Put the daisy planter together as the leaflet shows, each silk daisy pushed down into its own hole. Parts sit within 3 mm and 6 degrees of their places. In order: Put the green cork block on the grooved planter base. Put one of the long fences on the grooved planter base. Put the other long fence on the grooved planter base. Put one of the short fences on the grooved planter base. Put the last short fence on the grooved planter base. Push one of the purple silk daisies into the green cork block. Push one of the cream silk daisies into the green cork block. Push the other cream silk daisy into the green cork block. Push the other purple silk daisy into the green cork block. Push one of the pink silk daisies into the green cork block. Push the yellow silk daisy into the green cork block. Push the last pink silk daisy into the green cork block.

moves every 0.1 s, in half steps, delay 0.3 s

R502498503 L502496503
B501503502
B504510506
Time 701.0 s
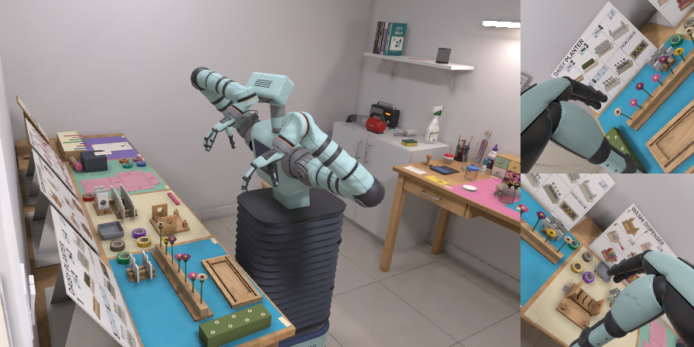C521 R469618609500600500411500454081t513490603i518589604m503590605e442568677 L505618525500600500589500546081t513510603i518411604m503410605e585618530

B507519511
B510529516
B514538521
B517546526
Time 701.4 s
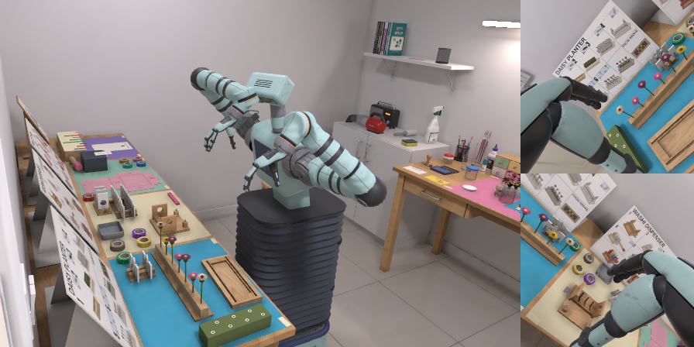C521 R469618607500600500412500453081t513490603i518589604m503590605e442568674 L507618523500600500588500547081t513510603i518411604m503410605e586618528

B518553530
B520558533
B521561535
R503496501 B521563535
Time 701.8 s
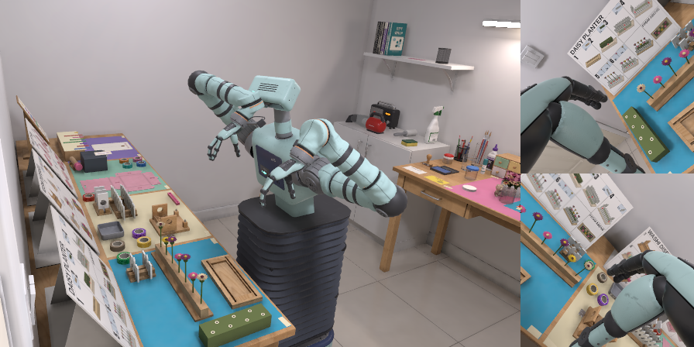C521 R476618582500600500415500447081t513490603i518589604m503590605e443568652 L519618502500600500585500553081t513510603i518411604m503410605e596618515

B522563535
B521562535
B520559534
B519554531
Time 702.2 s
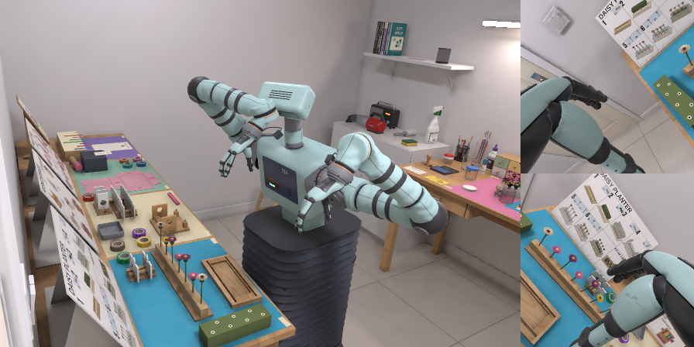C521 R489618547500600500421500438081t513490603i518589604m503590605e449568614 L541618472500600500579500561081t513510603i518411604m503410605e616618494

B517548527
B515541523
B512532519
B508523513
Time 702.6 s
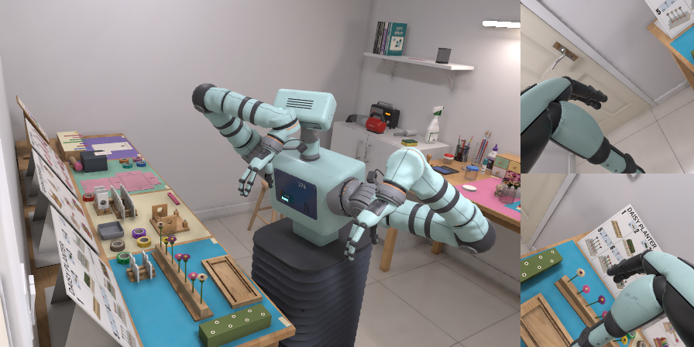C521 R505618517500600500428500431081t513490603i518589604m503590605e458568579 L564618446500600500572500569081t513510603i518411604m503410605e636618476

B505513507
hold
hold
hold
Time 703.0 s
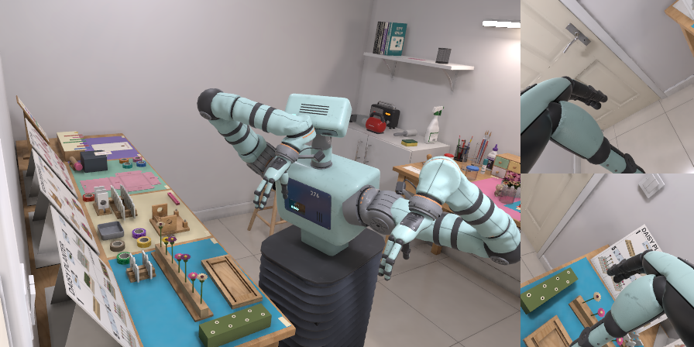C521 R514618501500600501431500427081t513490603i518589604m503590605e465568559 L576619434500600501569500572081t513510603i518411604m503410605e649618466

hold
hold
hold
hold
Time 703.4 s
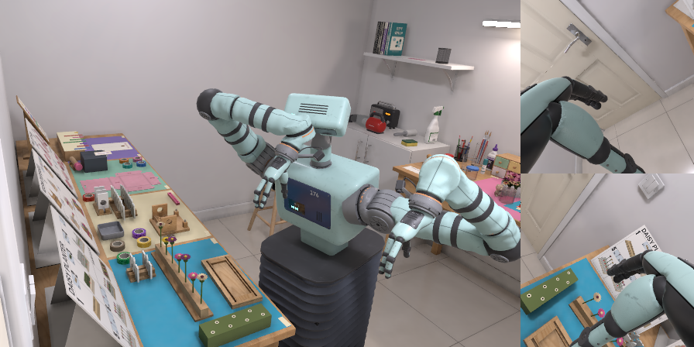C521 R514618502500600500432500427081t513490603i518589604m503590605e466568557 L576618435500600500569500573081t513510603i518411604m503410605e650618466

hold
hold
hold
R501494502 L502494503
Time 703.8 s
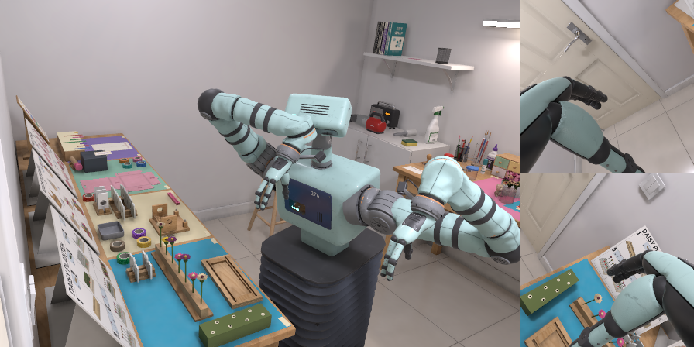C521 R514618501500600500432500427081t513490603i518589604m503590605e466568557 L576618434500600500569500573081t513510603i518411604m503410605e650618466

R502484503e509478511 L502482503e502484503
R504468507498500501500e518454522 L503468505498500501500e507464508
R503454510e520442525 L503454510e509450511
R502446508e519440524 L503444510e505442509
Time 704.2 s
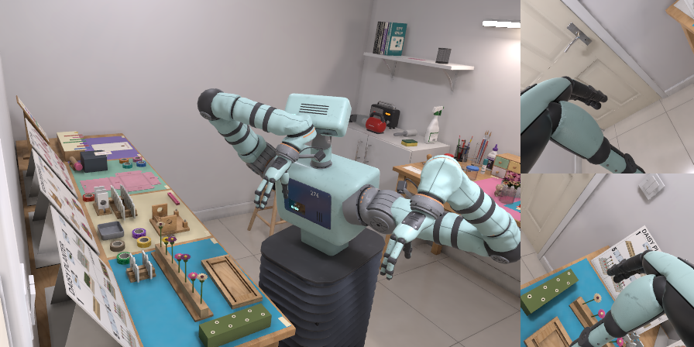C521 R514618501500600500432500427081t513490603i518589604m503590605e466568557 L576618435500600500569500573081t513510603i518411604m503410605e650618466

R500446504e518442522 L500444504e505438509
R498454501e514450515 L498452501e505444509
R497460499e512456512 L498460501e507450508
R497460499e511456510 L498460501e507452508
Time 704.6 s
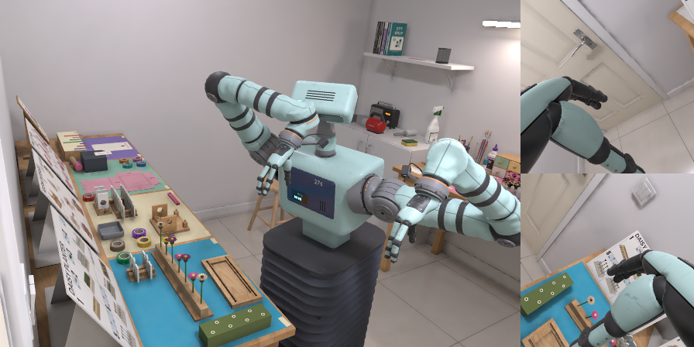C521 R515607502500600500432499427081t513490603i518589604m503590605e470556563 L577607436499600499569501573081t513510603i518411604m503410605e651608467

R499458503e511454510 L499458503e507450508
R500456504e512452512 L500454504e505446509
R498456504e512454512 L499456503e504448507
R497460502e510458508 L498460501e503452505
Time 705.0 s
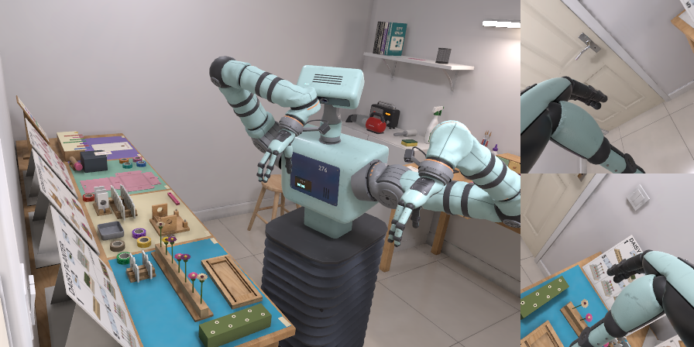C521 R515598502500600500432500427081t513490603i518589604m503590605e473545566 L577598435500600500569500573081t513510603i518411604m503410605e652596469

R498468501e509460504 L498466501500500500500e505456504
R498478501e507464500 L498478501e505464504
R498490501502500499500e504482500 L498490501500500500500e503484501
Re502498499
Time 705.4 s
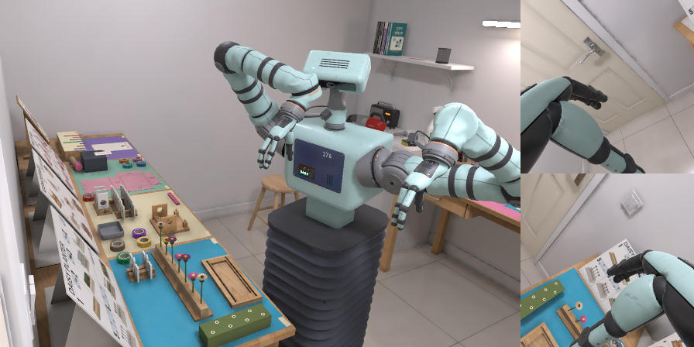C521 R514589502500600500431500427081t513490603i518589604m503590605e475535569 L577590435500600500569500573081t513510603i518411604m503410605e653584471

hold
hold
hold
hold
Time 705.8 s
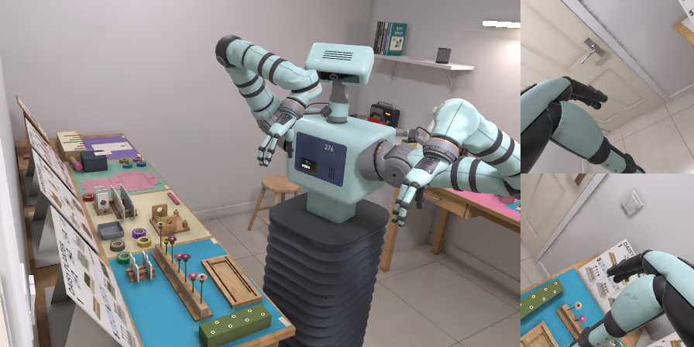C521 R514588502500600501432501427081t513490603i518589604m503590605e476530569 L576588435500600500569500573081t513510603i518411604m503410605e654580471

R503500505499498498500
R509506504501496495500e498502497 L500496504
R519514500506492487500e498506492
R529522498508486479500e494510490
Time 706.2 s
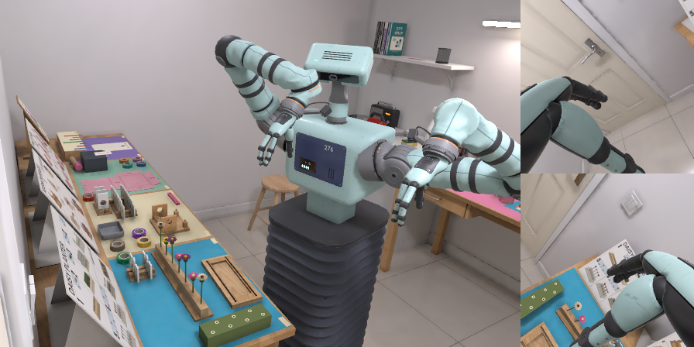C521 R514588501500600501432501427081t513490603i518589604m503590605e476530569 L576588435500600500569500573081t513510603i518411604m503410605e654580471

R540528501508482471500e488516488
R553530503510482463500e486520485
R565530503510480454500e482526483
R575524501508480444500e479530480
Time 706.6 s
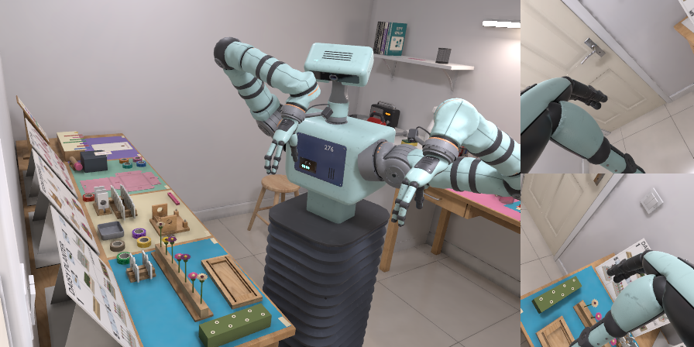C521 R520593501512599506438512422081t513490603i518589604m503590605e475532568 L576588435500600500569500573081t513510603i518411604m503410605e654580471

R584514500507482435500e476534480
R590498497504488425500e475540478
R589482488501496417500e475544478
R579462476498504412500e472550477
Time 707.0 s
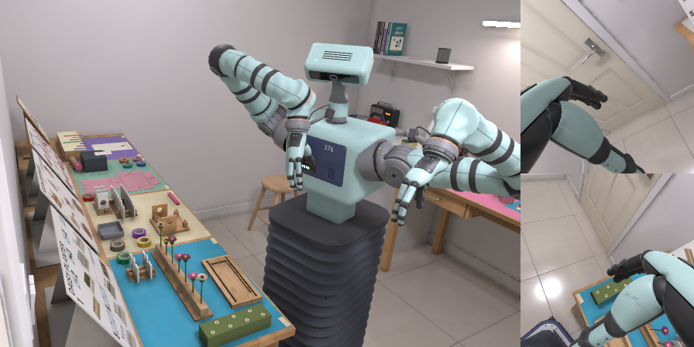C521 R536599502545588518460538417081t513490603i518589604m503590605e472537564 L576588435500600500569500573081t513510603i518411604m503410605e654580471

R561444461496516409500e470556478
R536434443494530405500e471558480
R504432425495544407500e470564481
R467438408500558411500e476564480
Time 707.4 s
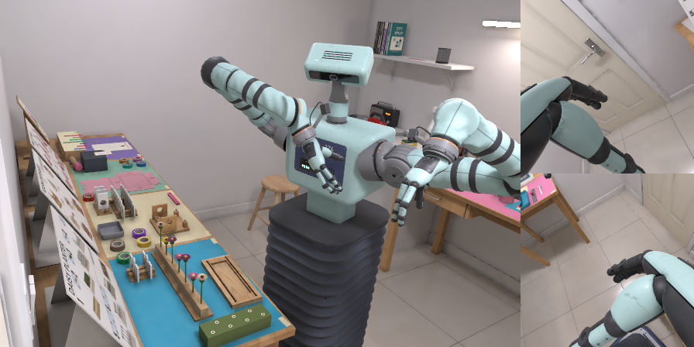C521 R556593498586546520490554417081t513490603i518589604m503590605e467545559 L576588435500600500569500573081t513510603i518411604m503410605e654580471

R426458393510574412500e474570483
R386490389528586408500e478574483
R357532395550592402500e479580485
R347570413566590392500e484580486
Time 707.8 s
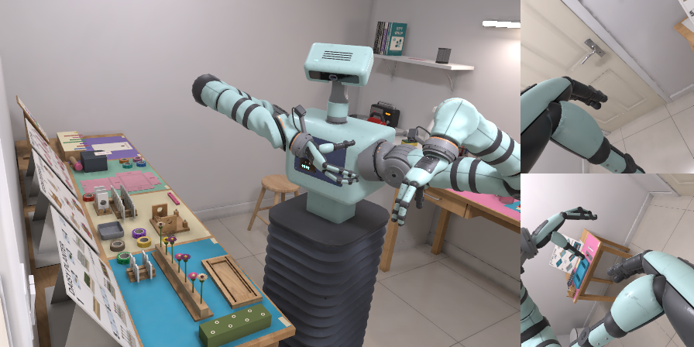C521 R554577478597482485498558419081t513490603i518589604m503590605e462558555 L576588435500600500569500573081t513510603i518411604m503410605e654580471

R350608439577584381500
R368632468582582369500
R389650497582582361500e493572497
R415654521576582360500e496566500
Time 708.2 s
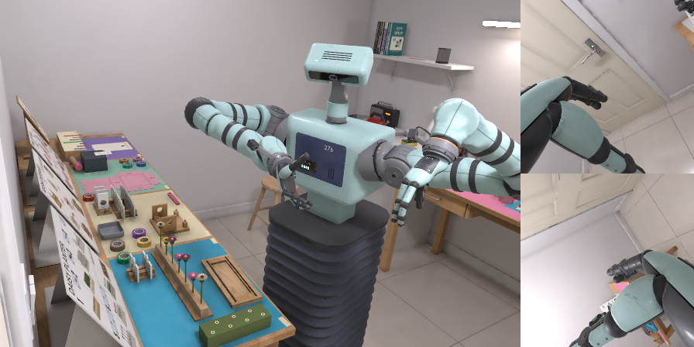C521 R522587454535451420509587451081t513490603i518589604m503590605e457574552 L576588435500600500569500573081t513510603i518411604m503410605e654580471

R437644538570584369500e496558505
R457626549565582379500e495552510
R476602552557580390500
R486580550552574401500
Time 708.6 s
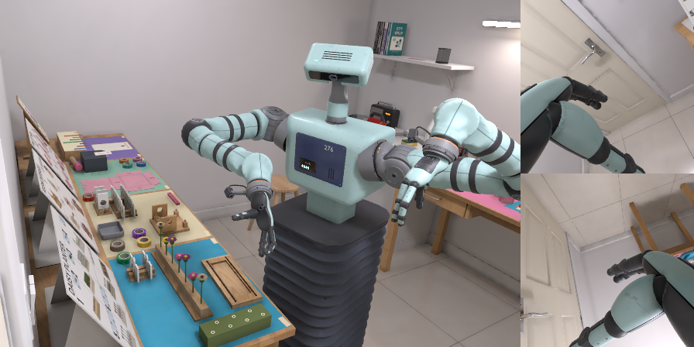C521 R497622453456517412574563475081t513490603i518589604m503590605e455591552 L576588435500600500569500573081t513510603i518411604m503410605e654580471

R495560545546568414500
R498544539540560427500
R500528531534552440500
R500518523528542453500
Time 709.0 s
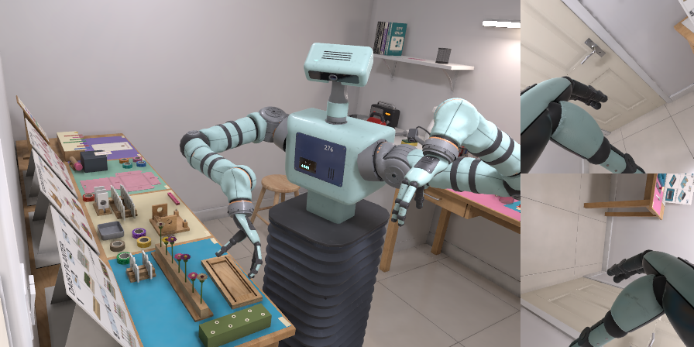C521 R492646465460584463581513443081t513490603i518589604m503590605e453601555 L576588435500600500569500573081t513510603i518411604m503410605e654580471

R501512518520530464500
R503506512513520476500
R501500506505510490500e501512502
hold
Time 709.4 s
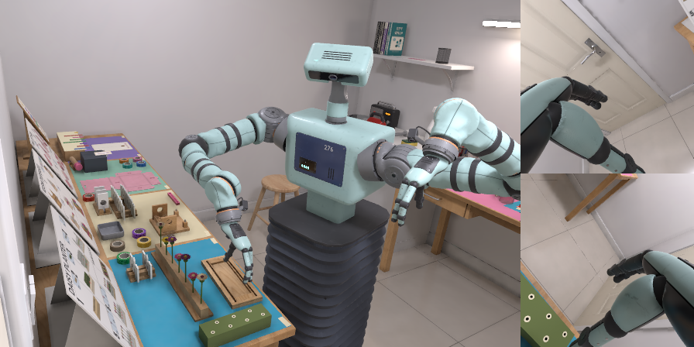C521 R493653472492600495558501419081t513490603i518589604m503590605e452605558 L576588435500600500569500573081t513510603i518411604m503410605e654580471

R500498504500500500500
hold
hold
R499496503
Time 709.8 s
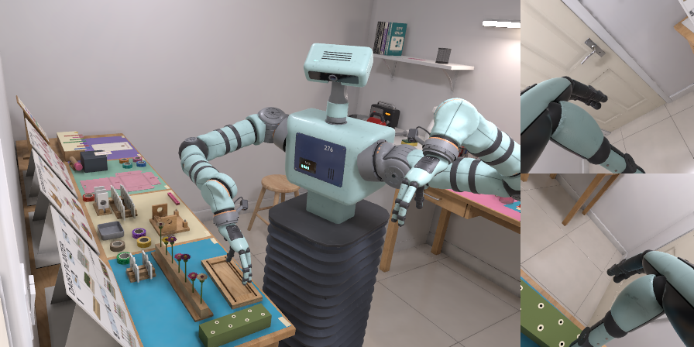C521 R494653473500600500552500415081t513490603i518589604m503590605e452607559 L576588435500600500569500573081t513510603i518411604m503410605e654580471

hold
R500494504
R500494504
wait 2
R500540504t500504501i500497501m500496500
R500582504i500495501m500495500
R499596503t500504501m500495500
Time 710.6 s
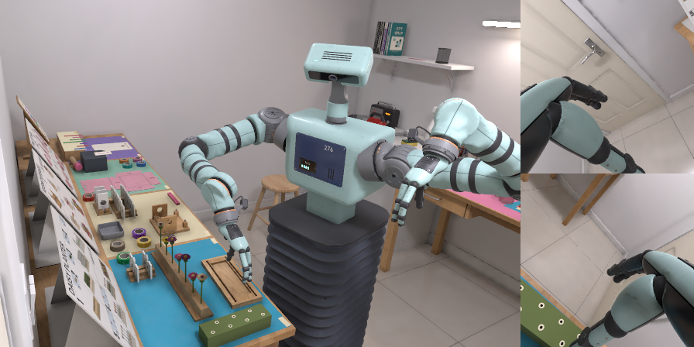C521 R493653473500600500553500415081t513490603i518589604m503590605e451607559 L576588435500600500569500573081t513510603i518411604m503410605e654580471

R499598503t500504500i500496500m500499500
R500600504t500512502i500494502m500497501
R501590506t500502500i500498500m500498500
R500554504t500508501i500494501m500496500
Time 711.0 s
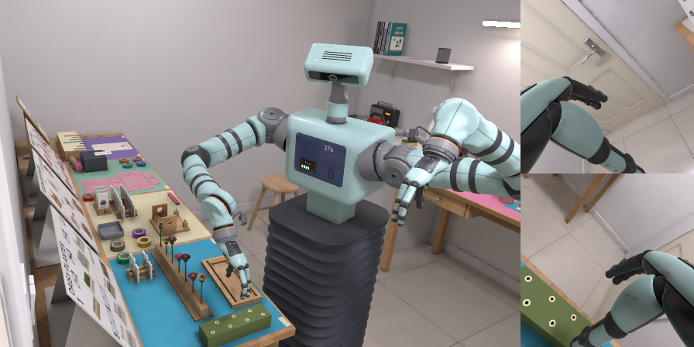C521 R493668473500600501553501415079t513493604i518584605m503585605e454616560 L576588435500600500569500573081t513510603i518411604m503410605e654580471

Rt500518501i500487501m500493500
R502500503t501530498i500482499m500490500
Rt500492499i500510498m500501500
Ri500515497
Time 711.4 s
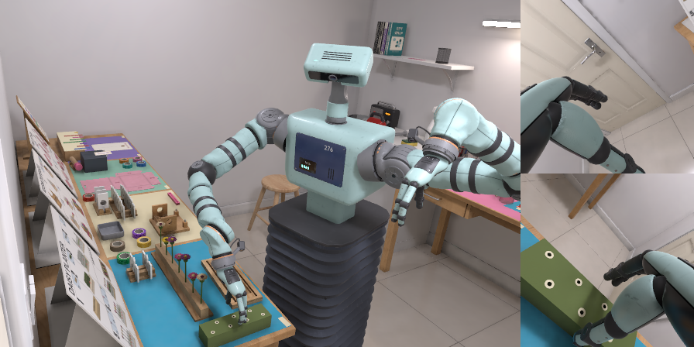C521 R493686474500600501553500415068t513500605i518579607m504582605e459627560 L576588435500600500569500573081t513510603i518411604m503410605e654580471

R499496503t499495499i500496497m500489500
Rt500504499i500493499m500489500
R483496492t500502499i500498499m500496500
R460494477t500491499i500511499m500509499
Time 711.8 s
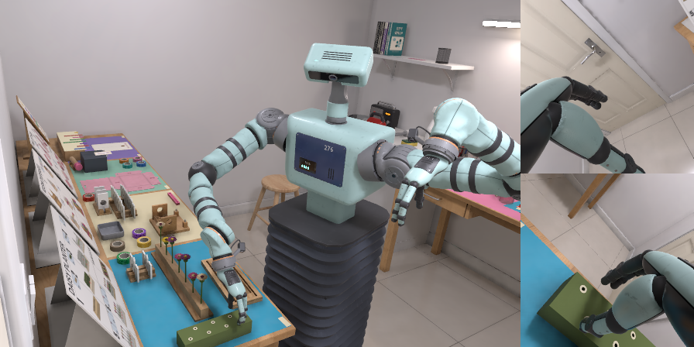C521 R494687474500600500553500415050t513512606i518573608m504578606e459627561 L576588435500600500569500573081t513510603i518411604m503410605e654580471

R447494471t500488499i500512499m500512499
R446496469500498500500
R461496479t500495500
hold
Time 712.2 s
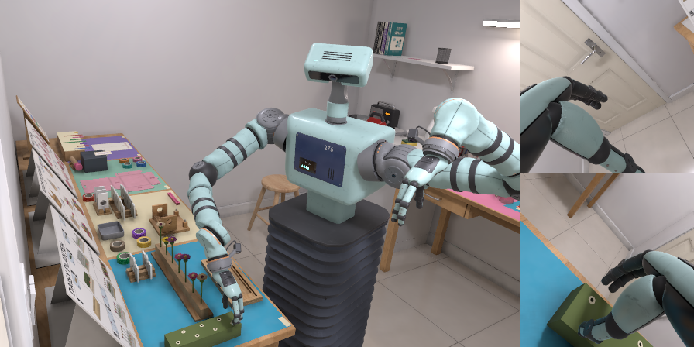C521 R489686471500600500553500415054t513506605i517574606m503573606e460626559 L576588435500600500569500573081t513510603i518411604m503410605e654580471

R497496502498500501500
R500496504
hold
R490498499
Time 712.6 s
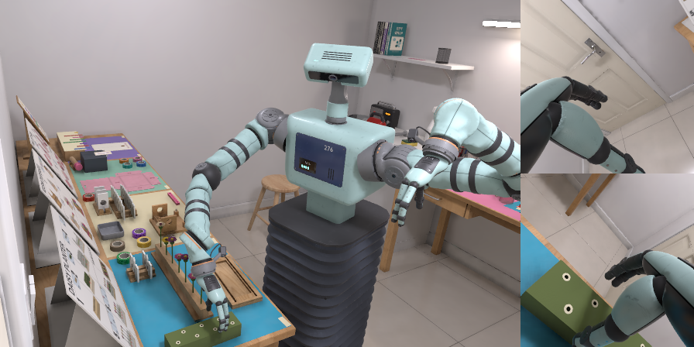C521 R482686466500600501553500416072t512497604i518582605m503581605e463626555 L576588434500600500569500573081t513510603i518411604m503410605e654580471

R476498491
R471496487
R471498487
R480498494
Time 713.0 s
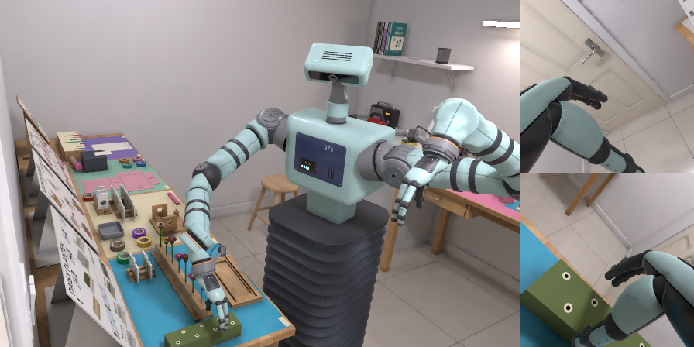C521 R481686466500600500554500416072t512497605i518582605m503581605e463626555 L576588435500600500569500573081t513510603i518411604m503410605e654580471

R491496501498502501500
hold
hold
R501512502
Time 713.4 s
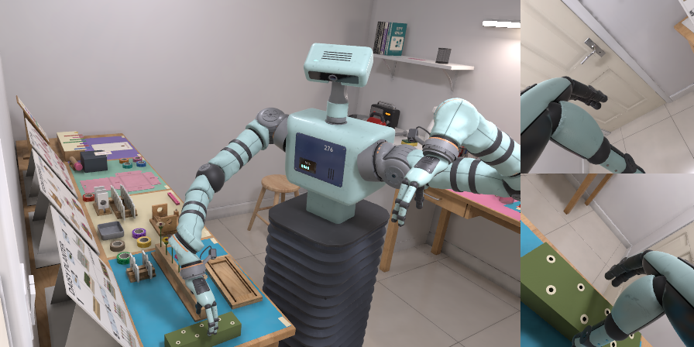C521 R475687463500600500554500416072t512497605i518582605m503581605e466625552 L576588434500600500569500573081t513510603i518411604m503410605e654580471

R501528502501498502500
R501530502
R501528502
R502522503
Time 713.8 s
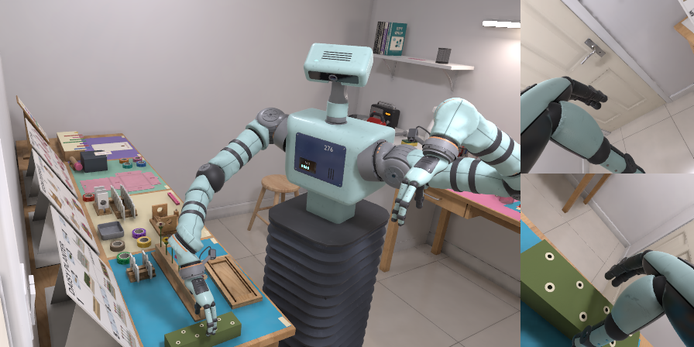C521 R475688463500600500553500415072t512497605i518582605m503581605e467626551 L576588435500600500569500573081t513510603i518411604m503410605e654580471

R500514504
R499506503
hold
hold
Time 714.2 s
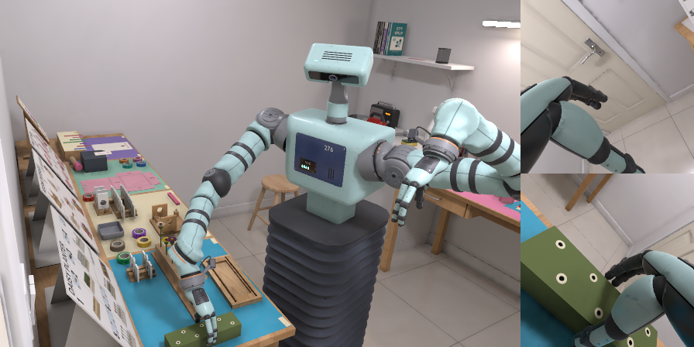C521 R475695462500600500554501416072t512497605i518582605m503581605e472628549 L576588435500600500569500573081t513510603i518411604m503410605e654580471

R500496504
hold
hold
Rt500502500i500496500m500496500
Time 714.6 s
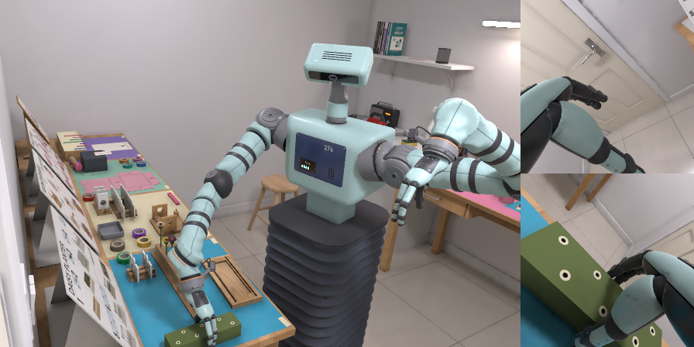C521 R475696462499600500554501416072t512497605i518582605m503581605e473628548 L576588435500600500569500573081t513510603i518411604m503410605e654580471

Rt500505500i500494500m500494500
Ri500494500
Rt500504500i500494501m500495501
Rt500504500i500494501m500495501
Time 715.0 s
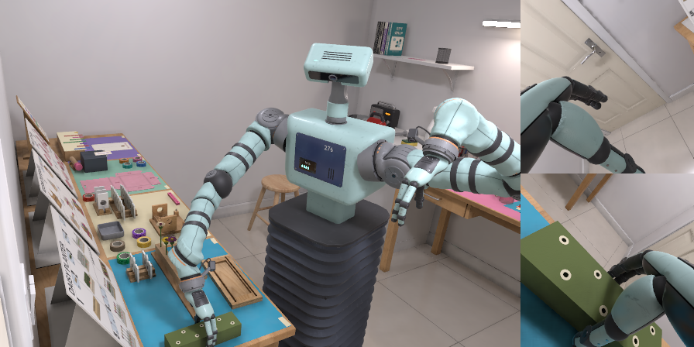C521 R475696462499600500554501416069t513498605i517579605m504579605e473629549 L576588435500600500569500573081t513510603i518411604m503410605e654580471

Rt500504500i500495500m500495500
Rt500504500m500495500
Rt500504500i500503500m500495500
Rt500499500m500498500
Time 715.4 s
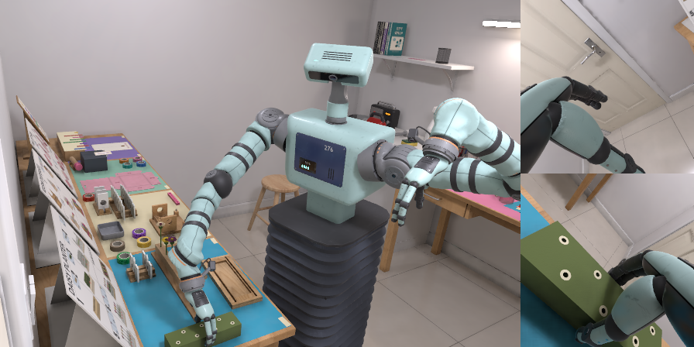C521 R475696462499600500554501416056t513504605i517572606m504573606e473629549 L576588435500600500569500573081t513510603i518411604m503410605e654580471

Rt500504500i500496500
Rt500510500i500491499m500497499
Rt501515499i500489499m500496499
hold
R499492503t501515499i500491499m500494499
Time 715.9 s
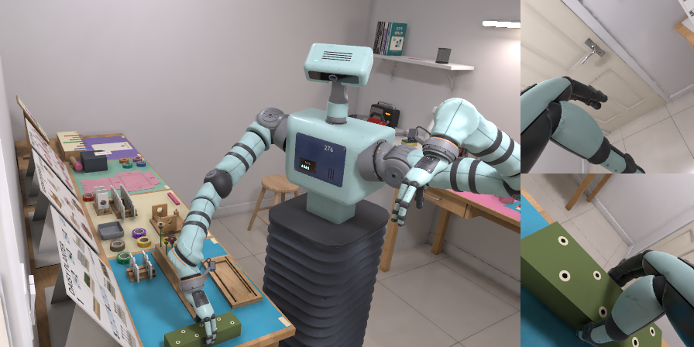C521 R475696462499600500554501416053t513505605i517571606m504570606e473629549 L576588435500600500569500573081t513510603i518411604m503410605e654580471

R501486502
R502472503
R500454504
R499426505e462468514
R500402504e454452514
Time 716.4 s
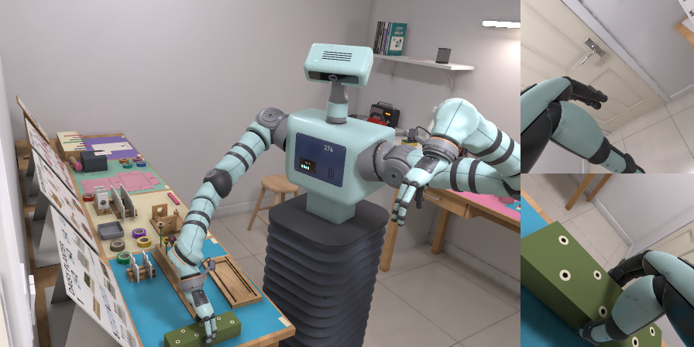C521 R475695462499600500554501416050t513507605i518569605m504570605e472628549 L576588435500600500569500573081t513510603i518411604m503410605e654580471

R499388503
R499388503
R499388503
R501396502
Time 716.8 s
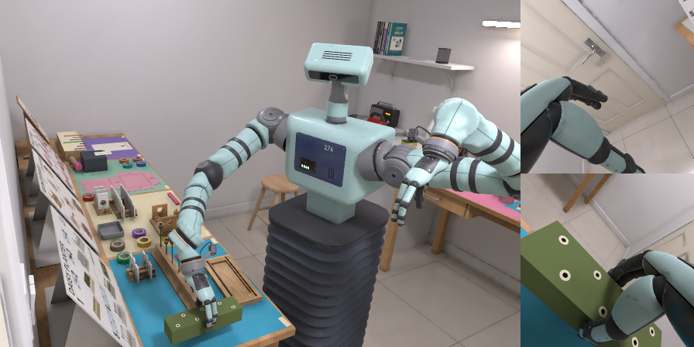C521 R475680462499600500554501416050t513506605i518569605m504569605e464622552 L576588435500600500569500573081t513510603i518411604m503410605e654580471

R500432504
R500474504
hold
hold
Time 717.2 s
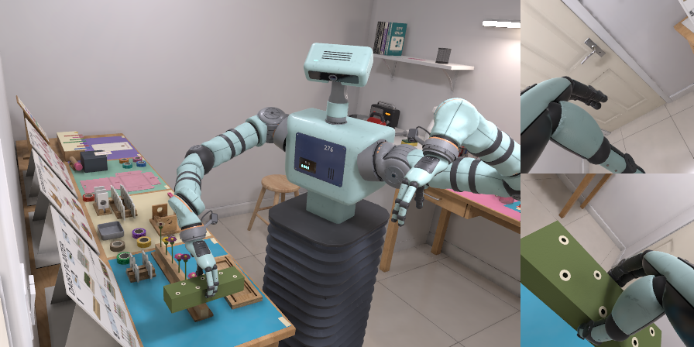C521 R475657462499600500554501416050t513506605i518569605m504569605e457610554 L576588435500600500569500573081t513510603i518411604m503410605e654580471

hold
B499499500
B494493499
B485483497
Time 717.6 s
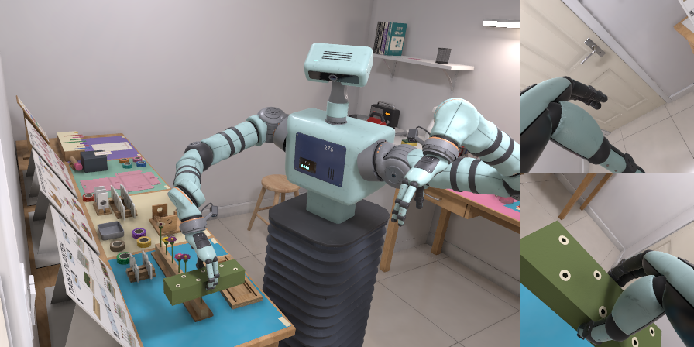C521 R475654462499600500554501416050t513506605i518569605m504569605e456609554 L576588435500600500569500573081t513510603i518411604m503410605e654580471

B475472496
R499490517497500499500 B468465495
B465461494
B466462494
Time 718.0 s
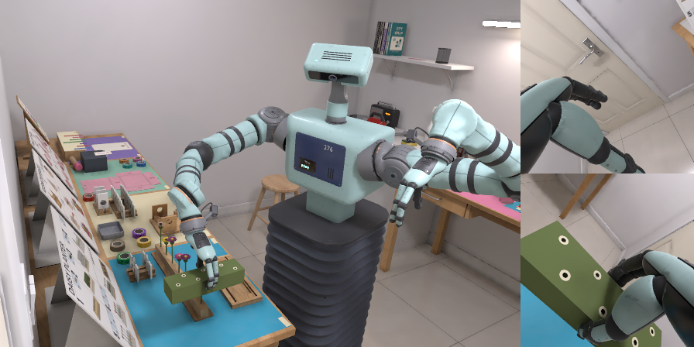C521 R474655466499600501553501415050t513506605i518569605m504569605e456609559 L575589437500600501569500572081t513510603i518411604m503410605e653580476

R502498496 B472468496
B481478497
B491490498
hold
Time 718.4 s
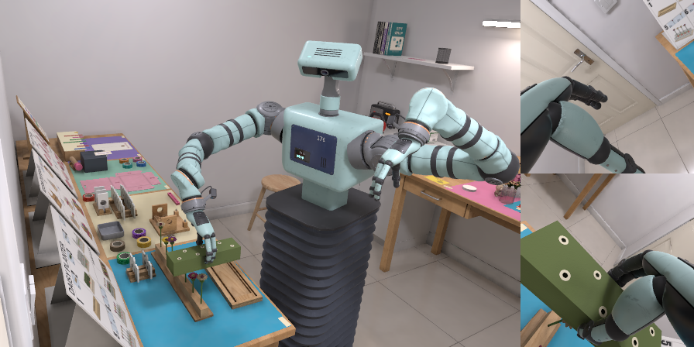C521 R471654489499600499552500415050t513506605i518569605m504569605e454609583 L572587460500600499570501571081t513510603i518411604m503410605e650580496

hold
hold
hold
hold
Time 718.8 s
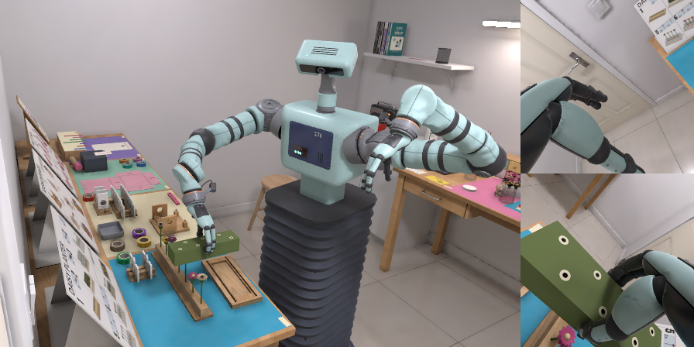C521 R469654499500600500552500414050t513506605i518569605m504569605e454609590 L570588469500600500571500571081t513510603i518411604m503410605e649580503

hold
hold
hold
hold
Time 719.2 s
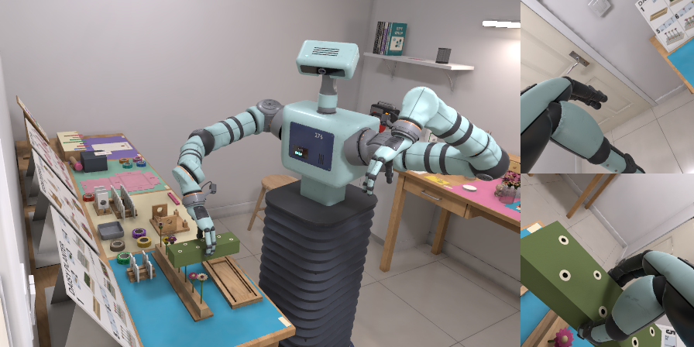C521 R469654499499600500551500414050t513506605i518569605m504569605e453609591 L570588468500600500571500571081t513510603i518411604m503410605e649580503

R506498513498516501500
R511498526497532499500
R514498531497536499500
R514498531497536499500
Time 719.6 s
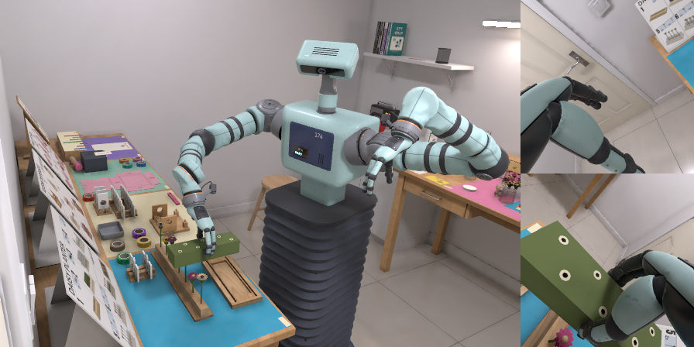C521 R470655498499600500552500414050t513506605i518569605m504569605e454609590 L570588468500600500571500571081t513510603i518411604m503410605e649580503

R514500527497536499500
R515502524497536499500
R515500524498536501500
R514500527498536501500
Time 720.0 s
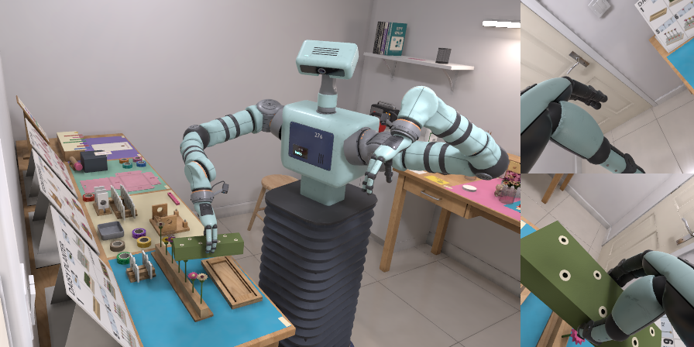C521 R472655504499600498528499404050t513506605i518569605m504569605e448607598 L570588469500600500571500571081t513510603i518411604m503410605e649580503

R513498525497536499500
R511500526497538499500t499514499
R514504527497538499500
R517508527498536501500
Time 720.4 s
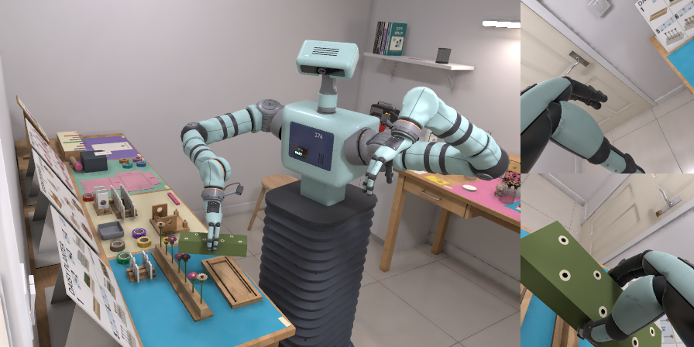C521 R475656509498600497501497400050t513506605i518569605m504569605e445607601 L570588468500600500571500571081t513510603i518411604m503410605e649580503

R518518529498536501500
R516528530498536501500
R515532528498538501500
R514534527499538503500
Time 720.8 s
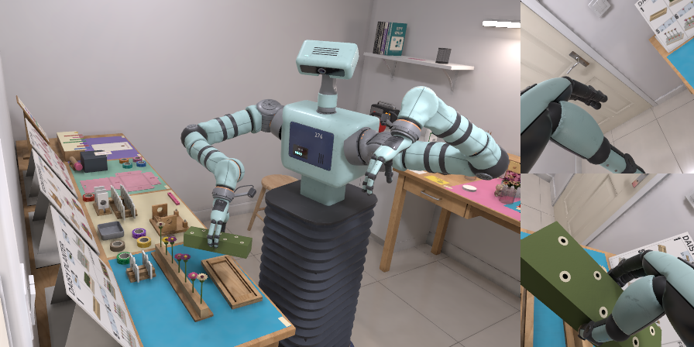C521 R478657514496600495473494404050t512506605i518569605m504570605e446609602 L570588468500600500571500571081t513510603i518411604m503410605e649580503

R516536526499536503500t502514499
R515538524499536503500
R514540527499536503500
R514540527499538503500
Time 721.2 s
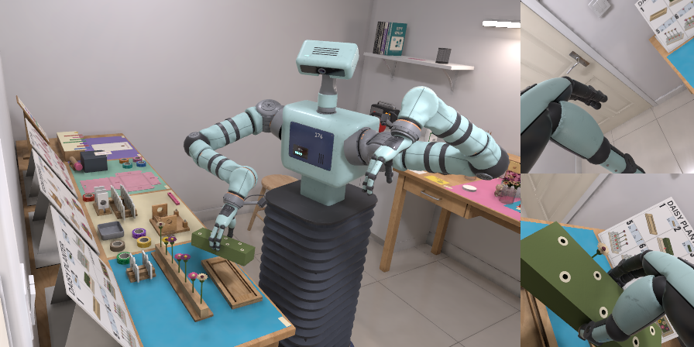C521 R480664519494600495450493414050t512506605i518569605m504570605e449616600 L570588468500600500571500571081t513510603i518411604m503410605e649580503

R515538524499538503500e533540485
R513538522499534503500e534538486
R510546520498526501500e532538495
R508548516500518500500e528534500
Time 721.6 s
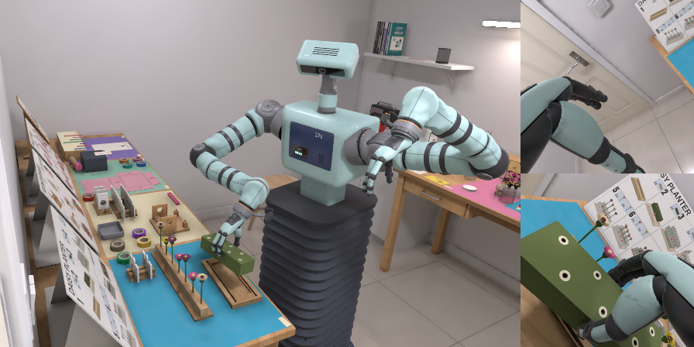C521 R483674525491600496426491434050t513506605i518569605m504569605e455625598 L570588468500600500571500571081t513510603i518411604m503410605e649580503

R505530511500510500500e516520500
R501508506e505506497
hold
R501496502
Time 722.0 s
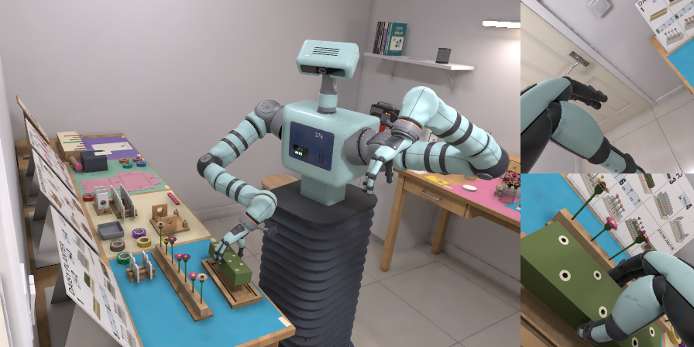C521 R485683528489599498414490450050t513506605i518569605m504569605e461633597 L570588468500600500571500571081t513510603i518411604m503410605e649580503

R501498502
R503510498503500501500
R505522492504500502500
R504514495
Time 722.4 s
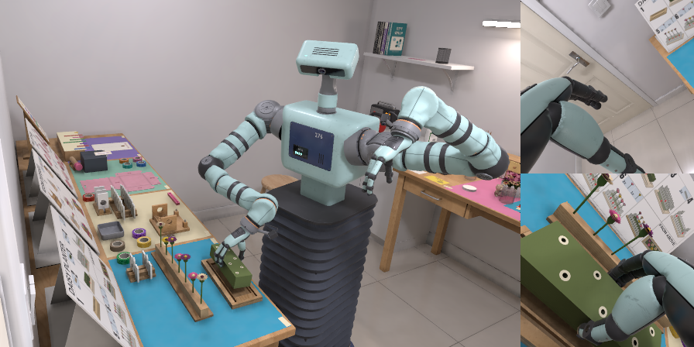C521 R486686529489599498413490452050t513506605i518569605m504569605e462634597 L570588468500600500571500571081t513510603i518411604m503410605e649580503

R501502502
hold
hold
hold
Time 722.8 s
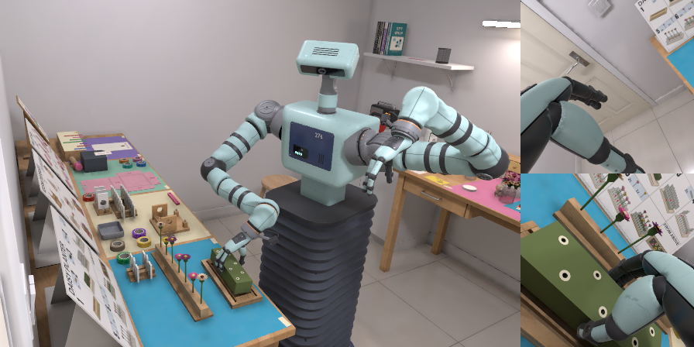C521 R486689528488599500413490452050t513506605i518569605m504569605e464635596 L570588468500600500571500571081t513510603i518411604m503410605e649580503

R501496502
hold
R501498502
hold
hold
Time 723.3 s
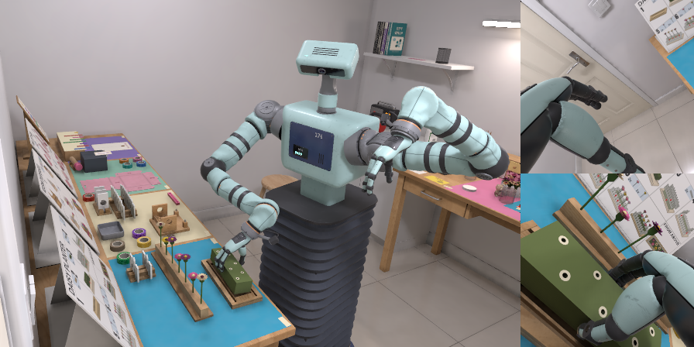C521 R486689528488599500413490452050t513506605i518569605m504569605e464635596 L570588468500600500571500571081t513510603i518411604m503410605e649580503

hold
R499494503
R499494503502500499500
R499498503
R501502502
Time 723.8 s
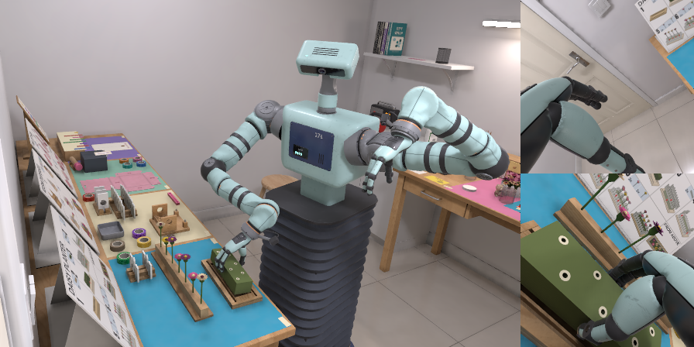C521 R486690528488599500413490452050t513506605i518569605m504569605e464635596 L570588468500600500571500571081t513510603i518411604m503410605e649580503

R502506503
R502504503
R500500500
R502500499497500499500
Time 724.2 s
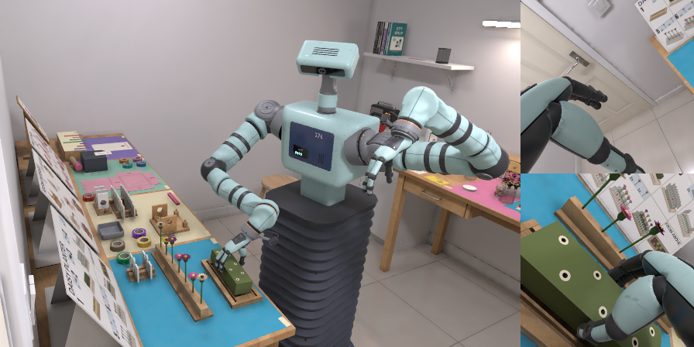C521 R486690528489599501413490452050t513506605i518569605m504569605e464635596 L570588468500600500571500571081t513510603i518411604m503410605e649580503

R503500501495500499500
R502502503493500497500
R503500505
R503498505499500498500
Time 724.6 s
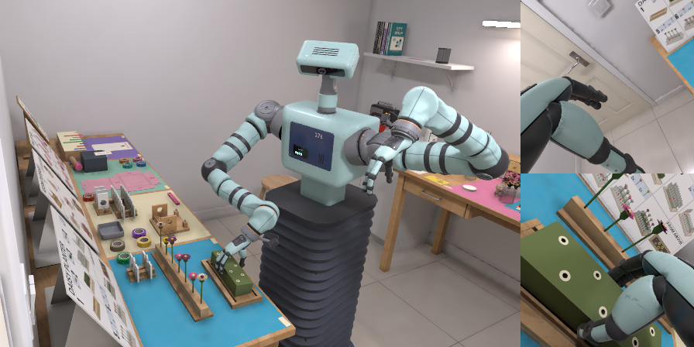C521 R487691527489599500413490452050t513506605i518569605m504569605e465636595 L570588468500600500571500571081t513510603i518411604m503410605e649580503

R499500503503500493500
R497502502506500487500
R495504503506500487500
R495504503505500490500e493490500
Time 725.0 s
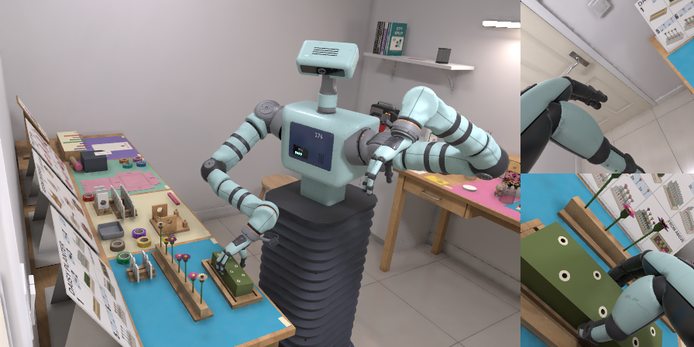C521 R487692528491600498413491452050t513506605i518569605m504569605e464636596 L570588468500600500571500571081t513510603i518411604m503410605e649580503

R498504504
R498502504
hold
hold
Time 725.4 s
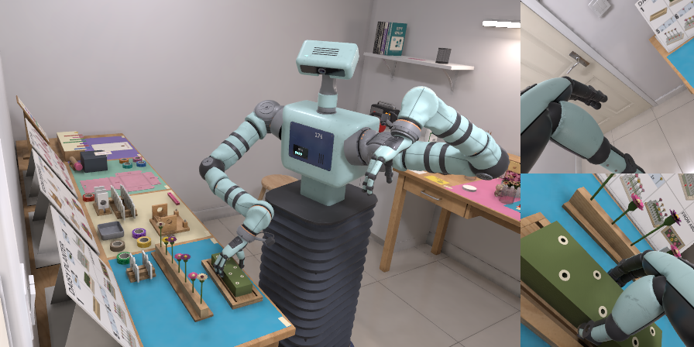C521 R486694528499600502412501452050t513506605i518569605m504569605e463635597 L570588468500600500571500571081t513510603i518411604m503410605e649580503

hold
R499500503t500507500i499496500m500497500
Rt500501500i500501500m500500501
Rt500499500m500501500
Rt500499500i500502500m500502500
Rt500498500i500502500m500502499
Rt500498500i500503500m500503500
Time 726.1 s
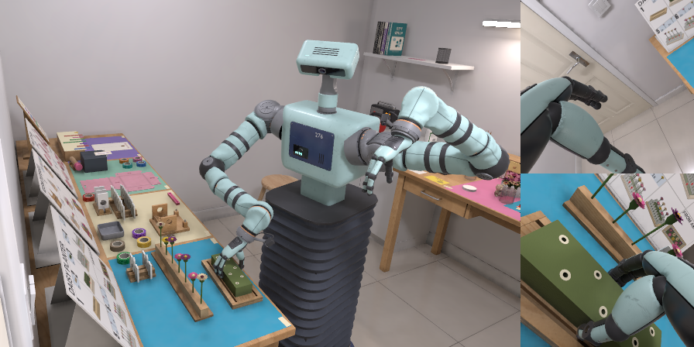C521 R486694528499600502412501452052t513505605i518570605m504570606e463635597 L570588468500600500571500571081t513510603i518411604m503410605e649580503

Rt500492500i500509500m500509500
Rt500493500
Rt500497500i500506500
hold
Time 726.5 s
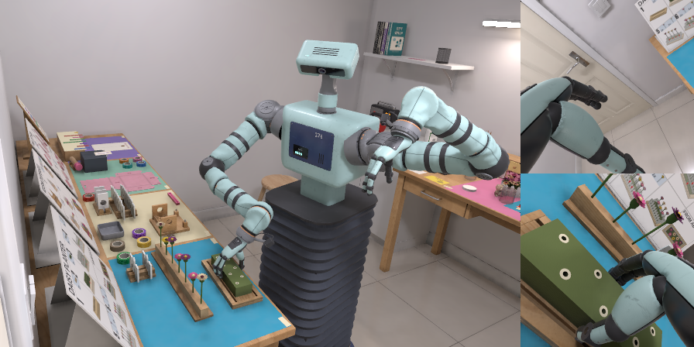C521 R486694528500600502412501452058t513503605i518573605m504573605e463635597 L570588468500600500571500571081t513510603i518411604m503410605e649580503

R499478505m500501500
R495444510
R480434524t500505500i500494500m500494500
R456448548t500510500i500489500m500489500e450472542
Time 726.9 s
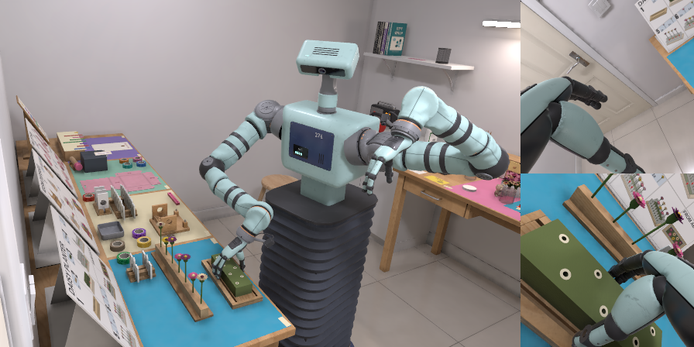C521 R486694528499600502412501452070t513498605i518580605m504580605e463635597 L570588468500600500571500571081t513510603i518411604m503410605e649580503

R441464564t499511500i500488500m500488500e442470563
R431474575500500500500t499511500i500488500m500488500e444472578
R427476580t500510500i500488500m500488500e448470588
R429476580t500510500i500488500m500488500e453466592
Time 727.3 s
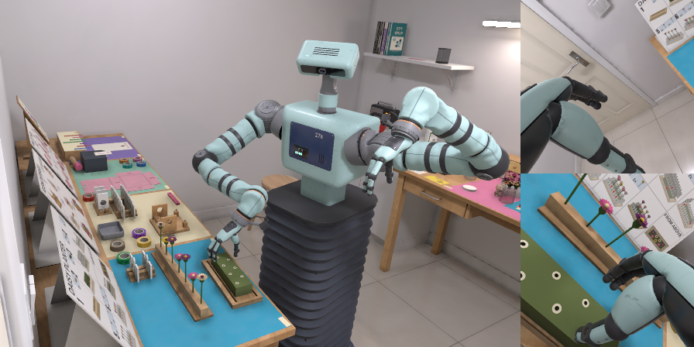C521 R481683533499600502413500452060t513503605i518575605m504575605e455631602 L570588468500600500571500571081t513510603i518411604m503410605e649580503

R429476580t500510500i500494500m500494500e461460594
R428476579t500509500i500495500m500495500
R427476580500500500500t500503499i500496499m500497499
R427476580t500501500i500498500m500497500
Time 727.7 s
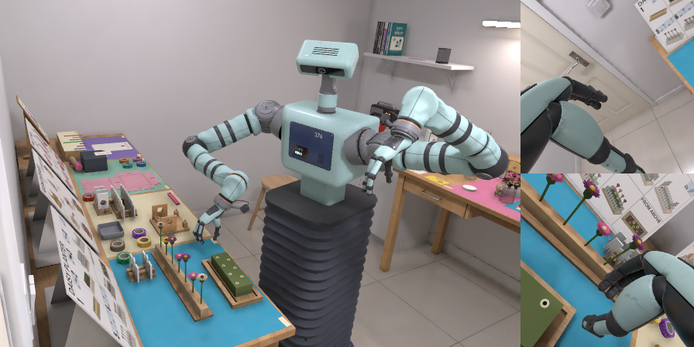C521 R464677551500600501413500451029t513516605i518558606m504558606e444624621 L570588468500600500571500571081t513510603i518411604m503410605e649580503

R428476579t500502500i500498500m500499500
R428476579t501508498i500496499m500498499
R428476579t500502500i500499500m500499500
R430476578500498500500i500501500m500501500
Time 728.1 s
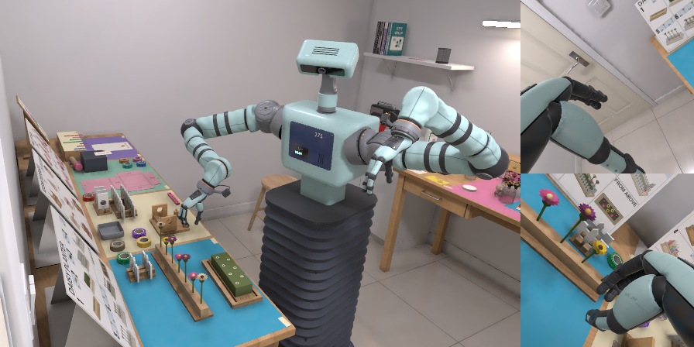C521 R448673568500600501413500451020t513522605i518555605m504555605e438614643 L570588468500600500571500571081t513510603i518411604m503410605e649580503

R429476576m500501501e520428572
R428478579e526434566
R428482579e530446557
R428488579e530450550
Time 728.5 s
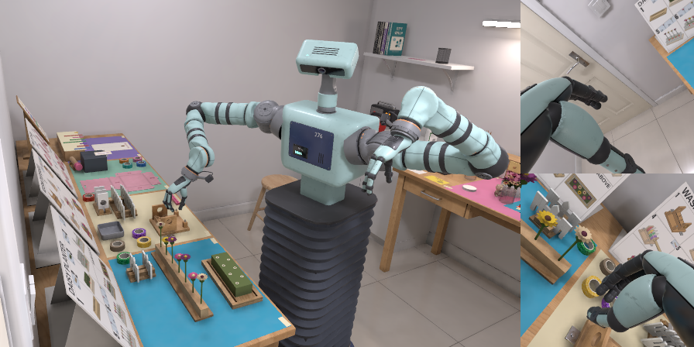C521 R431668584500600501413500450017t513525604i518554605m504554605e439601663 L570588468500600500571500571081t513510603i518411604m503410605e649580503

R428494579
R428498579
R428500579
R428502579
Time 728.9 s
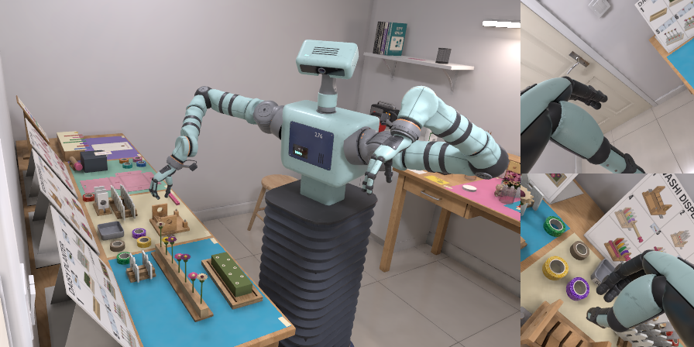C521 R417665599500600501413500450018t513524605i518554605m504555606e445587676 L570588468500600500571500571081t513510603i518411604m503410605e649580503

R428508579498500501500
R430514578
R432522576
R432530574500498500500
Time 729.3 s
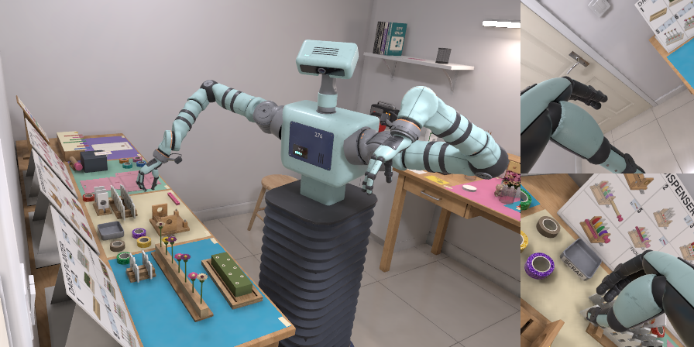C521 R399666618500600501413500450018t513524605i518554605m504555606e450581682 L570588468500600500571500571081t513510603i518411604m503410605e649580503

R432532574
R431532575501500502500
R447524560
R478510530
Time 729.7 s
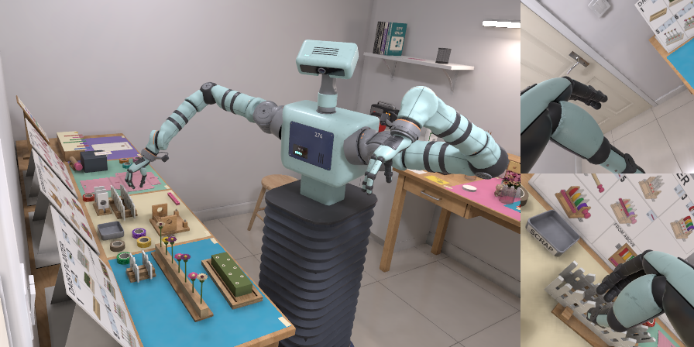C521 R383672633501600500414501450018t513524605i518554605m504555606e449583682 L570588469500600500571500571081t513510603i518411604m503410605e649580503

hold
hold
R502496499
hold
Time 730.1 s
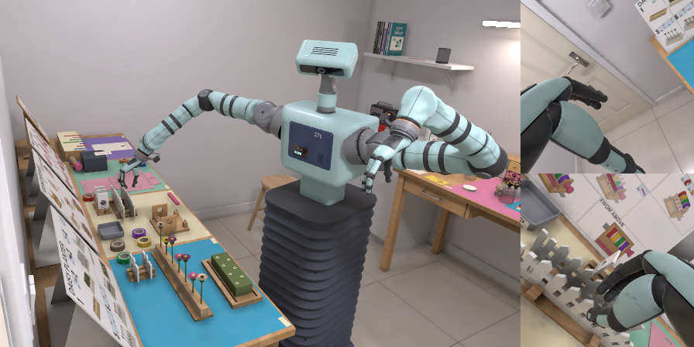C521 R374677643500600500413500450018t513524605i518554605m504555606e448590680 L569588469500600500571500571081t513510603i518411604m503410605e649580503

hold
hold
R492514495
R484530493
R488538496
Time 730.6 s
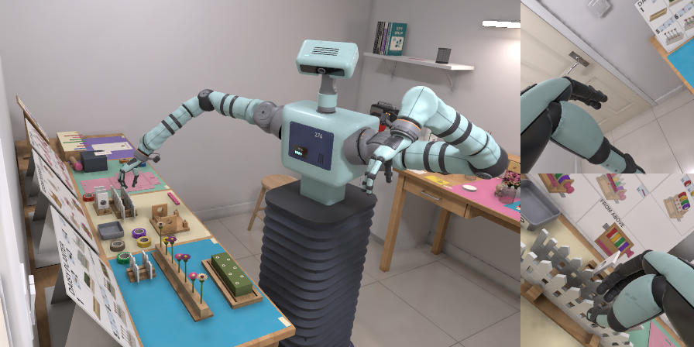C521 R374677643500600500414500450018t513524605i518554605m504555606e448591680 L570588468500600500571500571081t513510603i518411604m503410605e649580503

R497538499
R501532502
R503524501
R503510501
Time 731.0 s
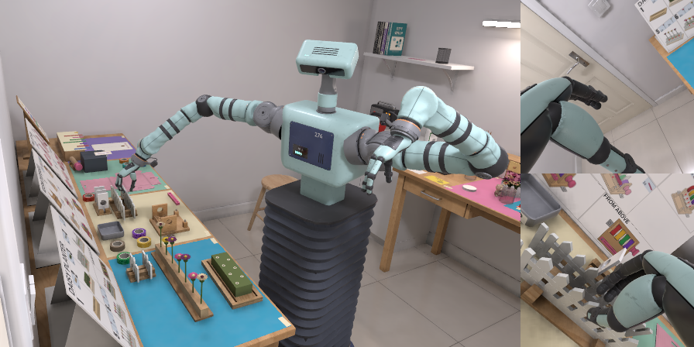C521 R371682642500600500414500450018t513524605i518554605m504555606e446597678 L570588468500600500571500571081t513510603i518411604m503410605e649580503

hold
R501498502
hold
hold
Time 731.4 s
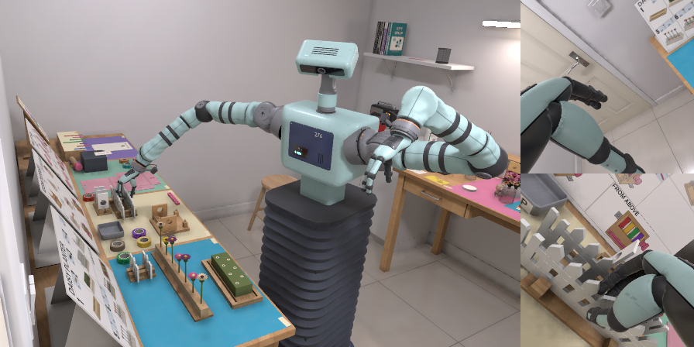C521 R371688642500600500414500450018t513524605i518554605m504555606e446602677 L570588469500600500571500571081t513510603i518411604m503410605e649580503

Rt500504500i500498500m500496500
Rt500506500i500496500m500494500
Ri500496500m500494499
Rt500505500i500495500m500494499
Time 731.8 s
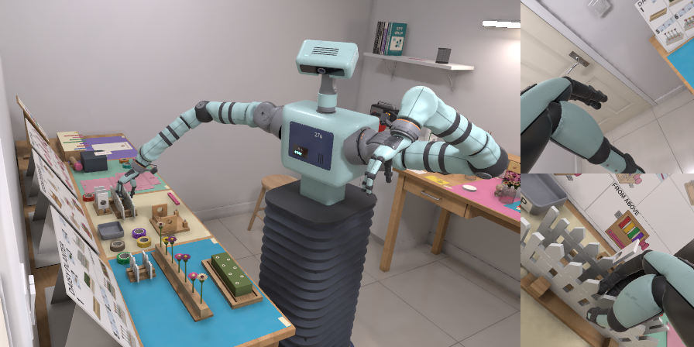C521 R371689642500600500414500450018t513524605i518554605m504555606e446602677 L570588469500600500571500571081t513510603i518411604m503410605e649580503

Rt500505500i500495500m500494500
Rt500505500i500495500
Rt500501500i500495500m500501500
Rt500500499i500495500m500501499
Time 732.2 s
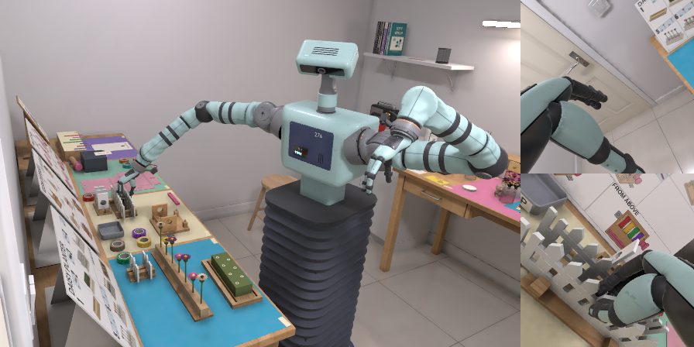C521 R371689642500600500414500450007t513530605i518550605m504548605e446602677 L570588469500600500571500571081t513510603i518411604m503410605e649580503

Rt500506498i500498499m500497498
Rt501511497i499496498m500495499
Rt501515495i499494496m500494498
hold
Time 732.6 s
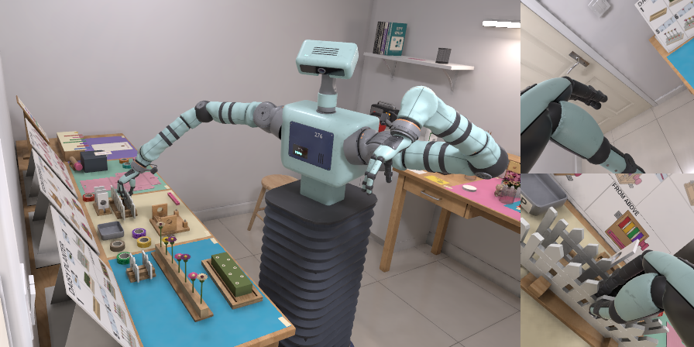C521 R371688642500600500414500450003t513531605i518546606m504547606e446602677 L570588469500600500571500571081t513510603i518411604m503410605e649580503

hold
R503492501t501512496
R502484499
R502456496
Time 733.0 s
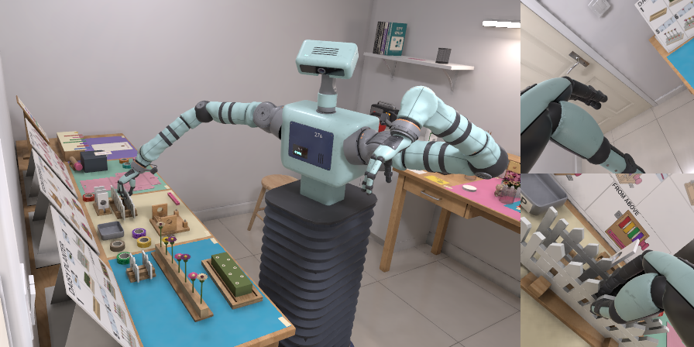C521 R371689642500600500414500450000t513533605i517546605m503546606e446602677 L570588469500600500571500571081t513510603i518411604m503410605e649580503

R508428493
R519416481502500499500
R531418467
R540420455502500496500
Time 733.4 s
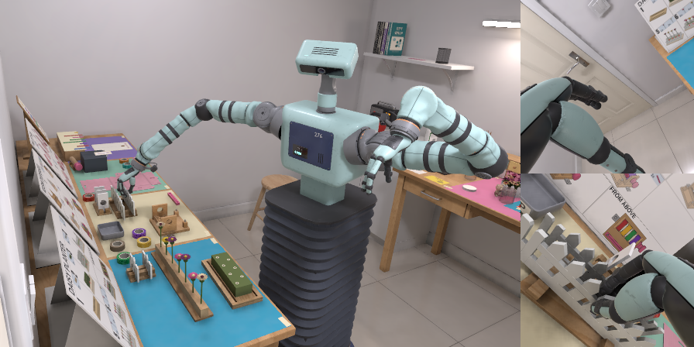C521 R371684641500600500414500450000t513533605i517546605m503546606e446598677 L570588469500600500571500571081t513510603i518411604m503410605e649580503

R545422447503500493500
R549430442503500493500
R553440437503500493500
R558460430503500493500
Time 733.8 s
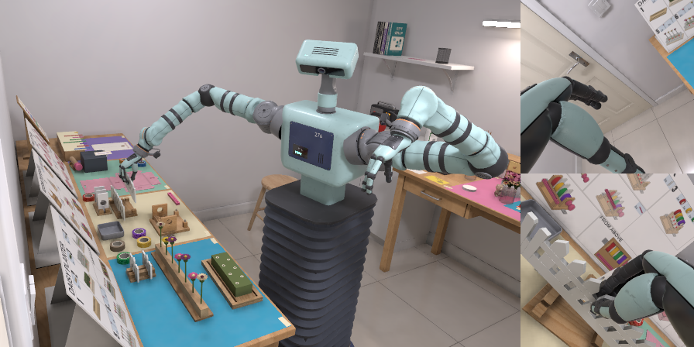C521 R377667635501600502414501450000t513533605i517546605m503546606e448584680 L570588469500600500571500571081t513510603i518411604m503410605e649580503

R564480424503500493500
R566492420503500493500
R566496420503500493500e480510475
R567496422506500494500e476512468
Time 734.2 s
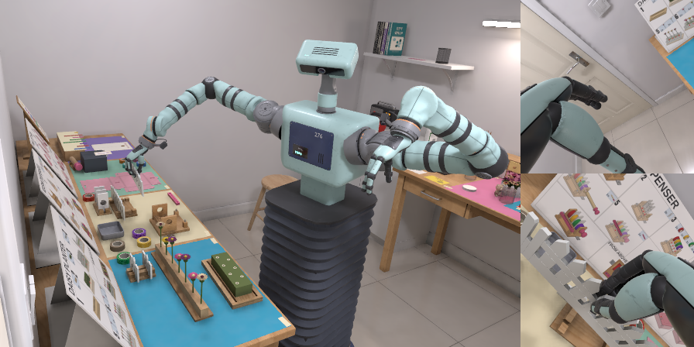C521 R389655622505600504413506450000t513533605i517546605m503545605e450578682 L570588469500600500571500571081t513510603i518411604m503410605e649580503

R566496420506500494500e473516463
R564498421503500493500i500493498m501494497e471520457
R565498423503502493500e471518448
R565500423503502493500e470520439
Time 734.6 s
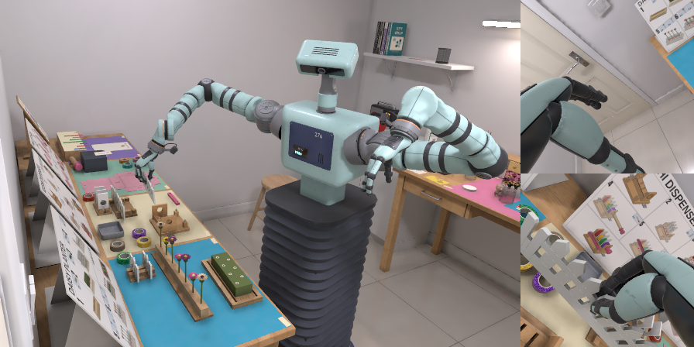C521 R403655605509599508414512451000t513533605i517546605m503545605e446580676 L570588468500600500571500571081t513510603i518411604m503410605e649580503

R565500423503500493500e471524433
R565500423505500492500
R565502423505500492500
R565504423504500495500
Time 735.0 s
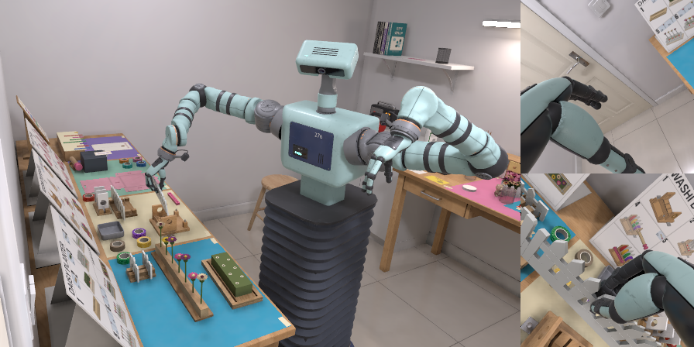C521 R416655590513599510414516452000t513533605i518546605m504545605e440584665 L570588468500600500571500571081t513510603i518411604m503410605e649580503

R565506423504500495500
R565512426503500493500
R565516426503500493500
R564518424502502496500
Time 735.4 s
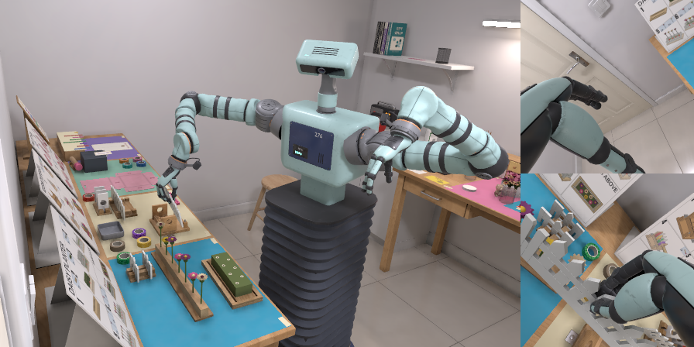C521 R433656570518597514415523453000t513533605i518546605m504545605e435589647 L570588468500600500571500571081t513510603i518411604m503410605e649580503

R562518425502502496500
R563520427503500493500
R564520428503500493500
R563520427501500495500
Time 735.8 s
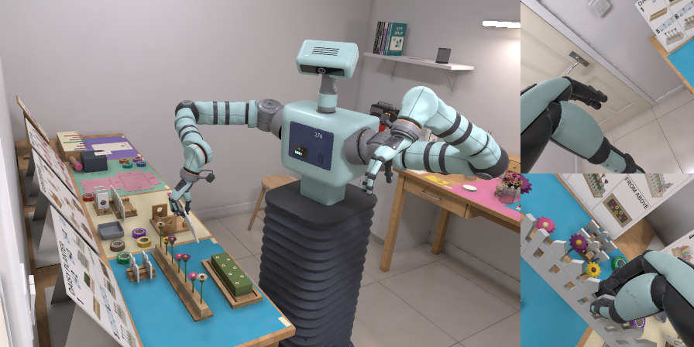C521 R447660554522596518415528455000t513533605i518546605m504545605e435594627 L570588468500600500571500571081t513510603i518411604m503410605e649580503

R562520425501500495500
R561520428503500493500
R557522435501500495500
R543532451501500497500
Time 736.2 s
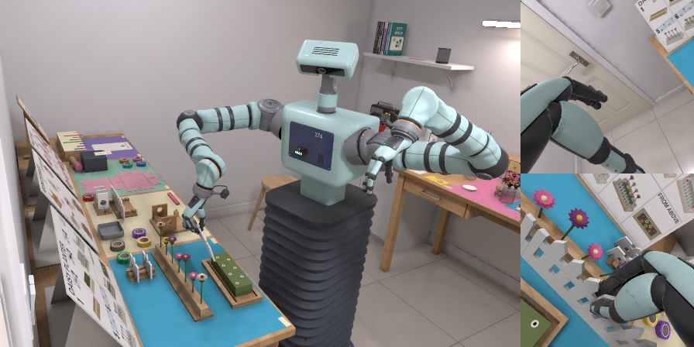C521 R461665537526594521416533456000t513533605i518546605m504545605e442598606 L570588468500600500571500571081t513510603i518411604m503410605e649580503

R526540470
R512528488
hold
hold
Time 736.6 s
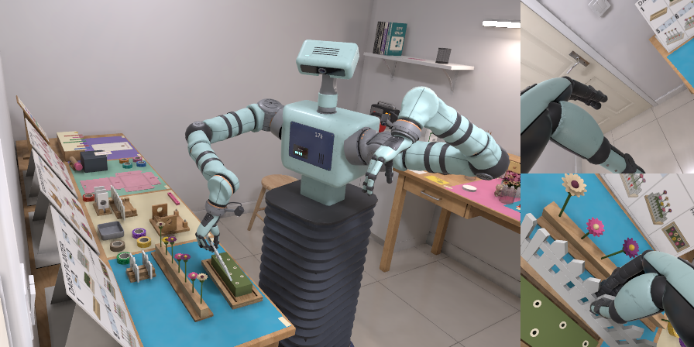C521 R474671523530593524418537457000t513533605i518546605m504545605e452604591 L570588468500600500571500571081t513510603i518411604m503410605e649580503

hold
hold
hold
R500510504500494500500
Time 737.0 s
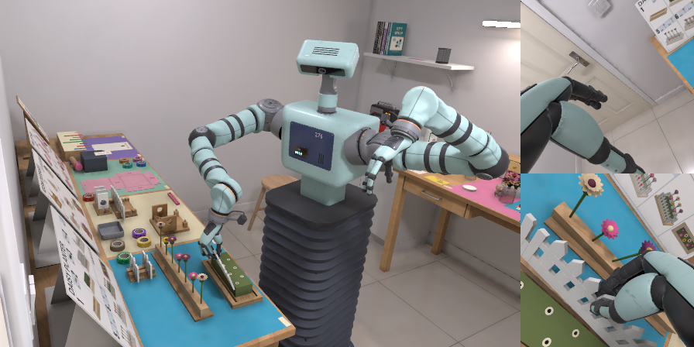C521 R475675521530593523418537457000t513533605i518546605m504545605e454606589 L570588468500600500571500571081t513510603i518411604m503410605e649580503

R499524505500490500500
R499532505498492501500t501511496m500493496
R500532504
R503526505
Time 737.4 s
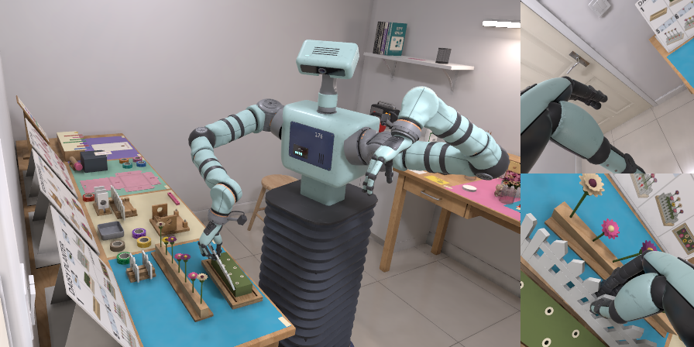C521 R475676521529593524418537456000t513533605i518546605m504545605e454607589 L570588468500600500571500571081t513510603i518411604m503410605e649580503

R505516504
R502508503
hold
hold
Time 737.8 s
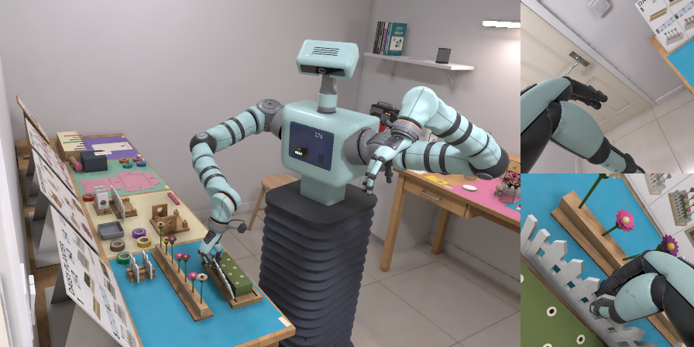C521 R475683521528593524420537453000t514532605i518546605m504545605e455612589 L570588468500600500571500571081t513510603i518411604m503410605e649580503

hold
hold
R499500503499498494500
R499502503497494490500
R499502503
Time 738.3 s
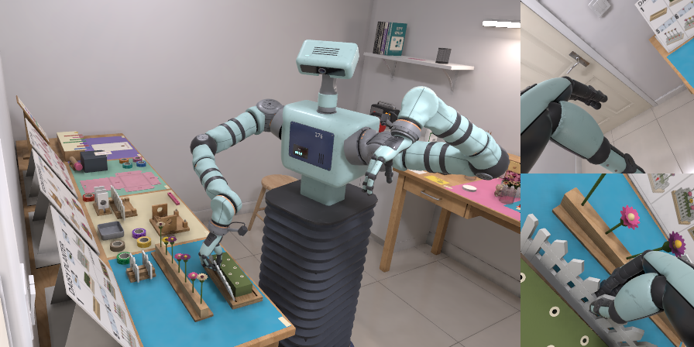C521 R476685522528593524420536453000t514532605i518546605m504545605e456613589 L570588468500600500571500571081t513510603i518411604m503410605e649580503

R499502503
R498502501
R498500501498500501500
R505496504493500511500
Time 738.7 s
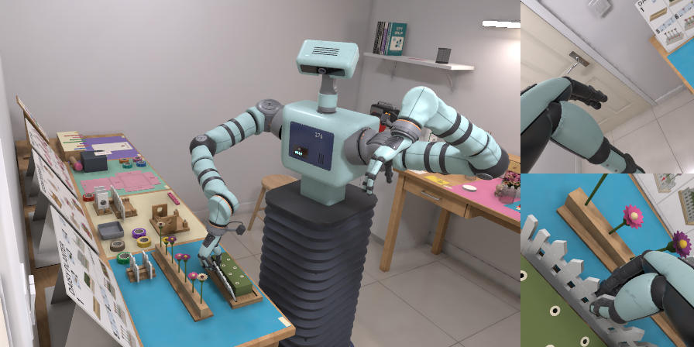C521 R475686522531592524423539450000t514532605i518546605m504545605e455614591 L570588468500600500571500571081t513510603i518411604m503410605e649580503

R511494507489498521500
R512496509489498521500
R510496508492500517500
R509496506492500514500
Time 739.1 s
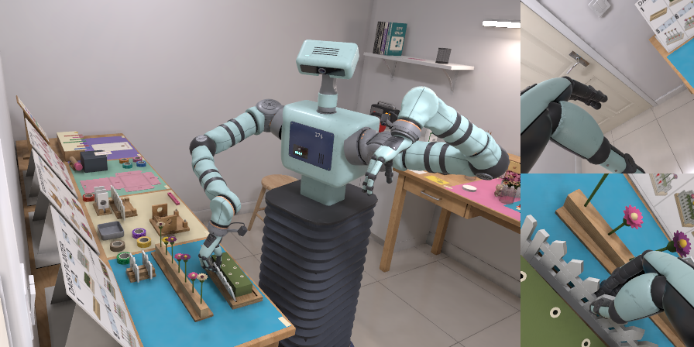C521 R476686521526594521421533449000t514532605i518546605m504545605e455614591 L570588468500600500571500571081t513510603i518411604m503410605e649580503

R509496506492498514500
R509498506492498514500
R509498506494500513500
R510498508494500513500
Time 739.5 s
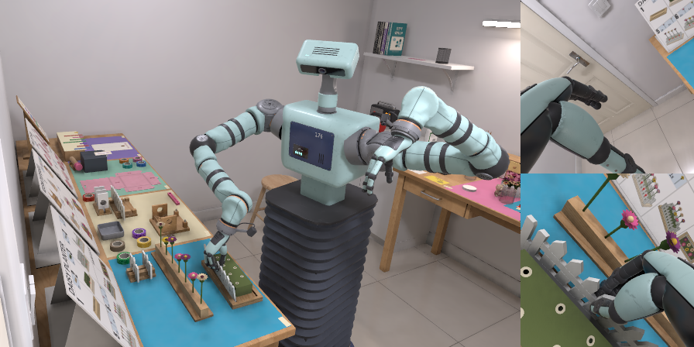C521 R477686522514598514418519446000t514532605i518546605m504545605e455614591 L570588468500600500571500571081t513510603i518411604m503410605e649580503

R509496506494498513500
R505496504496500509500
R500498504498500504500t499511496m500495498
hold
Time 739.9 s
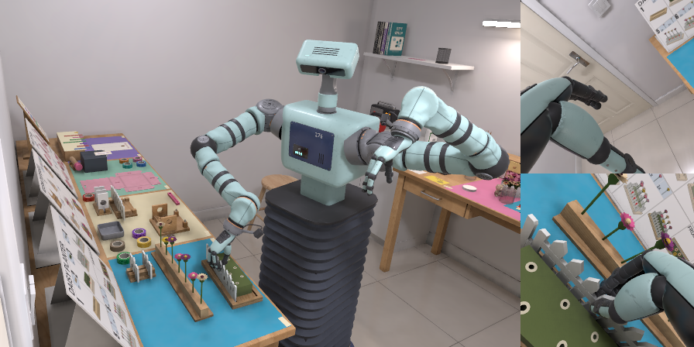C521 R479686523503600509417508445000t514532605i518546605m504544605e456614590 L570588468500600500571500571081t513510603i518411604m503410605e649580503

hold
R501496502
hold
R503496501498500501500
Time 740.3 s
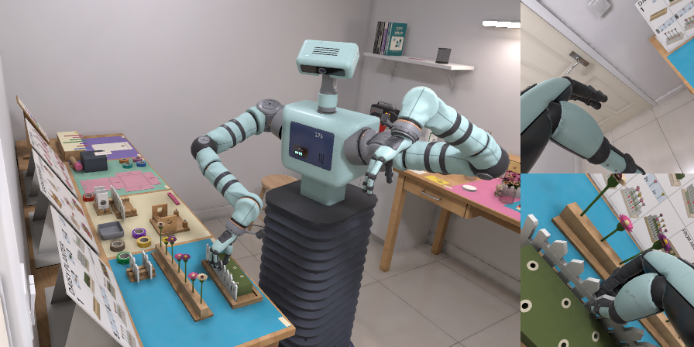C521 R479686524500600507417504444000t513532605i518546605m504545605e456614590 L570588468500600500571500571081t513510603i518411604m503410605e649580503

R505498497497500502500
R505500497495500503500
R501502502494500501500
R500504504493500497500
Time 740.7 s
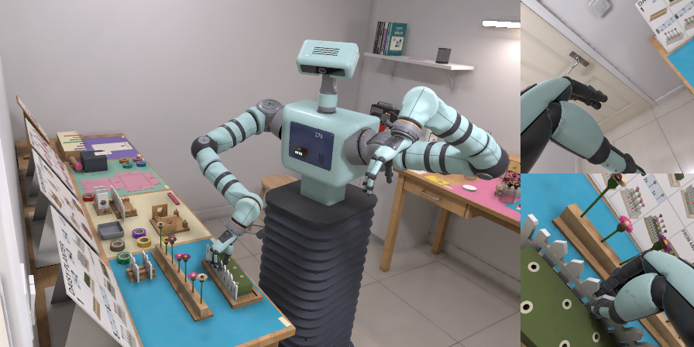C521 R480686523500600506417504444000t513532605i518546605m504545605e456614589 L570588468500600500571500571081t513510603i518411604m503410605e649580503

R499504505495500496500
R499504505496500498500
R499506505496500498500
hold
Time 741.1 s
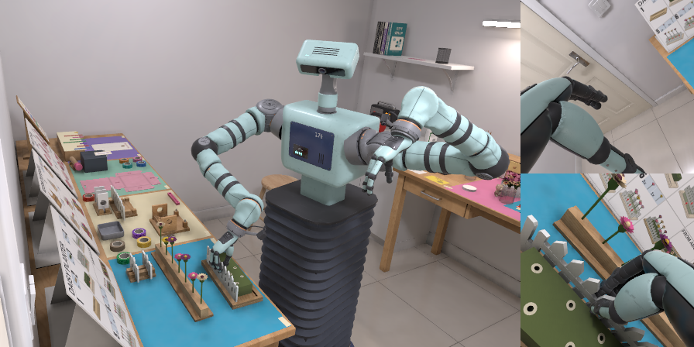C521 R480687523500600502417502444000t513532605i518546605m504545605e456615590 L570588468500600500571500571081t513510603i518411604m503410605e649580503

R499502503
R499502503
hold
hold
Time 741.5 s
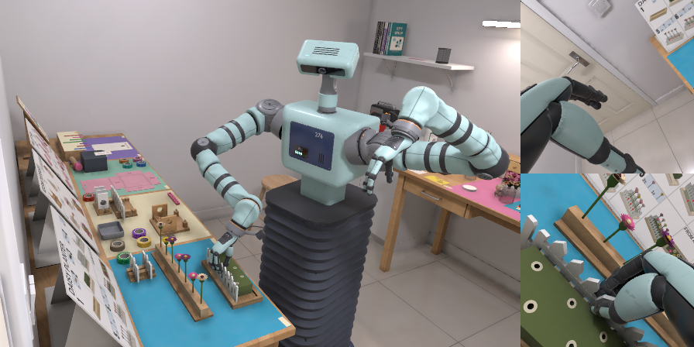C521 R480688523502600500417502444000t513532605i518546605m504545605e456616591 L570588468500600500571500571081t513510603i518411604m503410605e649580503

Rt500506499i499497499m500497499
Rt500501500i500499500m500499500
Rt500499500i500501500m500501500
Rt500498500i500501500m500502500
Rt500497499i500502499m500502499
Rt500496500i500503500m500503500
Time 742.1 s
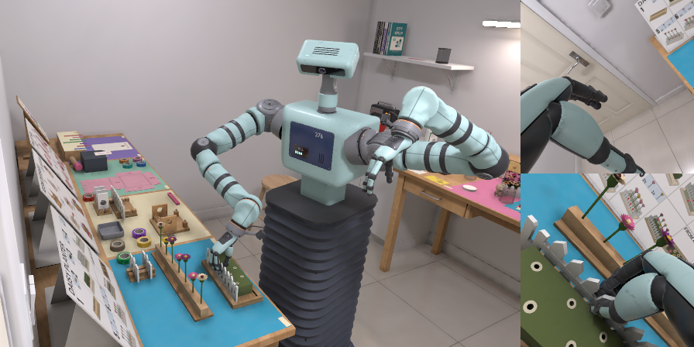C521 R480688523502600500417502444001t513532605i518546606m504545606e455616591 L570588468500600500571500571081t513510603i518411604m503410605e649580503

Rt500490500i500509500m500508500
Rt500488500i500508500
Rt500488501i500505500
Rt499490501i500501500
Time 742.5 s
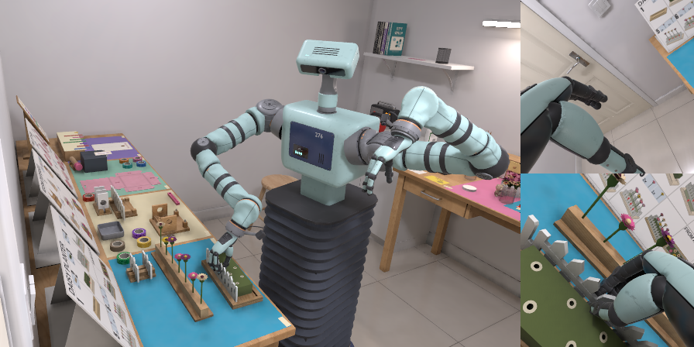C521 R480688523502600500417502444005t513531604i518549605m504548605e455616591 L570588468500600500571500571081t513510603i518411604m503410605e649580503

R499482505
R495448508m499501500e484464500
R484432519t500504500i500498500m499499500e471450513
R464442541t501511499i499495499m500497499
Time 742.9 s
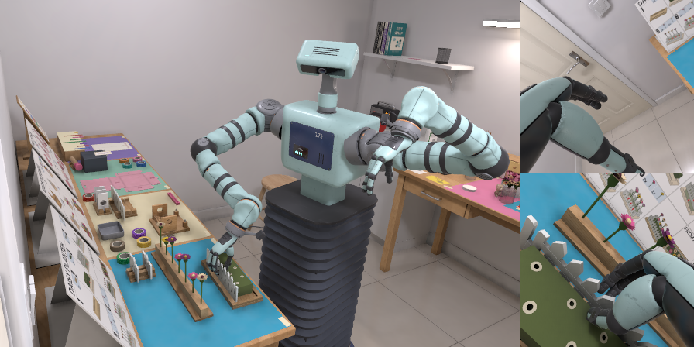C521 R480688523502600500417502444020t513523604i518556606m504555605e456617591 L570588468500600500571500571081t513510603i518411604m503410605e649580503

R444458558t500503500i500499500m500499500
R430468570500502500500t500502500
R426474575
R426476575i500501500m500501500
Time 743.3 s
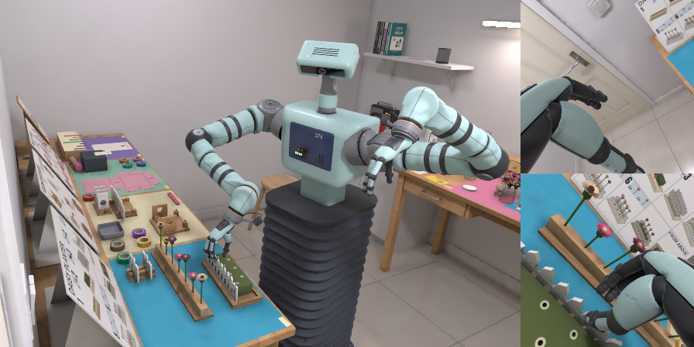C521 R476677527502600500417501444019t513522605i518554605m503554605e449608596 L570588468500600500571500571081t513510603i518411604m503410605e649580503

R426476575501502502500e470464589
R426476575
R427476577
R427476577
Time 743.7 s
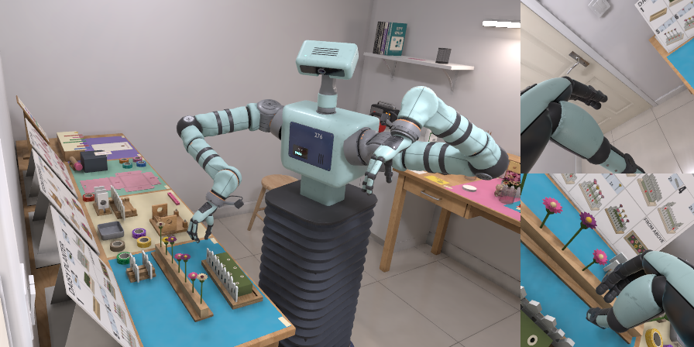C521 R462672540502600499417501445018t513524605i518554605m503554605e439602614 L570588468500600500571500571081t513510603i518411604m503410605e649580503

R426478575500502500500
R426484575
R426490575
R426496575503502501500e514472569
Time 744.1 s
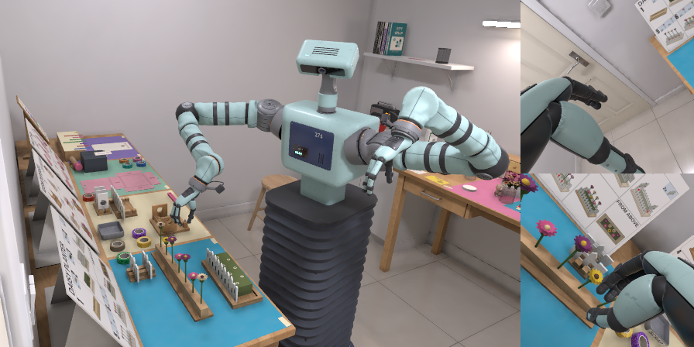C521 R443667558501600499416500445018t513524605i518554605m503555605e435594635 L570588468500600500571500571081t513510603i518411604m503410605e649580503

R425498576e517472562
R425498576500502500500e519476559
R426500575
R426500575
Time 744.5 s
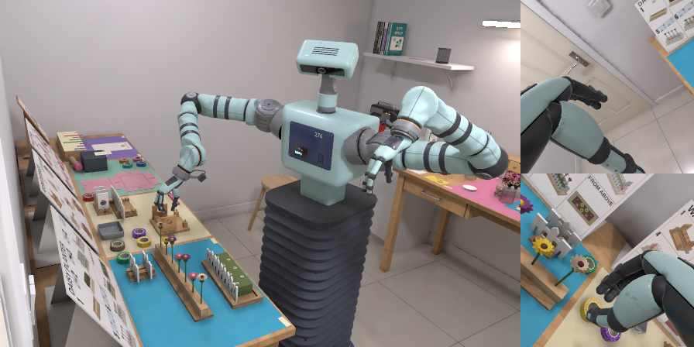C521 R426665574501600500416501446018t513524605i518554605m503555605e436588654 L570588468500600500571500571081t513510603i518411604m503410605e649580503

R425500576501502502500
R425500576
R426504575498502501500
R428510574
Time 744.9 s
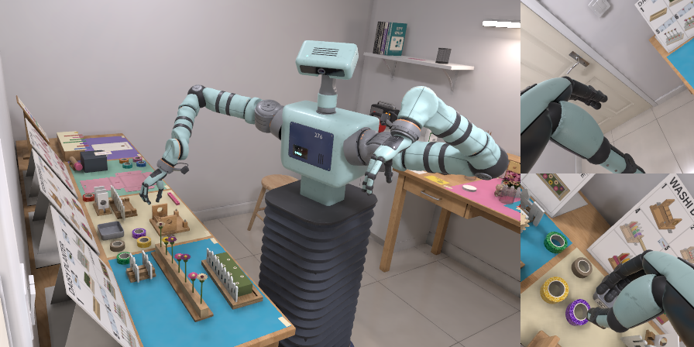C521 R410665590501600500415501447018t513524605i518554605m503555605e441584666 L570588468500600500571500571081t513510603i518411604m503410605e649580503

R429514576501502502500
R428516574
R428516574
R428516574501502502500
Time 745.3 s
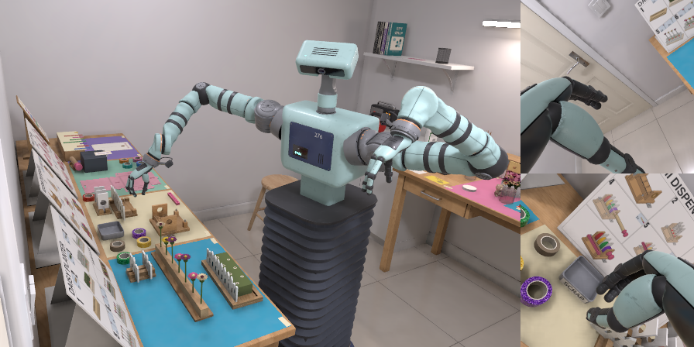C521 R393667606501600499415501448018t513524605i518554605m503555605e444582672 L570588468500600500571500571081t513510603i518411604m503410605e649580503

R430524570
R434536565
R453534550
R480518524
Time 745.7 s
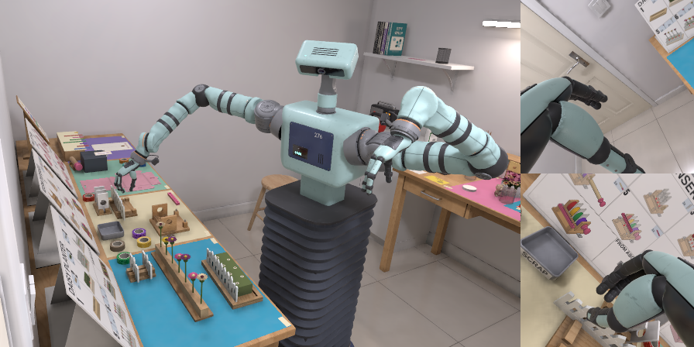C521 R376671622501600500414501449018t513524605i518554605m503555605e443585671 L570588468500600500571500571081t513510603i518411604m503410605e649580503

R497502507
hold
hold
hold
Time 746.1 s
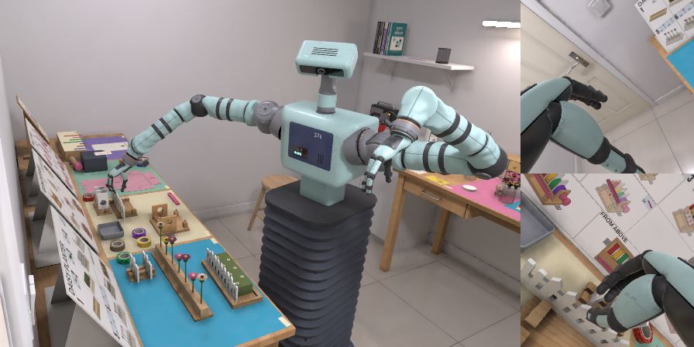C521 R366678632501600500414501449018t513524605i518554605m503555605e441595669 L569588469500600500571500571081t513510603i518411604m503410605e649580503

R502498499
R503498498
hold
hold
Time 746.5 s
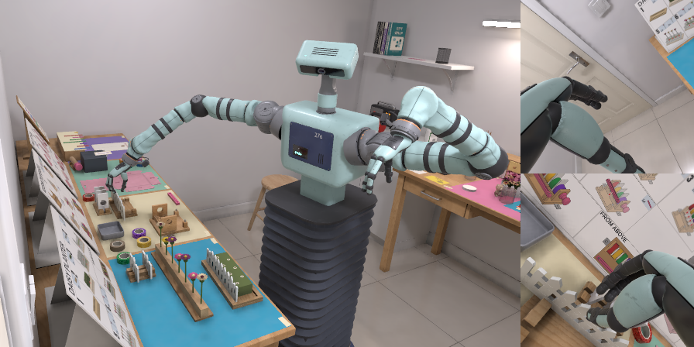C521 R366678632500600500414500449018t513524605i518554605m503555605e441595669 L570588468500600500571500571081t513510603i518411604m503410605e649580503

hold
R502514499498502501500
R502530499
R501534502
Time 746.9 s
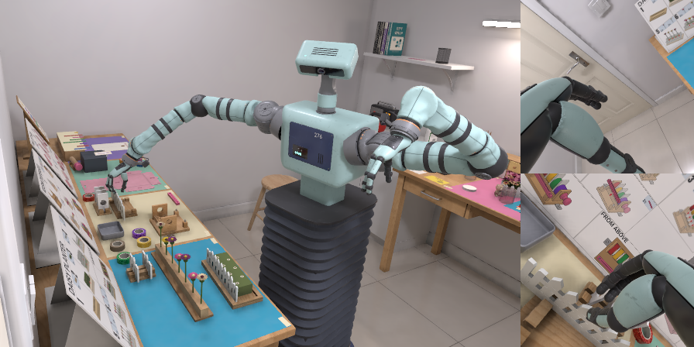C521 R366678631500600500414500449018t513524605i518554605m503555605e441595669 L570588469500600500571500571081t513510603i518411604m503410605e648580503

R501532502
R501526502
R503518501
hold
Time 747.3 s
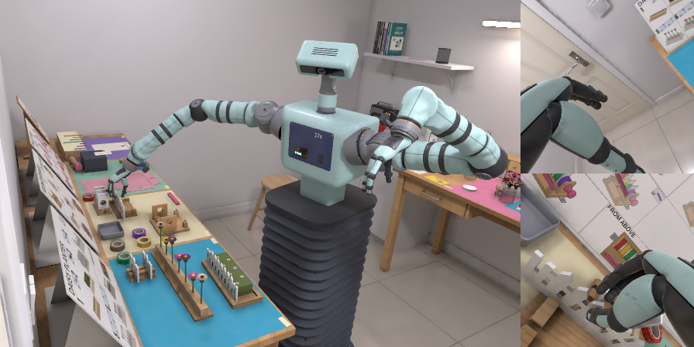C521 R366684631500600500414500450018t513524605i518554605m503555605e441599668 L570588468500600500571500571081t513510603i518411604m503410605e649580503

R503500501
hold
hold
Rt500503500i500497500m500497500
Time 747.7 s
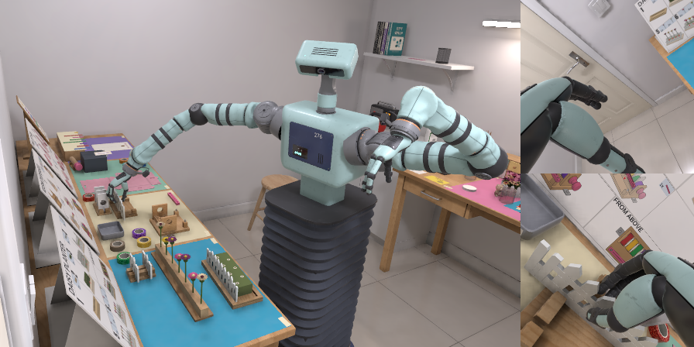C521 R366688631500600500414500450018t513524605i518554605m503555605e441603667 L570588469500600500571500571081t513510603i518411604m503410605e649580503

Rt500505500i500495500m500495500
Rt500505500i500495500m500495500
Rt500505500i500495500m500495500
Rt500505500i500495500m500495500
Rt500505500i500494500m500495500
Rt500505500i500494500m500494500
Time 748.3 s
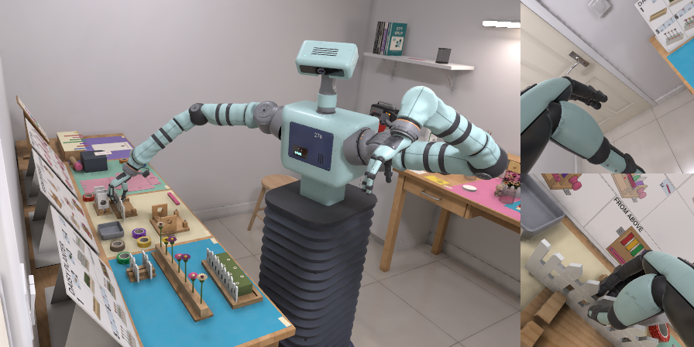C521 R366688631500600500414500450010t513528605i518550605m503551605e441603667 L570588469500600500571500571081t513510603i518411604m503410605e649580503

Rt500503499i500498499m500499499
Rt501509496i499495497m500498498
Rt501514494i499492495m500497497
Rt501515494
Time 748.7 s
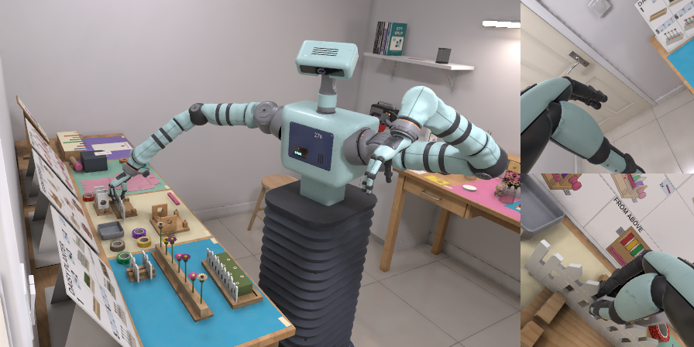C521 R366688631500600500414500450002t513531605i518546606m503546606e441603667 L570588469500600500571500571081t513510603i518411604m503410605e649580503

R501494502i499491496m500495498
R503484501
R503454498m501495498
R509424495500498500500e499436510
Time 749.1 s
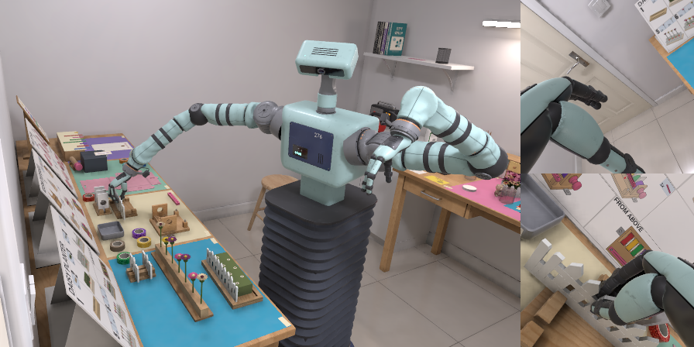C521 R366688631500600500414500450000t513533604i518545605m503546605e441603667 L570588469500600500571500571081t513510603i518411604m503410605e649580503

R524416485502486499500
R538418474503474498500
R548420466502466496500
R552422462502464496500
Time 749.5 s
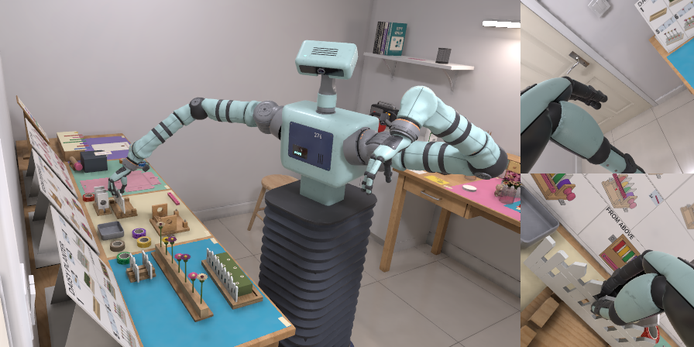C521 R366680631500600500414500449000t513533604i517545605m504546605e441595669 L570588469500600500571500571081t513510603i518411604m503410605e649580503

R557426456504462495500
R562436455504462495500
R557458459503462498500
R551480464503462498500
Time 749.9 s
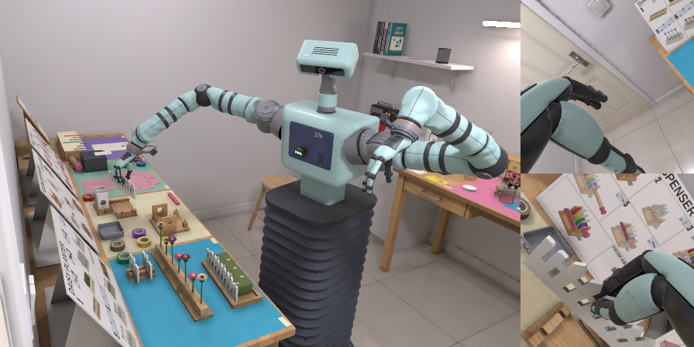C521 R376663624500600502427502431000t513533604i517545605m504546605e445584675 L570588469500600500571500571081t513510603i518411604m503410605e649580503

R549492465505462497500
R552496462504464500500
R553496461504464500500
R554494462504462500500
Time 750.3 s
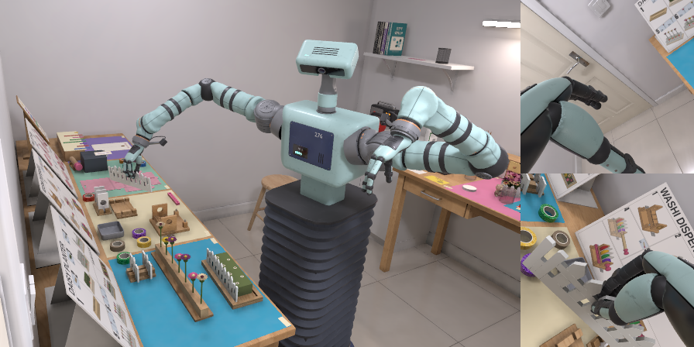C521 R387654617500600506447505416000t513533604i517545605m504546605e448579678 L570588468500600500571500571081t513510603i518411604m503410605e649580503

R554494462504462500500
R554494462504464500500
R556494461504464500500
R556494461504464500500
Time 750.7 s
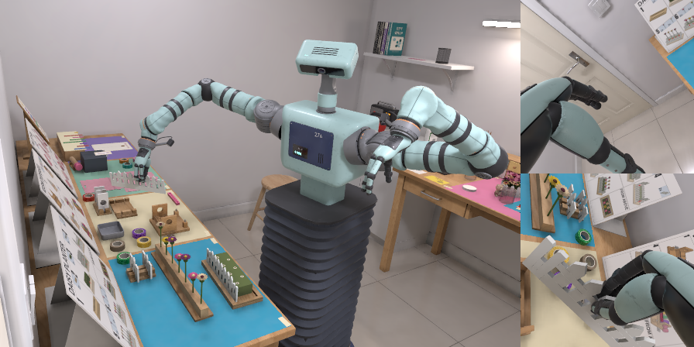C521 R398654609499600510472509404000t513533604i517545605m504546605e447579677 L570588469500600500571500571081t513510603i518411604m503410605e649580503

R554496462504464500500e487504478
R554496462504464500500e485504476
R553494463504464500500e485508476
R554496462506464499500e484506470
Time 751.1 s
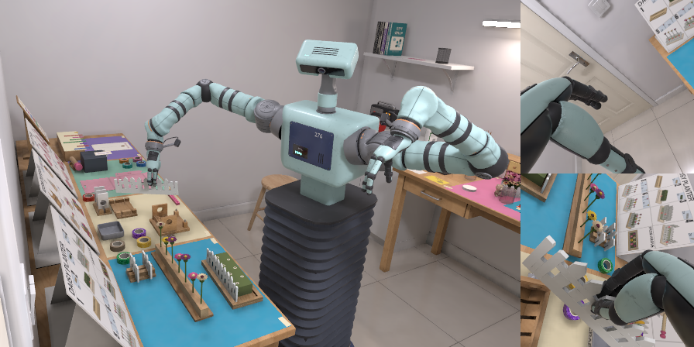C521 R411653599494599513503513401000t513533604i517545605m504546605e445580675 L570588468500600500571500571081t513510603i518411604m503410605e649580503

R554496462504464500500
R554494462504464500500t502513495m500494497
R554494462504464500500
R554494462504464502500
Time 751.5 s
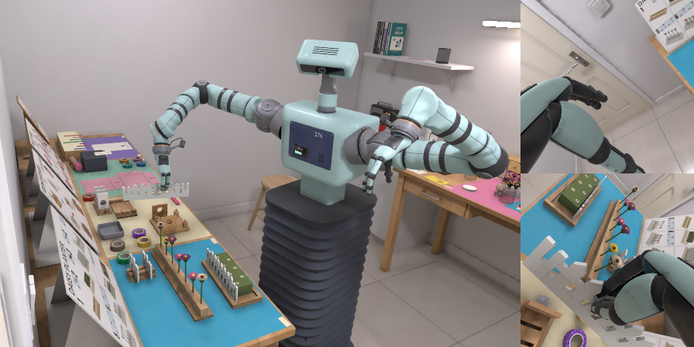C521 R423653591490598515530517406000t513533604i517545605m504546605e442581669 L570588469500600500571500571081t513510603i518411604m503410605e649580503

R554494465502464503500
R554496465502464503500
R554496465504464502500
R555496464504464502500
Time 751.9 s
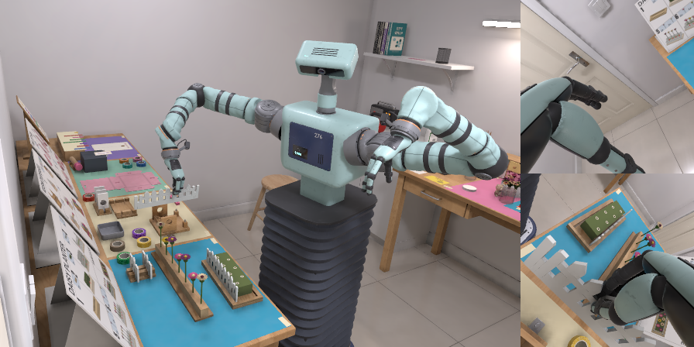C521 R435652583485598515554521419000t513533604i517545605m503546605e439583662 L570588468500600500571500571081t513510603i518411604m503410605e648580503

R554496462502464503500
R554498465500464504500
R554500465500464504500
R554504465500464504500
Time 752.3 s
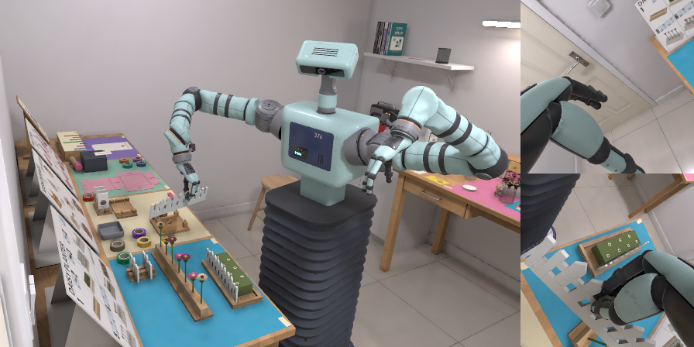C521 R446652575479597512574524437000t513533604i517545605m503546605e436585652 L570588468500600500571500571081t513510603i518411604m503410605e648580503

R554510465500464504500
R554516465499464503500e500514434
R554522465498464504500
R555524467499464505500
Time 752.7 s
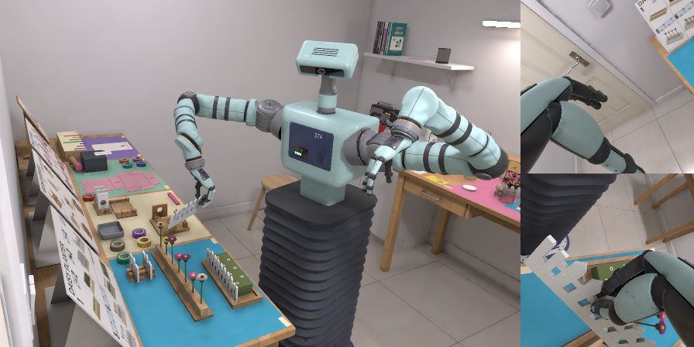C521 R456653567473596507586527457000t513533604i517545605m503546605e435588640 L570588468500600500571500571081t513510603i518411604m503410605e648580503

R553524468499464505500
R552522466498464504500
R552522466498464504500
R552524466498464504500
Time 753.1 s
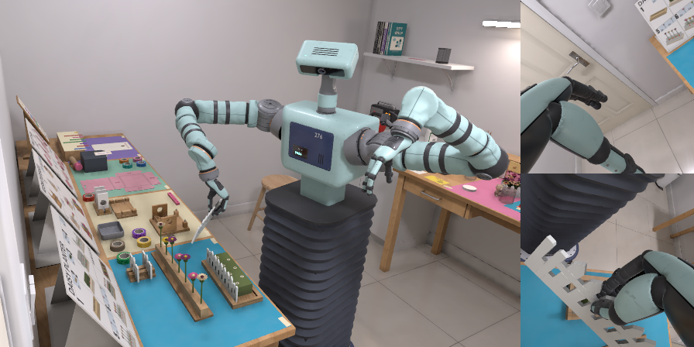C521 R470658558469595498594531486000t513533604i517545605m503546605e436592625 L570588468500600500571500571081t513510603i518411604m503410605e649580503

R553524468498464504500
R550522470498466504500
R529512482498478504500
R510500497
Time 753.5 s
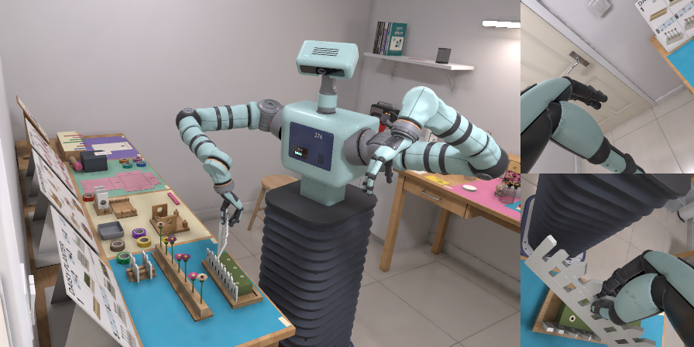C521 R481664550468594489593534512000t513533604i517545605m503546605e440598611 L570588468500600500571500571081t513510603i518411604m503410605e649580503

hold
hold
hold
hold
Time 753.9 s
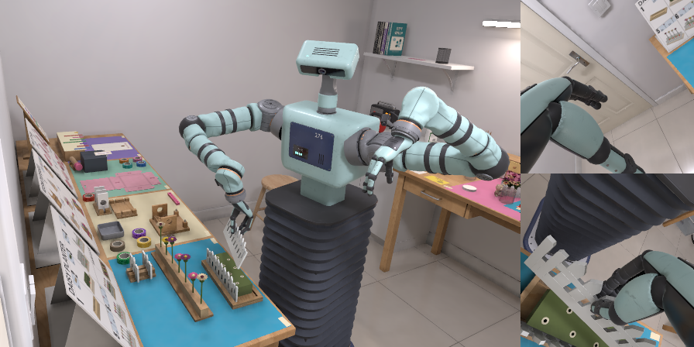C521 R488667545468593482589536527000t513533604i517545605m503546605e444601603 L570588468500600500571500571081t513510603i518411604m503410605e649580503

R499498503
R499498505
hold
hold
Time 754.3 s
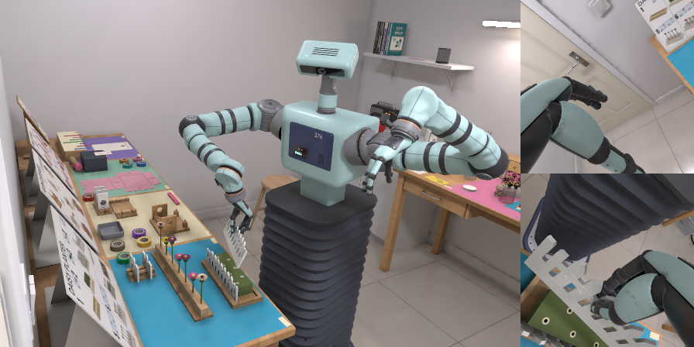C521 R488667545468593482589536526000t513533604i517545605m503546605e443601603 L570588468500600500571500571081t513510603i518411604m503410605e649580503

hold
hold
R521508488499484503500
R538522474500470504500
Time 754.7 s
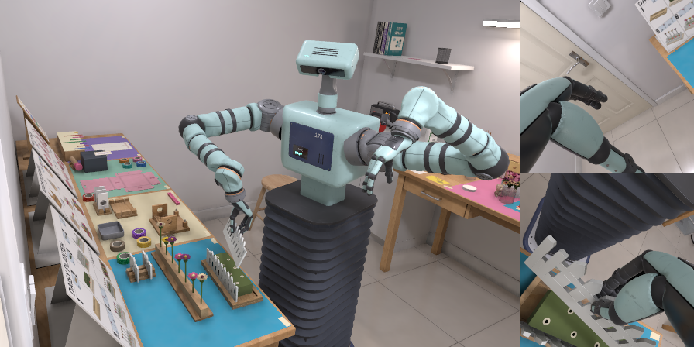C521 R488667545468593482589536526000t513533604i517545605m503546605e443601603 L570588468500600500571500571081t513510603i518411604m503410605e649580503

R538534477499474503500
R526540484498484501500
R513526494498492501500
R504508502t501512496
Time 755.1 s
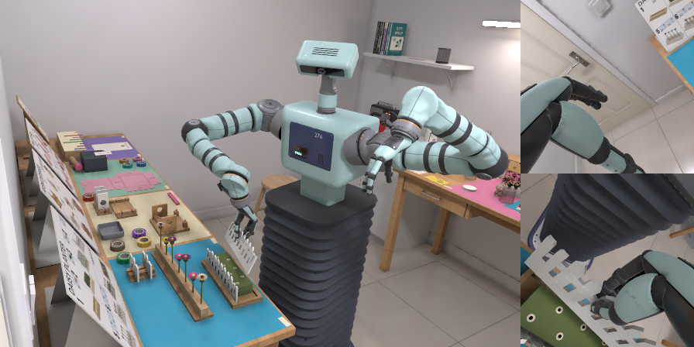C521 R493671542469592478584537538000t513533604i517545605m503546605e447603598 L570588468500600500571500571081t513510603i518411604m503410605e649580503

R500498504
hold
hold
hold
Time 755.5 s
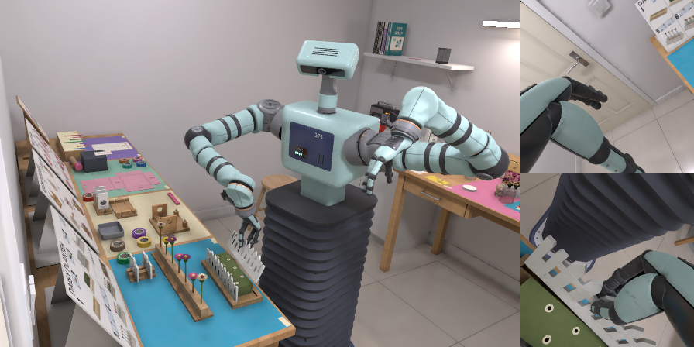C521 R495676540469592476582538543000t513533604i517545605m503546605e450608594 L570588468500600500571500571081t513510603i518411604m503410605e649580503

R500508504497496495500
R500520507495490489500
R497530507
R498534504
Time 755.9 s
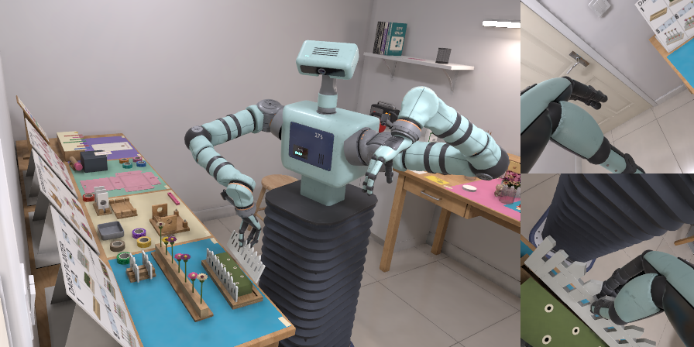C521 R496676540470592476582538543000t513533604i517545605m503546605e450607594 L570588468500600500571500571081t513510603i518411604m503410605e649580503

R498528501
R498518501
R499508503
hold
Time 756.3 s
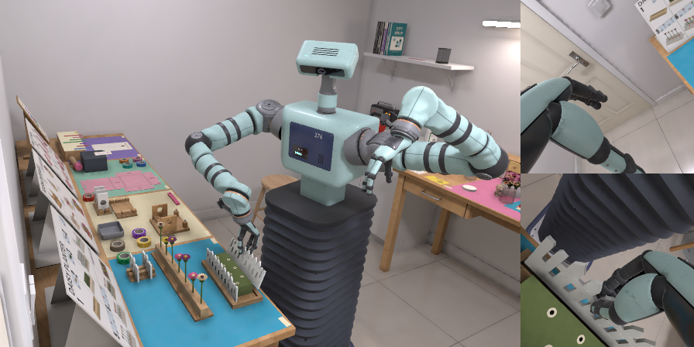C521 R495683540475593474582535545000t513533604i517545605m503546605e450614597 L570588468500600500571500571081t513510603i518411604m503410605e649580503

hold
R499498503499500498500
R501500502
R501502502499498498500
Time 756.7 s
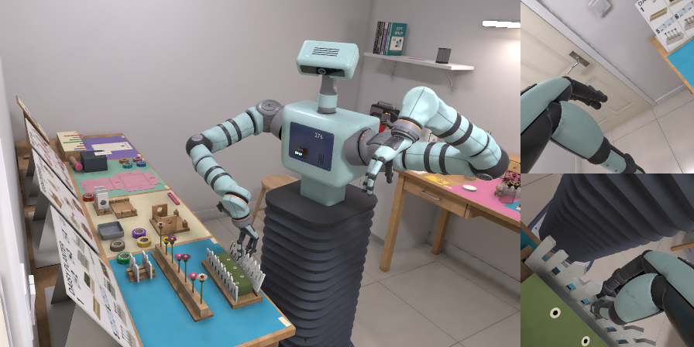C521 R495685540475593473582535545000t513533604i517545605m503546605e451615597 L570588468500600500571500571081t513510603i518411604m503410605e649580503

R500502504
R503500505
R503500505501500497500
R496498500507500489500
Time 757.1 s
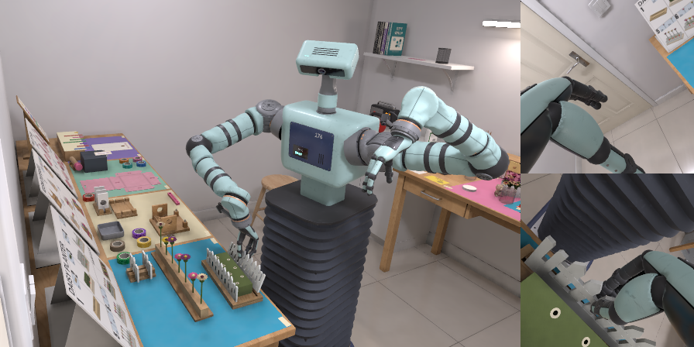C521 R495686540477593473582534546000t513533604i517545605m503546605e451616597 L570588468500600500571500571081t513510603i518411604m503410605e649580503

R489496497511500479500
R489496497511500479500
R489496497508498483500
R492496498506498487500
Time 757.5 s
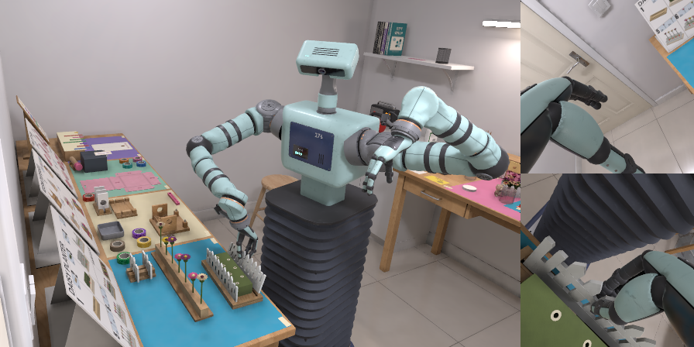C521 R495686540482596476584527547000t513532604i517545605m503546605e451617598 L570588468500600500571500571081t513510603i518411604m503410605e649580503

R492498498506500487500
R492498498508500486500
R492498498508500486500
R492498498506500487500
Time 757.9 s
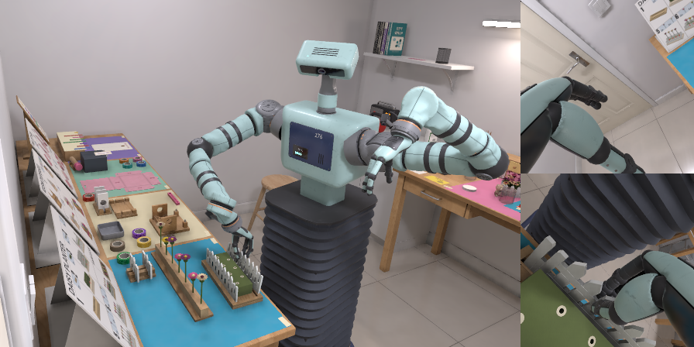C521 R493686539494598483586513549000t513532604i517545605m503546605e452619597 L570588468500600500571500571081t513510603i518411604m503410605e649580503

R492498498506498487500
hold
hold
hold
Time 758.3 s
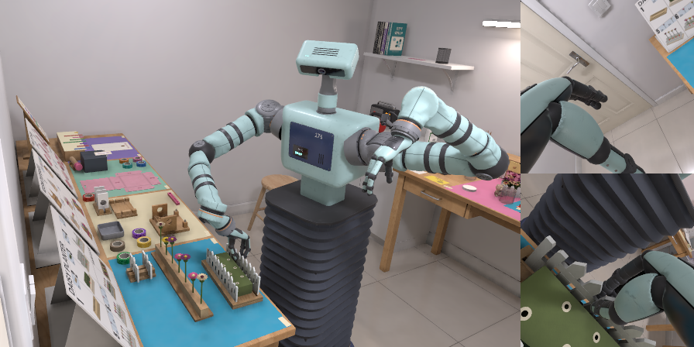C521 R492687539505599489587501550000t513532604i517545605m503545605e453621596 L570588468500600500571500571081t513510603i518411604m503410605e649580503

R497496507501502497500
R495498510
R495500508504502500500
R499502503505500501500
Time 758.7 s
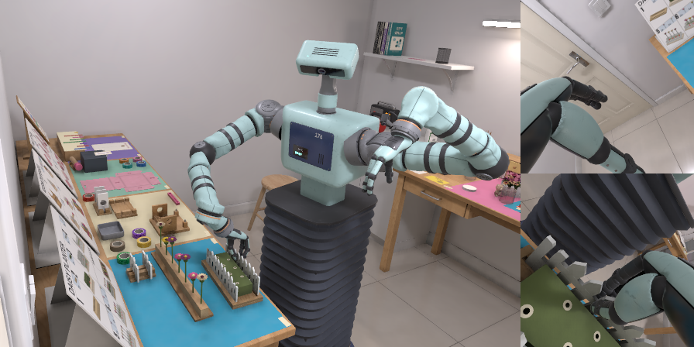C521 R491687538508599490586498550000t513532604i517545605m503545605e454621595 L570588468500600500571500571081t513510603i518411604m503410605e649580503

R502504499504500502500
R502504499504500502500
R503504501504500502500
R501504502504500502500
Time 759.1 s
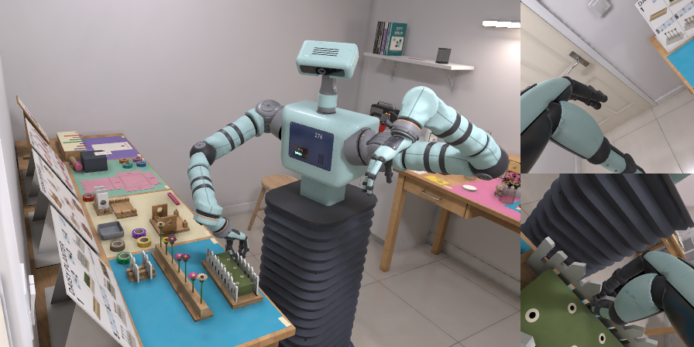C521 R491687539508599493587496550000t512532604i517545605m503545605e455621595 L570588468500600500571500571081t513510603i518411604m503410605e649580503

hold
R501502502
Rm500496498
hold
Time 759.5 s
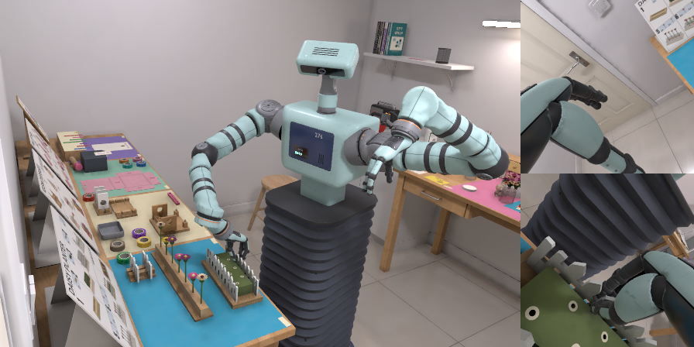C521 R491688539506600496587497549000t513533604i517545605m503545605e456621593 L570588468500600500571500571081t513510603i518411604m503410605e649580503

Rt501510497i500493498m500497499
Rt500503499i500498499m500499499
Rt500499500i500500499m501500500
Rt500498500i500501500m500501500
Rt500497500i500501500m500501500
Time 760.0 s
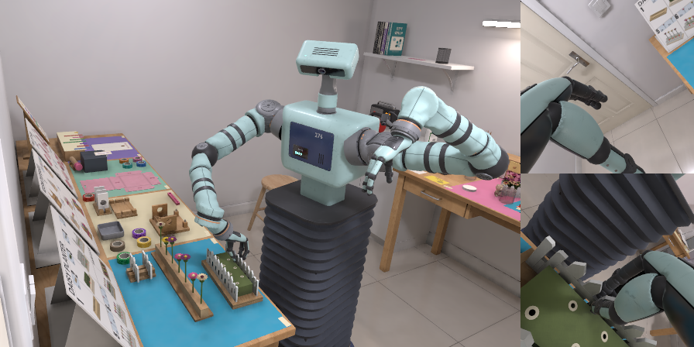C521 R491688539506600496587497549000t513533604i517546606m503546605e456621593 L570588468500600500571500571081t513510603i518411604m503410605e649580503

Rt500497500i500502500m500502499
Rt500493500i499506499m500506499
R499502503t500489501i500508500m500508500
Rt500487501m500506500
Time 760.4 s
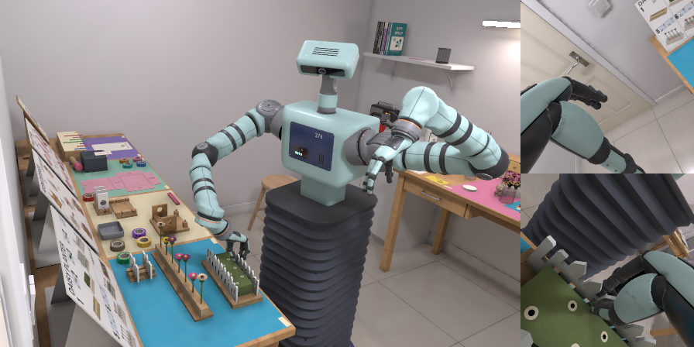C521 R491688539506600496587497549003t513532604i518548606m503548606e456621593 L570588468500600500571500571081t513510603i518411604m503410605e649580503

Rt500487501
R499496503t500488501i500501500
R498466504t500490501
R497432502500502500500t500499501i500499500m500499500e479458504
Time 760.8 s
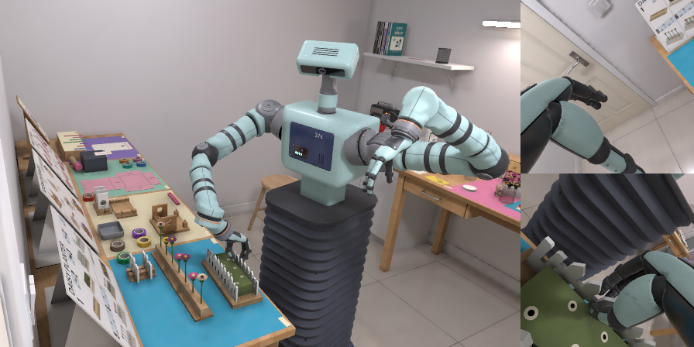C521 R491688539506600496587497549015t513528603i517555605m503555605e456621593 L570588468500600500571500571081t513510603i518411604m503410605e649580503

R485428502500514500500t500505500i500497499e472454512
R475442501500526500500t500504500i500499500e471466522
R472462500500534500500i500499500e474480527
R472480500502536499500t500506499i500496499m500498500e480490529
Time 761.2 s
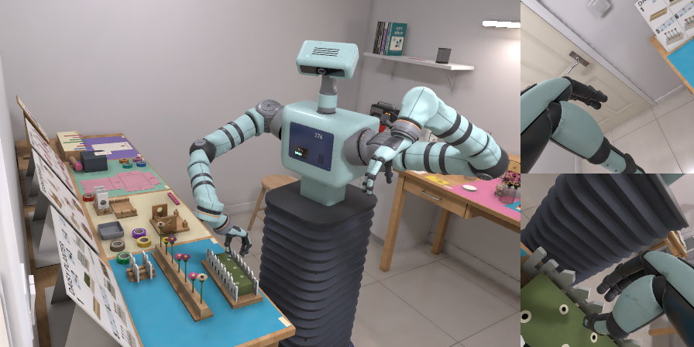C521 R491681538506600496587497549026t513517604i517556606m503555605e454617594 L570588468500600500571500571081t513510603i518411604m503410605e649580503

R475488501501536497500t500502500i501500500m500500501e483494529
R475490501500538500500t500503500i500499500m500499500
R472490500500538500500i500502500m500501500
R472490500502536499500i500502500
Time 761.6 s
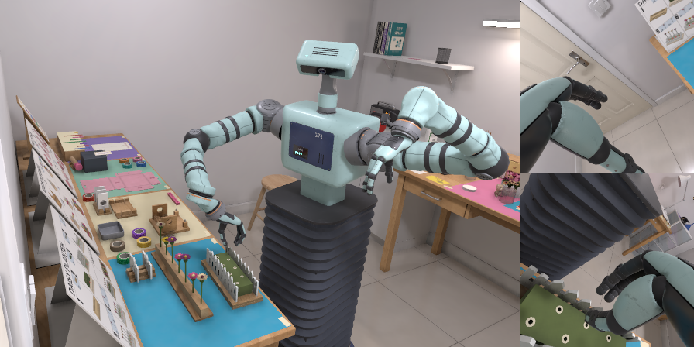C521 R485673538504600495596497527020t513522604i517553605m503554605e448611599 L570588468500600500571500571081t513510603i518411604m503410605e649580503

R472490500500536500500
R472488500500538500500
R471488502500538500500
R469490500500536500500
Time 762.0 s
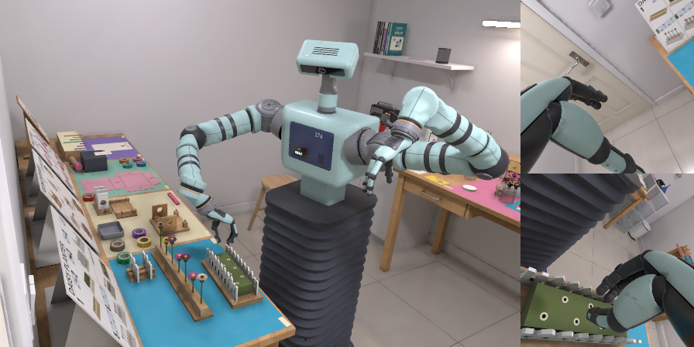C521 R479671537503600495600497499017t513524604i518554605m503554605e444610606 L570588468500600500571500571081t513510603i518411604m503410605e649580503

R471490502500536500500
R472490500500538500500
R472490500500538500500
R469490500500538500500e491480520
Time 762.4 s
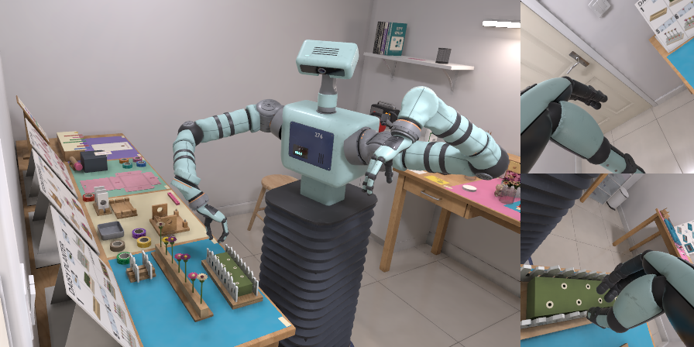C521 R473669537501600495597497474018t513524604i518555605m503555605e441608613 L570588468500600500571500571081t513510603i518411604m503410605e649580503

R471490502500536500500
R472490500500536500500
R472488500500536500500
R472488500500538500500
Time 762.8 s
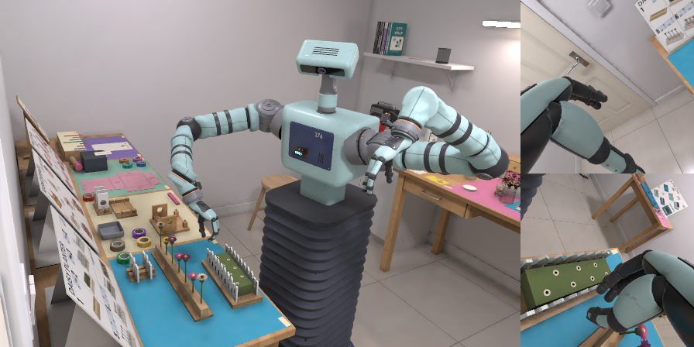C521 R466667536500600495583497444018t513524604i518555605m503555605e438605619 L570588468500600500571500571081t513510603i518411604m503410605e649580503

R474490499500538500500
R472490500502536499500
R472488500500536500500
R468488501500538500500
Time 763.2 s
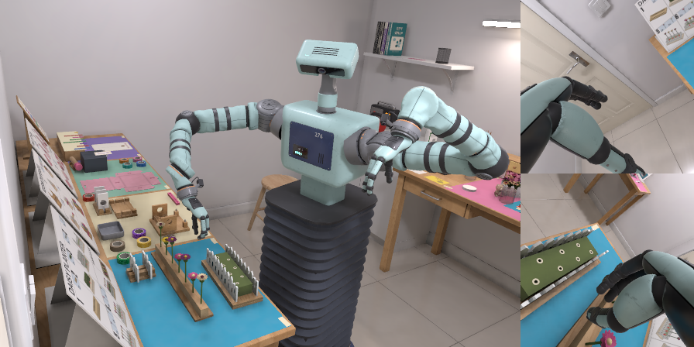C521 R460666535499600496564498423018t513524604i518555605m503555605e437601623 L570588468500600500571500571081t513510603i518411604m503410605e649580503

R469488500500536500500
R469490500500536500500e499470498
R472490500500538500500
R474490499502538499500
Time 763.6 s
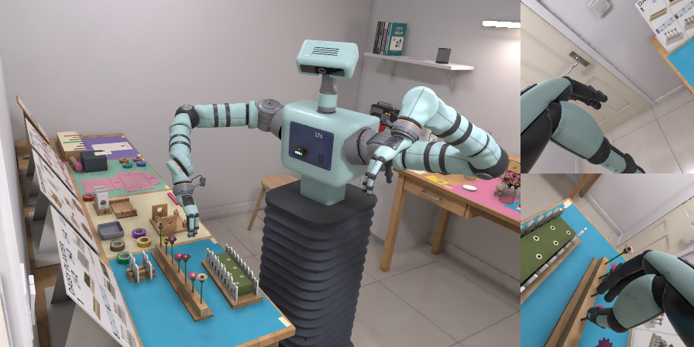C521 R453664535498600497540498408018t513524604i518555605m503555605e436595625 L570588468500600500571500571081t513510603i518411604m503410605e649580503

R472490500502536499500
R469490500500538500500
R469490500500538500500
R472492500500538500500
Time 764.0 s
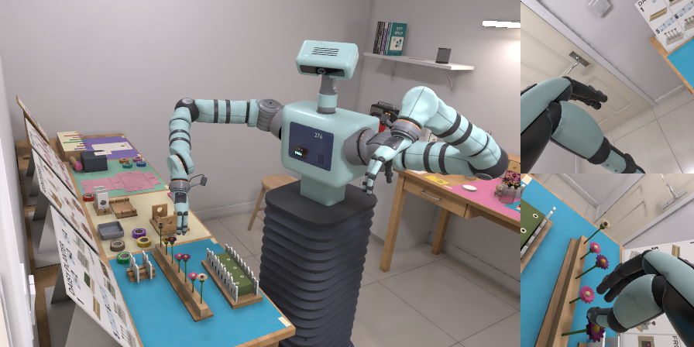C521 R447662534498600498513499401018t513524604i518555605m503555605e436590625 L570588468500600500571500571081t513510603i518411604m503410605e649580503

R469496500500538500500
R469500500500538500500
R472502500500536500500
R472504500500536500500
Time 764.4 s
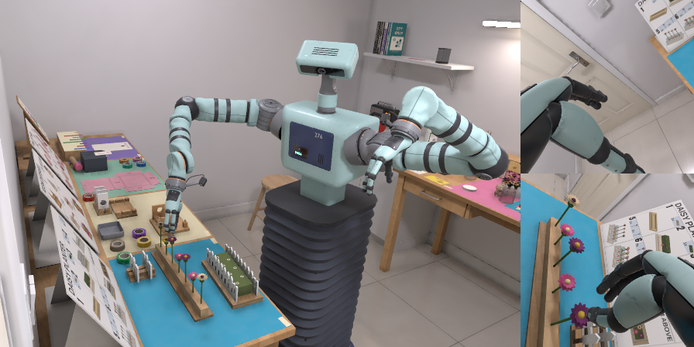C521 R440661534498600499484499401018t513524604i518555605m503555605e436588625 L570588468500600500571500571081t513510603i518411604m503410605e649580503

R471508499500538500500
R469514500500538500500
R469524500500538500500
R472532500498538501500
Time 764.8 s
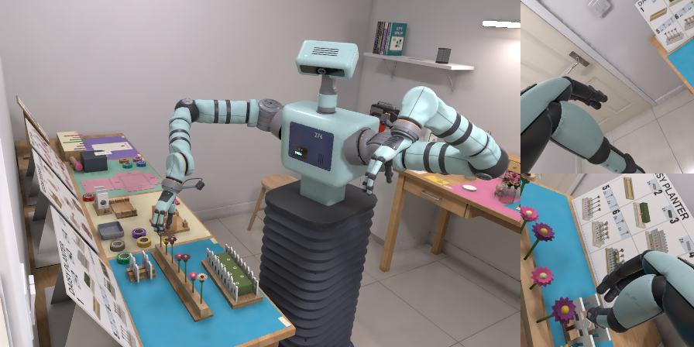C521 R433662533499600500457500410018t513524604i518555605m503555605e436590623 L570588468500600500571500571081t513510603i518411604m503410605e649580503

R472538500498536501500
R472542500500536500500e511528468
R472546500500538500500e513530464
R472542500498534501500
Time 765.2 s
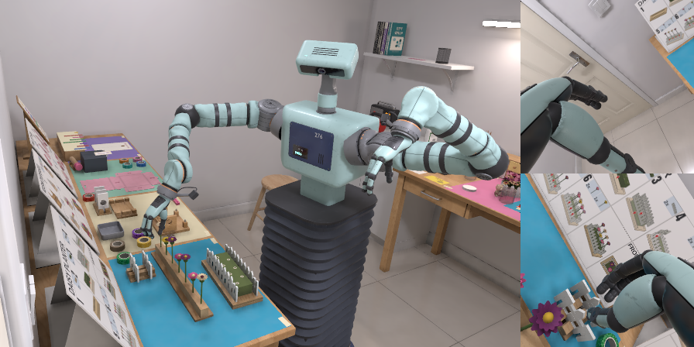C521 R427667532499600500433500426018t513524604i518555605m503555605e437595619 L570588468500600500571500571081t513510603i518411604m503410605e649580503

R484526500498522501500
R497506502
hold
hold
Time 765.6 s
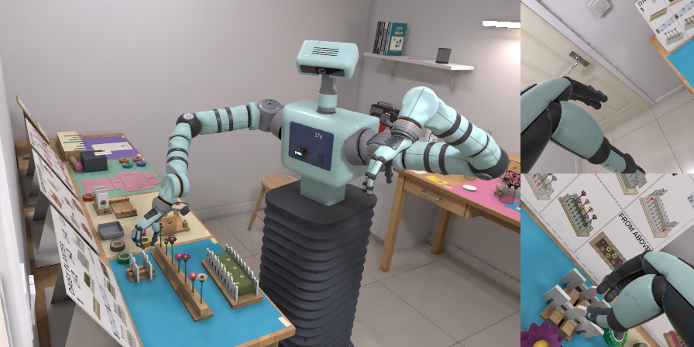C521 R420677532500600500415500447018t513524604i518555605m503555605e440602612 L570588468500600500571500571081t513510603i518411604m503410605e649580503

hold
R503516501
R503534501502498499500
R501540502
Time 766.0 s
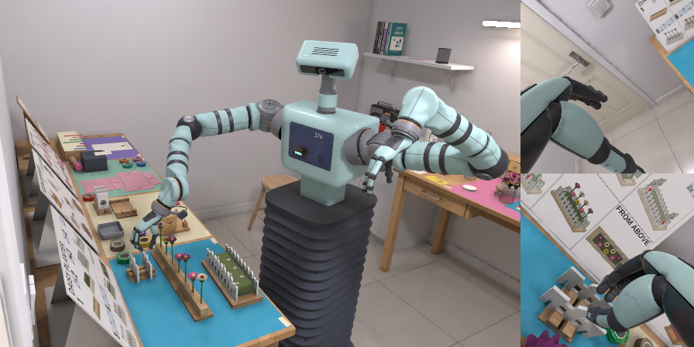C521 R420679532500600500413500450018t513524604i518555605m503555605e440603611 L570588468500600500571500571081t513510603i518411604m503410605e649580503

R503536501
R502530503
R500520504
R499508503
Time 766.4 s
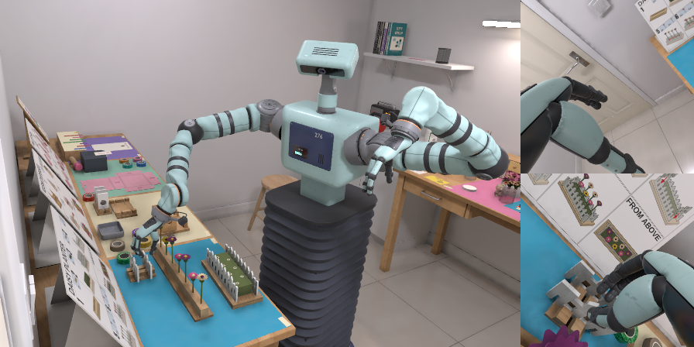C521 R420685531500600501414501449018t513524604i518555605m503555605e441607610 L570588468500600500571500571081t513510603i518411604m503410605e649580503

R499502503
hold
hold
Rt500502500i500498500m500497500
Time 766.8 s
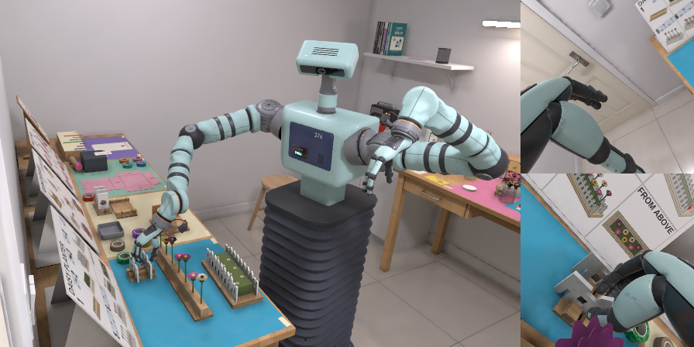C521 R420690531500600501414500449018t513524604i518555605m503555605e442610609 L570588468500600500571500571081t513510603i518411604m503410605e649580503

Rt500504500i500496500m500495500
Rm500495500
Rt500504500i500496500m500495500
Rt499504500i500496500m500495500
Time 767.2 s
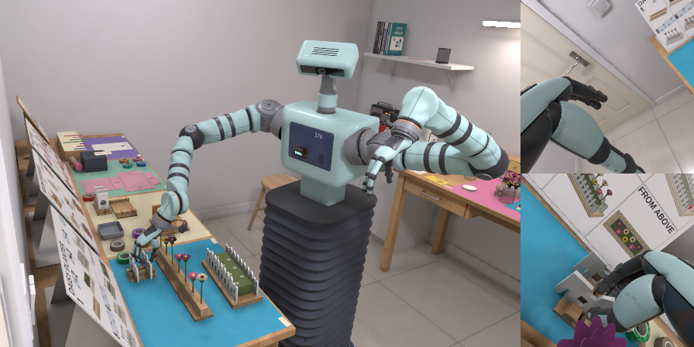C521 R420690531500600501414500449017t513525604i518555605m503554605e443610609 L570588468500600500571500571081t513510603i518411604m503410605e649580503

Ri500496500m500495500
Rt500504500i500495500m500495500
Ri500495500m500497500
Rt500499500i500495500m500500499
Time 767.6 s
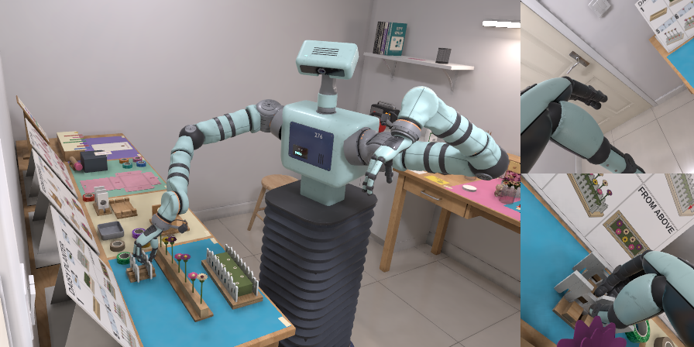C521 R420690531500600501414500449007t513529604i518550605m503548605e443610609 L570588468500600500571500571081t513510603i518411604m503410605e649580503

Rt500503499i500499499m500498499
Rt501508497i499497498m500496498
Rt501513496i499496498
Ri499494498m500496498
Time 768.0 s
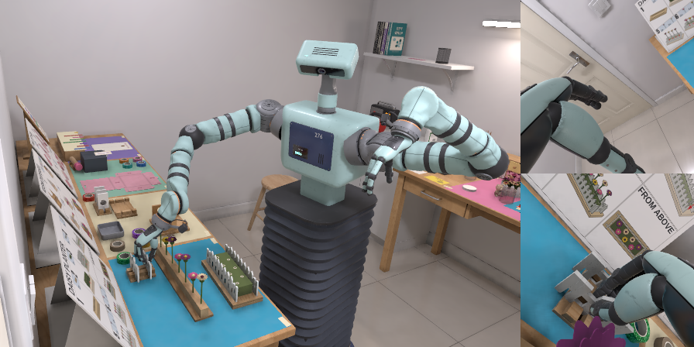C521 R420690531500600501414500449002t513531605i518546606m503545606e443610609 L570588468500600500571500571081t513510603i518411604m503410605e649580503

R501494502m501495498
R501486502
R502458503i500494497
R503428505e487452513
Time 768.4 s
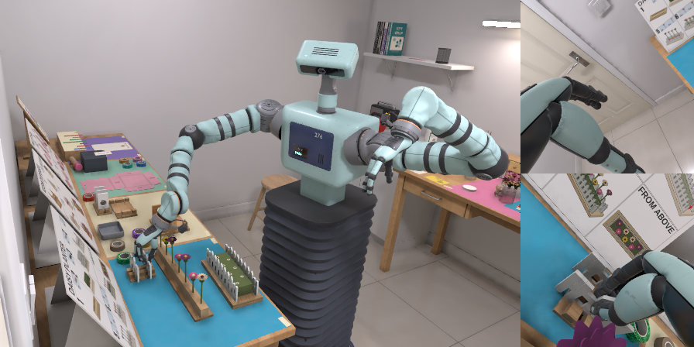C521 R420690531500600501414500449001t513532604i517545605m503545605e443610609 L570588468500600500571500571081t513510603i518411604m503410605e649580503

R513412506499490498500e482440520
R522408510499482498500e482438532
R529404513500476500500
R534402514500472500500
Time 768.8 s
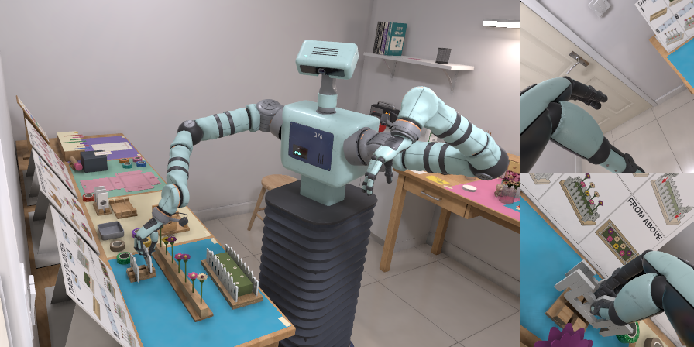C521 R421682531500600501414500449000t513532604i518545605m504545606e441605611 L570588468500600500571500571081t513510603i518411604m503410605e649580503

R543416516502470499500
R545432517502468499500
R542458515502466499500
R540484516501464497500
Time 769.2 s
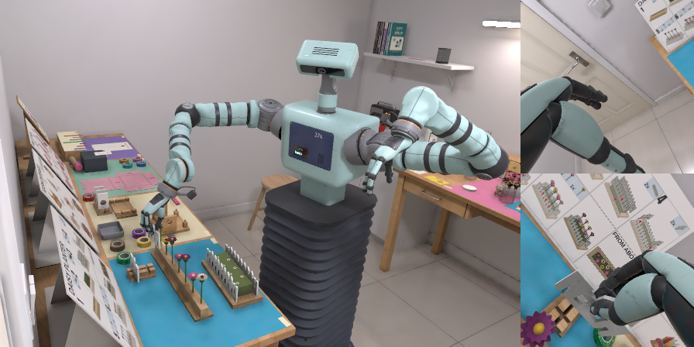C521 R427662533499600500424499435000t513532604i518545605m504545606e437592619 L570588468500600500571500571081t513510603i518411604m503410605e649580503

R541498517499464498500
R545502517499464498500
R545506517500464500500
R543510516500466500500
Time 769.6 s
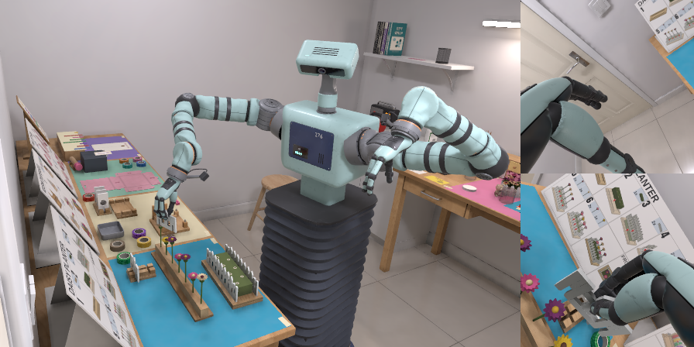C521 R435653536499600500440500420000t513532604i518545605m504545606e436586626 L570588468500600500571500571081t513510603i518411604m503410605e649580503

R541510517501466497500
R544512518501464497500e500498507
R545514517500464500500
R544512518500464500500
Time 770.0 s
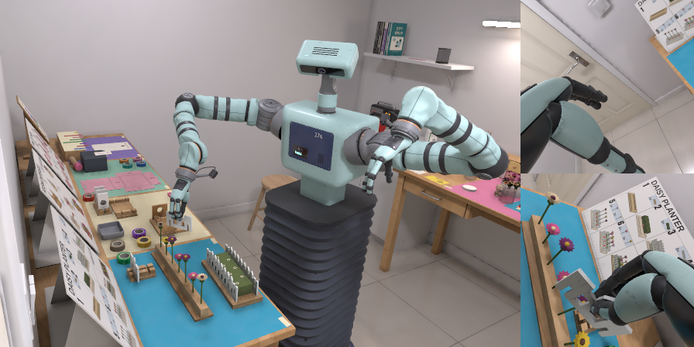C521 R445655540499600500466500406000t513532604i518545605m504545606e435587630 L570588468500600500571500571081t513510603i518411604m503410605e649580503

R544512518499464498500
R544514515499466498500
R545514517500466500500
R545514517502464499500
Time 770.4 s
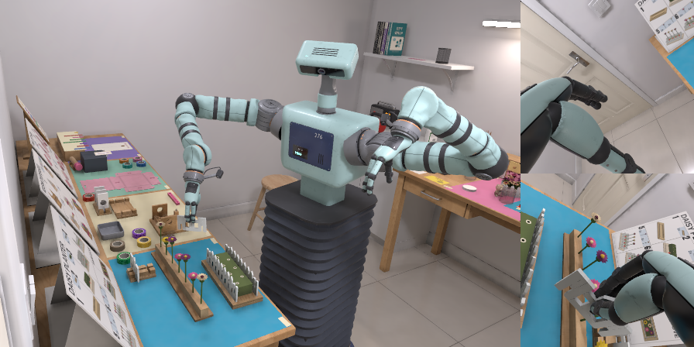C521 R455658544499600500493500400000t513532604i518545605m504545606e435587632 L570588468500600500571500571081t513510603i518411604m503410605e649580503

R544514518502464499500
R543512516500466500500i499495498m500494497
R539512514499466498500
R532518514499466498500
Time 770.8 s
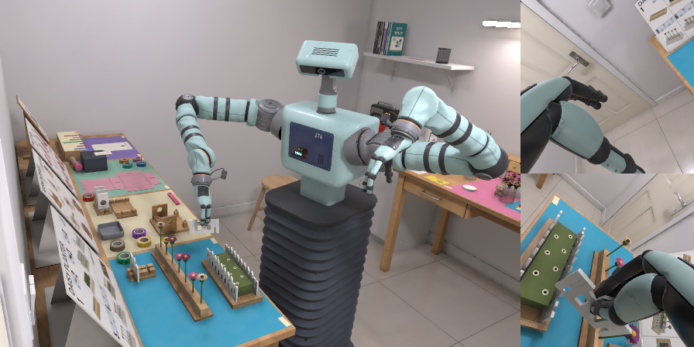C521 R463661547499600500517500401000t513532604i518545605m504545606e435588632 L570588468500600500571500571081t513510603i518411604m503410605e649580503

R525534511500478500500
R520544509
R511530507500498500500
hold
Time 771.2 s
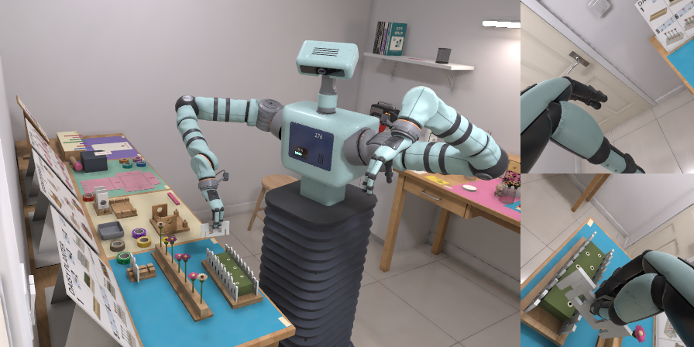C521 R473665550500600500545500411000t513532604i517546605m504544605e435589630 L570588468500600500571500571081t513510603i518411604m503410605e649580503

R499498503500500500500
hold
hold
R502500499497490502500
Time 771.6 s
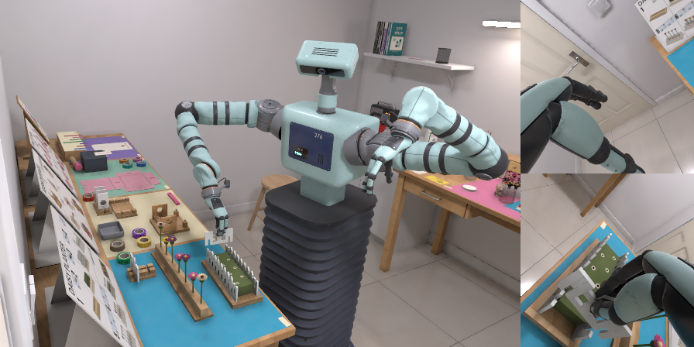C521 R475672551500600500548500413000t513532604i517546605m504544605e435593629 L570588468500600500571500571081t513510603i518411604m503410605e649580503

R502504499495480503500
R503510501495482503500
R501514502498488504500
R501510502498494501500
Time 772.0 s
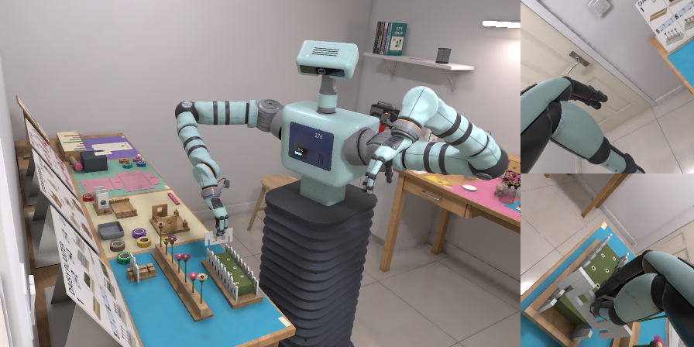C521 R475672551499600499551500414000t513532604i517546605m504544605e435593628 L570588468500600500571500571081t513510603i518411604m503410605e649580503

hold
hold
hold
R500498504501498502500t499510496
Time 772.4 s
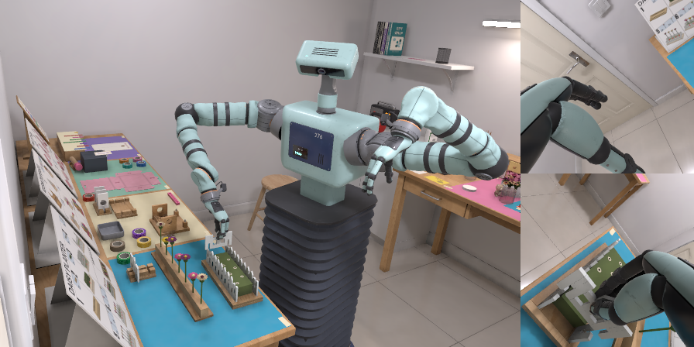C521 R475675550497600497559499419000t513532604i517546605m504544605e435595627 L570588468500600500571500571081t513510603i518411604m503410605e649580503

R499498505e501492495
R499504503
R501512502
R502520503
R499522503
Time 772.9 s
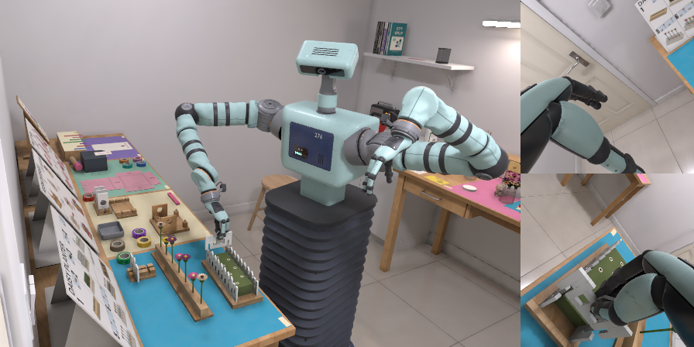C521 R475675550497600497560499420000t513532604i517546605m504544605e435594626 L570588468500600500571500571081t513510603i518411604m503410605e649580503

R499514503
hold
hold
hold
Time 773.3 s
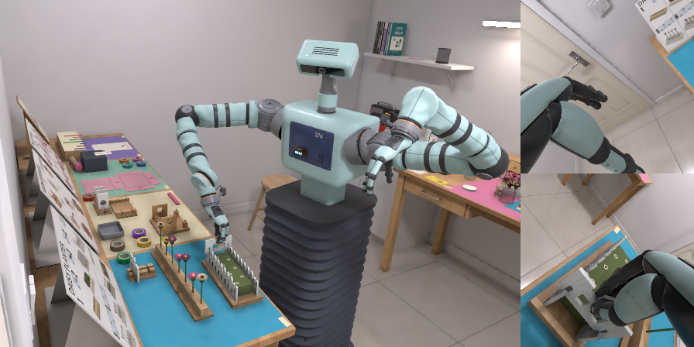C521 R475680550497600497560499420000t513532604i517546605m504544605e436597626 L570588468500600500571500571081t513510603i518411604m503410605e649580503

R504500502497500499500
R505504504495502496500
R503506505496502498500
R499508503
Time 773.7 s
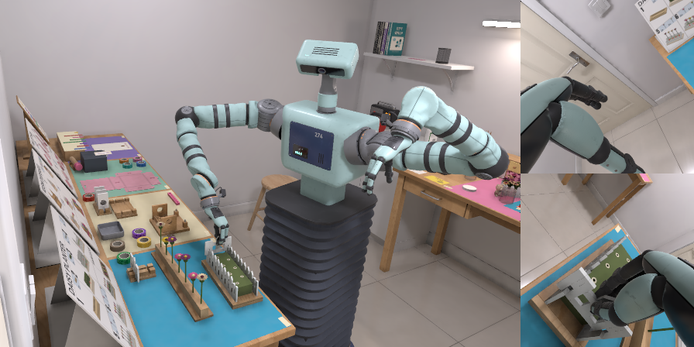C521 R475680550497600497560499420000t513532604i517546605m504544605e436597625 L570588468500600500571500571081t513510603i518411604m503410605e649580503

R501510502
R501512502
R501518502
R501522502
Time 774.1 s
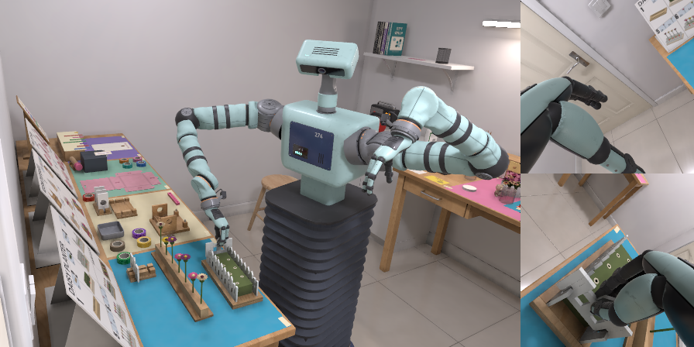C521 R476682551499600495559497420000t513532604i517546605m504544605e436600626 L570588468500600500571500571081t513510603i518411604m503410605e649580503

R499520503
R499514503
R499506503
R499500503
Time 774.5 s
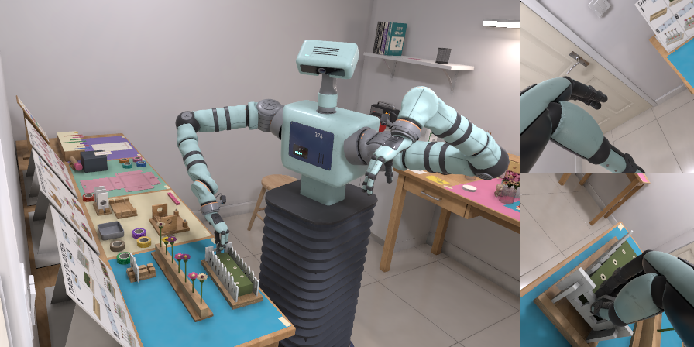C521 R476686550498600495560497420000t513532604i517546605m504544605e436603626 L570588468500600500571500571081t513510603i518411604m503410605e649580503

hold
hold
Rt499508498i500496499m500496498
Rt500503499i500499499m500499499
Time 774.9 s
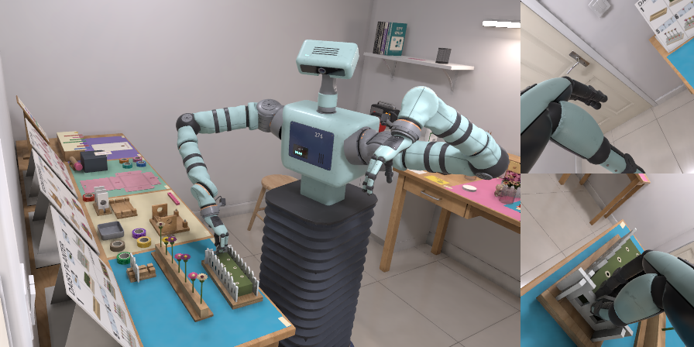C521 R476688550499600495559497420000t513532604i517545605m504544605e437604625 L570588468500600500571500571081t513510603i518411604m503410605e649580503

Rt500499500i500501500m500501500
Rt500499500i500502500m500501500
Rt500498500i500502500m500502500
Rt500498500i500503500m500503500
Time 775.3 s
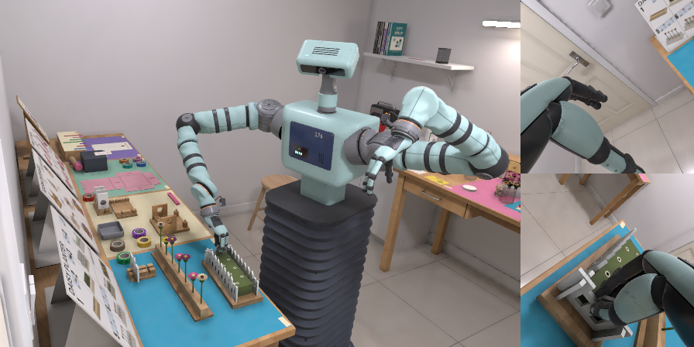C521 R475688550499600495559497420002t513531604i517546605m504544605e437604625 L570588468500600500571500571081t513510603i518411604m503410605e649580503

Rt500494500i500507501m500508500
Rt500494500i500511501m500512500
Ri500512501m500513500
Ri500511501m500508500
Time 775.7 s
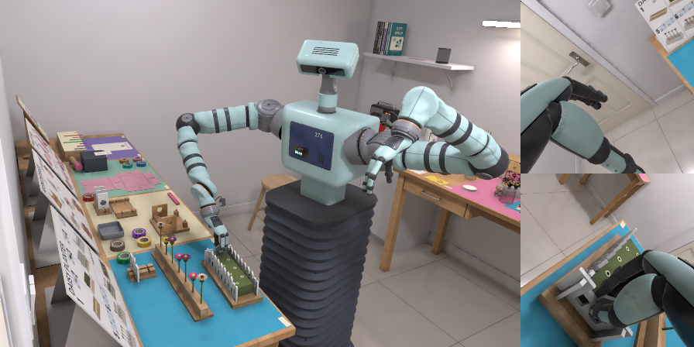C521 R475689551499600495559497420006t513529604i517547604m504546605e437604625 L570588468500600500571500571081t513510603i518411604m503410605e649580503

R501494502i501509501m500501500
R498462501m500497500
R492430498500502500500t500501500i501501500m500498500
R481432495500514500500i500496500m500497500
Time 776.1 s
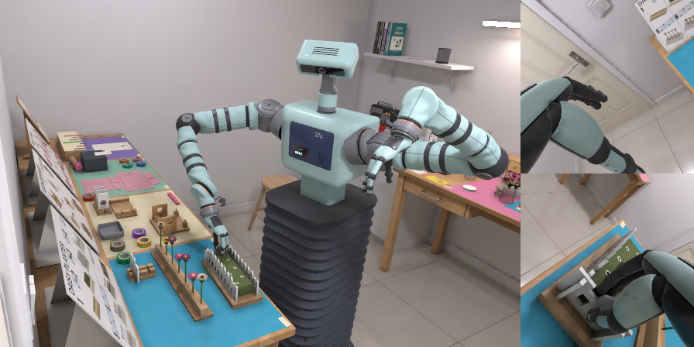C521 R475688551499600495559497420022t512523604i517558605m504559605e437604625 L570588468500600500571500571081t513510603i518411604m503410605e649580503

R471450492500526500500i500495500
R462464488502532499500i500495500
R455470488502536499500t500502500i500499500m499500500
R451470485500536500500t501506498i499497499m500499499
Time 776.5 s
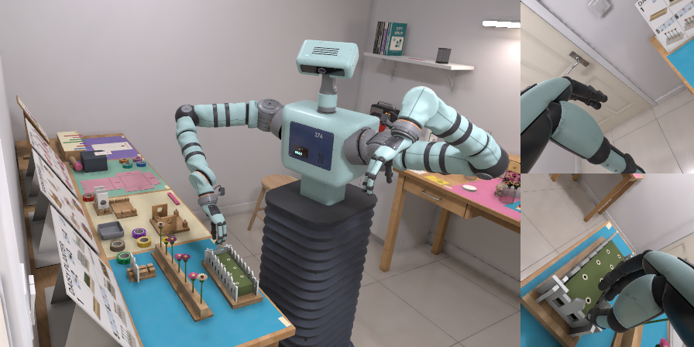C521 R473678550498600495556497417022t513524604i518561605m504556605e435597628 L570588468500600500571500571081t513510603i518411604m503410605e649580503

R450470483500536500500t500499500i500498500m500500501
R453472484500538500500i500498500
R453472484500538500500m500500501
R454472486500536500500
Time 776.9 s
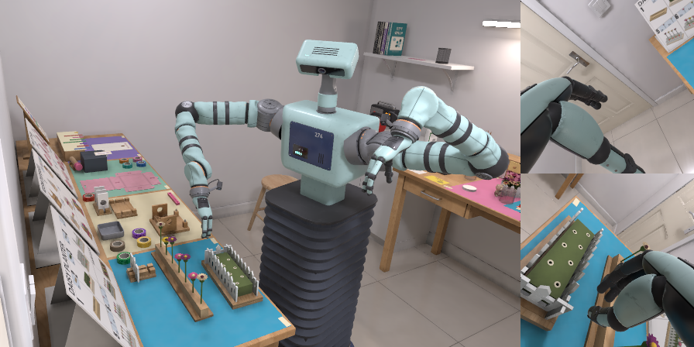C521 R462670546498600497529497404015t513527604i518556605m503555604e435594631 L570588468500600500571500571081t513510603i518411604m503410605e649580503

R454472486500536500500
R451474485500538500500
R448476484500538500500
R448484484500536500500e501494483
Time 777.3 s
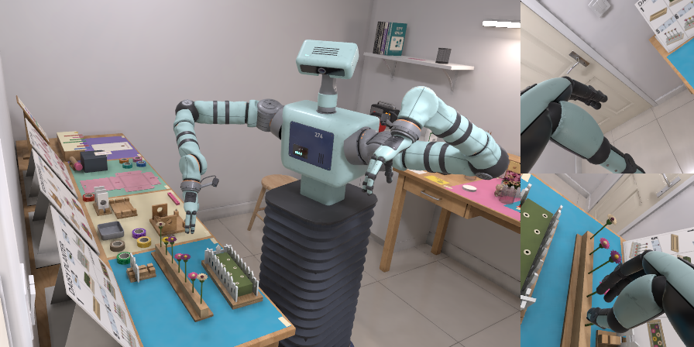C521 R453665542497600498505498400018t513524604i518554605m503555606e435593632 L570588468500600500571500571081t513510603i518411604m503410605e649580503

R450494483500536500500e502498476
R450504483500536500500
R451510485500536500500
R453518484500538500500
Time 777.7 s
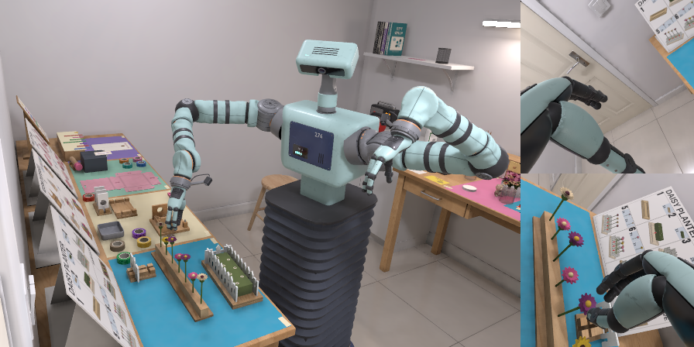C521 R441661537498600499473499404018t512524604i518554605m503555606e435592630 L570588468500600500571500571081t513510603i518411604m503410605e649580503

R454526486500538500500
R452532487500536500500
R452538487498536501500
R453540484498538501500
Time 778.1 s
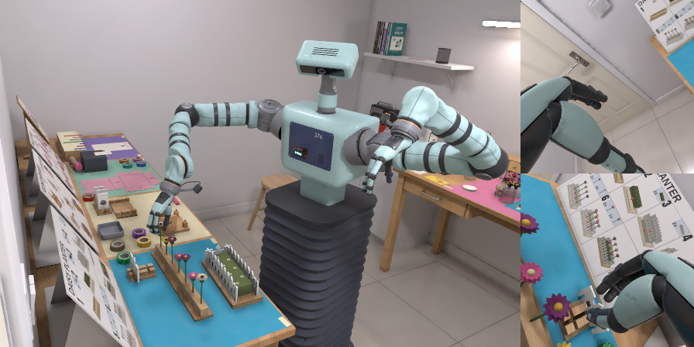C521 R430664533499600500447499415018t512524604i518554605m503555606e436594624 L570588468500600500571500571081t513510603i518411604m503410605e649580503

R451542485500538500500
R451542485500536500500
R457538486498534501500
R474522492498520501500
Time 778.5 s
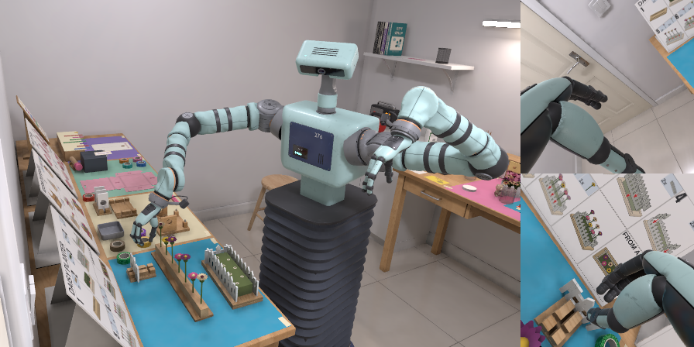C521 R419673529500600500425500434018t512524604i518554605m503555606e438601616 L570588468500600500571500571081t513510603i518411604m503410605e649580503

hold
hold
hold
R502516503501502502500
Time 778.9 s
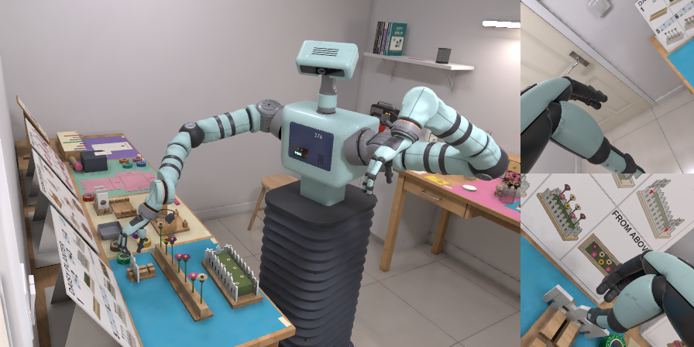C521 R411680526500600500414500450018t512524604i518554605m503555606e442608607 L570588468500600500571500571081t513510603i518411604m503410605e649580503

R502532503501504502500
R504536502500504500500
R502534503
R502526503e511512487
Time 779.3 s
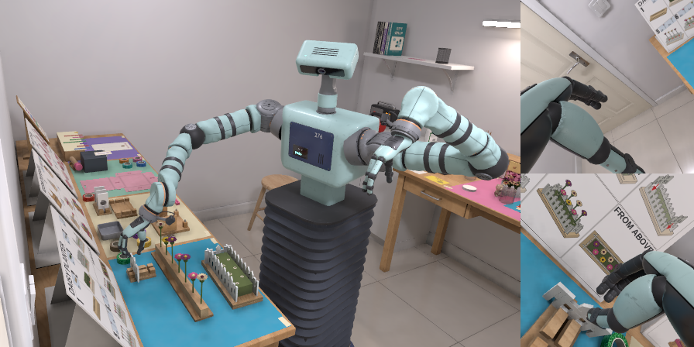C521 R412682526500600500413500450018t512524604i518554605m503555606e443609607 L570588468500600500571500571081t513510603i518411604m503410605e649580503

R502516503
R501506502
hold
hold
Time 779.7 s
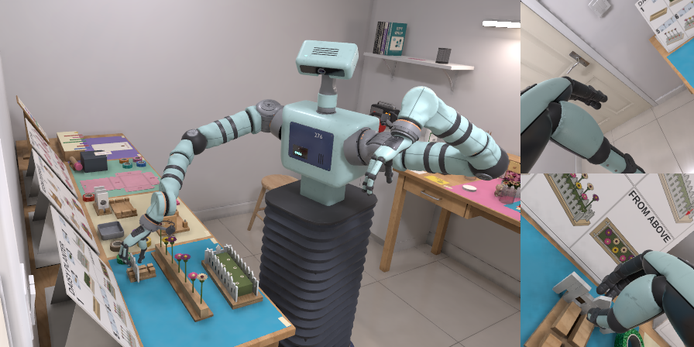C521 R412689526500600500413500452018t512524604i518554605m503555606e445613605 L570588468500600500571500571081t513510603i518411604m503410605e649580503

Rt500503500i500498500m500496499
Rt500505500i500496500m500494499
Ri500496500m500494500
Rt500504500i500495500m500495500
Rt500504500i500495500m500495500
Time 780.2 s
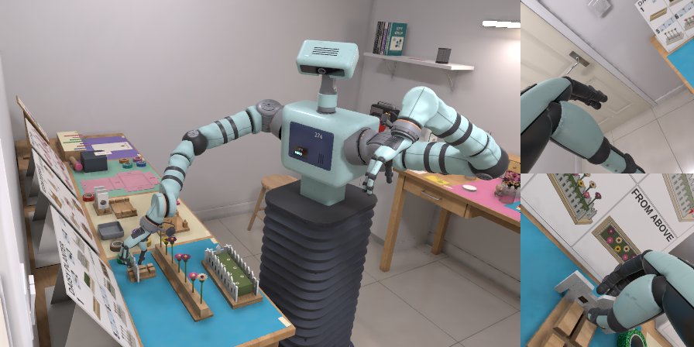C521 R412690526500600500413500452017t513524604i518554605m503554606e446614604 L570588468500600500571500571081t513510603i518411604m503410605e649580503

Rt500504500i500495500m500495500
Rt500504500i500495500m500495500
Rt500499500i500495500m500500499
R500498504t500503499i500499499m500498499
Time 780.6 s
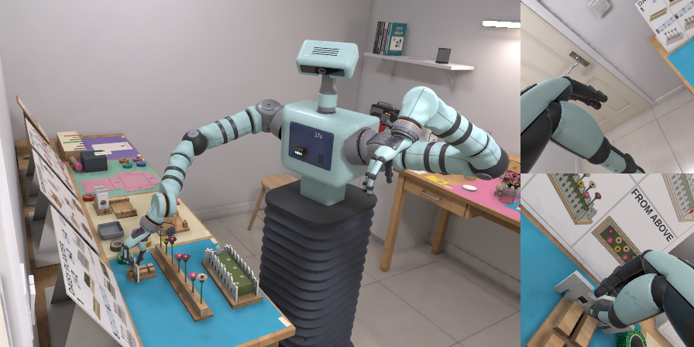C521 R412690526500600500413500452006t513529604i518549605m503547605e446614604 L570588468500600500571500571081t513510603i518411604m503410605e649580503

Rt501508497i499497498m500497498
Rt501513495i499496497
Rt501512496i499495498
Ri500494498m500496498
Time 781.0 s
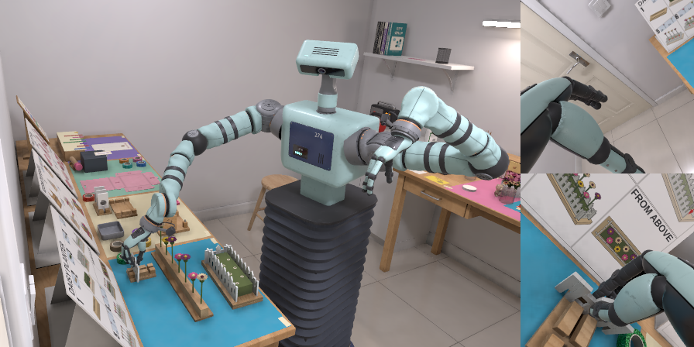C521 R412690526500600500413500451003t513529605i518545606m503545605e446614604 L570588468500600500571500571081t513510603i518411604m503410605e649580503

R501494502t501510497
R501486502m501495498
R504456502
R510426501500498500500
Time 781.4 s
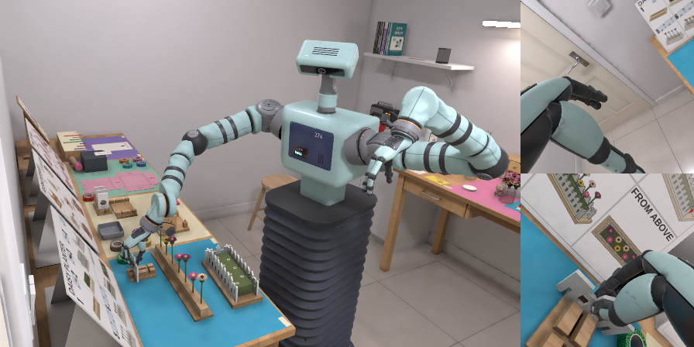C521 R412690527500600500413500451001t513532604i517546605m503545605e446614604 L570588468500600500571500571081t513510603i518411604m503410605e649580503

R530418496500486500500
R550422490500472500500
R564426487502464499500
R570428484502462499500e490454511
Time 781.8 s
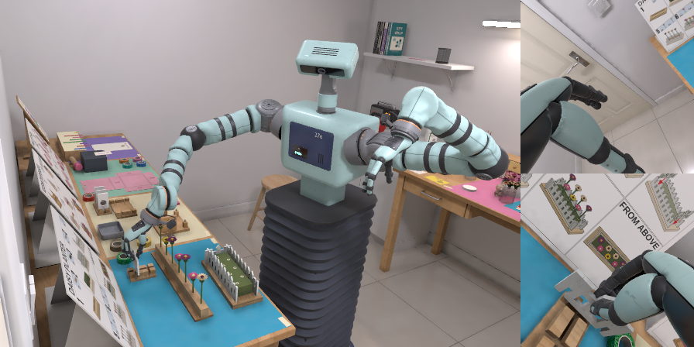C521 R412684526499600500413500451001t513532604i518545605m504545605e443609607 L570588468500600500571500571081t513510603i518411604m503410605e649580503

R574430483501462497500e493454504
R574432483501462497500
R574442483500462500500
R575456485500462500500
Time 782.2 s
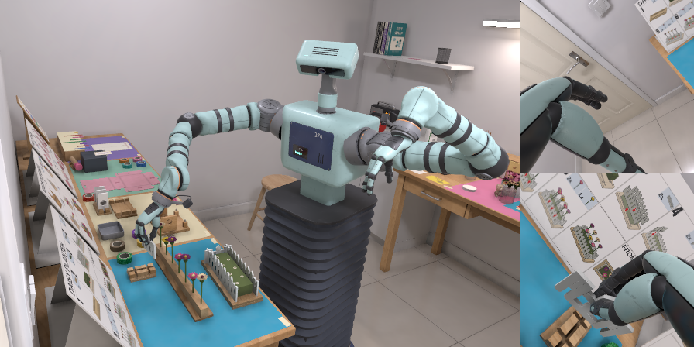C521 R426666523499600500427499432001t513532604i518545605m504545605e440599611 L570588468500600500571500571081t513510603i518411604m503410605e649580503

R575474485501462497500
R572488484501462497500
R571494482499462498500
R572498484500464500500
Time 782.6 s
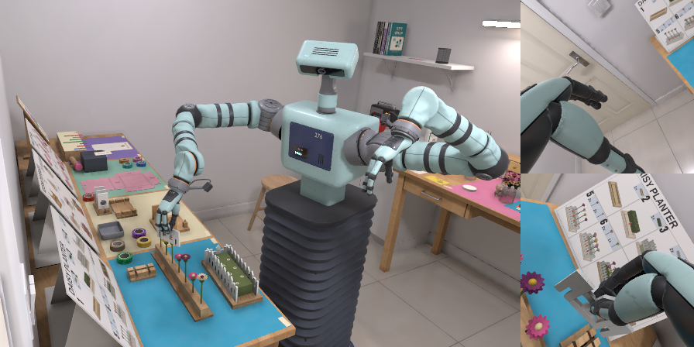C521 R442654519498600500449499414001t513532604i518545605m504545605e439592611 L570588468500600500571500571081t513510603i518411604m503410605e649580503

R572498484500464500500
R572500484499462498500
R572506484499462498500
R572512484499464498500
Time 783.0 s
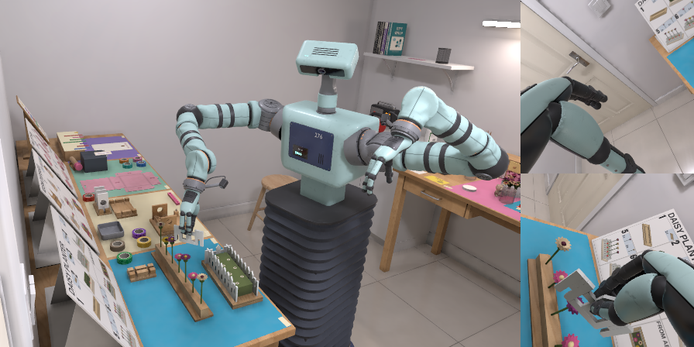C521 R458653516499600500475500403001t513532604i518545605m504545605e441592607 L570588468500600500571500571081t513510603i518411604m503410605e649580503

R572520484500464500500
R571526485500462500500
R571526485499462498500e523520465
R571526485499464498500
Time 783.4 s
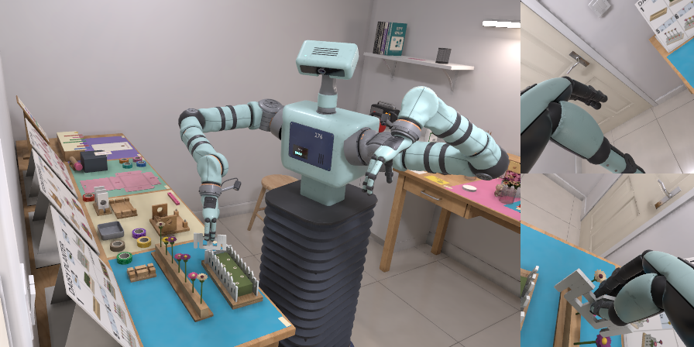C521 R474655512499600500504500400001t513532604i518545605m504545605e444595601 L570588468500600500571500571081t513510603i518411604m503410605e649580503

R569528486500464500500
R561530489500466500500
R542540493499478498500
R524548497499490498500
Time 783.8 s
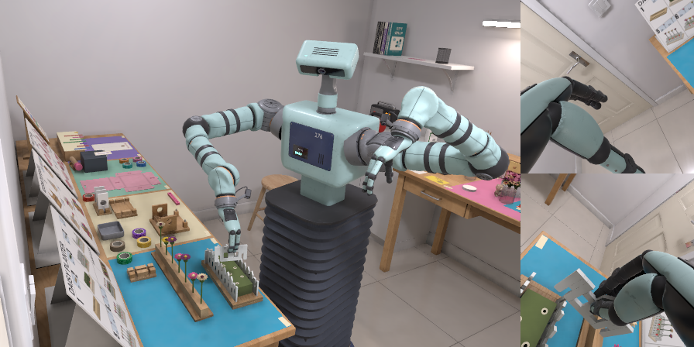C521 R490661508499600500532500405000t513532604i518545605m504545605e449600593 L570588468500600500571500571081t513510603i518411604m503410605e649580503

R510532501
hold
R502498503
hold
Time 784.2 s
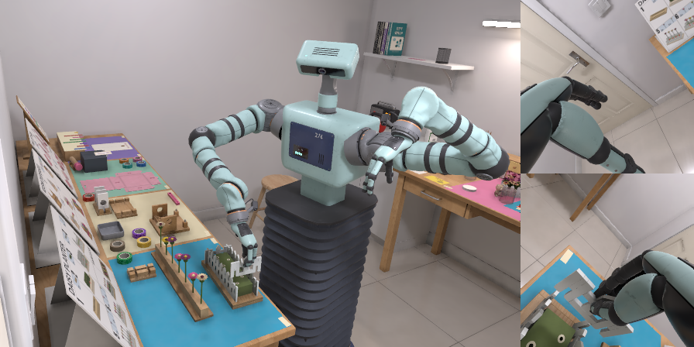C521 R500671506500600500548500412000t513532604i518545605m504545605e455607588 L570588468500600500571500571081t513510603i518411604m503410605e649580503

hold
hold
R499506505494492501500
R500516507488488503500
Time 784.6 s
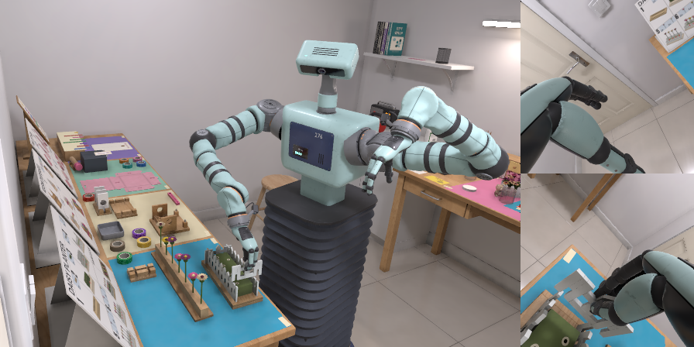C521 R500672506500600500548500412000t513532604i518545605m504545605e455608588 L570588468500600500571500571081t513510603i518411604m503410605e649580503

R500510504492492502500
R499502503
hold
hold
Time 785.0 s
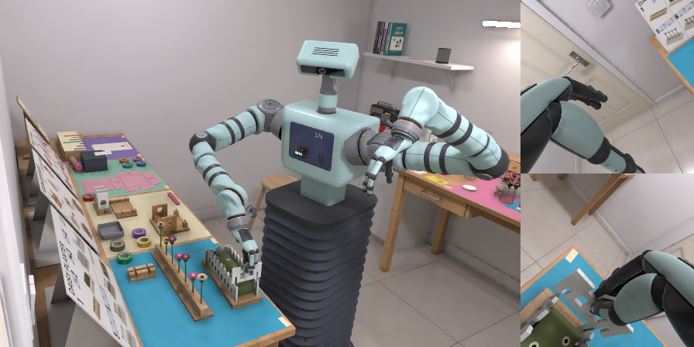C521 R500675506499600495553496415000t513532604i518545605m504545605e455611590 L570588468500600500571500571081t513510603i518411604m503410605e649580503

R500496504499500498500
R500496504
R500504504
R500512504
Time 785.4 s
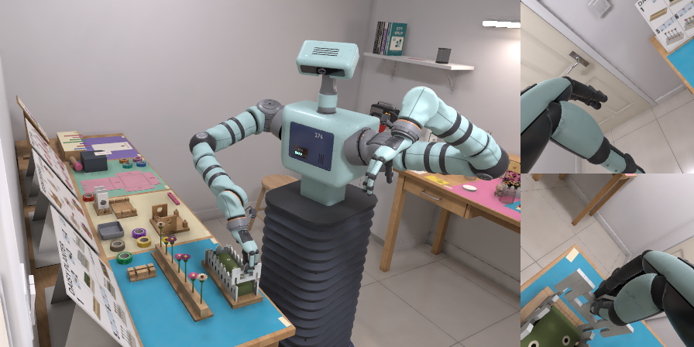C521 R500675506499600495553496415000t513532604i518545605m504545605e455611590 L570588468500600500571500571081t513510603i518411604m503410605e649580503

R501520502
R501522502
R499514503
hold
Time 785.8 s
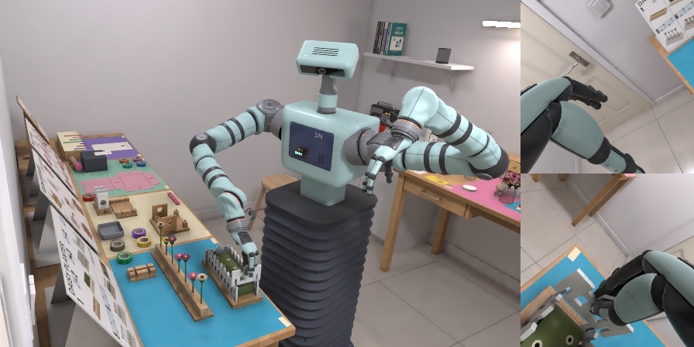C521 R500677506499600494553496415000t513532604i518545605m504545605e455612590 L570588468500600500571500571081t513510603i518411604m503410605e649580503

hold
hold
hold
R501500502
R501504502
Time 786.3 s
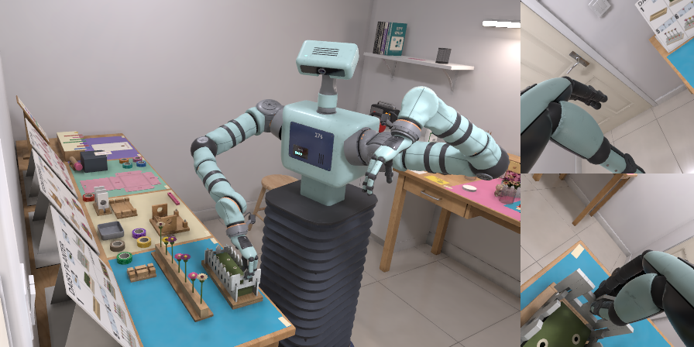C521 R500680506499600494553496415000t513532604i518545605m504545605e456615590 L570588468500600500571500571081t513510603i518411604m503410605e649580503

R499506503
R499506503
R502508503
R502512503
R499518503
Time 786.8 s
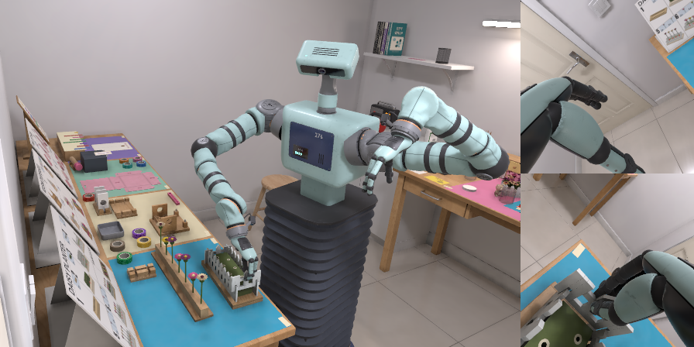C521 R500681506499600494553496415000t513532604i518545605m504545605e456616590 L570588468500600500571500571081t513510603i518411604m503410605e649580503

R499522503
R499520503
R501512502
R501506502
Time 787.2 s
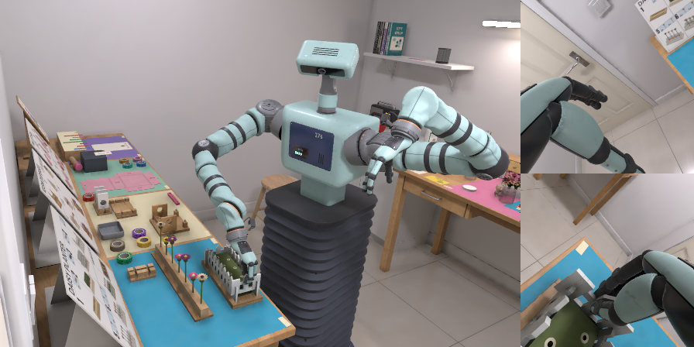C521 R500685506499600495553496415000t513532604i518545605m504545605e457618590 L570588468500600500571500571081t513510603i518411604m503410605e649580503

R500500504
hold
hold
Rt500507498i499495498m500496498
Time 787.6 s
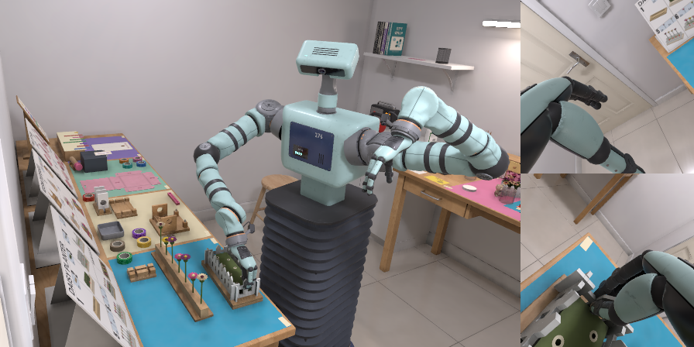C521 R500688506499600494553496415000t513532604i518545605m504545605e459620590 L570588468500600500571500571081t513510603i518411604m503410605e649580503

Rt500502499i500498499m500499499
Rt500499500i500501500m500501500
Ri500501500m500501500
Rt500498500i500502500m500502500
Rt500497500i500502500m500502500
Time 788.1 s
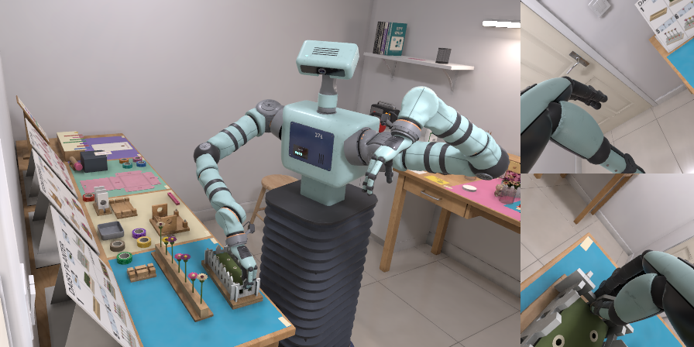C521 R500688506499600494553496415001t513532604i518546605m504545606e458620590 L570588468500600500571500571081t513510603i518411604m503410605e649580503

Rt500492501i500506500m500507500
Rt500488501i500507500m500508500
Rt500487501
Rt500487501
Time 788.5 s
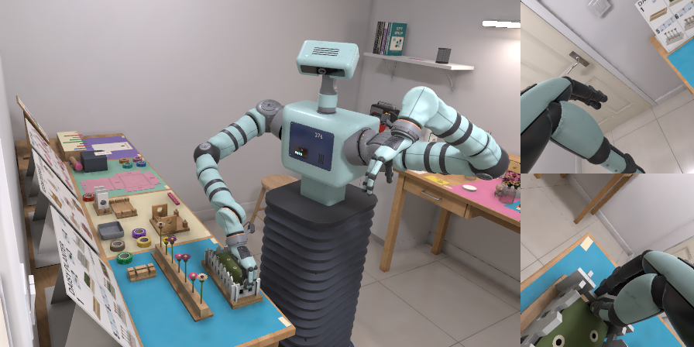C521 R500688506499600494553496415004t513532604i518548605m504548606e458620590 L570588468500600500571500571081t513510603i518411604m503410605e649580503

hold
Rt500492501
R499498503
R499484503
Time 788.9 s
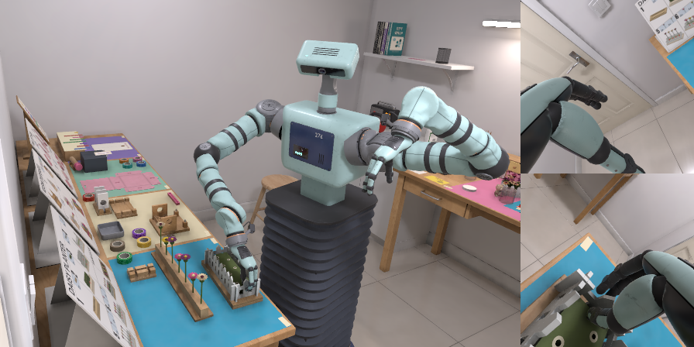C521 R500688506499600494553496415018t513524604i518555605m504555606e458620590 L570588468500600500571500571081t513510603i518411604m503410605e649580503

R500466504
R500442504t500504500
R501424502t500507500
R501414502e484444496
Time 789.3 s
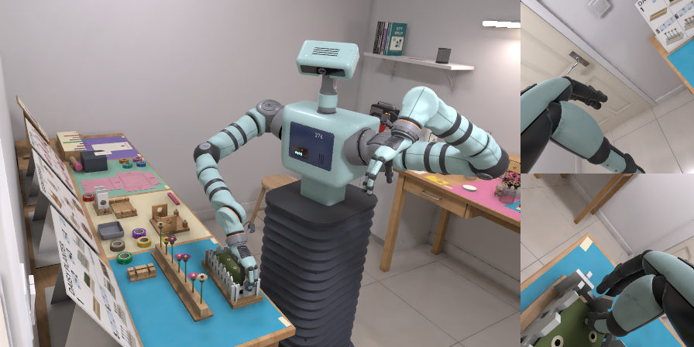C521 R500687506499600495553496415026t513517605i518555606m504556606e458619590 L570588468500600500571500571081t513510603i518411604m503410605e649580503

R499416503e485442498
R499446503
R502480503
hold
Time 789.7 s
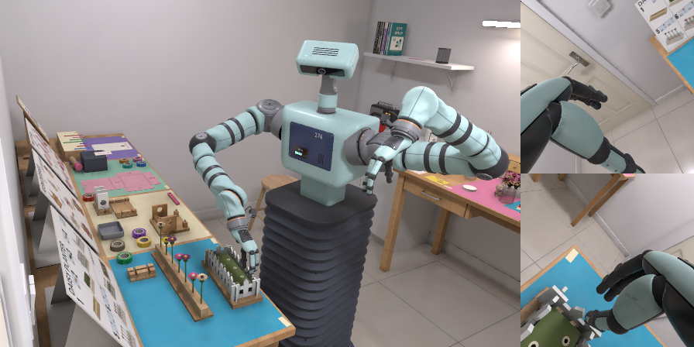C521 R500675506499600494553495415023t513520605i518555606m504556606e454610590 L570588468500600500571500571081t513510603i518411604m503410605e649580503

hold
hold
Rt499497500i499505501m500497497
Rt499487502i498516502m500487488
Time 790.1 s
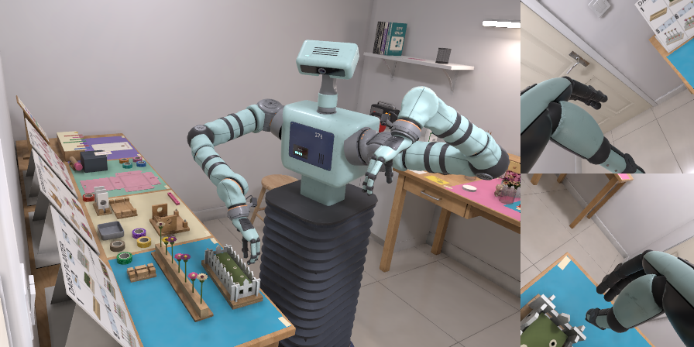C521 R500666506499600494553496415020t513523605i518555606m504556606e453605590 L570588468500600500571500571081t513510603i518411604m503410605e649580503

Rt500475500i496527500m501482473
Rt501471498i496527497m501484466
Rt501478497i497518496m501493473
Rm501500484
R499496503m500501493
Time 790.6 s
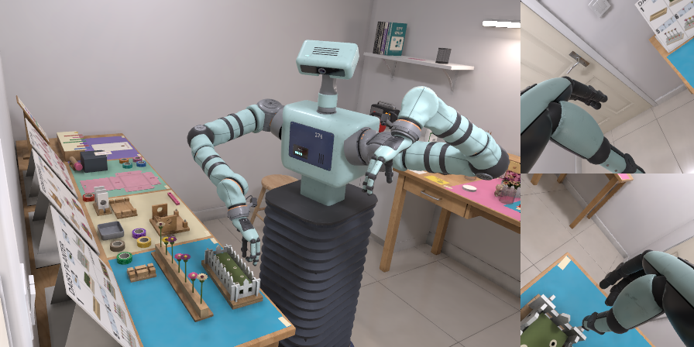C521 R500666506499600494553496415033t512511606i516571608m504543593e453605590 L570588468500600500571500571081t513510603i518411604m503410605e649580503

Rm500501496
Rm500500498
hold
R497498502t500506501i500494501
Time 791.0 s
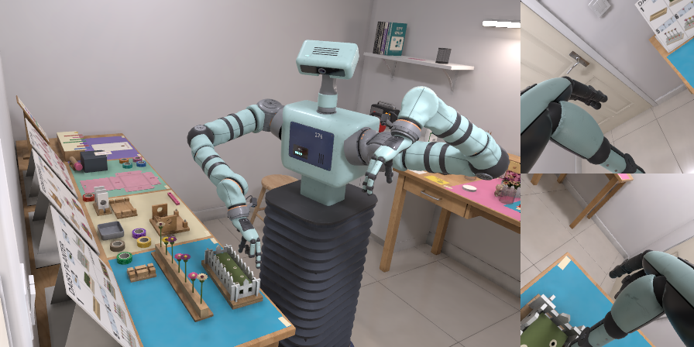C521 R500666506499600494553496415060t513490603i513589604m505537564e453605590 L570588468500600500571500571081t513510603i518411604m503410605e649580503

R467498508500512500500t500510499i500487496
R435498512502526499500t500513495i500483489
R418500515502530499500t500513488i500487487
R415500514502532499500t500511488i500492491
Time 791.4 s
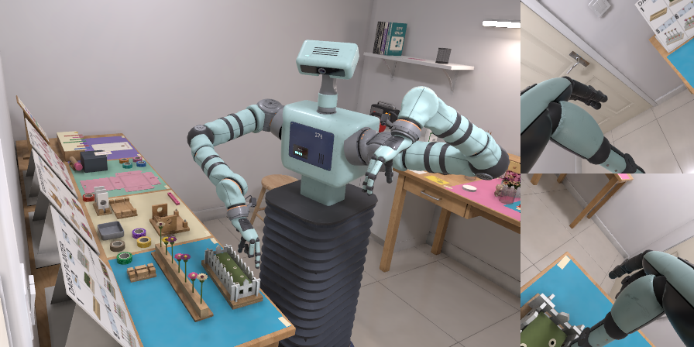C521 R499666506499600494552496415056t513493604i513585604m505537562e453605590 L570588468500600500571500571081t513510603i518411604m503410605e649580503

R417500513503532498500t500505493i500497497
R417498513503532498500t500503496i500498499
R417498513503532501500t500499500
R415500514503532501500t499502500i500496499m500500499
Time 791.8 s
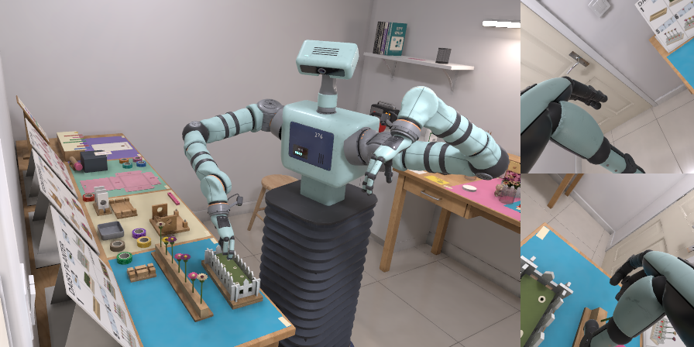C521 R481666508499600496531497405031t513509593i513568592m505537562e448604597 L570588468500600500571500571081t513510603i518411604m503410605e649580503

R415500514503532501500t500502499i499500500m500500501
R419500514503532501500t500502499i500498500m500500499
R450498510502520499500t500499499i500502500m500500501
R483498506t500500499i500501500
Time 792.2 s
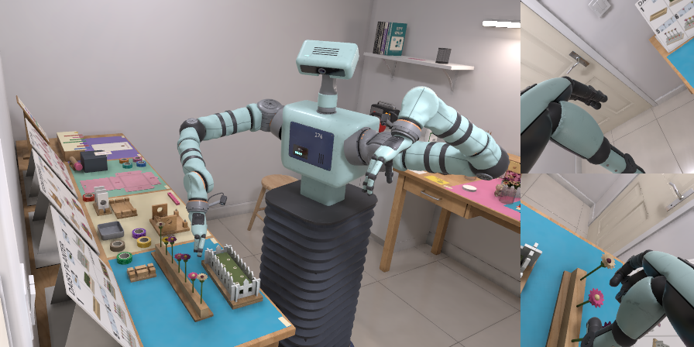C521 R462667510500600499507499400028t513510592i513565591m505537562e444603602 L570588468500600500571500571081t513510603i518411604m503410605e649580503

Rt500501500
R501496502t500501500
hold
R501498502
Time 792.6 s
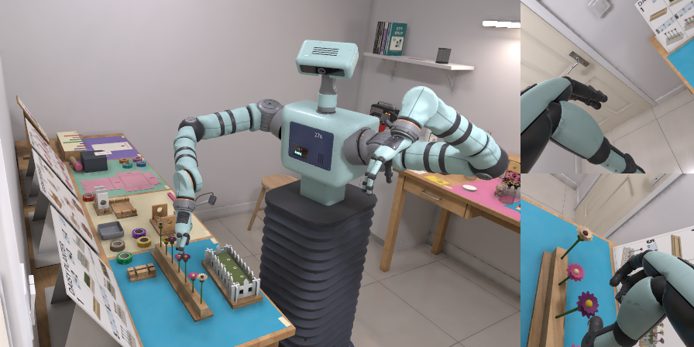C521 R453667511500600500495500400028t513511591i513566591m505537563e443603605 L570588468500600500571500571081t513510603i518411604m503410605e649580503

R501512502
R501528502498500501500
R499532503
R499530503
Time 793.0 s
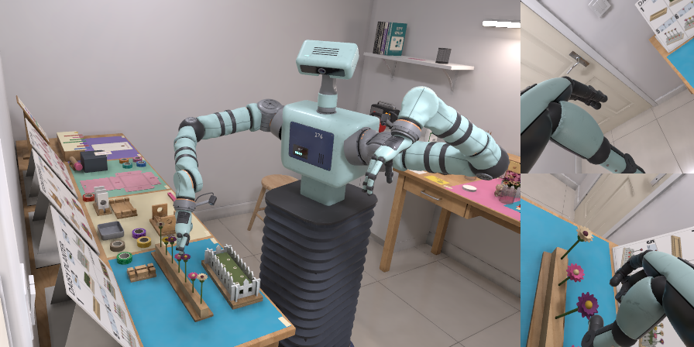C521 R453667511500600500495500400027t513512591i513566591m505537563e443603605 L570588468500600500571500571081t513510603i518411604m503410605e649580503

R502524503
R502516503
R499506503
hold
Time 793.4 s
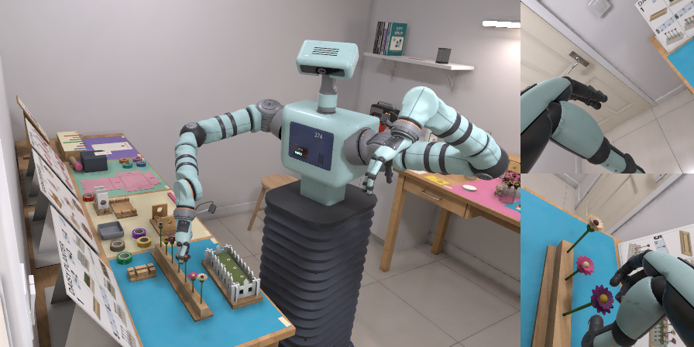C521 R453675511500600500495500400027t513512591i513566591m505537563e444607604 L570588468500600500571500571081t513510603i518411604m503410605e649580503

Rm500500501
Rt500502500i500498500
R500502504t501505500i501495500
hold
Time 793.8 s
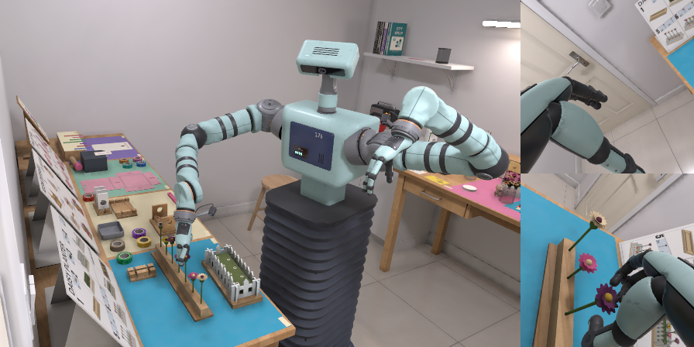C521 R453676511500600499495499400027t513512591i513566591m505537562e445609604 L570588468500600500571500571081t513510603i518411604m503410605e649580503

Ri501495500
Rt500502500i500495500
Ri500495500
Rt500502500i500495501
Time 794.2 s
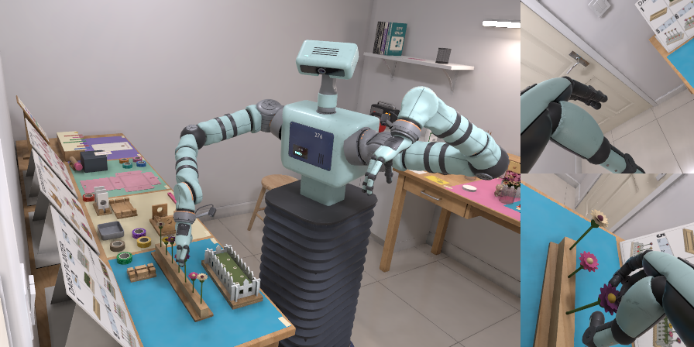C521 R453677511500600500495500400021t514516591i514562591m505537562e445609604 L570588468500600500571500571081t513510603i518411604m503410605e649580503

Rt500504500i500495501
R501498502i501495500
Rt501504500i501494500
Rt501504500i501494500
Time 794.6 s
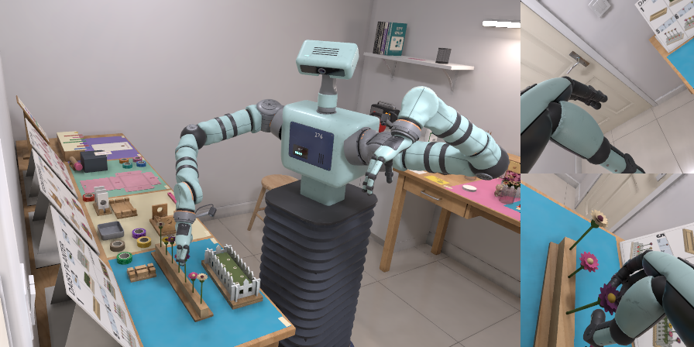C521 R453676511500600499495499400015t514518591i514556592m505537562e445609604 L570588468500600500571500571081t513510603i518411604m503410605e649580503

Rt501504500i501495500
Rt500504500i500494500
Rt500504499i500499499
Rt500500499i500498499
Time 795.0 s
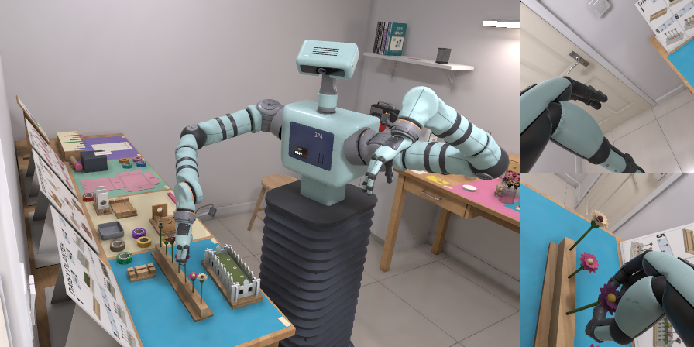C521 R453676511500600499495499400007t514523591i515549592m505536562e445609604 L570588468500600500571500571081t513510603i518411604m503410605e649580503

Rt500502498i501497497m500500498
Ri501496498m500500497
Rt500503499
Ri500496499m500500497
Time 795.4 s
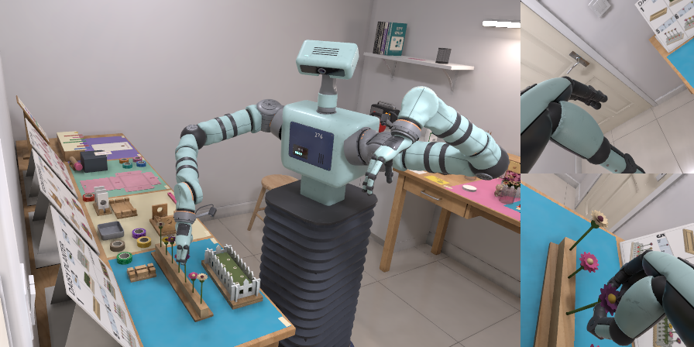C521 R453677511500600499495499400005t515524591i515548592m505537562e445609604 L570588468500600500571500571081t513510603i518411604m503410605e649580503

Rm500500497
hold
hold
R504490502
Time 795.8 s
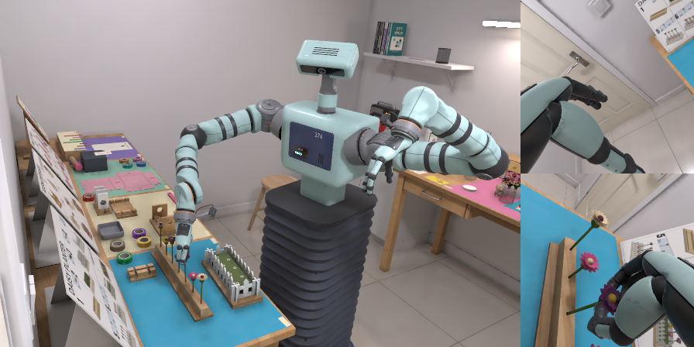C521 R453677511500600499495499400004t515525591i515547592m505537558e445609604 L570588468500600500571500571081t513510603i518411604m503410605e649580503

R508480502e498484497
R507464503
R504450502500502500500
R513438502500504500500
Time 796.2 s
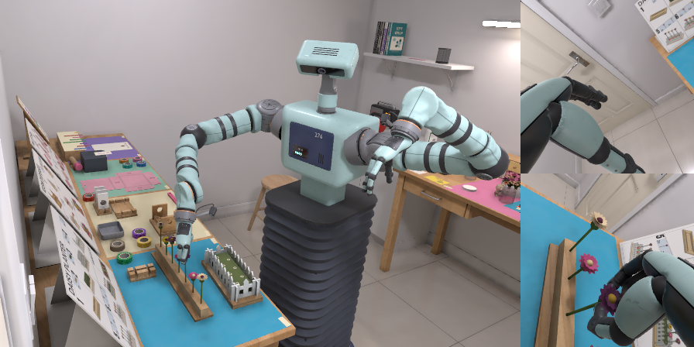C521 R454675511500600499495499400004t515525591i515547592m505537557e445609604 L570588468500600500571500571081t513510603i518411604m503410605e649580503

R524432502500508500500
R549444500501518502500
R573458498501528502500
R587464496499532503500
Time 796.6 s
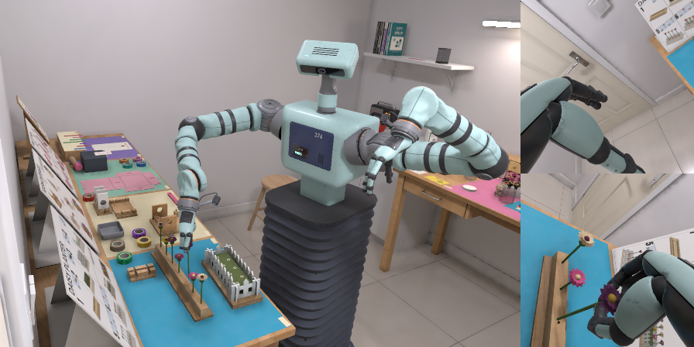C521 R456664511499600499493499400004t515525591i515547592m505537557e443602604 L570588468500600500571500571081t513510603i518411604m503410605e649580503

R588464495499534503500
R590470497499534503500
R588480498499534503500
R573502498499528503500
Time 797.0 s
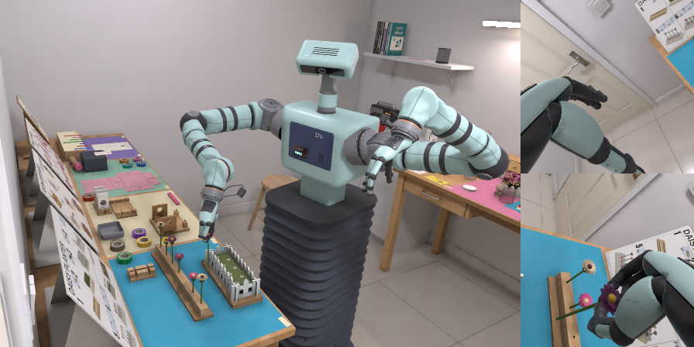C521 R472656510497600499472499404004t515525591i515547592m505537557e445596599 L570588468500600500571500571081t513510603i518411604m503410605e649580503

R556526499501520502500
R532542502500512500500e527520472
R511550503
R502534503500500500500
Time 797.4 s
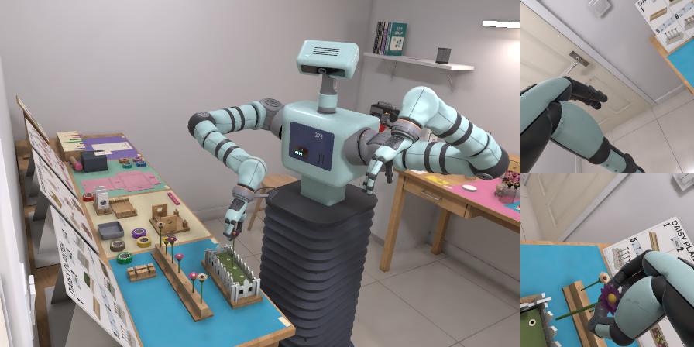C521 R489654509495600500451497413004t515525591i515547592m505537557e454593587 L570588468500600500571500571081t513510603i518411604m503410605e649580503

hold
R499498503
hold
hold
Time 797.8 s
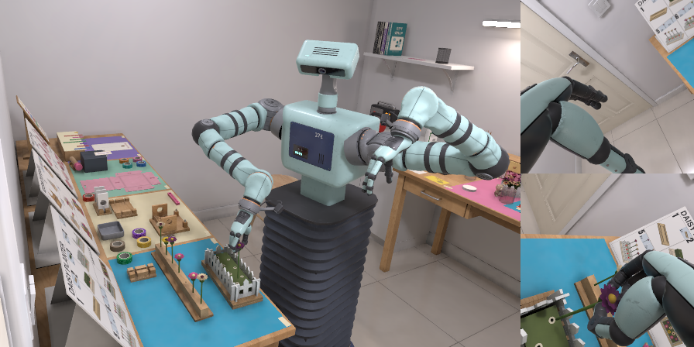C521 R492663509495600500448498415004t515525591i515547592m505537557e458598583 L570588468500600500571500571081t513510603i518411604m503410605e649580503

R502506503497500502500
R505514504
R502514503497500502500
R499510503
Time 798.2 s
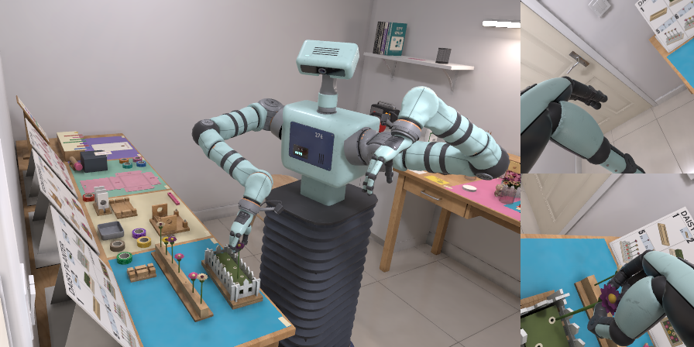C521 R492663509495600500448497414004t515525591i515547592m505537557e458598583 L570588468500600500571500571081t513510603i518411604m503410605e649580503

R499508503
R500506504
R500502504
hold
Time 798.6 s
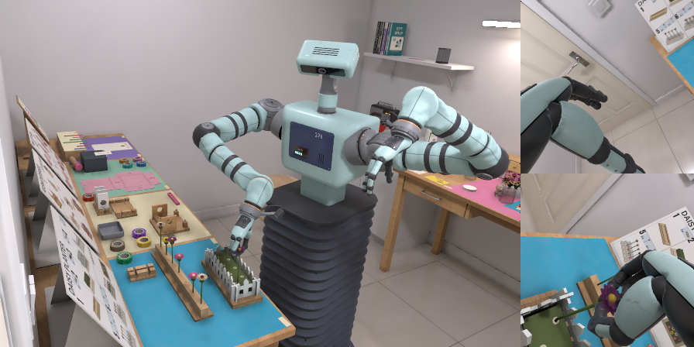C521 R492667509494600498448495415004t515525591i515547592m505537557e458601583 L570588468500600500571500571081t513510603i518411604m503410605e649580503

hold
R501506502500502500500
R501514502
R499520503
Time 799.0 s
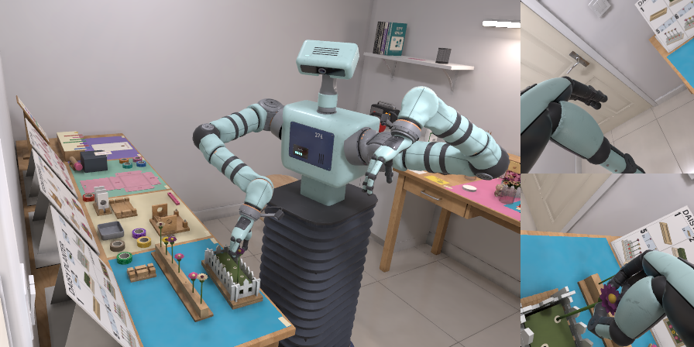C521 R492668509494600498448495415004t515525591i515547592m505537557e459602583 L570588468500600500571500571081t513510603i518411604m503410605e649580503

R499524503
R500520504
R500512504t500501499i501497498m500500499
Rt500501500i500499500
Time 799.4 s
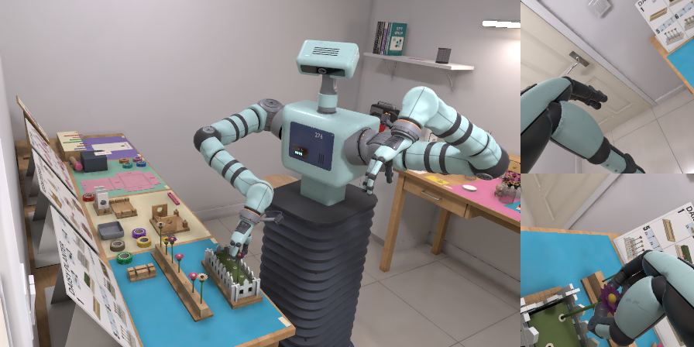C521 R492672509493600498448495415004t515525591i515547592m505537557e459604583 L570588468500600500571500571081t513510603i518411604m503410605e649580503

Rt500499500i500501500m500500501
Rt500498500i500501500m500500501
Rt500498500i500502500
Rt500497500i500502500
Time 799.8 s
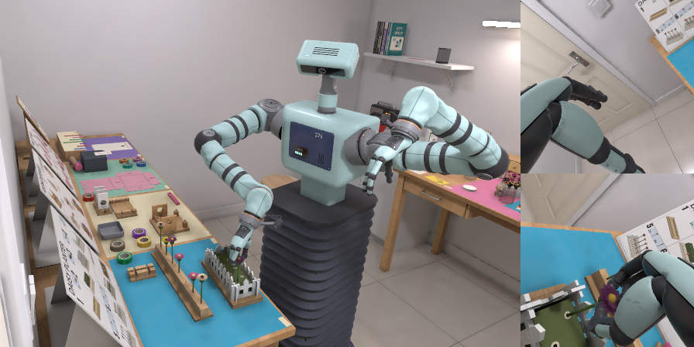C521 R492674509494600498448495415005t515525591i515548593m505537556e460606583 L570588468500600500571500571081t513510603i518411604m503410605e649580503

Rt499495500i499507499m500500501
Rt499490500i498513499m500500503
Rt498489501i498514499m500500504
Rt499493500m500500504
R501498502t500499499m500500503
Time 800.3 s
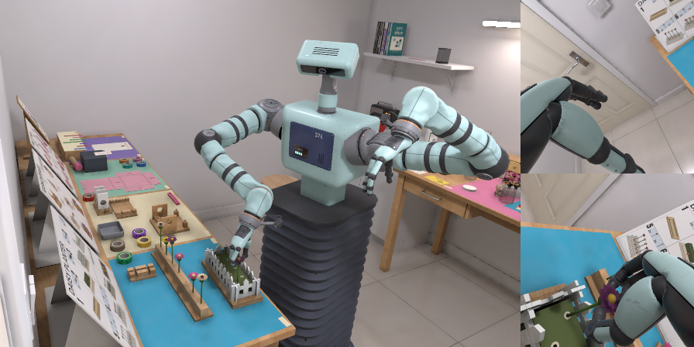C521 R492674509493600498448495415012t514520591i515553592m505537557e460606583 L570588468500600500571500571081t513510603i518411604m503410605e649580503

Rt500501499
Rm500500502
Rm500500502
Rm500500503
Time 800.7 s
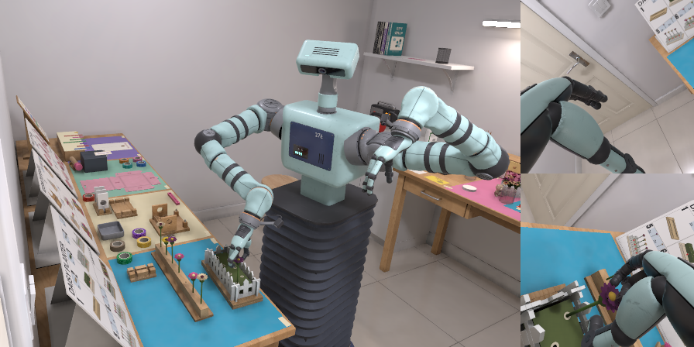C521 R493674509493600498448495415026t513512591i513565592m505536561e460606583 L570588468500600500571500571081t513510603i518411604m503410605e649580503

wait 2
R496464500t500499500i500501500
R489434493m499501502e490454499
R466444474501496497500m500500499
R442470455502494496500
R431492444501496495500
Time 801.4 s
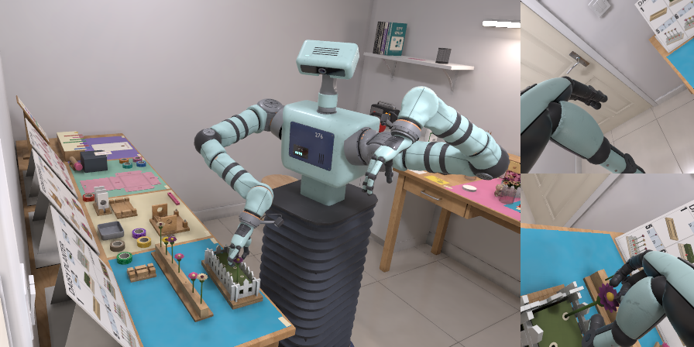C521 R492671509493600498448495415026t513513590i513566592m505536564e459605583 L570588468500600500571500571081t513510603i518411604m503410605e649580503

R430510442501496495500
R427518441500494496500
R432518445500494496500
R458512469498496497500
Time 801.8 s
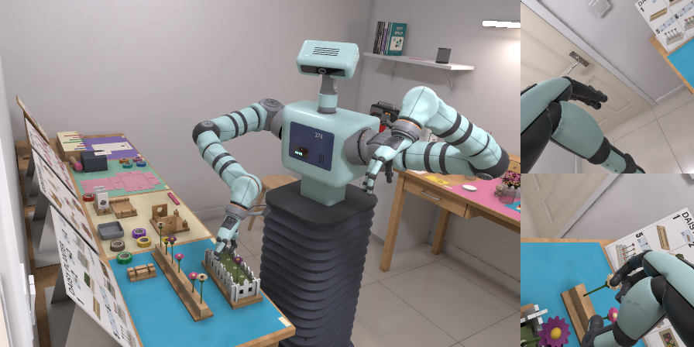C521 R482664500496600500450498414027t513512590i513566592m505536563e458600583 L570588468500600500571500571081t513510603i518411604m503410605e649580503

R486502492
hold
hold
hold
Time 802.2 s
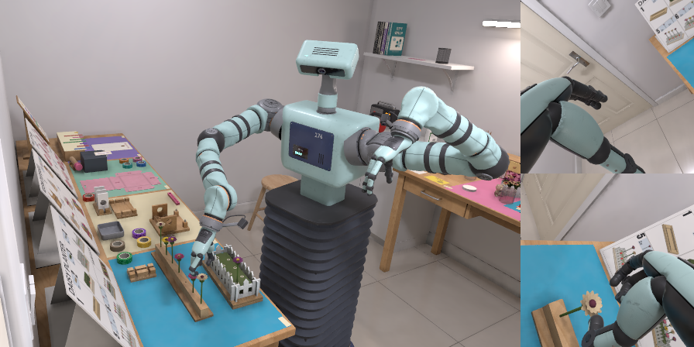C521 R469668488500600501453501412027t513512590i513566592m505536563e463605579 L570588468500600500571500571081t513510603i518411604m503410605e649580503

hold
R499512503
R500526504
R500528504498502501500
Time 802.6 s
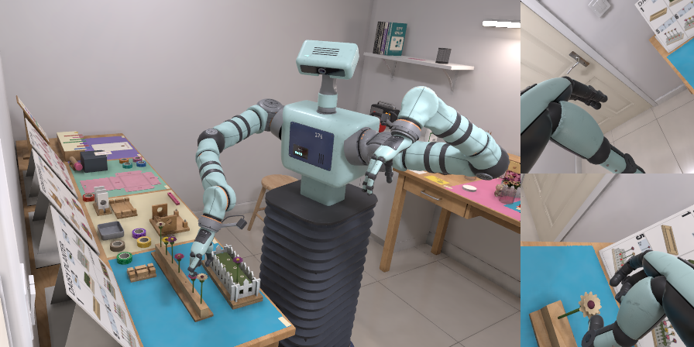C521 R469668488500600500453500412027t513512590i513566592m505536563e463605580 L570588468500600500571500571081t513510603i518411604m503410605e649580503

R500524504
R500520504
R500514504e509504495
hold
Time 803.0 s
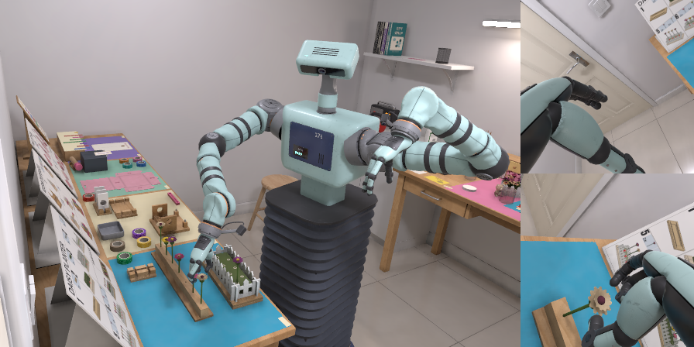C521 R468674488500600500453499412027t513512590i513566592m505536563e464608580 L570588468500600500571500571081t513510603i518411604m503410605e649580503

hold
hold
Rt500502500i500497500
Rt501505500i501495500
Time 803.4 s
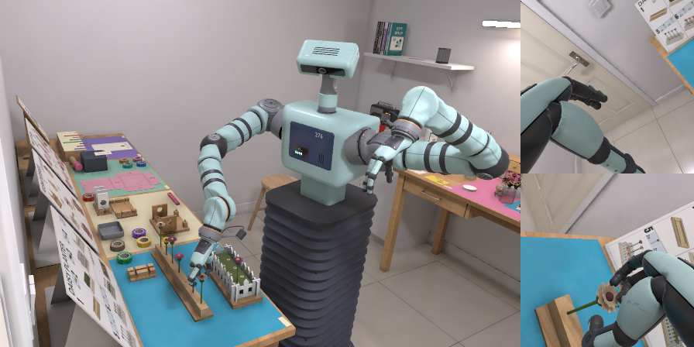C521 R468676488499600499453499412027t513512590i513566592m505536561e465609579 L570588468500600500571500571081t513510603i518411604m503410605e649580503

Ri501495500
Ri501495500
Rt500502500i500495500
Ri500495500
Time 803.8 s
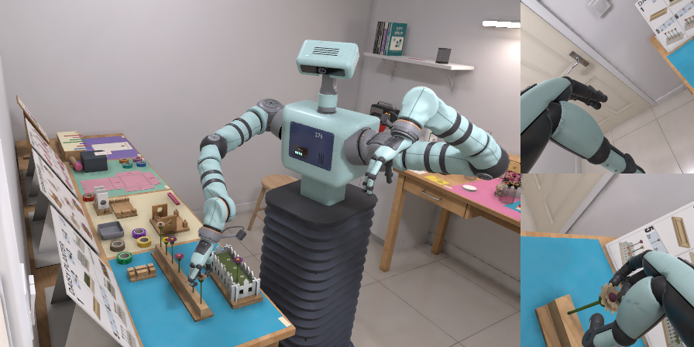C521 R468677488499600499453499412022t513515590i514563592m505536562e465609579 L570588468500600500571500571081t513510603i518411604m503410605e649580503

Rt500502500i500495500
Rt501504500i501495500
Rt501504500i501495500
Rt501504500i501495500
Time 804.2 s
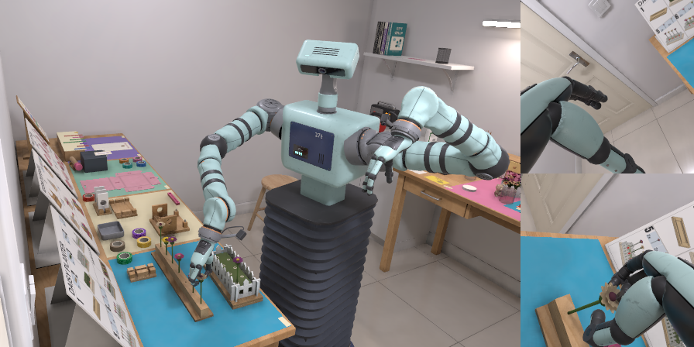C521 R468677488500600499453499412017t514518591i514557592m505536562e465609579 L570588468500600500571500571081t513510603i518411604m503410605e649580503

Rt500504500i500495500
Rt500504500i500495500
Rt500504500i500497500
Rt500504500i500501500
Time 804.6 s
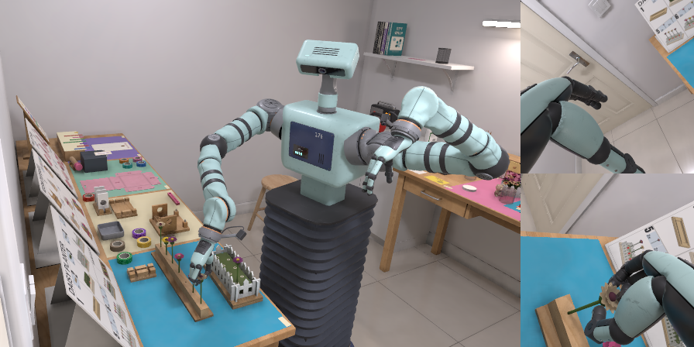C521 R468676488500600499453499412009t515522591i515551592m505536562e465609579 L570588468500600500571500571081t513510603i518411604m503410605e649580503

R499498503t500500499i500499499
Rt500501498i501496498m500500499
Ri501495498m500500497
Rt500502499
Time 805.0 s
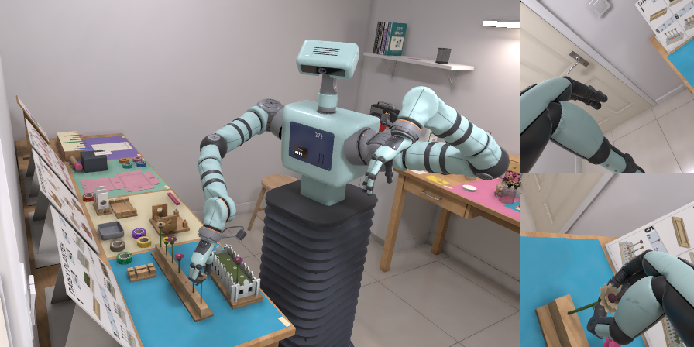C521 R468677488499600499453499412005t515525591i515550592m505536562e465609579 L570588468500600500571500571081t513510603i518411604m503410605e649580503

Ri500497499m500500497
hold
Ri500498499m500500498
hold
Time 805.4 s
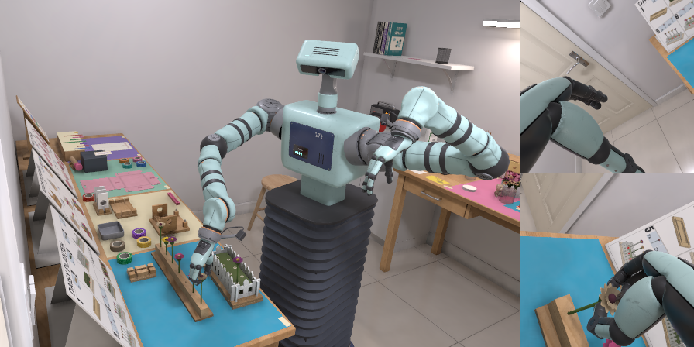C521 R468677488500600499453499412004t515525590i516548591m506536559e465609579 L570588468500600500571500571081t513510603i518411604m503410605e649580503

hold
R503488501
R504476500
R503462501
R502450503
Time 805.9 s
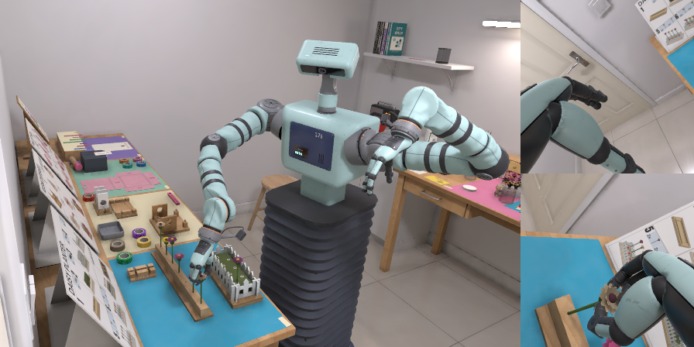C521 R468677488500600499453499412004t515526590i515548592m506536557e465609579 L570588468500600500571500571081t513510603i518411604m503410605e649580503

R506438513
R513434525
R525444545501502502500
R535458565501504502500e465462528
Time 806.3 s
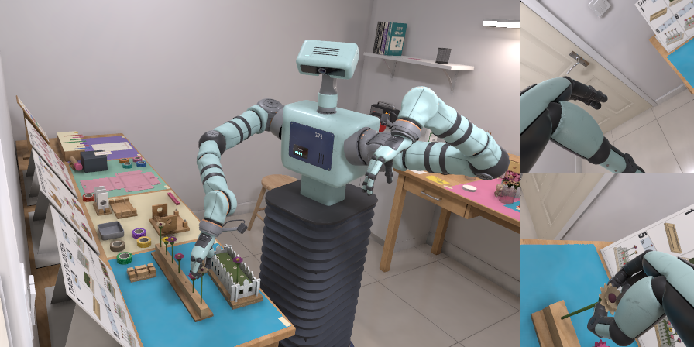C521 R469670488499600499453499412004t515526590i515548592m506536557e464605579 L570588468500600500571500571081t513510603i518411604m503410605e649580503

R539464577499504503500e466462532
R542468580501504502500i501497499e470466532
R543472582501504502500i501496498m500501499e475470529
R543482579501504502500e481476523
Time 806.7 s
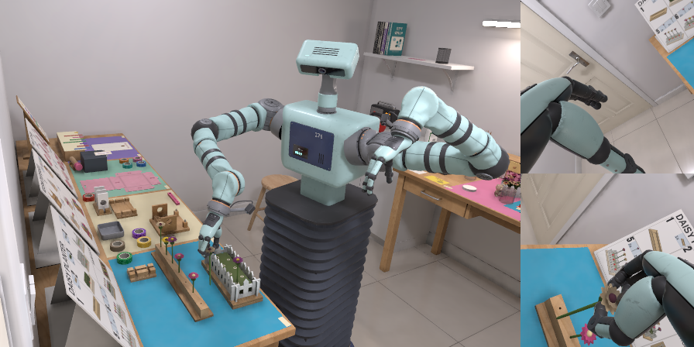C521 R474658497498600499451498413004t515526590i515548592m506536557e456597585 L570588468500600500571500571081t513510603i518411604m503410605e649580503

R535504565501504502500
R525528548
R515544528
R506548510i500497499
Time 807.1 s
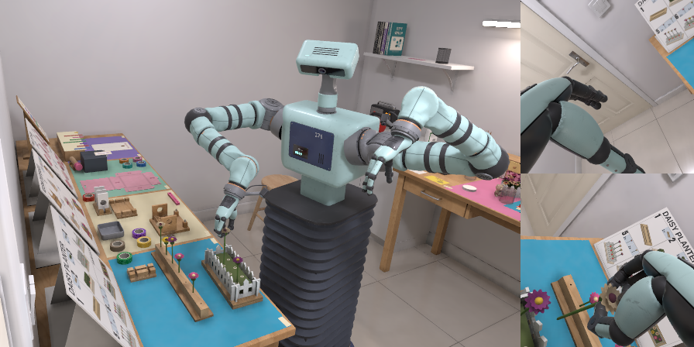C521 R483653514496600497449496414004t515526590i516548592m506537556e450590591 L570588468500600500571500571081t513510603i518411604m503410605e649580503

R500532504
Rm500500501
hold
hold
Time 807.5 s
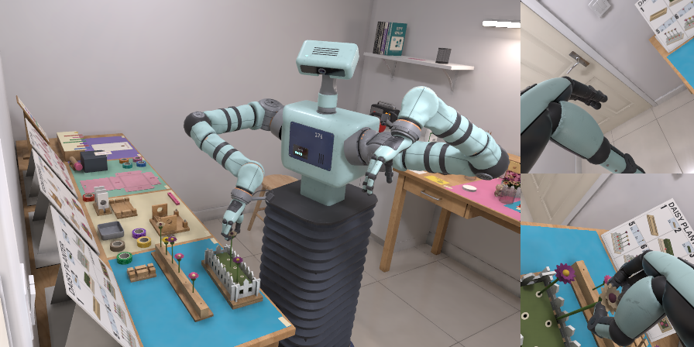C521 R486661520495600498448496415004t515526590i516548592m506537556e450596592 L570588468500600500571500571081t513510603i518411604m503410605e649580503

hold
R502508503499500503500
R505518504498500508500
R505516504
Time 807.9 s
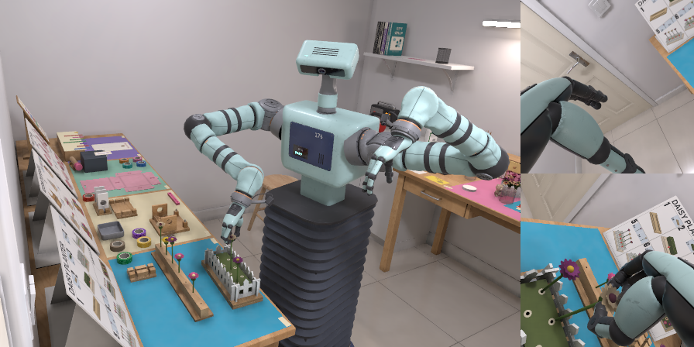C521 R486663520496600498448496415004t515526590i515548592m506537557e450597592 L570588468500600500571500571081t513510603i518411604m503410605e649580503

R502510503
R499506503
R499506503
hold
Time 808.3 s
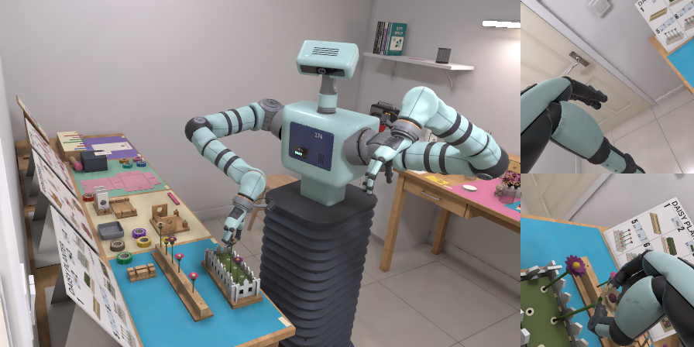C521 R486666520492600497448494415004t515526590i515548592m506537557e451599591 L570588468500600500571500571081t513510603i518411604m503410605e649580503

hold
hold
R501506502
R501514502
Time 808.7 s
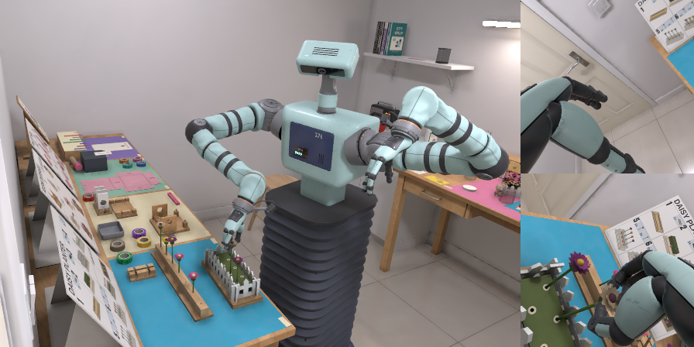C521 R486668520492600497448494415004t515526590i515548592m506537557e451600591 L570588468500600500571500571081t513510603i518411604m503410605e649580503

R499520503
R498524504
R500520504
R502512503t500501500i501497499
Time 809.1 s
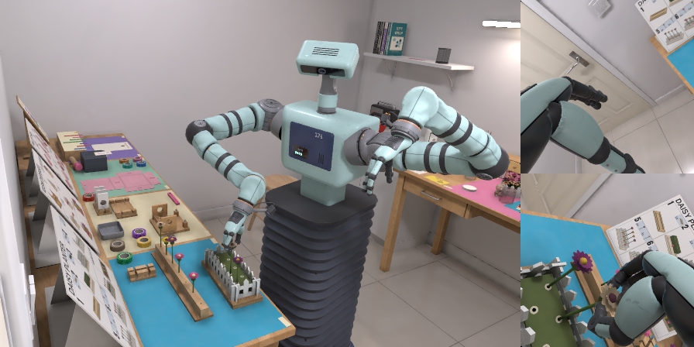C521 R487670520492600497448494415004t515526590i515548592m506537557e451601591 L570588468500600500571500571081t513510603i518411604m503410605e649580503

R499506503t500501500i500499500
R499500503t500499500i500501500
hold
Rt500498500i500502500
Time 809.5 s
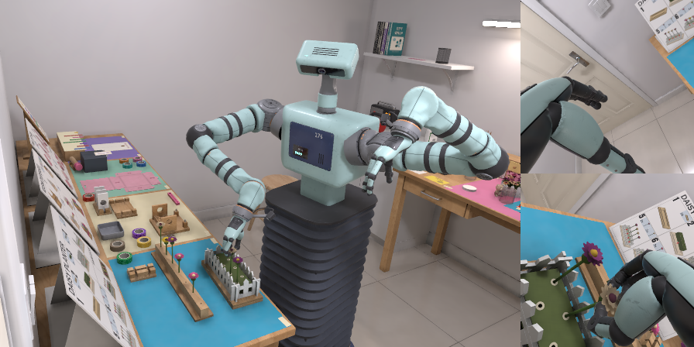C521 R486674520492600497448494415004t515526590i515548592m506537557e452605591 L570588468500600500571500571081t513510603i518411604m503410605e649580503

Rt500497500i500503500
Rt499494500i499507499m500500501
Rt498490500i498512499m500499503
Rt498490500i498513499m500499504
Rt499494500m500499505
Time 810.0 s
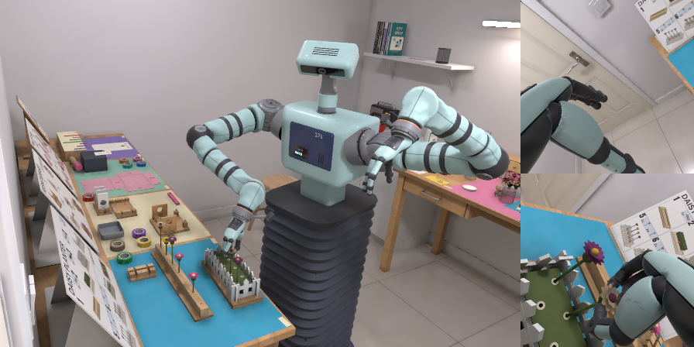C521 R486675520492600497448494415008t515523590i515551592m506537557e452605591 L570588468500600500571500571081t513510603i518411604m503410605e649580503

Rt500498500
hold
Rm499501503
hold
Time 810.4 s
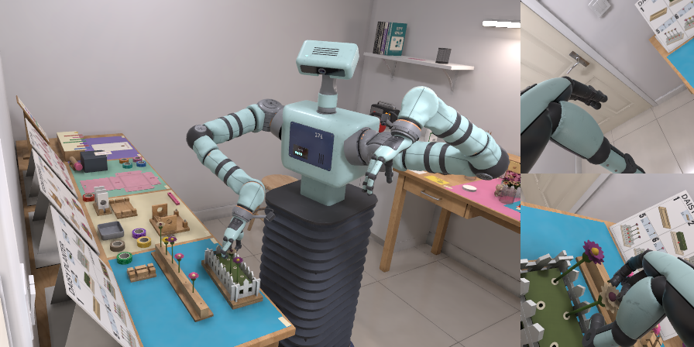C521 R486674520492600497448494415025t513513590i513564591m506536560e452605591 L570588468500600500571500571081t513510603i518411604m503410605e649580503

hold
hold
R490472511500502500500t500499500i500501500e491476505
R475450520499506498500e479458520
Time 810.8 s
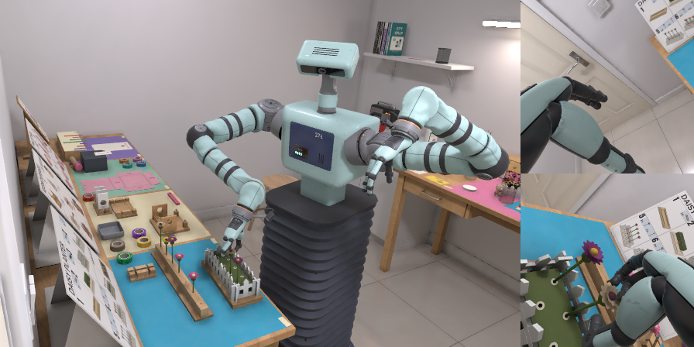C521 R486674520492600497448494415026t513513590i513565591m505536562e452605591 L570588468500600500571500571081t513510603i518411604m503410605e649580503

R448460534501510497500m501500500e468466540
R427484549501516497500m501500499e463480555
R416496558501520497500
R412498560501520497500m500500499
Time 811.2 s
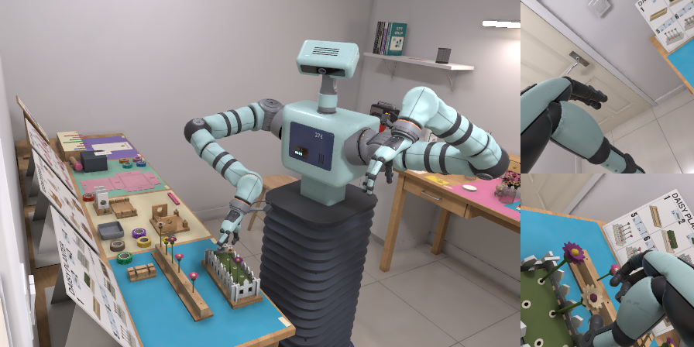C521 R482668523493600497446494416027t513512591i513566591m505537564e450600593 L570588468500600500571500571081t513510603i518411604m503410605e649580503

R411498558501520497500
R411498558501520497500
R412498560501520497500e480484571
R412498560501520497500e485482568
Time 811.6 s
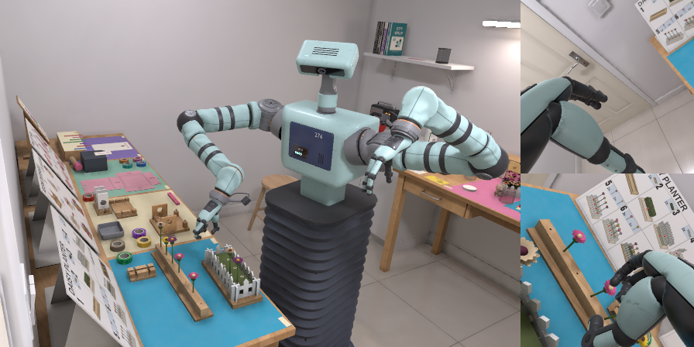C521 R464667534495600498434495425027t513512591i513566591m505537563e441597607 L570588468500600500571500571081t513510603i518411604m503410605e649580503

R412500560501520497500e488484566
R411500558501518497500e492486561
R411498558501518497500
R417498555501518497500
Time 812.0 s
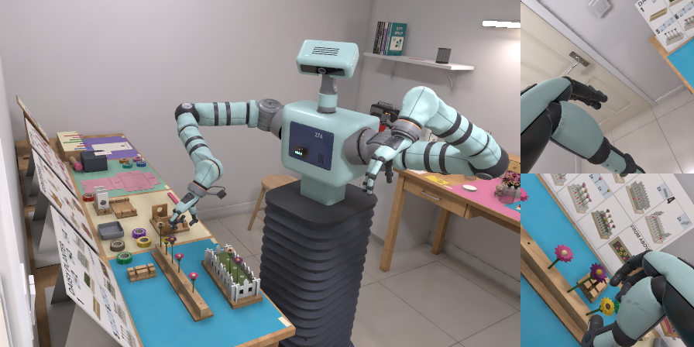C521 R444668547497600499423497436027t513512591i513566591m505537563e436594623 L570588468500600500571500571081t513510603i518411604m503410605e649580503

R449498536501512497500
hold
hold
R503498501
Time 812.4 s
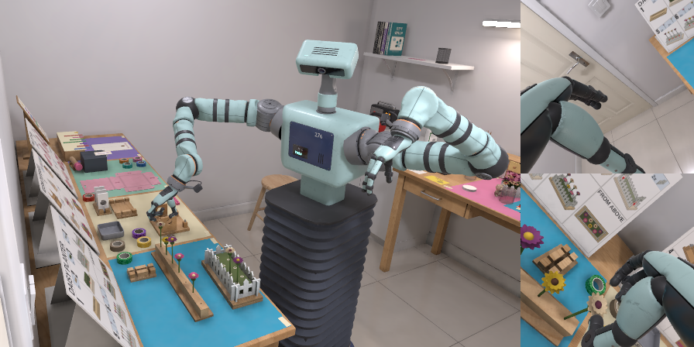C521 R426668558500600500416500446027t513512591i513566591m505537563e435591636 L570588468500600500571500571081t513510603i518411604m503410605e649580503

R501500502
R498512501501500502500
R497526499
R500530500
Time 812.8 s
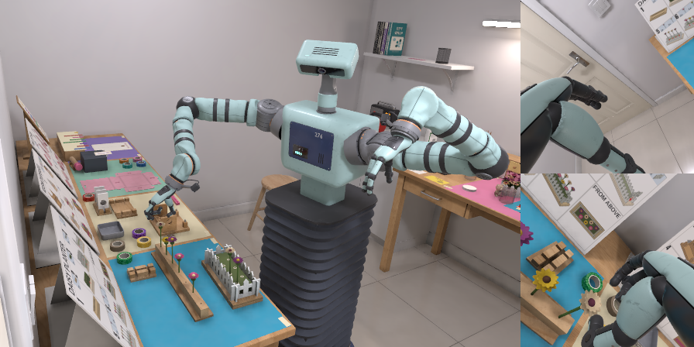C521 R425668558500600500415500447027t513512591i513566591m505537563e435591638 L570588468500600500571500571081t513510603i518411604m503410605e649580503

R501526502
R501520502
R502514503
hold
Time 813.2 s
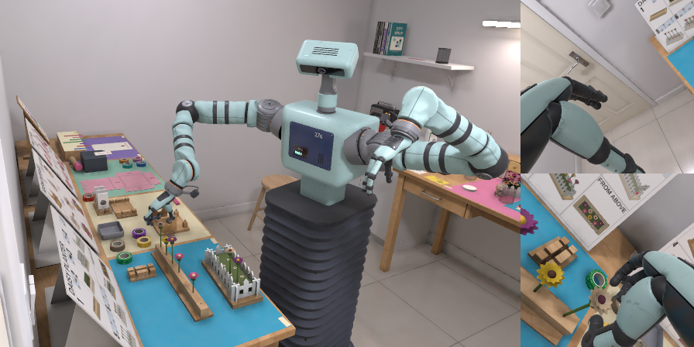C521 R424674558500600501415500447027t513512591i513566591m505537563e435594636 L570588468500600500571500571081t513510603i518411604m503410605e649580503

R501500502
Rt500503500i500497500
Rt500505500i500495500
hold
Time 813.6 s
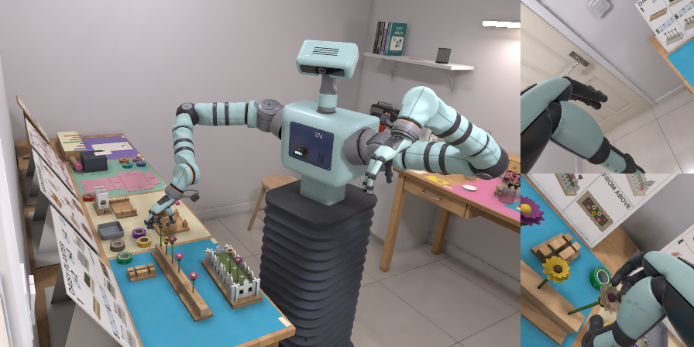C521 R425676558499600501415500447027t513512591i513566591m505537562e435596635 L570588468500600500571500571081t513510603i518411604m503410605e649580503

Ri501495500
Ri501495500
Rt501501500i501495500
Rt501502500i501495500
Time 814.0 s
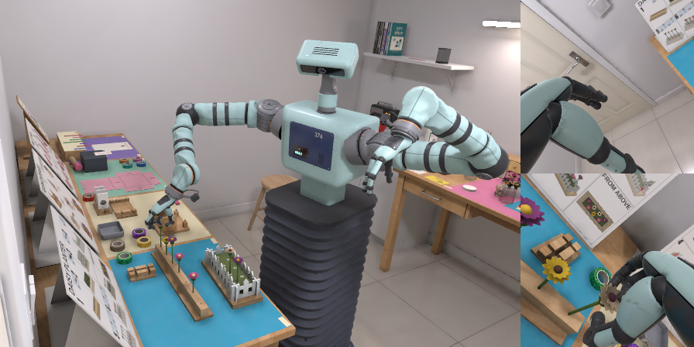C521 R425676558499600501415500447021t513516591i514562591m505537562e435597635 L570588468500600500571500571081t513510603i518411604m503410605e649580503

Rt501504500i500495500
Rt500504500i500495500
Rt500504500i500495500
Rt500504500i500495500
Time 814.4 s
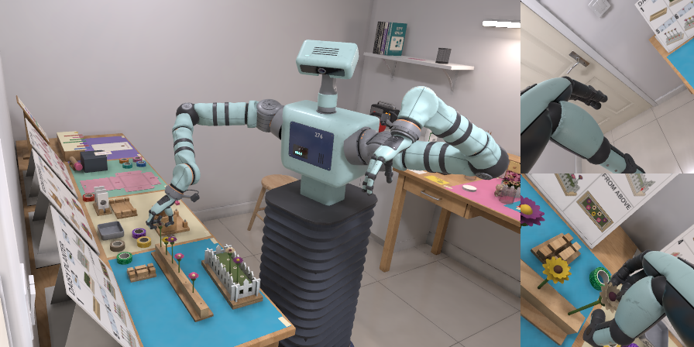C521 R425676558499600501415500447015t514518591i515556591m505537562e435597635 L570588468500600500571500571081t513510603i518411604m503410605e649580503

Rt501504500i501495500
Rt501504500i501495500
Rt500504500i500499500
Rt500500499i500499499
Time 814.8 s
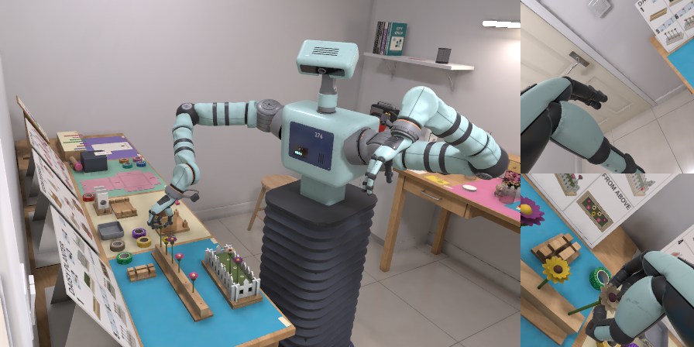C521 R425677558499600501415500447008t514523591i515550592m505537562e435597635 L570588468500600500571500571081t513510603i518411604m503410605e649580503

Rt500502498i500497498m500500499
Rm500500497
hold
Rt500503499i501496499m500500497
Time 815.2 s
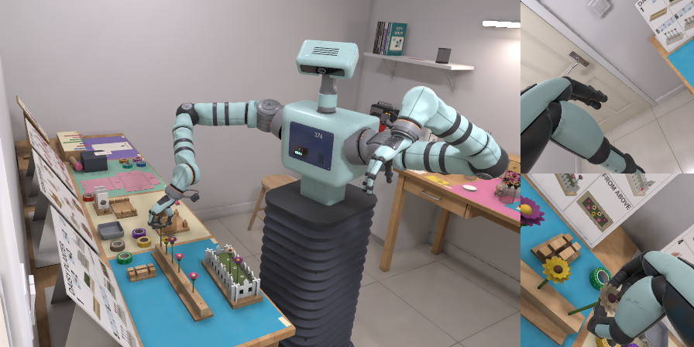C521 R425677558499600501415500447005t515525591i515549592m505537562e435597635 L570588468500600500571500571081t513510603i518411604m503410605e649580503

Rt500502499m500500497
hold
R499496503m500500498
R500488500
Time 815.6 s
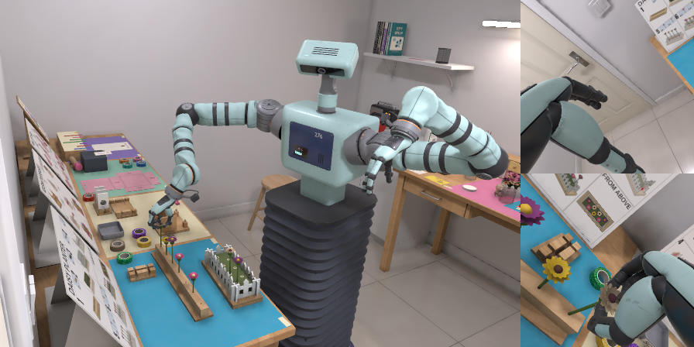C521 R425677558499600501415500447004t515525590i516548592m505537558e435597635 L570588468500600500571500571081t513510603i518411604m503410605e649580503

R500476500
R501462502
R503450501e499466503
R510434497
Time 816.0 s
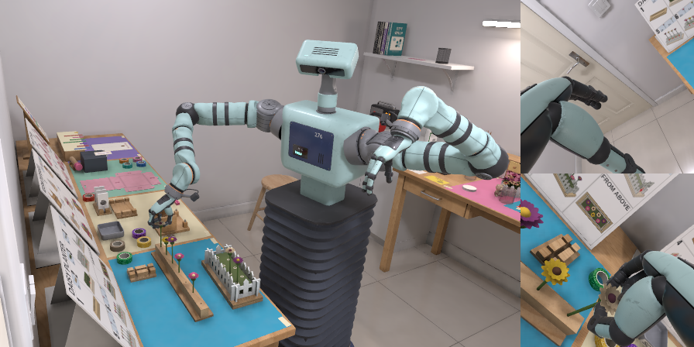C521 R425675558500600501415500447004t515526590i516548592m505537556e435596635 L570588468500600500571500571081t513510603i518411604m503410605e649580503

R517420494500496500500
R533416485500492500500
R549424477501488502500
R569450467499482503500
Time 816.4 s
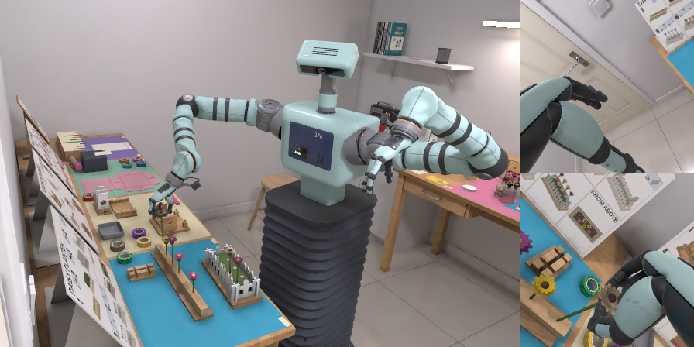C521 R426663557499600500416499447004t515526590i516548592m506537556e435589637 L570588468500600500571500571081t513510603i518411604m503410605e649580503

R585478458498480501500
R591494454500478500500e502500442
R592500456498478501500e507502435
R593504457498478501500
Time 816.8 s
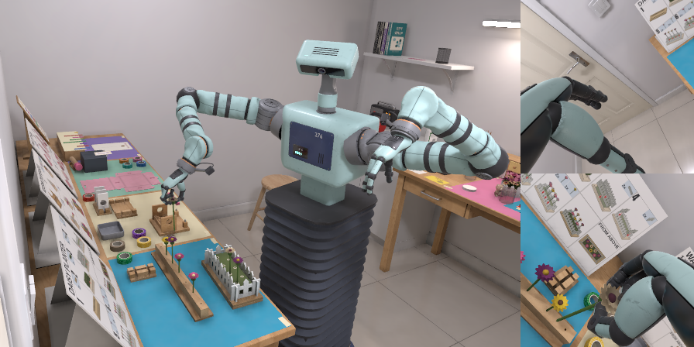C521 R436651552498600500421498439004t515526590i516548592m506537556e435582635 L570588468500600500571500571081t513510603i518411604m503410605e649580503

R593504457498476501500
R591504457498476501500
R587504459498478501500
R577518465498482501500
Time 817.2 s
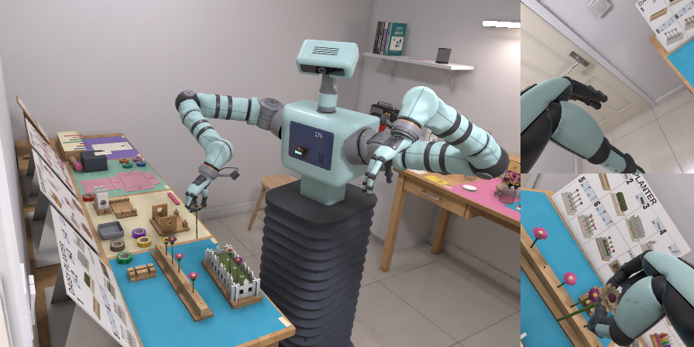C521 R459651541497600499433497425004t515526590i516548592m506537556e437583621 L570588468500600500571500571081t513510603i518411604m503410605e649580503

R561532473498484501500
R533544485e512534469
R511550498e507534484
R502532503
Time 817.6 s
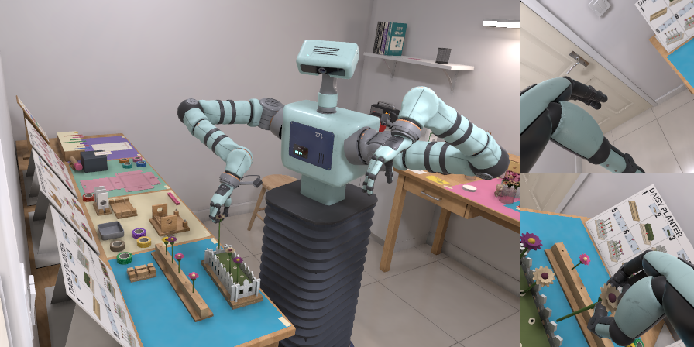C521 R477654532495600498446496416004t515526590i516548592m506537556e441587606 L570588468500600500571500571081t513510603i518411604m503410605e649580503

R500510504
hold
hold
hold
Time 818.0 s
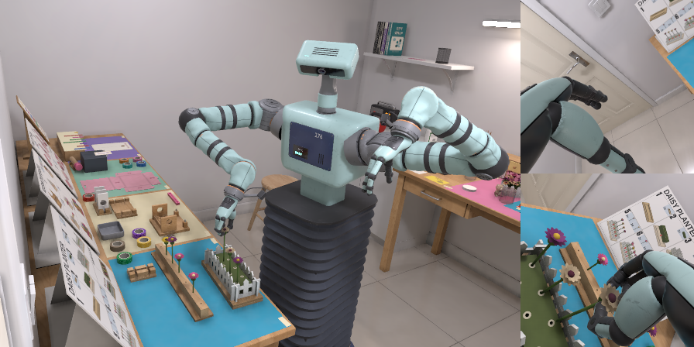C521 R480663531495600497448495415004t515526590i516548592m506537556e444594601 L570588468500600500571500571081t513510603i518411604m503410605e649580503

hold
R502506503498500501500
R503514505497500502500
R503514505
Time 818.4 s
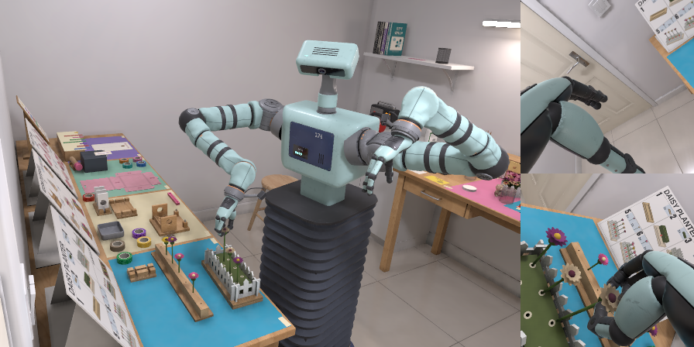C521 R480663531496600497448495415004t515526590i516548592m506537556e444594601 L570588468500600500571500571081t513510603i518411604m503410605e649580503

R500510504
R499508503
R499506503
hold
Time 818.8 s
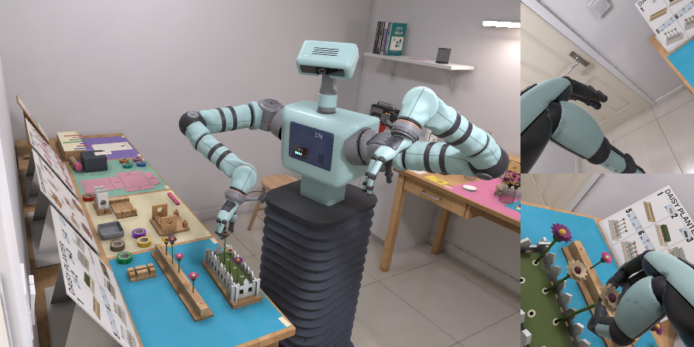C521 R480666531495600496448494415004t515526590i516548592m506537556e444596601 L570588468500600500571500571081t513510603i518411604m503410605e649580503

hold
hold
R501506502
R502516503
R500522504
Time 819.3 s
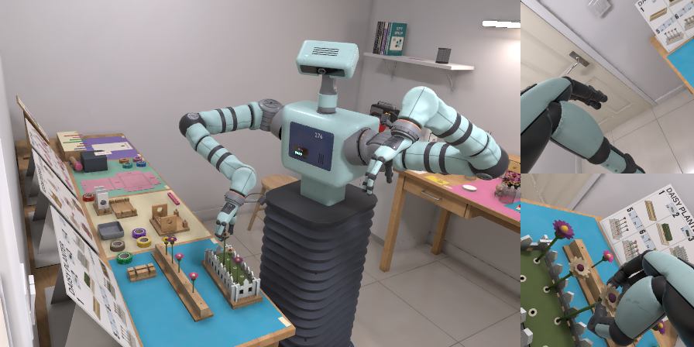C521 R480667531495600496448494415004t515526590i516548592m506537556e444598601 L570588468500600500571500571081t513510603i518411604m503410605e649580503

R499524503
R501520502
R499512503t500501500i500497498
R499504503i500499499
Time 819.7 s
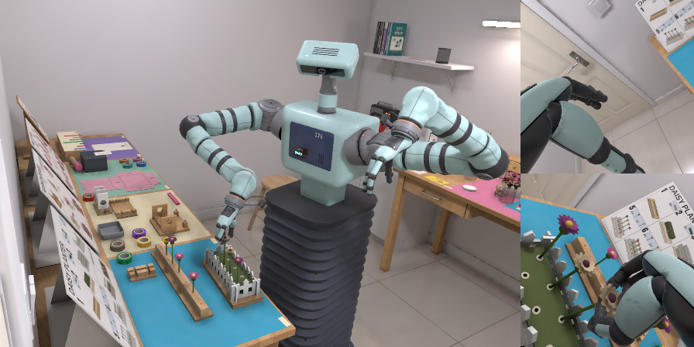C521 R480671531495600496448494415004t515526590i516548592m506537556e444600601 L570588468500600500571500571081t513510603i518411604m503410605e649580503

Rt500499500i500501500
Rt500499500i500501500
Rt500498500i500502500
Rt500497500i500502500
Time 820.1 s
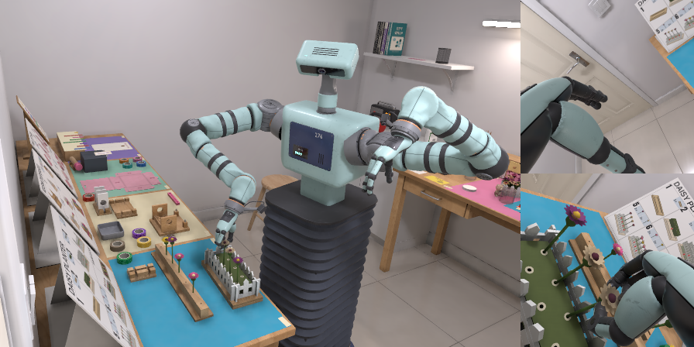C521 R480674531495600496448494415004t515525591i515548592m506537556e445603601 L570588468500600500571500571081t513510603i518411604m503410605e649580503

Rt499494501i499507500m500500501
Rt499490500i499513499m500500502
Rt497490499i498514499m500501504
Rt499494499m500501505
Rt500498500m500501505
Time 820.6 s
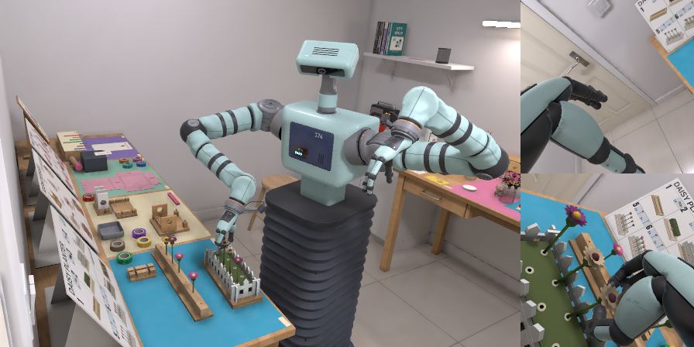C521 R480674531495600496448494415010t515522591i515552592m506537556e445603601 L570588468500600500571500571081t513510603i518411604m503410605e649580503

hold
Rm499500503
Rm499499503
hold
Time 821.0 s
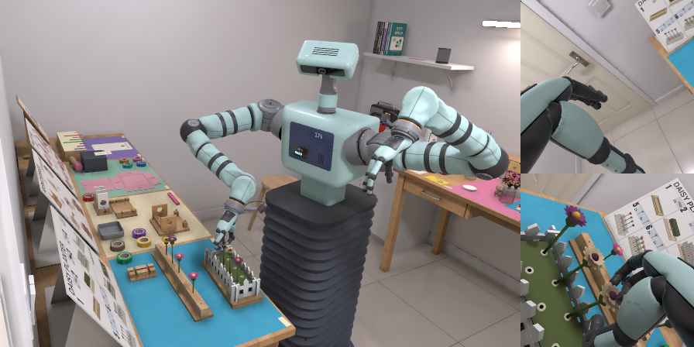C521 R480674531495600496448493415026t513513590i513565591m506538560e445603601 L570588468500600500571500571081t513510603i518411604m503410605e649580503

Rm500499503
Rm500499503
R499496503t500499500i500501500
R497468502m500500503
R488440503e491452508
R460446508502498499500m500501499
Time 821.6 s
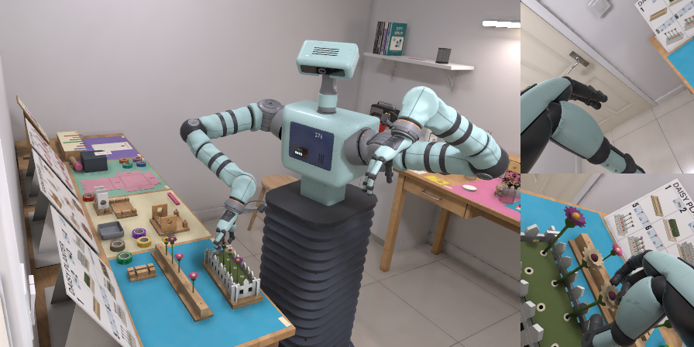C521 R480674531495600496448493415026t513513591i513566591m505536562e445603601 L570588468500600500571500571081t513510603i518411604m503410605e649580503

R432468511503496498500m500500498
R414490512502496496500
R407504512502496496500
R404510511502496496500
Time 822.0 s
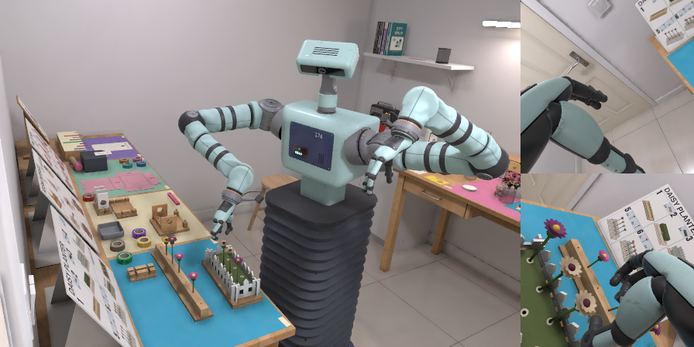C521 R476665531495600496448494415027t514512591i513567591m505536565e442595604 L570588468500600500571500571081t513510603i518411604m503410605e649580503

R404510511
R407510512502498496500e493490530
R413508511502496496500e495488519
R444502508
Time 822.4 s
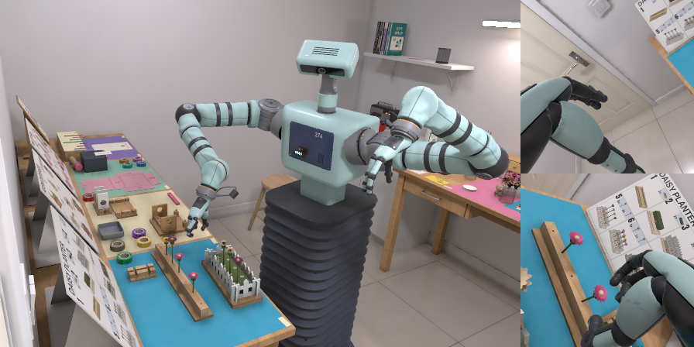C521 R456666533498600499451498413027t514512591i513567591m505536563e438593616 L570588468500600500571500571081t513510603i518411604m503410605e649580503

hold
R498498504
hold
R502500503
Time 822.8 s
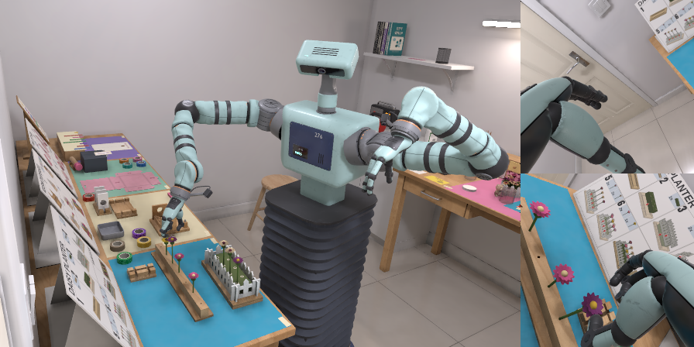C521 R439668535500600500453500412027t514512591i513567591m505536563e436591621 L570588468500600500571500571081t513510603i518411604m503410605e649580503

R501512502
R501526502
R501530502
R501526502
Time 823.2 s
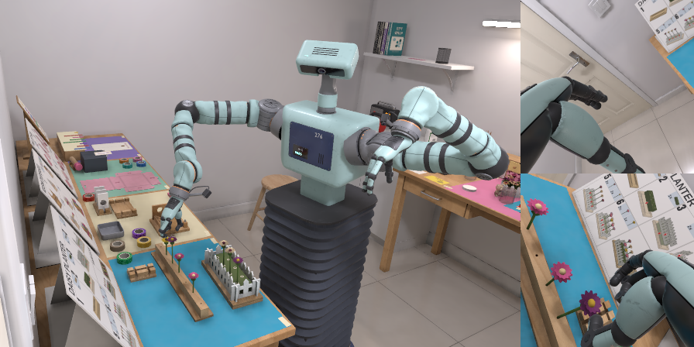C521 R439669535500600500453500412027t514512591i513567591m505536563e436591621 L570588468500600500571500571081t513510603i518411604m503410605e649580503

R501520502
R500514504
R500506504m500501500
hold
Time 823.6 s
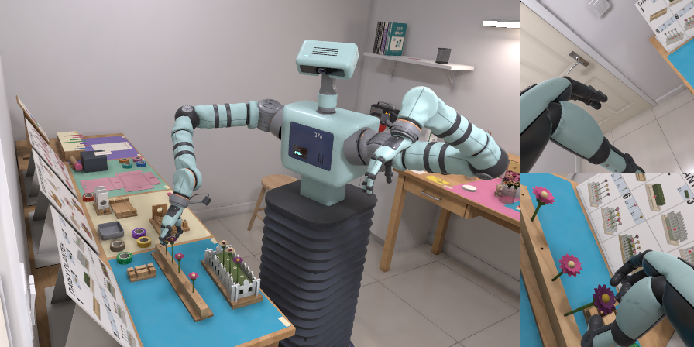C521 R439675534500600500453500412027t514512591i513567591m505536563e437596620 L570588468500600500571500571081t513510603i518411604m503410605e649580503

hold
Rt500503500i500497500
Rt500505500i500495500
Rt500505500
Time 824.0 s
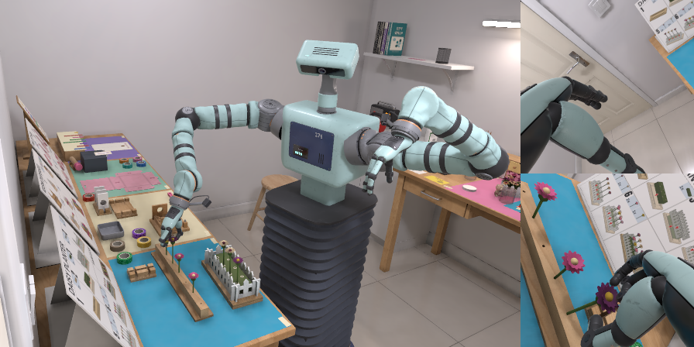C521 R439676535500600500453500412027t514512591i513567591m505537561e437597620 L570588468500600500571500571081t513510603i518411604m503410605e649580503

Ri500495500
Ri501495500
Ri500495500
Rt500502500i500495500
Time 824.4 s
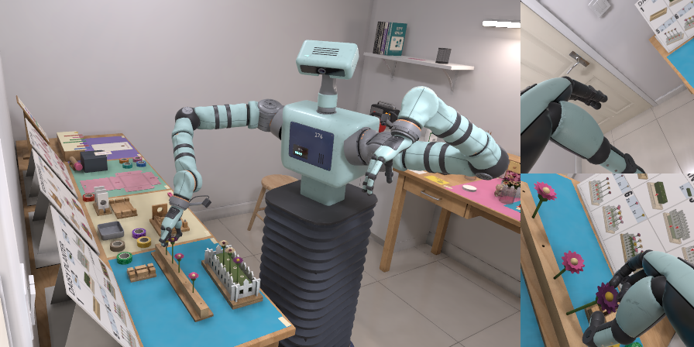C521 R439676535500600500453500412021t514516591i514562591m505537560e437597620 L570588468500600500571500571081t513510603i518411604m503410605e649580503

Rt501504500i501495500
Rt501504500i501495500
Rt501504500i501495500
Rt500504500i500495500
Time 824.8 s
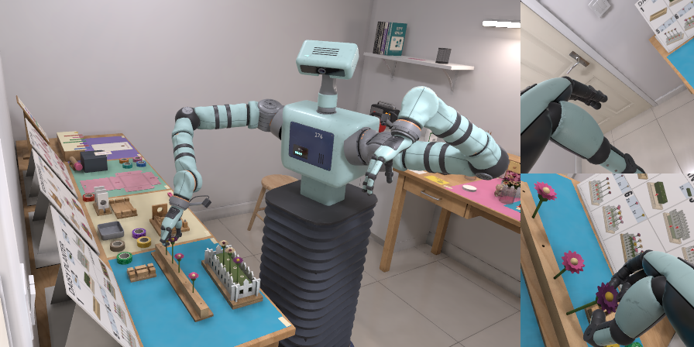C521 R439676535500600500453500412016t514518591i514556592m505537560e437597620 L570588468500600500571500571081t513510603i518411604m503410605e649580503

Ri500495500
Rt500504499i500495500
Rt500504499i500495500
Rt500504500i500500499
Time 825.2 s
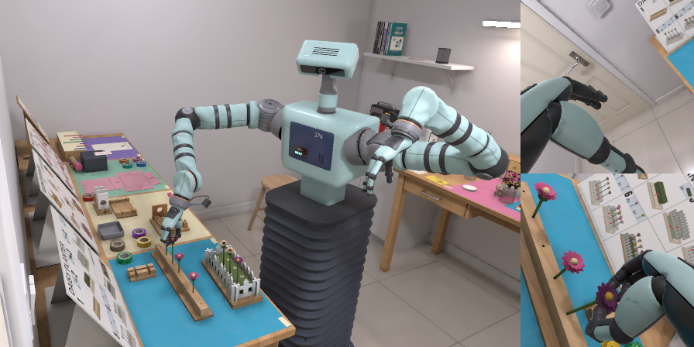C521 R439676535500600500453500412008t514523591i515550592m505537560e437597620 L570588468500600500571500571081t513510603i518411604m503410605e649580503

Rt500500499i500498499
Rt501502498i501496498m500500501
Rm500500498
Rt501503498m500500498
Rt500503499m500500498
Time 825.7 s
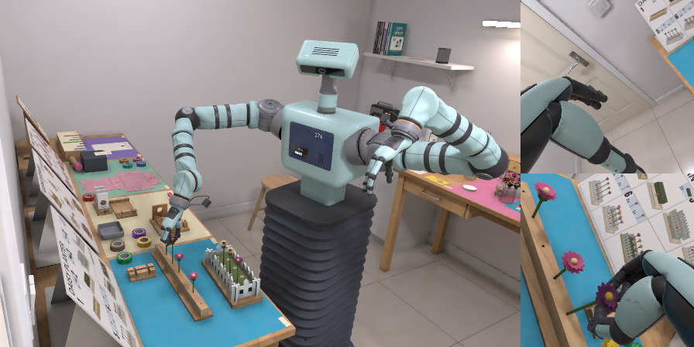C521 R439676535500600500453500412005t514525591i515549592m505537560e437597620 L570588468500600500571500571081t513510603i518411604m503410605e649580503

Rm500500498
hold
hold
R501488502
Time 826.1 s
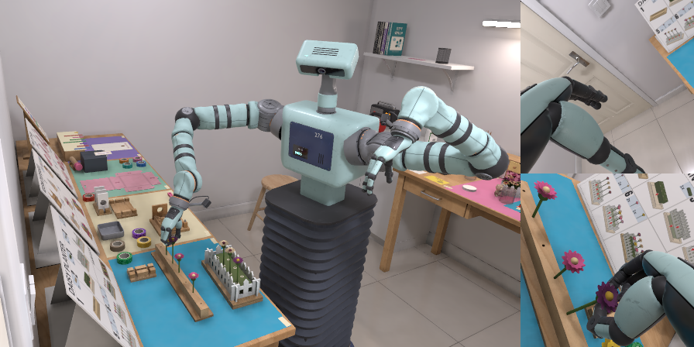C521 R439677535500600500453500412004t515525590i516547592m505537558e437597620 L570588468500600500571500571081t513510603i518411604m503410605e649580503

R498476501
R498462501
R502452503
R512440504
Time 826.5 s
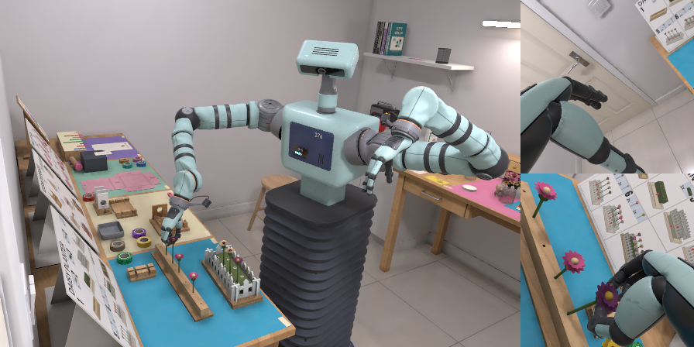C521 R439676535500600500453500412004t515525591i516548592m505537557e437597620 L570588468500600500571500571081t513510603i518411604m503410605e649580503

R525434506e500456507
R547444511498502501500e500464504
R569458517497504502500e501476502
R580464519498504501500
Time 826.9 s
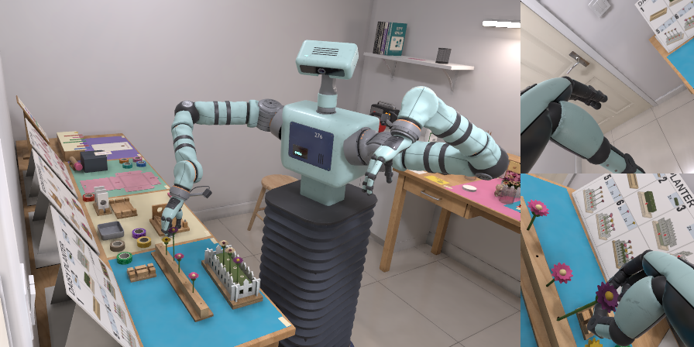C521 R440666535500600500453500412004t515525591i516548592m505537557e436591622 L570588468500600500571500571081t513510603i518411604m503410605e649580503

R584464519498504501500
R587468520498504501500
R584476519497504499500
R568504515497502499500
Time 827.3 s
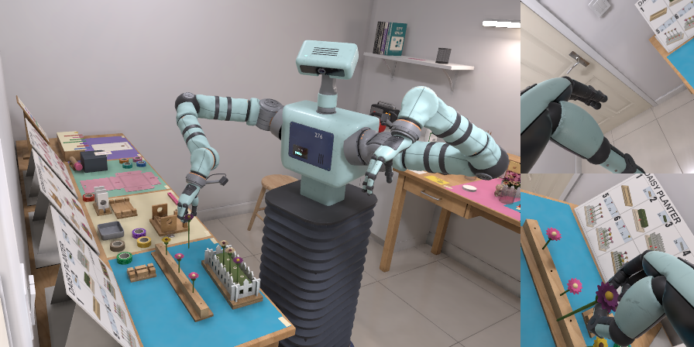C521 R453656538498600498451497413004t515525591i516548592m505537557e436584622 L570588468500600500571500571081t513510603i518411604m503410605e649580503

R547536511498502501500
R523550507
R507550503e502536487
R500532504e502518492
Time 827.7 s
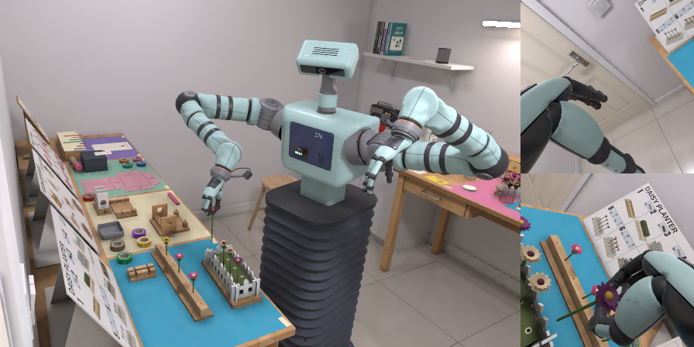C521 R470653541498600496449495414004t515525591i516548592m505537557e438584617 L570588468500600500571500571081t513510603i518411604m503410605e649580503

Re501506497
hold
hold
R502508503
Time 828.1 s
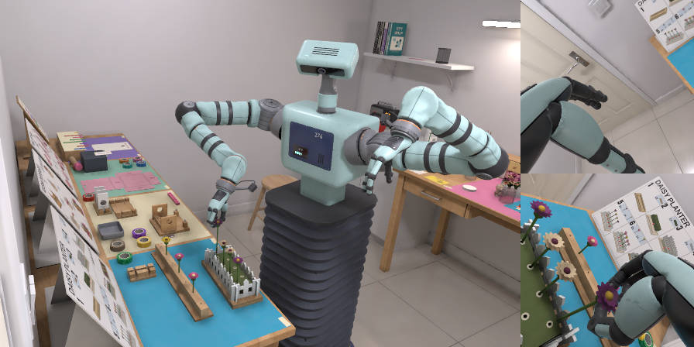C521 R473663542497600495448495415004t515525591i516548592m505537556e438591614 L570588468500600500571500571081t513510603i518411604m503410605e649580503

R505518504
R502516503
R499510503
R500506504
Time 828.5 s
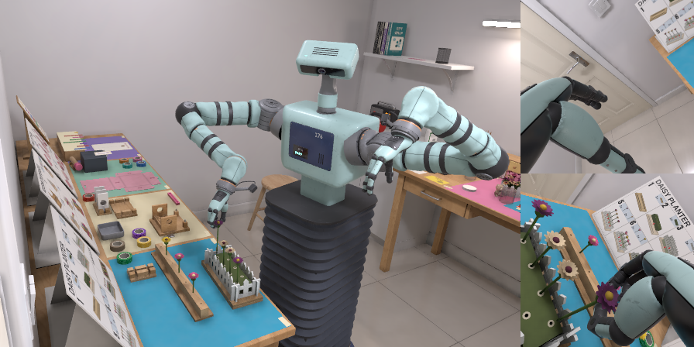C521 R473664542497600495448495415004t515525591i516548592m505537557e438591614 L570588468500600500571500571081t513510603i518411604m503410605e649580503

R502504503
R501502502
hold
hold
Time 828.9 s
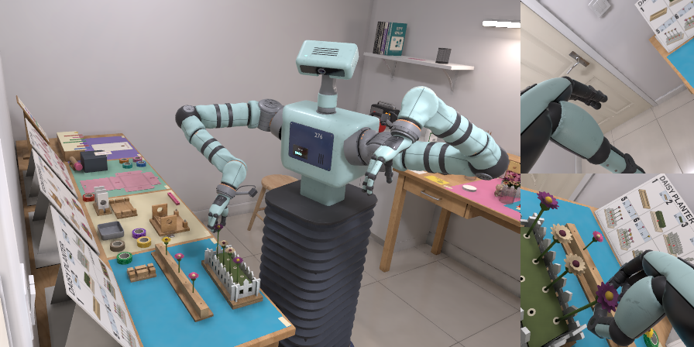C521 R473667542497600495448495415004t515525591i516548592m505537556e438594613 L570588468500600500571500571081t513510603i518411604m503410605e649580503

R499506503
R499516503
R501522502
R501524502
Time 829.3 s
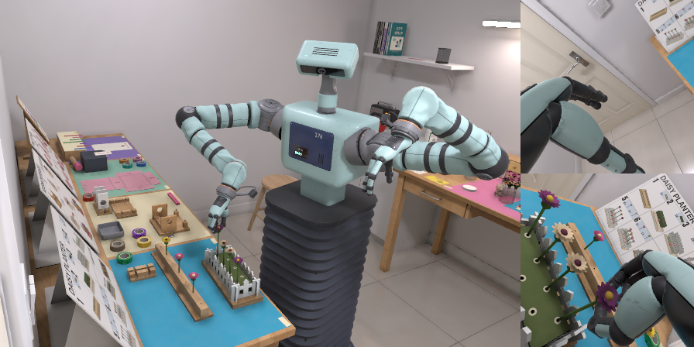C521 R473668542497600495448495415004t515525591i516548592m505537556e439595613 L570588468500600500571500571081t513510603i518411604m503410605e649580503

R500518504499500498500
R500512504t500502499i500497499m500500499
Rt500501500i500499500m500500499
Rt500499500i500501500m500500501
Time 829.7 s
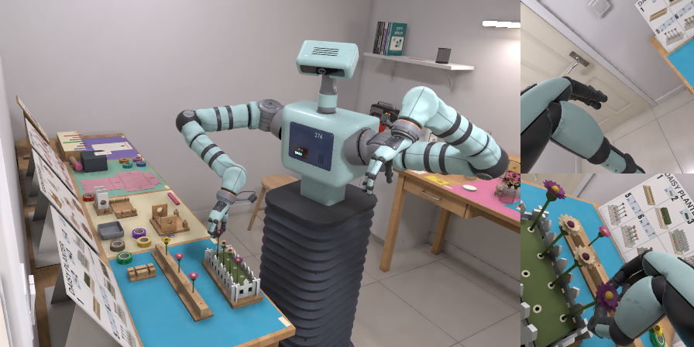C521 R473672542497600495448495415004t515525591i516548592m505537556e439599613 L570588468500600500571500571081t513510603i518411604m503410605e649580503

R499498503t500498500i500501500m500500501
Rt500498500i500502500
Rt500497500i500503500
Rt499495500i499507499m500500501
Rt499490500i499512499m500499503
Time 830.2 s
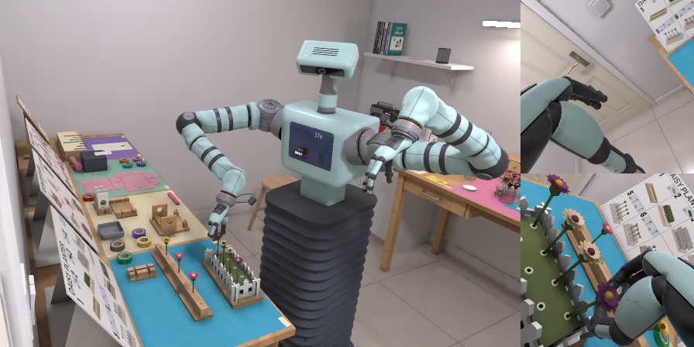C521 R473674542498600495448495415006t515524591i515549592m505537557e439600613 L570588468500600500571500571081t513510603i518411604m503410605e649580503

Rt497490501i498514499m500500504
Rt499494500m500500505
Ri499505500
Rm500501504
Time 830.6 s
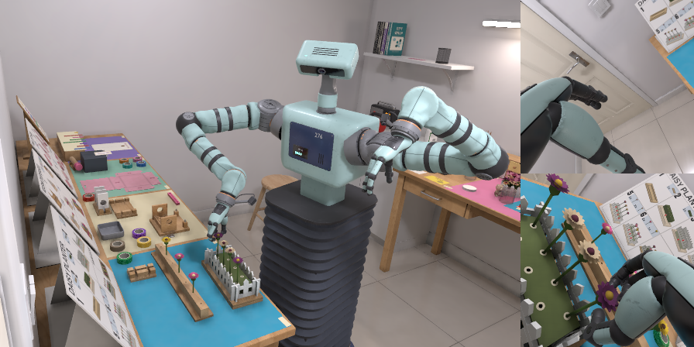C521 R473674542498600495448495415018t514516591i514558592m505536558e439600613 L570588468500600500571500571081t513510603i518411604m503410605e649580503

Rm500501504
hold
Rm500500504
hold
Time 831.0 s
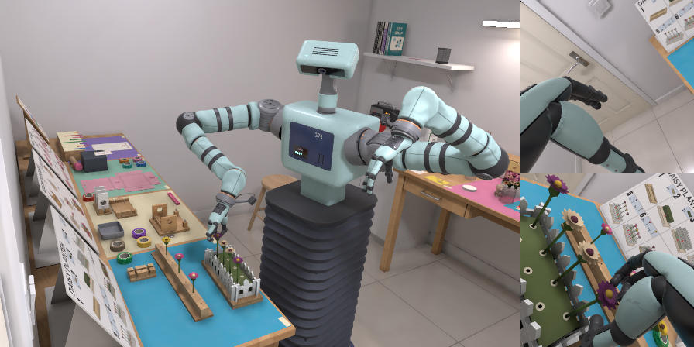C521 R473674542498600495448495415026t513513591i513566591m505537561e439600613 L570588468500600500571500571081t513510603i518411604m503410605e649580503

hold
R499464498500498500500i500501500e500468496
R494432487501496502500
R486442454504486502500m500500499
R478474425506474506500m500500498
R472502412507470508500m500500498
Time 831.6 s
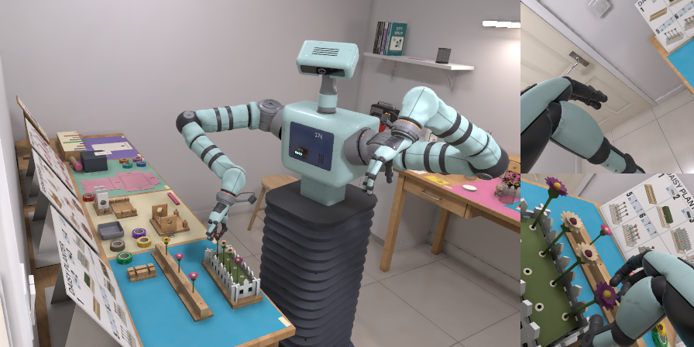C521 R473671542498600495449495414026t513513591i513566592m505537564e439597613 L570588468500600500571500571081t513510603i518411604m503410605e649580503

R471522410505468509500
R470532408504468507500
R470534408504468507500e538518432
R470534408503468510500e549518426
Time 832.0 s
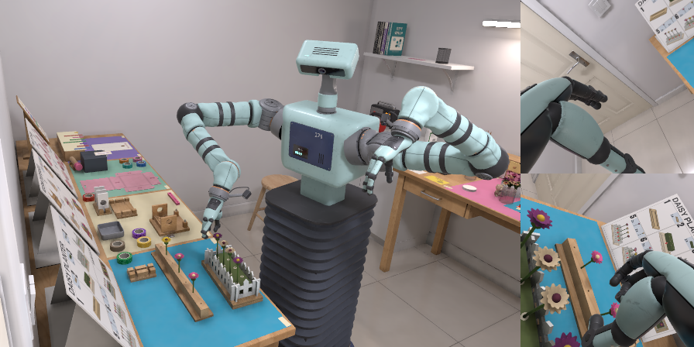C521 R469665527494600499463497407027t513513591i513567591m505537563e441591606 L570588468500600500571500571081t513510603i518411604m503410605e649580503

R473532413502470511500
R484518447499482505500
hold
R497498502
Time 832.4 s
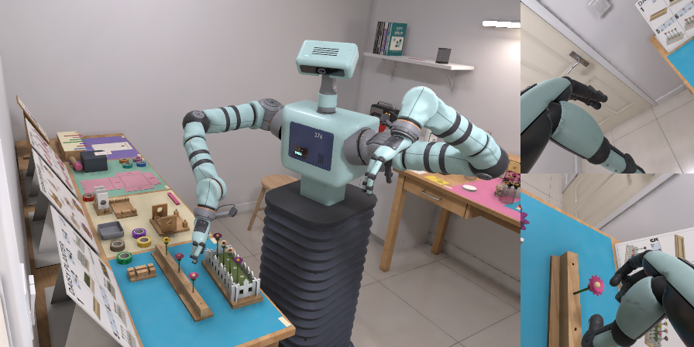C521 R463673507489599502487500401027t513513591i513567591m505537563e450594591 L570588468500600500571500571081t513510603i518411604m503410605e649580503

hold
hold
R502512503
R502528503501500502500
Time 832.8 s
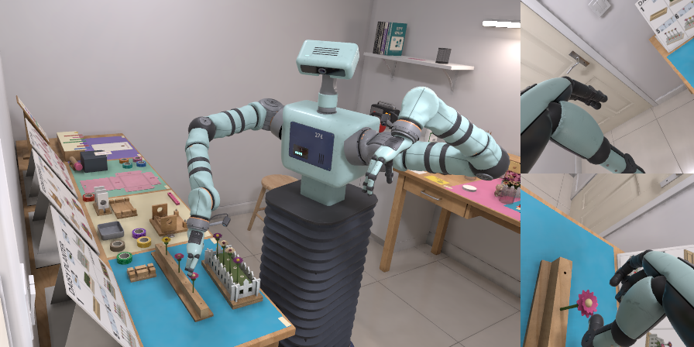C521 R461675499486599501495500400027t513513591i513567591m505537563e454597587 L570588468500600500571500571081t513510603i518411604m503410605e649580503

R502530503
R500524504
R500518504
R500512504
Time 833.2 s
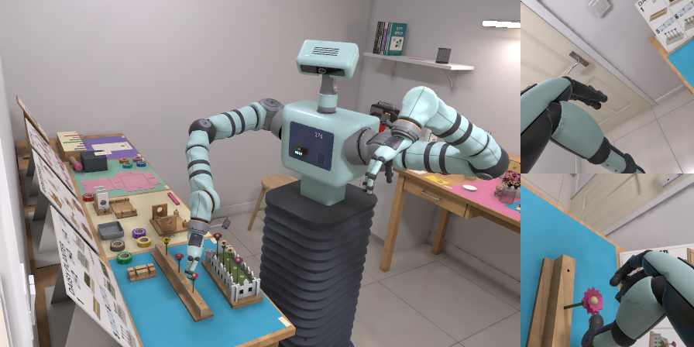C521 R461679499486599501495500400027t513513591i513567591m505537563e455599586 L570588468500600500571500571081t513510603i518411604m503410605e649580503

R500506504
hold
hold
Rt500503500i500497500
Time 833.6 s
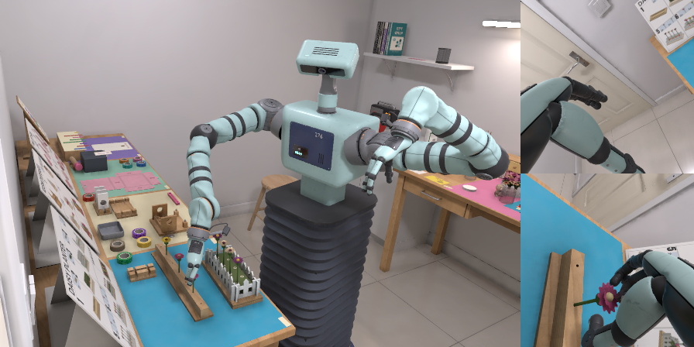C521 R461683500485599501495500400027t513513591i513567591m505537562e456603586 L570588468500600500571500571081t513510603i518411604m503410605e649580503

Rt500505500i500495500
hold
Ri501495500
Ri501495500
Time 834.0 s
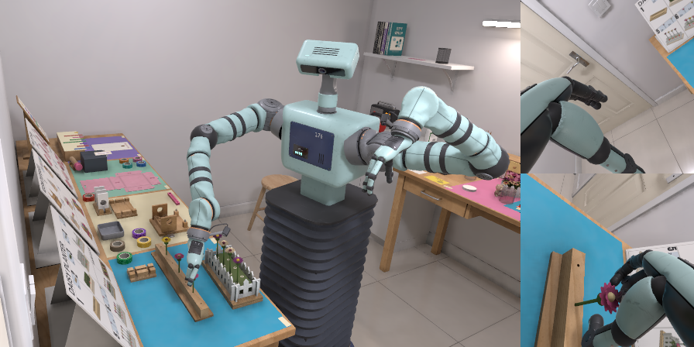C521 R461684500485599501495500400026t513513591i513566592m505537562e456603586 L570588468500600500571500571081t513510603i518411604m503410605e649580503

Ri501495500
Rt501502500i501495500
Rt501504500i500495500
Rt501504500i500495500
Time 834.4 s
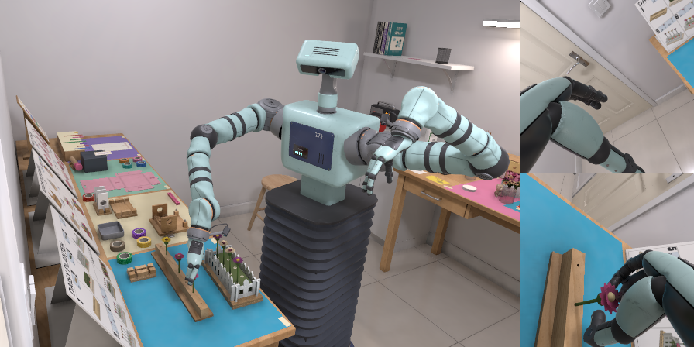C521 R461684500485599501495500400018t513518591i514560592m505537562e456603586 L570588468500600500571500571081t513510603i518411604m503410605e649580503

Rt500504500i500495500
Rt501504500i501495500
Ri501495500
Rt500504500i500497500
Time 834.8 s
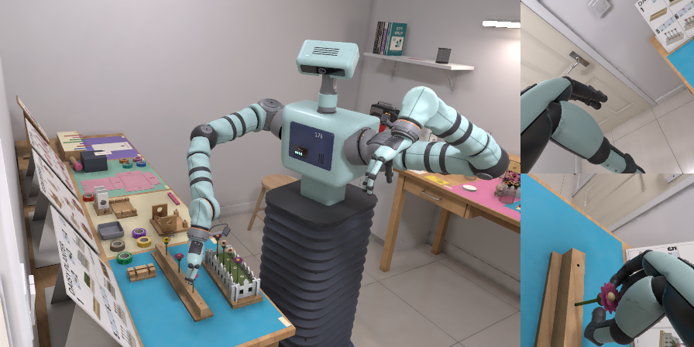C521 R461684500485599501495500400013t514520591i515554592m505537562e456603586 L570588468500600500571500571081t513510603i518411604m503410605e649580503

Rt500504499i500500499
Rt500504499
Rt500501499i500497499m500500499
Rt500501499i501495499m500500497
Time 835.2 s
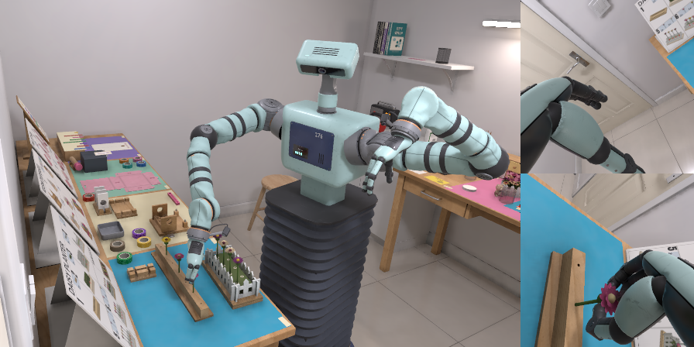C521 R461684500485599501495500400006t515524591i515549592m505537562e456603586 L570588468500600500571500571081t513510603i518411604m503410605e649580503

hold
Rt500502499i501495499m500500497
Rt500503499m500500497
hold
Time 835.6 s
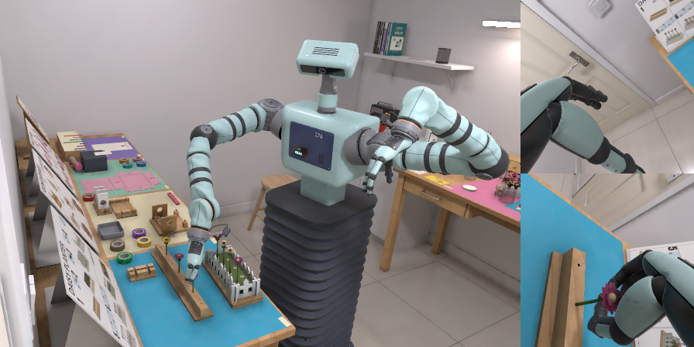C521 R461684500485599501495500400005t515525591i515549592m505537561e456603586 L570588468500600500571500571081t513510603i518411604m503410605e649580503

hold
Rm500500498
hold
hold
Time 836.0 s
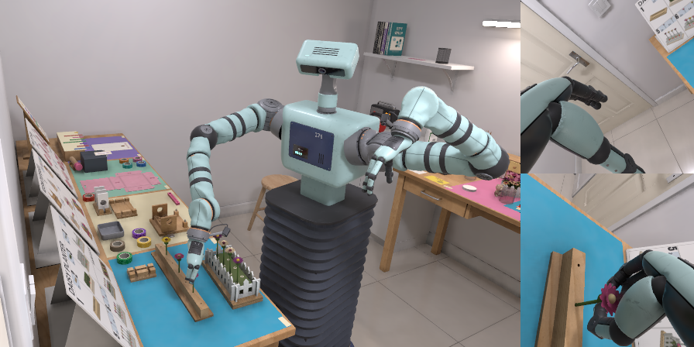C521 R461684500485599501495500400005t515525591i516548592m505537557e456603586 L570588468500600500571500571081t513510603i518411604m503410605e649580503

hold
R501486502
R503476501
R501462502
R502450503500498500500
R512434509500494500500e488452507
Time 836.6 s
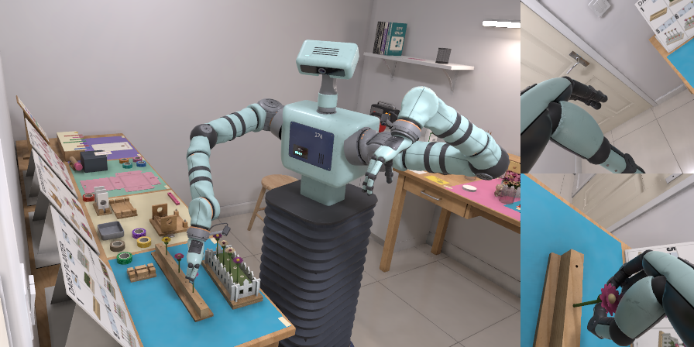C521 R461682499485599501495500400005t515525591i516548592m505537556e456603586 L570588468500600500571500571081t513510603i518411604m503410605e649580503

R523426514498488501500e485442514
R537430522497478499500
R550440528499468498500
R558444530499464498500
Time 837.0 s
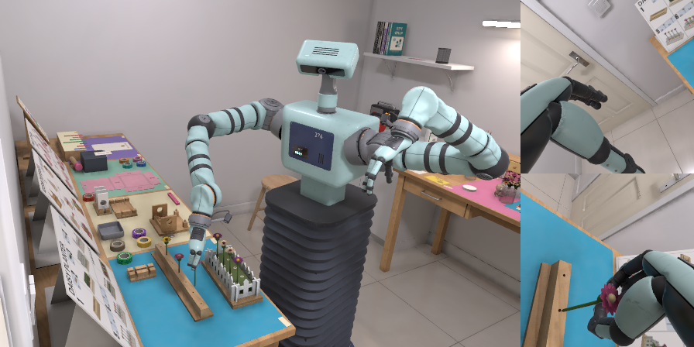C521 R462671500485599500498500400005t514525591i516548592m505537556e454595587 L570588468500600500571500571081t513510603i518411604m503410605e649580503

R561444531499464498500
R562444533499462498500
R562446533497462499500
R562450533497462499500
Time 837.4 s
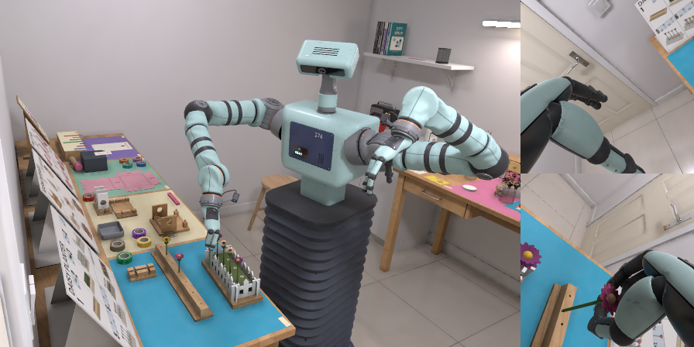C521 R473658505486599495521498402004t514525591i516548592m505537556e450585592 L570588468500600500571500571081t513510603i518411604m503410605e649580503

R560462534499462498500
R554498531499466498500
R545534524499472498500e499526494
R531566516499480498500e502544485
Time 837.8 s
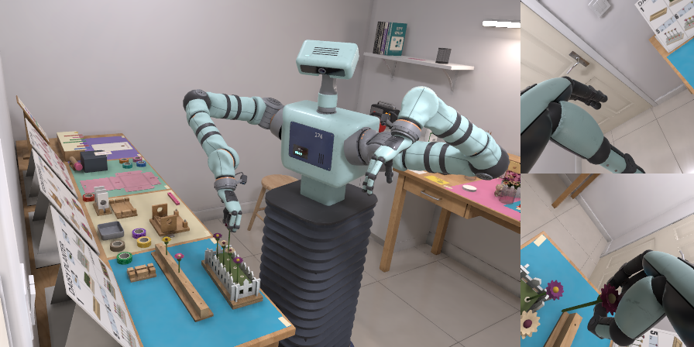C521 R487647512488599489548496412004t514525591i516548592m505537556e448577596 L570588468500600500571500571081t513510603i518411604m503410605e649580503

R518584510499490498500e502560485
R510584508501496497500e503568486
R507572508
R503542505498498501500
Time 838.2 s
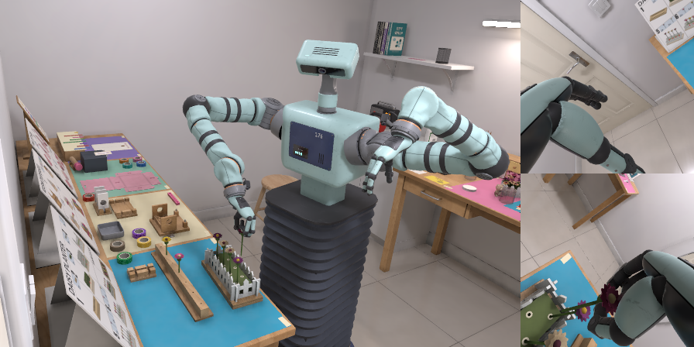C521 R495657516490599486563495422004t514525591i516548592m505537556e448581595 L570588468500600500571500571081t513510603i518411604m503410605e649580503

R500512504
R500498504500500500500t501503499i500497498
hold
hold
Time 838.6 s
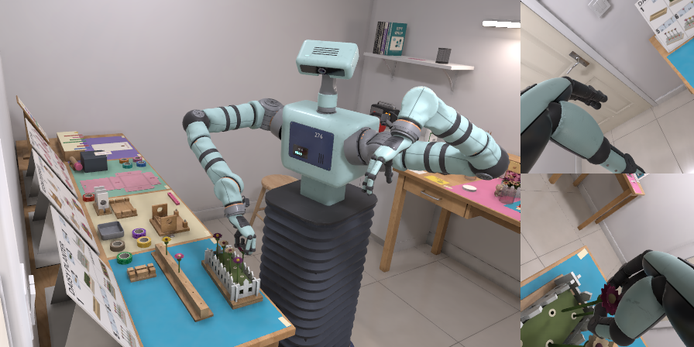C521 R496670517491599486564495423004t514525591i516548592m505537556e448593594 L570588468500600500571500571081t513510603i518411604m503410605e649580503

R499504503
R500510504
R501510506499500503500
R503510505
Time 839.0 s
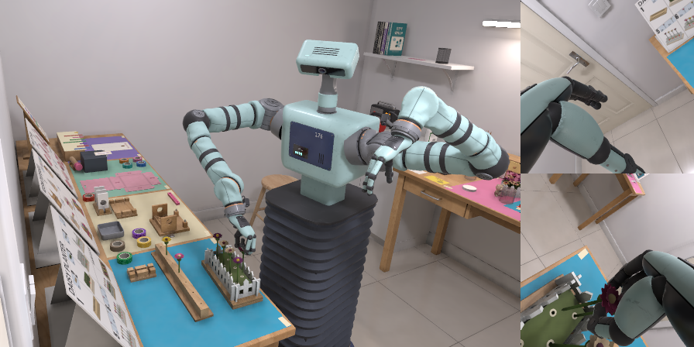C521 R496670517491599486564495423005t515525591i515548592m505537556e448593594 L570588468500600500571500571081t513510603i518411604m503410605e649580503

R503508505
R500508504
R499508503
R499506503
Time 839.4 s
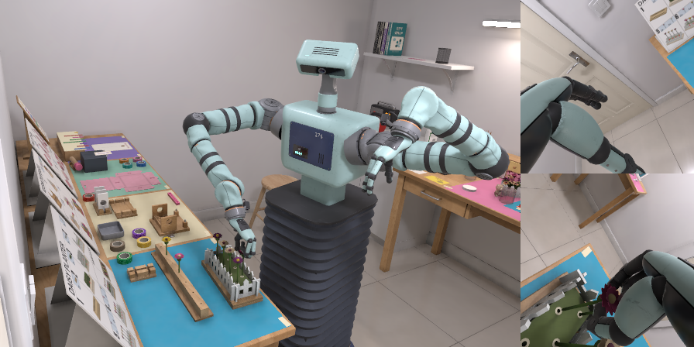C521 R496673517490599486564496423005t515525591i515548592m505537556e449596594 L570588468500600500571500571081t513510603i518411604m503410605e649580503

hold
hold
hold
hold
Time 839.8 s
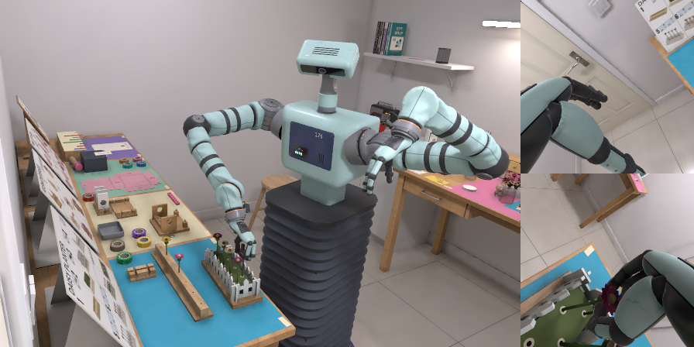C521 R496675517490599486564496423004t515525591i515548592m505537556e449597594 L570588468500600500571500571081t513510603i518411604m503410605e649580503

R502506503
R502516503
R499522503
R499524503
R501518502
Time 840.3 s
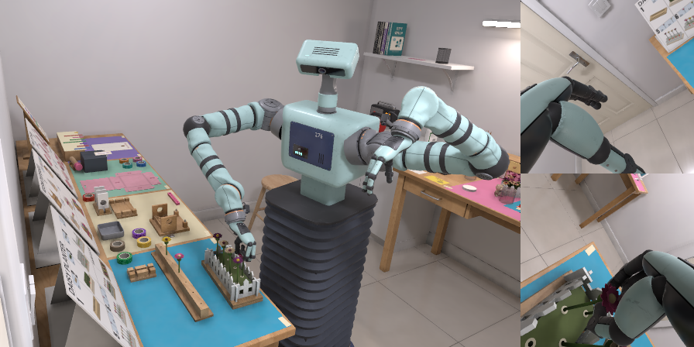C521 R496677517490599486564496423005t515525591i515548592m505537556e449598594 L570588468500600500571500571081t513510603i518411604m503410605e649580503

R502512503t501502499
R500502504500500500500t500501500i500499500
Rt500499500i500501500
R498496504t500498500i500501500
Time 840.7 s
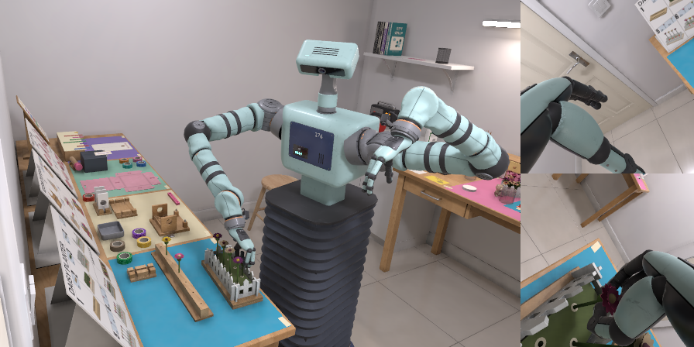C521 R496682517490599486564496423005t515525591i515548592m505537556e450602593 L570588468500600500571500571081t513510603i518411604m503410605e649580503

Rt500498500i500502500
R499496505t500497500i500503500
Rt499495500i499507499m500500501
R499498505t498491499i498512499m500500504
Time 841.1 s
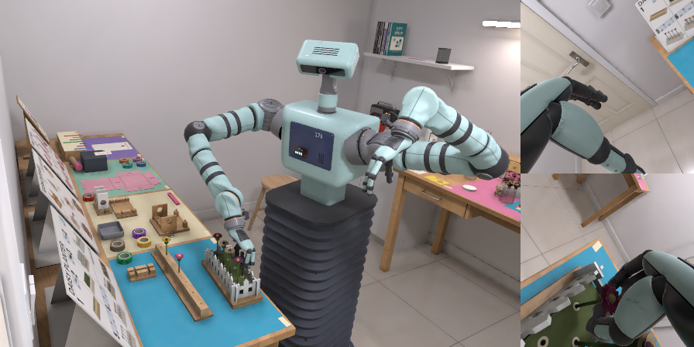C521 R496682517490599486564496423007t515524591i515549592m505537556e450603593 L570588468500600500571500571081t513510603i518411604m503410605e649580503

Rt498490501i498513500m500500505
R500496504t499495500i499509500m500500505
R500494504m500500502
R499494505m500500502
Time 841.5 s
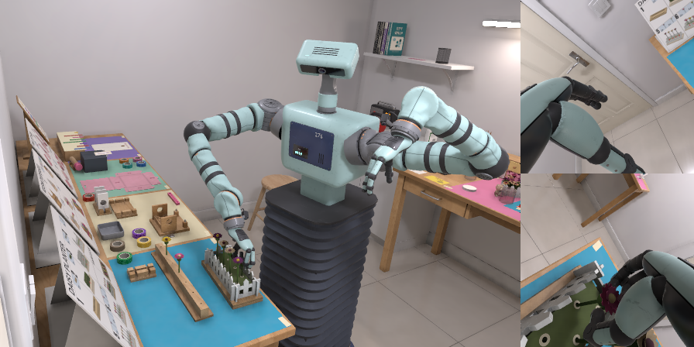C521 R495682518490599486564496423018t514517591i514558592m505537558e449603594 L570588468500600500571500571081t513510603i518411604m503410605e649580503

R499492503
R499490503
R500490504
hold
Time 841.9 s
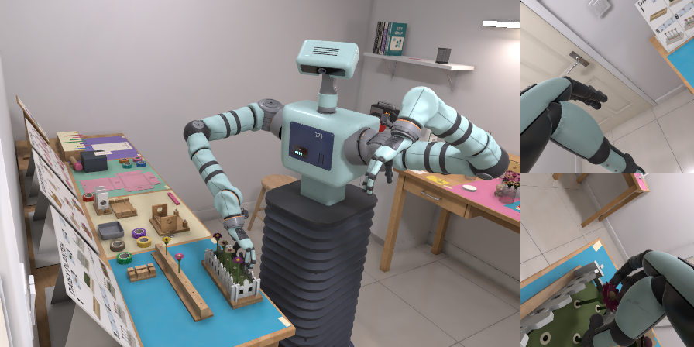C521 R495681518490599486564496423025t513513591i513565592m505537562e449602594 L570588468500600500571500571081t513510603i518411604m503410605e649580503

hold
hold
R499462503
R498428504500502500500t500499500i500502500
R483424510500506500500
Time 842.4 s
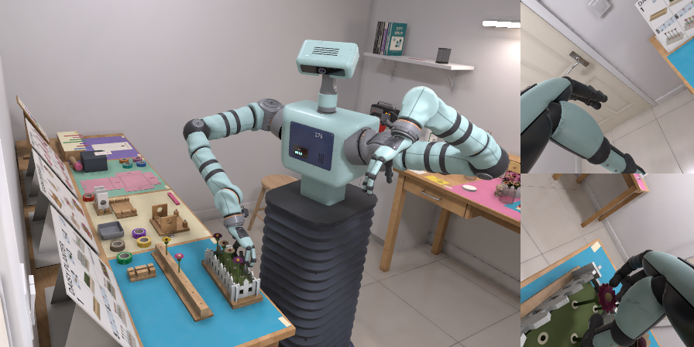C521 R495680518490599486564496423025t513513591i513565592m505537562e449601594 L570588468500600500571500571081t513510603i518411604m503410605e649580503

R463436520500512500500
R438454533502520499500
R415476542502526499500
R412496544503530501500
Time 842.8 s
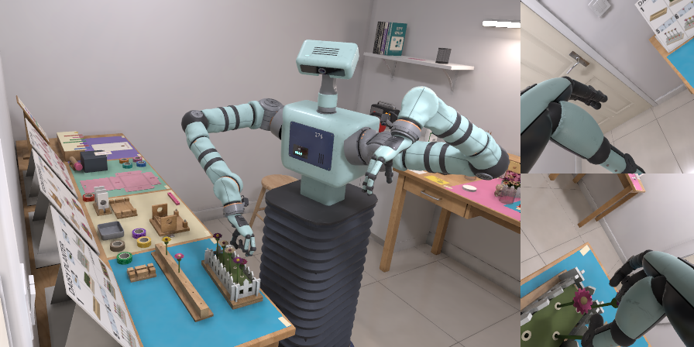C521 R493669519490599487562496422026t513513591i513566592m505537562e446593597 L570588468500600500571500571081t513510603i518411604m503410605e649580503

R417512541503530501500
R419520540502530499500
R415522542502530499500
R414522543503530501500e488508549
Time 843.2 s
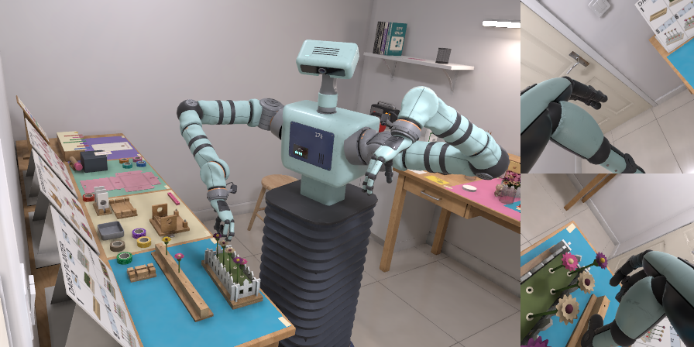C521 R477663527488599490547497412027t513512591i513567592m505537562e440588610 L570588468500600500571500571081t513510603i518411604m503410605e649580503

R412520544501530502500e491506543
R411520542501530502500
R411522542503530501500
R414522543502530499500
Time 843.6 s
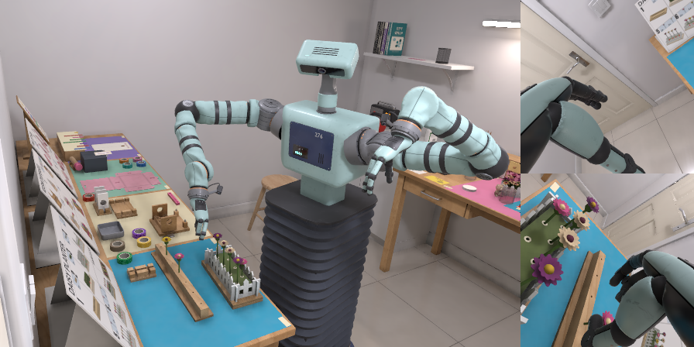C521 R458668535487599494526498403027t513512591i513567592m505537562e436591621 L570588468500600500571500571081t513510603i518411604m503410605e649580503

R419520540500528500500
R450510526501518502500
hold
hold
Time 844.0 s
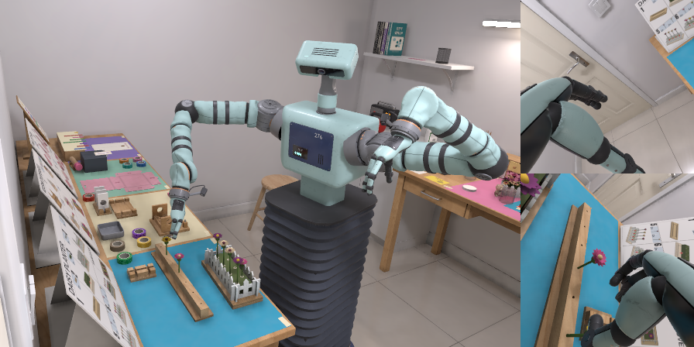C521 R441673543486599498506499400027t513512591i513567592m505537562e435593630 L570588468500600500571500571081t513510603i518411604m503410605e648580503

R503498501
hold
hold
R502498499
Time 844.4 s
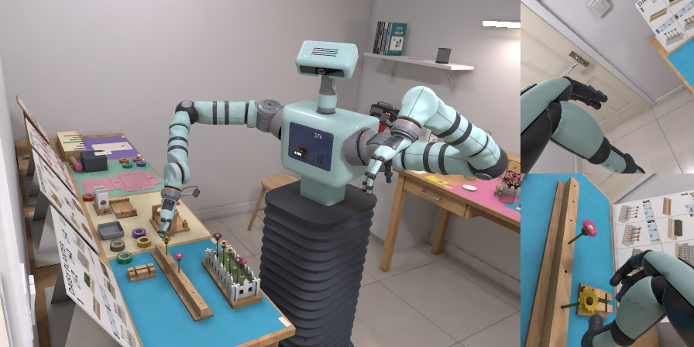C521 R432675547486599500495499400027t513512591i513567592m505537562e435594633 L570588468500600500571500571081t513510603i518411604m503410605e649580503

hold
hold
hold
R499518503
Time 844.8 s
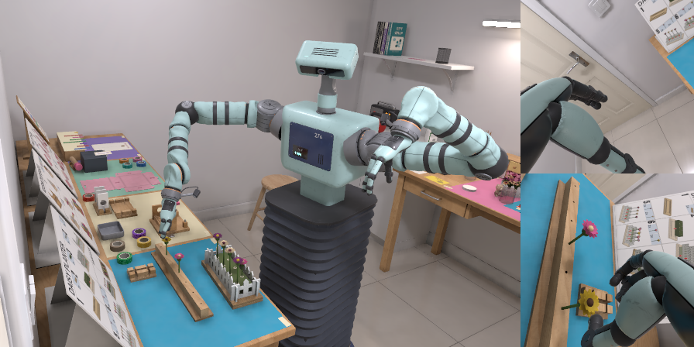C521 R432676546485599500495499400027t513512591i513567592m505537562e435594633 L570588468500600500571500571081t513510603i518411604m503410605e648580503

R498536504
R498536504
R501526502
R501512502
hold
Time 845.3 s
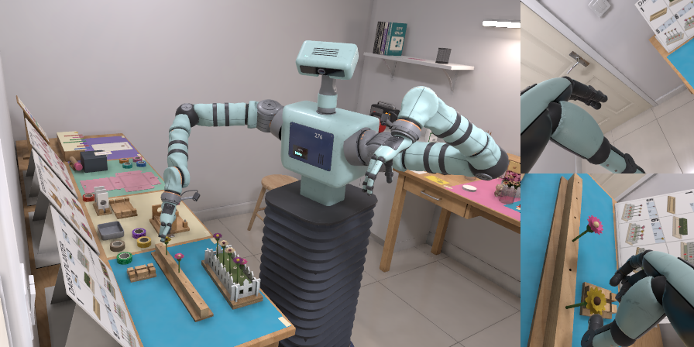C521 R432680546485599500495500400027t513512591i513567592m505537562e435597632 L570588468500600500571500571081t513510603i518411604m503410605e648580503

hold
Rt500505500i500495500
hold
Ri500495500
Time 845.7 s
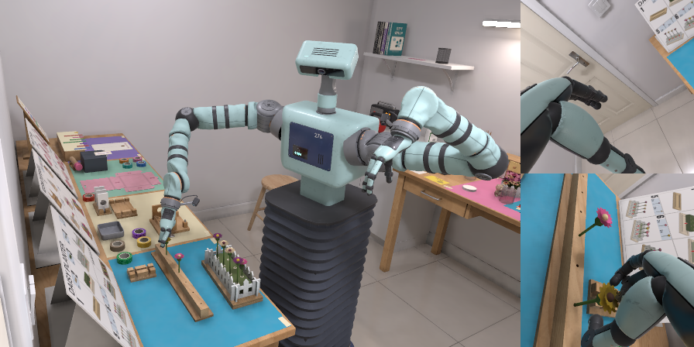C521 R431683546485599500495499400027t513512591i513567592m505537562e435600631 L570588468500600500571500571081t513510603i518411604m503410605e648580503

Ri501495500
Ri500495500
Rt501501500i501495500
Rt501503500i501495500
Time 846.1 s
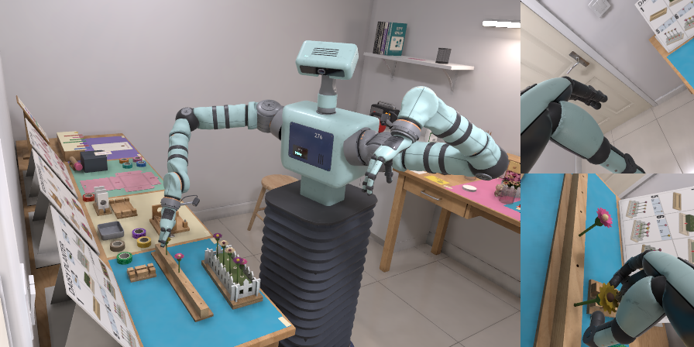C521 R431683546485599500495499400020t513517591i514562592m505537562e435600631 L570588468500600500571500571081t513510603i518411604m503410605e648580503

Rt501504500i501495500
Rt500504500i500495500
Rt500504500i500495500
Rt500504500i500495500
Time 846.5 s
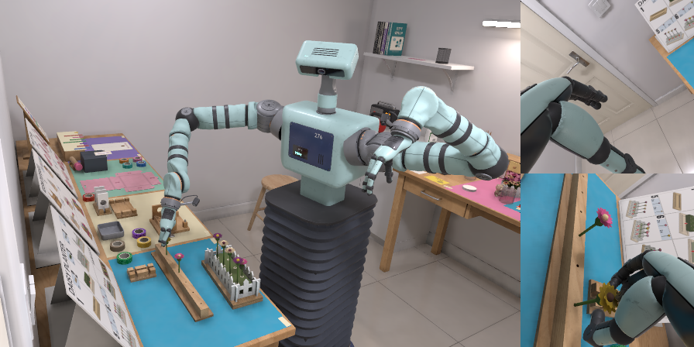C521 R431683546485599500495499400016t514518591i515556592m505537562e435600631 L570588468500600500571500571081t513510603i518411604m503410605e648580503

Rt500504499i501495500
Rt500504499i501494499
Rt500504499i500499499
Rt500505499i500500499
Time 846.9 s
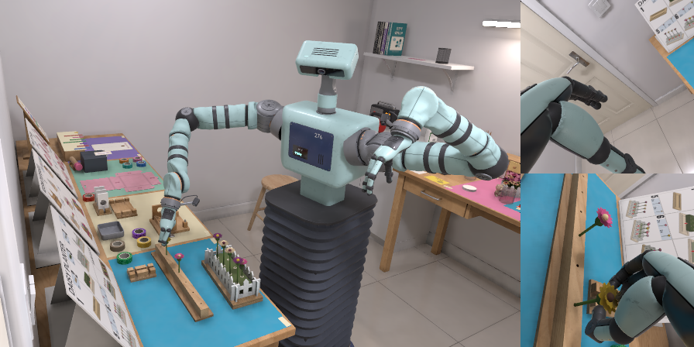C521 R431683546485599500495499400010t514522591i515552592m505537562e435600631 L570588468500600500571500571081t513510603i518411604m503410605e648580503

R500498504t500505499
Rt500505499
Rt500505499
Rt500505499
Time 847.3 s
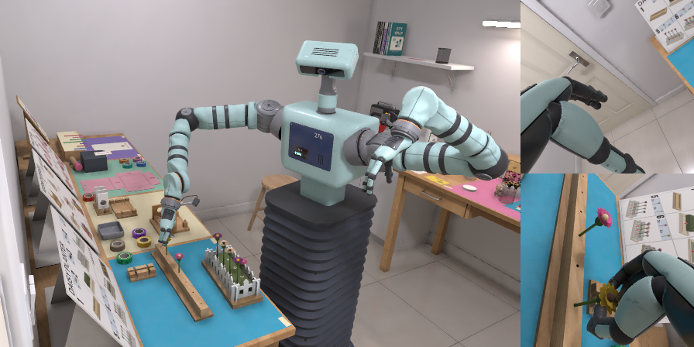C521 R431683546485599500495499400006t515525591i515550592m505537562e435600631 L570588468500600500571500571081t513510603i518411604m503410605e649580503

R501498502t500501499i500497499
Rt500503498i501495498m500500499
Rm500500497
hold
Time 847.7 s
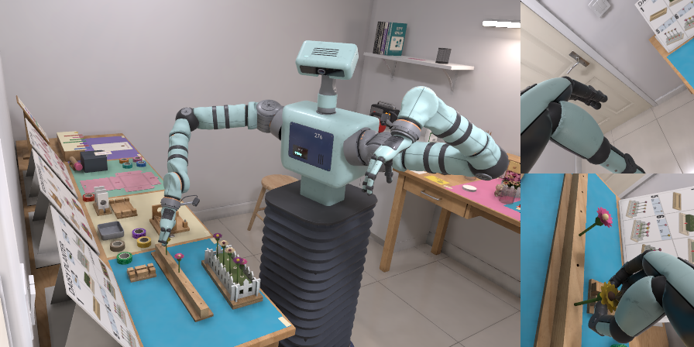C521 R431683546485599500495499400004t515528592i515551593m505537562e435600631 L570588468500600500571500571081t513510603i518411604m503410605e649580503

Rm500500497
hold
Rm500500497
hold
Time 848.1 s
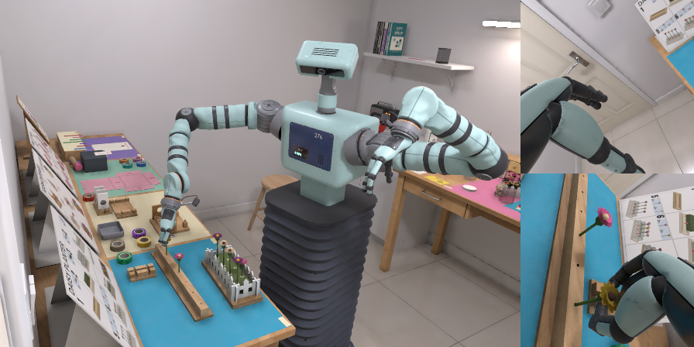C521 R431684546485599500495499400003t515527591i515550592m505537559e435600631 L570588468500600500571500571081t513510603i518411604m503410605e648580503

R501492502
R501482502
R501470502
R501458502
R506444499500498500500
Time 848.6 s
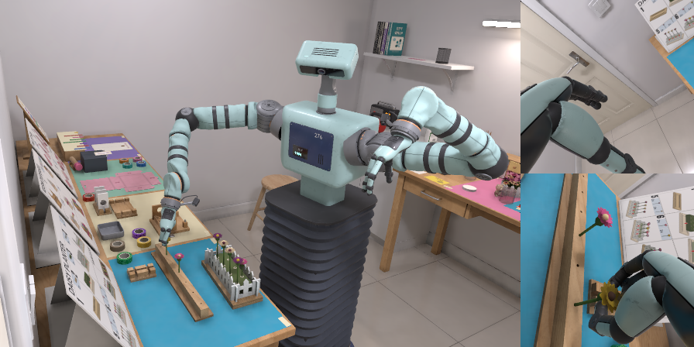C521 R431683546485599500495499400003t515527591i515550592m505537556e435600631 L570588468500600500571500571081t513510603i518411604m503410605e649580503

R519432496500494500500
R540432490499488498500
R564442482499478498500e503454486
R579448476499470498500e504460476
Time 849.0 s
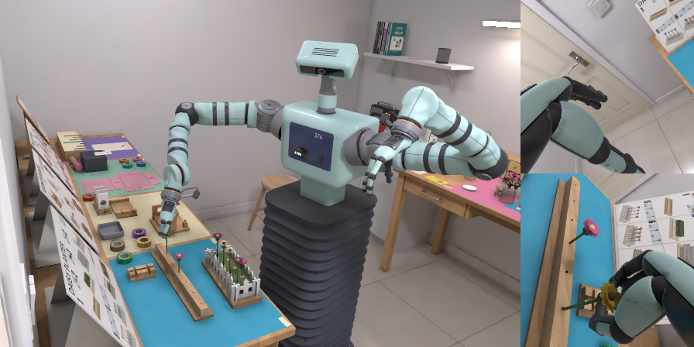C521 R432675546485599500496499400003t514527591i515550592m505537556e435594633 L570588468500600500571500571081t513510603i518411604m503410605e649580503

R585450474499468498500e505466474
R586454476499468498500
R587450473497468499500
R587452473497468499500
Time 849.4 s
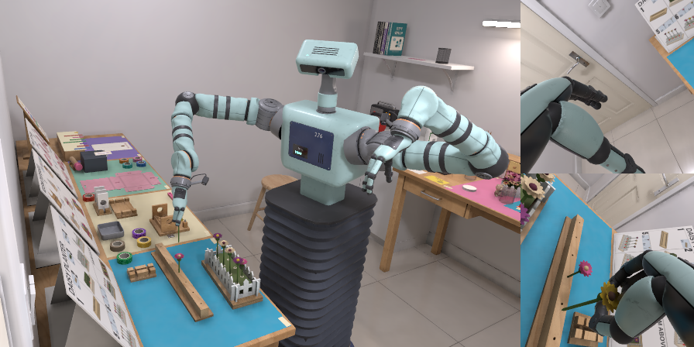C521 R444661542486599497511498401003t514528591i515550592m505537556e435584631 L570588468500600500571500571081t513510603i518411604m503410605e649580503

R586452476499468498500
R586456476499468498500
R588464472497466499500
R582492476497470499500
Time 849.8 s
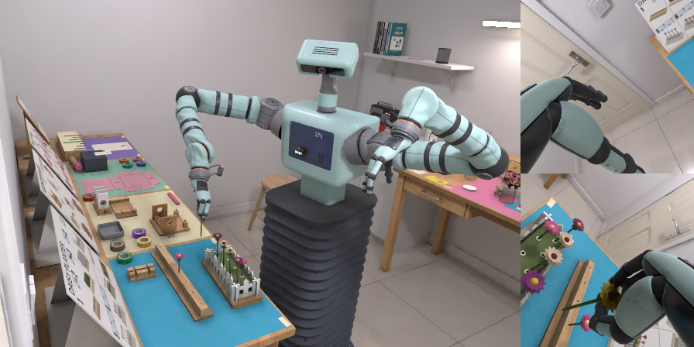C521 R463652536487599492535497406003t514528591i515550592m505537556e437578624 L570588468500600500571500571081t513510603i518411604m503410605e649580503

R566532481499476498500
R544564487499482498500
R526582496499490498500
R513584502499494498500
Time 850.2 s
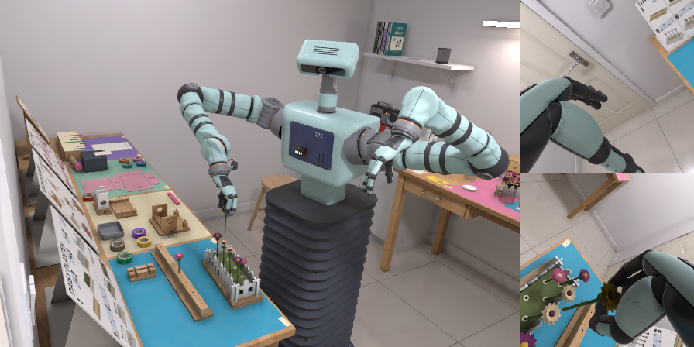C521 R482646530490599488556496417003t514528591i515550592m505537556e440575613 L570588468500600500571500571081t513510603i518411604m503410605e649580503

R507578503
R504556502
R501524502
hold
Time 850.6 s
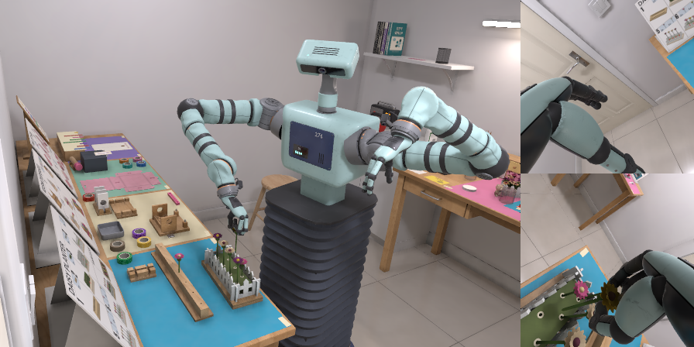C521 R489662528492599488564496423003t514528591i515550592m505537556e441588606 L570588468500600500571500571081t513510603i518411604m503410605e649580503

Rt501503498
hold
hold
hold
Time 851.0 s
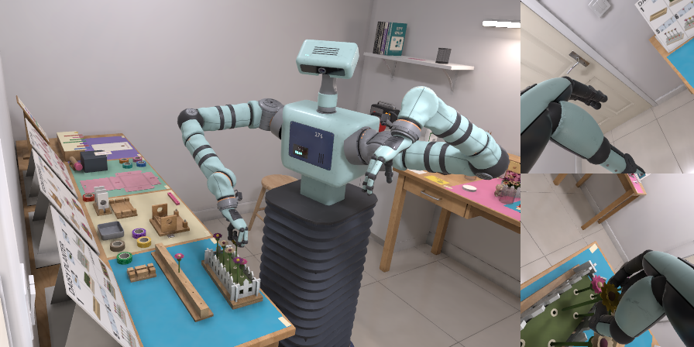C521 R490670528492599487564495423003t514528591i515550592m505537556e442595605 L570588468500600500571500571081t513510603i518411604m503410605e649580503

R499496503
hold
hold
R499502505497500499500
R500508507496500500500
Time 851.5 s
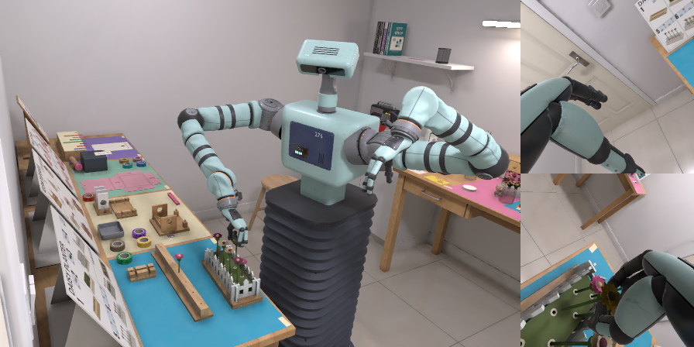C521 R490670528492599487564495423003t515527590i515550592m505537556e442595605 L570588468500600500571500571081t513510603i518411604m503410605e649580503

R501510509495500499500
R500512507
R500510504497500499500
R502508503
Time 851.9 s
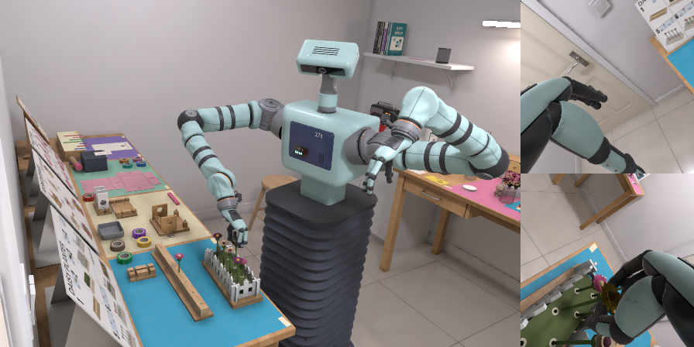C521 R489671528492599486564494423003t515527590i515550592m505537556e441596606 L570588468500600500571500571081t513510603i518411604m503410605e649580503

R502506503
R499506503
hold
hold
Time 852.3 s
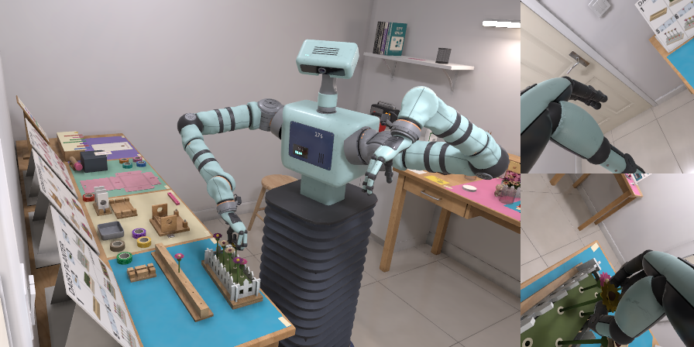C521 R489674529493598484564492423003t515527590i515550592m505537556e441600608 L570588468500600500571500571081t513510603i518411604m503410605e649580503

hold
R502506503
R502516503
R499522503
R499524503
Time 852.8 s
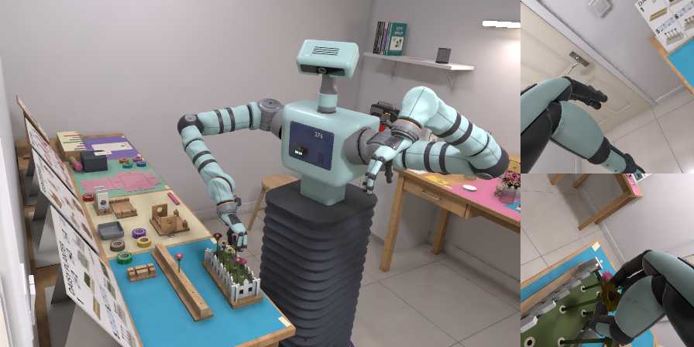C521 R489675529493598484564492423003t515527590i515550592m505537556e441601608 L570588468500600500571500571081t513510603i518411604m503410605e649580503

R501520502
R501512502t501502500i500497499
R500502504t500501500i500499500
Rt500499500i500501500
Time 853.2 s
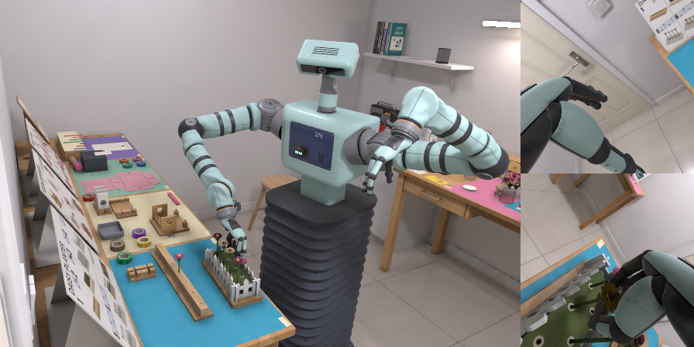C521 R489680529493598484564492423003t515527590i515550592m505537556e442604607 L570588468500600500571500571081t513510603i518411604m503410605e649580503

Rt500499500
R499496503t500498500i500502500
Rt500497500i500503500
Rt499494500i499507500m500500501
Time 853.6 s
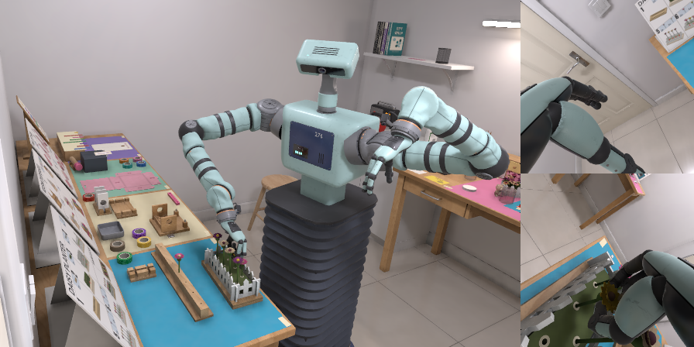C521 R489682529493598484564492423005t515526591i515551592m505537556e442606607 L570588468500600500571500571081t513510603i518411604m503410605e649580503

Rt499489499i499511499m500500504
R499496505t498491500i498511499m500500505
Rt499494500m500500504
R499496503i499505500m500500503
R501494502
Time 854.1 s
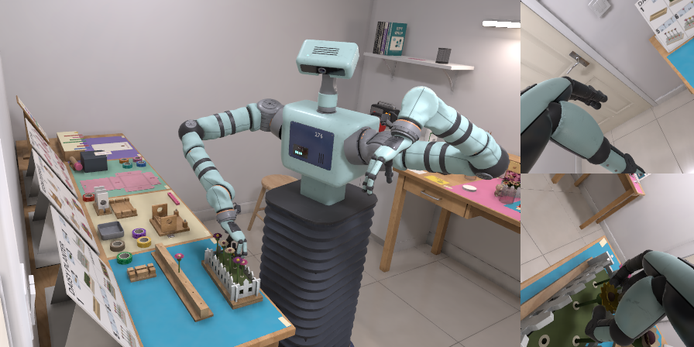C521 R489682529493598484564492423012t514522591i515556592m505537556e442606608 L570588468500600500571500571081t513510603i518411604m503410605e649580503

R501492502t500499500i499503500
R501492502
R499492503
R499492503
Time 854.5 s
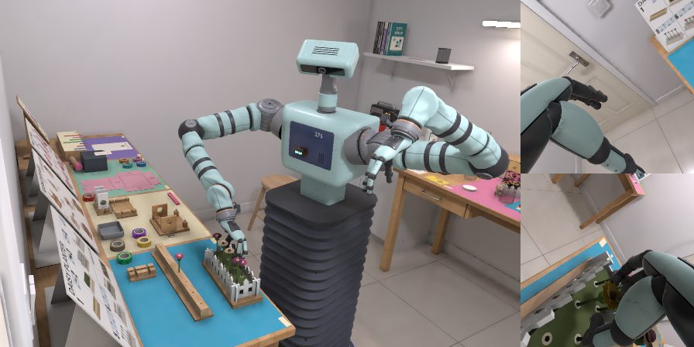C521 R489681529493598484564492423024t513514591i513565591m505537562e442605608 L570588468500600500571500571081t513510603i518411604m503410605e649580503

Ri500499500
hold
hold
R502462503i500499500e495466496
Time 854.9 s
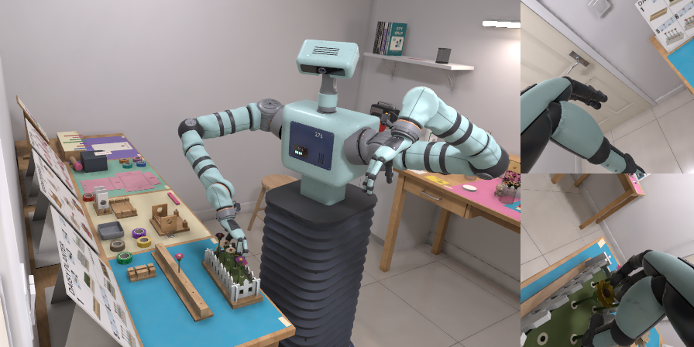C521 R489680529493598484564492423025t513514591i513567591m505537562e442604608 L570588468500600500571500571081t513510603i518411604m503410605e649580503

R499426503t500499500i500501500
R487416501500506500500
R474424499503514501500
R454460497503524501500t500499500
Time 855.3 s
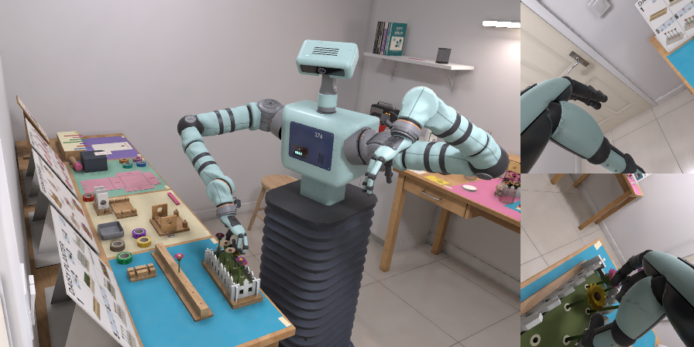C521 R489675529493598484564492423025t513513591i513566591m505537562e441601608 L570588468500600500571500571081t513510603i518411604m503410605e649580503

R436496494503532501500
R429514491503536501500
R429520491503536501500
R429524491503536501500
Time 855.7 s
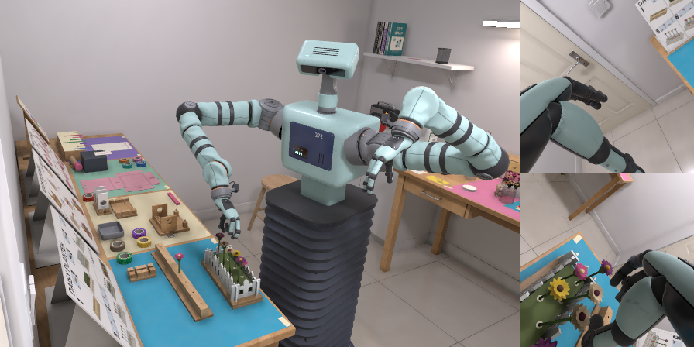C521 R481663528490599486553493415027t513512591i513567591m505537562e439590611 L570588468500600500571500571081t513510603i518411604m503410605e649580503

R429524491503536501500
R430524493503536501500
R429524494504536502500
R428524492504536502500
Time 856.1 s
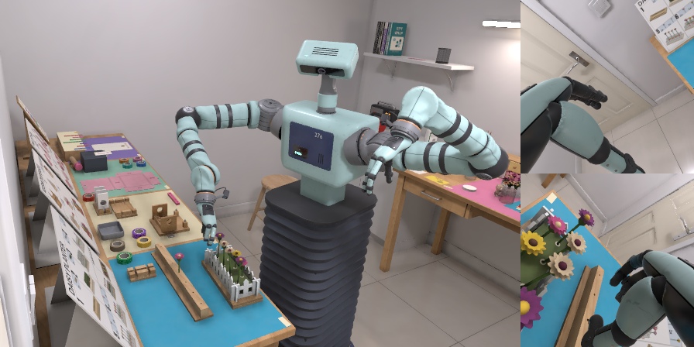C521 R465668526487599492528496404027t513512591i513567591m505537562e439595613 L570588468500600500571500571081t513510603i518411604m503410605e649580503

R432522492503534501500
R460512496501522502500
R487502501
R499498503
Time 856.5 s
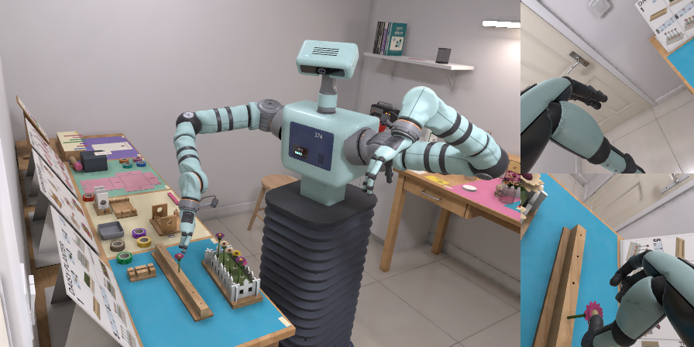C521 R450674523486599499501499400027t513512591i513567591m505537562e439600613 L570588468500600500571500571081t513510603i518411604m503410605e649580503

hold
hold
hold
hold
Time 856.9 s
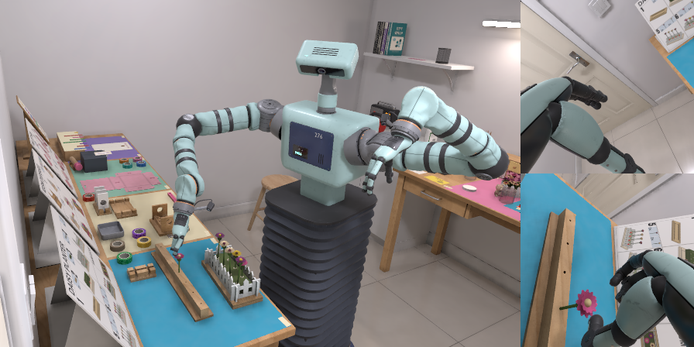C521 R446675523485599500495499400027t513512591i513567591m505537562e440602612 L570588468500600500571500571081t513510603i518411604m503410605e649580503

R501498502
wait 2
R500518504499500498500
R501536506
R501536506
R500526504
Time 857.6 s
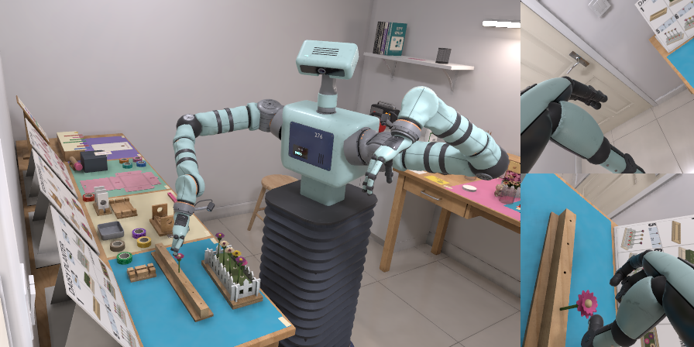C521 R446676523485599500495499400027t513512591i513567591m505537562e440602612 L570588468500600500571500571081t513510603i518411604m503410605e649580503

R499514503500498500500
hold
Rm500500501
Rt500503500i500497500
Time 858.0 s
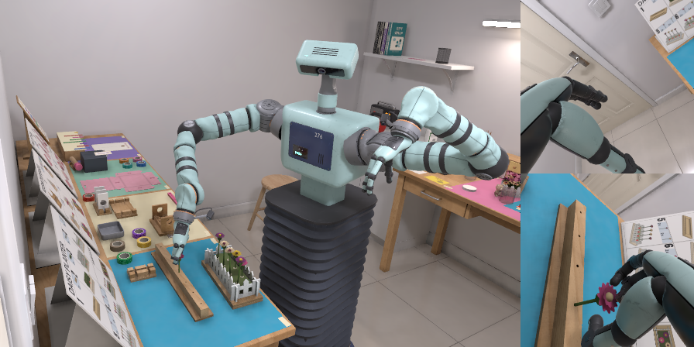C521 R446683523486599500495499400027t513512591i513567591m505537562e441607612 L570588468500600500571500571081t513510603i518411604m503410605e649580503

Rt500505500i500495500
hold
Ri501495500
Ri501495500
Ri501495500
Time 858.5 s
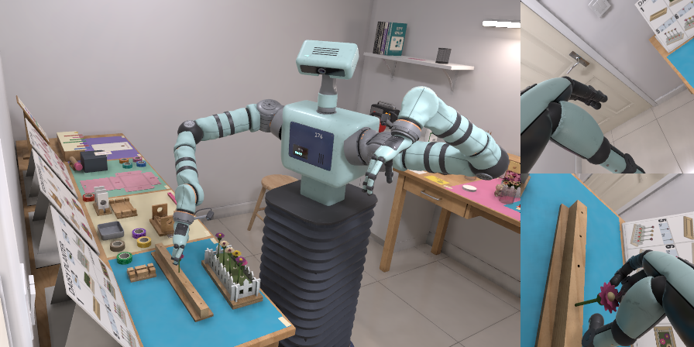C521 R446683523486599500496499400024t513514591i513564591m505536562e441607612 L570588468500600500571500571081t513510603i518411604m503410605e649580503

Rt501502500i501495500
Rt501504500i500495500
Rt501504500i500495500
Rt500504500i500495500
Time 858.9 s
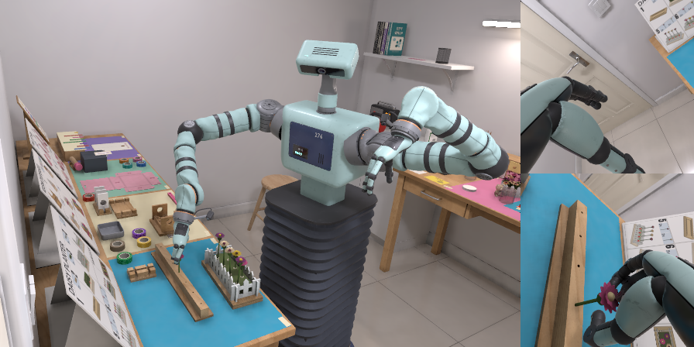C521 R446683523486599500496499400018t513517591i514558591m505536562e441607612 L570588468500600500571500571081t513510603i518411604m503410605e649580503

Rt500504500i500495500
Ri501495500
Rt501504500i501495500
Rt500504499i500500499
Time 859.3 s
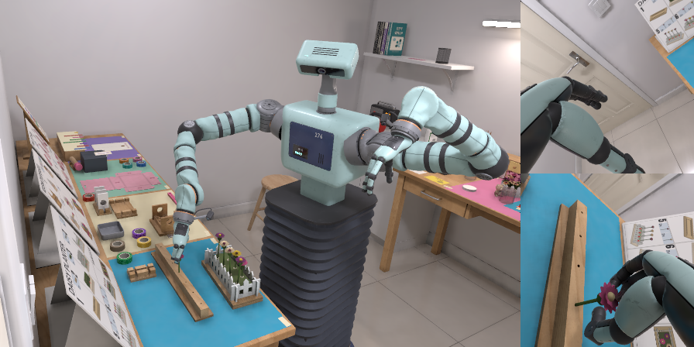C521 R446683523486599500496499400012t514521591i515554592m505536562e441607612 L570588468500600500571500571081t513510603i518411604m503410605e649580503

Rt501505499
hold
Rt500504500
Rt500504500
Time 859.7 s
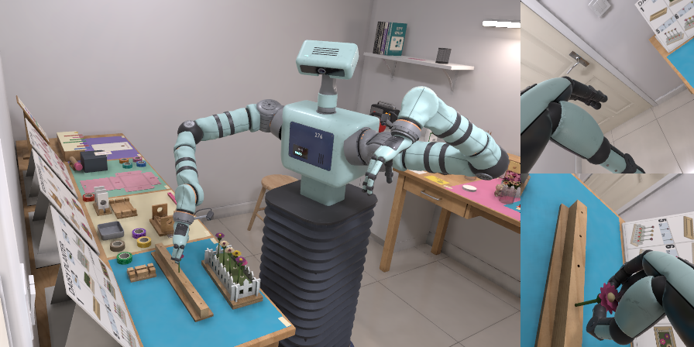C521 R446684523486599500496499400006t515524591i515550592m505536562e441607612 L570588468500600500571500571081t513510603i518411604m503410605e649580503

Rt499504499
Rt500500499
Rt500502497i501496498m500500499
Rm500500497
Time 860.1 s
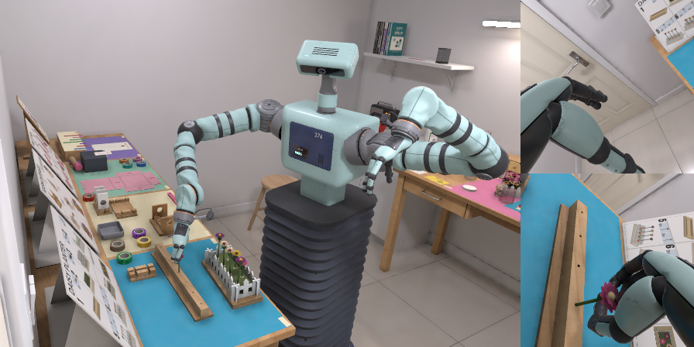C521 R446684523486599500496499400005t515527592i515552592m505537562e441607612 L570588468500600500571500571081t513510603i518411604m503410605e649580503

Rt500503498
Rm500500497
Rm500500497
Rt500502500i500499500
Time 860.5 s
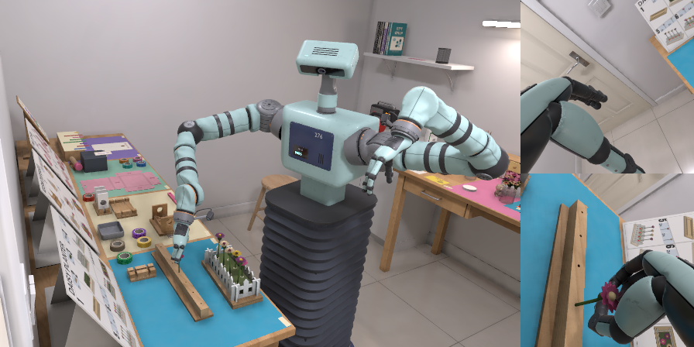C521 R446684523486599500496499400004t515527590i515551591m505537561e441607612 L570588468500600500571500571081t513510603i518411604m503410605e649580503

hold
Rt500502499
R499488503
R501476502e498478497
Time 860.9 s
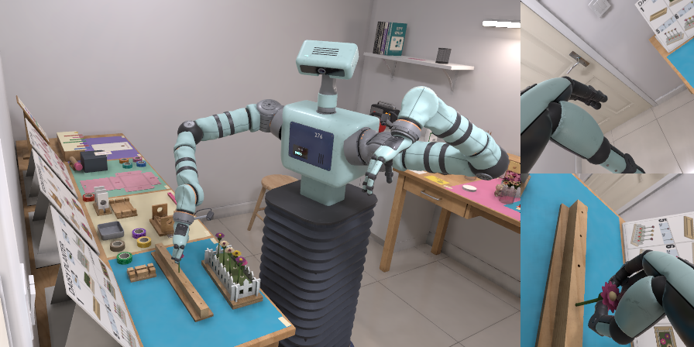C521 R446684523486599500496499400004t515527590i515551591m505537557e441607612 L570588468500600500571500571081t513510603i518411604m503410605e649580503

R501462502
R502450503
R510436508502496499500
R523426512499490498500
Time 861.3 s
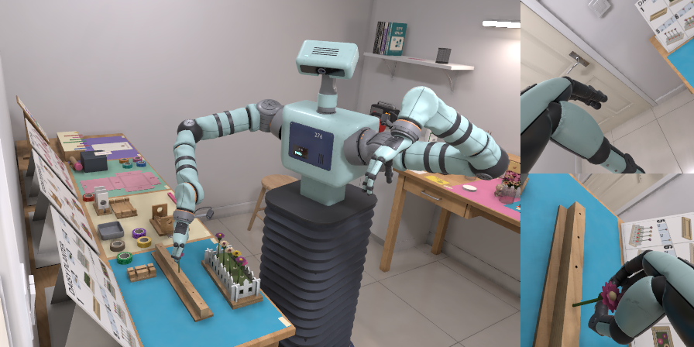C521 R446682523486599500495499400004t515528590i515551591m505537557e440605611 L570588468500600500571500571081t513510603i518411604m503410605e649580503

R540432520499478498500
R554440528499468498500
R562444528497464499500
R564444529497462499500i500497499
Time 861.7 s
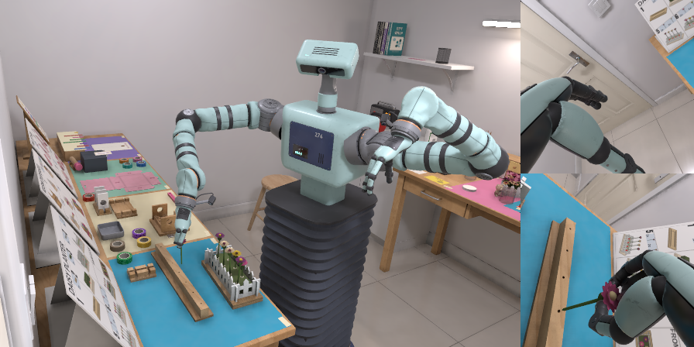C521 R449668524486599499499499400004t515528590i515551591m505537557e439596614 L570588468500600500571500571081t513510603i518411604m503410605e649580503

R565444531499462498500
R567446530499462498500
R567452530499462498500t501503499m500500499
R565464531499462498500
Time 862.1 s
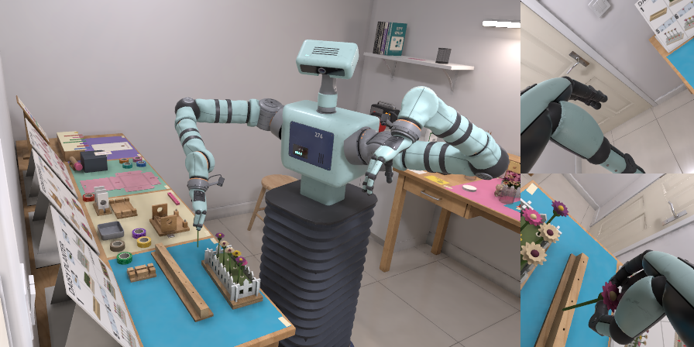C521 R461656529487599494524497403004t515528590i515551591m505537557e437587619 L570588468500600500571500571081t513510603i518411604m503410605e649580503

R559498527499466498500
R548534522499472498500
R533566515501480497500t500502500
R518586510501488497500
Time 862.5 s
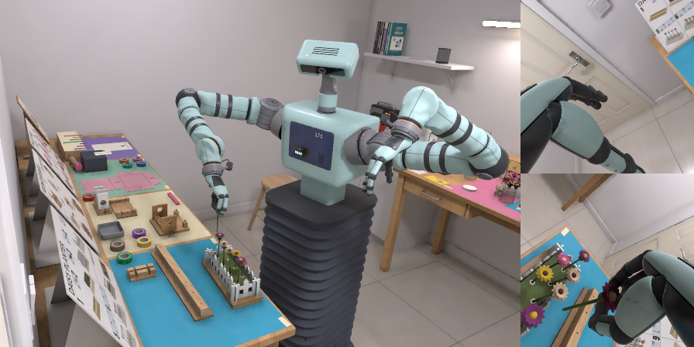C521 R474647535489599490547496412004t515528590i515551591m505537556e437580622 L570588468500600500571500571081t513510603i518411604m503410605e649580503

R510586508m500500501e502560487
R506574506e502552492
R503542505e503534493
Re500508500
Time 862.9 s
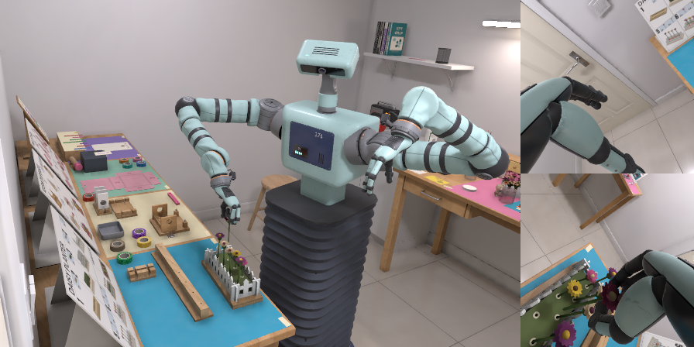C521 R483660539492599488563495423004t515527591i515551591m505537556e437590620 L570588468500600500571500571081t513510603i518411604m503410605e649580503

R501498502498500501500
hold
hold
R499506505498500501500
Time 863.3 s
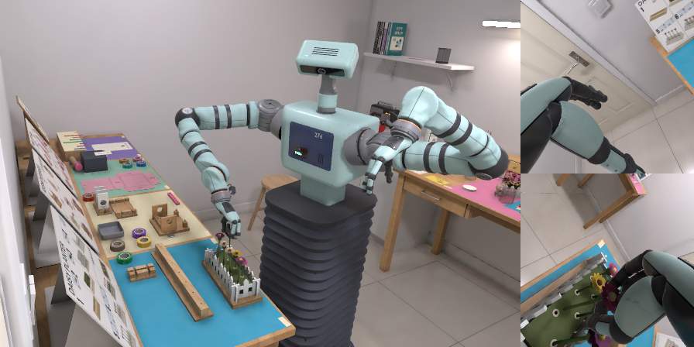C521 R484670539493599488564495423004t515527591i515551591m505537557e437597618 L570588468500600500571500571081t513510603i518411604m503410605e649580503

R498516508499500503500
R497516507
R498510504
R499508503
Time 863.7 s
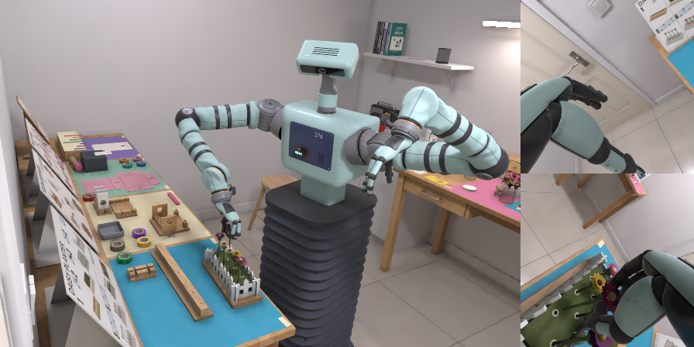C521 R484671539492599487564495423004t515527591i515551591m505537557e437598619 L570588468500600500571500571081t513510603i518411604m503410605e649580503

R502506503
R502502503
hold
hold
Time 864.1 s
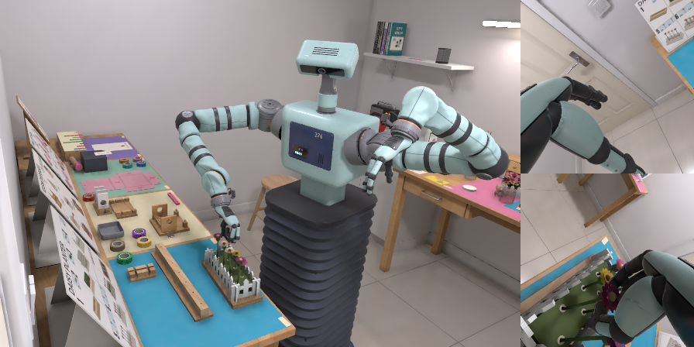C521 R483674540491599487564496423004t515527591i515551591m505537557e437600619 L570588468500600500571500571081t513510603i518411604m503410605e649580503

R499506503
R499514503
R501520502
R501524502
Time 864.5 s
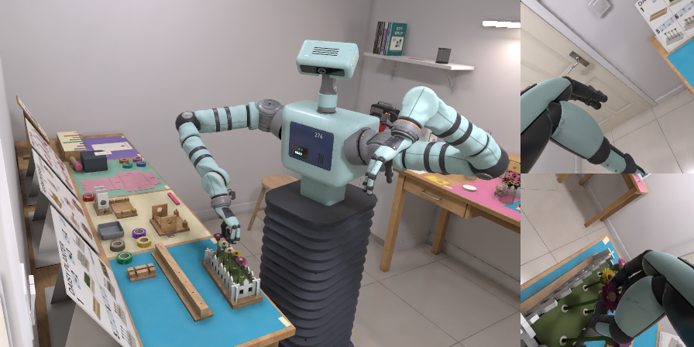C521 R483675540491599487564496423004t515527591i515551591m505537557e437601619 L570588468500600500571500571081t513510603i518411604m503410605e649580503

R499520503
R499512503t500501499i500498499
Rt500501500i500499500
R500496504t500499500i500501500
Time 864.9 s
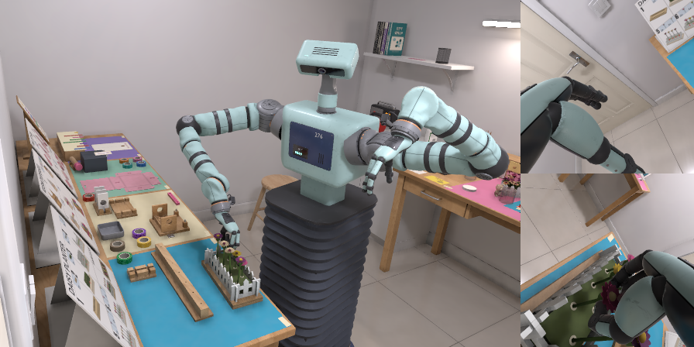C521 R483681540491599487564496423004t515527591i515551591m505537557e438604618 L570588468500600500571500571081t513510603i518411604m503410605e649580503

Rt500499500i500502500
Rt500498500i500502500
R499498503t500497500i500503500
Rt499494500i499506500m500500501
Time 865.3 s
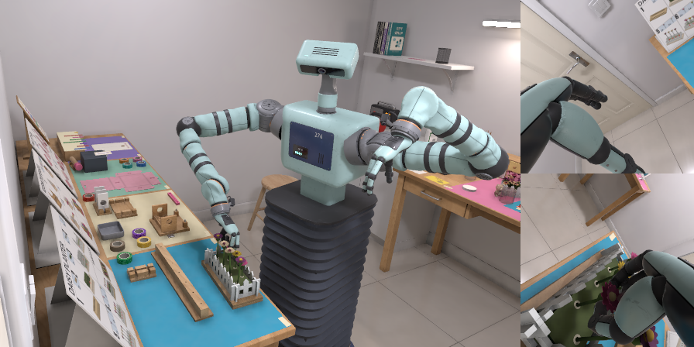C521 R483681540491599487564496423005t515527591i515551592m505537557e438606618 L570588468500600500571500571081t513510603i518411604m503410605e649580503

Rt499489500i499511500m500500503
R500496504i499510500m500500504
Rt499493500i499509500m500500504
R499496503i498507500
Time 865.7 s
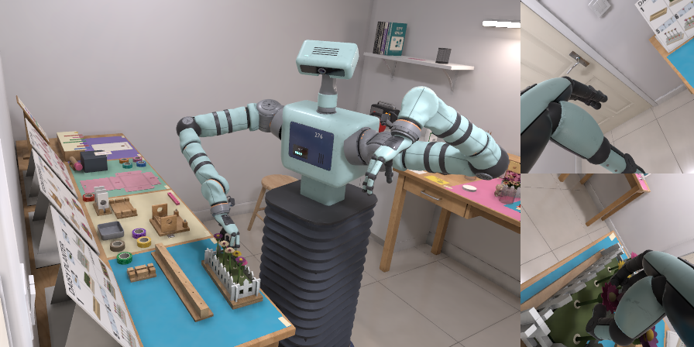C521 R483682540491599487564496423012t515522591i515556592m505537557e438606619 L570588468500600500571500571081t513510603i518411604m503410605e649580503

R500494500i498506500m500500502
R500492500i499505500m500500502
R501492502
R501492502
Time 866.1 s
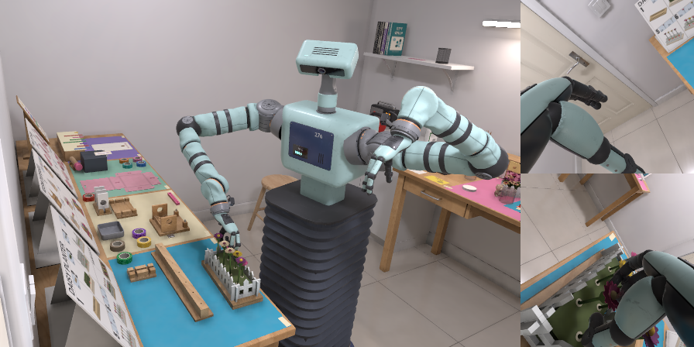C521 R483681540491599487564495423024t514514591i513564591m505537561e438605619 L570588468500600500571500571081t513510603i518411604m503410605e649580503

hold
Rm500500499
R501496502
Ri500499500
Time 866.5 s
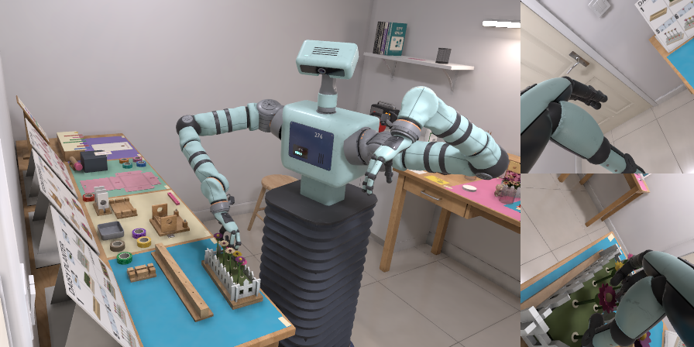C521 R483680540491599487564496423026t513514591i513568591m505537563e438604619 L570588468500600500571500571081t513510603i518411604m503410605e649580503

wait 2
R499492503i500498500
R499464503
R500434504
R500424512
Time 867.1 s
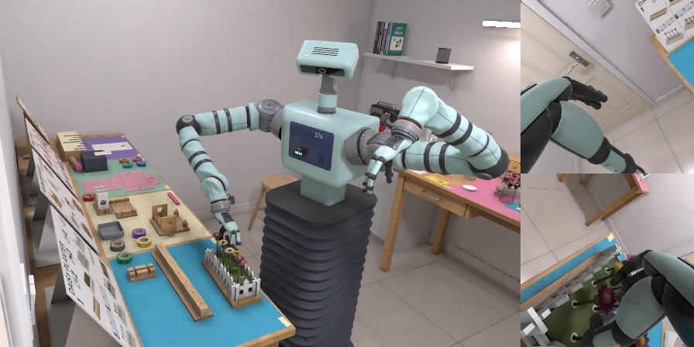C521 R483680540491599487564496423026t513513591i513567591m505537562e438604619 L570588468500600500571500571081t513510603i518411604m503410605e649580503

R497428523
R492436545
R486444565
R482450579
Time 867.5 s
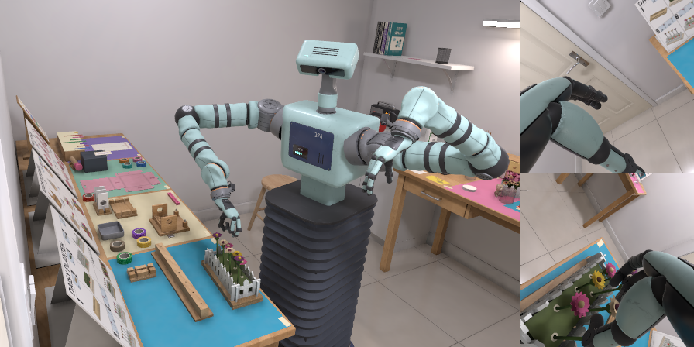C521 R483666541491599487564496423025t513513591i513565591m505537562e437596621 L570588468500600500571500571081t513510603i518411604m503410605e649580503

R482454586
R483456588
R483460580
R491474550
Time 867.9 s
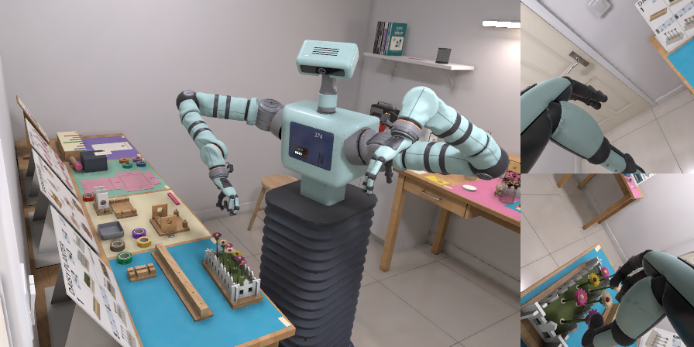C521 R480656553491599486564495423025t513513591i513565591m505537562e435585635 L570588468500600500571500571081t513510603i518411604m503410605e649580503

hold
hold
hold
hold
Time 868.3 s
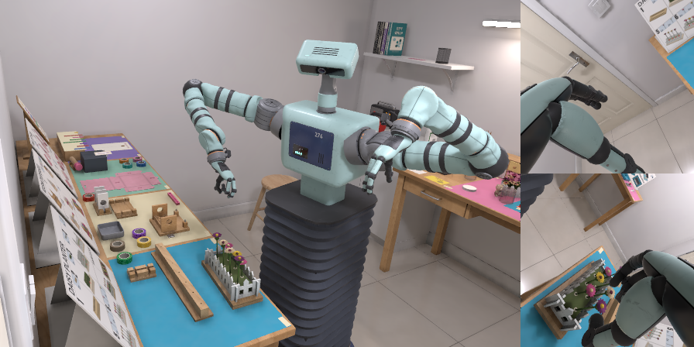C521 R476648569491599486564495423025t513513591i513565591m505537562e438577653 L570588469500600500571500571081t513510603i518411604m503410605e649580503

hold
R501498506
hold
R499498503
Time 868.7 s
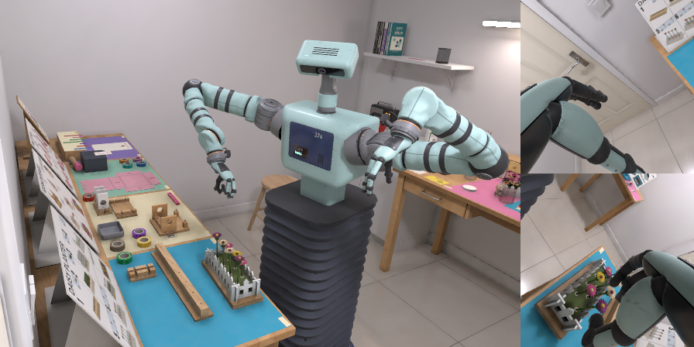C521 R476648568491599487564496423025t513513591i513565591m505537562e438577653 L570588468500600500571500571081t513510603i518411604m503410605e649580503

hold
hold
hold
hold
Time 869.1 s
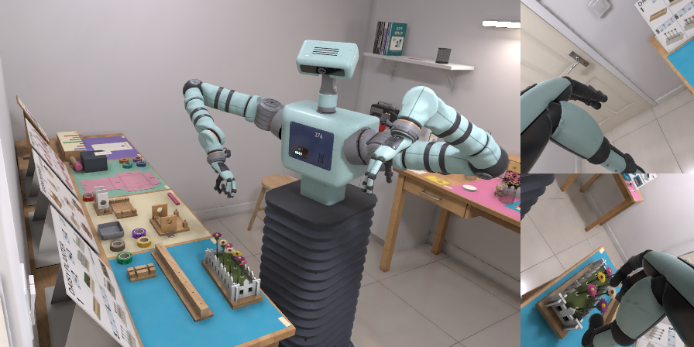C521 R476648569491599487564496423025t513513591i513565591m505537562e438577653 L570588468500600500571500571081t513510603i518411604m503410605e649580503

hold
hold
hold
hold
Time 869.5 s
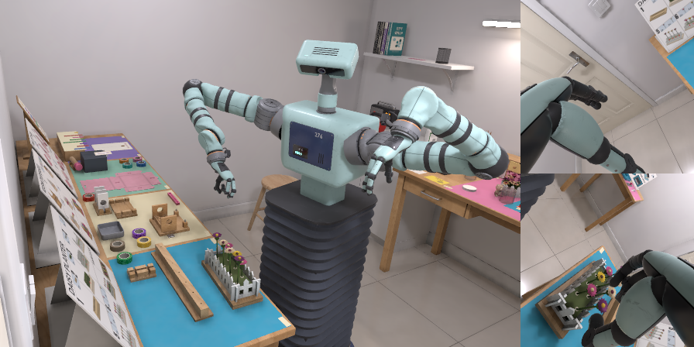C521 R476648569491599487564496423025t513513591i513565591m505537562e438577653 L570588468500600500571500571081t513510603i518411604m503410605e649580503

hold
hold
hold
hold
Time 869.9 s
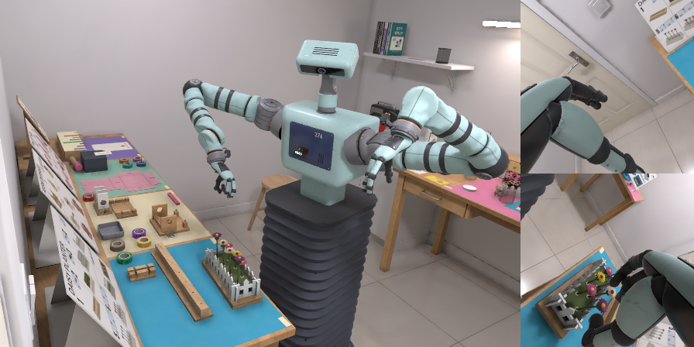C521 R476648569491599487564496423025t513513591i513565591m505537562e438577653 L570588468500600500571500571081t513510603i518411604m503410605e649580503

done
